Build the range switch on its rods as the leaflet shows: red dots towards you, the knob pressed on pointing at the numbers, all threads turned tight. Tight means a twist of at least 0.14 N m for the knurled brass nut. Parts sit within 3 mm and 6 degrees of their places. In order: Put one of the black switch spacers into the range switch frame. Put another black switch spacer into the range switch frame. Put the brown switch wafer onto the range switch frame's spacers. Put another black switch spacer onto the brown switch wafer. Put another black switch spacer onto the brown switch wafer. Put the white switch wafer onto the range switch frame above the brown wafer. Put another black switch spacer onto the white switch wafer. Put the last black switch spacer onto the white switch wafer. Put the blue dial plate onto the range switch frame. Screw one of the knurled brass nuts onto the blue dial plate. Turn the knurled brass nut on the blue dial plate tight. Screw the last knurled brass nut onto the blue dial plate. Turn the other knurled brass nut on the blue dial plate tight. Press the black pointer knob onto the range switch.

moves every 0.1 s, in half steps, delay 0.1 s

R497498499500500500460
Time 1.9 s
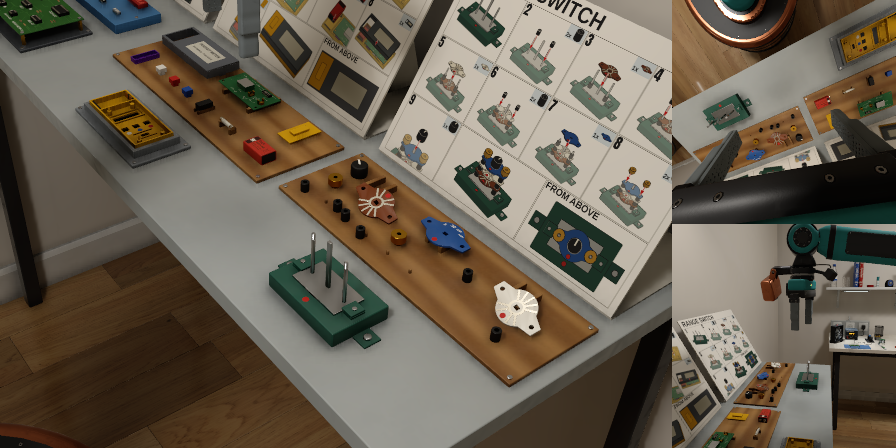C538 R478612485500600500458500591110

R503508501503498496460
R510522506505494491460
R520546510508490480460
R530566517514486473460
R538582519519484466476
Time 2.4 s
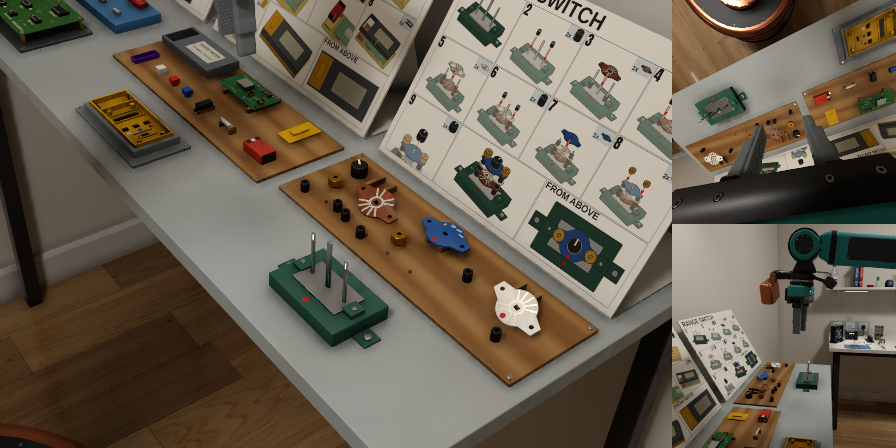C538 R481617487507600503454500589035

R544592521522482463500
R545596525522482463500
R545598525524480462500
R545598525525480464500
R544600523527480465500
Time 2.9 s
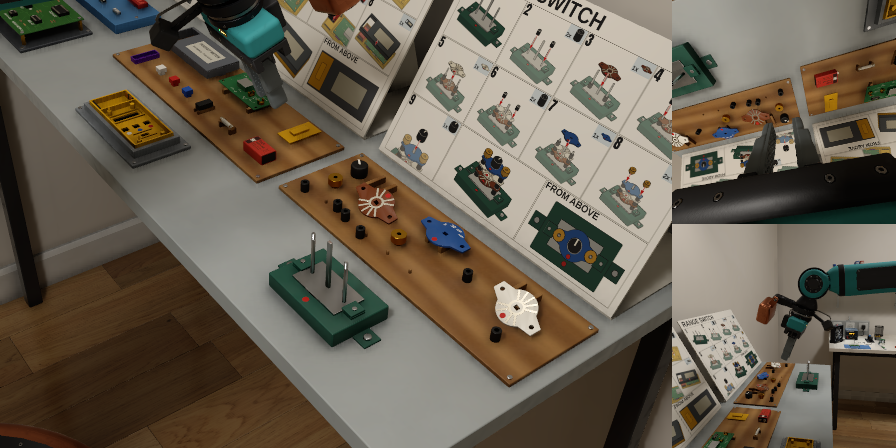C538 R491639492531592522442500582022

R544598523528482466500
R542596522526482467500
R535584517523486474500
R525566510517490481500
R516542506512494488500
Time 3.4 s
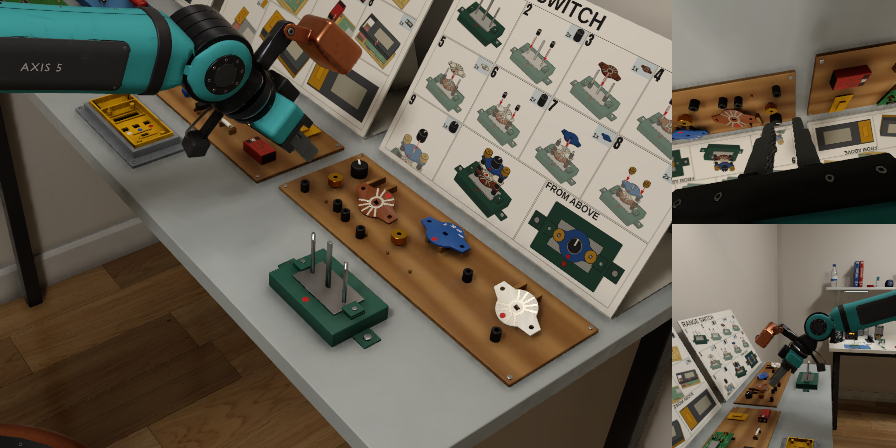C538 R500660498546577544432500573022

hold
hold
R497498499
R497498499
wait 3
R497496499
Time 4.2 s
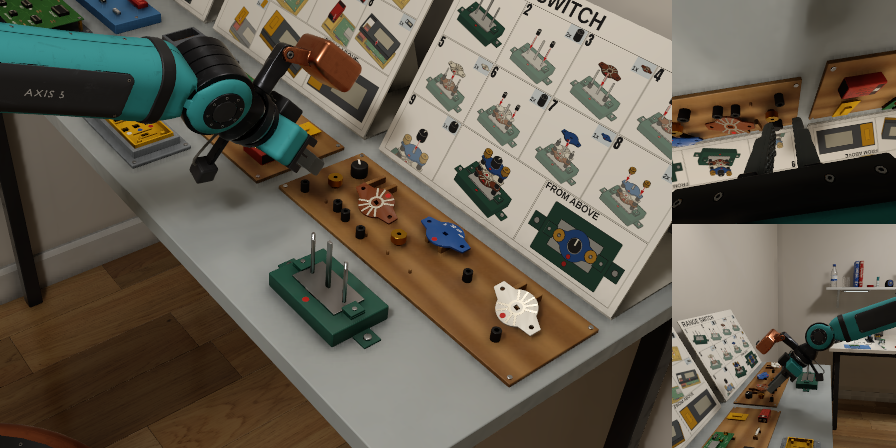C538 R501664498548574548430500572022

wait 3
R498512501
R498528501
R498536501
R498532501
R497520499
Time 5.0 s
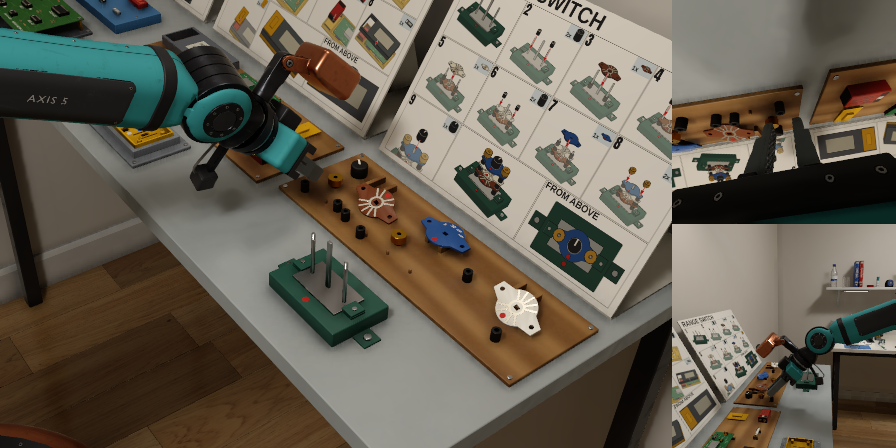C538 R501668498548573548430500572022

R497510499
R499502498
hold
hold
R498498501499500498478
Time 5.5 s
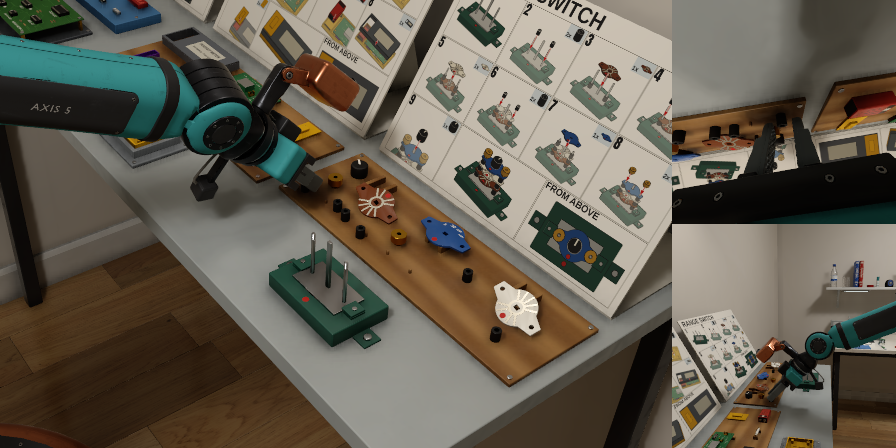C538 R501671498548574548430500572022

hold
hold
R499498498
hold
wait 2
R499480494
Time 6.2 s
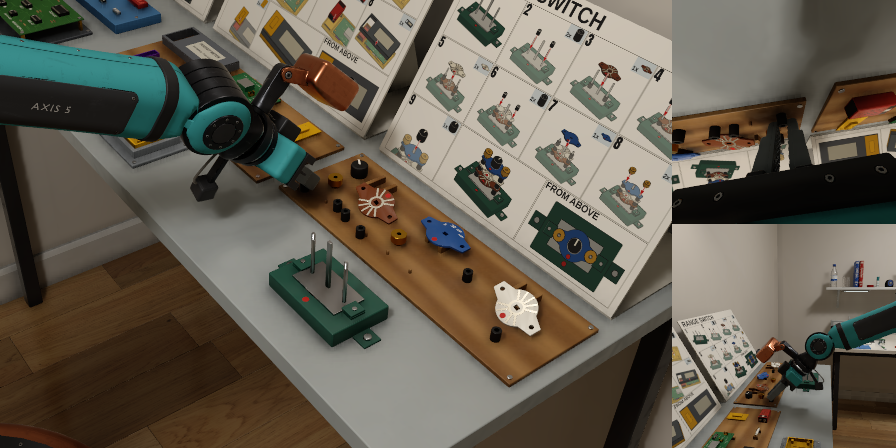C538 R501671498549573547430500572011

R500462482500504500500
R502444453500510500500
R503440423500518500500
R505438395500526500500
R506442379500530500500
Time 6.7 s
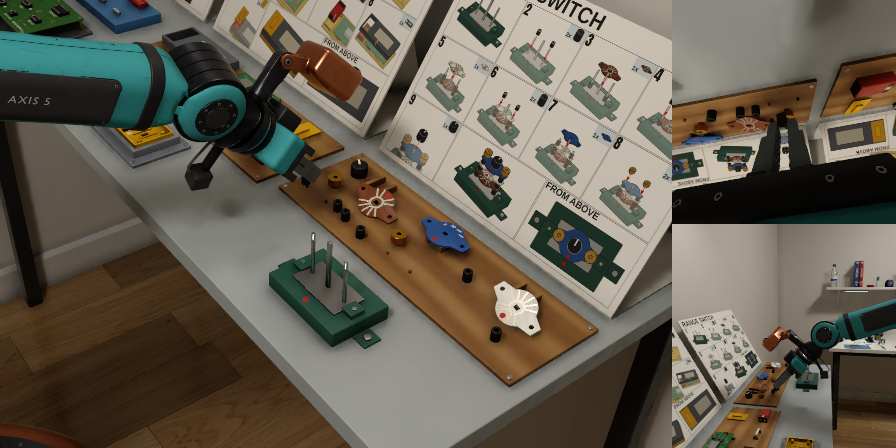C538 R502662489552573544435500576011

R507446372499532498500
R508452370497532499500
R508458374497530499500
R506466384497528499500
R504482412499522498500
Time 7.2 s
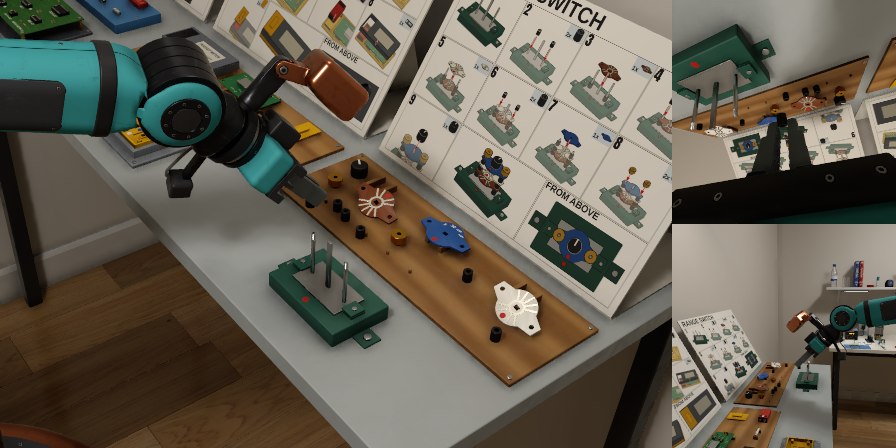C538 R504651462560573531454500589011

R503498441497516499500
R501506471
R501504488
R500500496500500500500
hold
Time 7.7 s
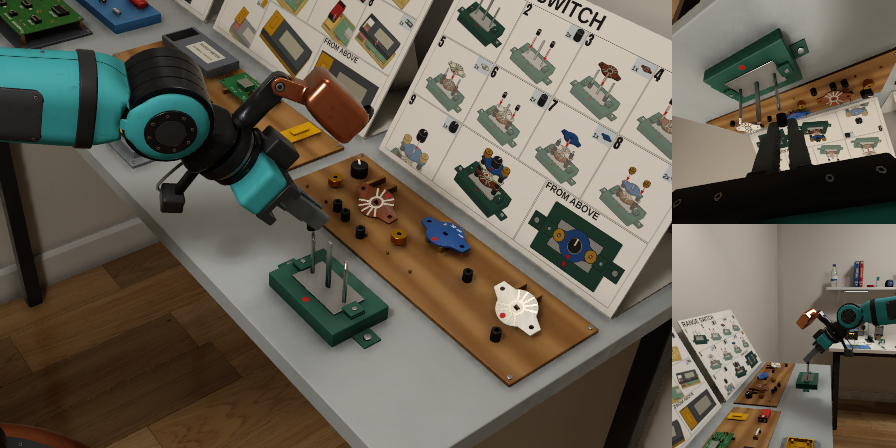C538 R505650452563573525463501593011

hold
hold
R500500500501500502500
R503500501503500501500
R503506501
R502510499
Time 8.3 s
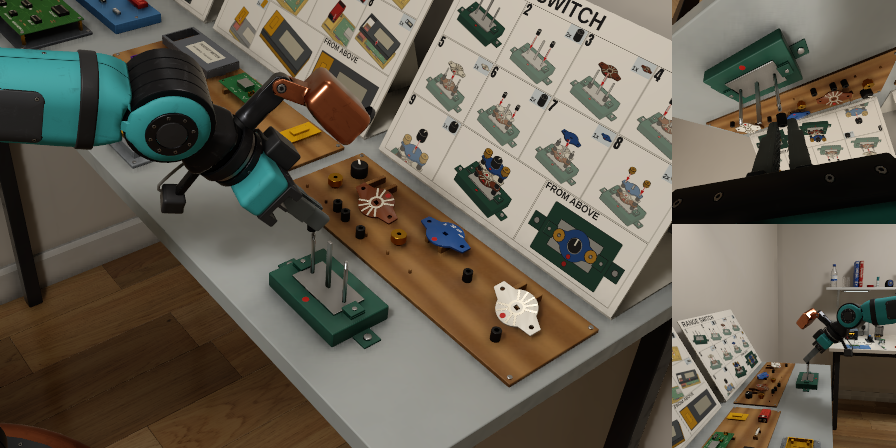C538 R505650451563574526462500593011

R499514498
R497514499
hold
hold
hold
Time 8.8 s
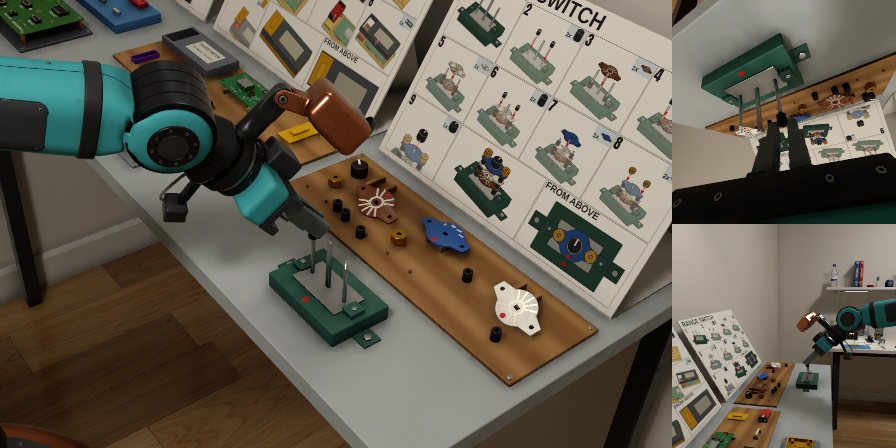C538 R505653451563573526463499593011

R500512500
R500526500
R499546498
R499568498
R500572500
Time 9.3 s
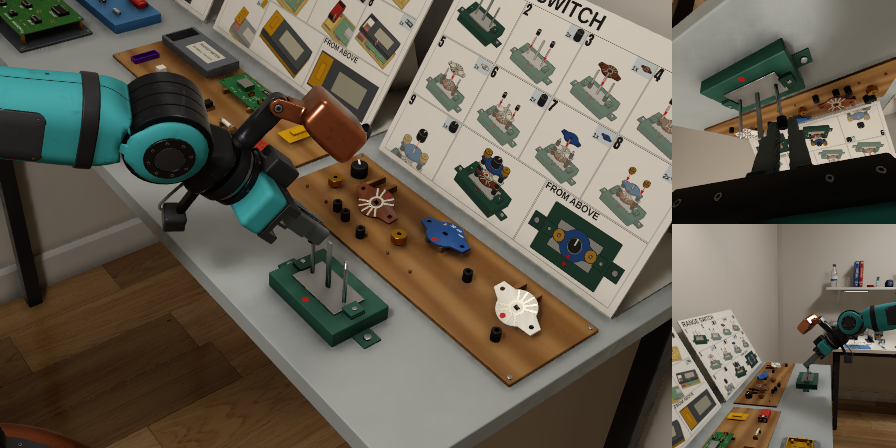C538 R505658451564572526462500593011

R500544500
R498524501
R500510500500500500510
R498504501500500500508
hold
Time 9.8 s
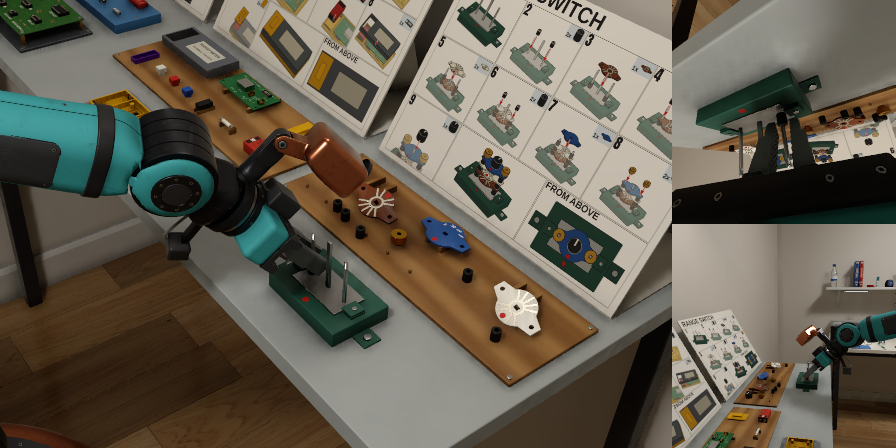C538 R505666451563573526463499593019

hold
R499494498
R499476498
R499454498
R499426498
R504408498
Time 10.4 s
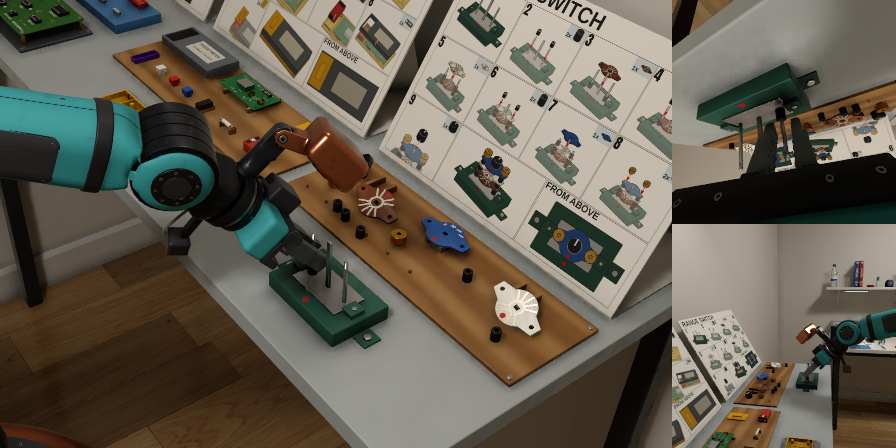C538 R505663451563573526463499593018

R527410487
R555430476500500500504
R589468464
R610502456501500497500
R618526450
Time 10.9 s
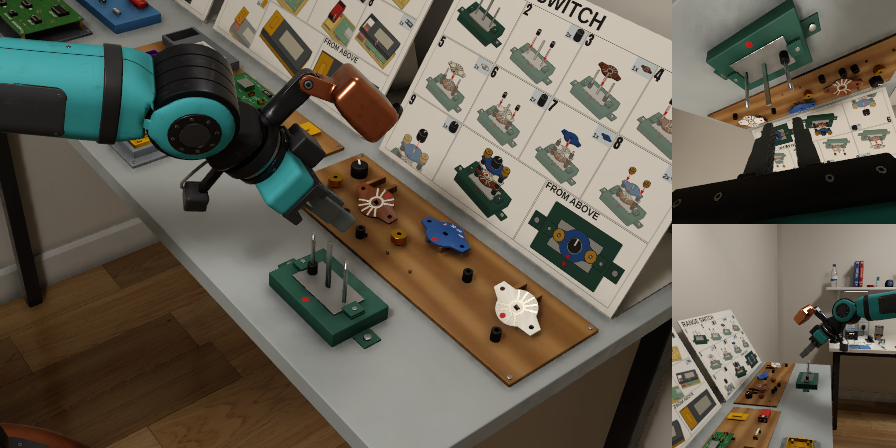C538 R513647448563573526462499593022

R618536450
R613544450
R613548452500502496500
R604550454
R595548458
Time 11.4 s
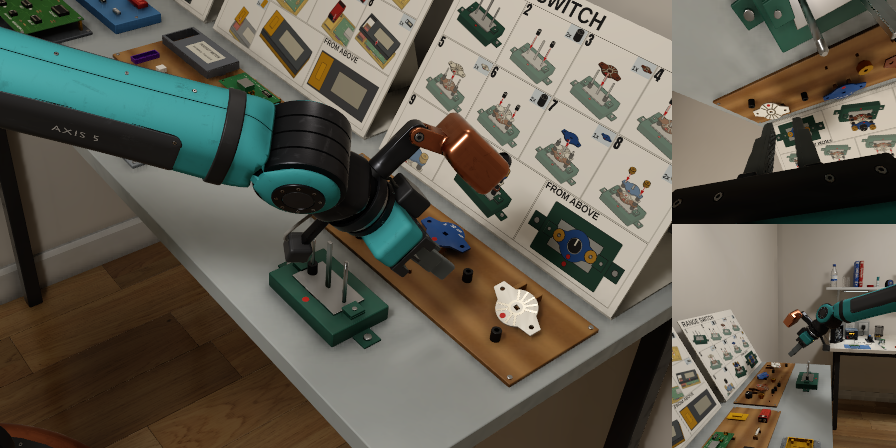C538 R537654439563573526462499593022

R573542467
R550534478
R523520489
hold
hold
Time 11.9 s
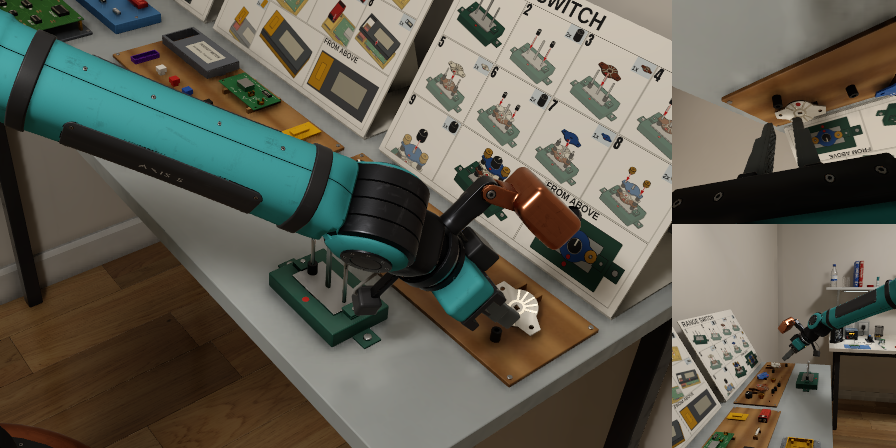C538 R556665431565572526463500593022

hold
R498510501
R498522501
R500528500
R498526501
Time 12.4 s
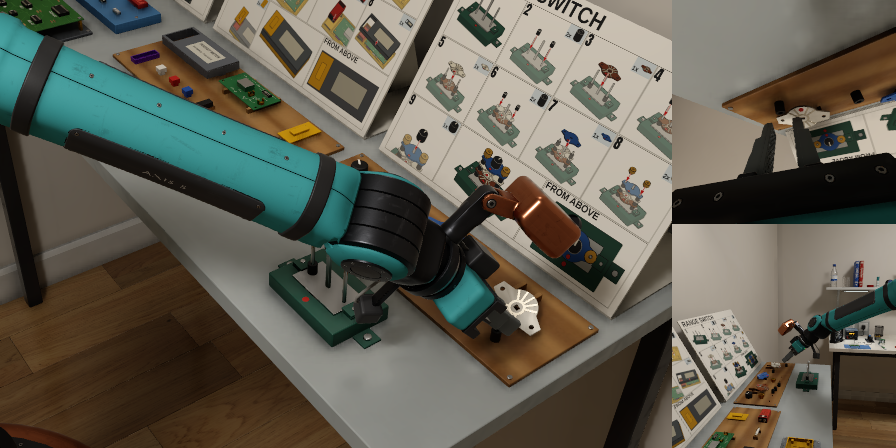C538 R556667431565572526463500593022

R497516499
R497508499
R497500499
hold
hold
R498498501499500498478
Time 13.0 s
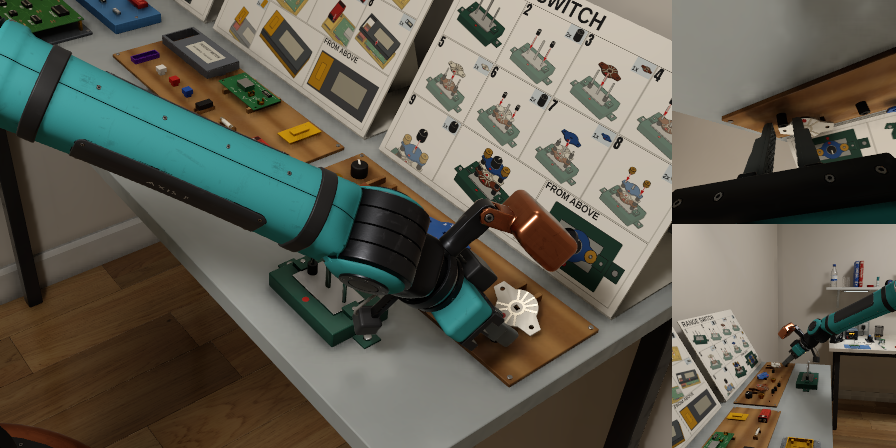C538 R556671431565572526463500593022

hold
hold
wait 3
R494480501
R486462502500498500500
R458444509500496500500
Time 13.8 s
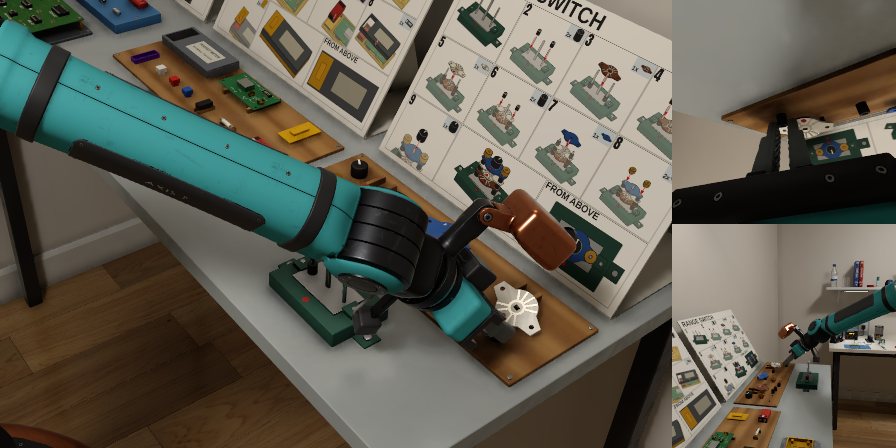C538 R556671431565571526463500593011

R430440516500494500500
R406438521500492500500
R391440523500490500500
R383446525500488500500
R382452526500488500500
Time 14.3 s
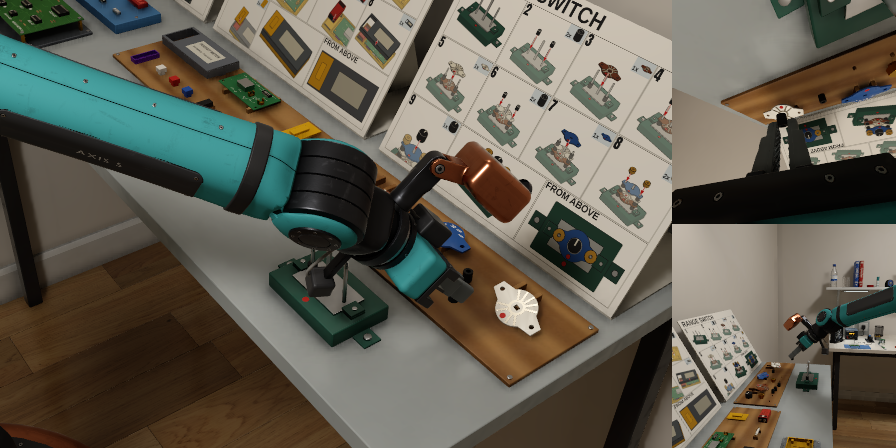C538 R541658434564571529459501591011

R387458523500490500500
R398468523501490502500
R424482517
R450498511
R475504503500498500500
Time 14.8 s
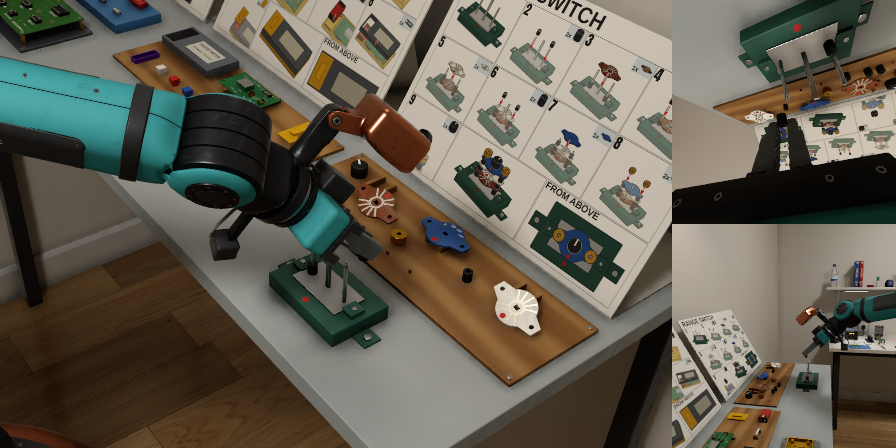C538 R519650439562571533452501588011

R489502501
hold
hold
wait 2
R499500498
R499506498
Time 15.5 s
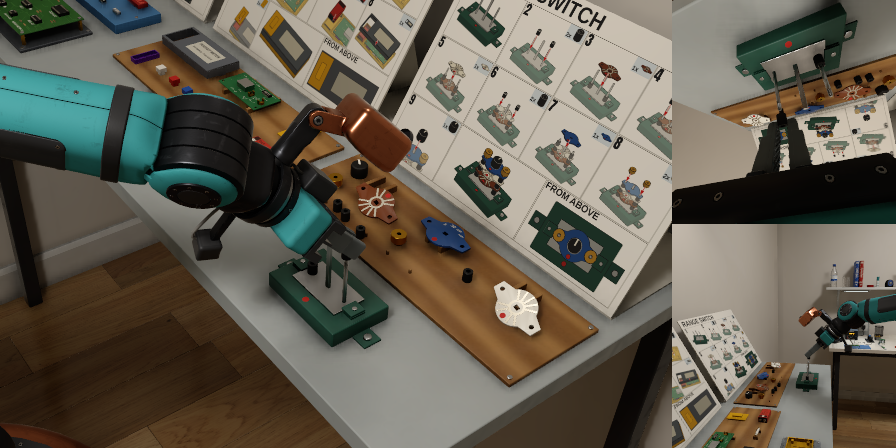C538 R514650440561571534451501587011

R499512498
R500514500
R500514500
hold
hold
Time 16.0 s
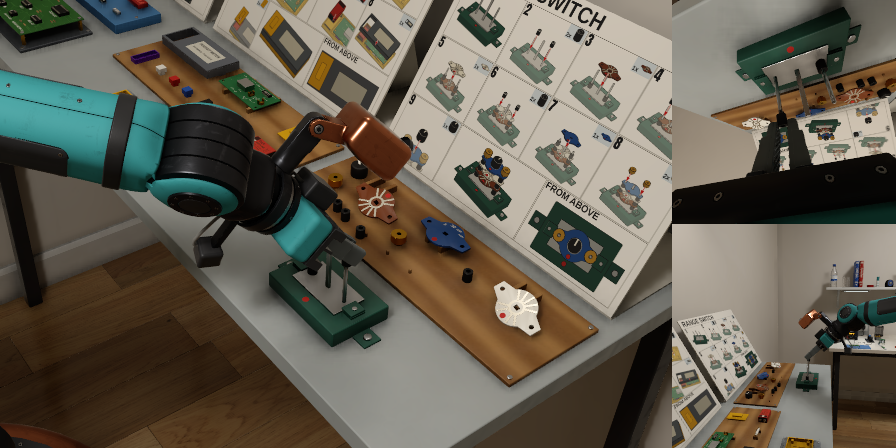C538 R514653440561571534451501587011

hold
R497512499
R497526499
R497546499
R499556498
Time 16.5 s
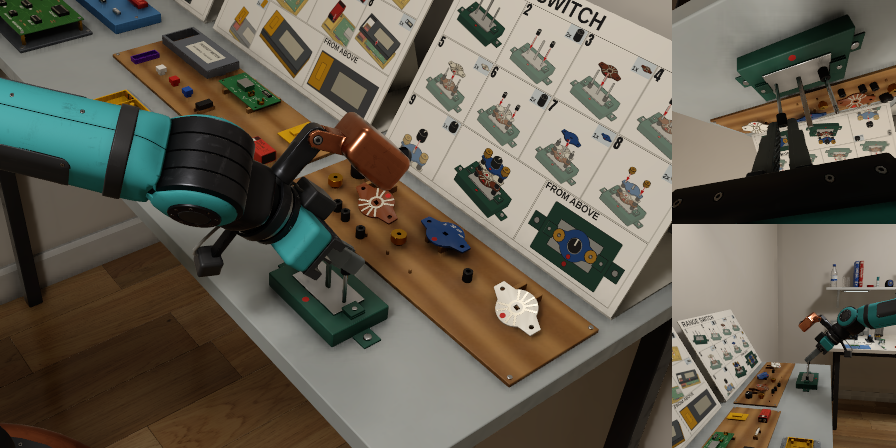C538 R514656440561571534451501587011

R499554498
R499542498
R498524501
R498510501501500502510
R498502501501500502507
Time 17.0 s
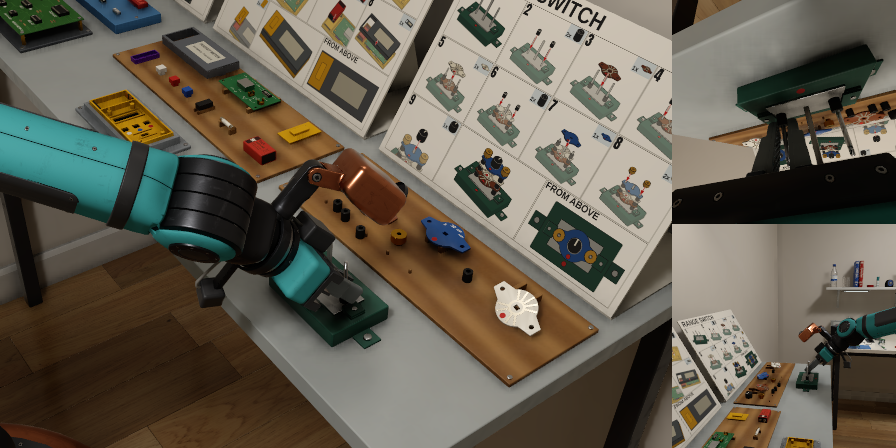C538 R514666440562571534451501587011

hold
hold
R499494498
R499480498
R499460498
R497434499
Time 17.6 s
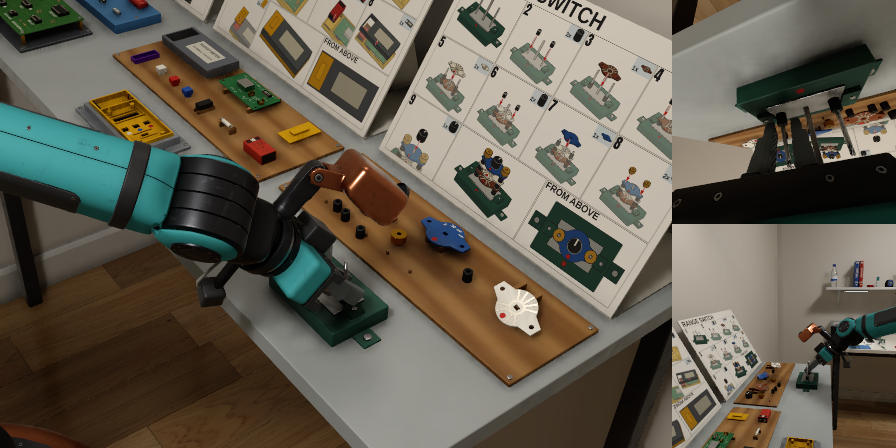C538 R514666440561572534451500587018

R498418505
R505430533496498511500
R513456569492496524500
R522488596488494535500
R525508608487492537540
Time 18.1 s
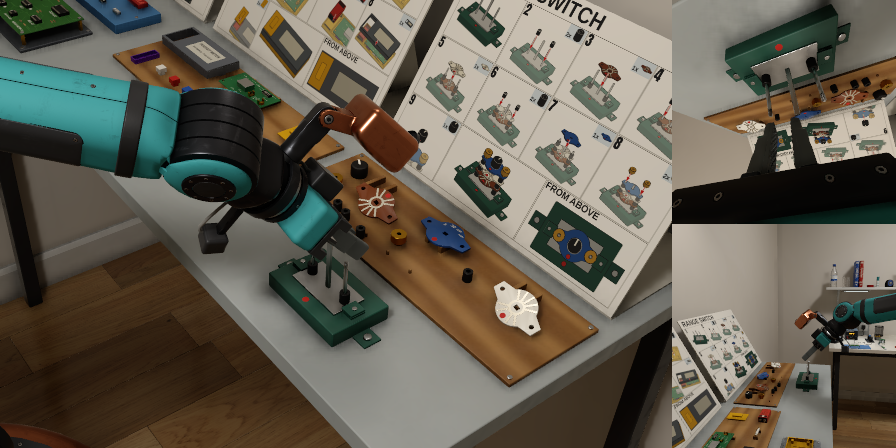C538 R515652445556576533450499587018

R523520613487492537540
R523526613486492540540
R522530614486494540530
R522534611485494538500
R518538602488494535500
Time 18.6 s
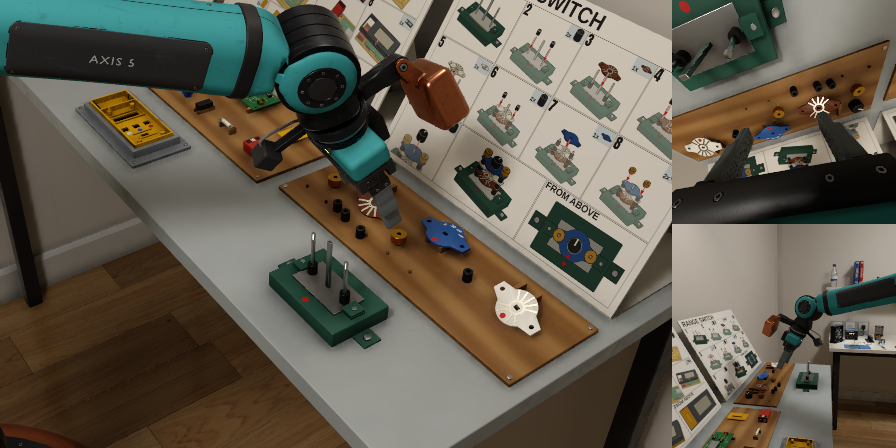C538 R521656470529592526447493585081

R517542590491494531500
R512540565493494523500
R507534543496496515500
R502520519
R501506506499500503500
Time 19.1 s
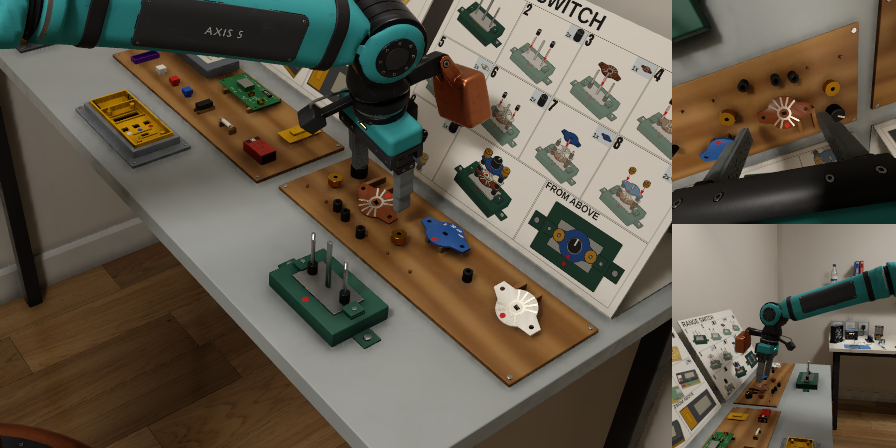C538 R524665488508598518445489583081

hold
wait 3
R497498499
hold
R496498497
hold
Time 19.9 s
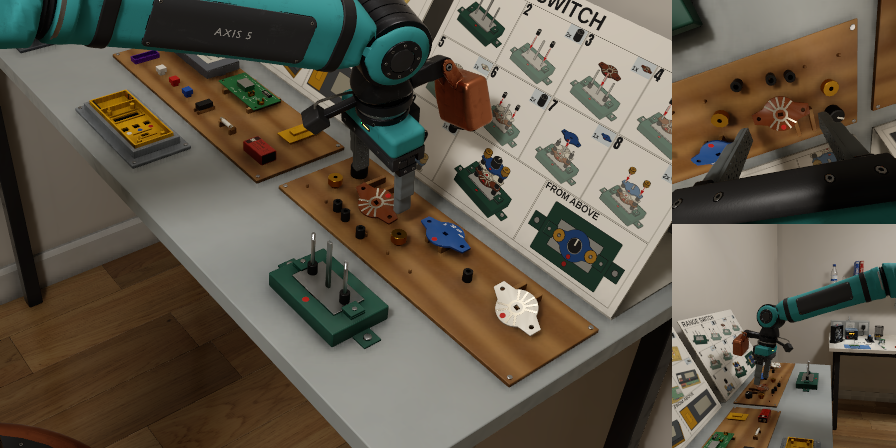C538 R524666489506598518446488583081

hold
hold
R498510501
R498522501
R498530501
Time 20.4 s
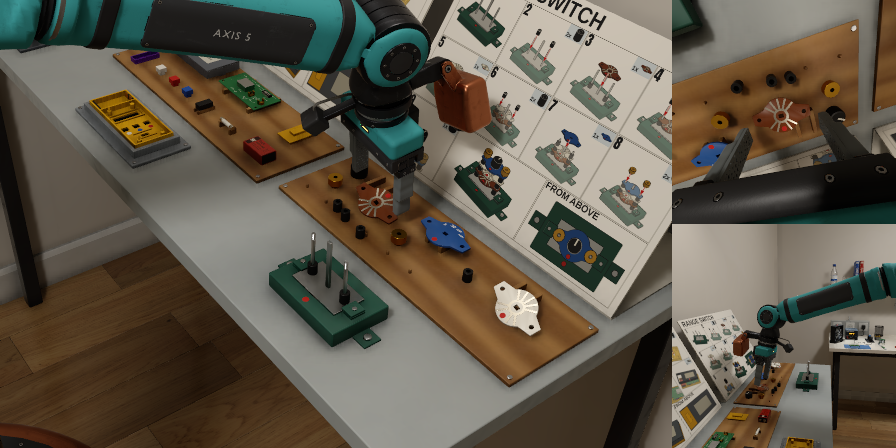C538 R524667489506598518446488583081

R500528500
R499518498
R499510498
hold
R497500499500500500484
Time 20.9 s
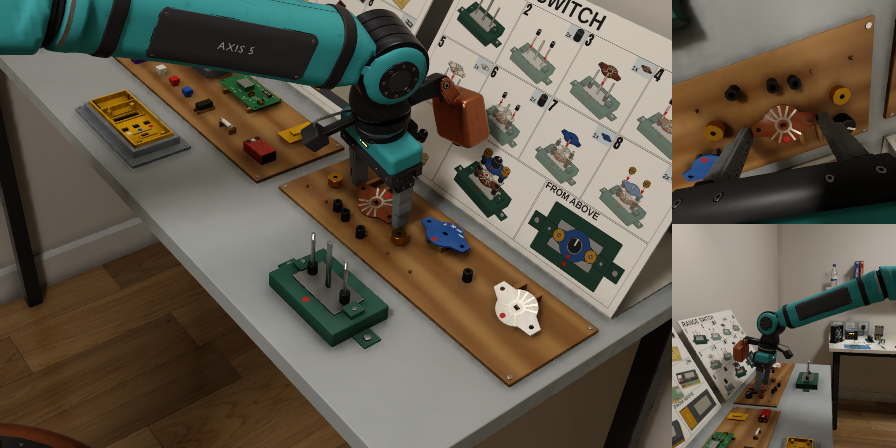C538 R524672489506598518445489583081

hold
hold
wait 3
R496484497500506500500
R497470493500514500500
R493460481498534501500
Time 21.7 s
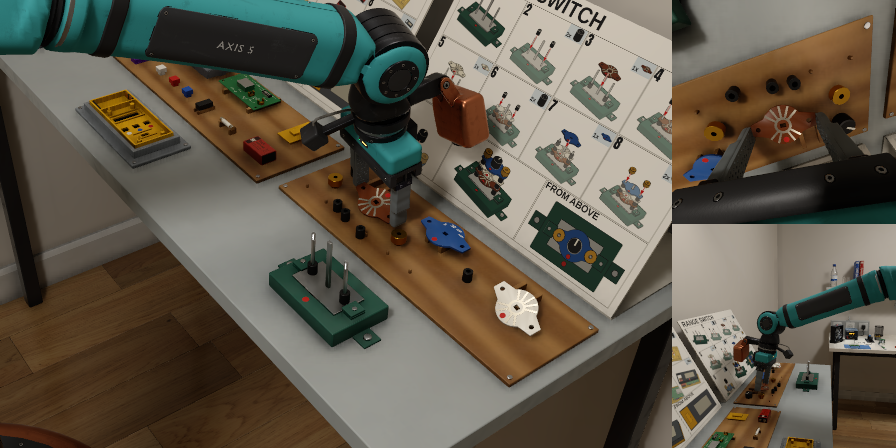C538 R524671489506598517447489584075

R488464470496554502500
R484468463495570504500
R483472459494576505500
R483474459495578507500
R482476458495580507500
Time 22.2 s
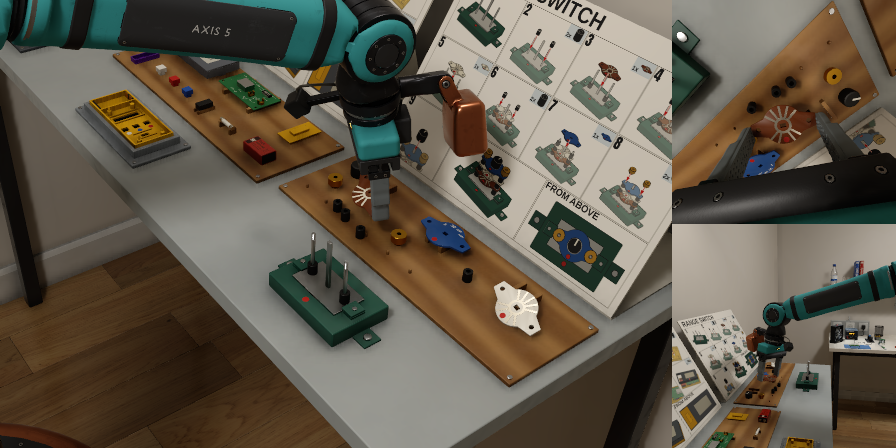C538 R522664482510599511491490599075

R482476458496580506500
R482478458497580508500
R482480458499580507500
R482480458500580509500
R482480458501580506500
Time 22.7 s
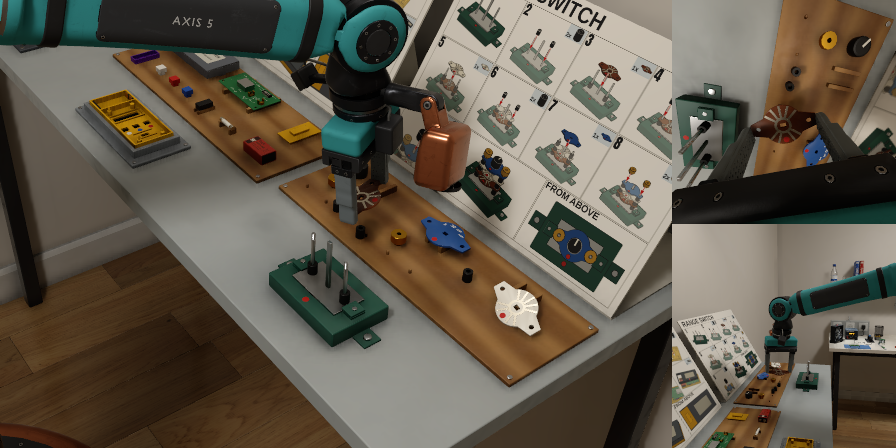C538 R518660473509600503551493585075

R482480458502580508500
R483482459502578508500
R483484459503578507500
R483484459503580507500
R482482458504580505500
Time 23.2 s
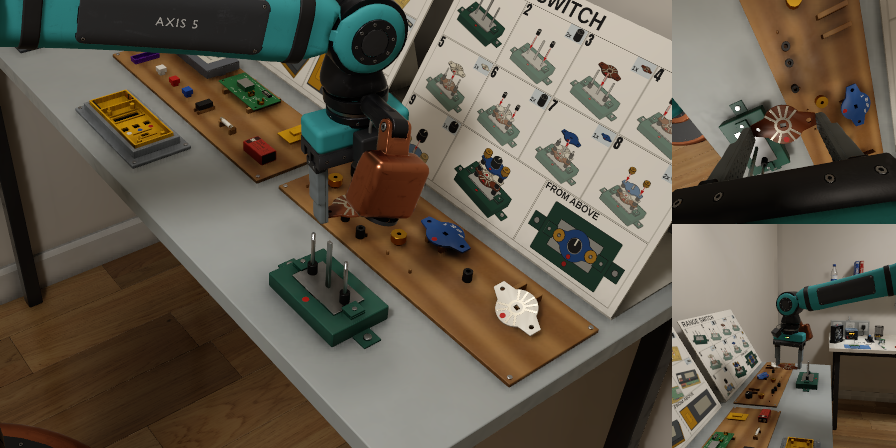C538 R514656463504600501592496539075

R482482458504580505500
R482484458506580504500
R483486459506580504500
R483486459508580503500
R483486459507580501500
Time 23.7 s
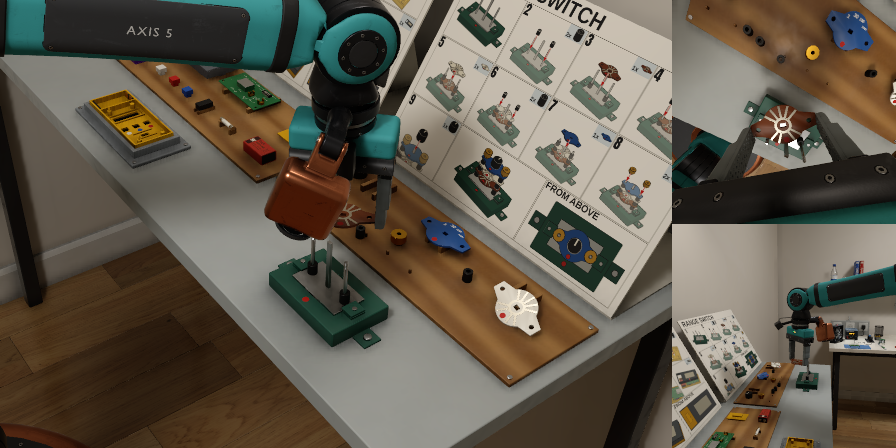C538 R511653454502600504597499477075

R483488459507578501500
R482490462506574499500
R484494466506566499500
R488500475504550498500
R492504484502534499500
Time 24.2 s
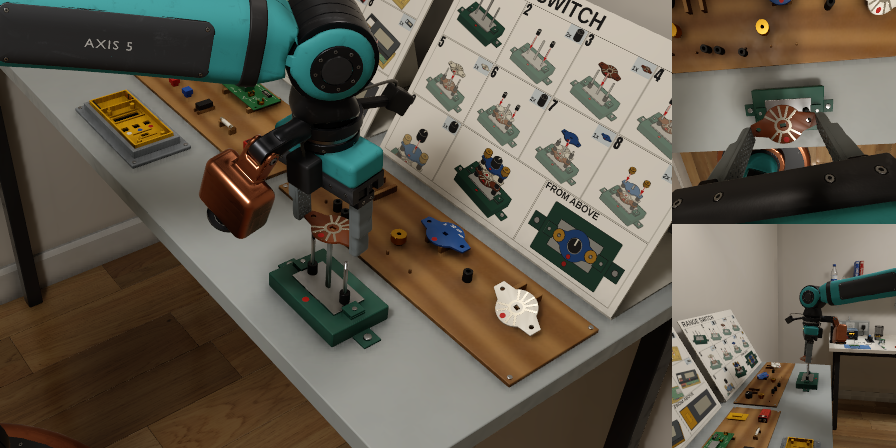C538 R507651446506600508569502428075

R496506491
hold
R497500499500502500500
hold
hold
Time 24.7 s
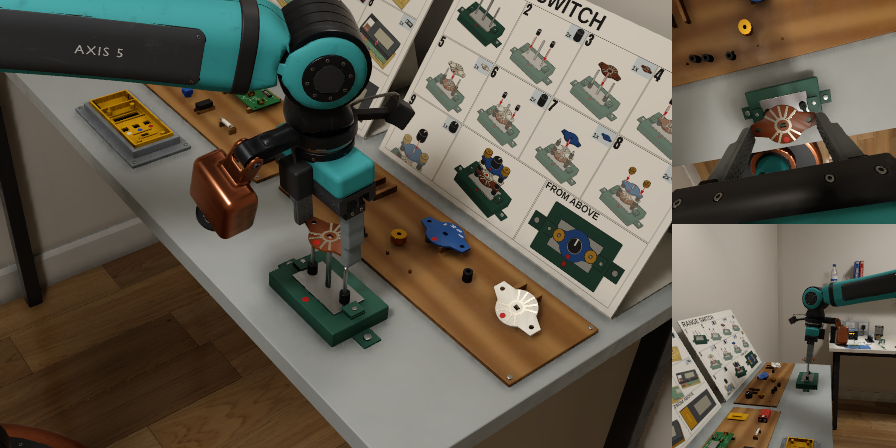C538 R507652444506600507560502420075

R499498498
R499500498502500499500
R499504498
R497510499
R498512501
R498514501
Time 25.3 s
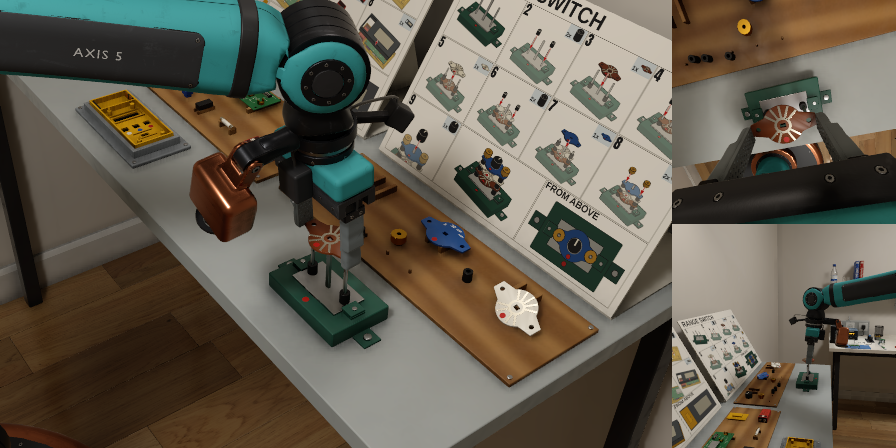C538 R507653444507599508560502420075

R498514501
R497512499
R497508499
hold
hold
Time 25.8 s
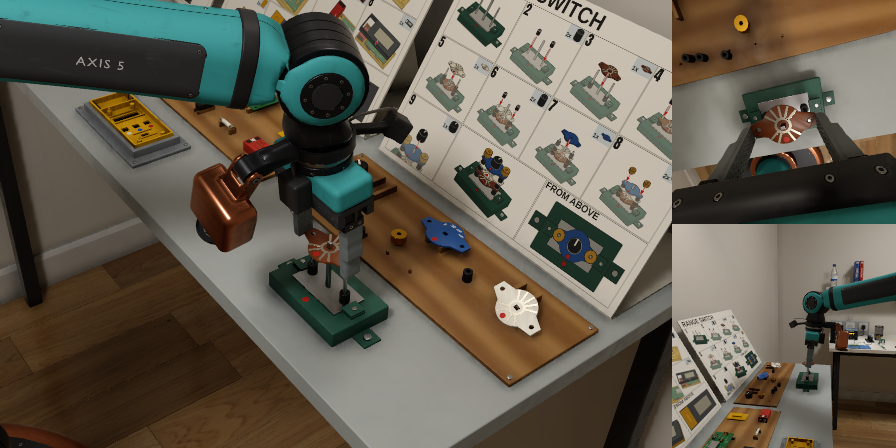C538 R507656444507599508560502420075

hold
R500508500
R500518500
R497534499
R497540499
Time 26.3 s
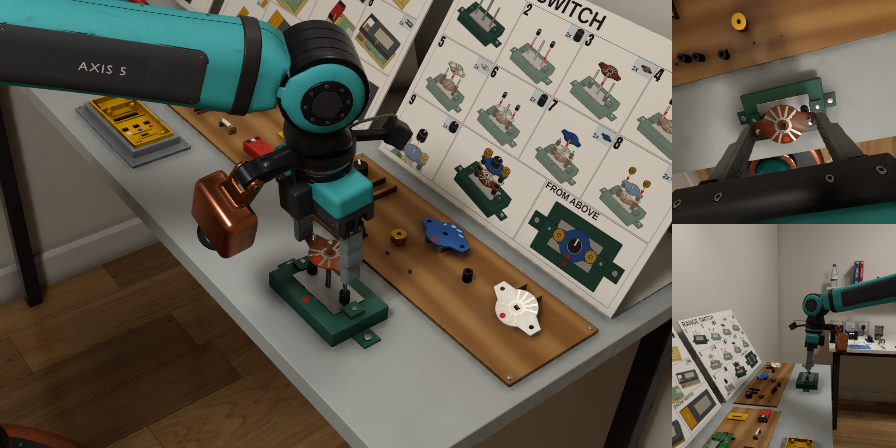C538 R507659444507599508560502420075

R497538499
R498530501
R497516499
R497508499499500498510
R499500498499500498509
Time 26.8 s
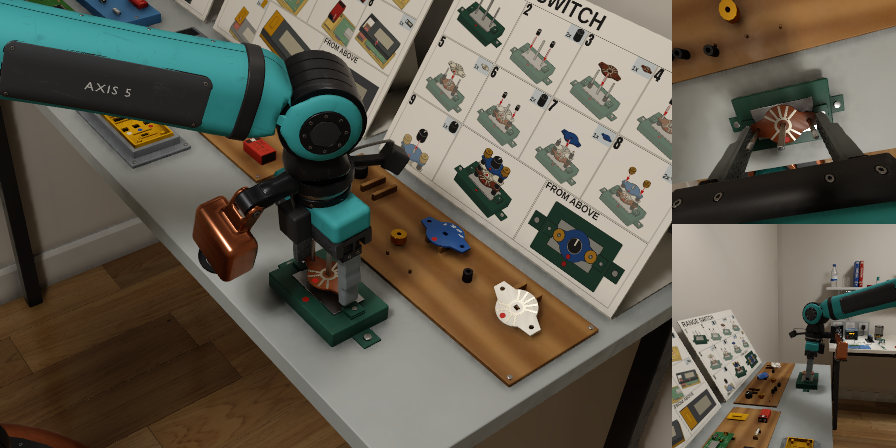C538 R507666444507599508560502420075

hold
R498498501
R498494501
R497478499
R497456499500498500500
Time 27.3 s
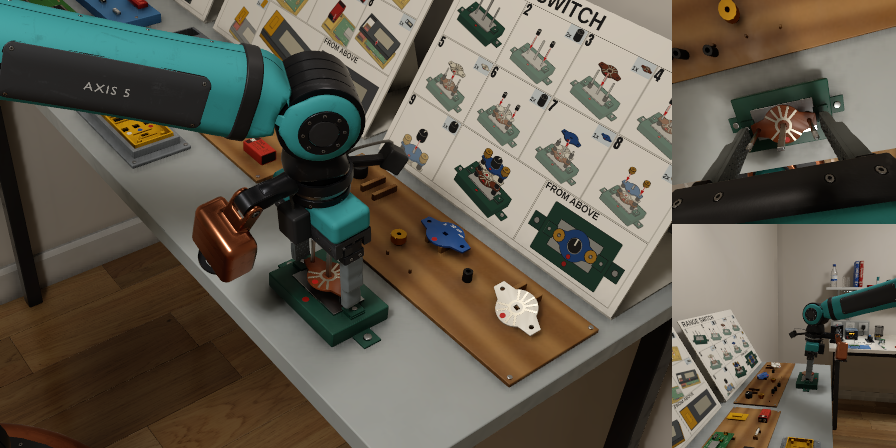C538 R507666444507599508560502420084

R500440504497486504500
R503434512495470507500
R507450519488450512500
R509470524485434514500
R511486528480426514500
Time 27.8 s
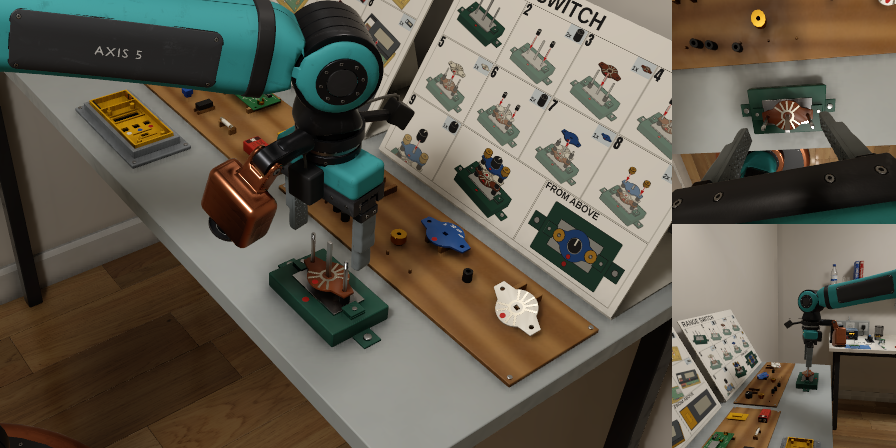C538 R508655446503600505572502431084

R511492528477422511500
R509494529475422508500
R509496529476422505460
R511498528475424503460
R512500530475424499460
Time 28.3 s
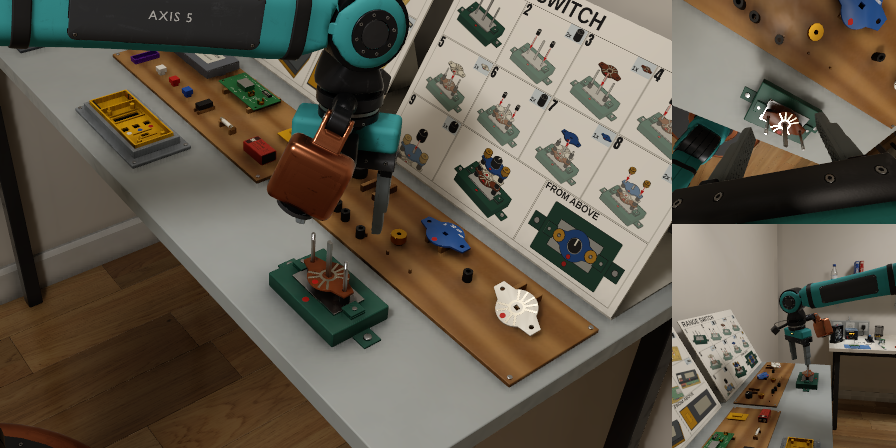C538 R510653452497599486599501484074

R512500530476422496470
R512502530477422493500
R511504528477422489500
R512504530478424486500
R512504530479424484500
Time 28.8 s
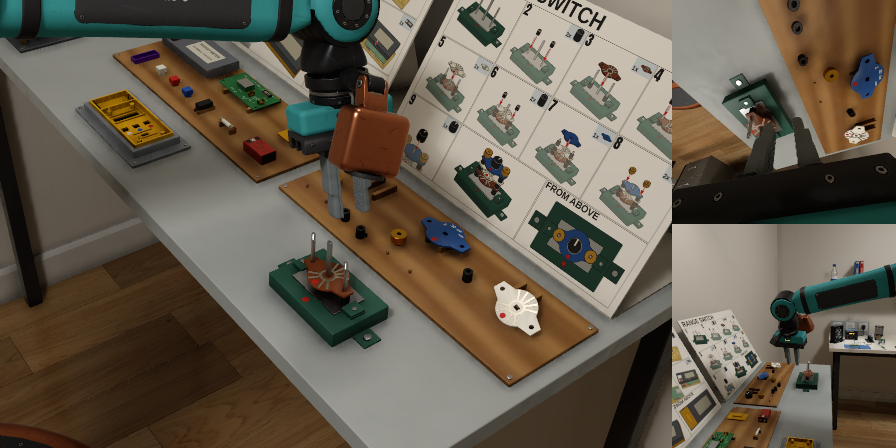C538 R514654460516594469587501548022

R514506529482424482500
R514510529483422479500
R512510530487422477500
R513512532491422476500
R513516532494422474500
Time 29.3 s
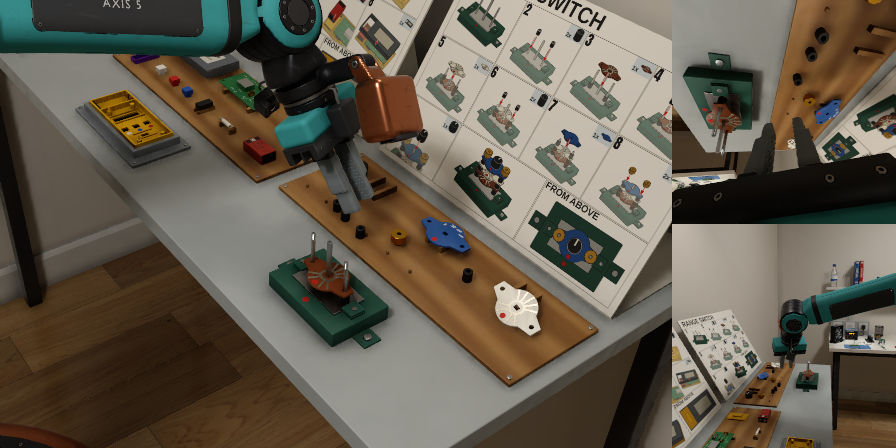C538 R517656467547585476544501590022

R512522530497426475500
R509528529499430476500
R507532523502446481500
R504532513502462486500
R503522505
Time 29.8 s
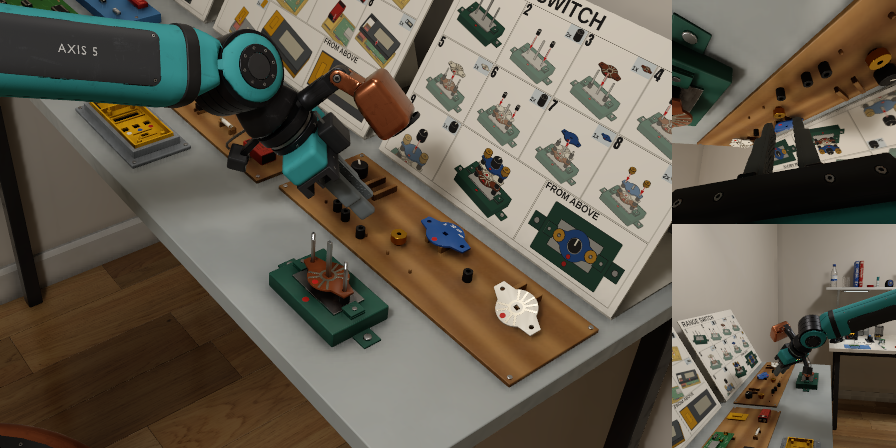C538 R519662473567574504494501600022

R501512502503492496500
hold
R497498499
hold
R497500499
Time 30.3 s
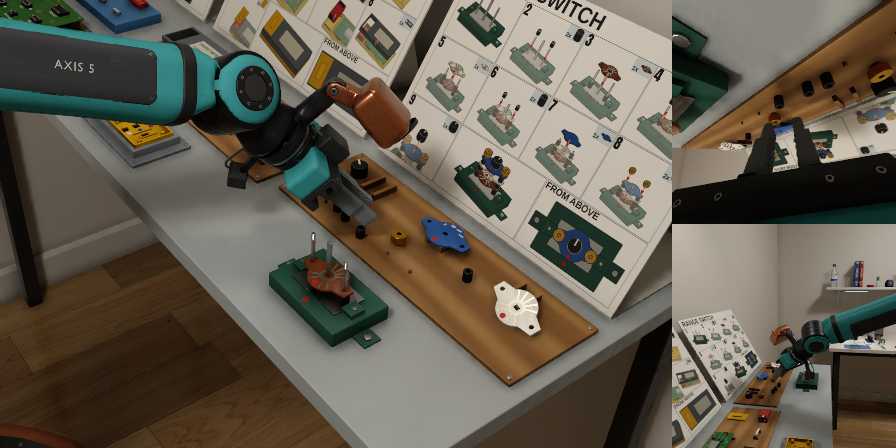C538 R520665474568573509488500599022

R499510498
R499522498
R497528499
R497526499
R497518499
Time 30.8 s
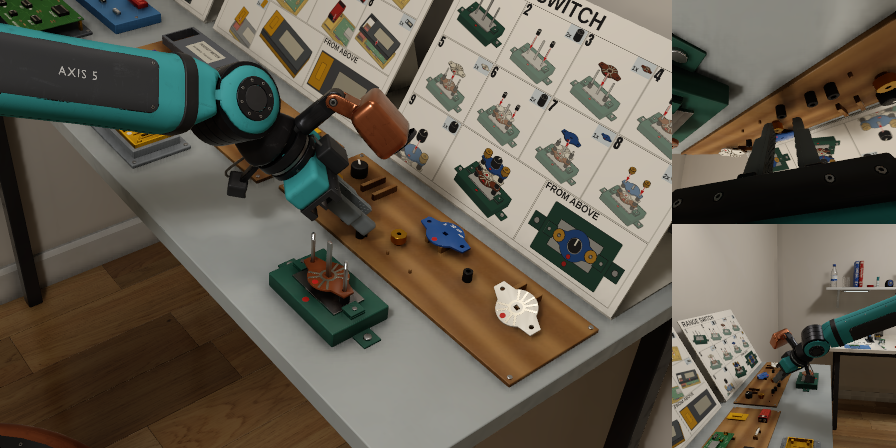C538 R520668474568573508488500599022

hold
hold
hold
R500498500500500500478
hold
hold
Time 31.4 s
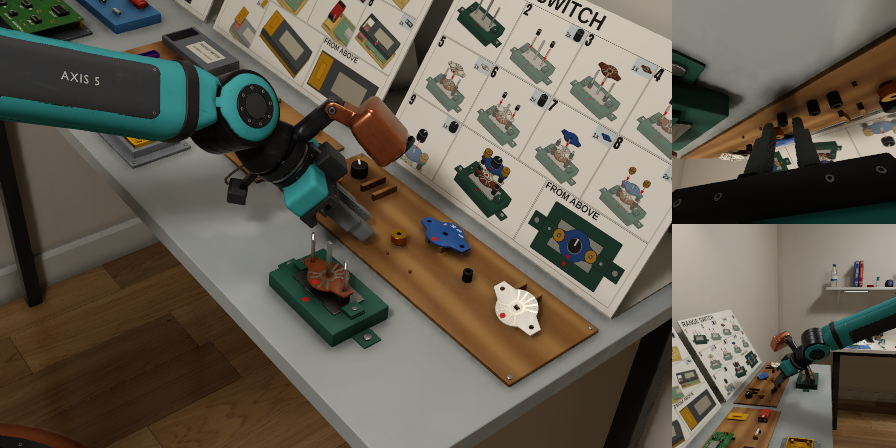C538 R520671474568573508488500599012

hold
hold
R497498499500500500500
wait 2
R498482496
R494462492500502500500
R483442473500504500500
R469430453500508500500
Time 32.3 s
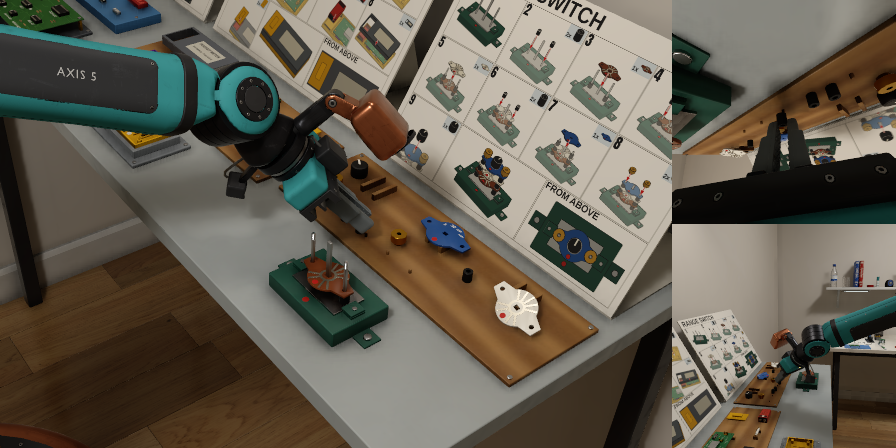C538 R519667473568573508489500599010

R455426430500512500500
R447426421500514500500
R445436418500514500500
R450450424500512500500
R461472443499510498500
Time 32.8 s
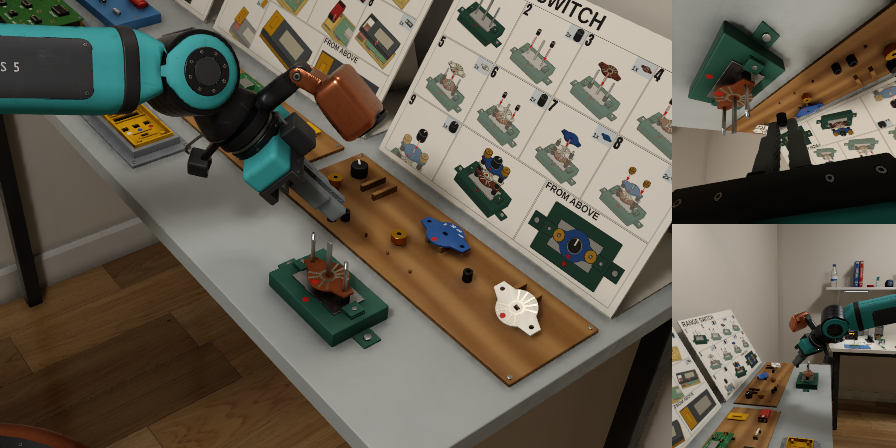C538 R510653459568573503496499600010

R476492463
R486502480
hold
hold
R500498500
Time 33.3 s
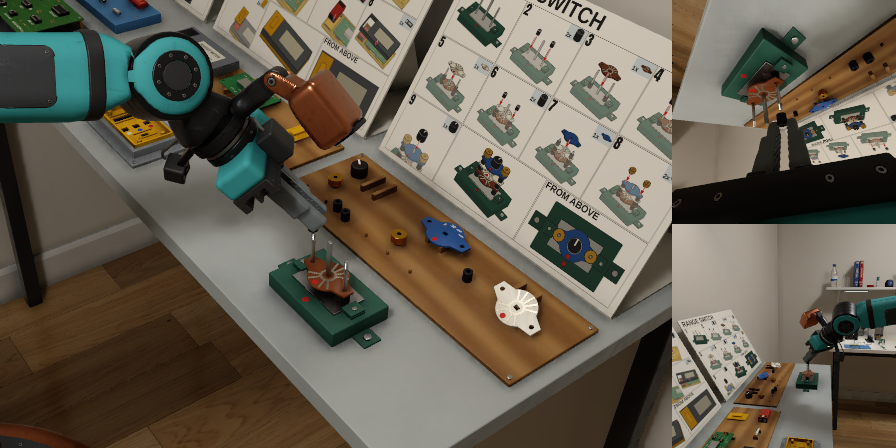C538 R505650450569573500501500600010

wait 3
R500498500
hold
hold
R500498500
R500500500499500503500
R500504500
R500510500
R498514501
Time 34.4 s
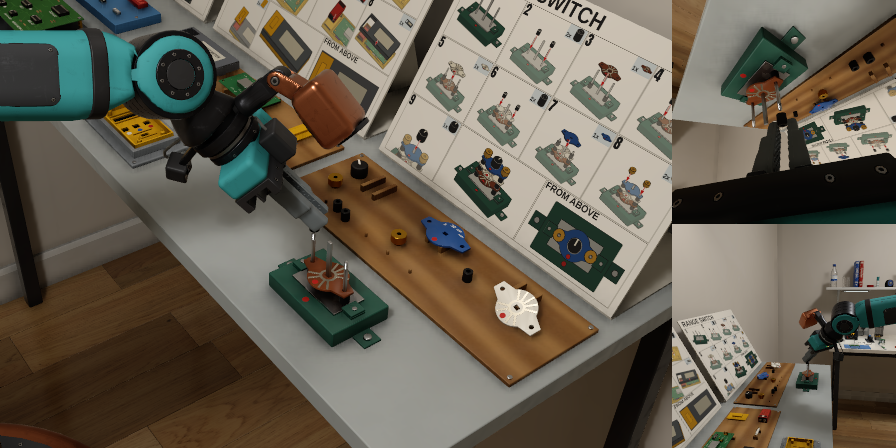C538 R505650451568573499501500600010

R498514501
hold
hold
hold
R499508498
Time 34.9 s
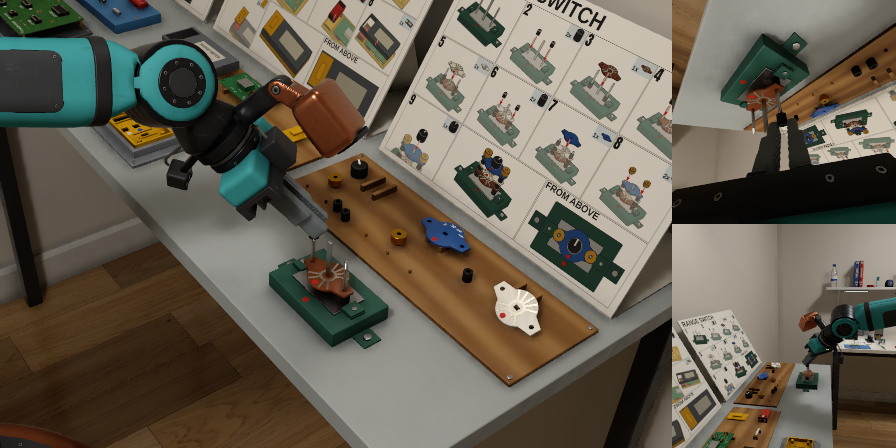C538 R505653451568573499501500600010

R499518498
R500530500
R498538501
R500536500
R500528500
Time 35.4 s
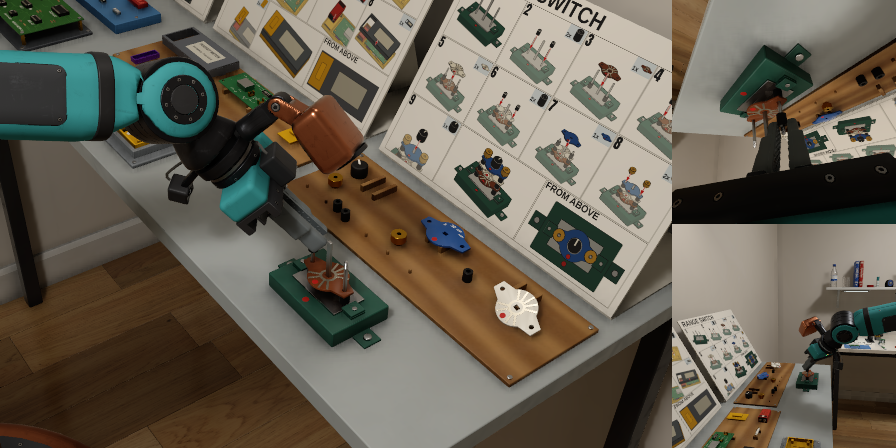C538 R505659451568573499501500600010

R500516500
R498506501502500499510
R498500501502500499508
hold
R499498498
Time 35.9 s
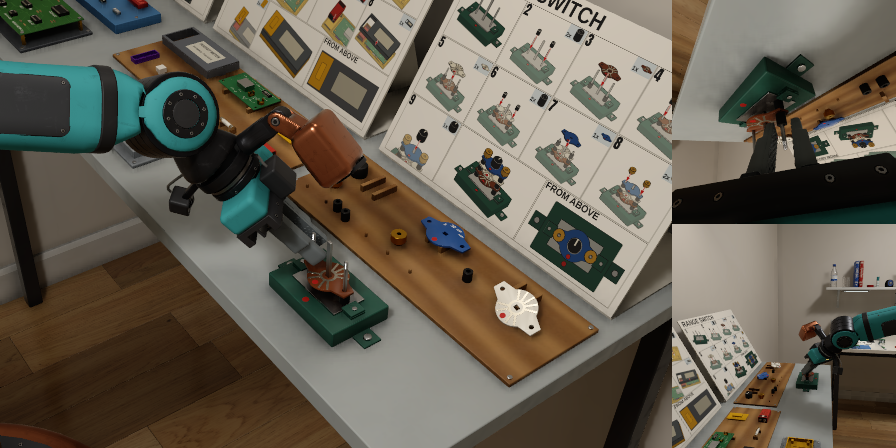C538 R505662451568573500501499600018

R499496498
R499480498
R500458500
R504432500
R514422502500502500500
R550446503499504498500
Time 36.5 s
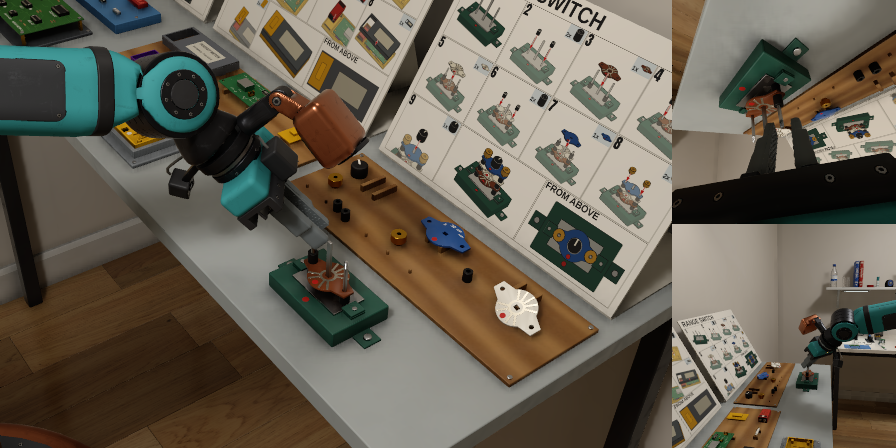C538 R506654451568573500501499600018

R589482506499508498504
R616518506499510498500
R622534508499510498500
R619540507499510498500
R617542508498510496500
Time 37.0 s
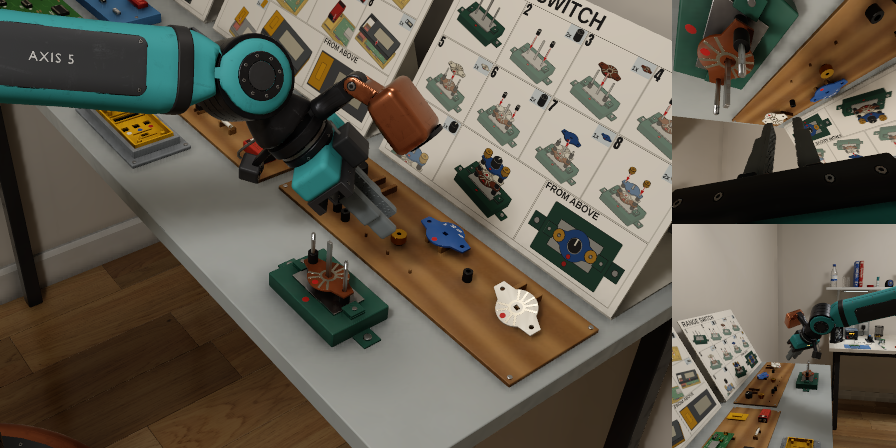C538 R524652452568573496506500600022

R610544507498510496500
R598544506500508496500
R573538505501506497500
R547530502
R523516502
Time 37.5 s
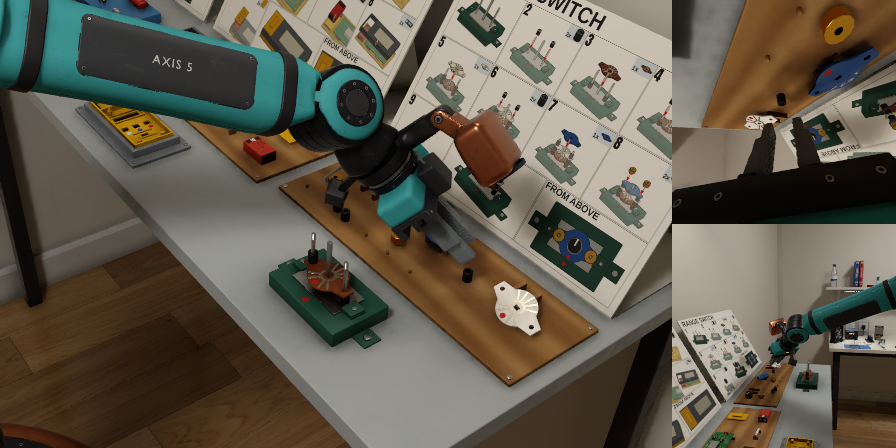C538 R549663454569572491514500599022

R509506500
hold
hold
hold
R497508499
R496520500
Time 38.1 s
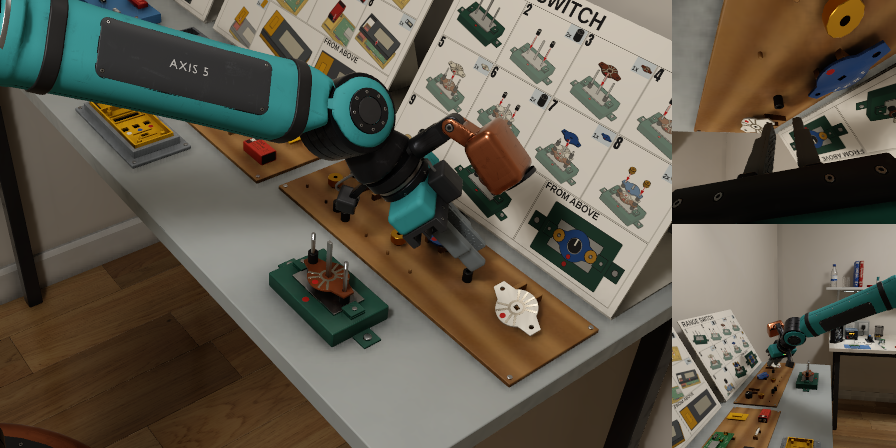C538 R551665454569572491514500599022

R496528500
R497526499
R497518499500502500500
hold
hold
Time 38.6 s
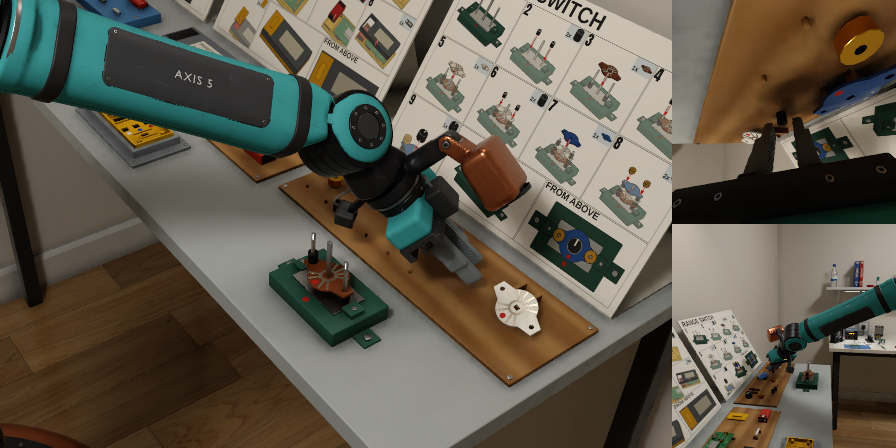C538 R551670454569572490514500599022

hold
R499498498500500500478
hold
hold
R498498501
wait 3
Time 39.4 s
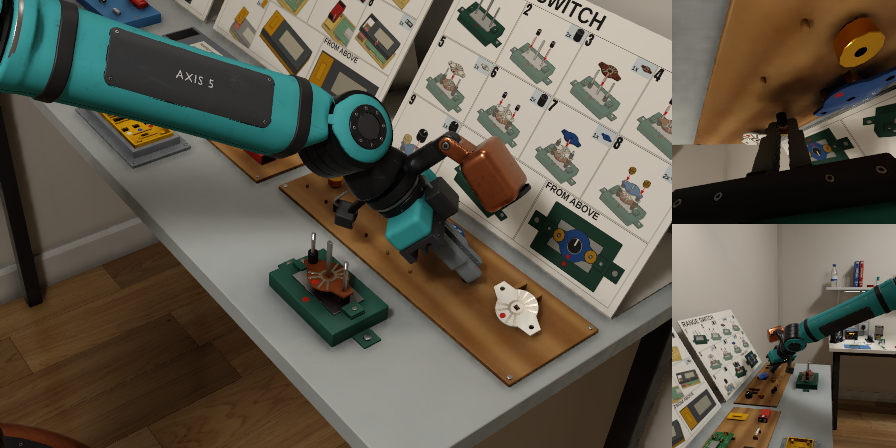C538 R551671454569572490515500599011

hold
R497482499
R497466499
R497450499
R495444498500498500500
R478438491500488500500
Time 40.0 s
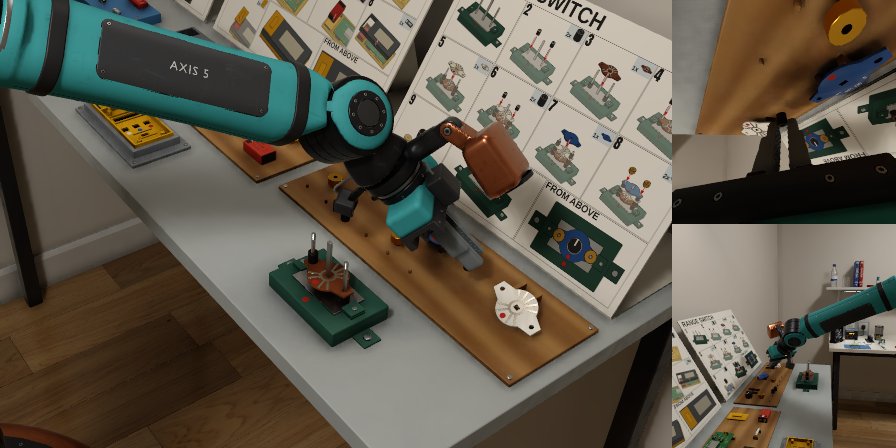C538 R551665454569572490514500599010

R456434483500478500500
R434438474501468497500
R421448469502462499500
R415460466500458500500
R412470465500456500500
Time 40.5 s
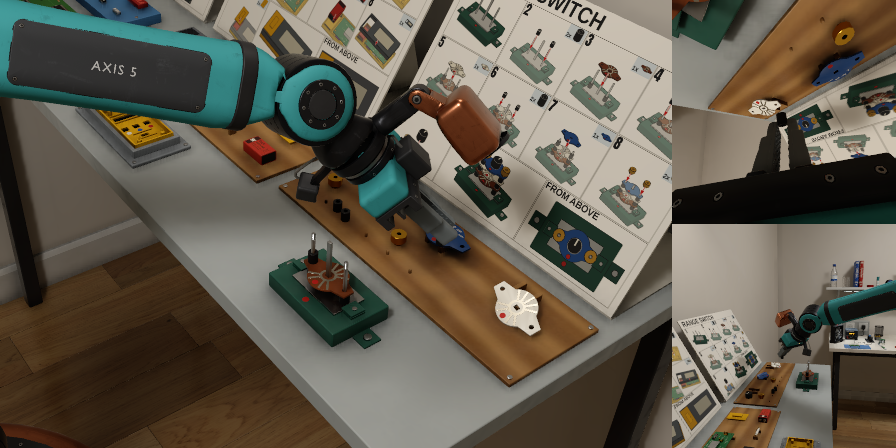C538 R539652449570571505494500600010

R411478467500454500500
R411482467500454500500
R417488471500458500500
R425494474500462500500
R445504482500472500500
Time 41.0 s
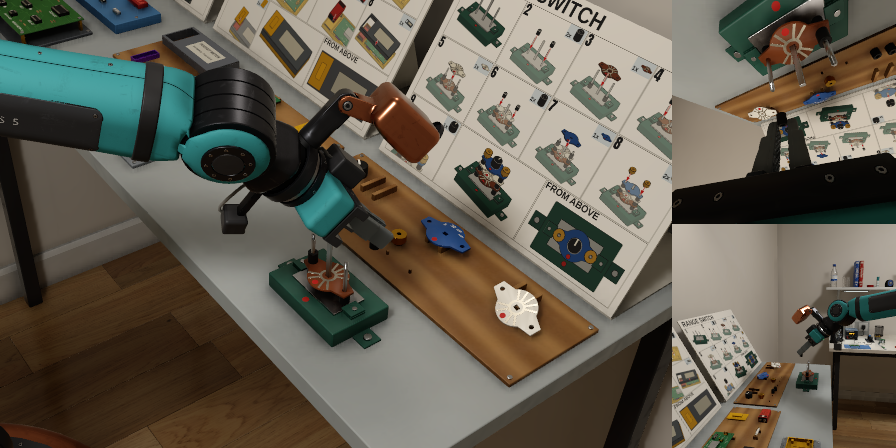C538 R520648442565571527461500592010

R463510489500480500500
R481510493
hold
hold
hold
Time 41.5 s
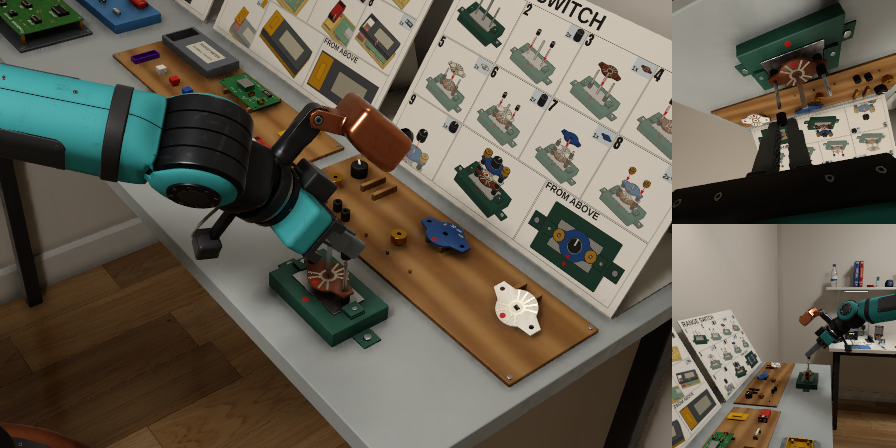C538 R514650440561571534451500587010

hold
R500500500
R500506500
R499512498
R499514498
R499514498
hold
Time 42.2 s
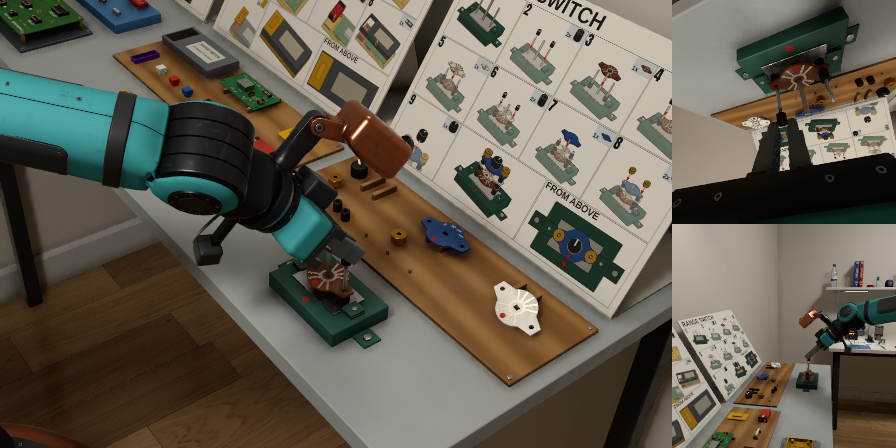C538 R514652440561571534451500587010

hold
hold
R497506499
R497516499
R498530501
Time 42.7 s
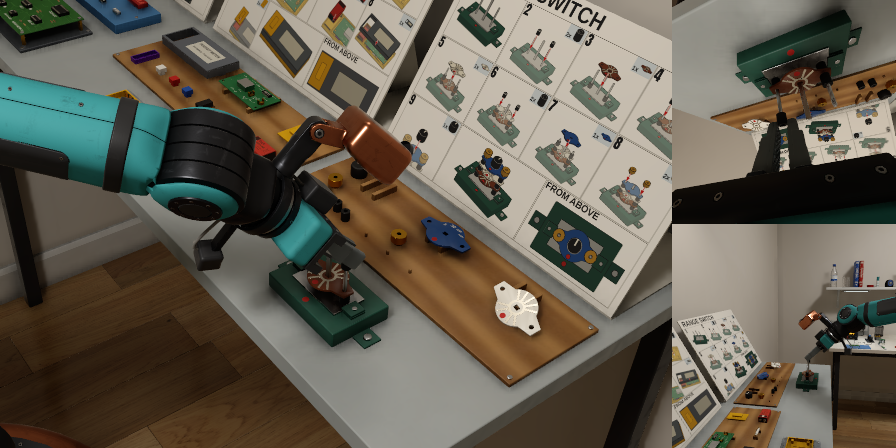C538 R514654440561571534451500587010

R500538500
R499536498
R497526499
R497514499
R497508499500500500510
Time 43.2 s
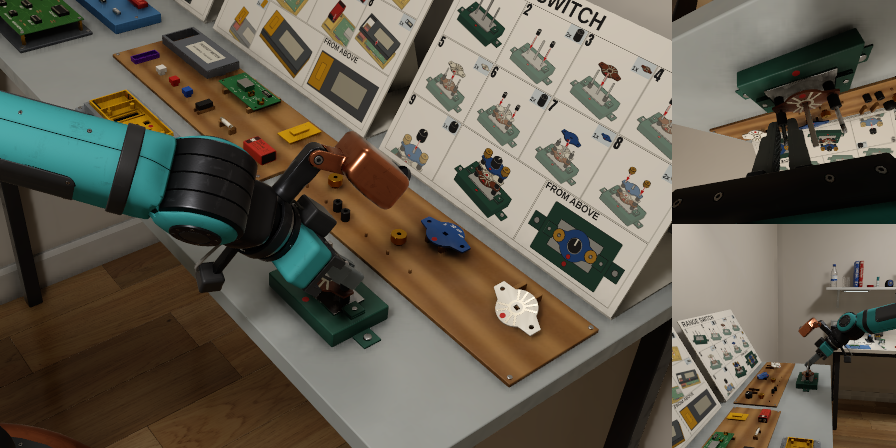C538 R514661440561571534451500587010

R499502498500500500508
hold
hold
R498494501
R498480501
R500460500
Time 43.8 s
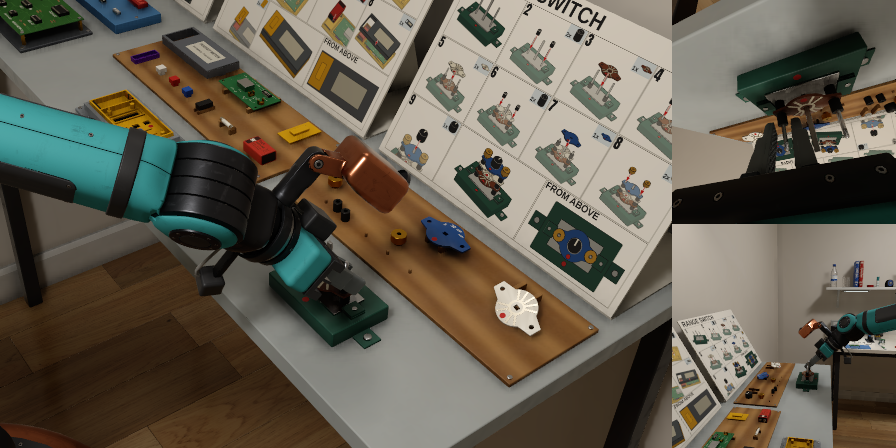C538 R514662440561571534451500587018

R515444499502500499500
R537440498504502500500
R571462499508504498500
R600490501510506497540
R618514501512506497540
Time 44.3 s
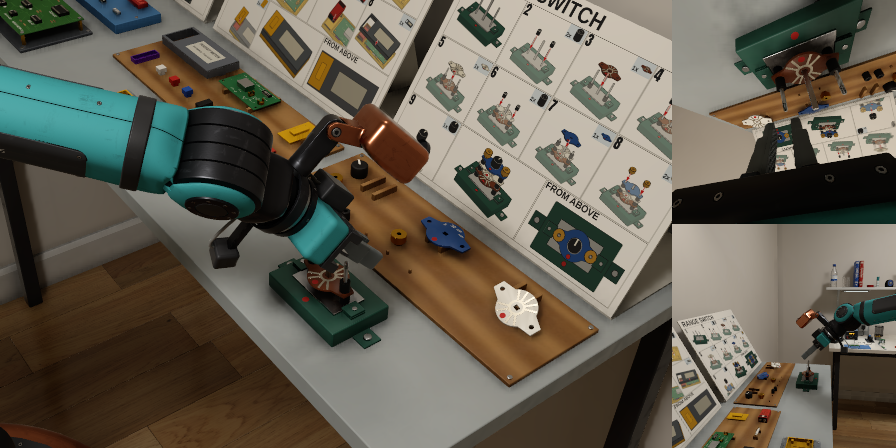C538 R518652440561571535452499587018

R623526501513506496540
R620530500513506494534
R615534500513506494500
R609534501513506494500
R598536500511504495500
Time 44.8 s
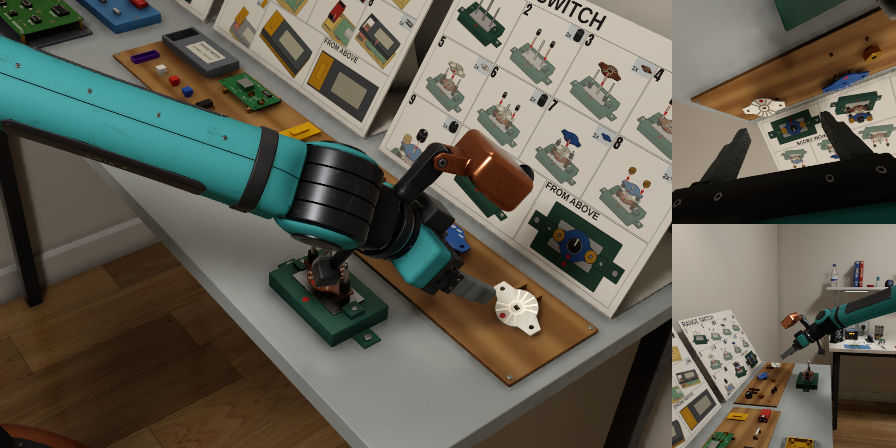C538 R547657440565565539456491589086

R573532500507504497500
R548526499505502497500
R522512500503502496500
R507504501
hold
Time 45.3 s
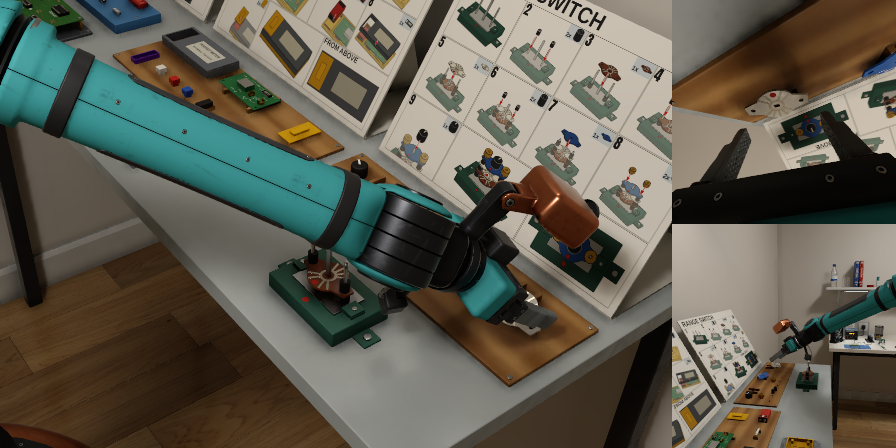C538 R563665440567562541458486590086

R498498501
hold
hold
R498508501
R498520501
R498528501
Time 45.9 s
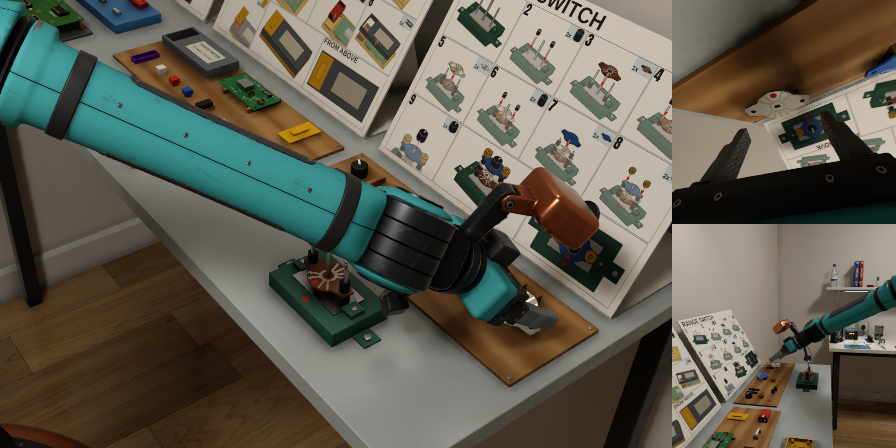C538 R563665440568561541458487590086

R498526501
R498518501
R498508501
hold
hold
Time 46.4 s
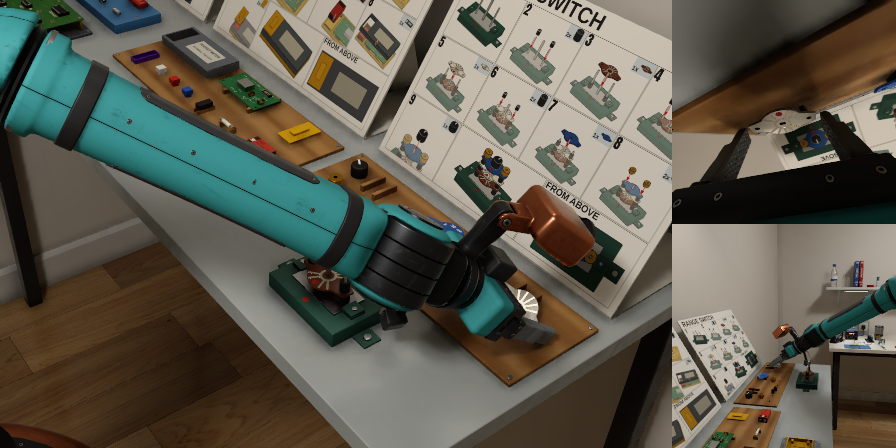C538 R563671441568561541458487590086

R497498499500500500479
hold
hold
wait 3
R494480501
R484464503498498501500
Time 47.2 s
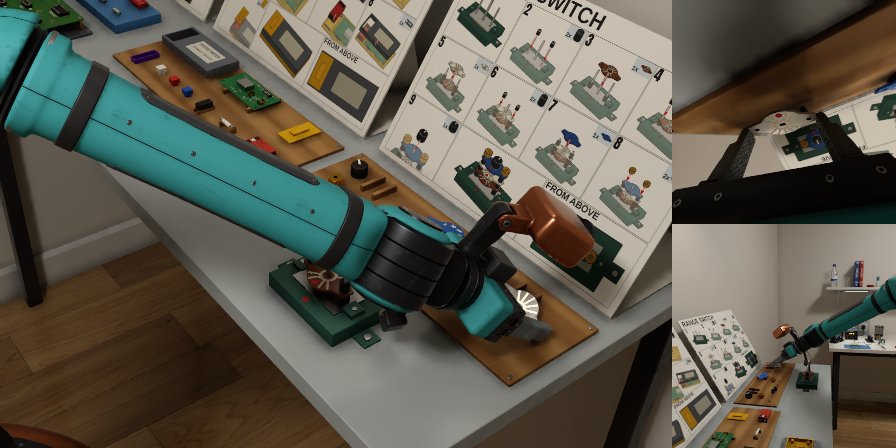C538 R563671440568561541458487590075

R456448506494494505500
R428444508489492510500
R402442509485488514500
R388446512484488517500
R382450513482486518500
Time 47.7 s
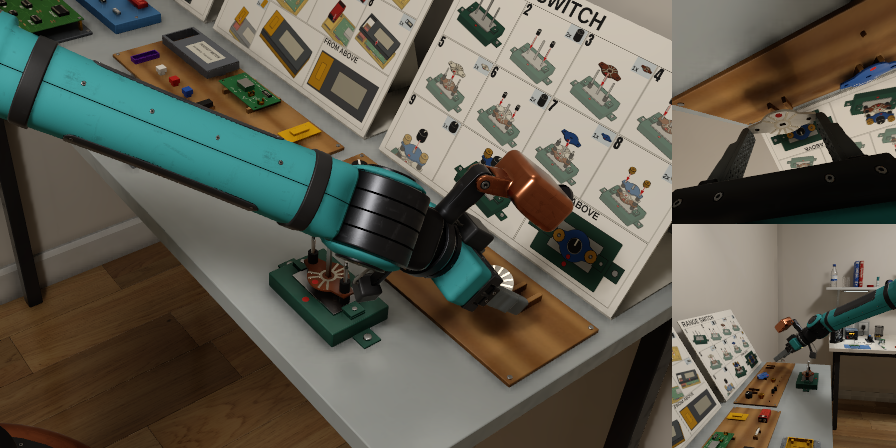C538 R553661442563566540454490588075

R378454514482486518500
R377458512479484517500
R375464513479484517500
R382472513481486516500
R392484512483488515500
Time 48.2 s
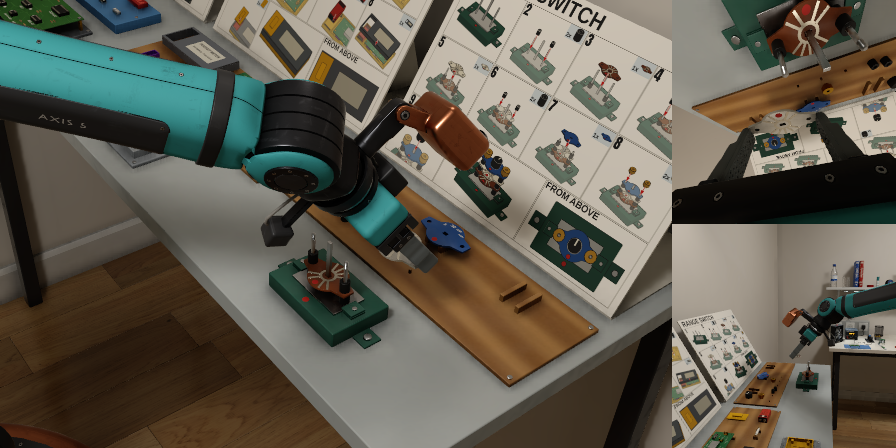C538 R526651444550579535446497584075

R421500507487490511500
R452512506
R477512502497496504500
hold
hold
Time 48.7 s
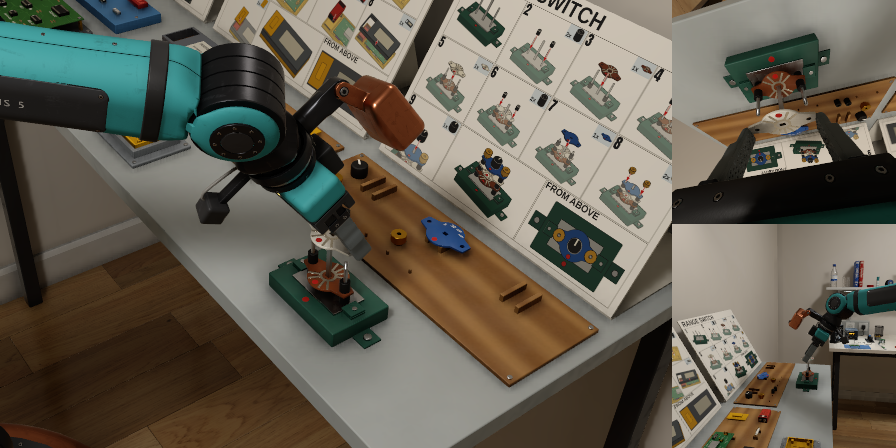C538 R510651446542585531441500580075

hold
hold
R500500500502500499500
R500504500
R497508499
R497510499
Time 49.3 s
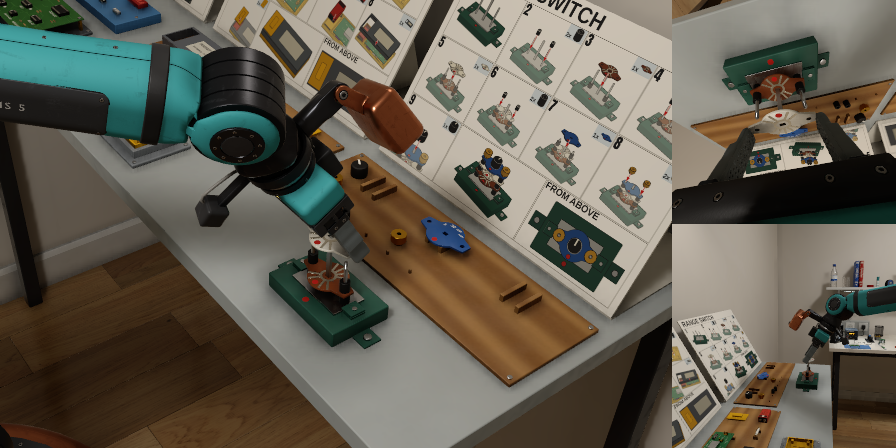C538 R510652446541585532440499580075

R497510499
R497510499
R497510499
R499510498
R499510498
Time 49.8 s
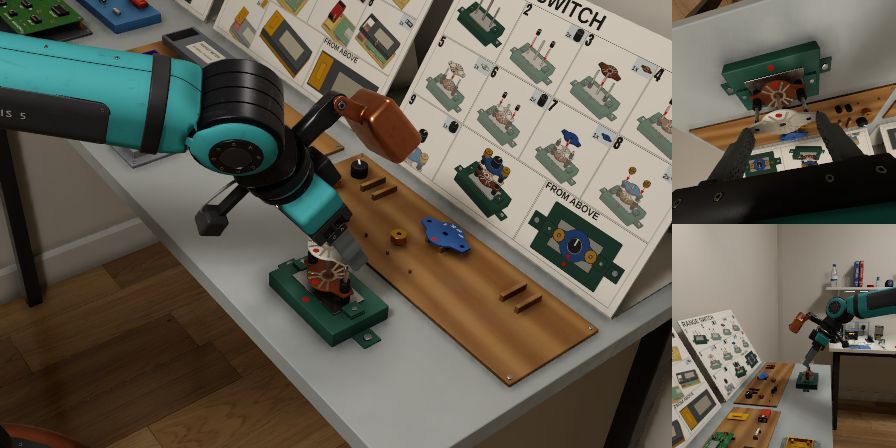C538 R510654446541585532440499580075

hold
hold
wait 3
R498508501
R498520501
R497526499
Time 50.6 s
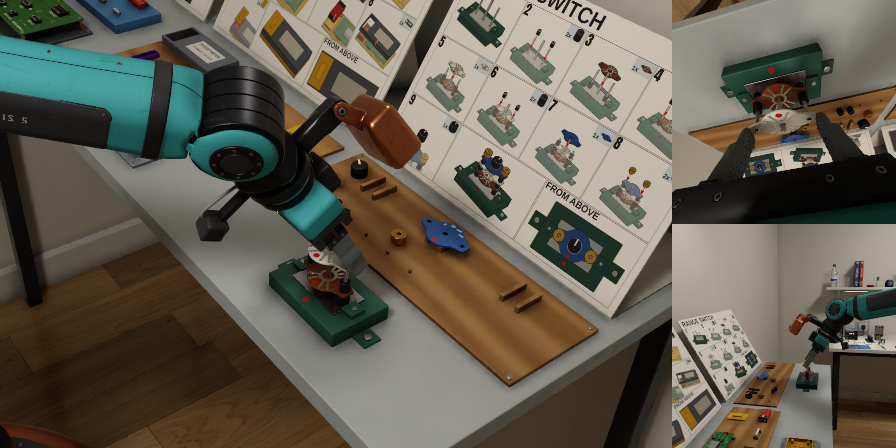C538 R510656446541585532440499580075

R497524499
R497516499
R497510499500500500510
R499502498500500500509
hold
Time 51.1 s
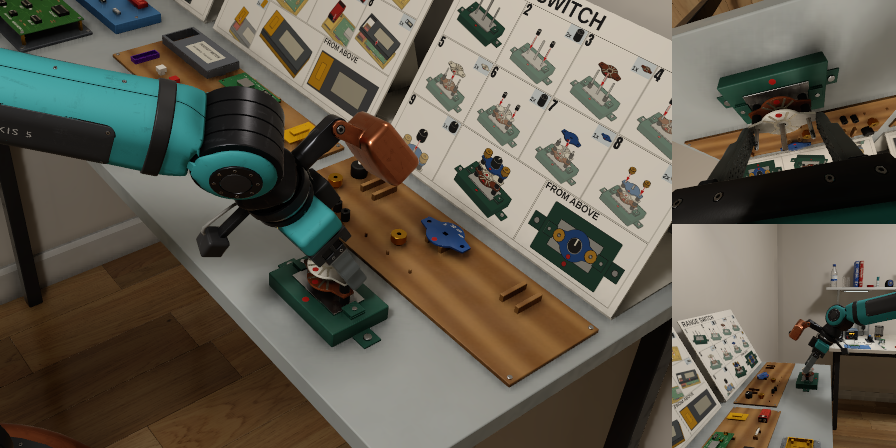C538 R510661446541585532440499580076

hold
R497494499
R497478499
R497458504502498499500
R500446527501490497500
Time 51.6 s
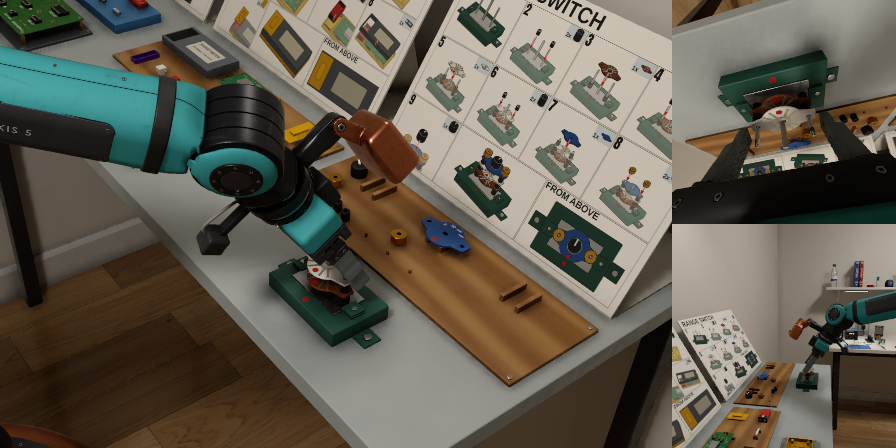C538 R510660446541585532440499580084

R502450555503482496500
R504476587503470496500
R506504608505462496460
R506526624506456495460
R505536626508454494460
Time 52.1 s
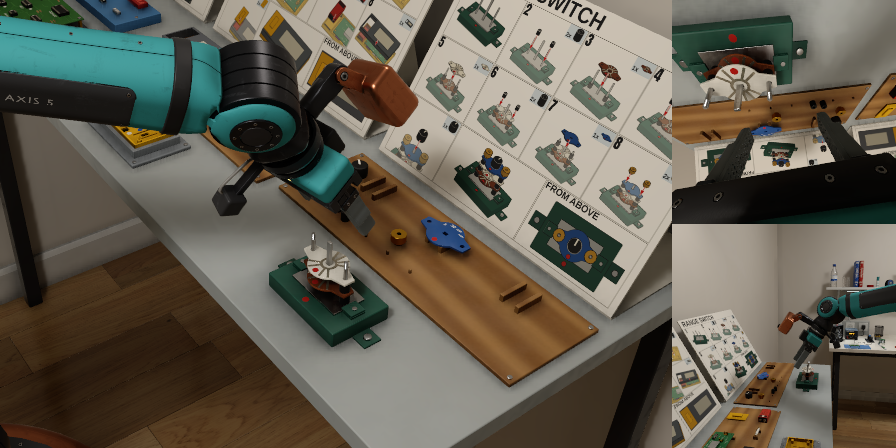C538 R511654462537584541426500567067

R504540620508456494465
R504542609509460496500
R501538586507470497500
R502532559505478497500
R499520529
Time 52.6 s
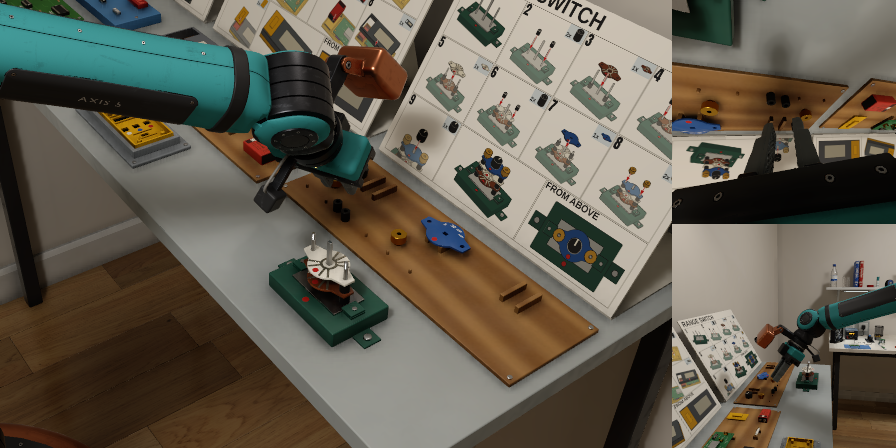C538 R512663486526580554410500543022

hold
hold
hold
hold
R498510501
R498522501501500502500
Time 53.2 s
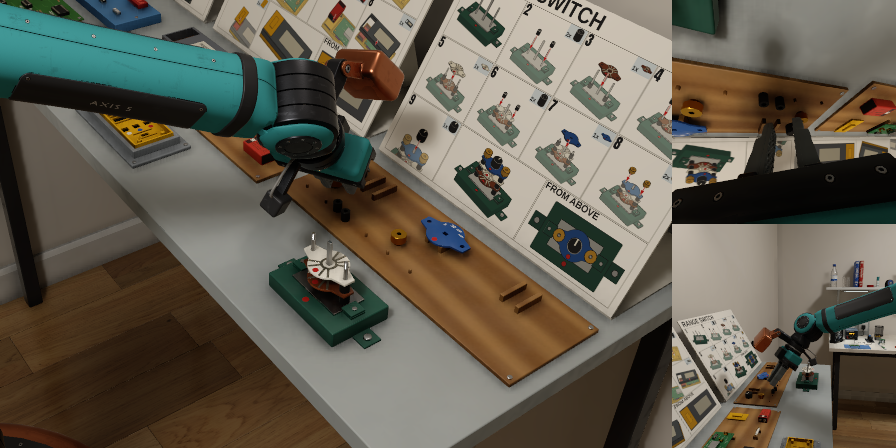C538 R512665489524580555408500539022

R498530501
R499528498
R499518498
hold
hold
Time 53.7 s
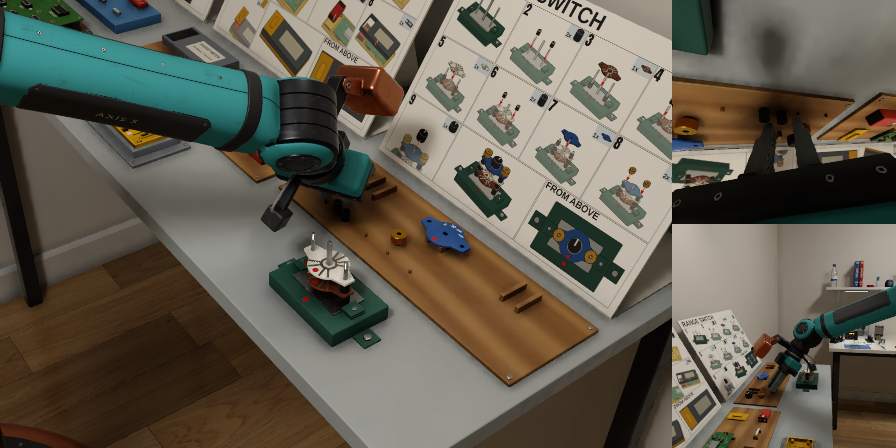C538 R512670489523580556408499539022

hold
R497498499500500500478
hold
hold
hold
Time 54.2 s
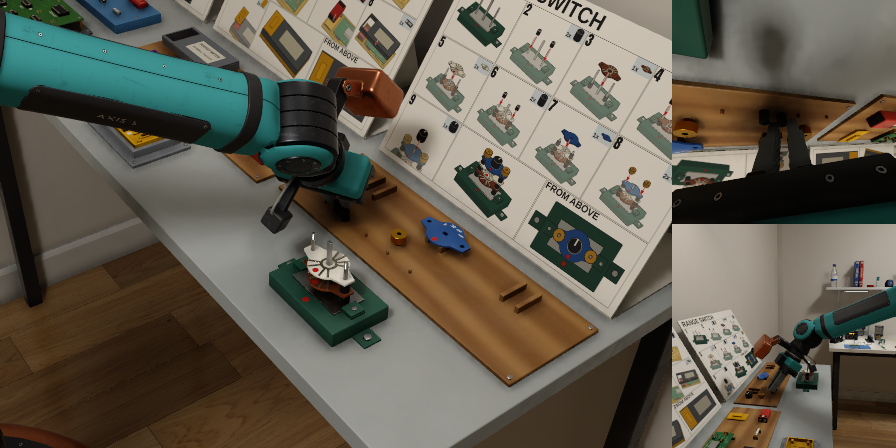C538 R512671489523580556408499539010

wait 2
R498482496
R497464488500504500500
R492446464500514500500
R487440440499526498500
R482438416499534498500
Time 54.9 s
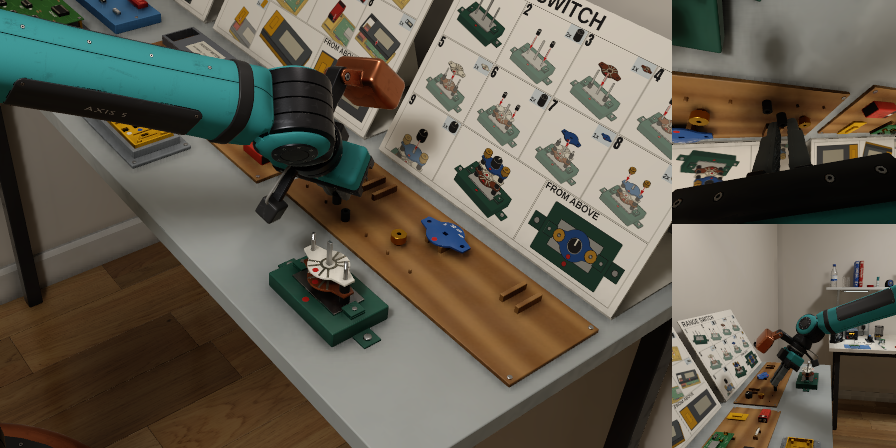C538 R511666486525580555409499542010

R480440403499540498500
R481444396500542500500
R481450396500544500500
R482460402498540501500
R483470413498536501500
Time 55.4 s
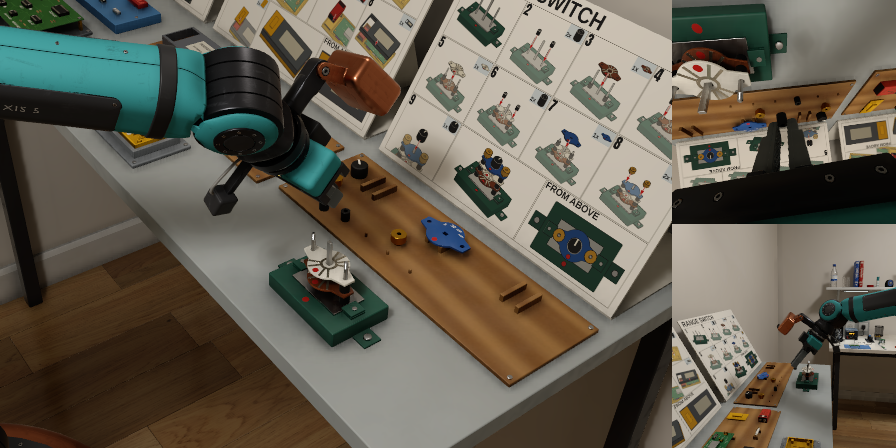C538 R507652463541579545428499569010

R487486435497526499500
R491498458497518499500
R495504480
R498502492500504500500
hold
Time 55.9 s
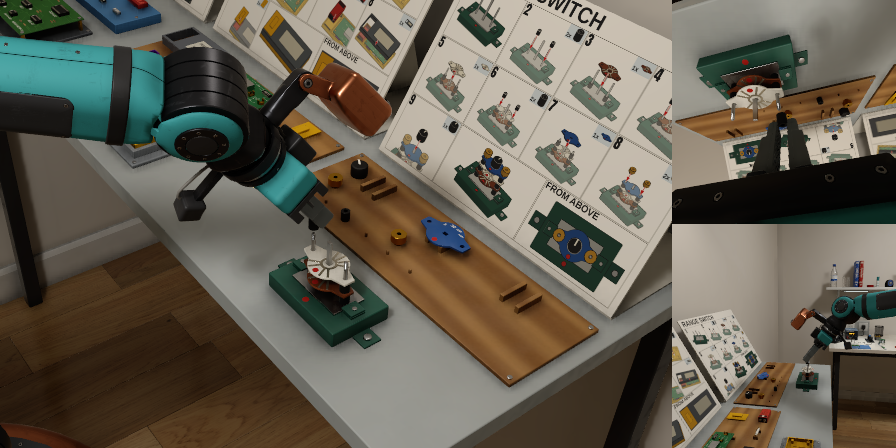C538 R505650452548580536440500580010

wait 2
R499500498
R499502498
R499506498
R497510499
R497512499
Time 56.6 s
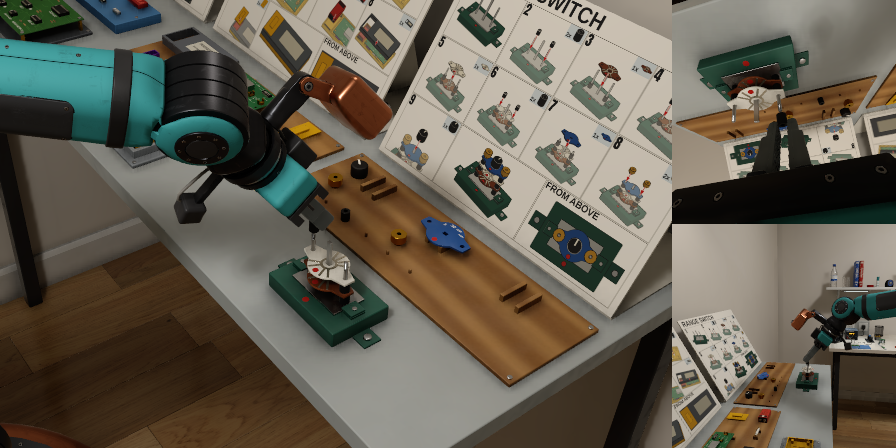C538 R505651452548580537440499580010

R497512499
R499508498
hold
hold
hold
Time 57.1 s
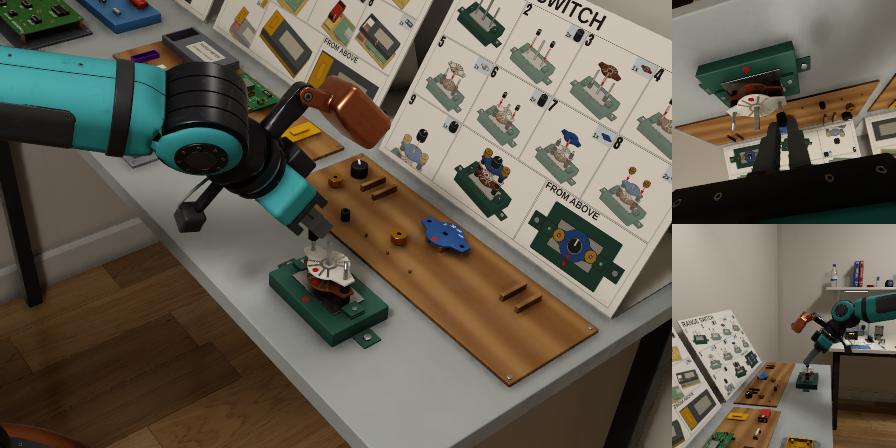C538 R505654452548580537440499580010

R498506501
R498516501
R499522498
R499520498501500502500
R497514499
R498508501500500500510
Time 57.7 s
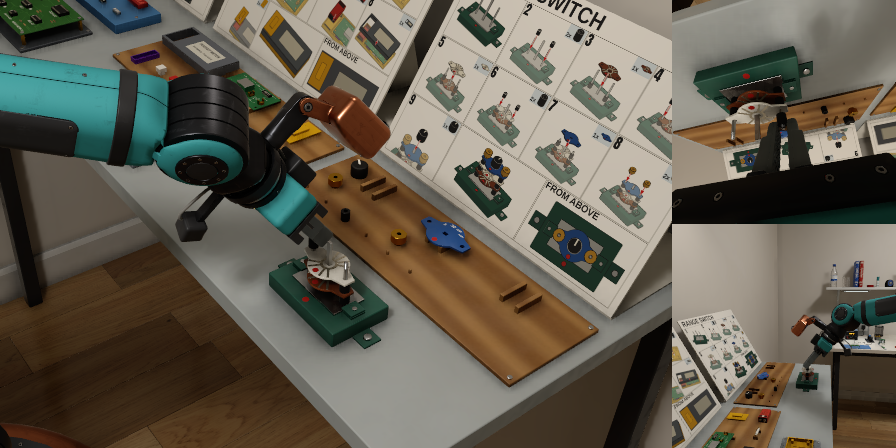C538 R505657452548580537440499580010

R497502499500500500508
hold
hold
R500494500
R500478500
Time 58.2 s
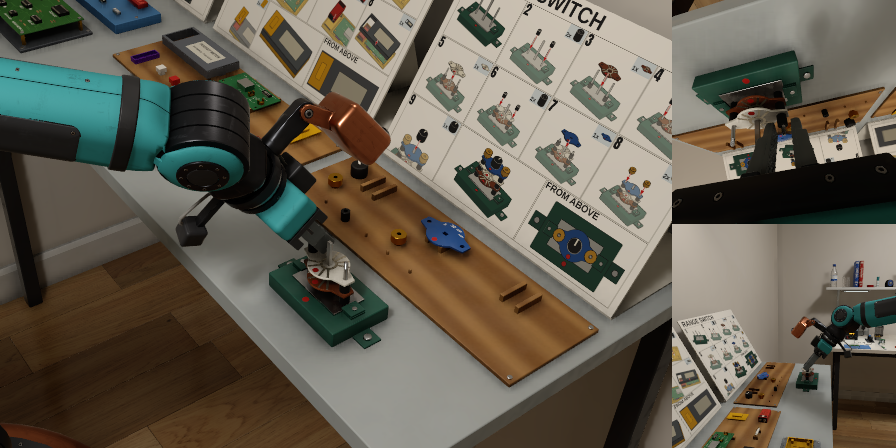C538 R505658452547580537440499580018

R501462506
R510464535501500497500
R520482570504500494504
R532510598505500491500
R535530610506500490500
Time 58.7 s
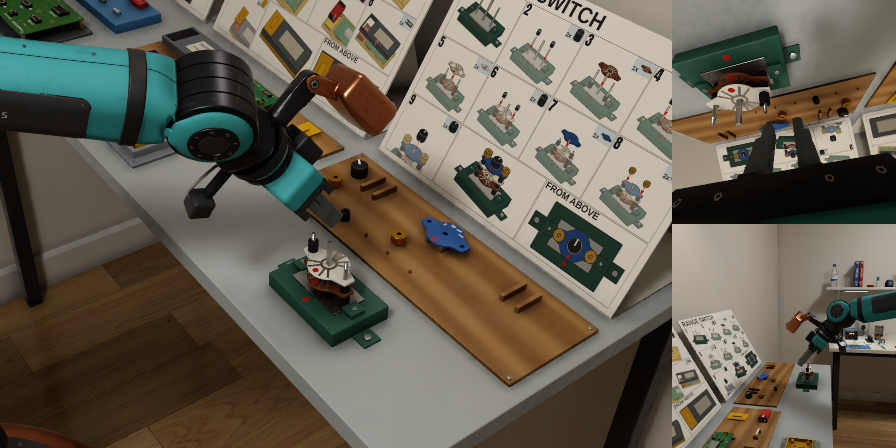C538 R508653460549579537440499580022

R532544609506500490500
R529548597506500490500
R520546575505500493500
R513536549
R505522524
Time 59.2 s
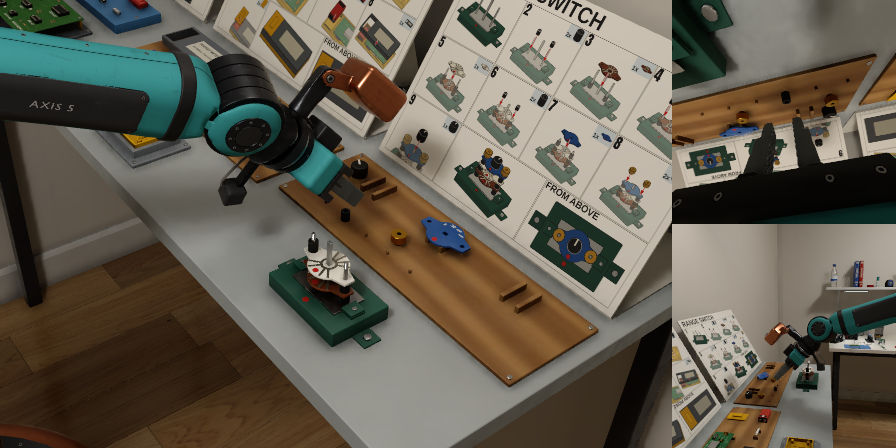C538 R514662480554574540440500580022

hold
hold
hold
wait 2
R498510501
R498520501
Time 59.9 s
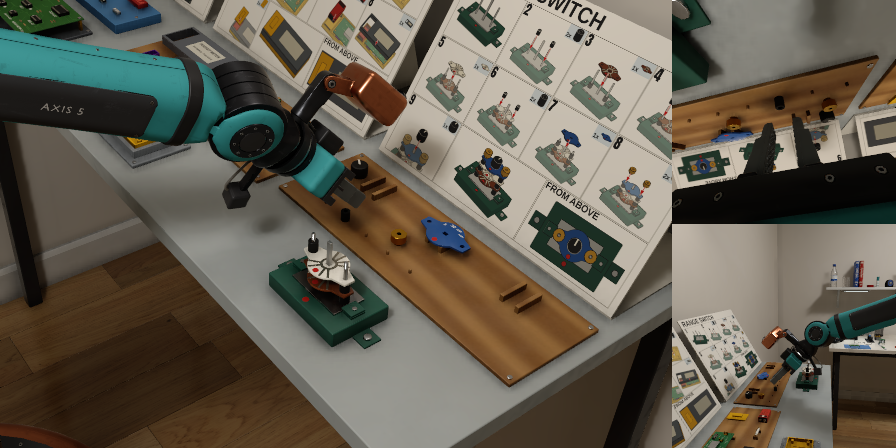C538 R515665483554574541440500580022

R498528501
R500526500
R499518498
hold
hold
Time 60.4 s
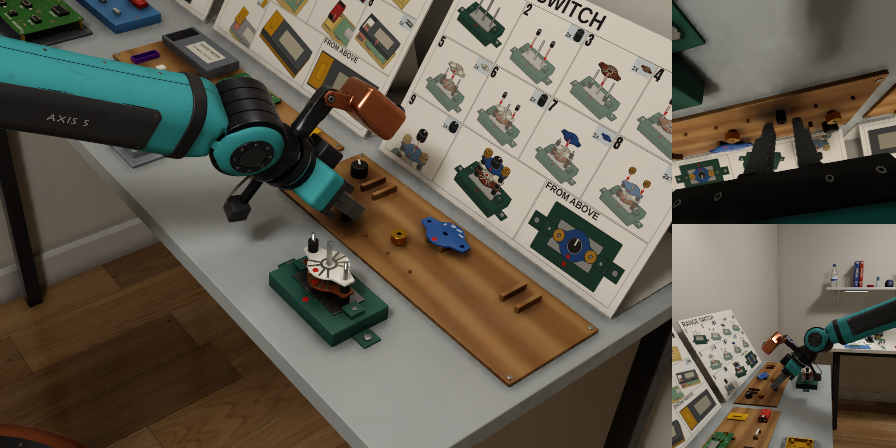C538 R515670483554574541440500580022

hold
R498498501501500497478
hold
hold
R499498498
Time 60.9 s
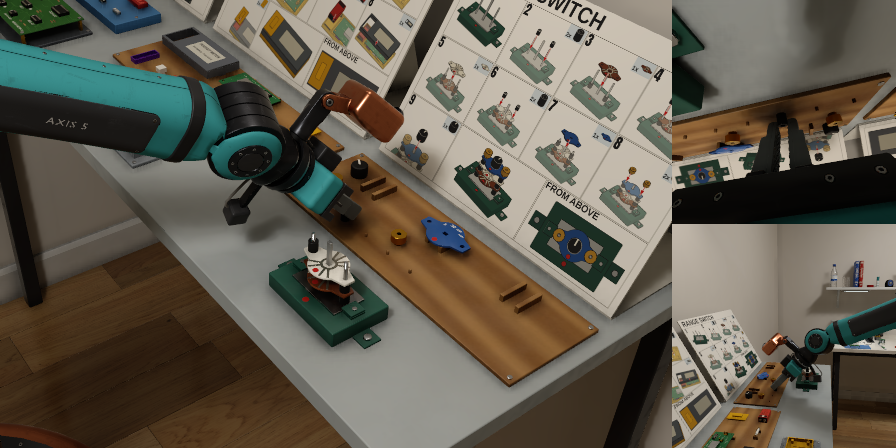C538 R515671483555573541440500580011

hold
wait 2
R497482495
R498464486
R497446457500502500500
R497438428500506500500
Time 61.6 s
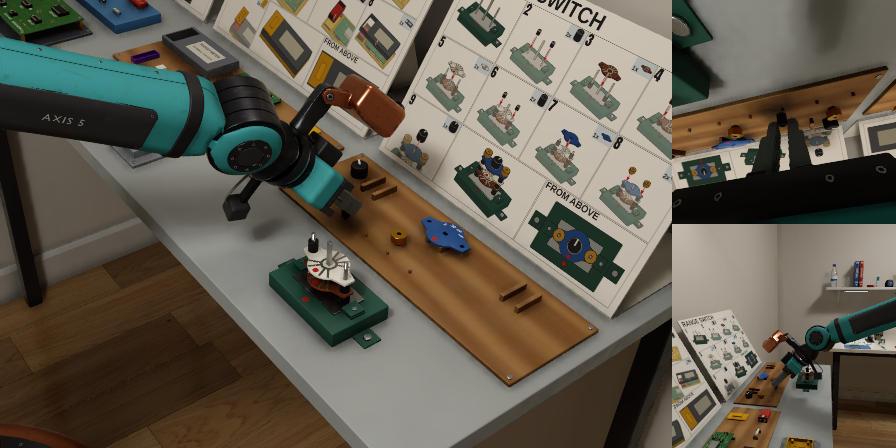C538 R515667482555573541440500580011

R498438403500510500500
R497440388500510500500
R496446380500510500500
R495450378499512498500
R495460385497512499500
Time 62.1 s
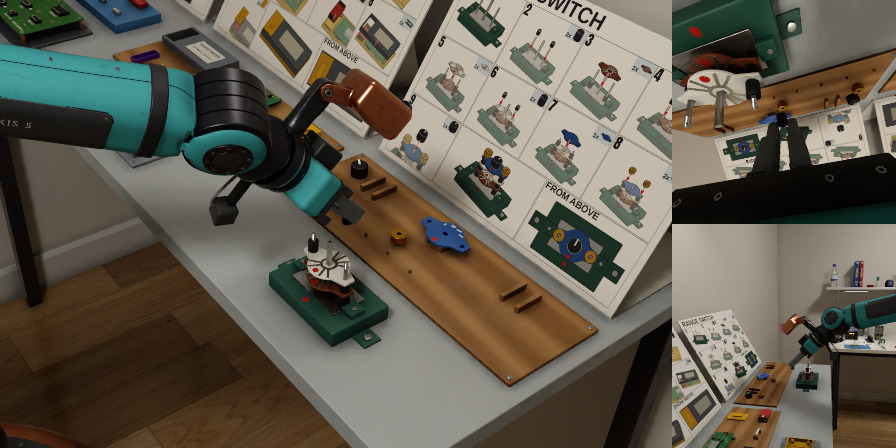C538 R514654459557573538445499584011

R495468393497510499500
R499484419498508501500
R498498445
R499504474
hold
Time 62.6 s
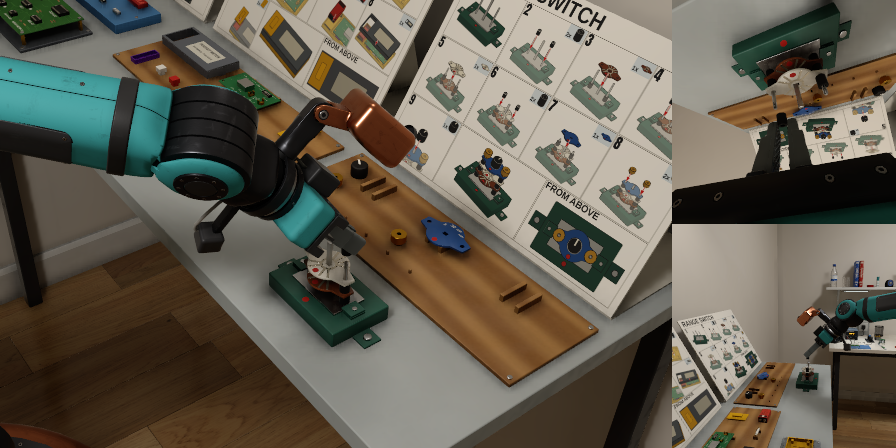C538 R514650440559573534451500587011

hold
R499498498
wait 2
R499500498
R499502498498500501500
R499506498
R499510498
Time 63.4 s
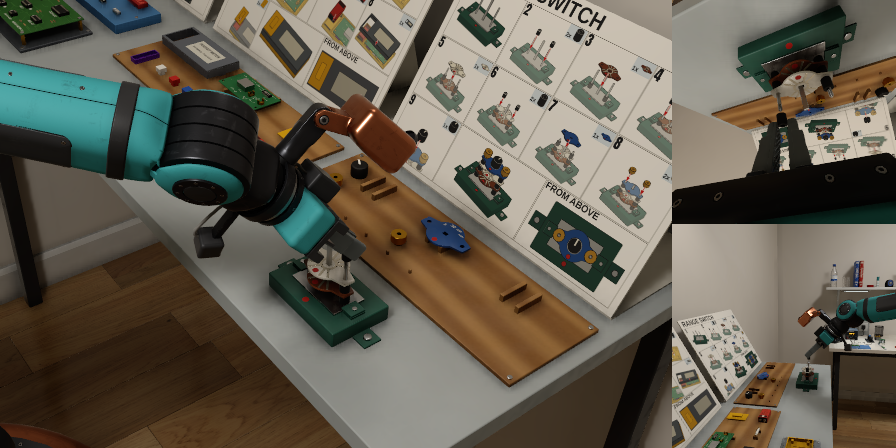C538 R514651440559573533451500587011

R497512499
R497512499
hold
R500504500
hold
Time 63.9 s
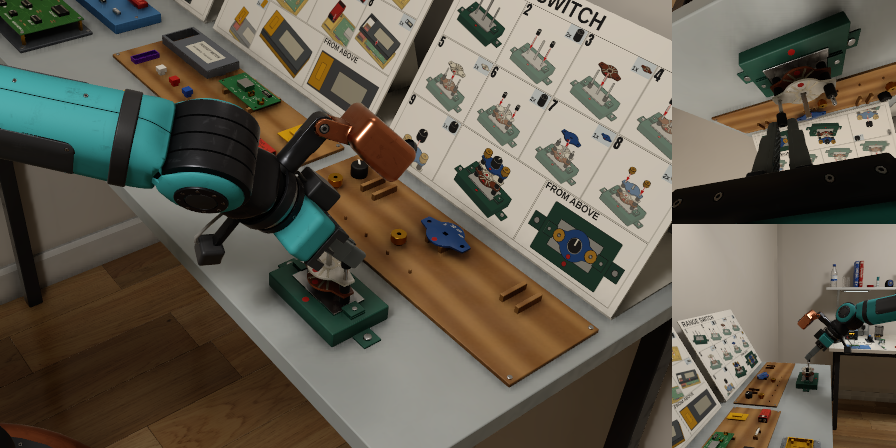C538 R514653439559574533451500587011

hold
hold
R497506499
R497516499
R497522499
R497528499
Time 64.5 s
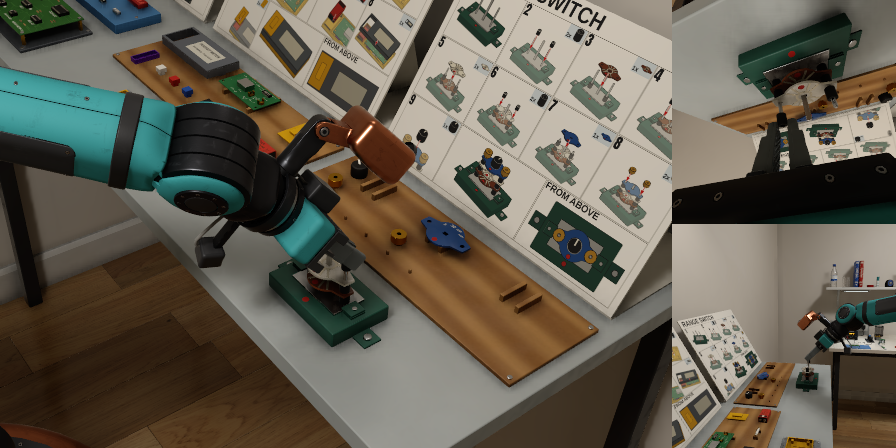C538 R514654440560573533451501587011

R500530500498500505500
R500528500498500505510
R501522502498500505506
hold
R500502500
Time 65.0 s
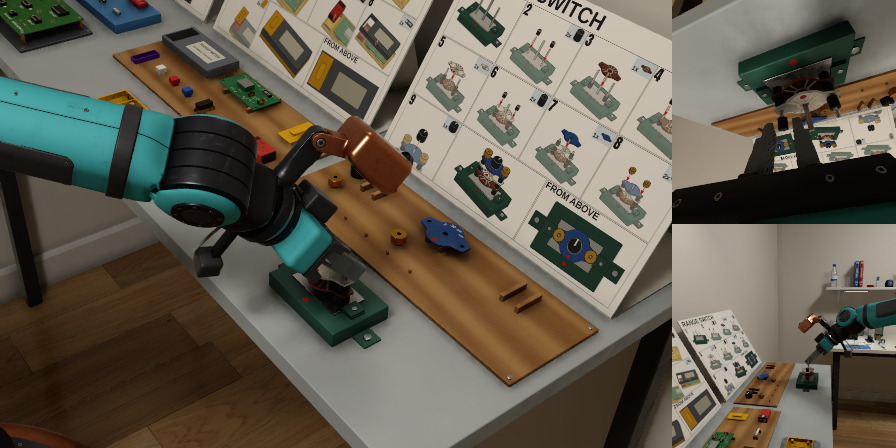C538 R514657439560573533451500587021

R497494499
R497480499
R501464502
R518456518498498501500
R539460539499496503500
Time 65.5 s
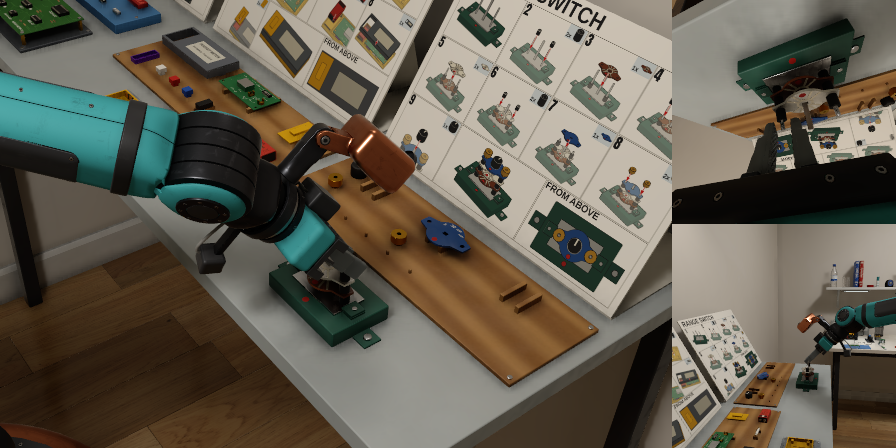C538 R514655440559574533451500587018

R561478562498492505500
R574494575498490505540
R577508583498490505540
R577516583497490504540
R575526582497490504535
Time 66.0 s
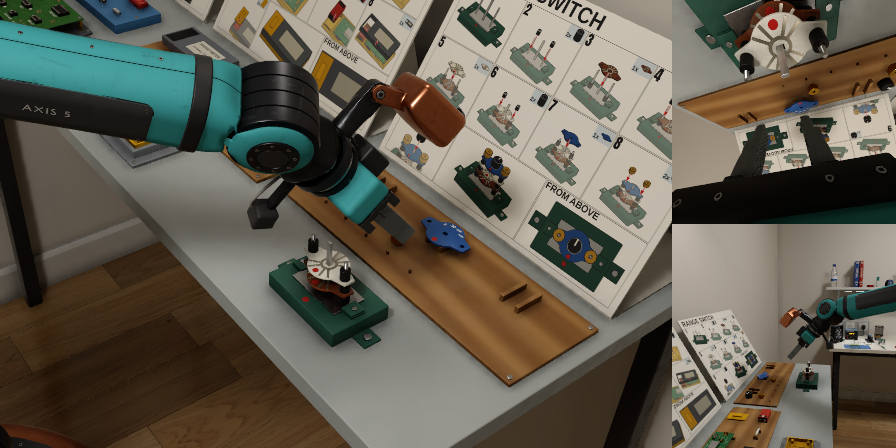C538 R527651453554577534446500584051

R574532580497490504500
R568542572500492504500
R555546560499494503500
R537546540499496503500
R520538524
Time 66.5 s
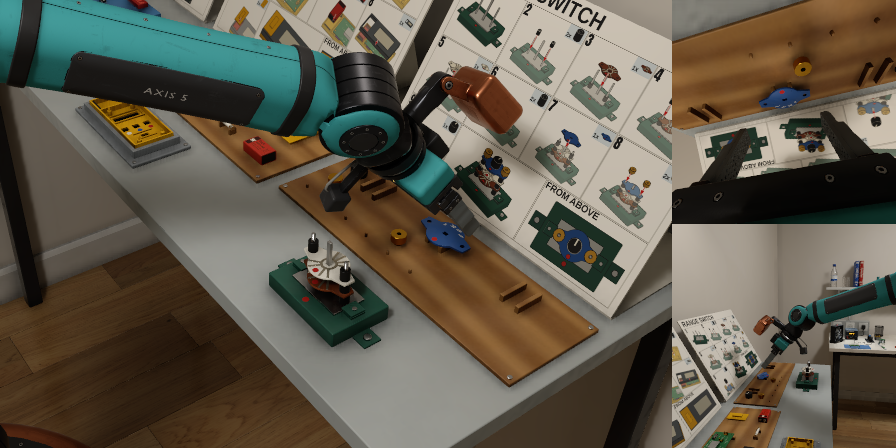C538 R543660470549579536441500581086

R506524508
hold
hold
hold
hold
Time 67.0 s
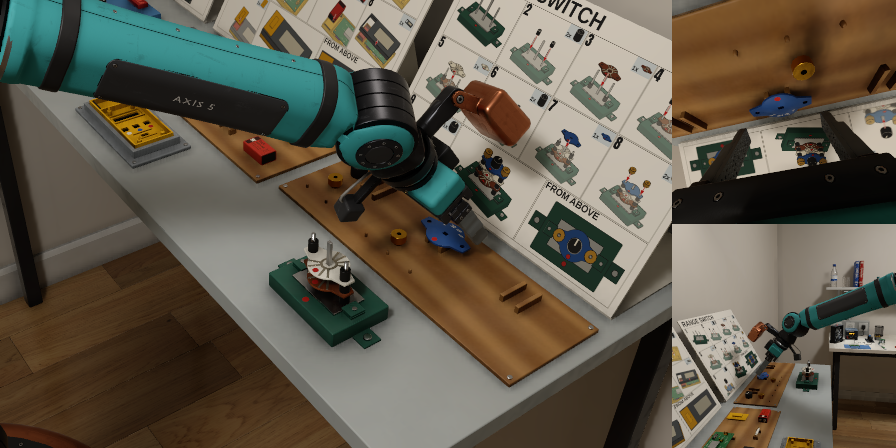C538 R546665473548580536440500580086

R498510501
R498522501
R498530501
R498526501
R498516501
R497508499
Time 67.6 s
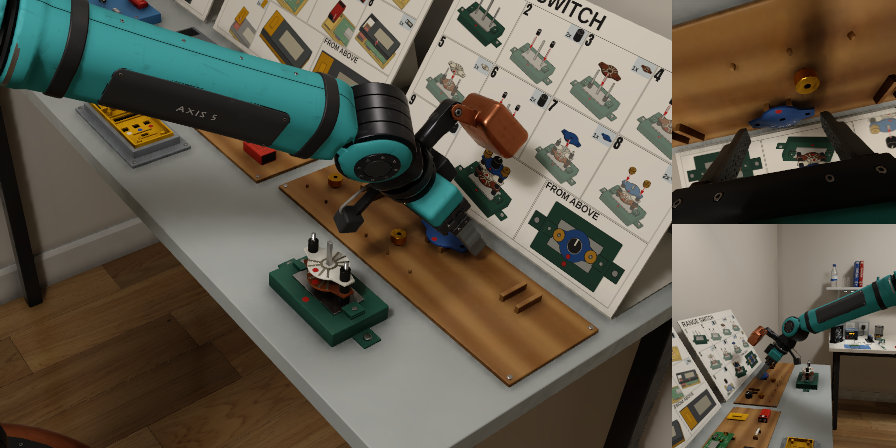C538 R546670473548580536440500580086

hold
hold
hold
R498498501500500500479
hold
hold
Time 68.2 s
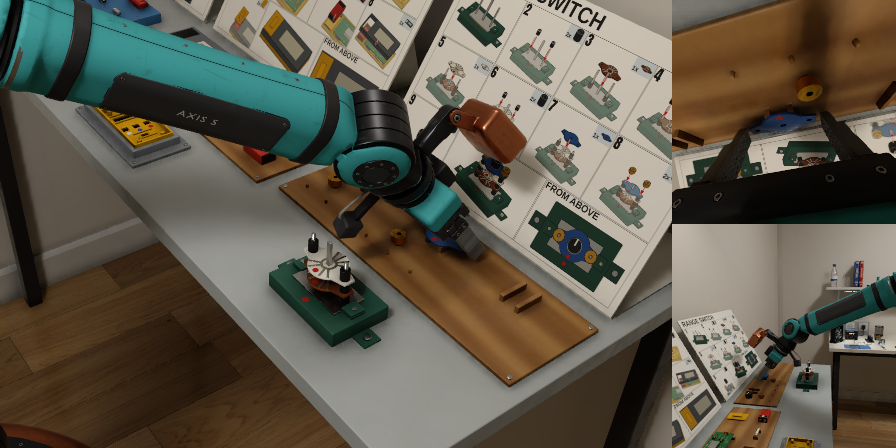C538 R546671473548580536440500580076

hold
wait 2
R497482499
R494464496
R479446484
R461436470
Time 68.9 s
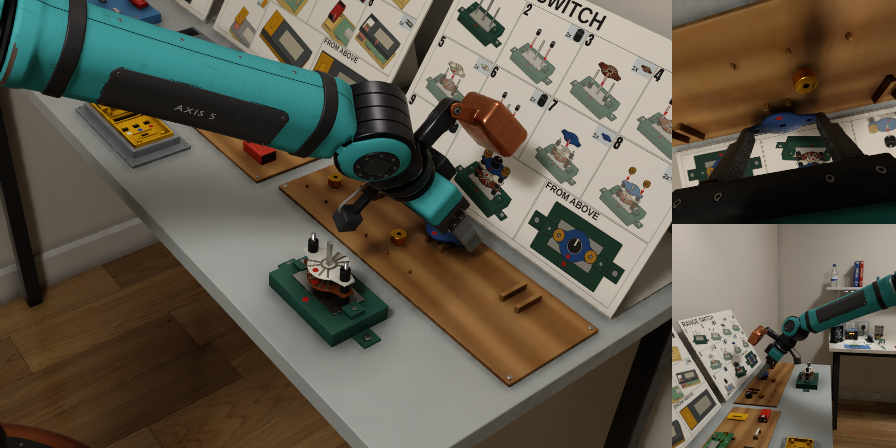C538 R545668473548580536440500580075

R441436455
R425440445
R415450439
R411456434
R410466432500500500500
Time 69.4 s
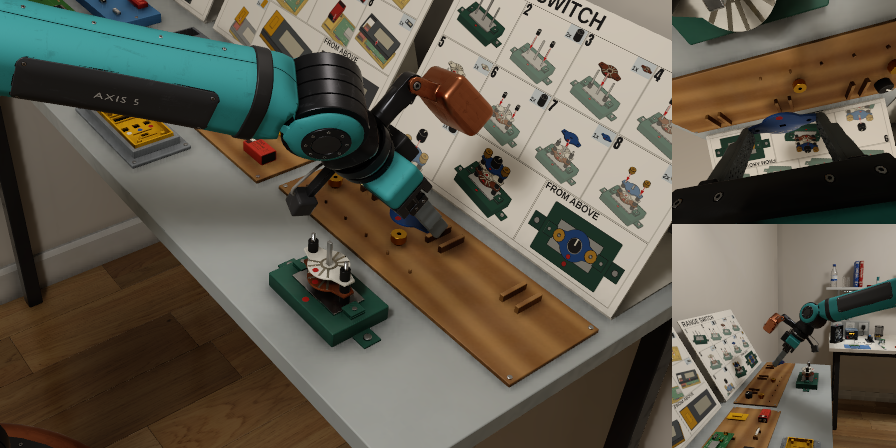C538 R531655462549579537440500580075

R410470432
R415480439
R426486447
R446500462
R465506474
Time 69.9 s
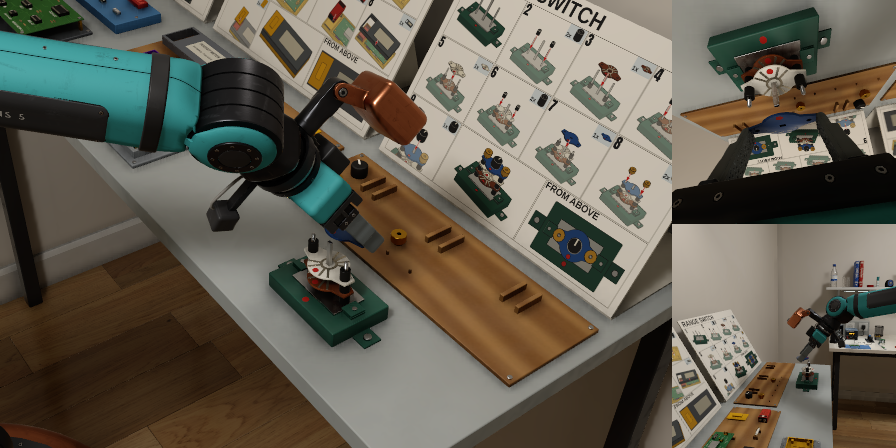C538 R513650448549579537440500580075

R483508488
hold
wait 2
R499498498
R496500497
R496504497
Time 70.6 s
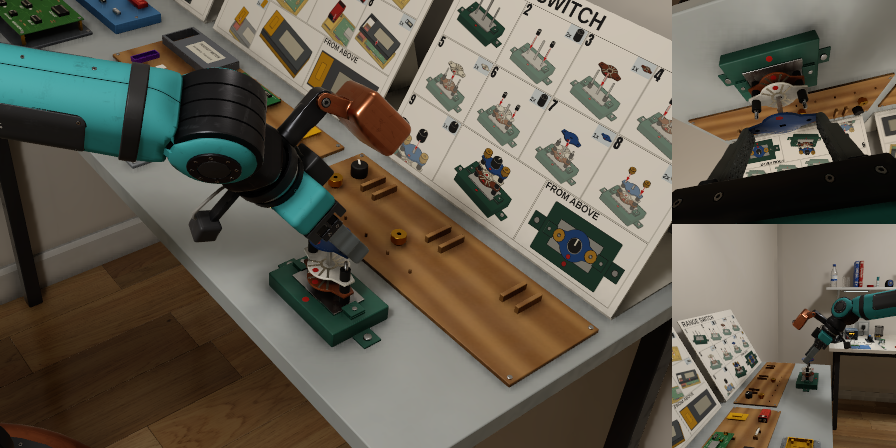C538 R510652446548579536440500580075

R497510499
R499512498
R499514498
R497514499
R497514499
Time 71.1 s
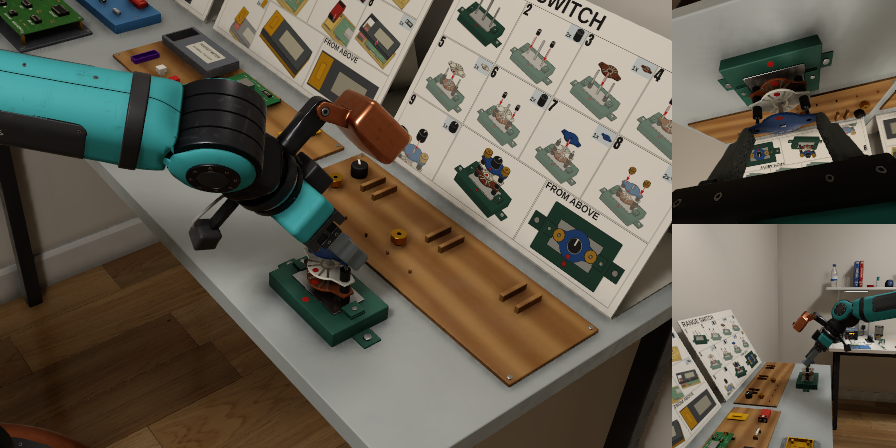C538 R510654446549579537440500580075

hold
hold
hold
R500502500
R500506500
hold
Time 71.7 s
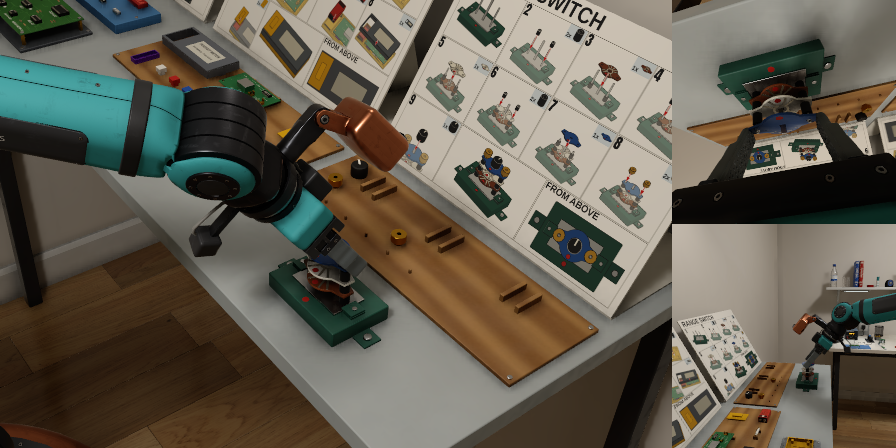C538 R510656446549579536440500580075

R497504499500500500510
R497500499500500500509
R497500499
hold
R497496499
R501484502498496501500
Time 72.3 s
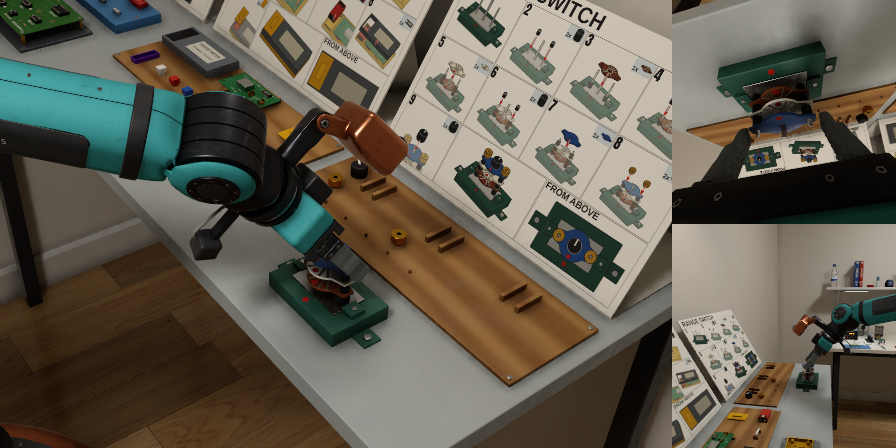C538 R510657446549580536440500580084

R505474506495488504500
R514478520489472510500
R524490531485454516500
R531500541480442518500
R534508543476436520460
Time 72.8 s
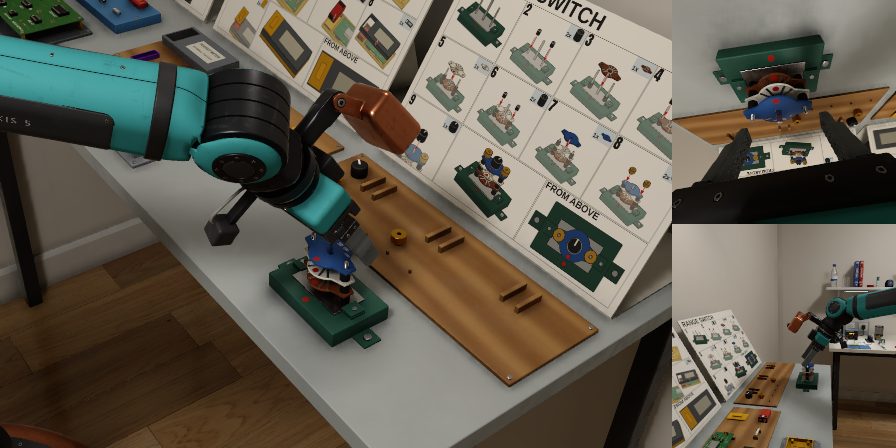C538 R511654448542583538432501573084

R534514543471434518460
R534516543470432517460
R534518543470432512469
R532520544469434508500
R532524544469434504500
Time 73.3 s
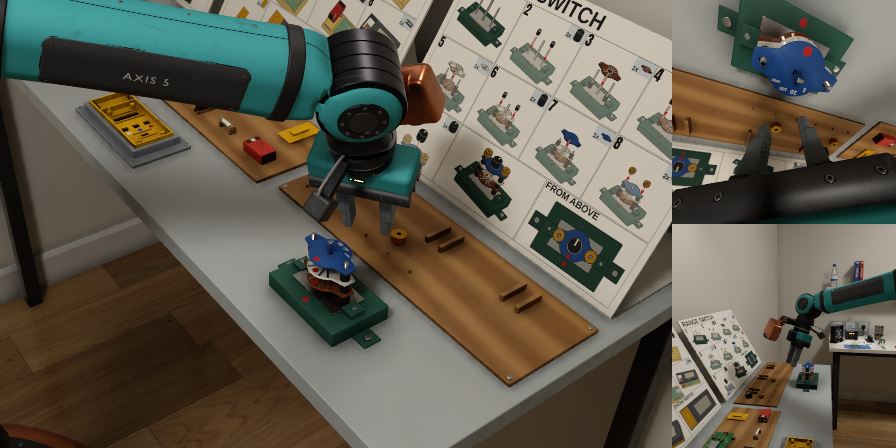C538 R520657459508595530403500526030

R533524542467434500500
R532526540471438499500
R531526536471444496500
R523526529480456494500
R517520521487468495500
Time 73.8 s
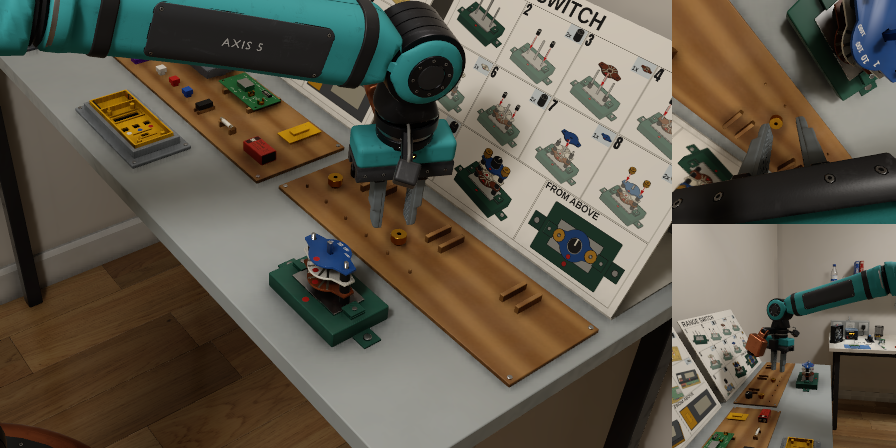C538 R527664468498600507403500476030

R507512510492484497500
R502504504497494499500
hold
hold
hold
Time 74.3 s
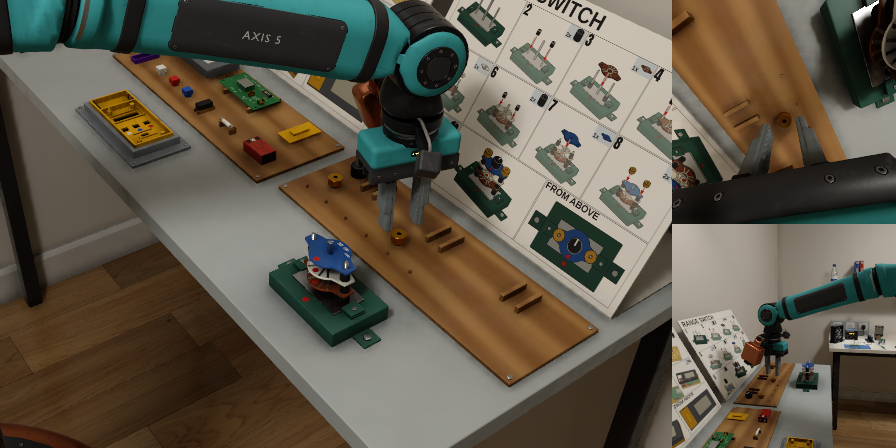C538 R530666471500600500407500463030

R497510499
R497522499
R497530499
R499526498
R499518498
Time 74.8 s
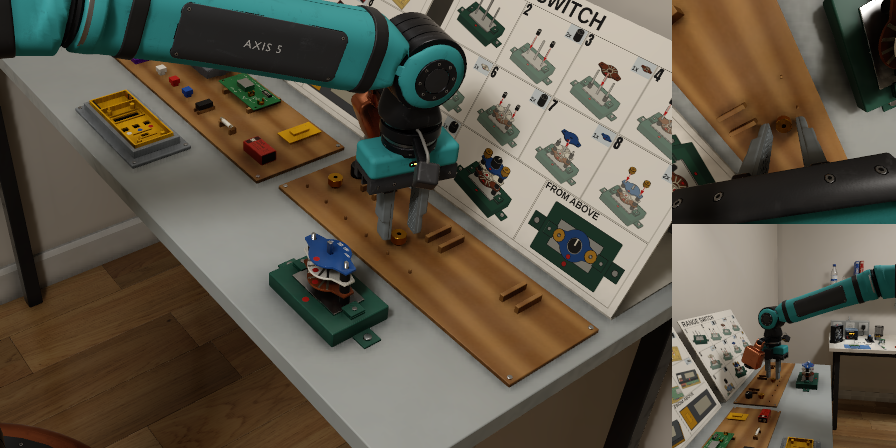C538 R529671471500600500407500463030

hold
R498502501
hold
R498498501500500500479
hold
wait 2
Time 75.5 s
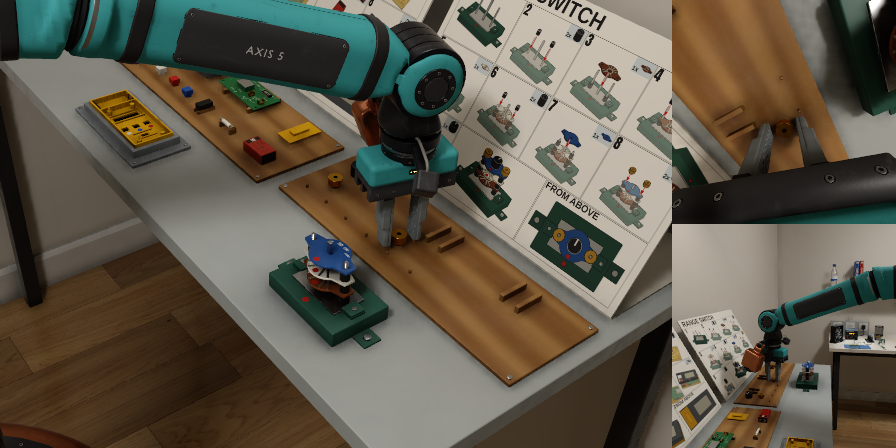C538 R530673471500600500407500463030

hold
hold
hold
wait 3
R496480495500496500500
R489462492500488500500
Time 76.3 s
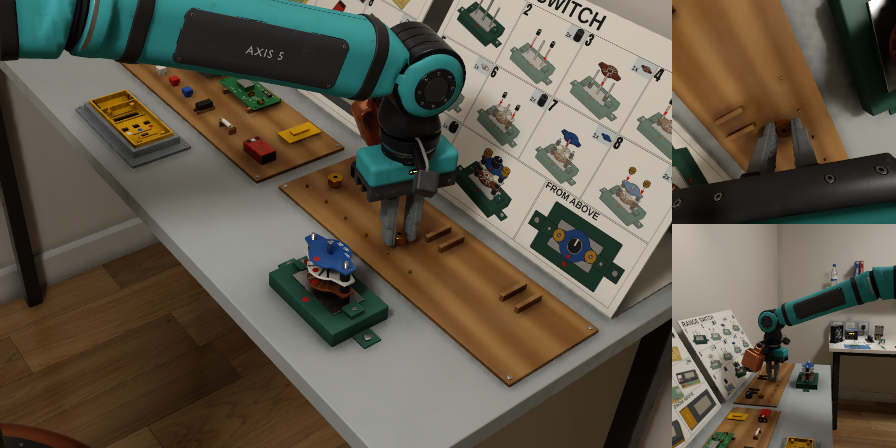C538 R530673471500600500407500463018

R475448481499468498500
R460444473500450500500
R449446463500434500500
R442450459500428500500
R441454455500424500500
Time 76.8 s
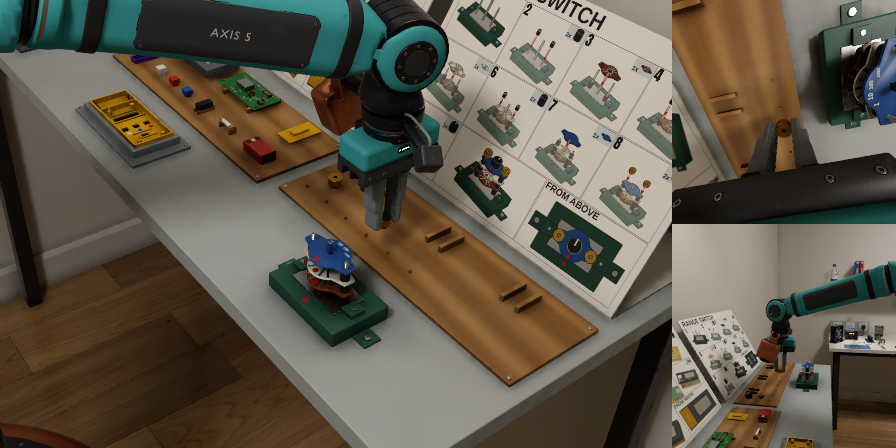C538 R524663467500600501421500439018

R441458455500422500500
R441460455498422501500
R439464456498422501500
R442470459498428501500
R449478463501434502500
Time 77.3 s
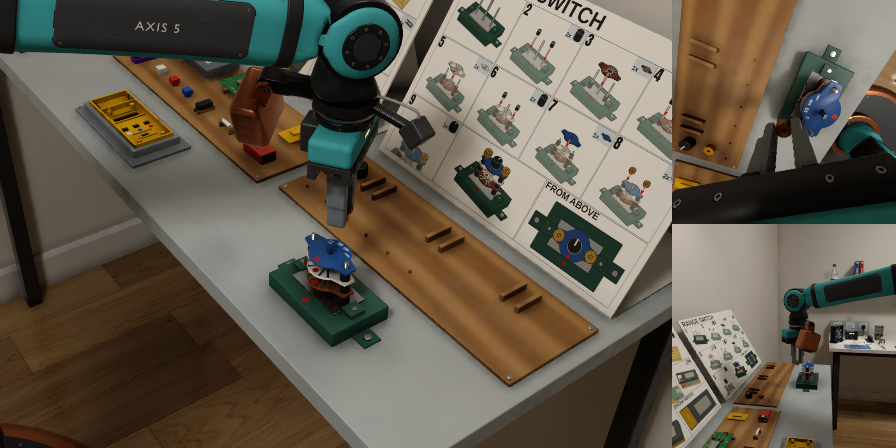C538 R509653456500600501476501403018

R462490472500452500500
R475502481498468501500
hold
hold
R497498499
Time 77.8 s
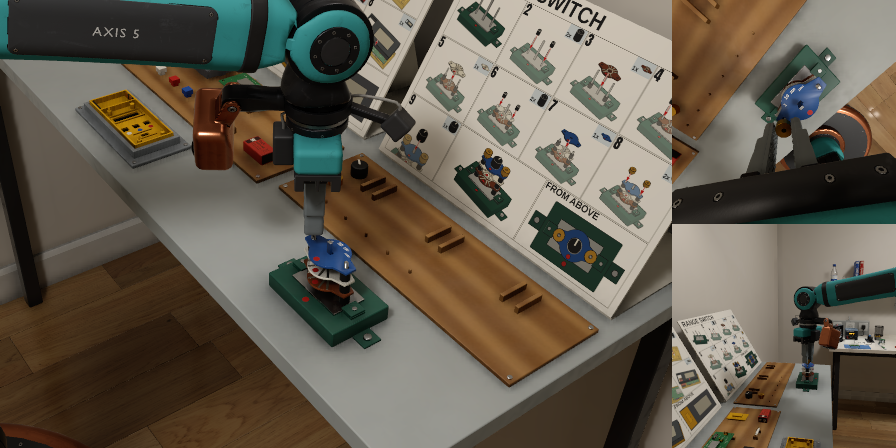C538 R503652451499600500505500400018

hold
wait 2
R500500500502498499500
hold
R499504498
R497508499
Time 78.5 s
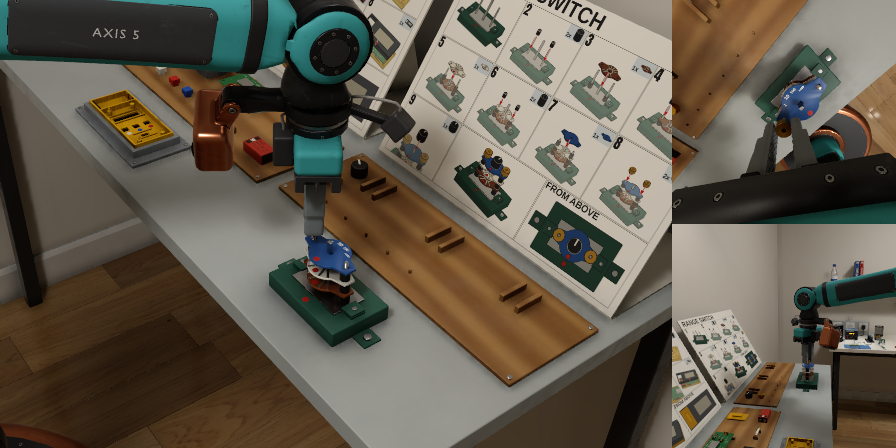C538 R503652451500600501506501400018

R497510499
R498510501500508500500
R498506501500546500500
R498502501500588500500
R498500501500616500500
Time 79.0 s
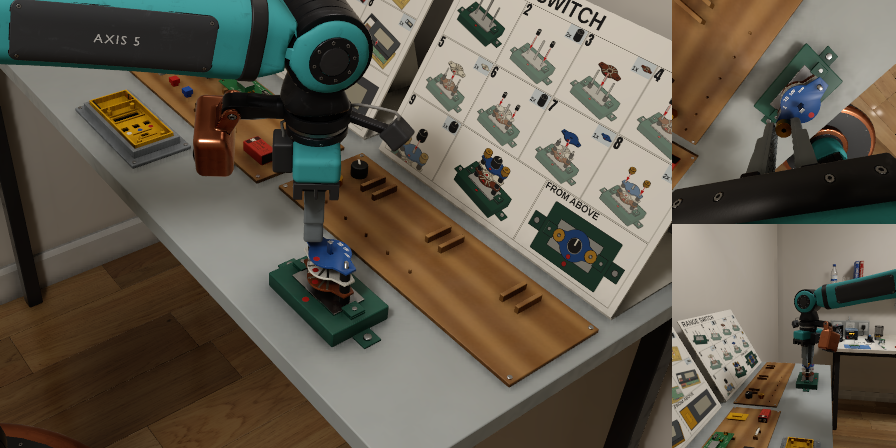C538 R503655451500600500497500400018

R498500501500626500500
R500500500500628500500
R500500500500628500500
R500500500500628500500
R500500500500628500500
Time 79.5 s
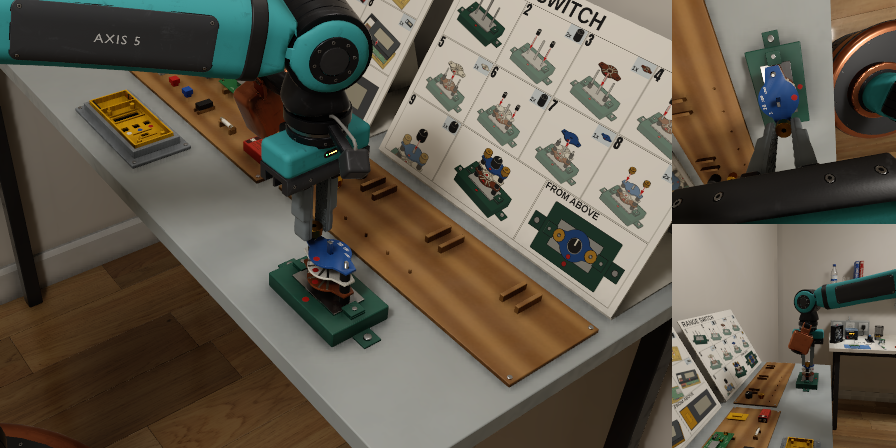C538 R503655451500600500417500444018

R500500500500630500500
R500500500500630500500
R499500498499630498500
R499500498499628498500
R499500498499628498500
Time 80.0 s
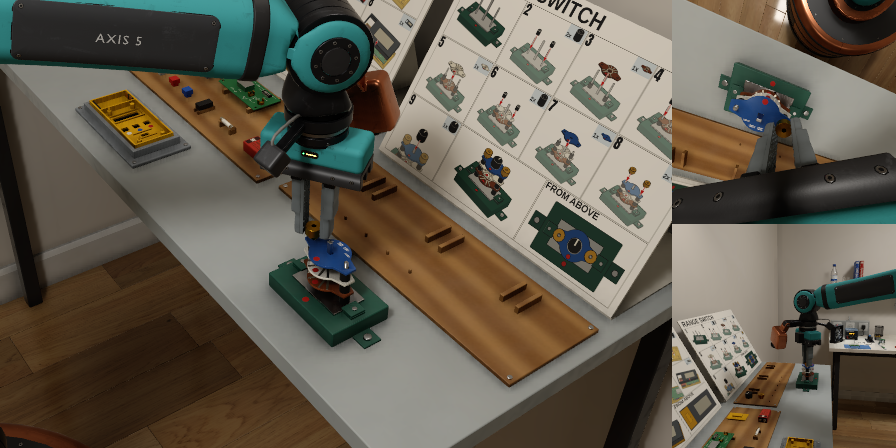C538 R503655451500600500409499541018

R499500498499628498500
R499500498499628498500
R499500498499630498500
R499500498500630500500
R499500498500628500500
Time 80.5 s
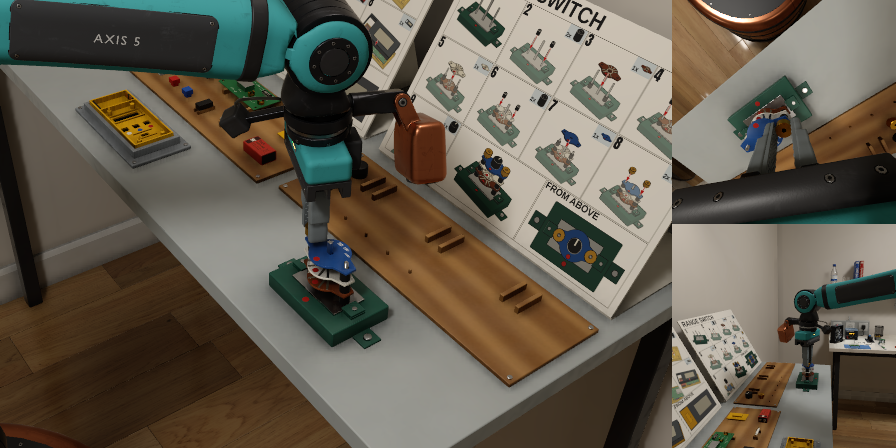C538 R503655451500600500485500599018

R499500498498628501500
R497500499498628501500
R497500499498630501500
R497500499500628500500
R497500499500628500500
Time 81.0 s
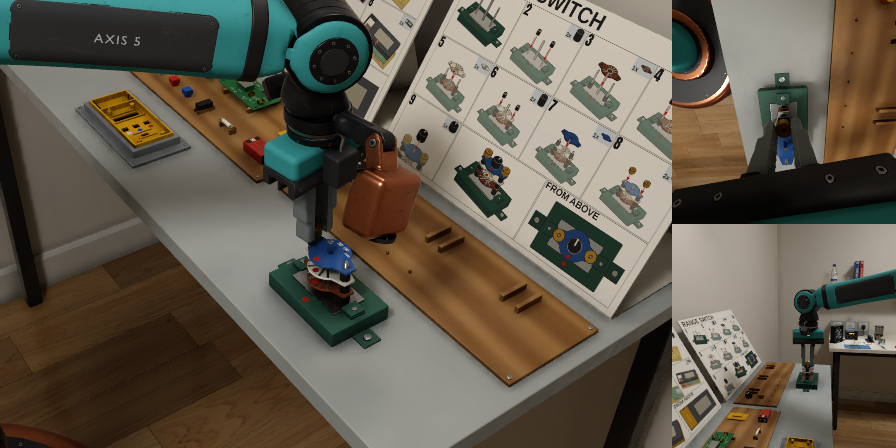C538 R503655450500600500576500565018

R497500499500628500500
R497500499500630500500
R497500499500630500500
R497500499501628502500
R497500499501628502500
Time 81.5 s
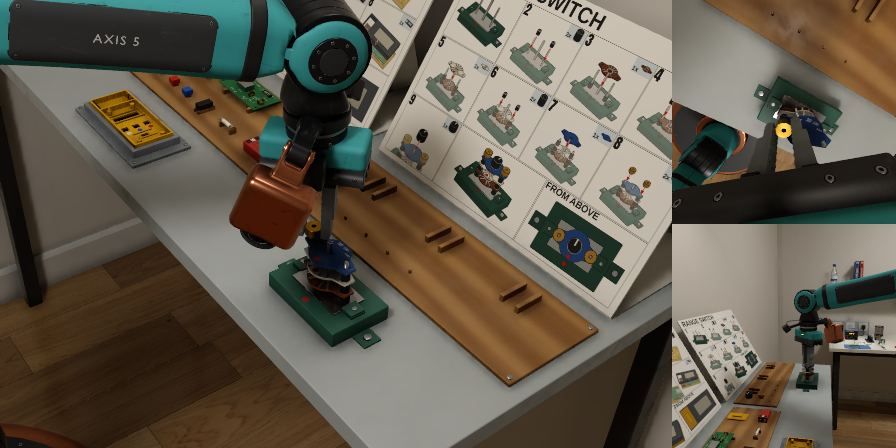C538 R503655450500600500596500471018

R497500499501608502500
R497500499500566500500
R497500499500528500500
hold
hold
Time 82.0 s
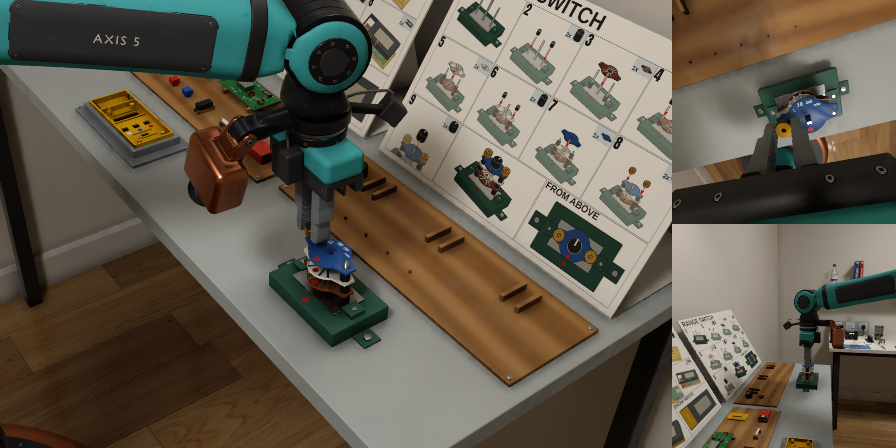C538 R503655451500600500555500416018

hold
R497500499500498500510
R497500499500498500508
hold
hold
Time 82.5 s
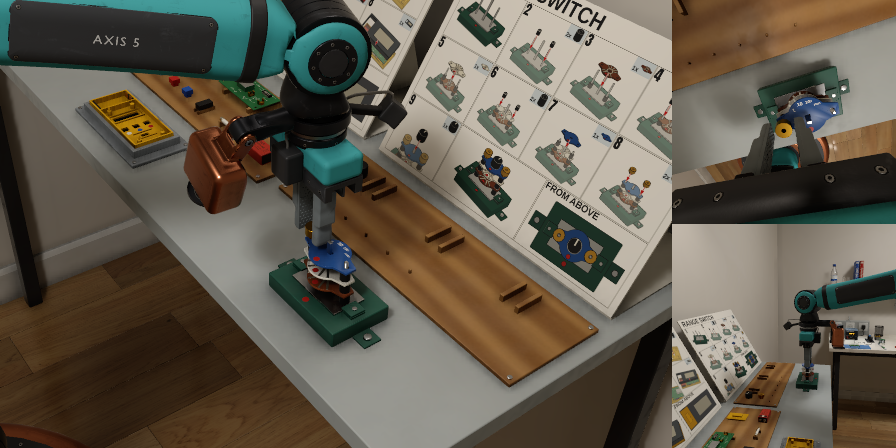C538 R503655450500600500555500416026

R500496500500480500500
R500496500500438500500
R500496500502398499500
R497498499502378499500
R497498499500372500500
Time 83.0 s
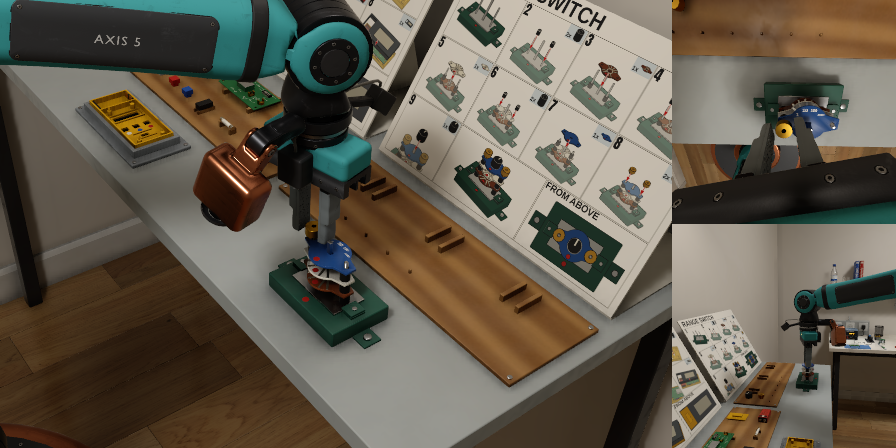C538 R503655451500600501584501445026

R499498498500372500500
R500498500500370500500
R499498498500372500500
R497498499499372498500
R497498499501372497500
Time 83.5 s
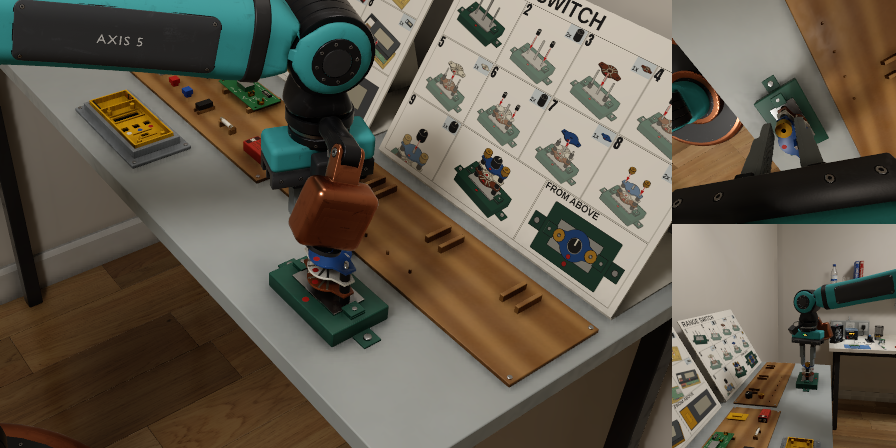C538 R503655450499600500591501541026

R498498501502370499500
R500498500500370500500
R500498500500372500500
R499498498502372499500
R497498499502372499500
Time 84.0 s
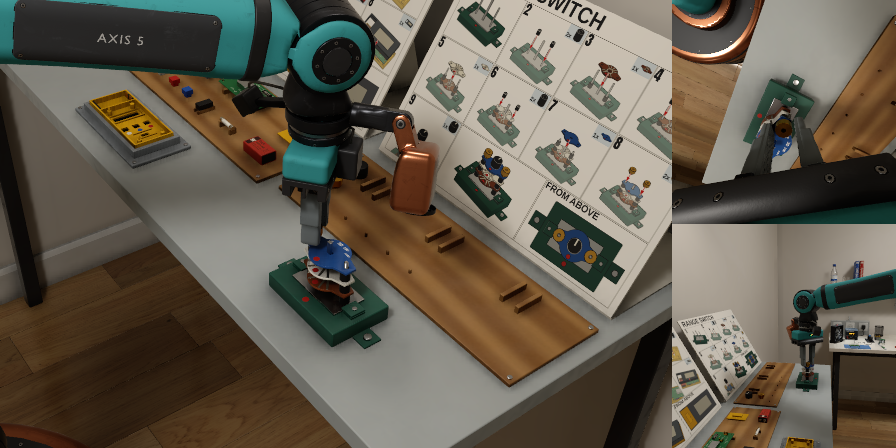C538 R504655451499600500514501599026

R497498499502372499500
R498498501500372500500
R498498501500372500500
R498498501502370499500
R497498499502370499500
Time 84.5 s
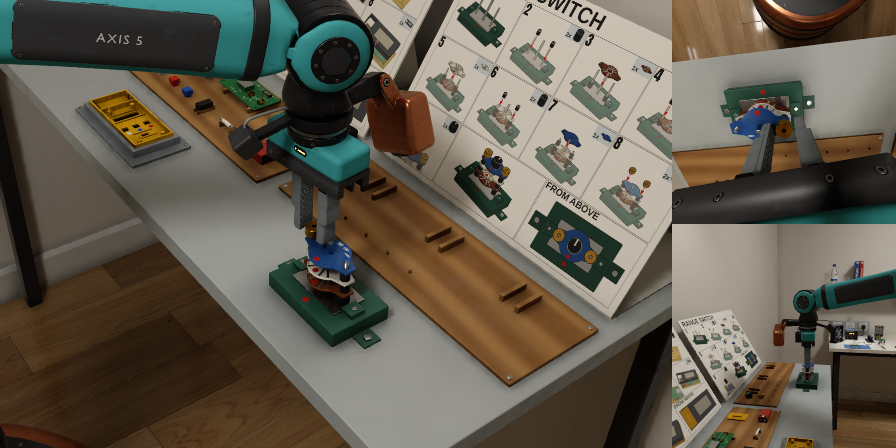C538 R503655451500600499424500565026

R497498499502372499500
R497498499500372500500
R498498501500372500500
R497496499500370500500
R499496498500372500500
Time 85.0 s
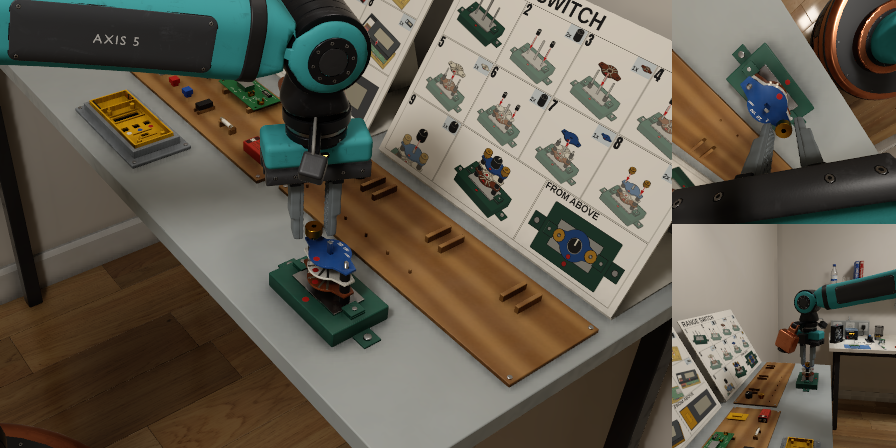C538 R503655451500600500405500470026

R499498498500372500500
R500498500500372500500
R498498501500382500500
R497498499500420500500
hold
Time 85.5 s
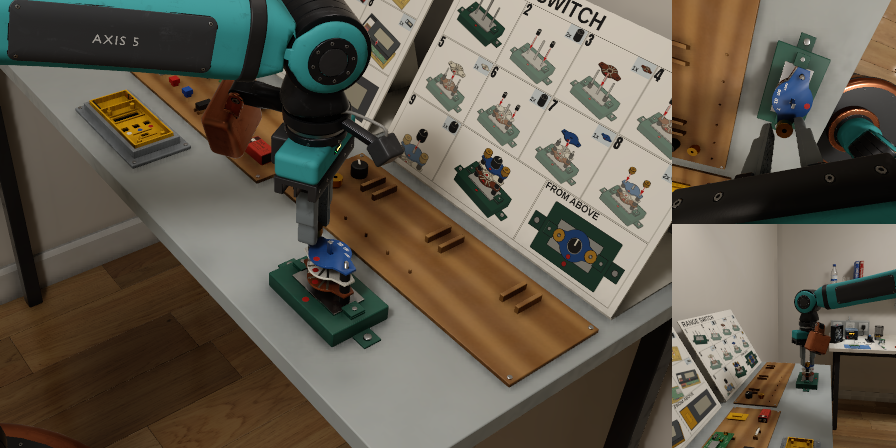C538 R503655451500600501463501407026

R497498499500490500500
hold
hold
R499498498500500500483
hold
hold
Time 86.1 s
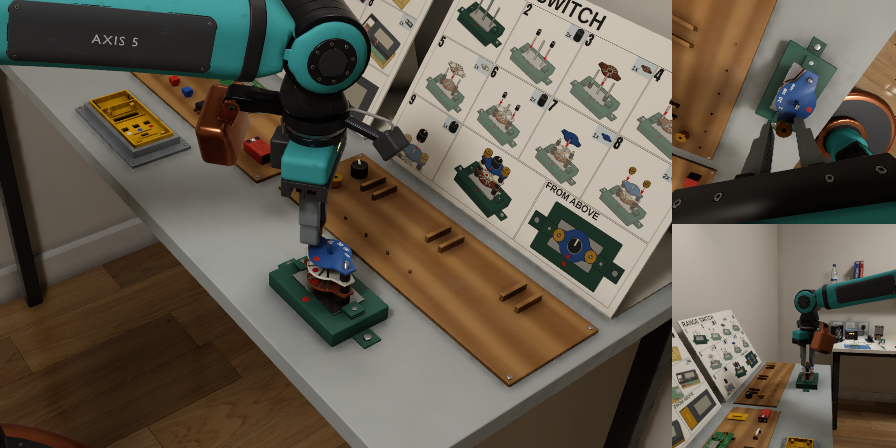C538 R503655451500600501480501402019

hold
R498498501500512500500
R498498501500550500500
R500498500500592500500
R500498500500618500500
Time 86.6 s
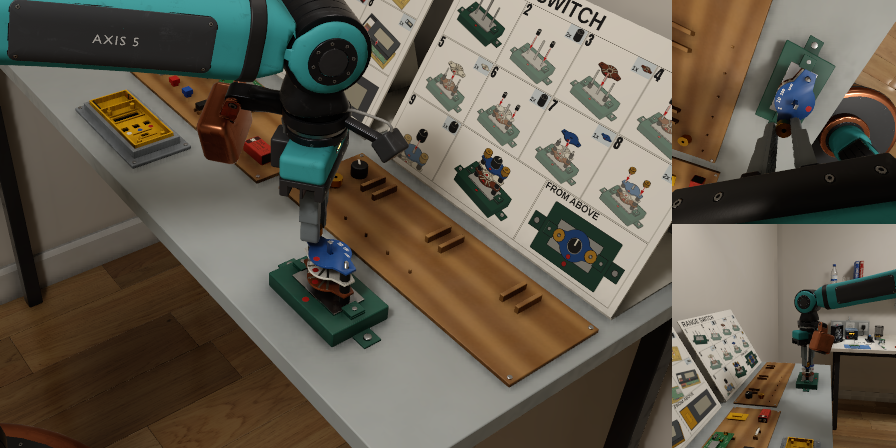C538 R503655451500600501475501403018

R500498500500626500500
R500498500500628500500
R500498500500628500500
R500498500500628500500
R499498498500628500500
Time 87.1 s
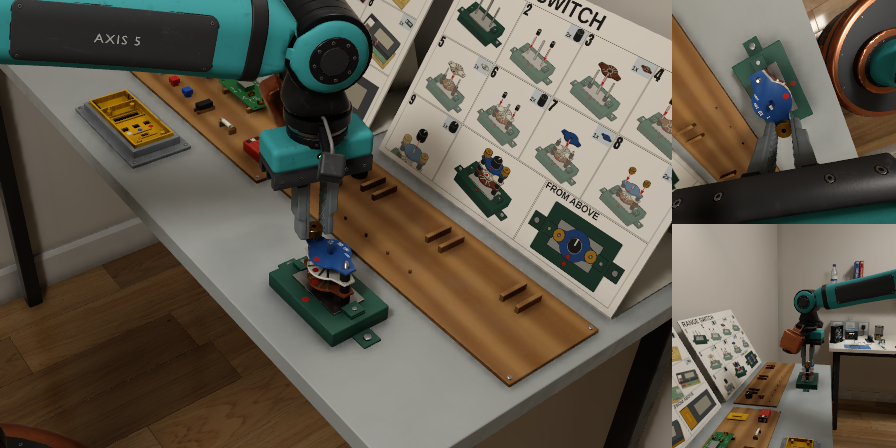C538 R503655451500600500405500470018

R499498498499630498500
R499498498499630498500
R499498498499628498500
R499498498499628498500
R499498498499628498500
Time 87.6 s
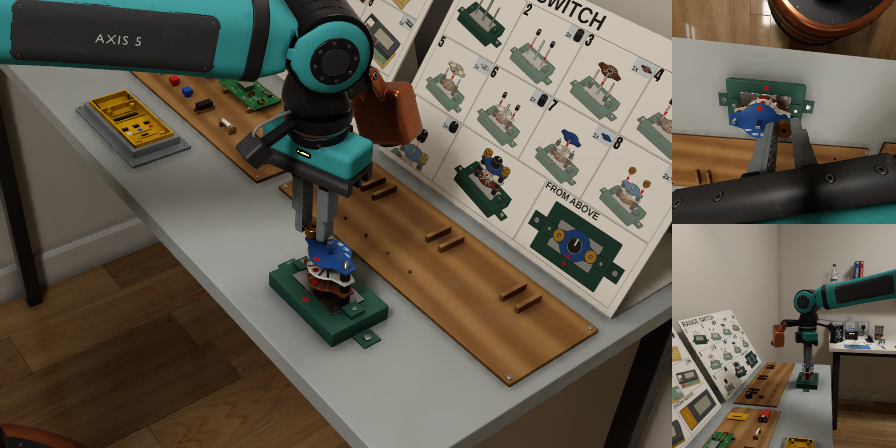C538 R503655451500600500423500564018

R499498498499630498500
R499498498498630501500
R499498498498628501500
R499498498498628501500
R499498498497628499500
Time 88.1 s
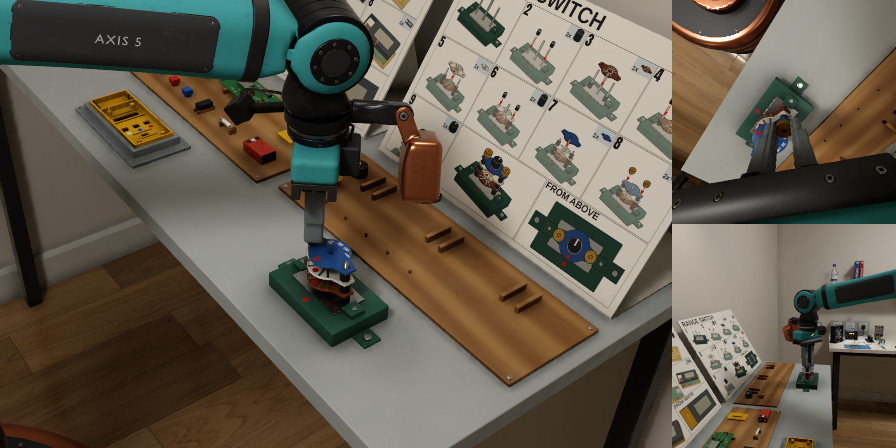C538 R503655451500600500514500599018

R499498498498628501500
R497498499498628501500
R497498499500630500500
R497498499500630500500
R497498499500628500500
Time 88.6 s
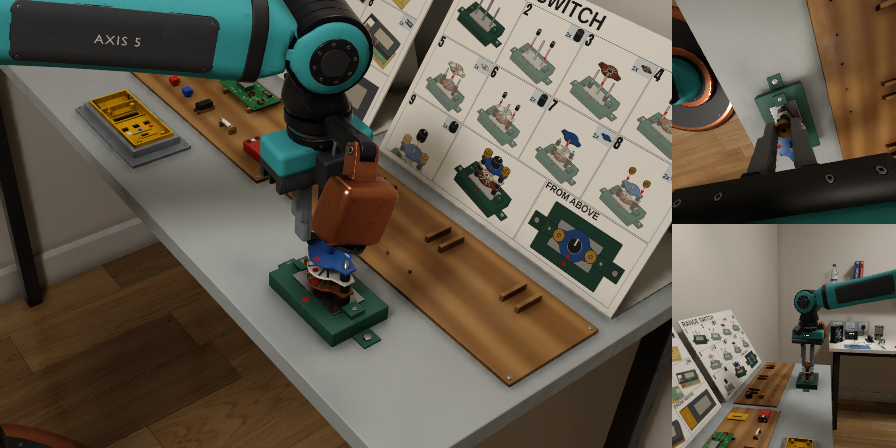C538 R503655451500600500591500542018

R497498499500628500500
R497498499500628500500
R497498499501630502500
R497500499501626502500
R498500501501592502500
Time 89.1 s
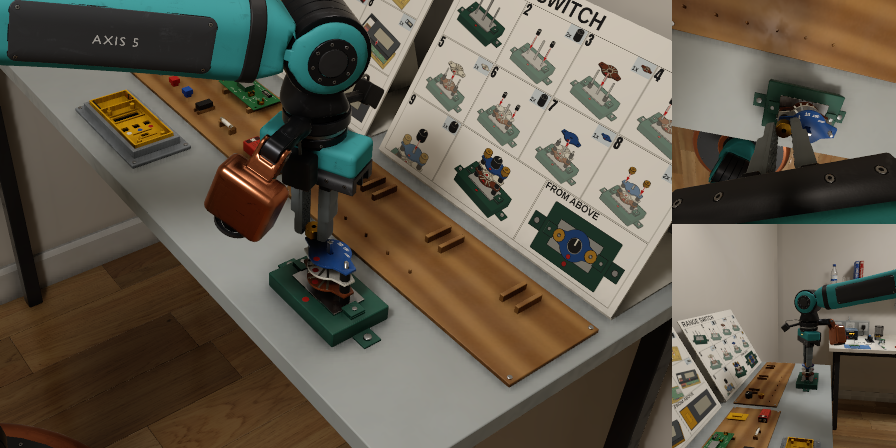C538 R503655451500600501584500445018

R498498501501550502500
hold
hold
hold
R497498499500500500510
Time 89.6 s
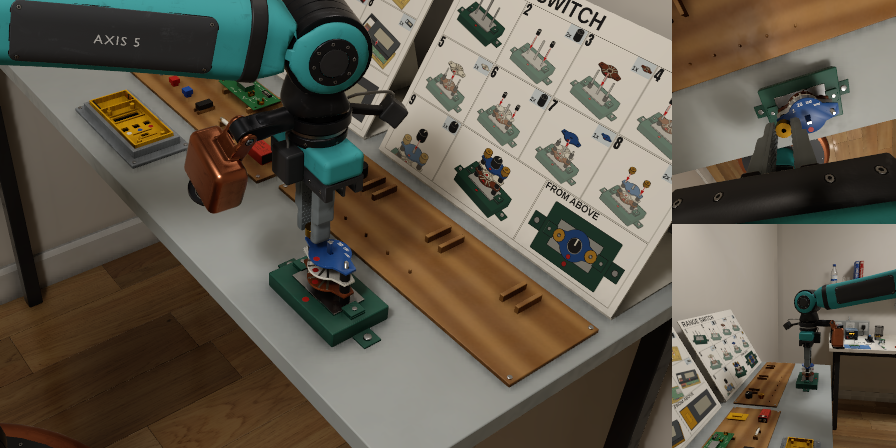C538 R503655451500600500554500416018

R497498499500500500508
hold
hold
R500498500500496500500
R500498500500462500500
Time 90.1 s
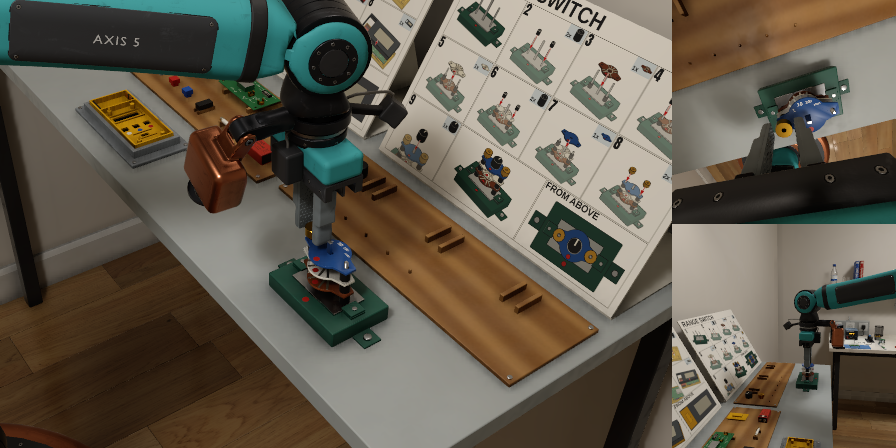C538 R503655451500600500554500416026

R499498498500420500500
R497498499500388500500
R497498499500374500500
R497498499500372500500
R499498498500370500500
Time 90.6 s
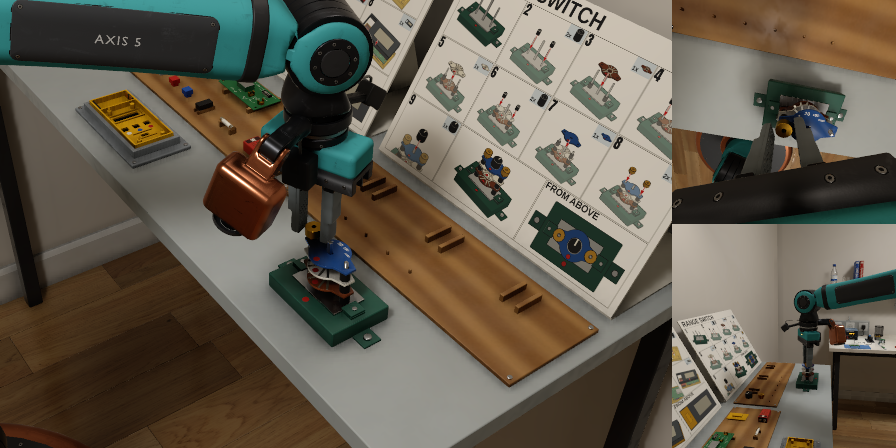C538 R503655451499600500592501461026

R499498498502372499500
R500498500502372499500
R498498501502372499500
R498498501499370498500
R499498498499370498500
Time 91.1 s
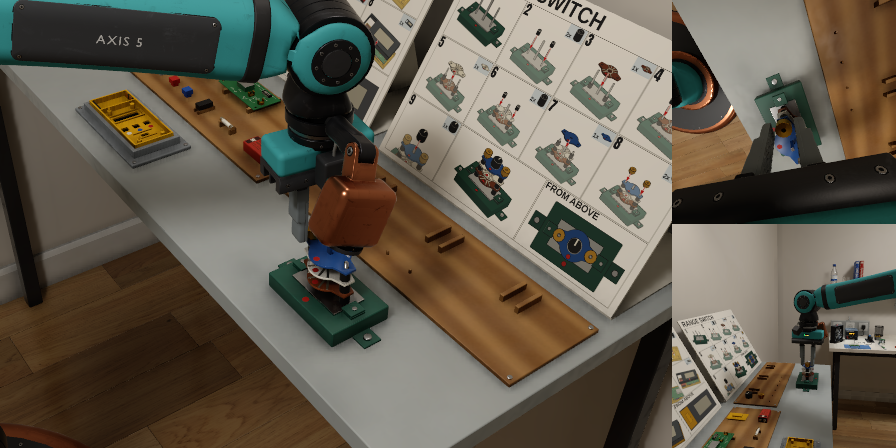C538 R503655451499600500582500557026

R499498498499372498500
R500498500502372499500
R498498501502372499500
R498498501500372500500
R497498499500372500500
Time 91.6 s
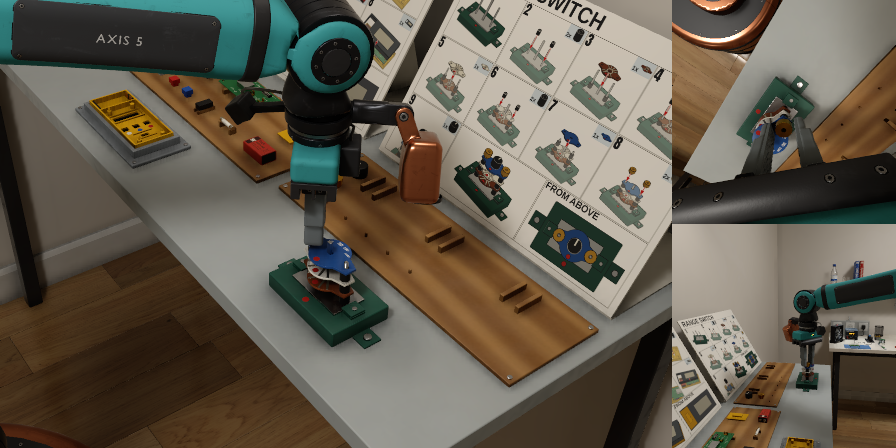C538 R504655451500600500496500600026

R497498499500370500500
R497498499502370499500
R497498499502372499500
R498498501500372500500
R498498501500372500500
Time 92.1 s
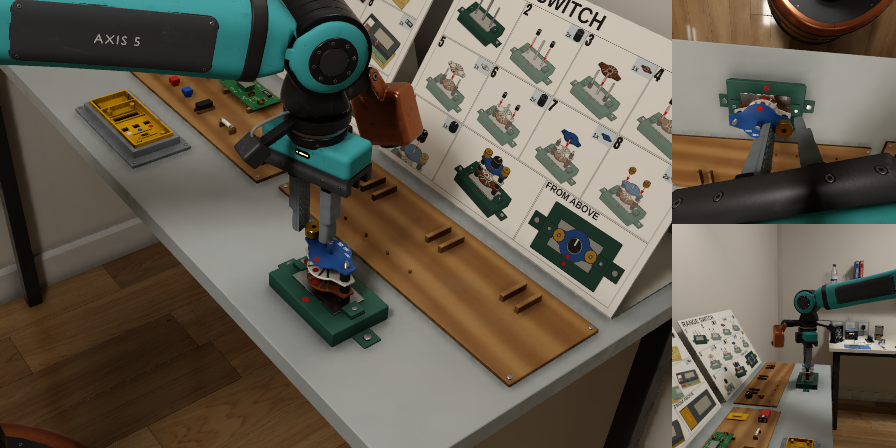C538 R503655451500600500413500549026

R498498501500372500500
R497498499501372502500
R497498499500370500500
R499498498500370500500
R499498498500372500500
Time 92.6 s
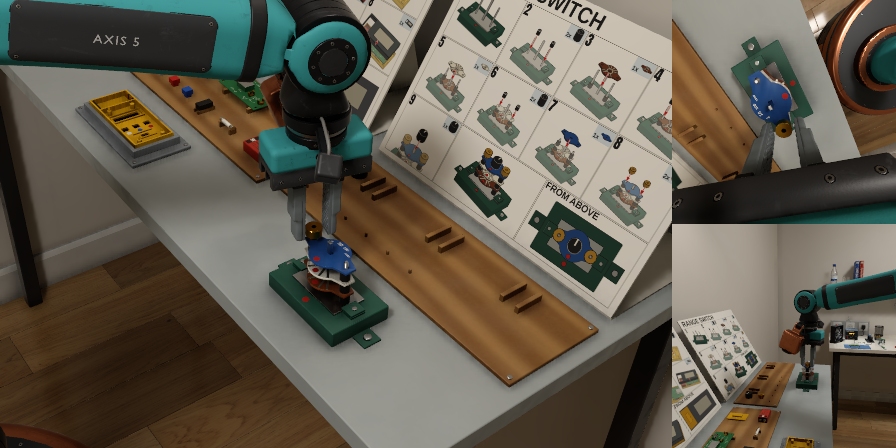C538 R503655451500600500412500453026

R497498499500372500500
R497498499500396500500
R497498499500438500500
hold
hold
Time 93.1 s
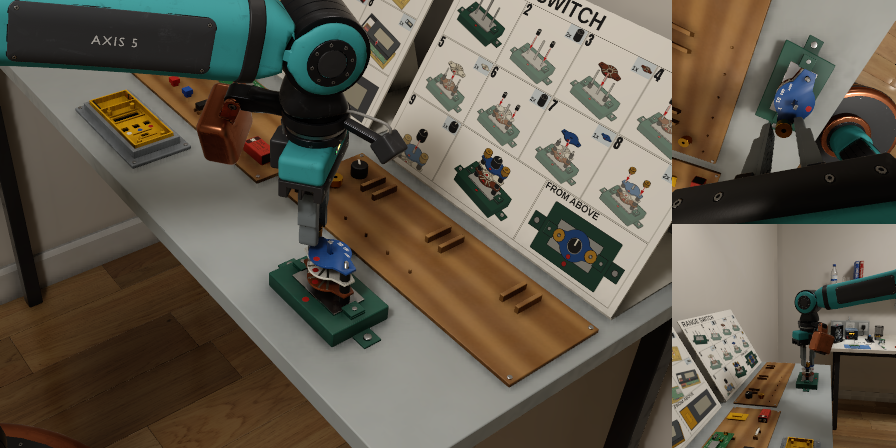C538 R503655451500600501477501403026

hold
hold
R498498501500500500483
hold
hold
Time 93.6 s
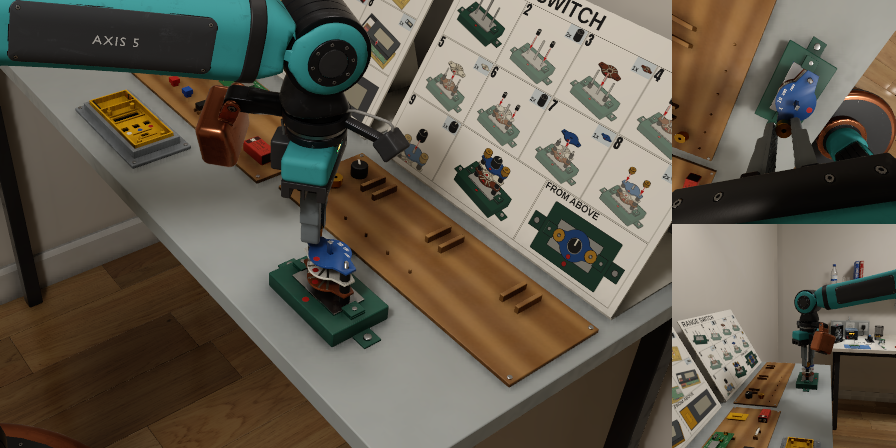C538 R503655451500600501479501402018

hold
R500498500500524500500
R500496500500568500500
R500496500500606500500
R500496500500624500500
R500496500500628500500
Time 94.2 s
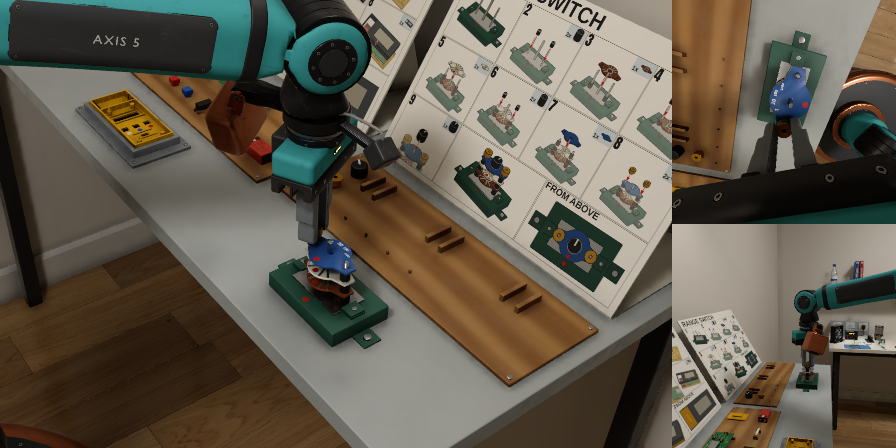C538 R503655451500600500449500414018

R500496500500630500500
R500496500500630500500
R500496500500630500500
R500496500500630500500
R500498500499630498500
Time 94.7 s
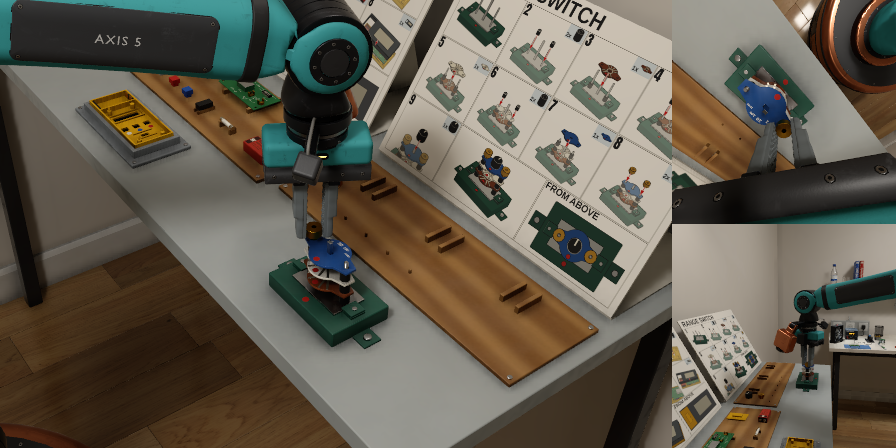C538 R503655451500600500400500497018

R499498498499630498500
R499498498499630498500
R499496498499630498500
R499496498499628498500
R499496498500628500500
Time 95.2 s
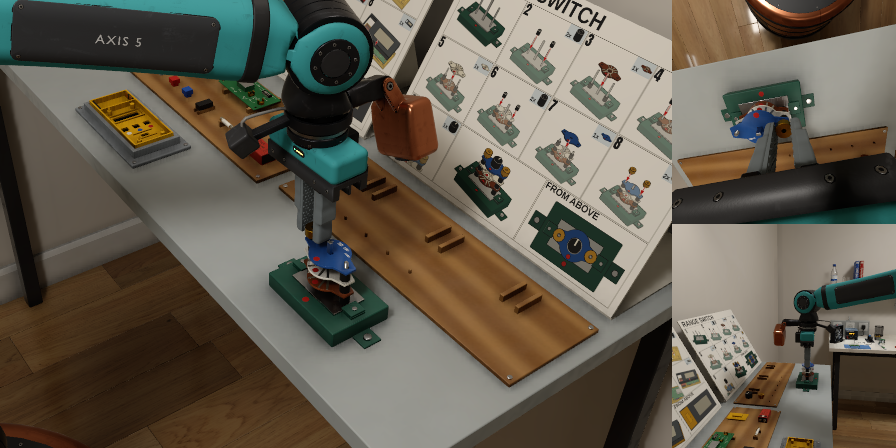C538 R503655451500600500436500577018

R499496498500628500500
R499496498498630501500
R499496498498630501500
R499498498498628501500
R497498499498628501500
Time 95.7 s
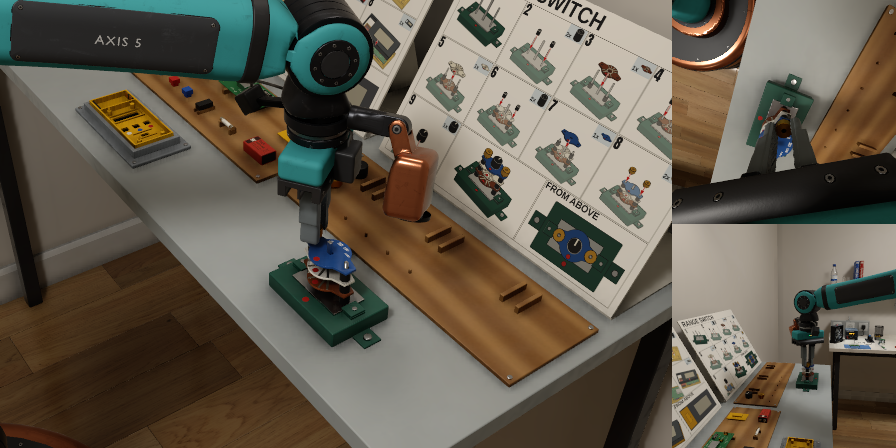C538 R503655451500600500541500591018

R497498499498628501500
R497498499498630501500
R497498499498628501500
R497498499500628500500
R497498499500628500500
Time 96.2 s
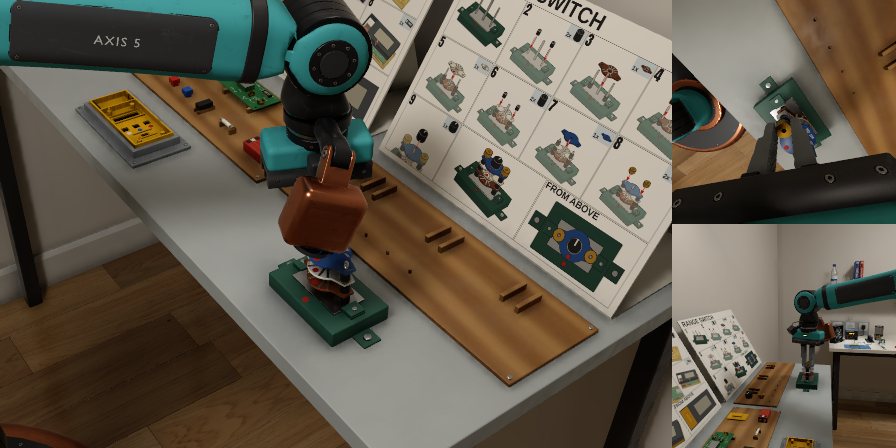C538 R503655451500600500599500515018

R497498499500630500500
R498498501501630502500
R498498501501616502500
R498498501500574500500
R498498501500534500500
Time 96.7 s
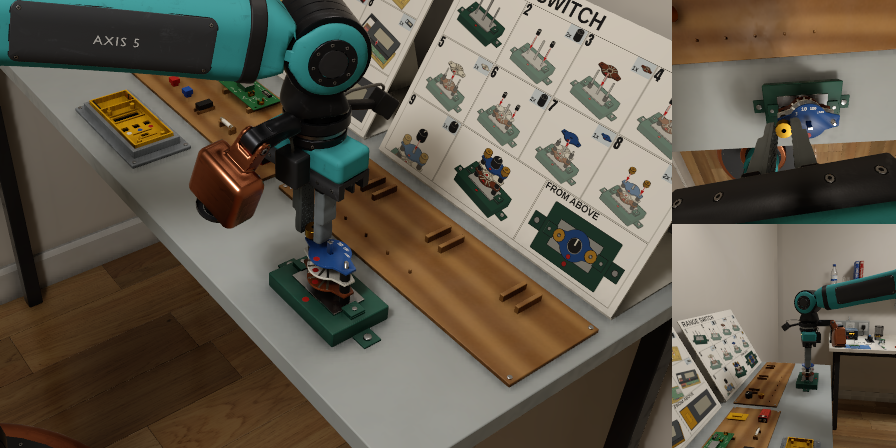C538 R503655451500600500573500431018

hold
hold
hold
R497498499500500500510
R497498499500500500508
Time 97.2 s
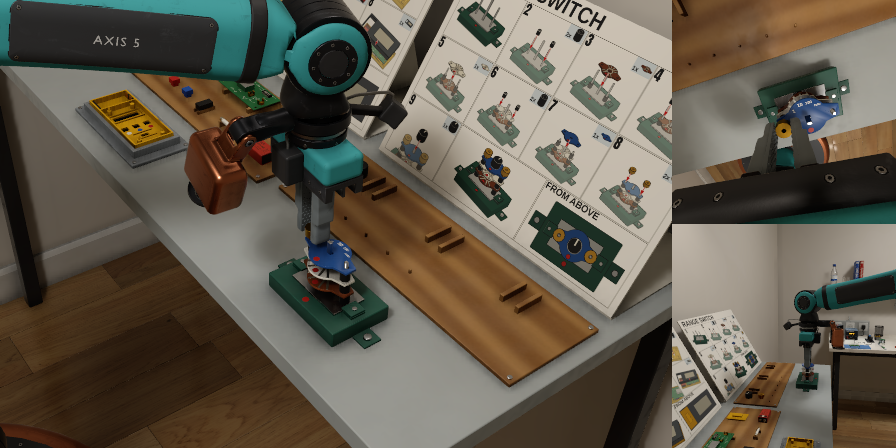C538 R503655451500600500554500416018

hold
hold
R500498500500486500500
R500498500500446500500
R499498498500406500500
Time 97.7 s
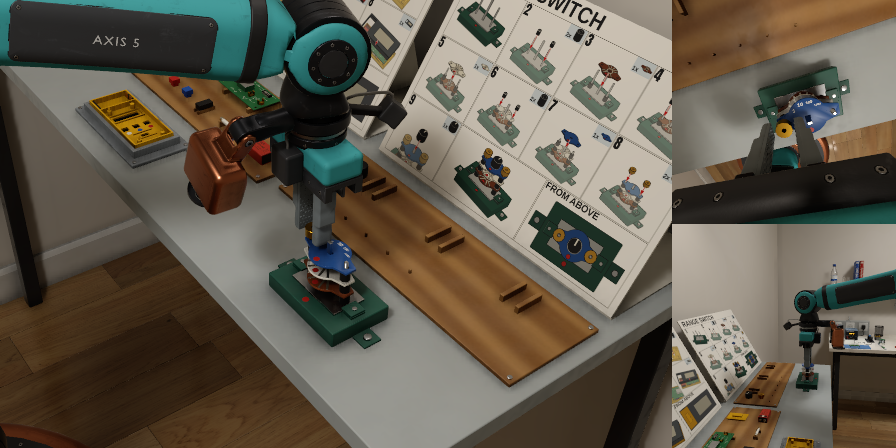C538 R503655451500600500556500417026

R497498499500380500500
R497496499500372500500
R499496498500370500500
R499498498500370500500
R499498498500372500500
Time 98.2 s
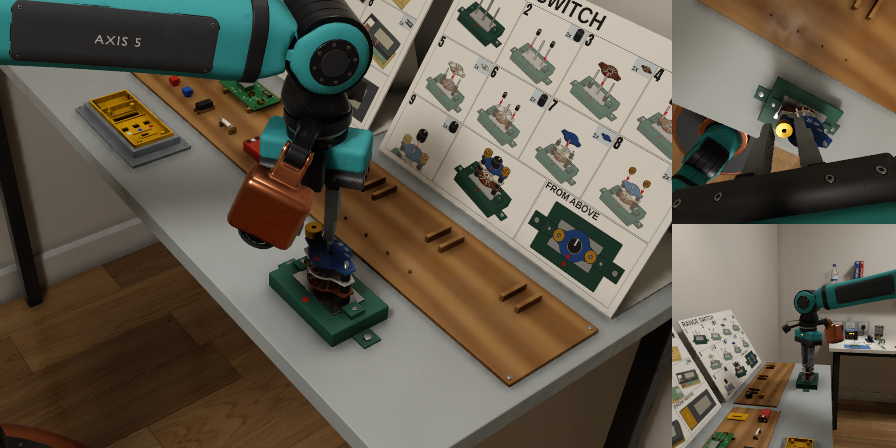C538 R503655451500600500599500488026

R498498501500372500500
R498498501502372499500
R498498501502372499500
R499498498502372499500
R499498498499372498500
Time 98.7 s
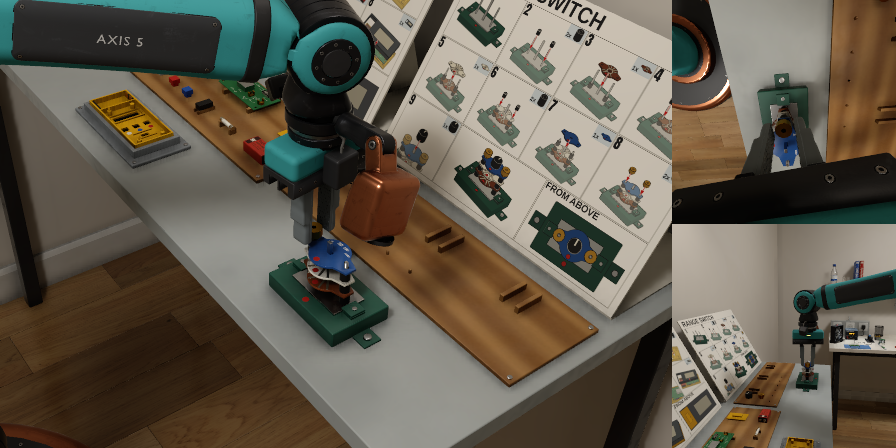C538 R503655451499600500563500578026

R500498500499370498500
R498498501500370500500
R498498501500372500500
R497498499502372499500
R497498499502372499500
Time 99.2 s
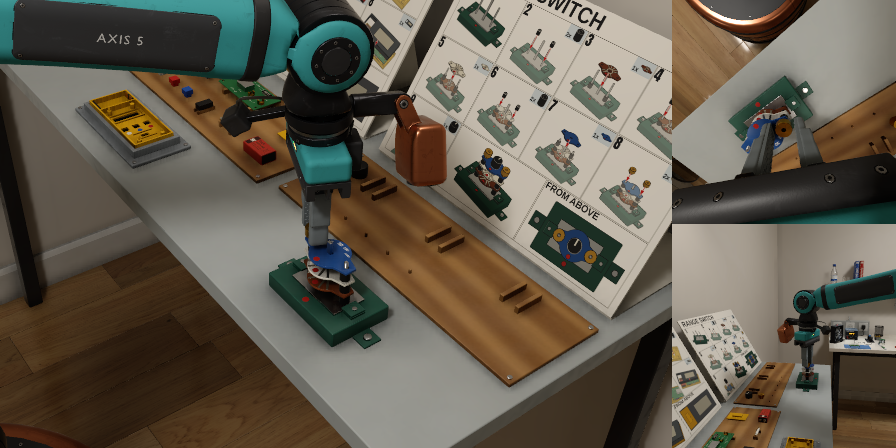C538 R504655451500600499468501595026

R497498499502370499500
R498498501500372500500
R498498501500372500500
R497498499500372500500
R497498499500370500500
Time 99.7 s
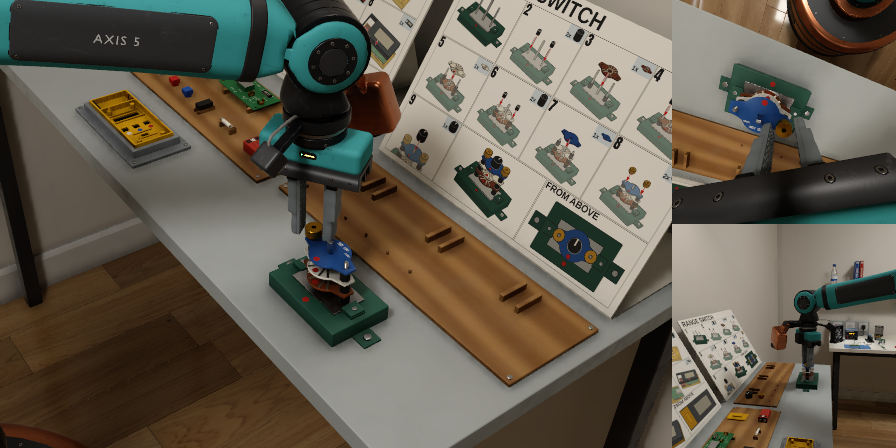C538 R503655451501600500403501524026

R497498499500370500500
R499498498501372502500
R499498498501372502500
R499498498500372500500
R498498501500376500500
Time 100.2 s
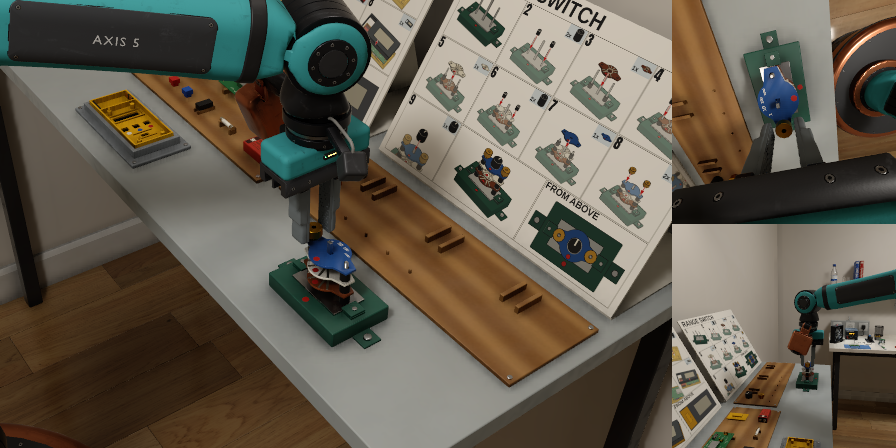C538 R503655451500600501428501430026

R498498501500412500500
R498498501500454500500
hold
hold
hold
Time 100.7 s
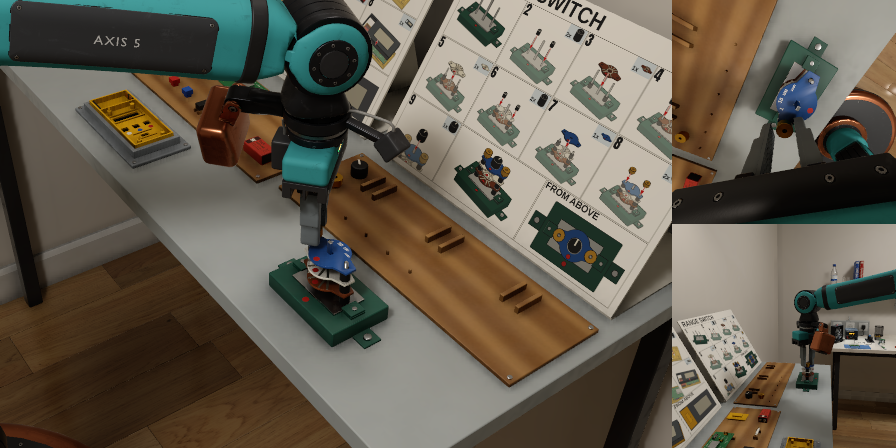C538 R503655451500600501480501402026

R497498499500502500483
hold
hold
hold
R498498501500504500500
R498498501500540500500
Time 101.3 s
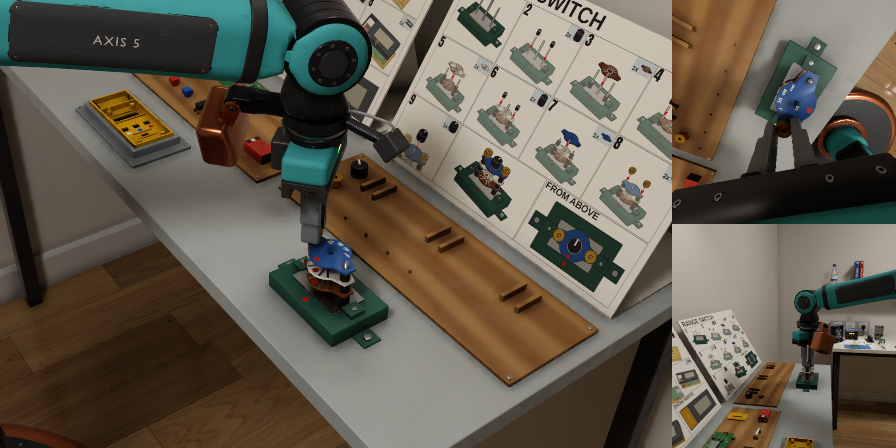C538 R503655451500600501479501402018

R498498501500584500500
R500498500500616500500
R500498500500626500500
R500498500500628500500
R500498500500628500500
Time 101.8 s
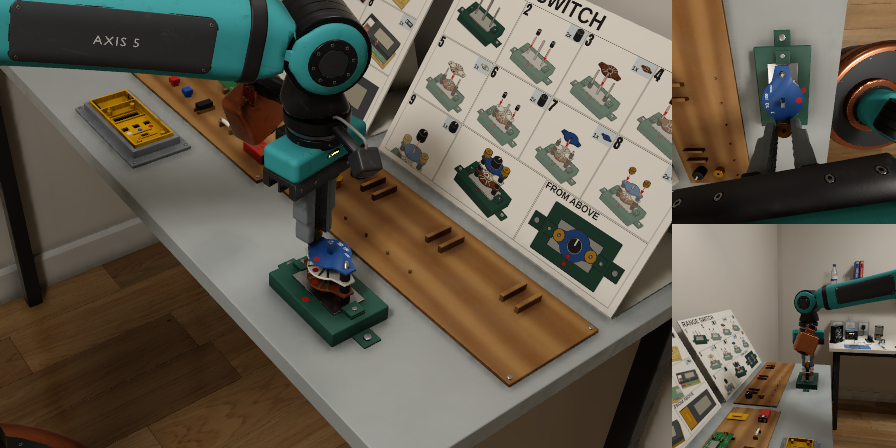C538 R503655451500600500427500432018

R500498500500628500500
R499498498500628500500
R499498498500630500500
R499498498500630500500
R499498498500630500500
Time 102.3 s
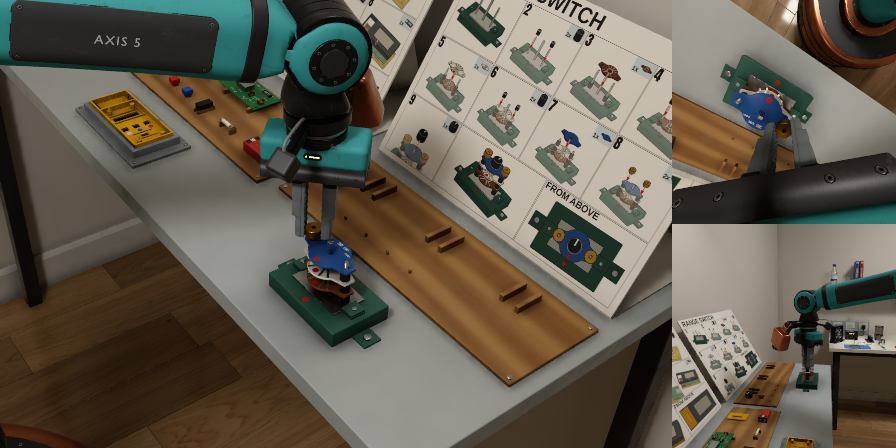C538 R503655451500600500401500515018

R499498498500628500500
R499498498500628500500
R499498498498628501500
R499498498498630501500
R499498498498630501500
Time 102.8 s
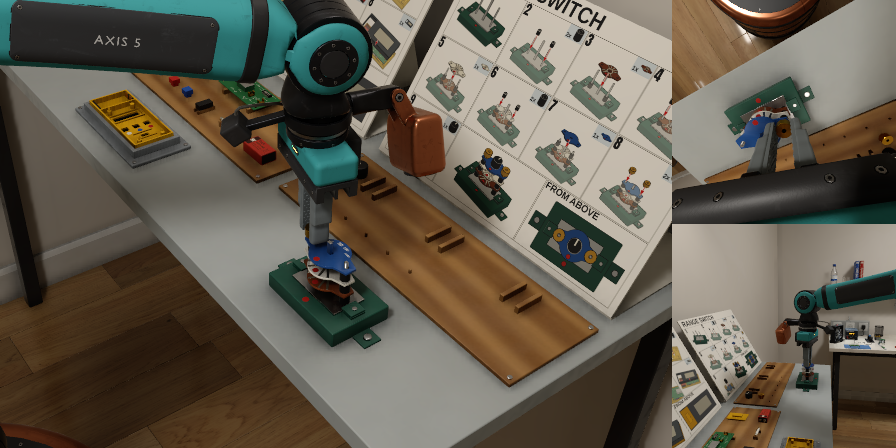C538 R503655451500600500470500595018

R499498498499628498500
R499498498500628500500
R499498498498628501500
R499498498498628501500
R499498498498628501500
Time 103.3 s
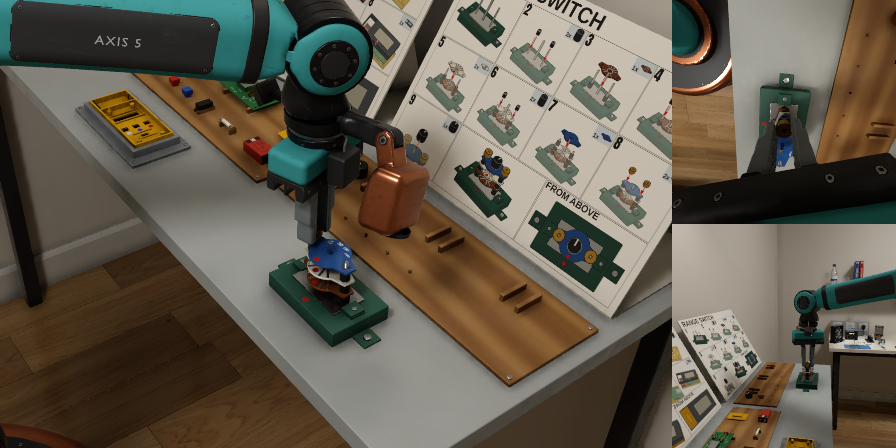C538 R503655451500600500564500576018

R497498499498630501500
R497498499498630501500
R497498499500628500500
R497498499500628500500
R497498499500628500500
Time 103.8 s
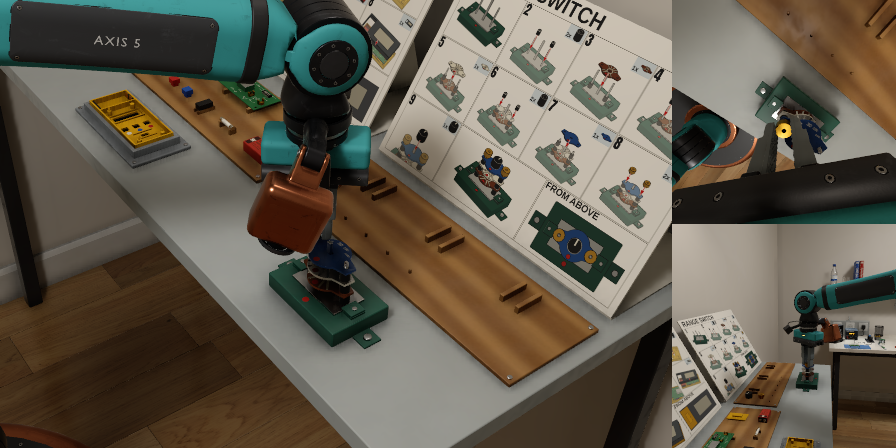C538 R503655451500600500599500486018

R497498499500628500500
R497498499500602500500
R497498499500558500500
hold
hold
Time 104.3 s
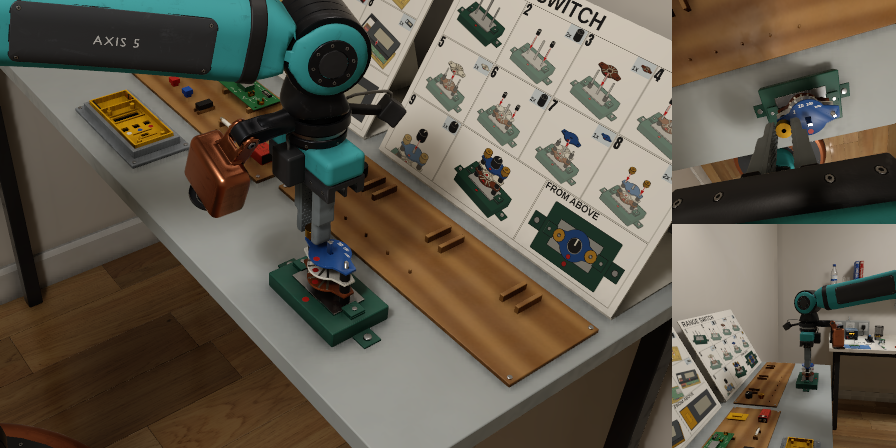C538 R503655451500600500558500419018

hold
R497498499500500500510
R497498499500500500508
hold
hold
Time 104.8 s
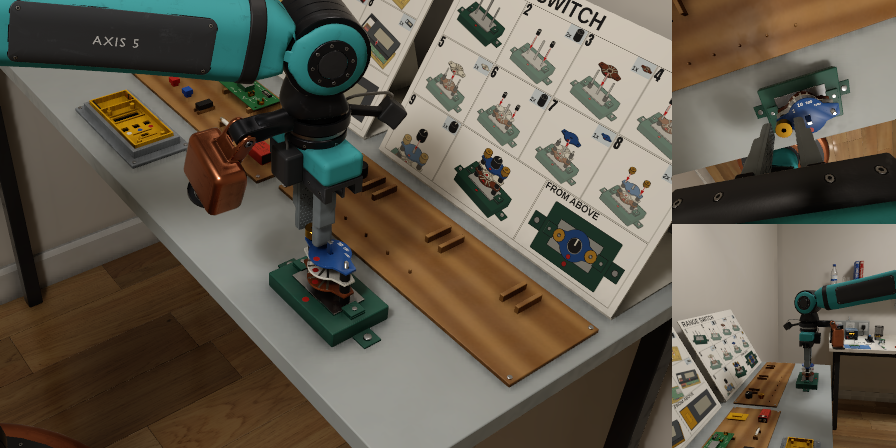C538 R503655451500600500555500416026

R500498500500490500500
R500498500500452500500
R499498498500410500500
R497498499500382500500
R497498499500372500500
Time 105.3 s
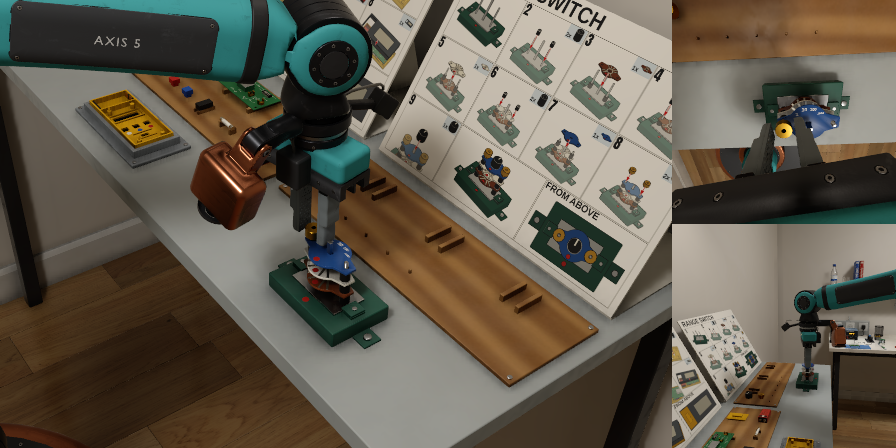C538 R503655450500600500580500440026

R497498499500370500500
R499498498500370500500
R499498498500372500500
R500498500500372500500
R500498500500372500500
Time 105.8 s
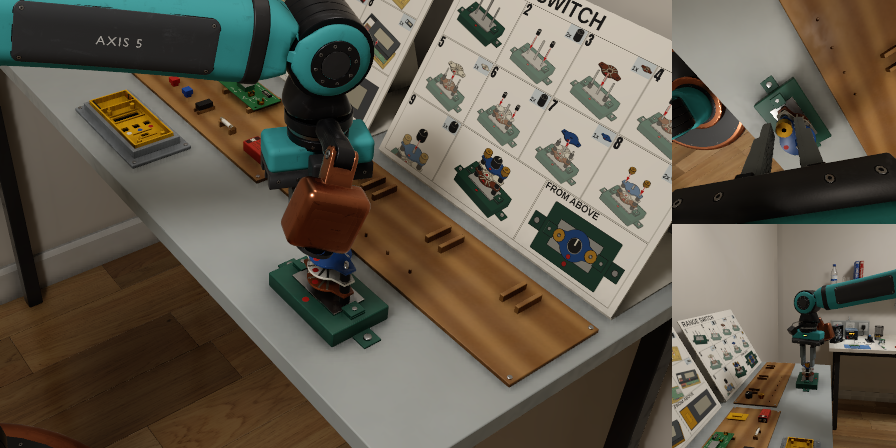C538 R503655450499600500593501536026

R498498501501370497500
R497498499502370499500
R497498499502372499500
R500498500500372500500
R500498500499372498500
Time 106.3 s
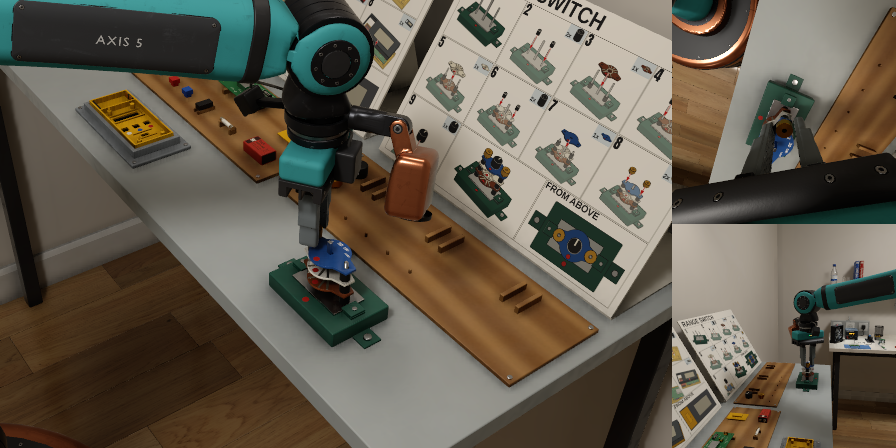C538 R503655450499600500520500598026

R498496501500372500500
R497498499502372499500
R497498499502372499500
R497498499502370499500
R498498501500370500500
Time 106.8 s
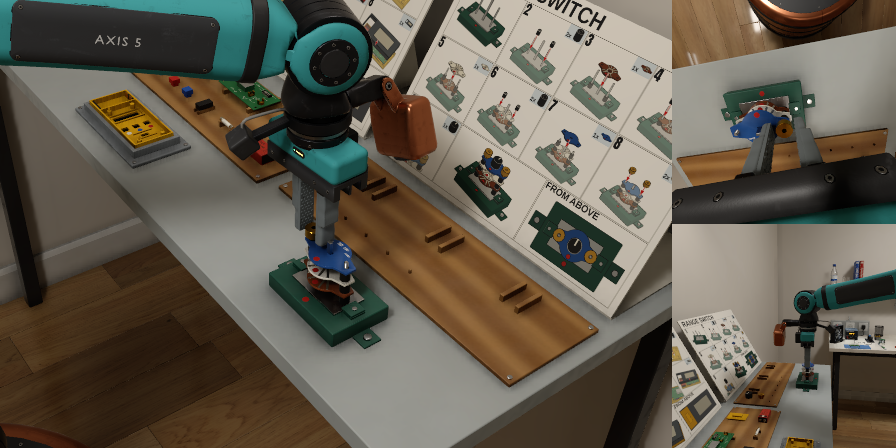C538 R503655451500600500435500576026

R498498501500372500500
R497498499500372500500
R497498499500372500500
R497498499500372500500
R499498498500372500500
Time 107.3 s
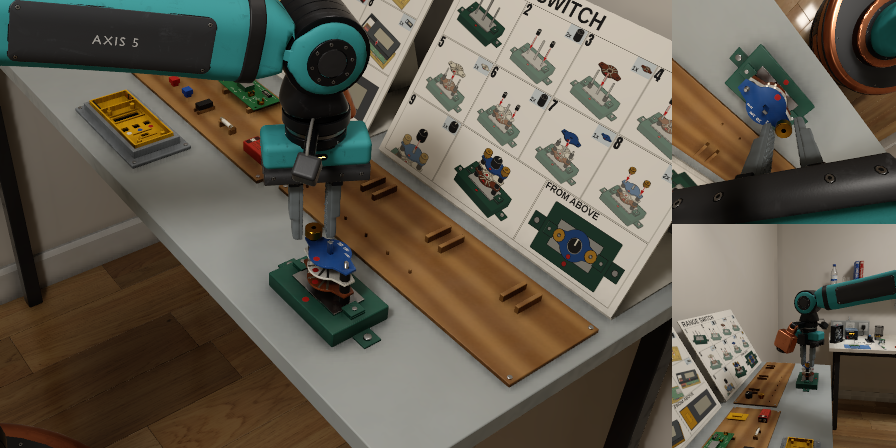C538 R503655451501600500403501476026

R499498498501372502500
R497498499501370502500
R498498501500374500500
R498498501500408500500
R497498499500452500500
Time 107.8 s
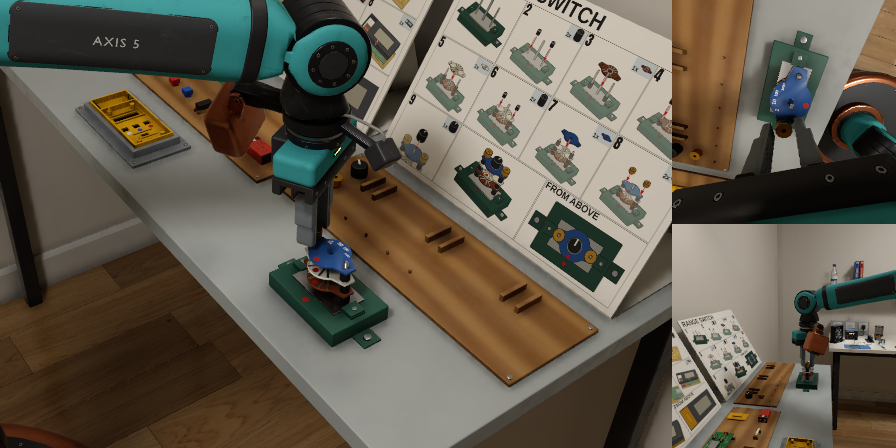C538 R503655451500600501459501409026

R499498498498484501500
hold
hold
R498498501500502500483
hold
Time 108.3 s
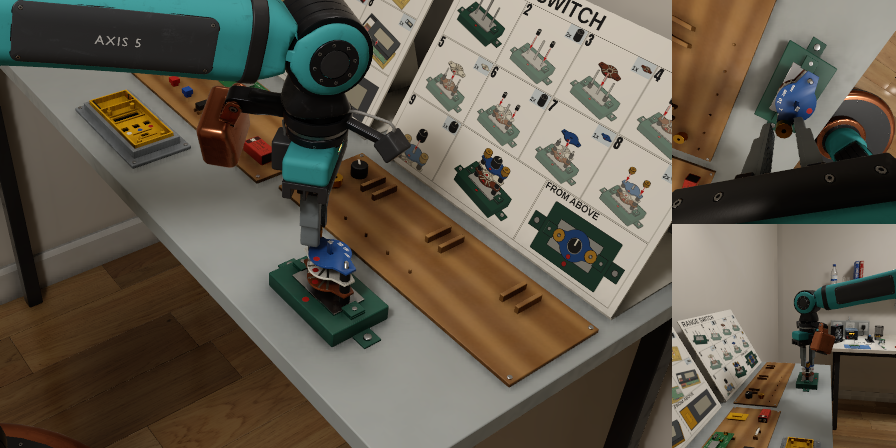C538 R503655451500600500480500402026

hold
hold
hold
hold
hold
hold
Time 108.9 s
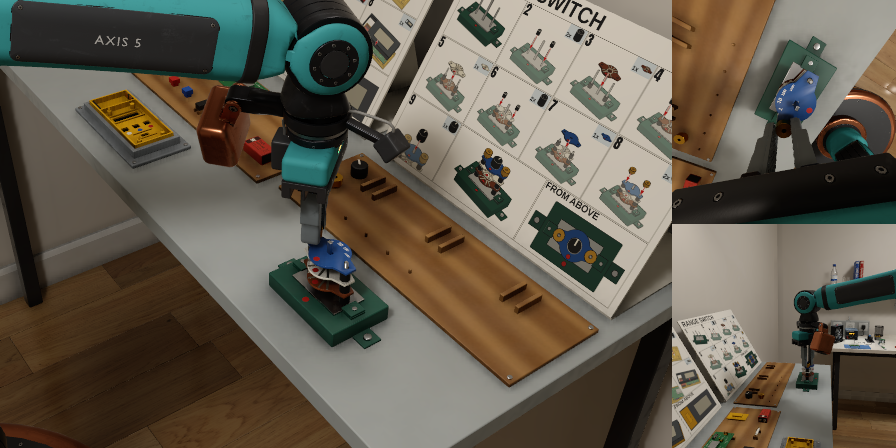C538 R503655451500600500479500402018

R497498499500502500500
R498498501500536500500
R498498501500580500500
R498498501500614500500
R498498501499626498500
R498498501499630498500
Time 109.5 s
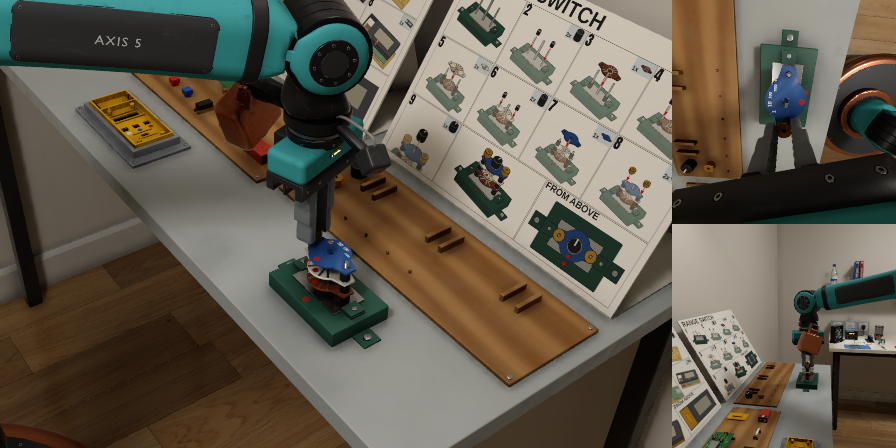C538 R503655451500600500443500418018

R500498500499630498500
R500498500502630499500
R500498500502630499500
R500498500499630498500
R500498500499630498500
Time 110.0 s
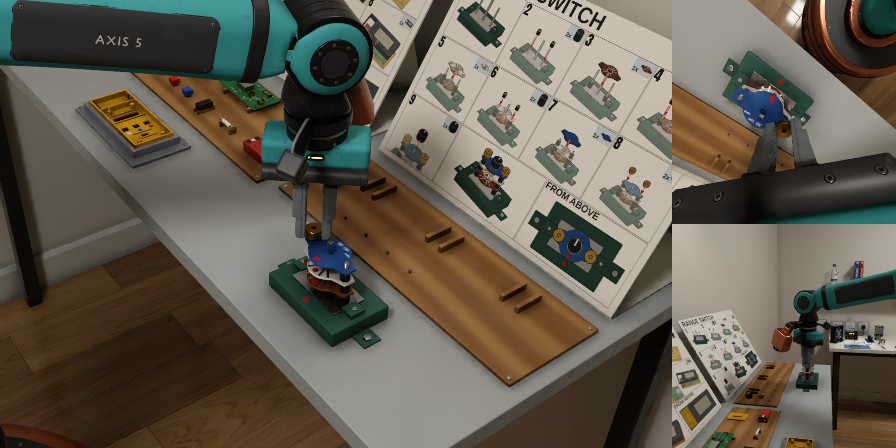C538 R503655451500600500401500515018

R500498500499630498500
R499498498499630498500
R499498498499630498500
R499498498499630498500
R499498498499630498500
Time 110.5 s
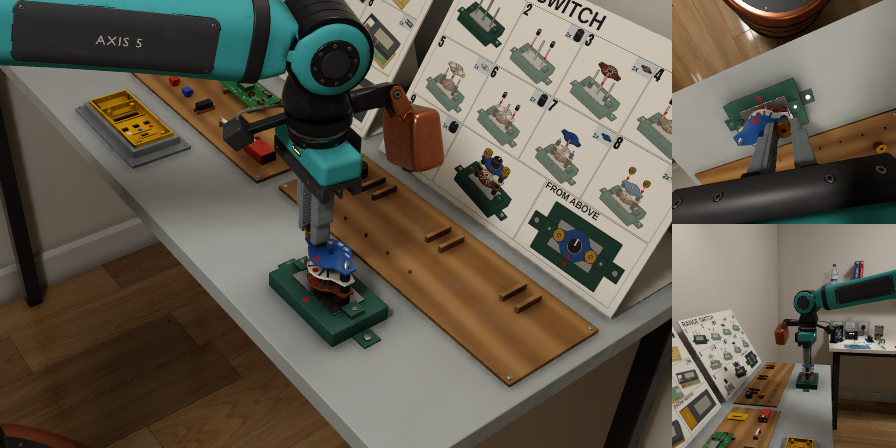C538 R503655451499600500452500588018

R499498498499630498500
R499496498499630498500
R499498498498630501500
R497498499498630501500
R497498499498630501500
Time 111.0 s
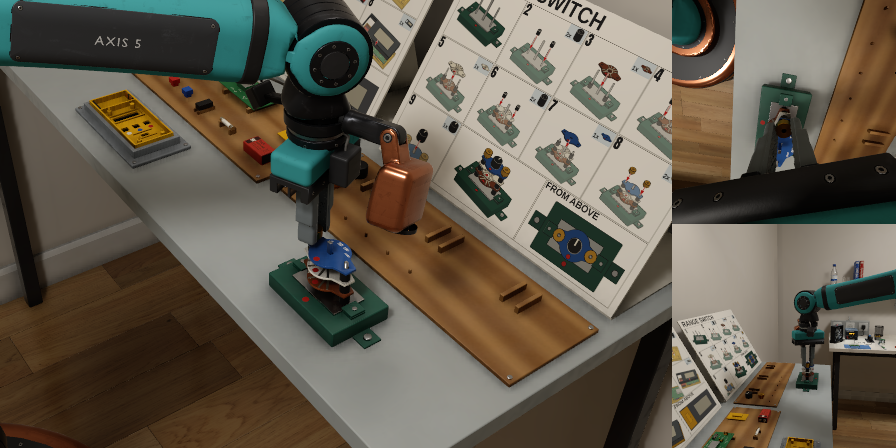C538 R503655451500600500558500582018

R497498499498628501500
R497498499498594501500
R497498499500552500500
R497498499500518500500
hold
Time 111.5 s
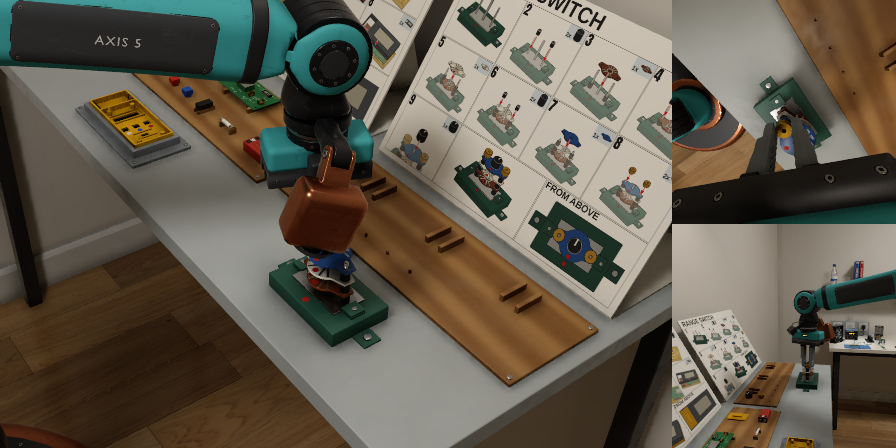C538 R503655451500600500597500524019

hold
R499498498500502500510
R499498498500502500507
hold
hold
R497496499
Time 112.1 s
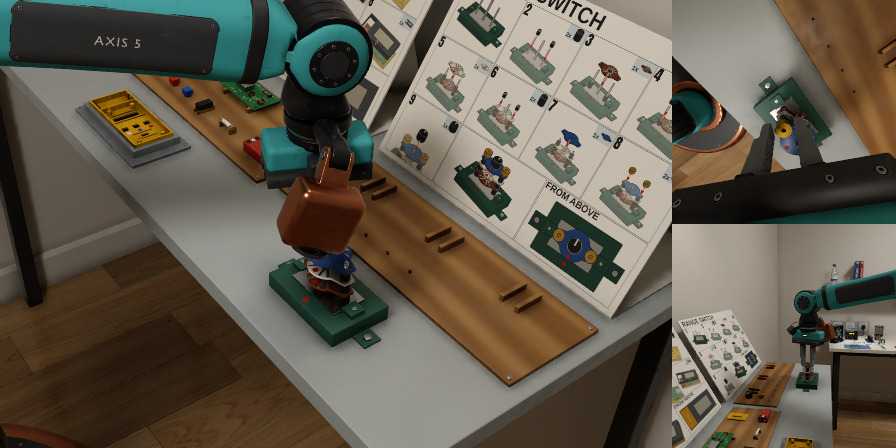C538 R503655450500600500597500522026

R498480501500498500500
R497462504500494500500
R500462513500474500500
R501474526500450500504
R505490538500432500500
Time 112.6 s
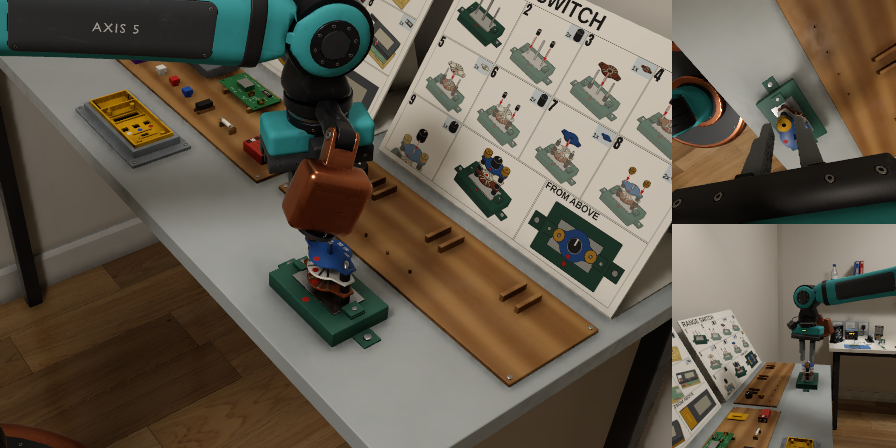C538 R503650452500600500595500531026

R505500542500422500500
R506504544500418500500
R506506544500418500500
R506508544500418500500
R506510544502418499500
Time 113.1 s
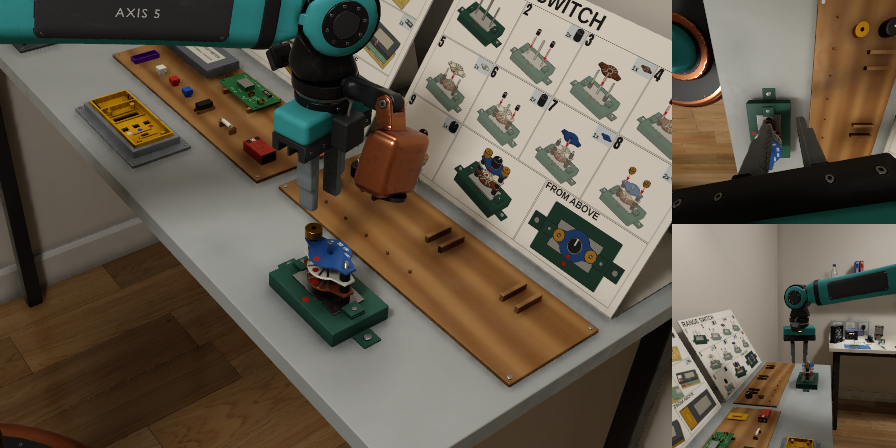C538 R505651461500600499560501580030

R506510544502418499500
R504512545502418499500
R504512545500418500500
R504512545500418500500
R506512544500418500500
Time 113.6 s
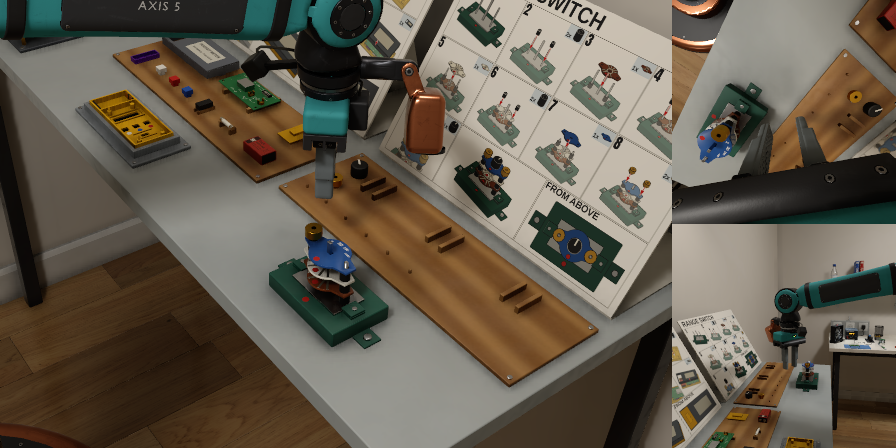C538 R506653471500600499506501600030

R506514544503418501500
R506514544503418501500
R505514542500418500500
R506514544500418500500
R506514544502418499500
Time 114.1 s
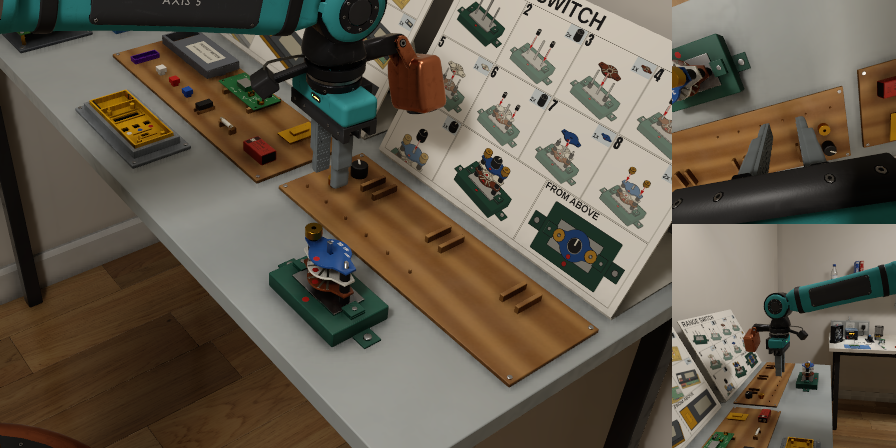C538 R508657482500600499439501579030

R506516544503418501500
R503516543500418500500
R503518543500418500500
R503518543500418500500
R505520542503422501500
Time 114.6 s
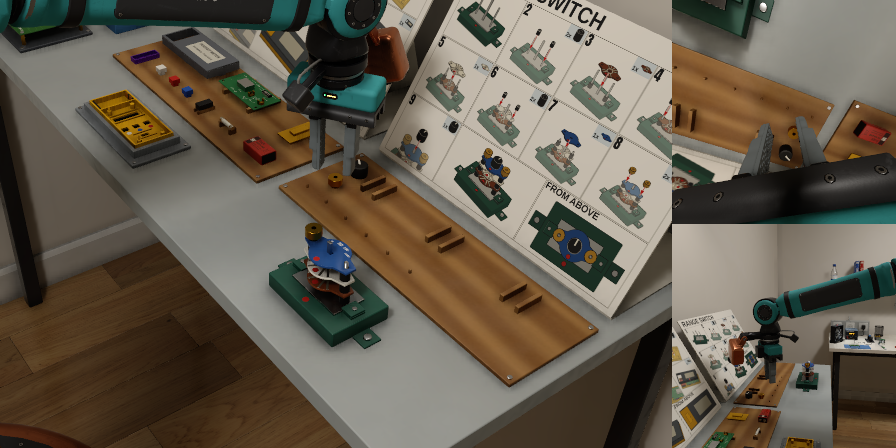C538 R509661492500600499404501526030

R506520539503426501500
R504518531500440500500
R502516523500454500500
R500510513500474500500
hold
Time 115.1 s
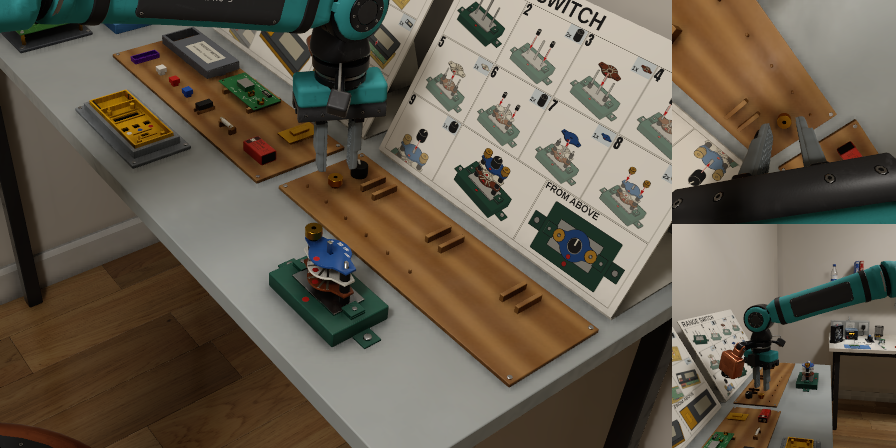C538 R510666499500600499402500480030

R498498501
hold
hold
R499510498
R498522496
R498530496
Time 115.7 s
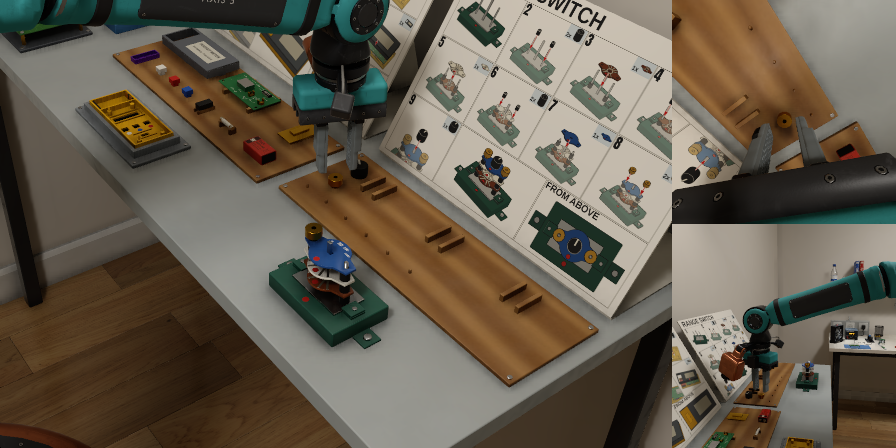C538 R510667500500600500403500475030

R499528498
R499518498
hold
R497500499
hold
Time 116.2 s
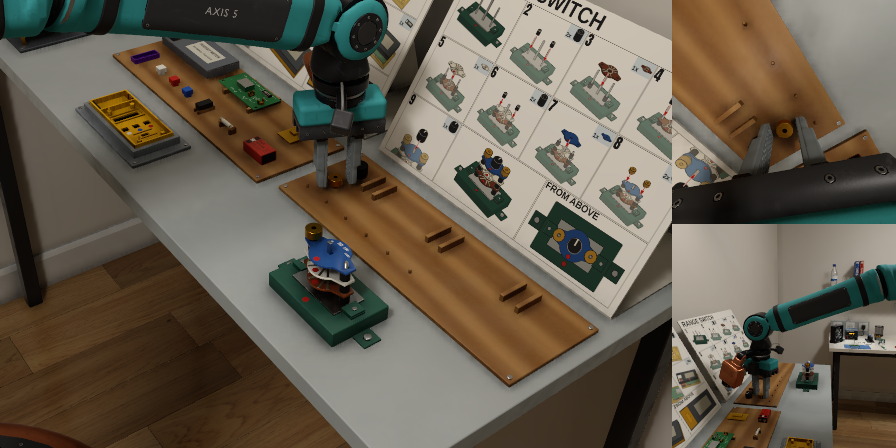C538 R510672500500600500403500476030

R497498499500498500480
R499498498
hold
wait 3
R499482498
R498466496
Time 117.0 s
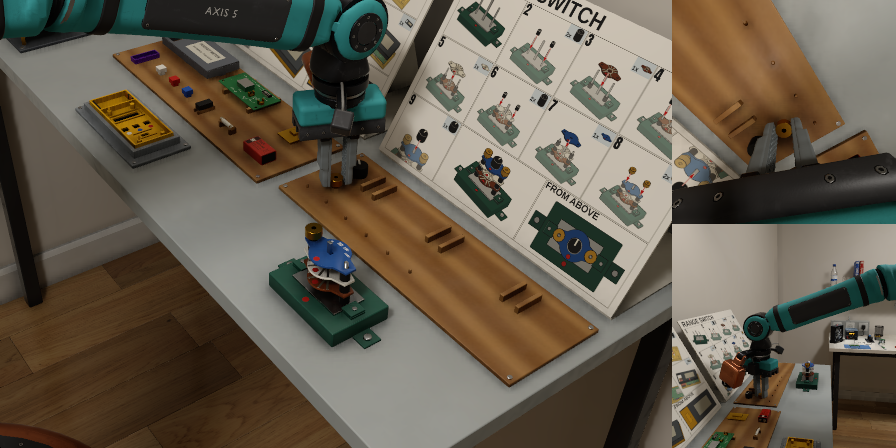C538 R510672500500600500403500475019

R499450479500490500500
R500446458502476499500
R501446424500456500500
R501448400500442500500
R502452384500434500500
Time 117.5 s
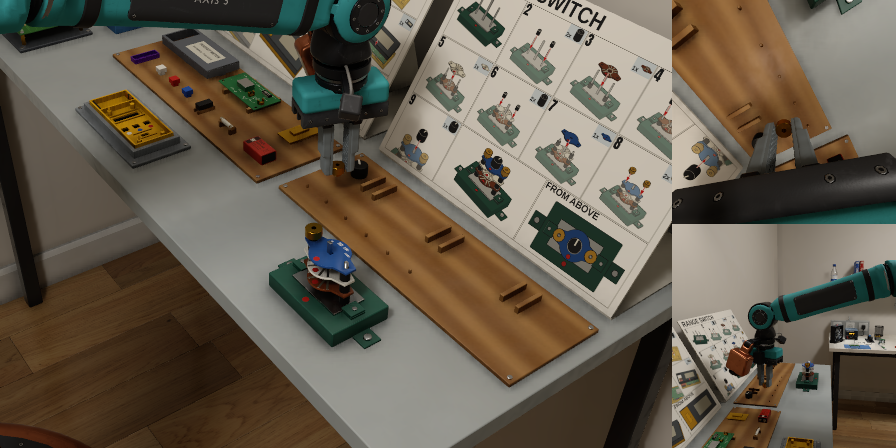C538 R510663494500600500407501462019

R501456377500430500500
R502460375497428499500
R503462372497426499500
R503466372497426499500
R501470373498428501500
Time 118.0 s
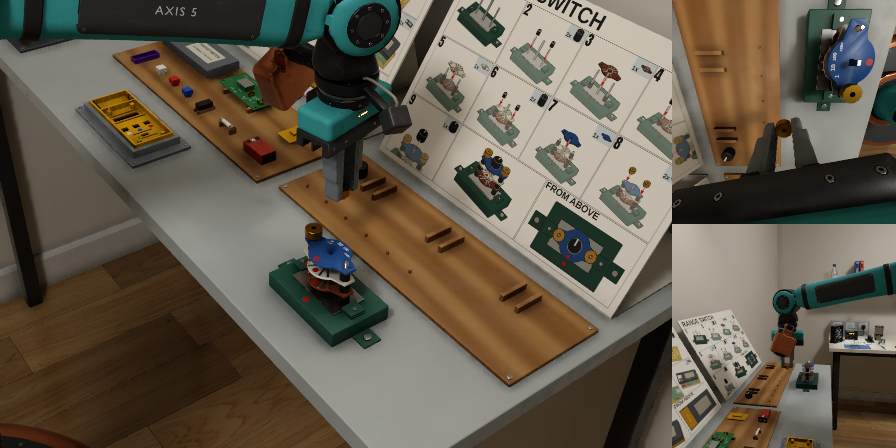C538 R511654467501600501441501419019

R502480379497430499500
R503490390497438499500
R500504418497454499500
R500514449498472501500
R499514476498486501500
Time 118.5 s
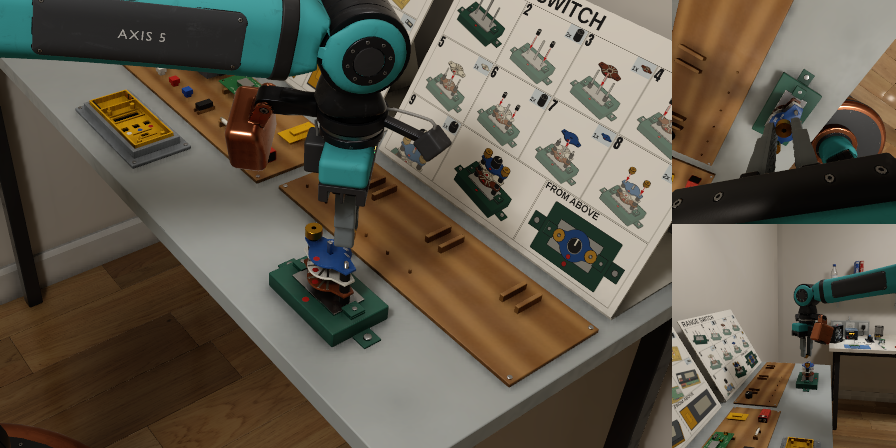C538 R512650443501600501484501401019

hold
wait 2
R498498501
R498500501
R498504501
R498508501
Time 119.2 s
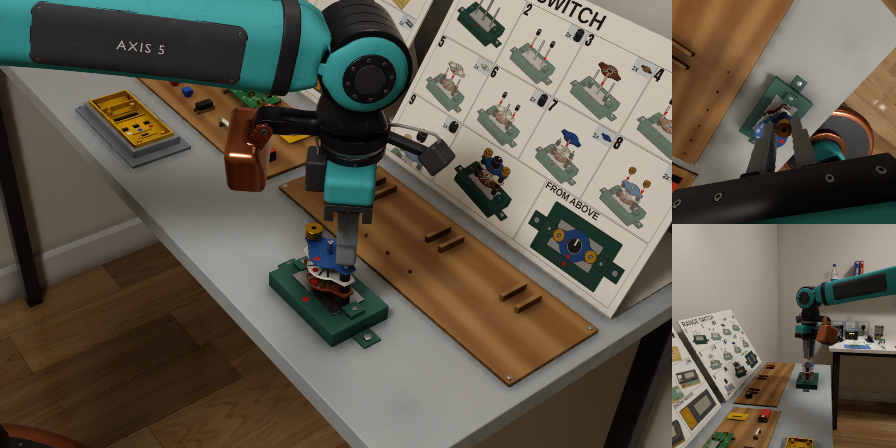C538 R512652439500600501493501400019

R498510501
R499510498499508498500
R499506498499544498500
R498502501500588500500
R498500501500616500500
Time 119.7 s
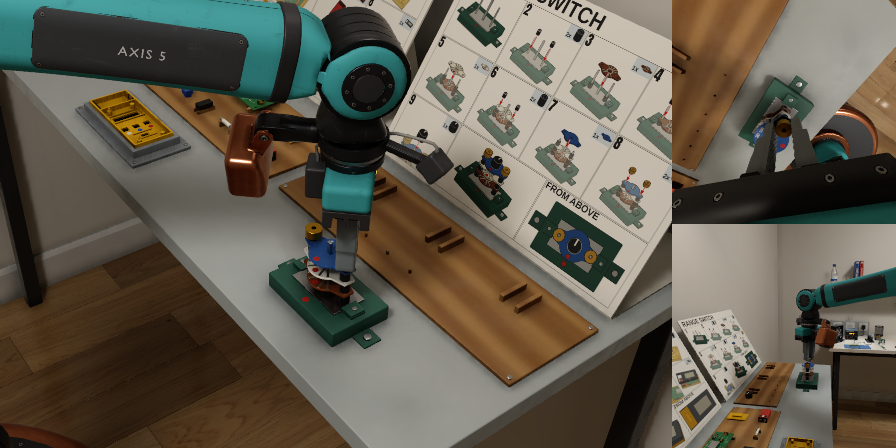C538 R512654439500600500485500401019

R498500501500626500500
R498500501500628500500
R498500501500630500500
R500500500500628500500
R500500500500628500500
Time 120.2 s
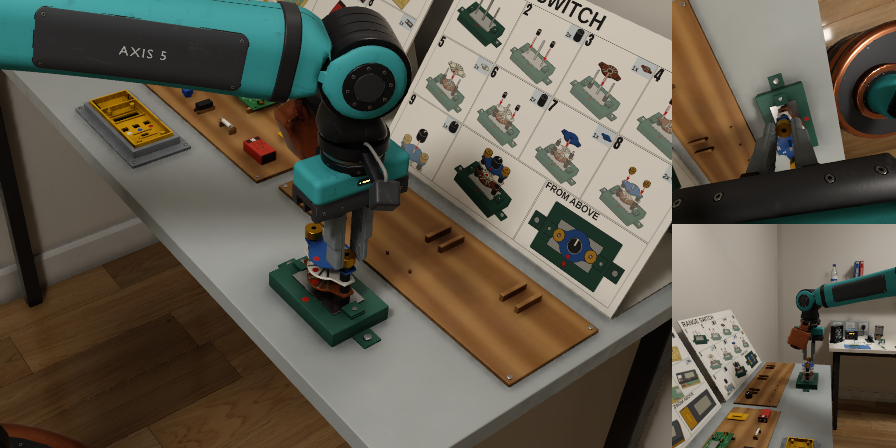C538 R512654439500600500416500446019

R500500500500628500500
R500500500499630498500
R500500500499630498500
R500500500499628498500
R499500498499628498500
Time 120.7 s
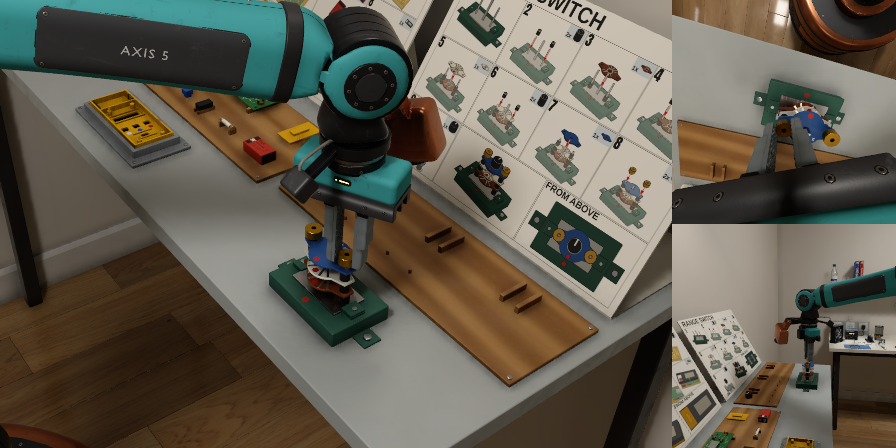C538 R512654439500600500414500552019

R499500498499628498500
R499500498499630498500
R499500498499630498500
R499500498499628498500
R499500498500628500500
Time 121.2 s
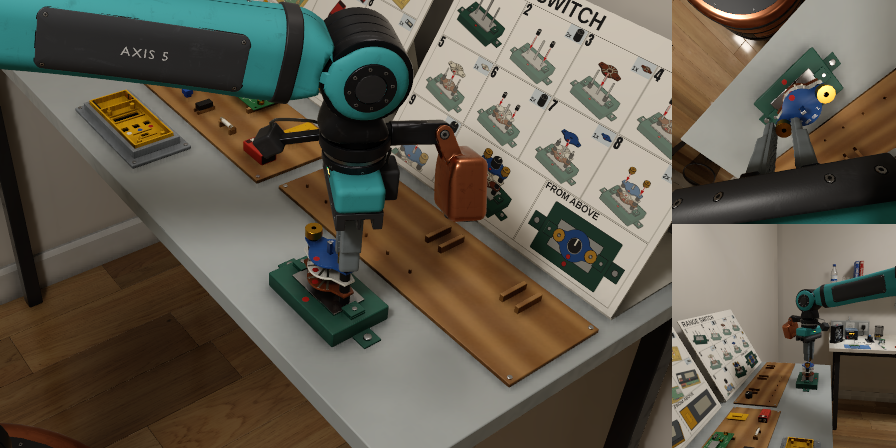C538 R512655439500600500498500600019

R499500498500628500500
R497500499498630501500
R497500499498630501500
R497500499498628501500
R497500499500628500500
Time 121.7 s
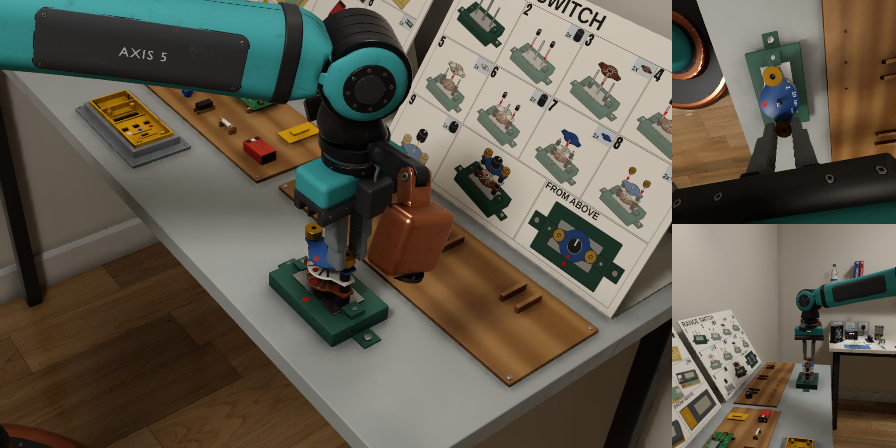C538 R512655439500600501583500555019

R497500499500628500500
R497500499500630500500
R497500499500628500500
R497500499500628500500
R497500499500628500500
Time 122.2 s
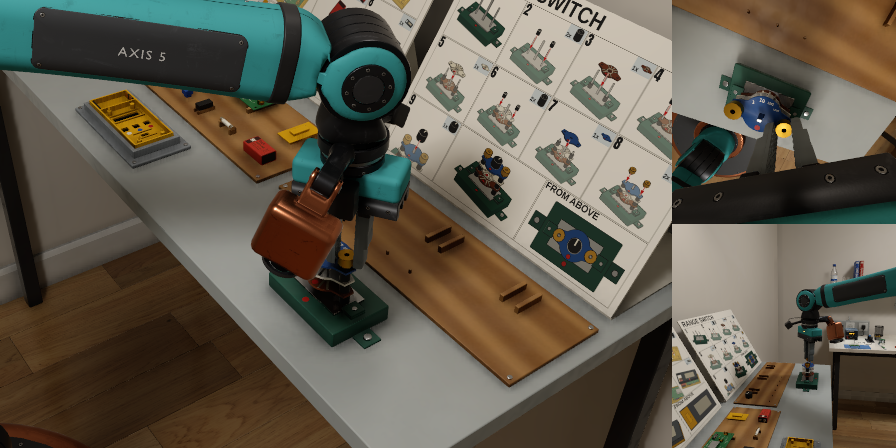C538 R512655439500600500591500459019

R497500499500610500500
R497500499500568500500
hold
hold
hold
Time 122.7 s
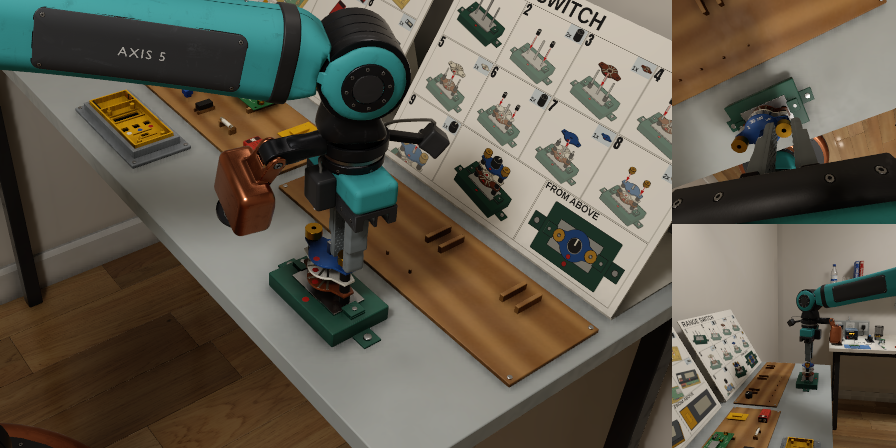C538 R512655439500600500544500410019

R497500499500498500510
R497500499500498500507
hold
hold
R498496501500496500500
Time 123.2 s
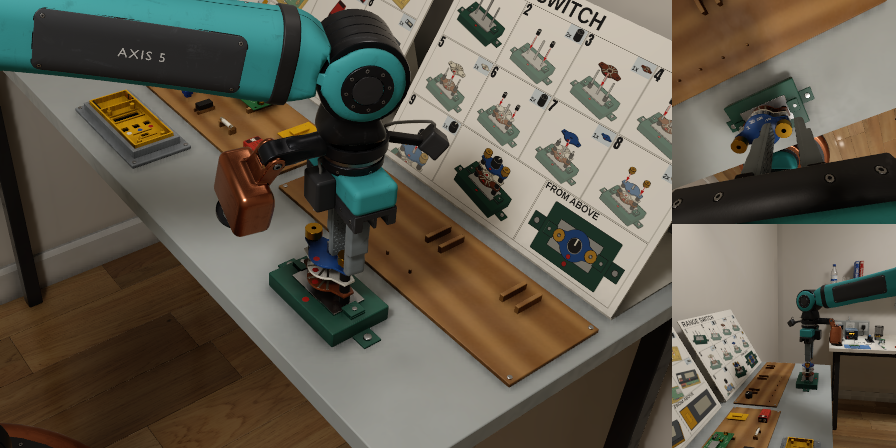C538 R512655439500600500544500410026

R498496501500460500500
R498498501500416500500
R499498498500384500500
R499498498500372500500
R499498498500370500500
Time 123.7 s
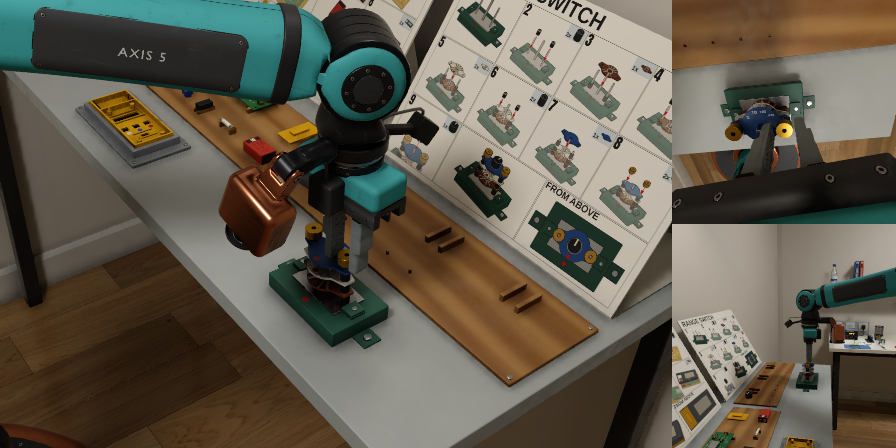C538 R512655439500600500576500436026

R497498499500370500500
R497498499500370500500
R498496501500370500500
R500498500499372498500
R500498500499372498500
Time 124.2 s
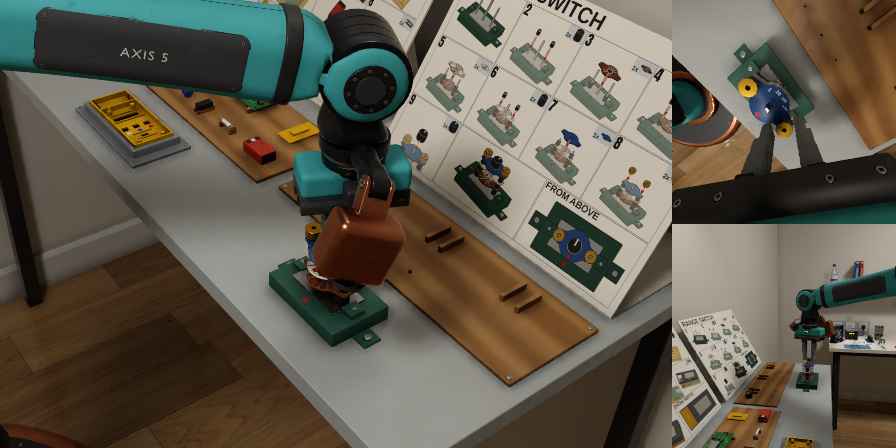C538 R512655439499600500595501531026

R497498499500370500500
R497498499500370500500
R498498501500370500500
R500498500502372499500
R498498501502370499500
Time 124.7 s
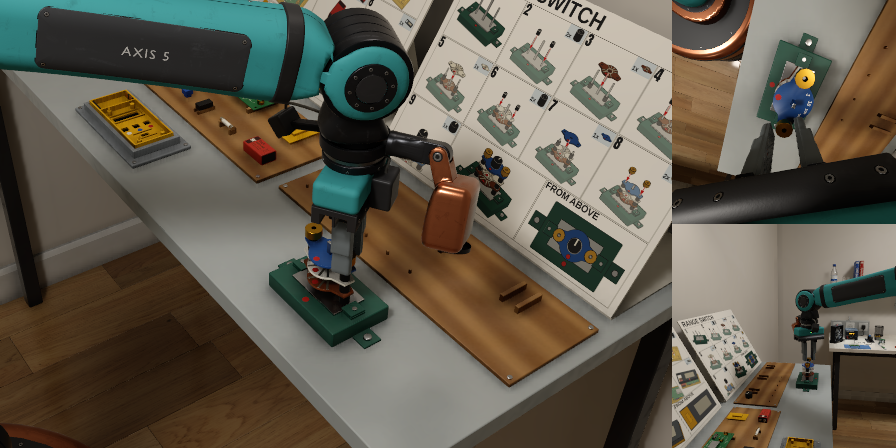C538 R512655439500600499524501597026

R497498499502370499500
R497498499500370500500
R498498501500372500500
R498498501500372500500
R498498501500370500500
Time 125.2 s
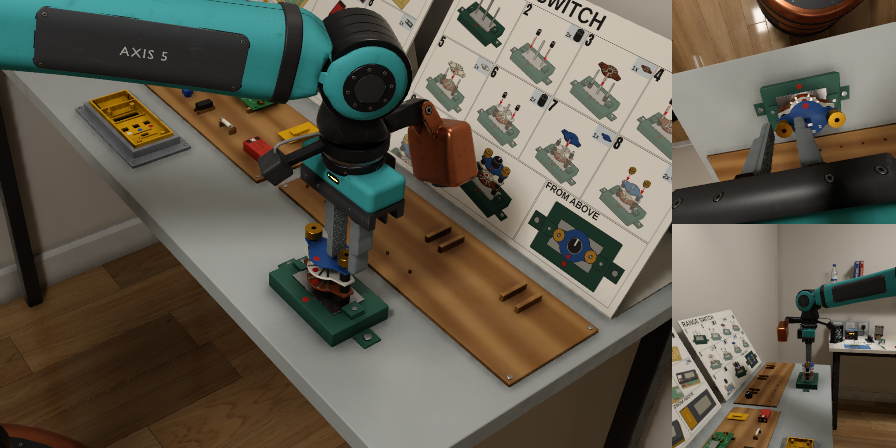C538 R512655439500600499430500572026

R497496499500370500500
R497496499500370500500
R497498499500372500500
R497498499501372502500
R498498501501372502500
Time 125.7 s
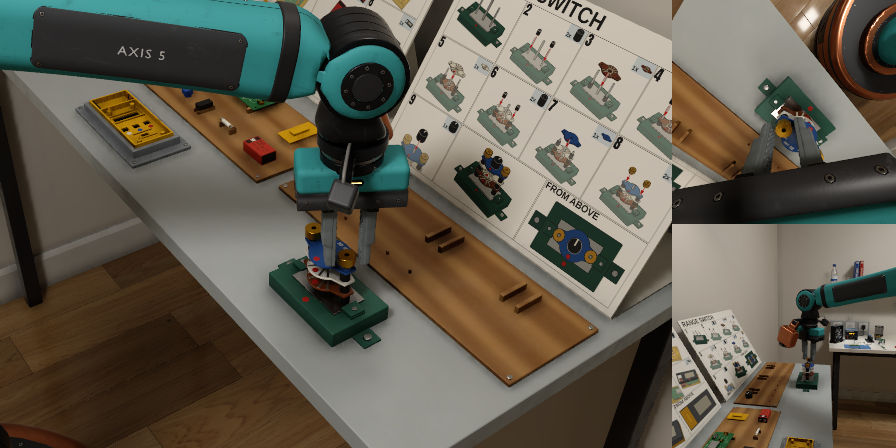C538 R512655439501600500402501479026

R500498500500402500500
R500498500500446500500
R497498499
hold
hold
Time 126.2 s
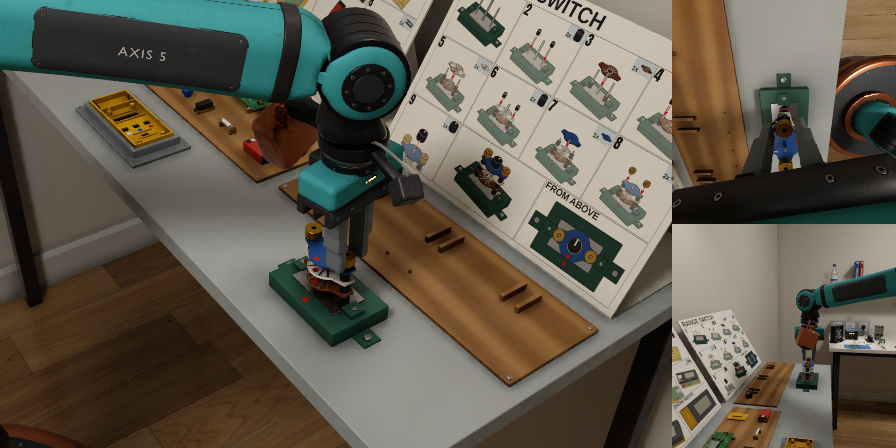C538 R512655439501600500434501425026

R497498499500500500483
hold
hold
hold
R500498500500502500500
R500498500500532500500
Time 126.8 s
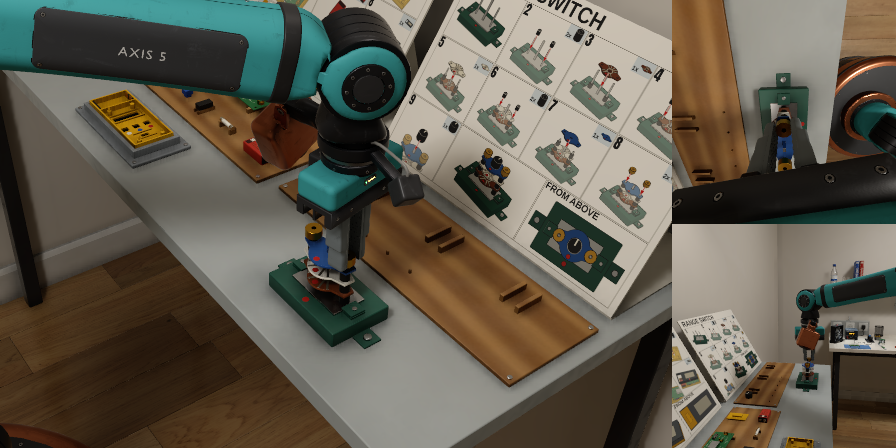C538 R512655439500600500434500425018

R500498500500576500500
R500498500500612500500
R499498498500626500500
R499498498500630500500
R499498498500630500500
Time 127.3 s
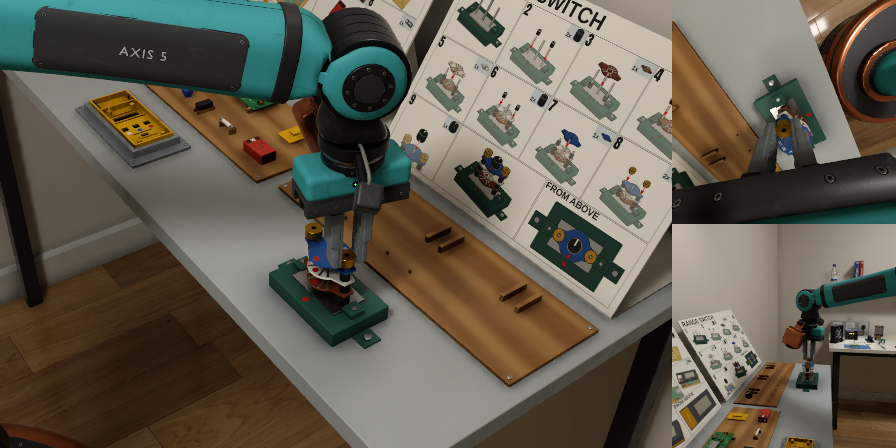C538 R512655439500600500407500463018

R499498498500630500500
R499498498500630500500
R499498498499630498500
R499498498499630498500
R499498498500630500500
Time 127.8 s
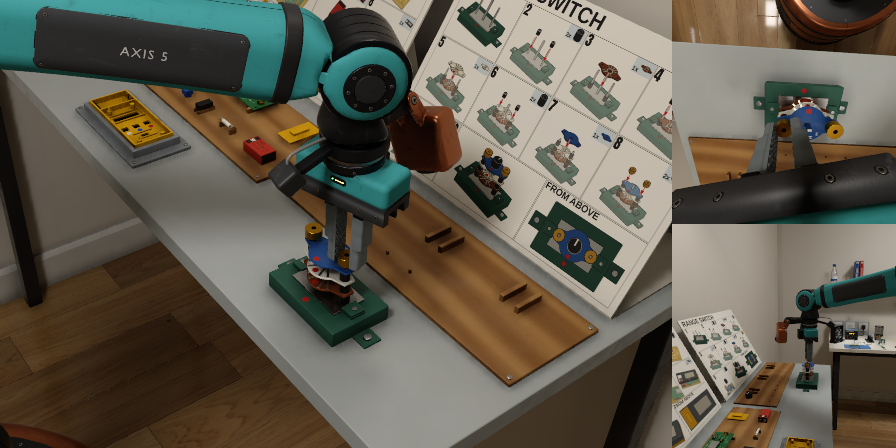C538 R512655439500600500426500567018

R499498498500630500500
R499498498500630500500
R499498498500630500500
R497498499498630501500
R497498499498628501500
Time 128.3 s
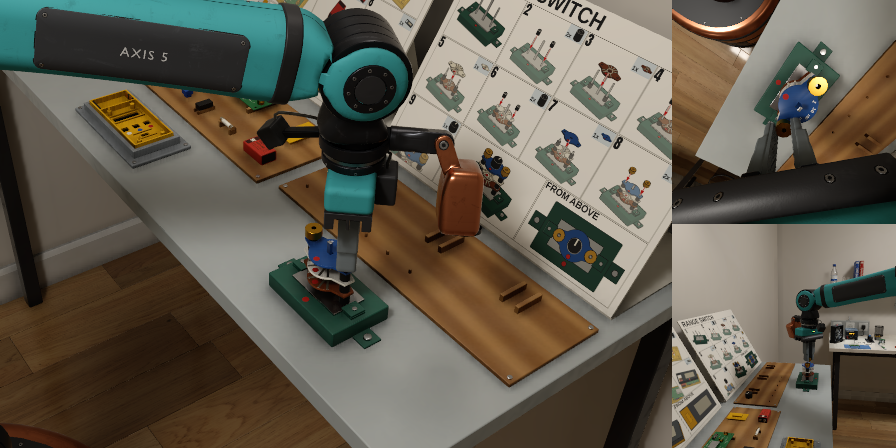C538 R512655439500600500518500598018

R497498499498628501500
R497498499498630501500
R497498499498630501500
R497498499500630500500
R497498499500630500500
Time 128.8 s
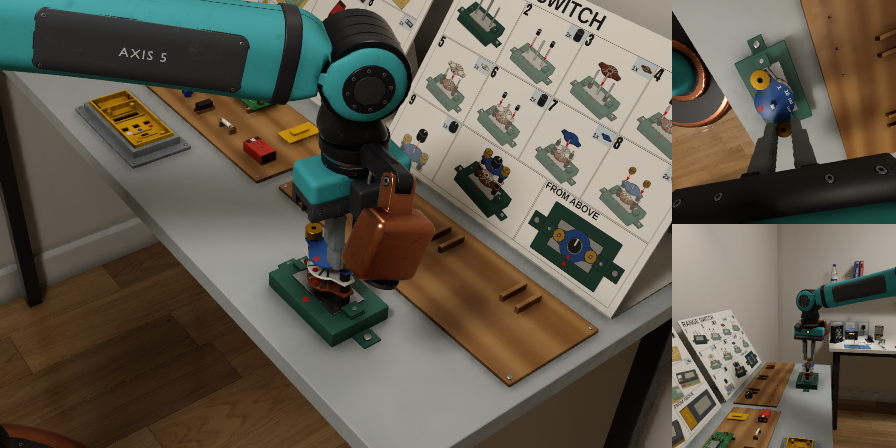C538 R512655439500600500593500536018

R497498499500630500500
R497498499500628500500
R497498499501628502500
R497498499501630502500
R498498501500606500500
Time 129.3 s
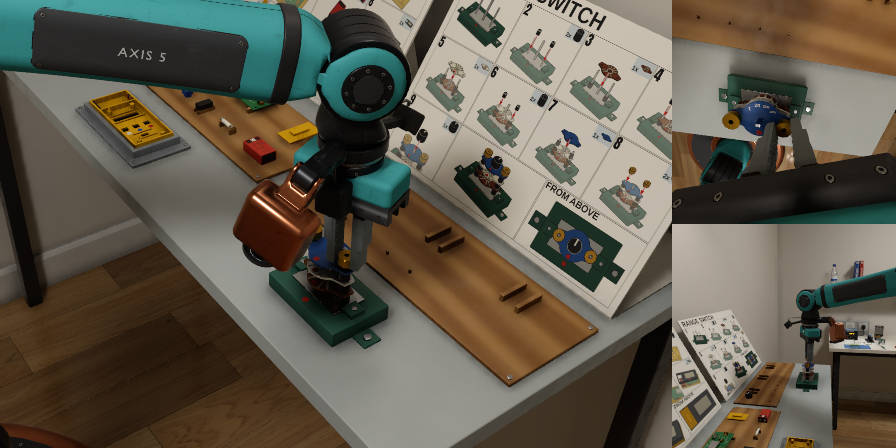C538 R512655439500600500581500441018

R498498501500562500500
R498498501500524500500
hold
hold
hold
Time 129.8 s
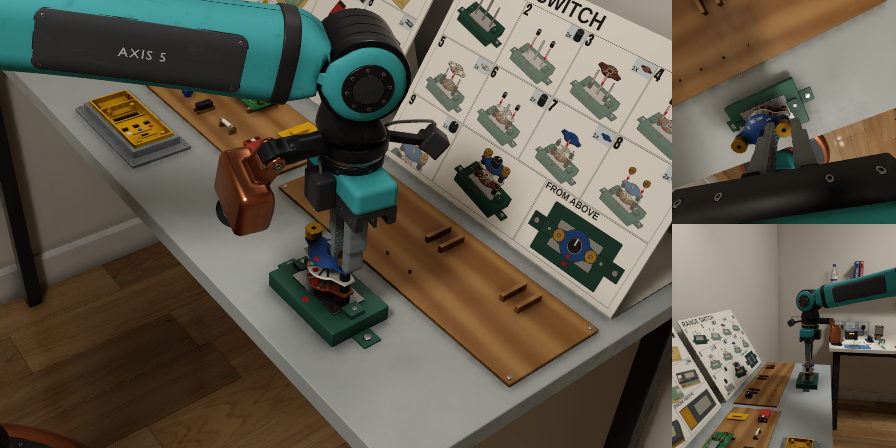C538 R512655439500600500544500410018

R497498499500500500510
R497498499500500500508
hold
hold
R498498501500476500500
R498498501500432500500
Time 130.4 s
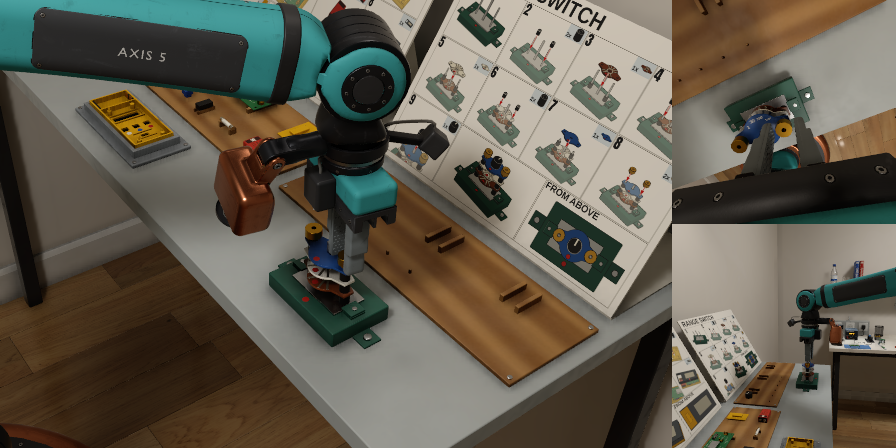C538 R512655439500600500544500410026

R499498498500394500500
R499498498500376500500
R499498498500372500500
R497498499500372500500
R497498499500372500500
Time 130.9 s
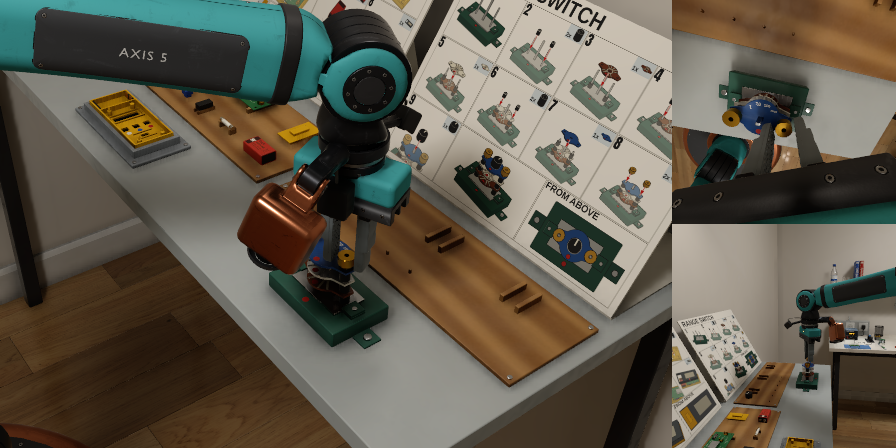C538 R512655438500600500593500463026

R498498501500372500500
R500498500500372500500
R500498500500372500500
R499498498502370499500
R497498499501370497500
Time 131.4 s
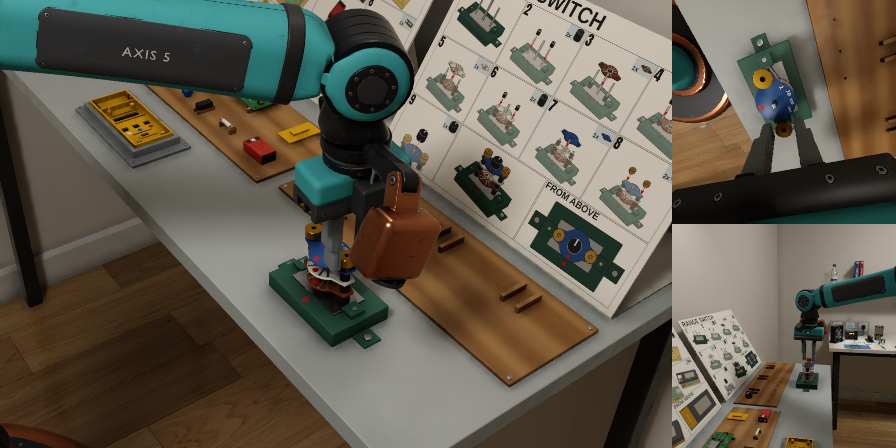C538 R512655439499600500581501558026

R497498499501372497500
R498498501499372498500
R498498501500372500500
R498498501500372500500
R498498501500372500500
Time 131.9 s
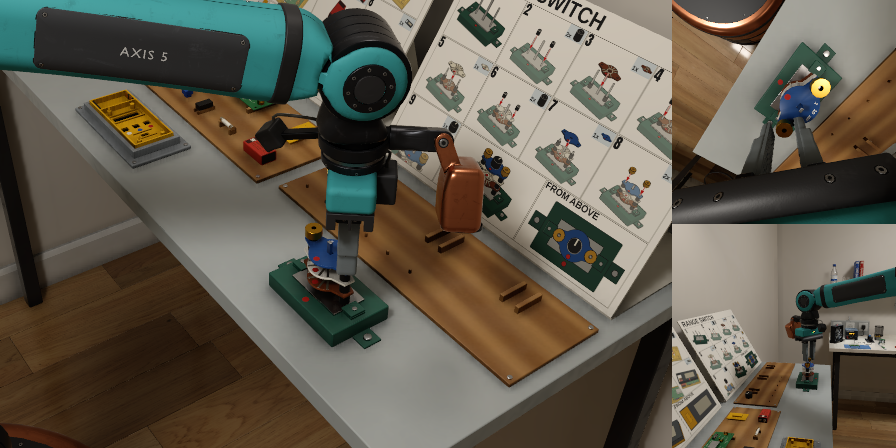C538 R512655439500600499494501600026

R498498501500370500500
R498498501500370500500
R497498499500372500500
R497498499500372500500
R497496499501372502500
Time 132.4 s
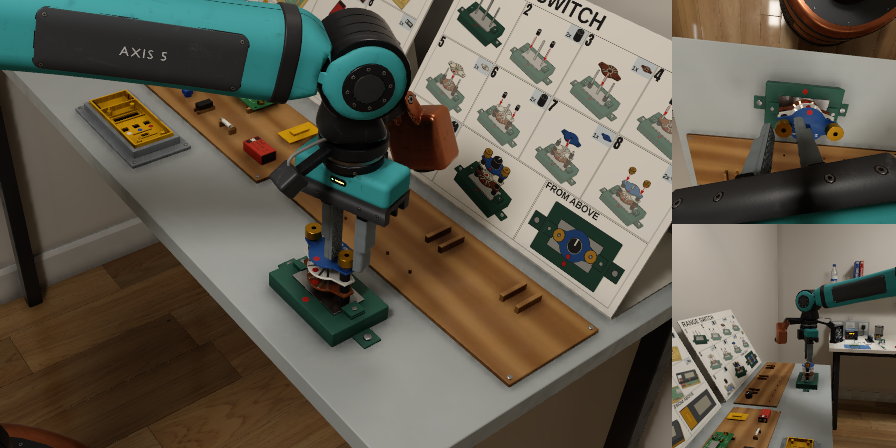C538 R512655439501600499412501548026

R497496499501372502500
R499498498501372502500
R497498499500370500500
R498498501500370500500
R498498501500372500500
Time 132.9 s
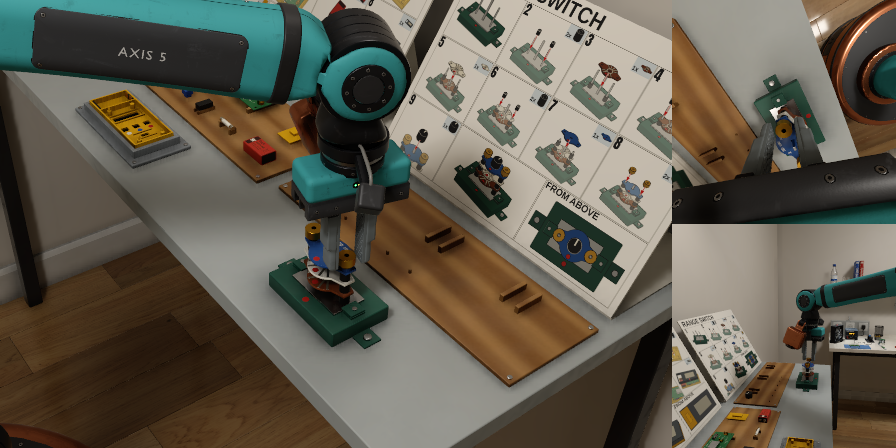C538 R512655439500600500412500452026

R500498500500386500500
R499498498500426500500
R497498499500466500500
hold
hold
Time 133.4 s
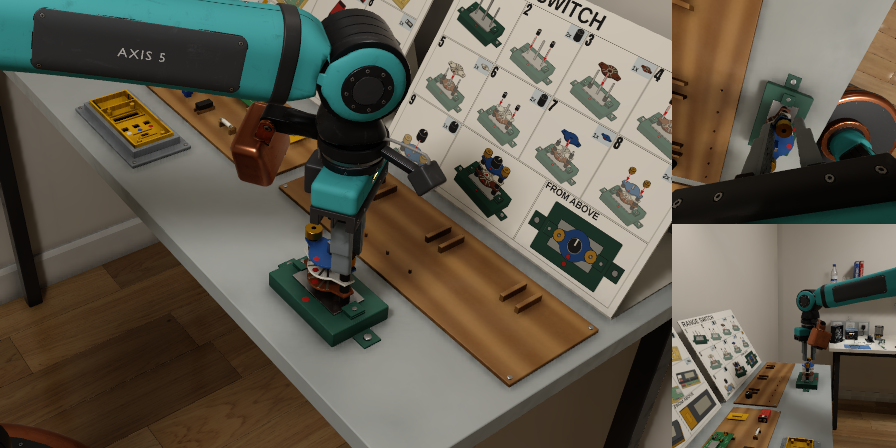C538 R512655439501600500467501406026

hold
R497498499500500500483
hold
hold
hold
R500498500500514500500
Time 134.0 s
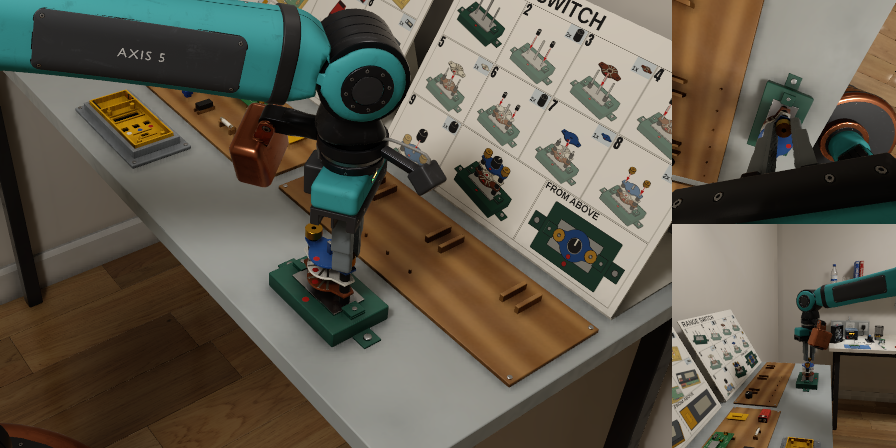C538 R512655439500600500468501405018

R500498500500554500500
R500498500500594500500
R500498500500620500500
R500498500500628500500
R499498498500630500500
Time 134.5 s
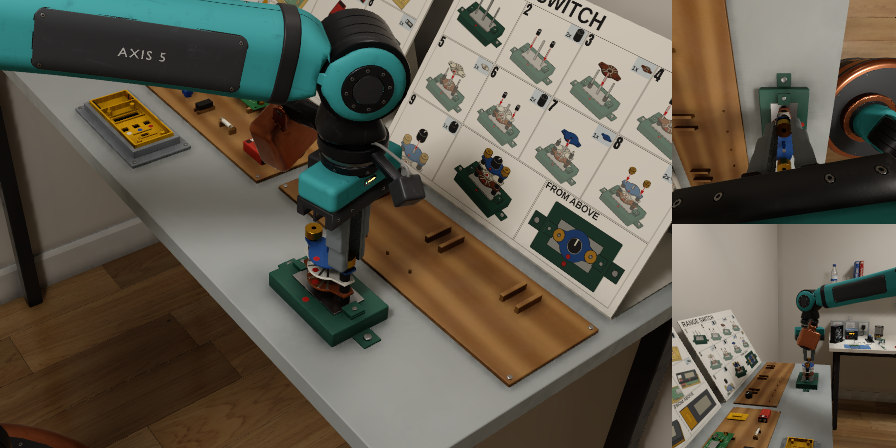C538 R512655439500600500436500424018

R499498498500630500500
R499498498500628500500
R499498498500628500500
R499498498500628500500
R499498498500630500500
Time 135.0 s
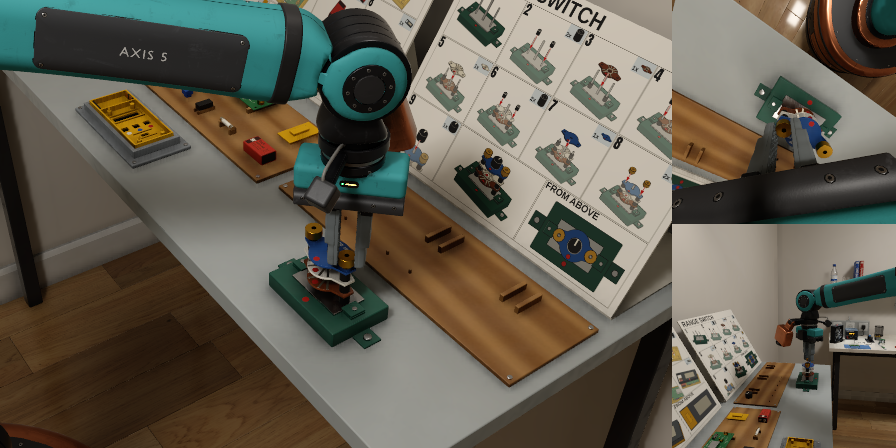C538 R512655439500600500403500523018

R499498498500630500500
R499498498500630500500
R499498498500628500500
R499498498500628500500
R499498498500628500500
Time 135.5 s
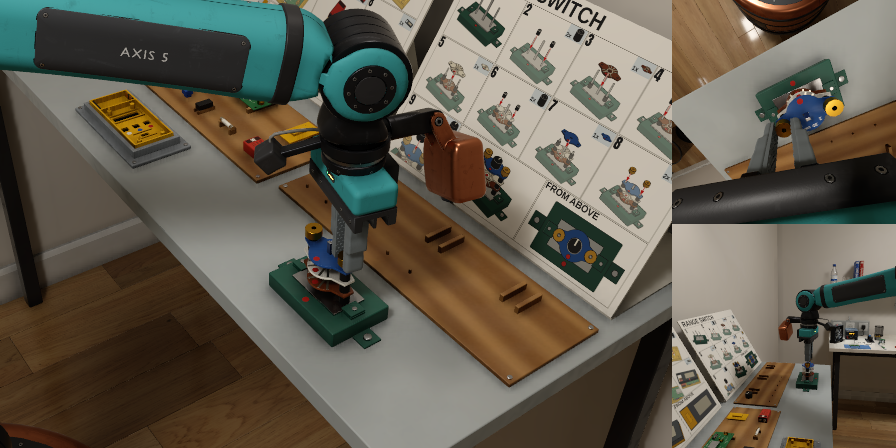C538 R512655439500600500468500595018

R499498498500630500500
R499498498498630501500
R497498499498628501500
R497498499498628501500
R497498499500628500500
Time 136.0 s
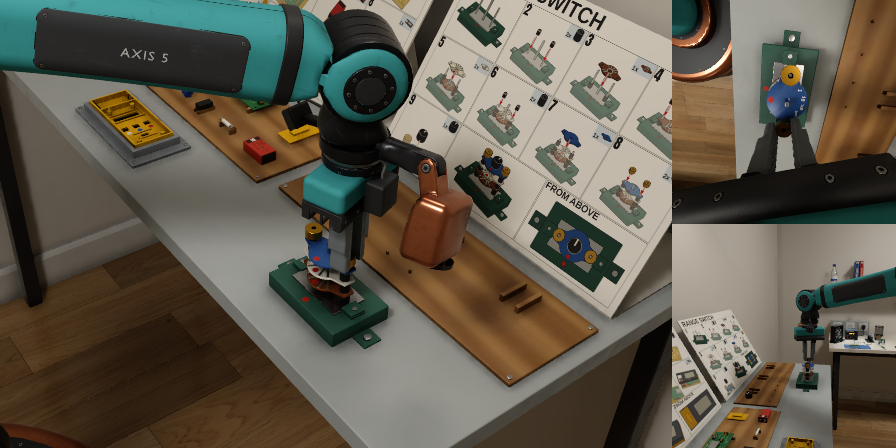C538 R512655439500600500555500583018

R497498499500628500500
R497498499500628500500
R497498499500630500500
R497498499500630500500
R497498499500628500500
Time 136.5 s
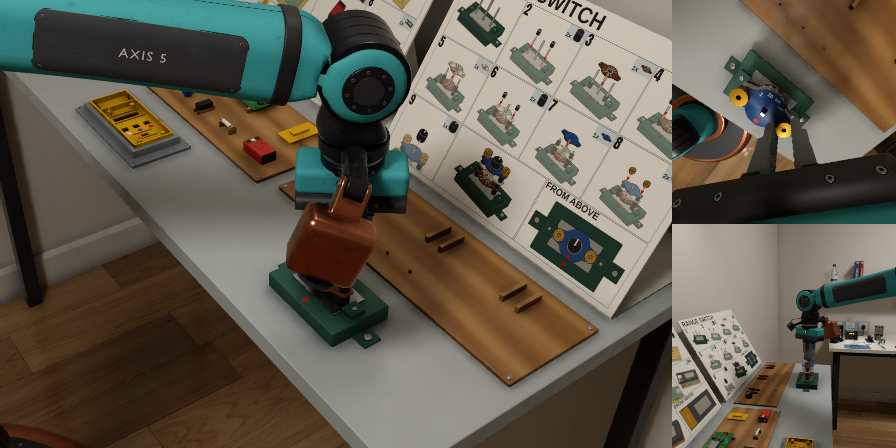C538 R512655439500600500599500488018

R497498499500628500500
R498498501500624500500
R498498501500588500500
R498498501500546500500
hold
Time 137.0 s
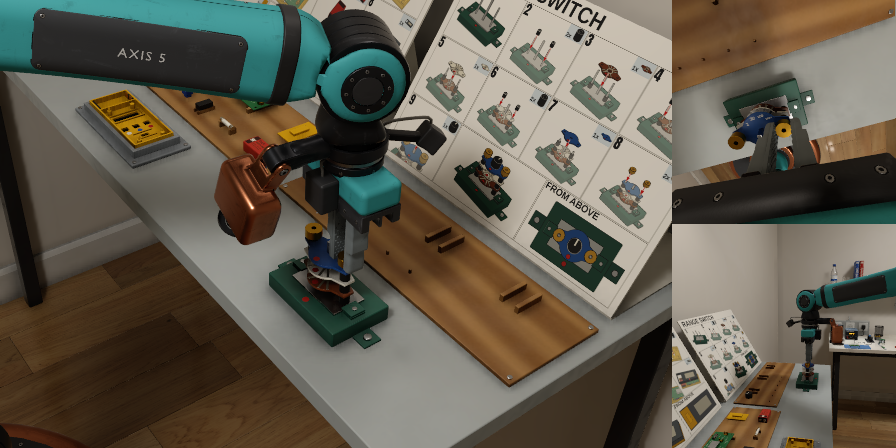C538 R512655439500600500549500413018

hold
hold
R497498499500500500510
R497498499500500500508
hold
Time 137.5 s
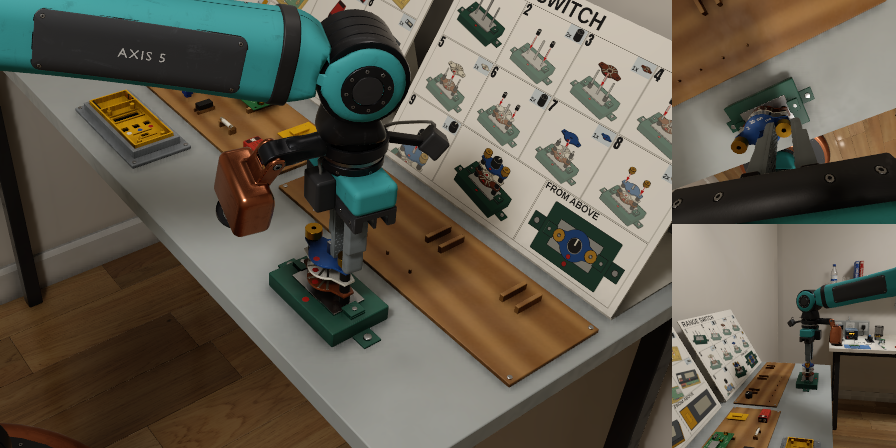C538 R512655439500600500544500410027

hold
R500498500500494500500
R500498500500460500500
R499498498500416500500
R497498499500384500500
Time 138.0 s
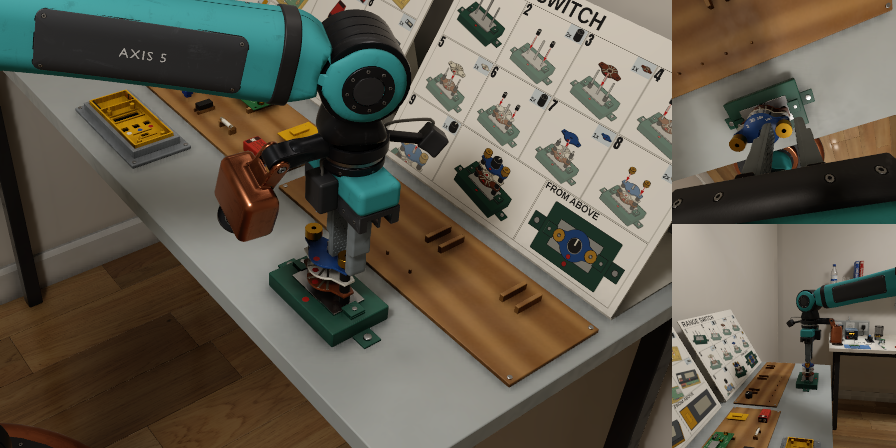C538 R512655439500600500556500417026

R497498499500374500500
R498498501500372500500
R499498498500372500500
R499498498500370500500
R499498498500370500500
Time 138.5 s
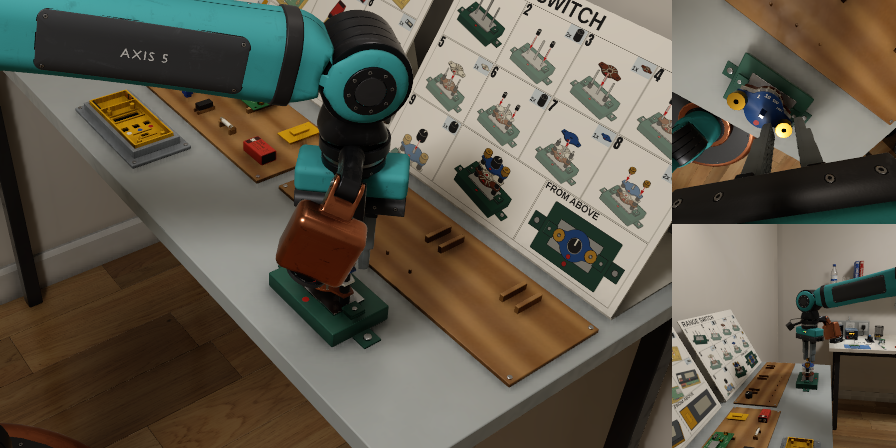C538 R512655439500600500599501490026

R498498501499372498500
R498498501499372498500
R498498501500372500500
R500498500500372500500
R500498500502372499500
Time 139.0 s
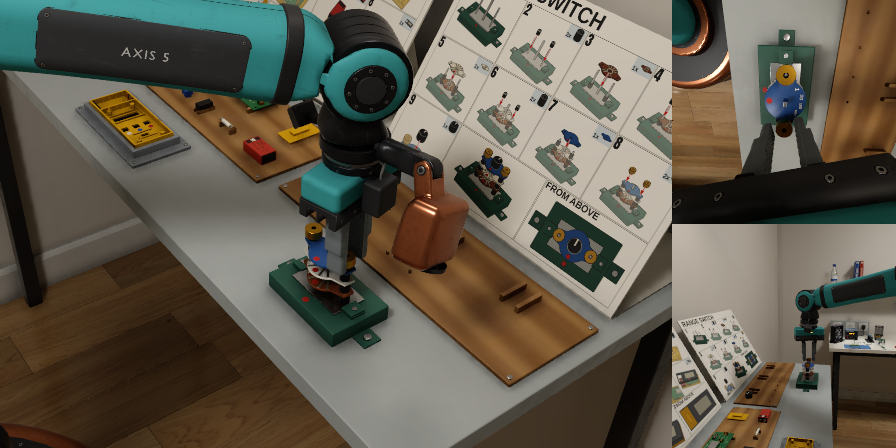C538 R512655439499600499553501585026

R497496499502370499500
R497496499502370499500
R498498501500372500500
R498498501500372500500
R498498501500372500500
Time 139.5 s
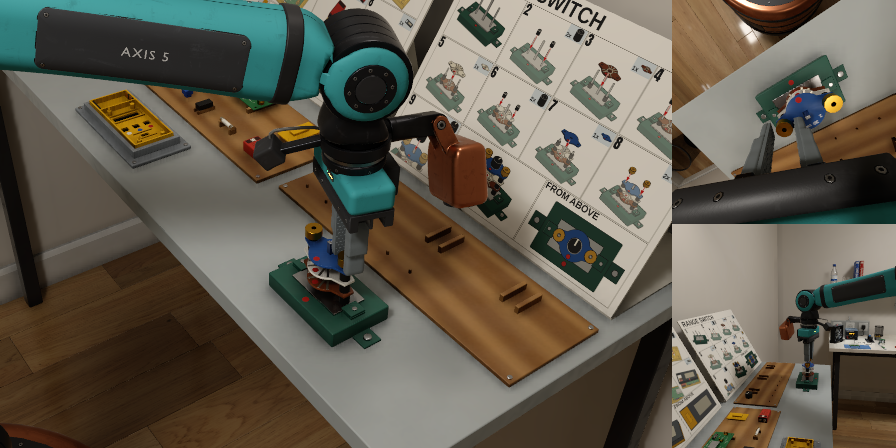C538 R513655439500600500457500590026

R497498499500372500500
R497498499500372500500
R497498499500370500500
R497498499500370500500
R498498501501372502500
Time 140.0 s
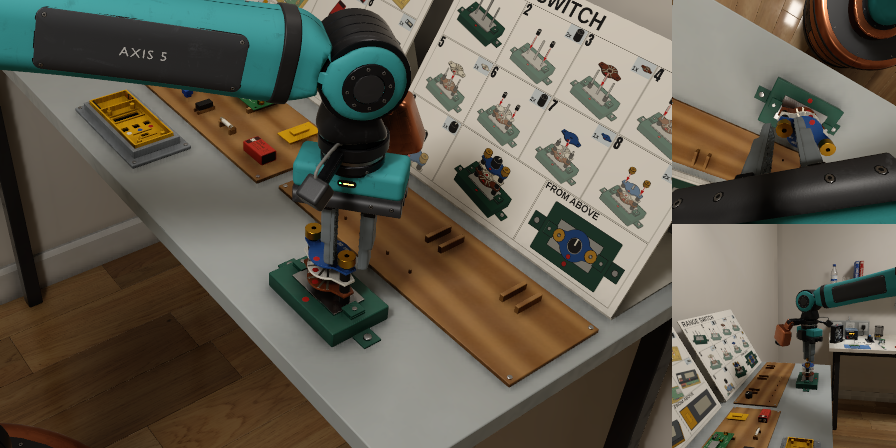C538 R512655439501600499401501512026

R498498501501372502500
R498498501501372502500
R497498499500372500500
R497498499500372500500
R497498499500400500500
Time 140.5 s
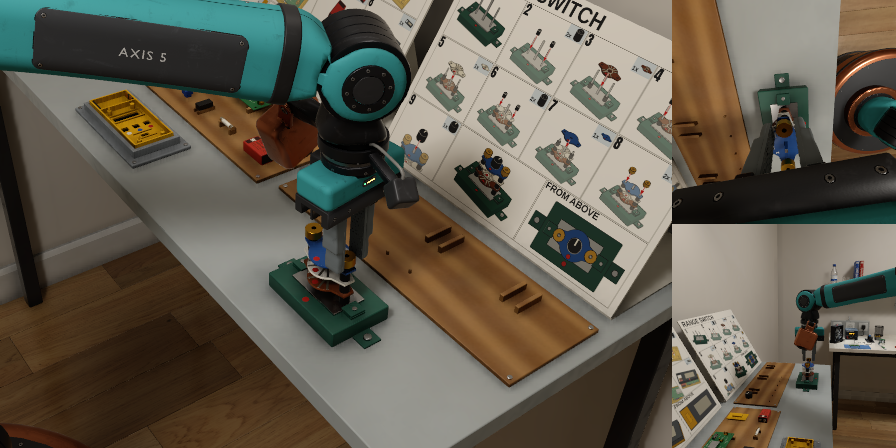C538 R512655439500600500429500429026

R499498498500442500500
hold
hold
hold
R498498501500500500483
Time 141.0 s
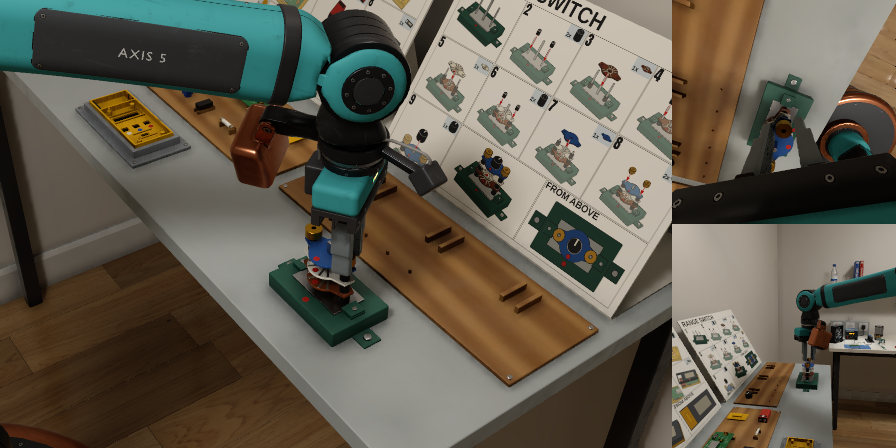C538 R512655439500600500468500405026

hold
hold
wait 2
R497498499500528500500
R498498501500572500500
R498498501500608500500
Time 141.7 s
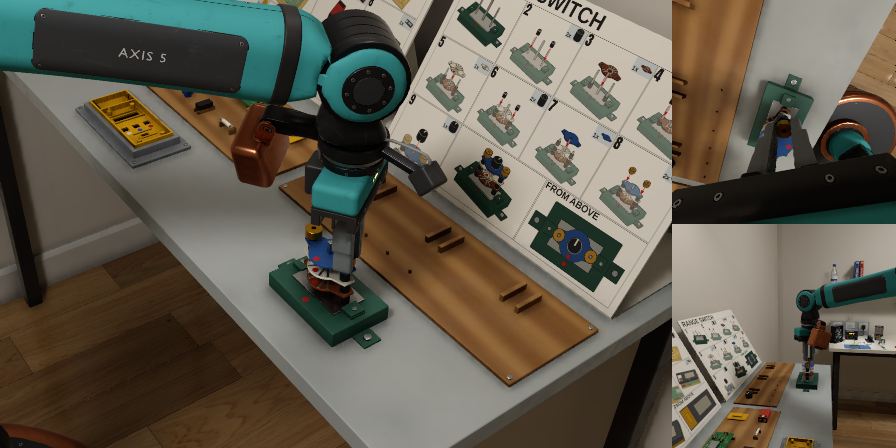C538 R512655439500600500464500407018

R498498501500624500500
R498498501500628500500
R498498501500630500500
R498498501500628500500
R498498501500628500500
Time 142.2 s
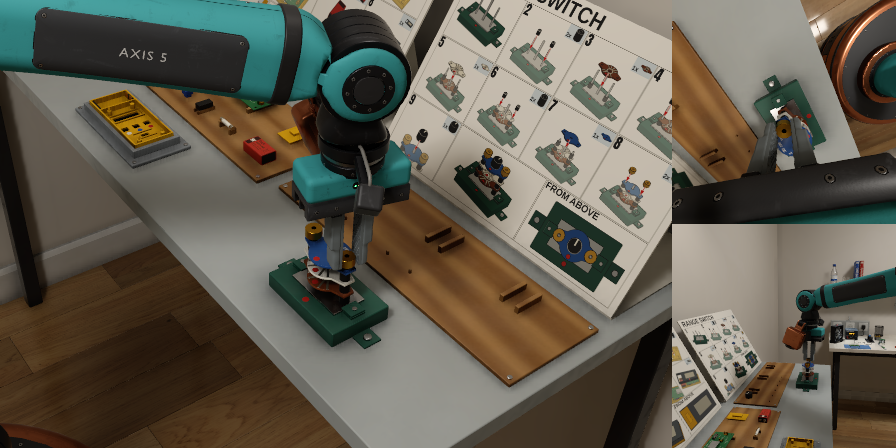C538 R512655439500600500404500472018

R498498501500628500500
R500498500500630500500
R500498500499630498500
R500498500499628498500
R500498500499628498500
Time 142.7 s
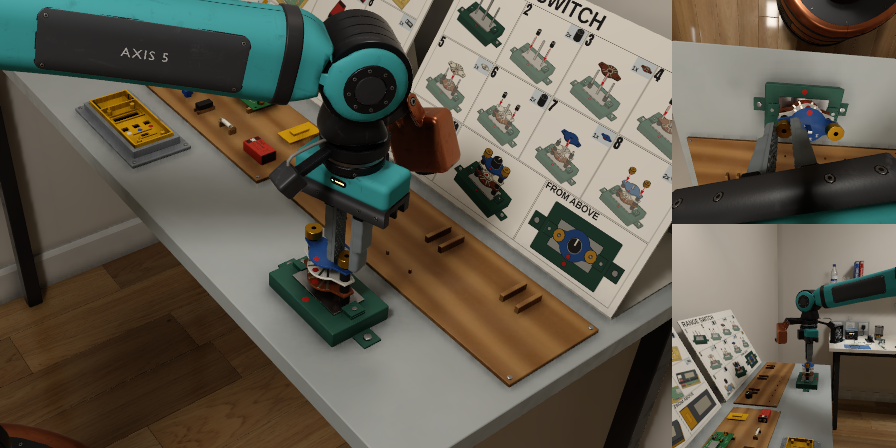C538 R512655439500600500425500566018

R500498500499628498500
R500498500499630498500
R500498500499630498500
R499498498499628498500
R499498498497628499500
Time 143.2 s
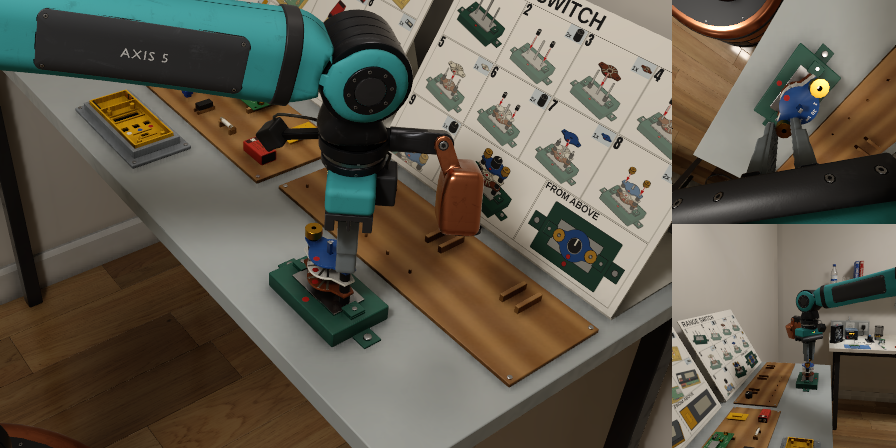C538 R512655439500600500516500599018

R499498498498628501500
R499498498498630501500
R499498498498630501500
R497498499498628501500
R497498499498628501500
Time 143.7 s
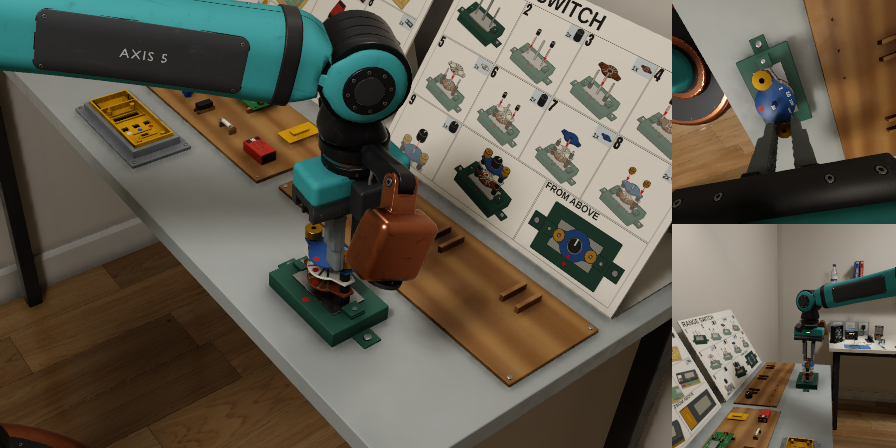C538 R512655439500600501592500539018

R497498499500628500500
R497498499500630500500
R497498499500628500500
R497498499500628500500
R497498499500612500500
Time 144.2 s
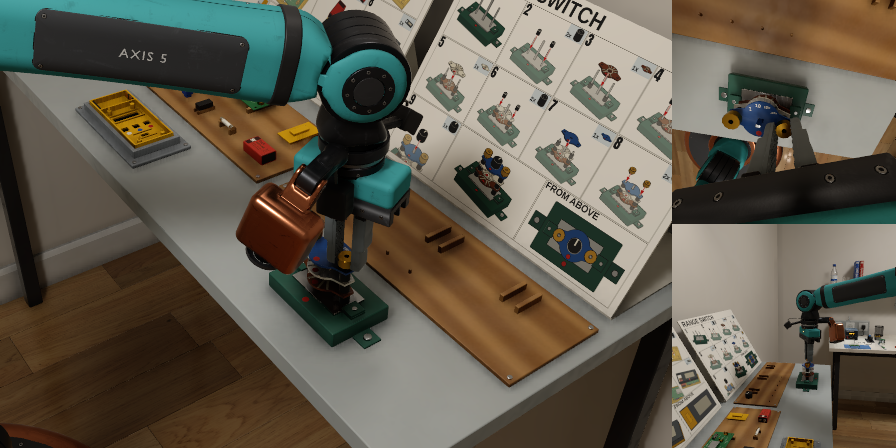C538 R512655439500600500582500443018

R497498499500572500500
hold
hold
hold
R496498500500500500510
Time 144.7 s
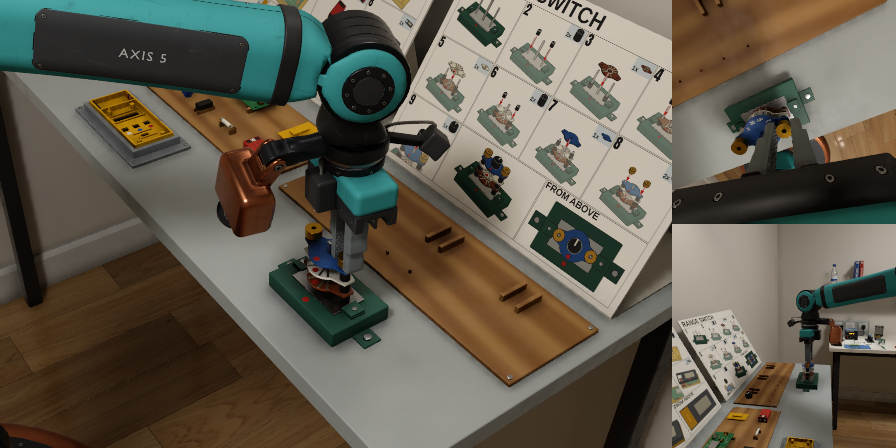C538 R512655439500600500544500410018

R496498500500500500508
R497498499
hold
R500498500500496500500
R497498499500462500500
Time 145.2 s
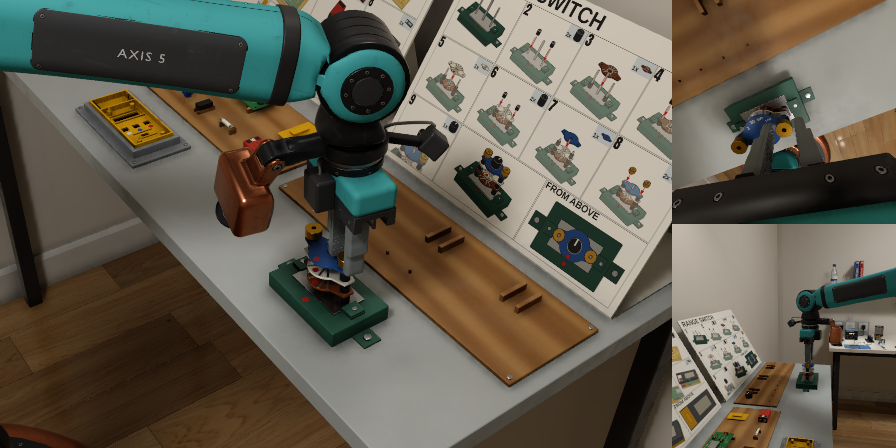C538 R512655439500600500544500410026

R497498499500420500500
R497498499500388500500
R499498498500374500500
R499498498500372500500
R499498498500370500500
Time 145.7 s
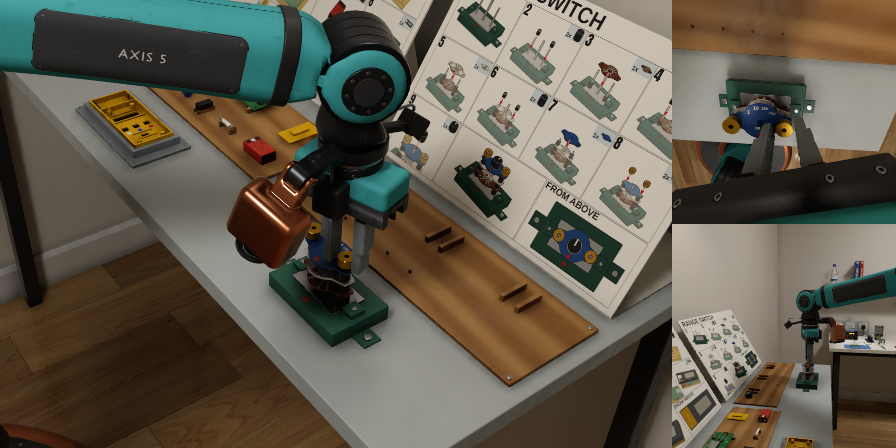C538 R512655439500600500587500450026

R498498501500372500500
R498498501499372498500
R498498501499372498500
R499498498499370498500
R500498500500370500500
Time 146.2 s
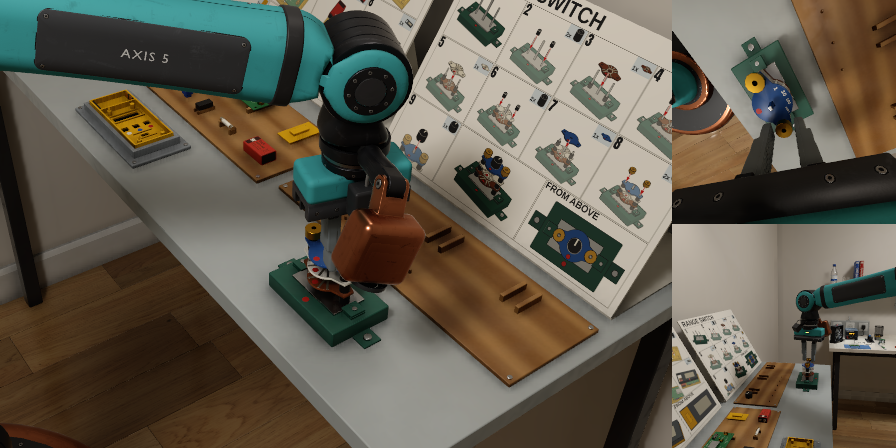C538 R512655439500600500593500537026

R500498500500372500500
R498498501500372500500
R497498499500372500500
R497496499502372499500
R498498501502372499500
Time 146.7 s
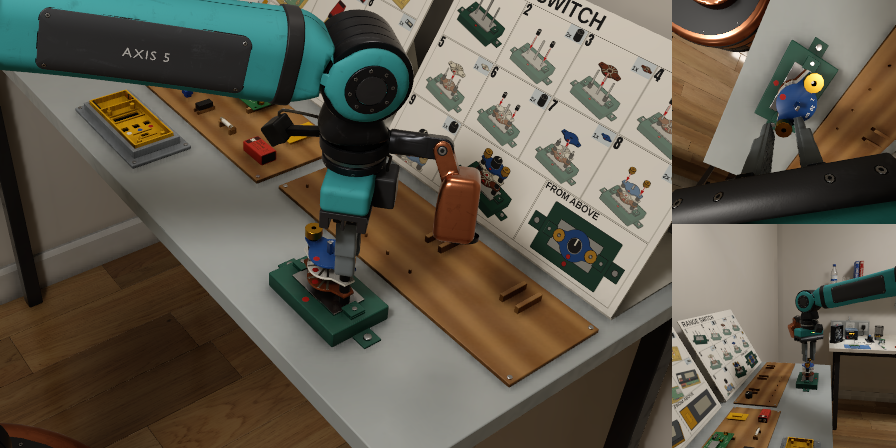C538 R512655439500600499508501600026

R498498501500370500500
R498498501500370500500
R497498499500372500500
R497498499500372500500
R497498499500372500500
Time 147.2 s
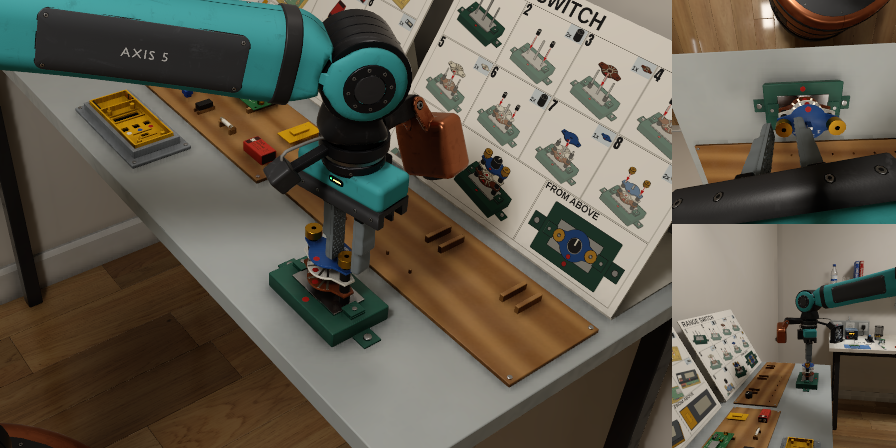C538 R512655439500600499420501560026

R498498501501372502500
R498498501501372502500
R497498499501370502500
R497496499500370500500
R497496499500372500500
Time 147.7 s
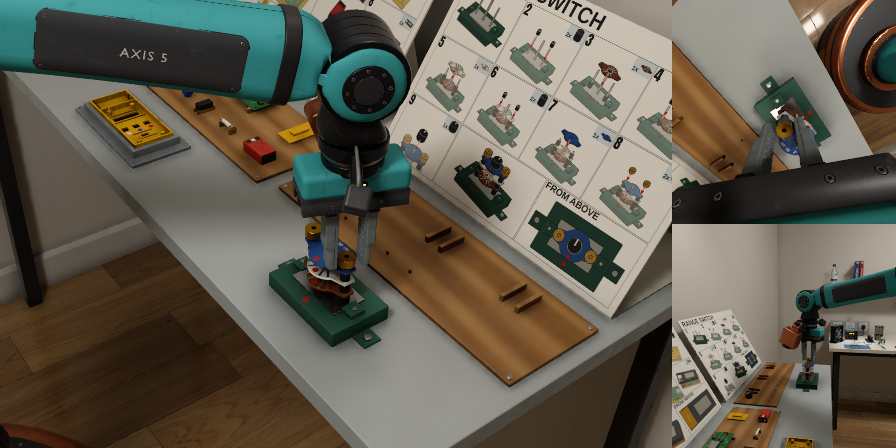C538 R512655439500600500407500464026

R498498501500372500500
R498498501500396500500
R499498498500438500500
R499498498
hold
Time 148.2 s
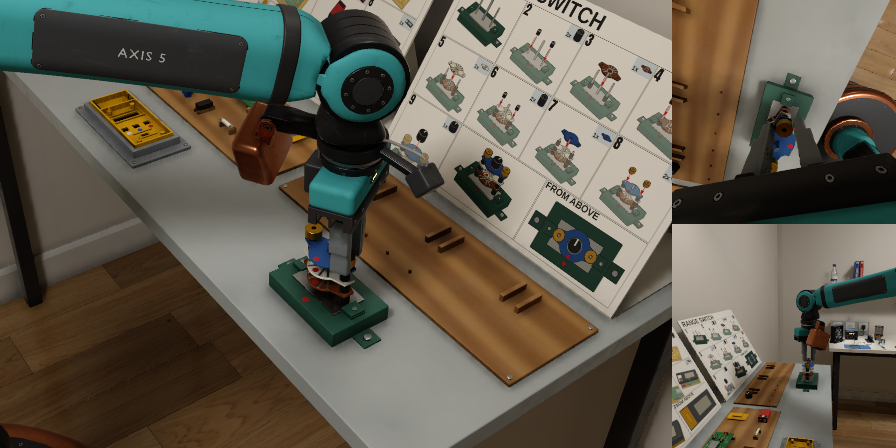C538 R512655439501600500463500407026

hold
hold
R497498499500500500483
hold
hold
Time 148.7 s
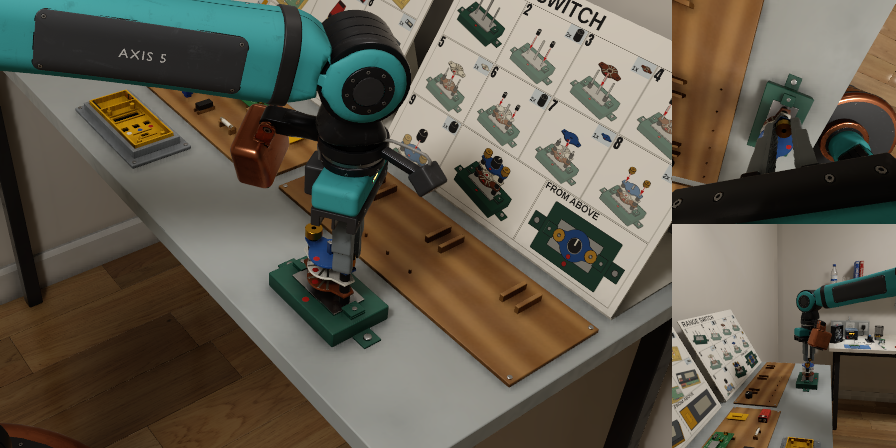C538 R512655439500600500468500405018

hold
R498498501500524500500
R498498501500566500500
R498498501500604500500
R498498501500622500500
R498498501500628500500
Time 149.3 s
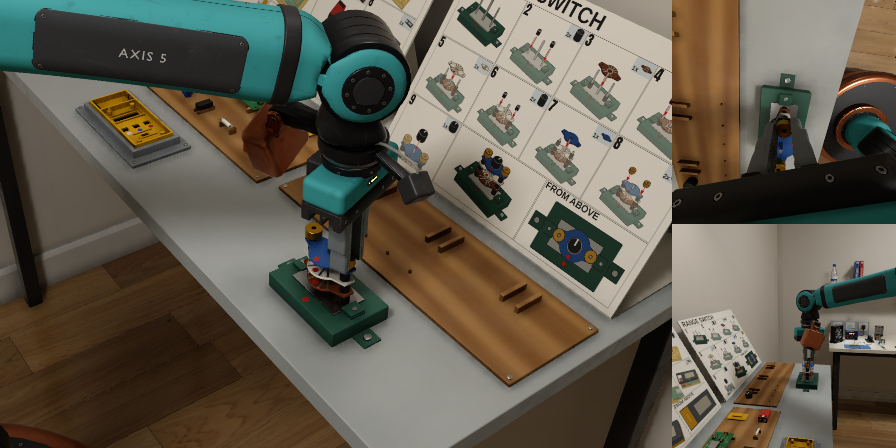C538 R512655439500600500438500421018

R498498501500628500500
R498498501500628500500
R498498501500628500500
R498498501500628500500
R498498501500628500500
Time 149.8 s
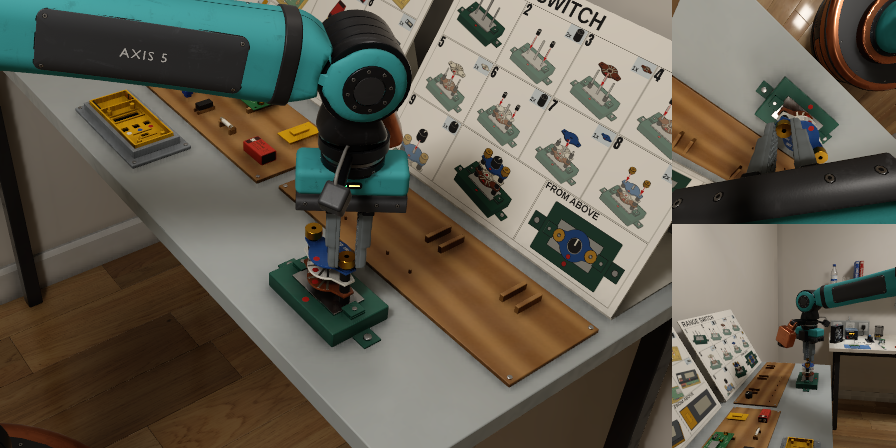C538 R512655439500600500400500509018

R498498501500628500500
R500498500499630498500
R500498500499632498500
R499498498499632498500
R499498498499634498500
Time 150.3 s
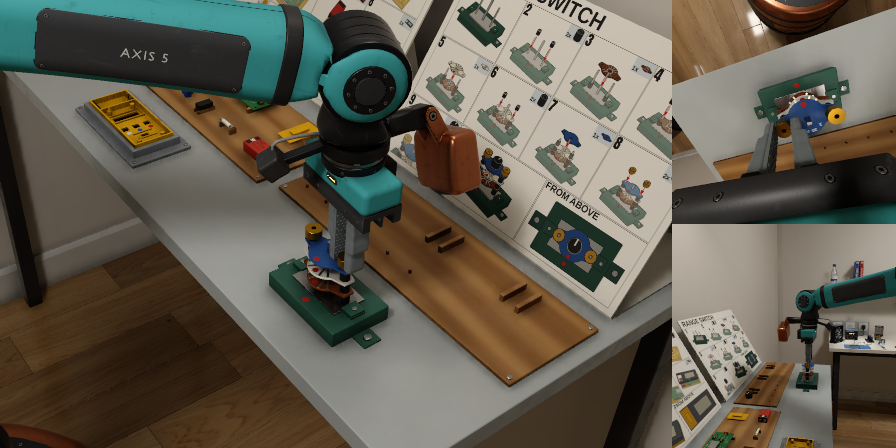C538 R512655439500600500455500589018

R499498498499634498500
R499498498500634500500
R499498498500634500500
R497498499500634500500
R497498499498634501500
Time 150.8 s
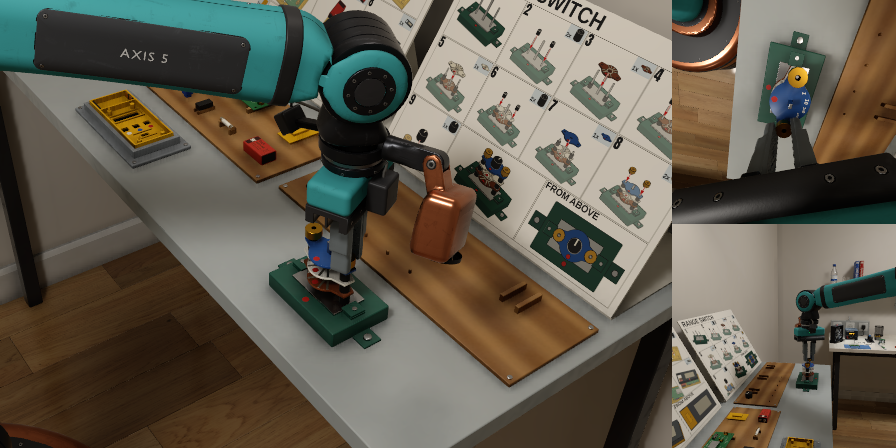C538 R512655439500600500545500589018

R497498499498636501500
R497498499498628501500
R497498499500590500500
R497498499500546500500
hold
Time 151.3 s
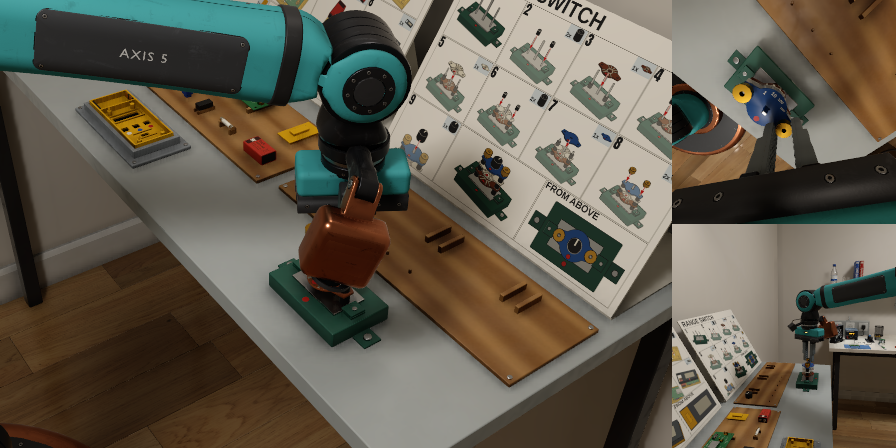C538 R512655439500600500600500504019

hold
hold
R497498499500502500510
R497498499500502500507
R497494499
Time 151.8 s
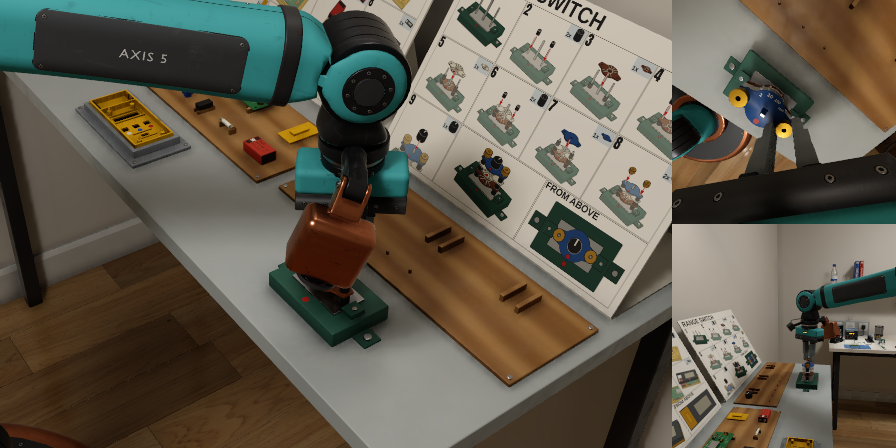C538 R512655439500600500600500498029

R498478501500498500500
R500462504500492500500
R500464518500470500500
R501476530500446500508
R502490541500428500500
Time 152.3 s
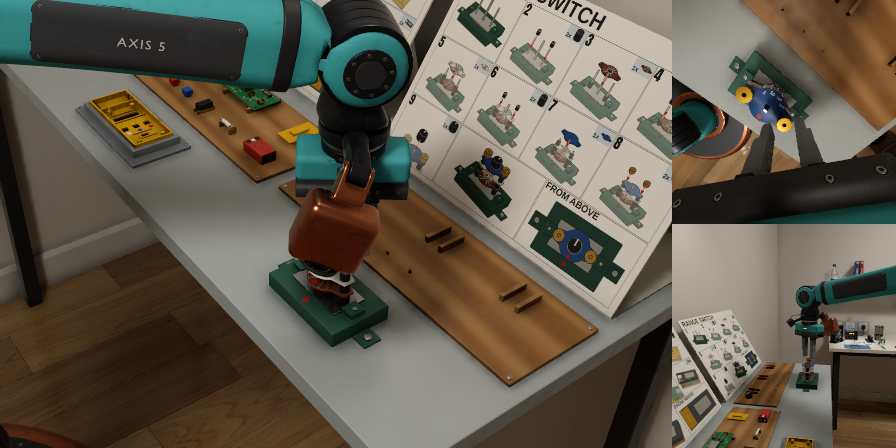C538 R512651439500600500600500501026

R504498545500420500500
R504502545500418500500
R502504546500418500500
R502504546500418500500
R502504546502418499500
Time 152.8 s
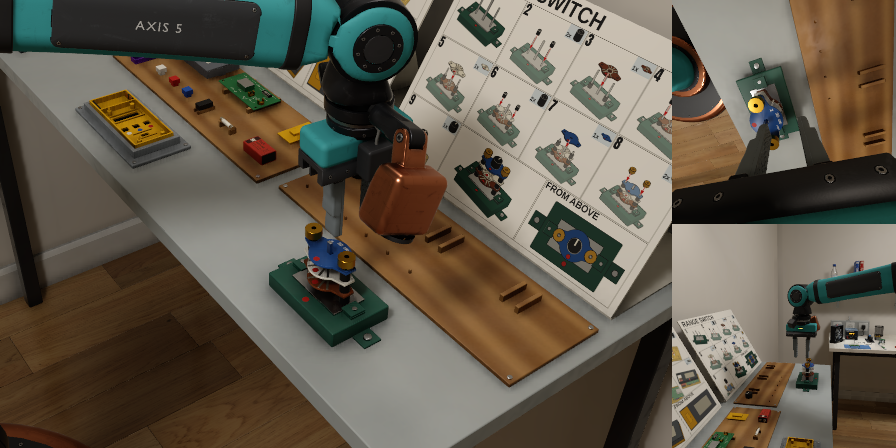C538 R513650449500600499580501560034

R505506547502418499500
R503506547502418499500
R503508547500418500500
R502508546500418500500
R502508546500418500500
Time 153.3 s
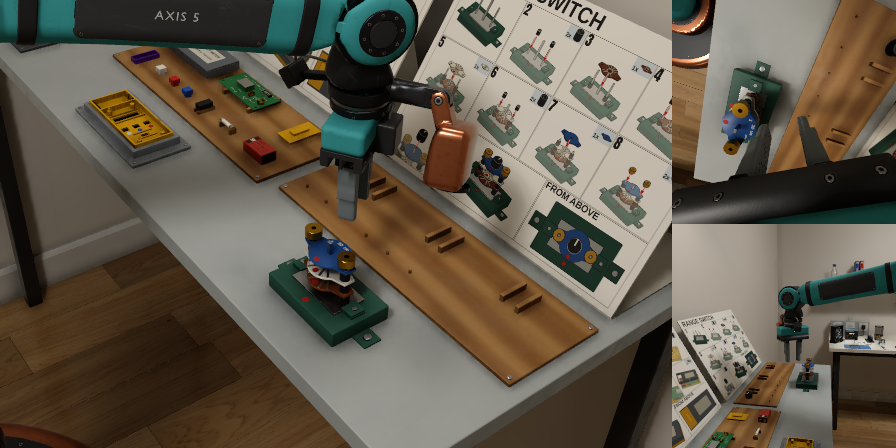C538 R514652460500600499528501596034

R502508546500418500500
R502508546503418501500
R504510545503418501500
R504510545502418499500
R503510547500418500500
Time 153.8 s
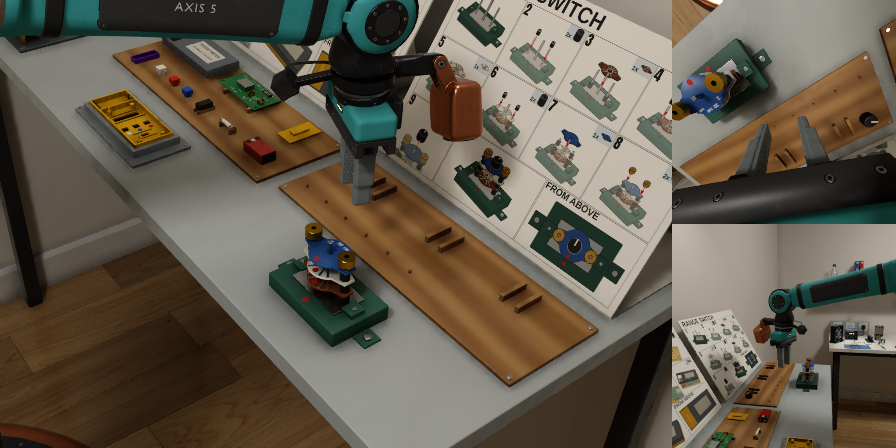C538 R515654470500600499464500593034

R502510546500418500500
R502510546501418502500
R502510546503418501500
R502510546502418499500
R504510545502420499500
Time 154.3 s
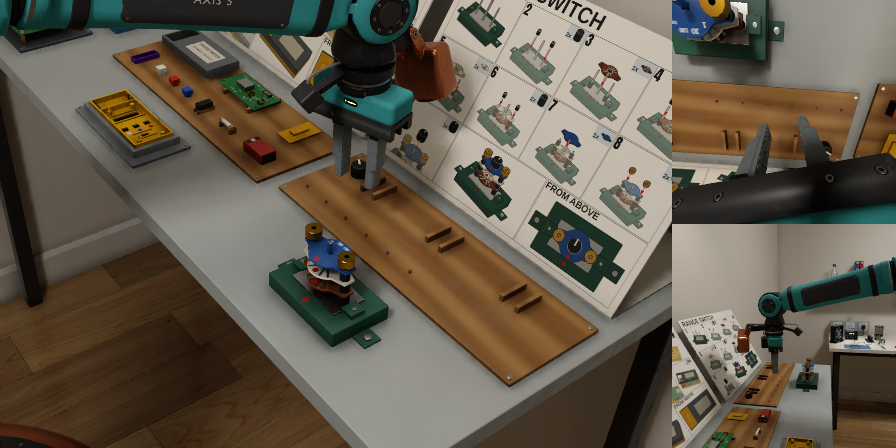C538 R516657481500600499415500553034

R504510545500420500500
R502512546500418500500
R502512546500418500500
R502512546501418502500
R504512545501418502500
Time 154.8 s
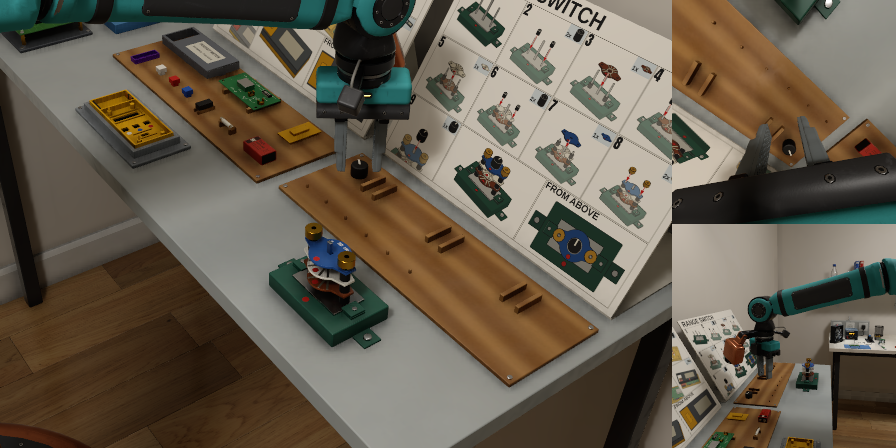C538 R517660492501600499400501491034

R504514545501418502500
R502514546502418499500
R503516543502422499500
R501514539502428499500
R502514532500442500500
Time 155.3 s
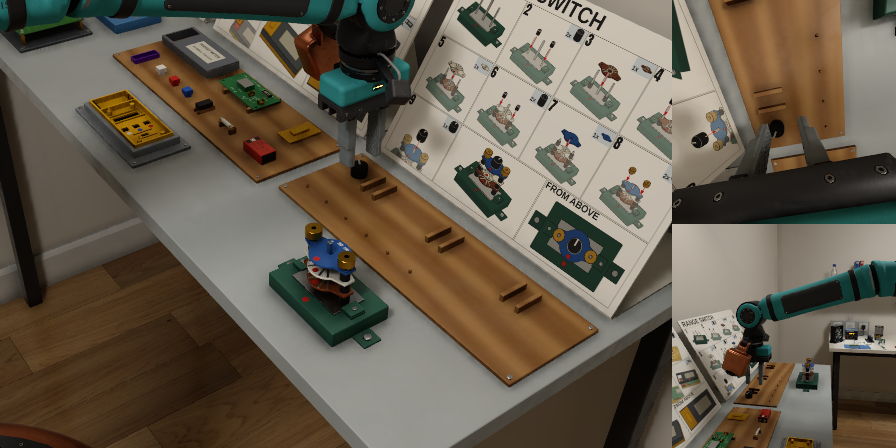C538 R518663501500600500421500438034

R501512524500458500500
R499508512500476500500
hold
hold
hold
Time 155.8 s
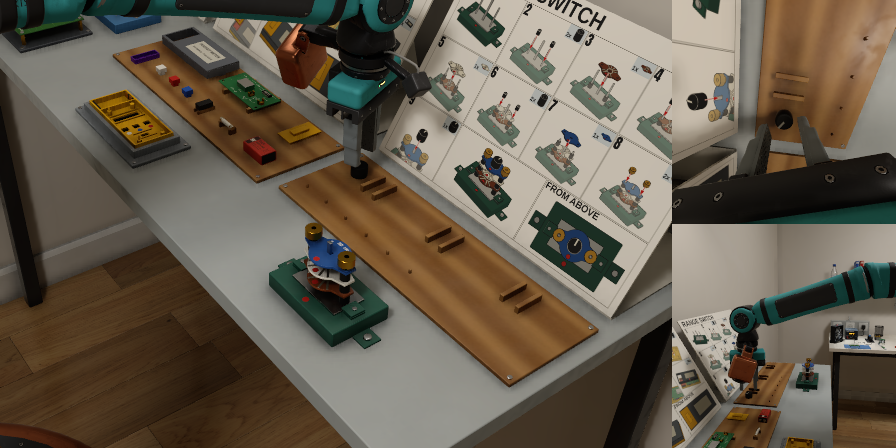C538 R518667507500600500449500414034

R500510500
R500522500
R499530498
R499526498
R499518498
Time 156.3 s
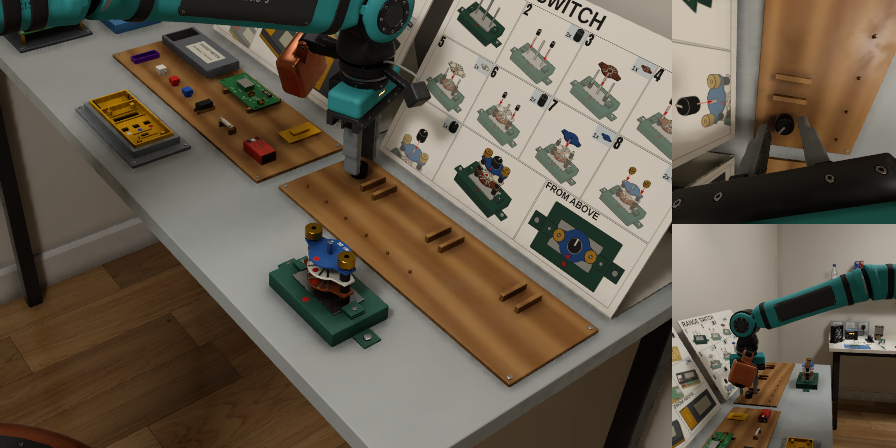C538 R518671507500600500449500414034

hold
R499502498
hold
R499498498500502500479
hold
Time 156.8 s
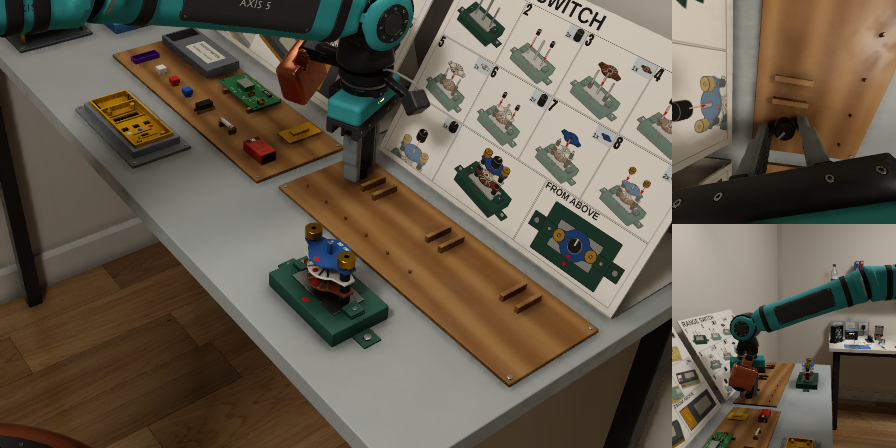C538 R518673507500600500449500414034

hold
hold
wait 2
R497480499
R497464495
R494450478500508500500
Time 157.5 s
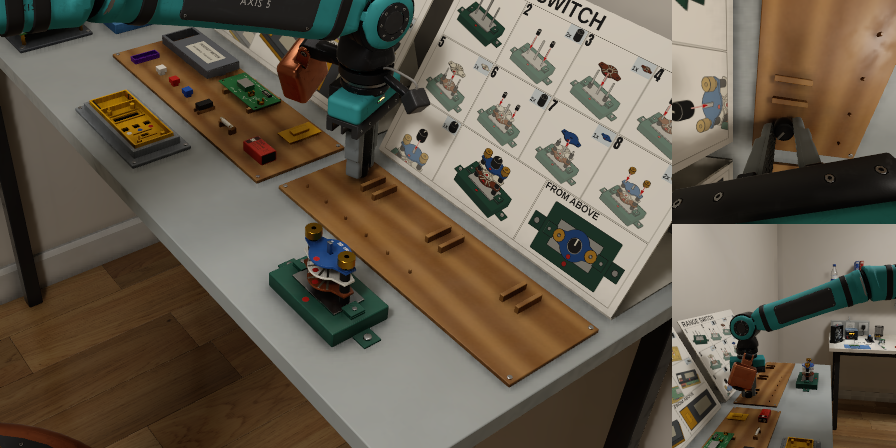C538 R518671507500600500448500414023

R491448453500520500500
R485448423500536500500
R482450398500548500500
R479454382500554500500
R478456375500558500500
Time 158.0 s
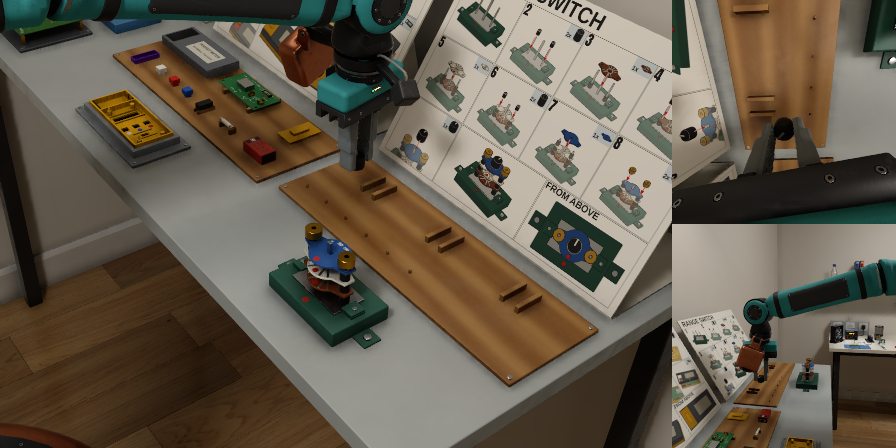C538 R516660493500600500430500429023

R477460374500558500500
R477464374497558499500
R477466374497558499500
R477468374497558499500
R478474380498556501500
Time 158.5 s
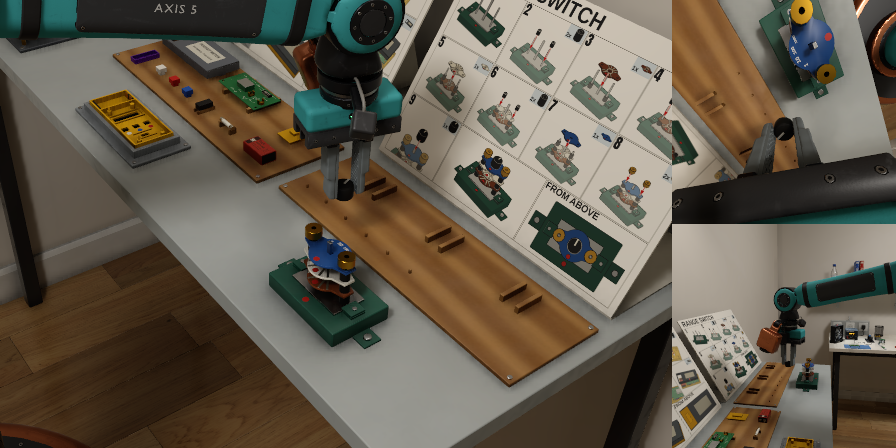C538 R511652465500600500406500467023

R479480392498552501500
R485492418498538501500
R489504445497526499500
hold
R497502490
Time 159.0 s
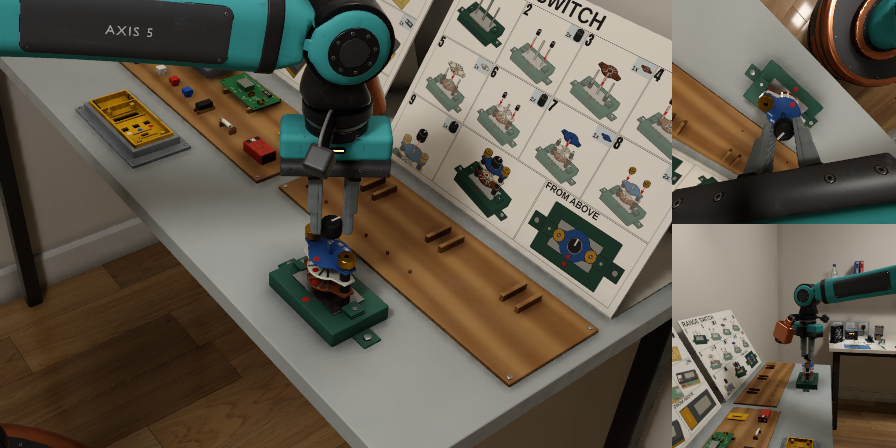C538 R508650445500600500400500498023

hold
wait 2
R497500499
R497500499503500501500
R497504499
R497506499
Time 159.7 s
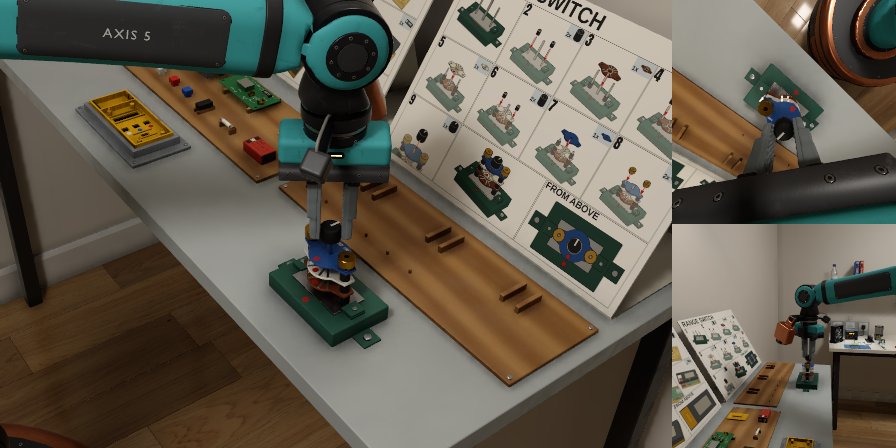C538 R508650445500600500400500499023

R497510499
R498510501
R498512501
R498510501
R497506499
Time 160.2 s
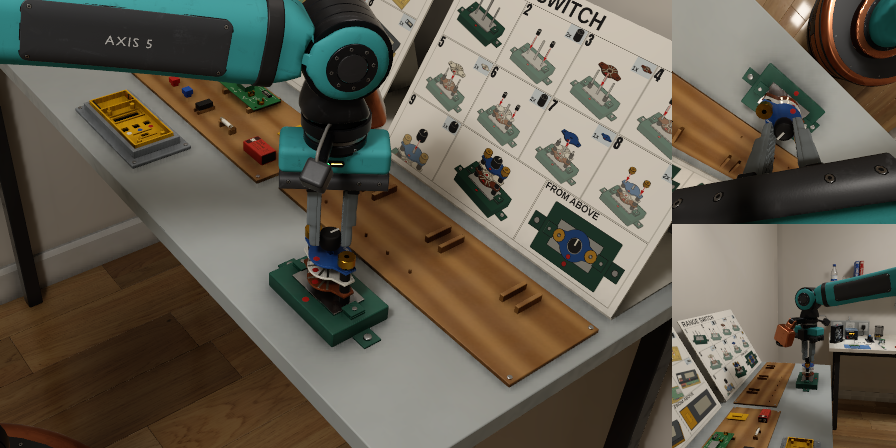C538 R508653445500600500400500499023

hold
hold
hold
R499504498
R499508498
R499512498
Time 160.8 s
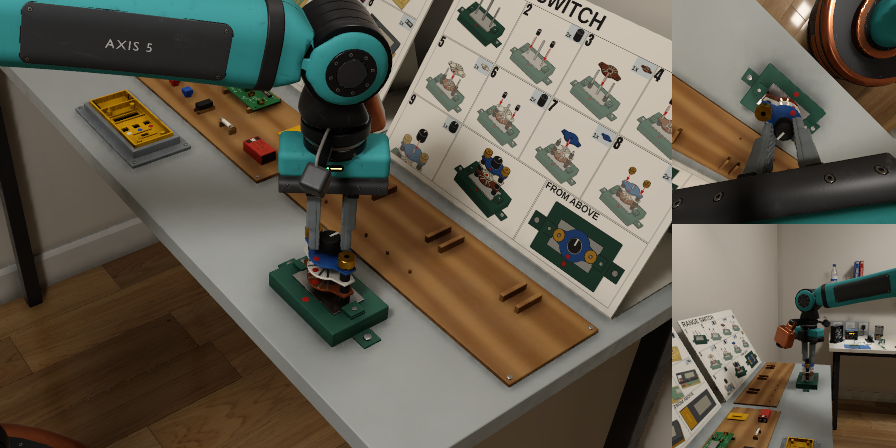C538 R508654445500600500400500499023

R498514501
R498518501
R498522501
hold
hold
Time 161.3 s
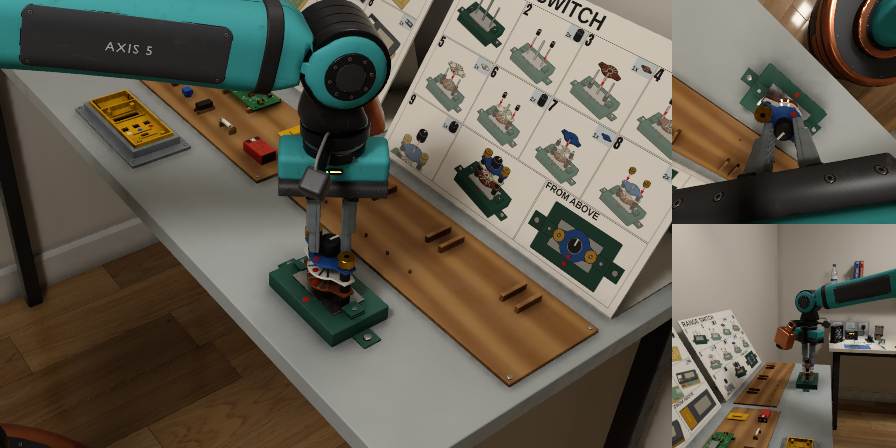C538 R508655445500600500400500499023

R497514499
R497508499
R497500499
R497496499
R497494499
hold
hold
R497494499500500500510
R497494499500500500509
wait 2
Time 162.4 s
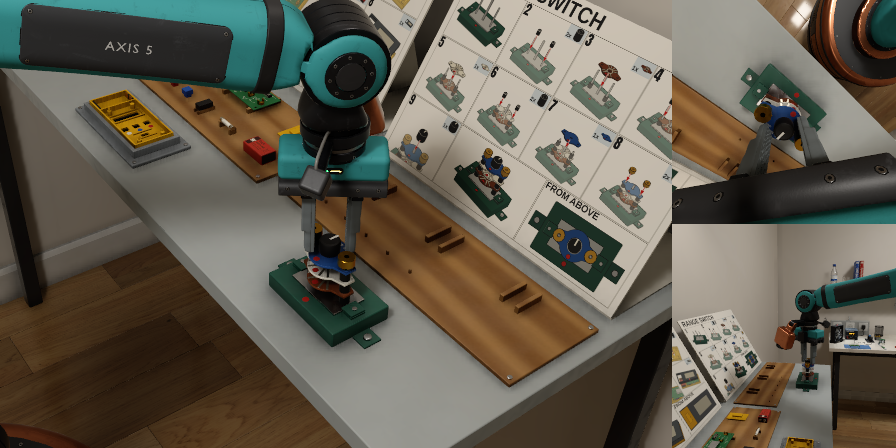C538 R508655445500600500400500499033

R500488500
R497468499
R489442496
R472416493
R455406489500500500540
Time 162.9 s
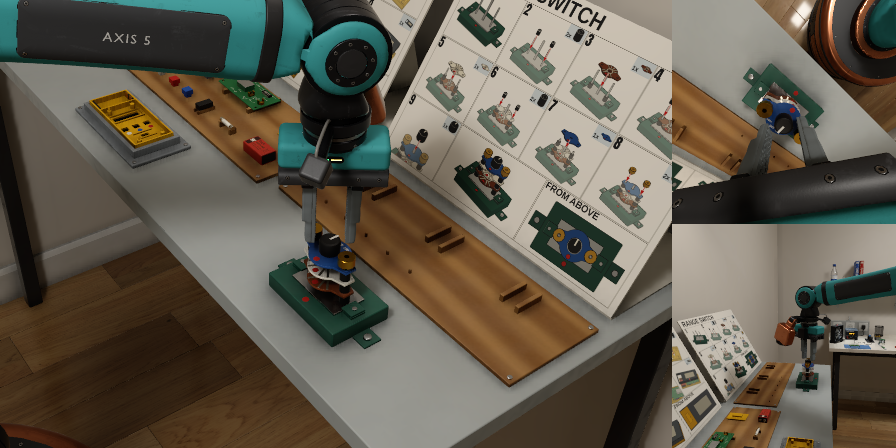C538 R508652445500600500400500499032

R437408484500500500540
R434424483500500500540
R442444486500500500540
R463466491498500501538
R480484496
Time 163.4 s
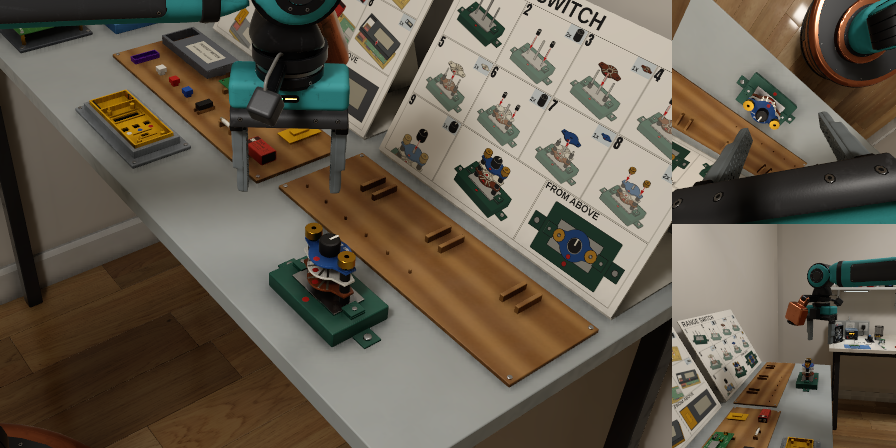C538 R495632441500600501400500499092

hold
R497498499
hold
hold
hold
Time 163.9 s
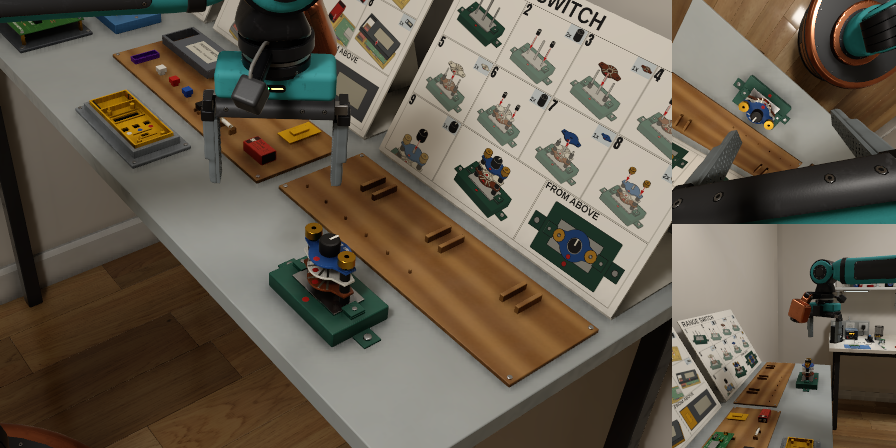C538 R493630441500600500400500499110

hold
hold
hold
hold
hold
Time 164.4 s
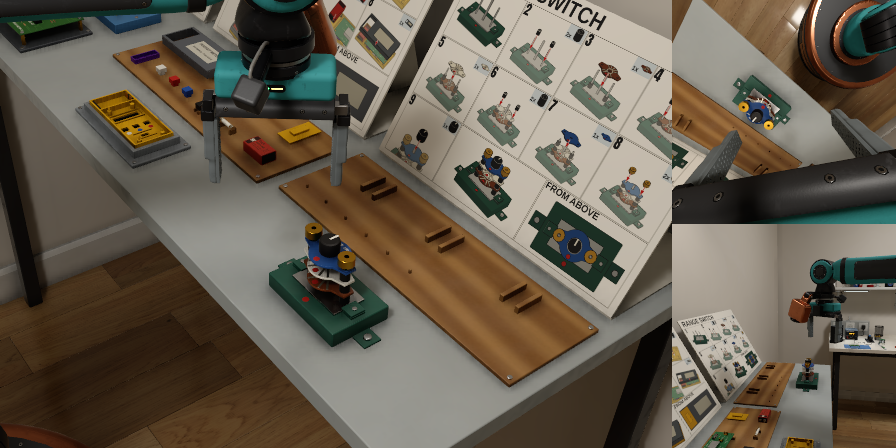C538 R493630441500600500400500499110

done
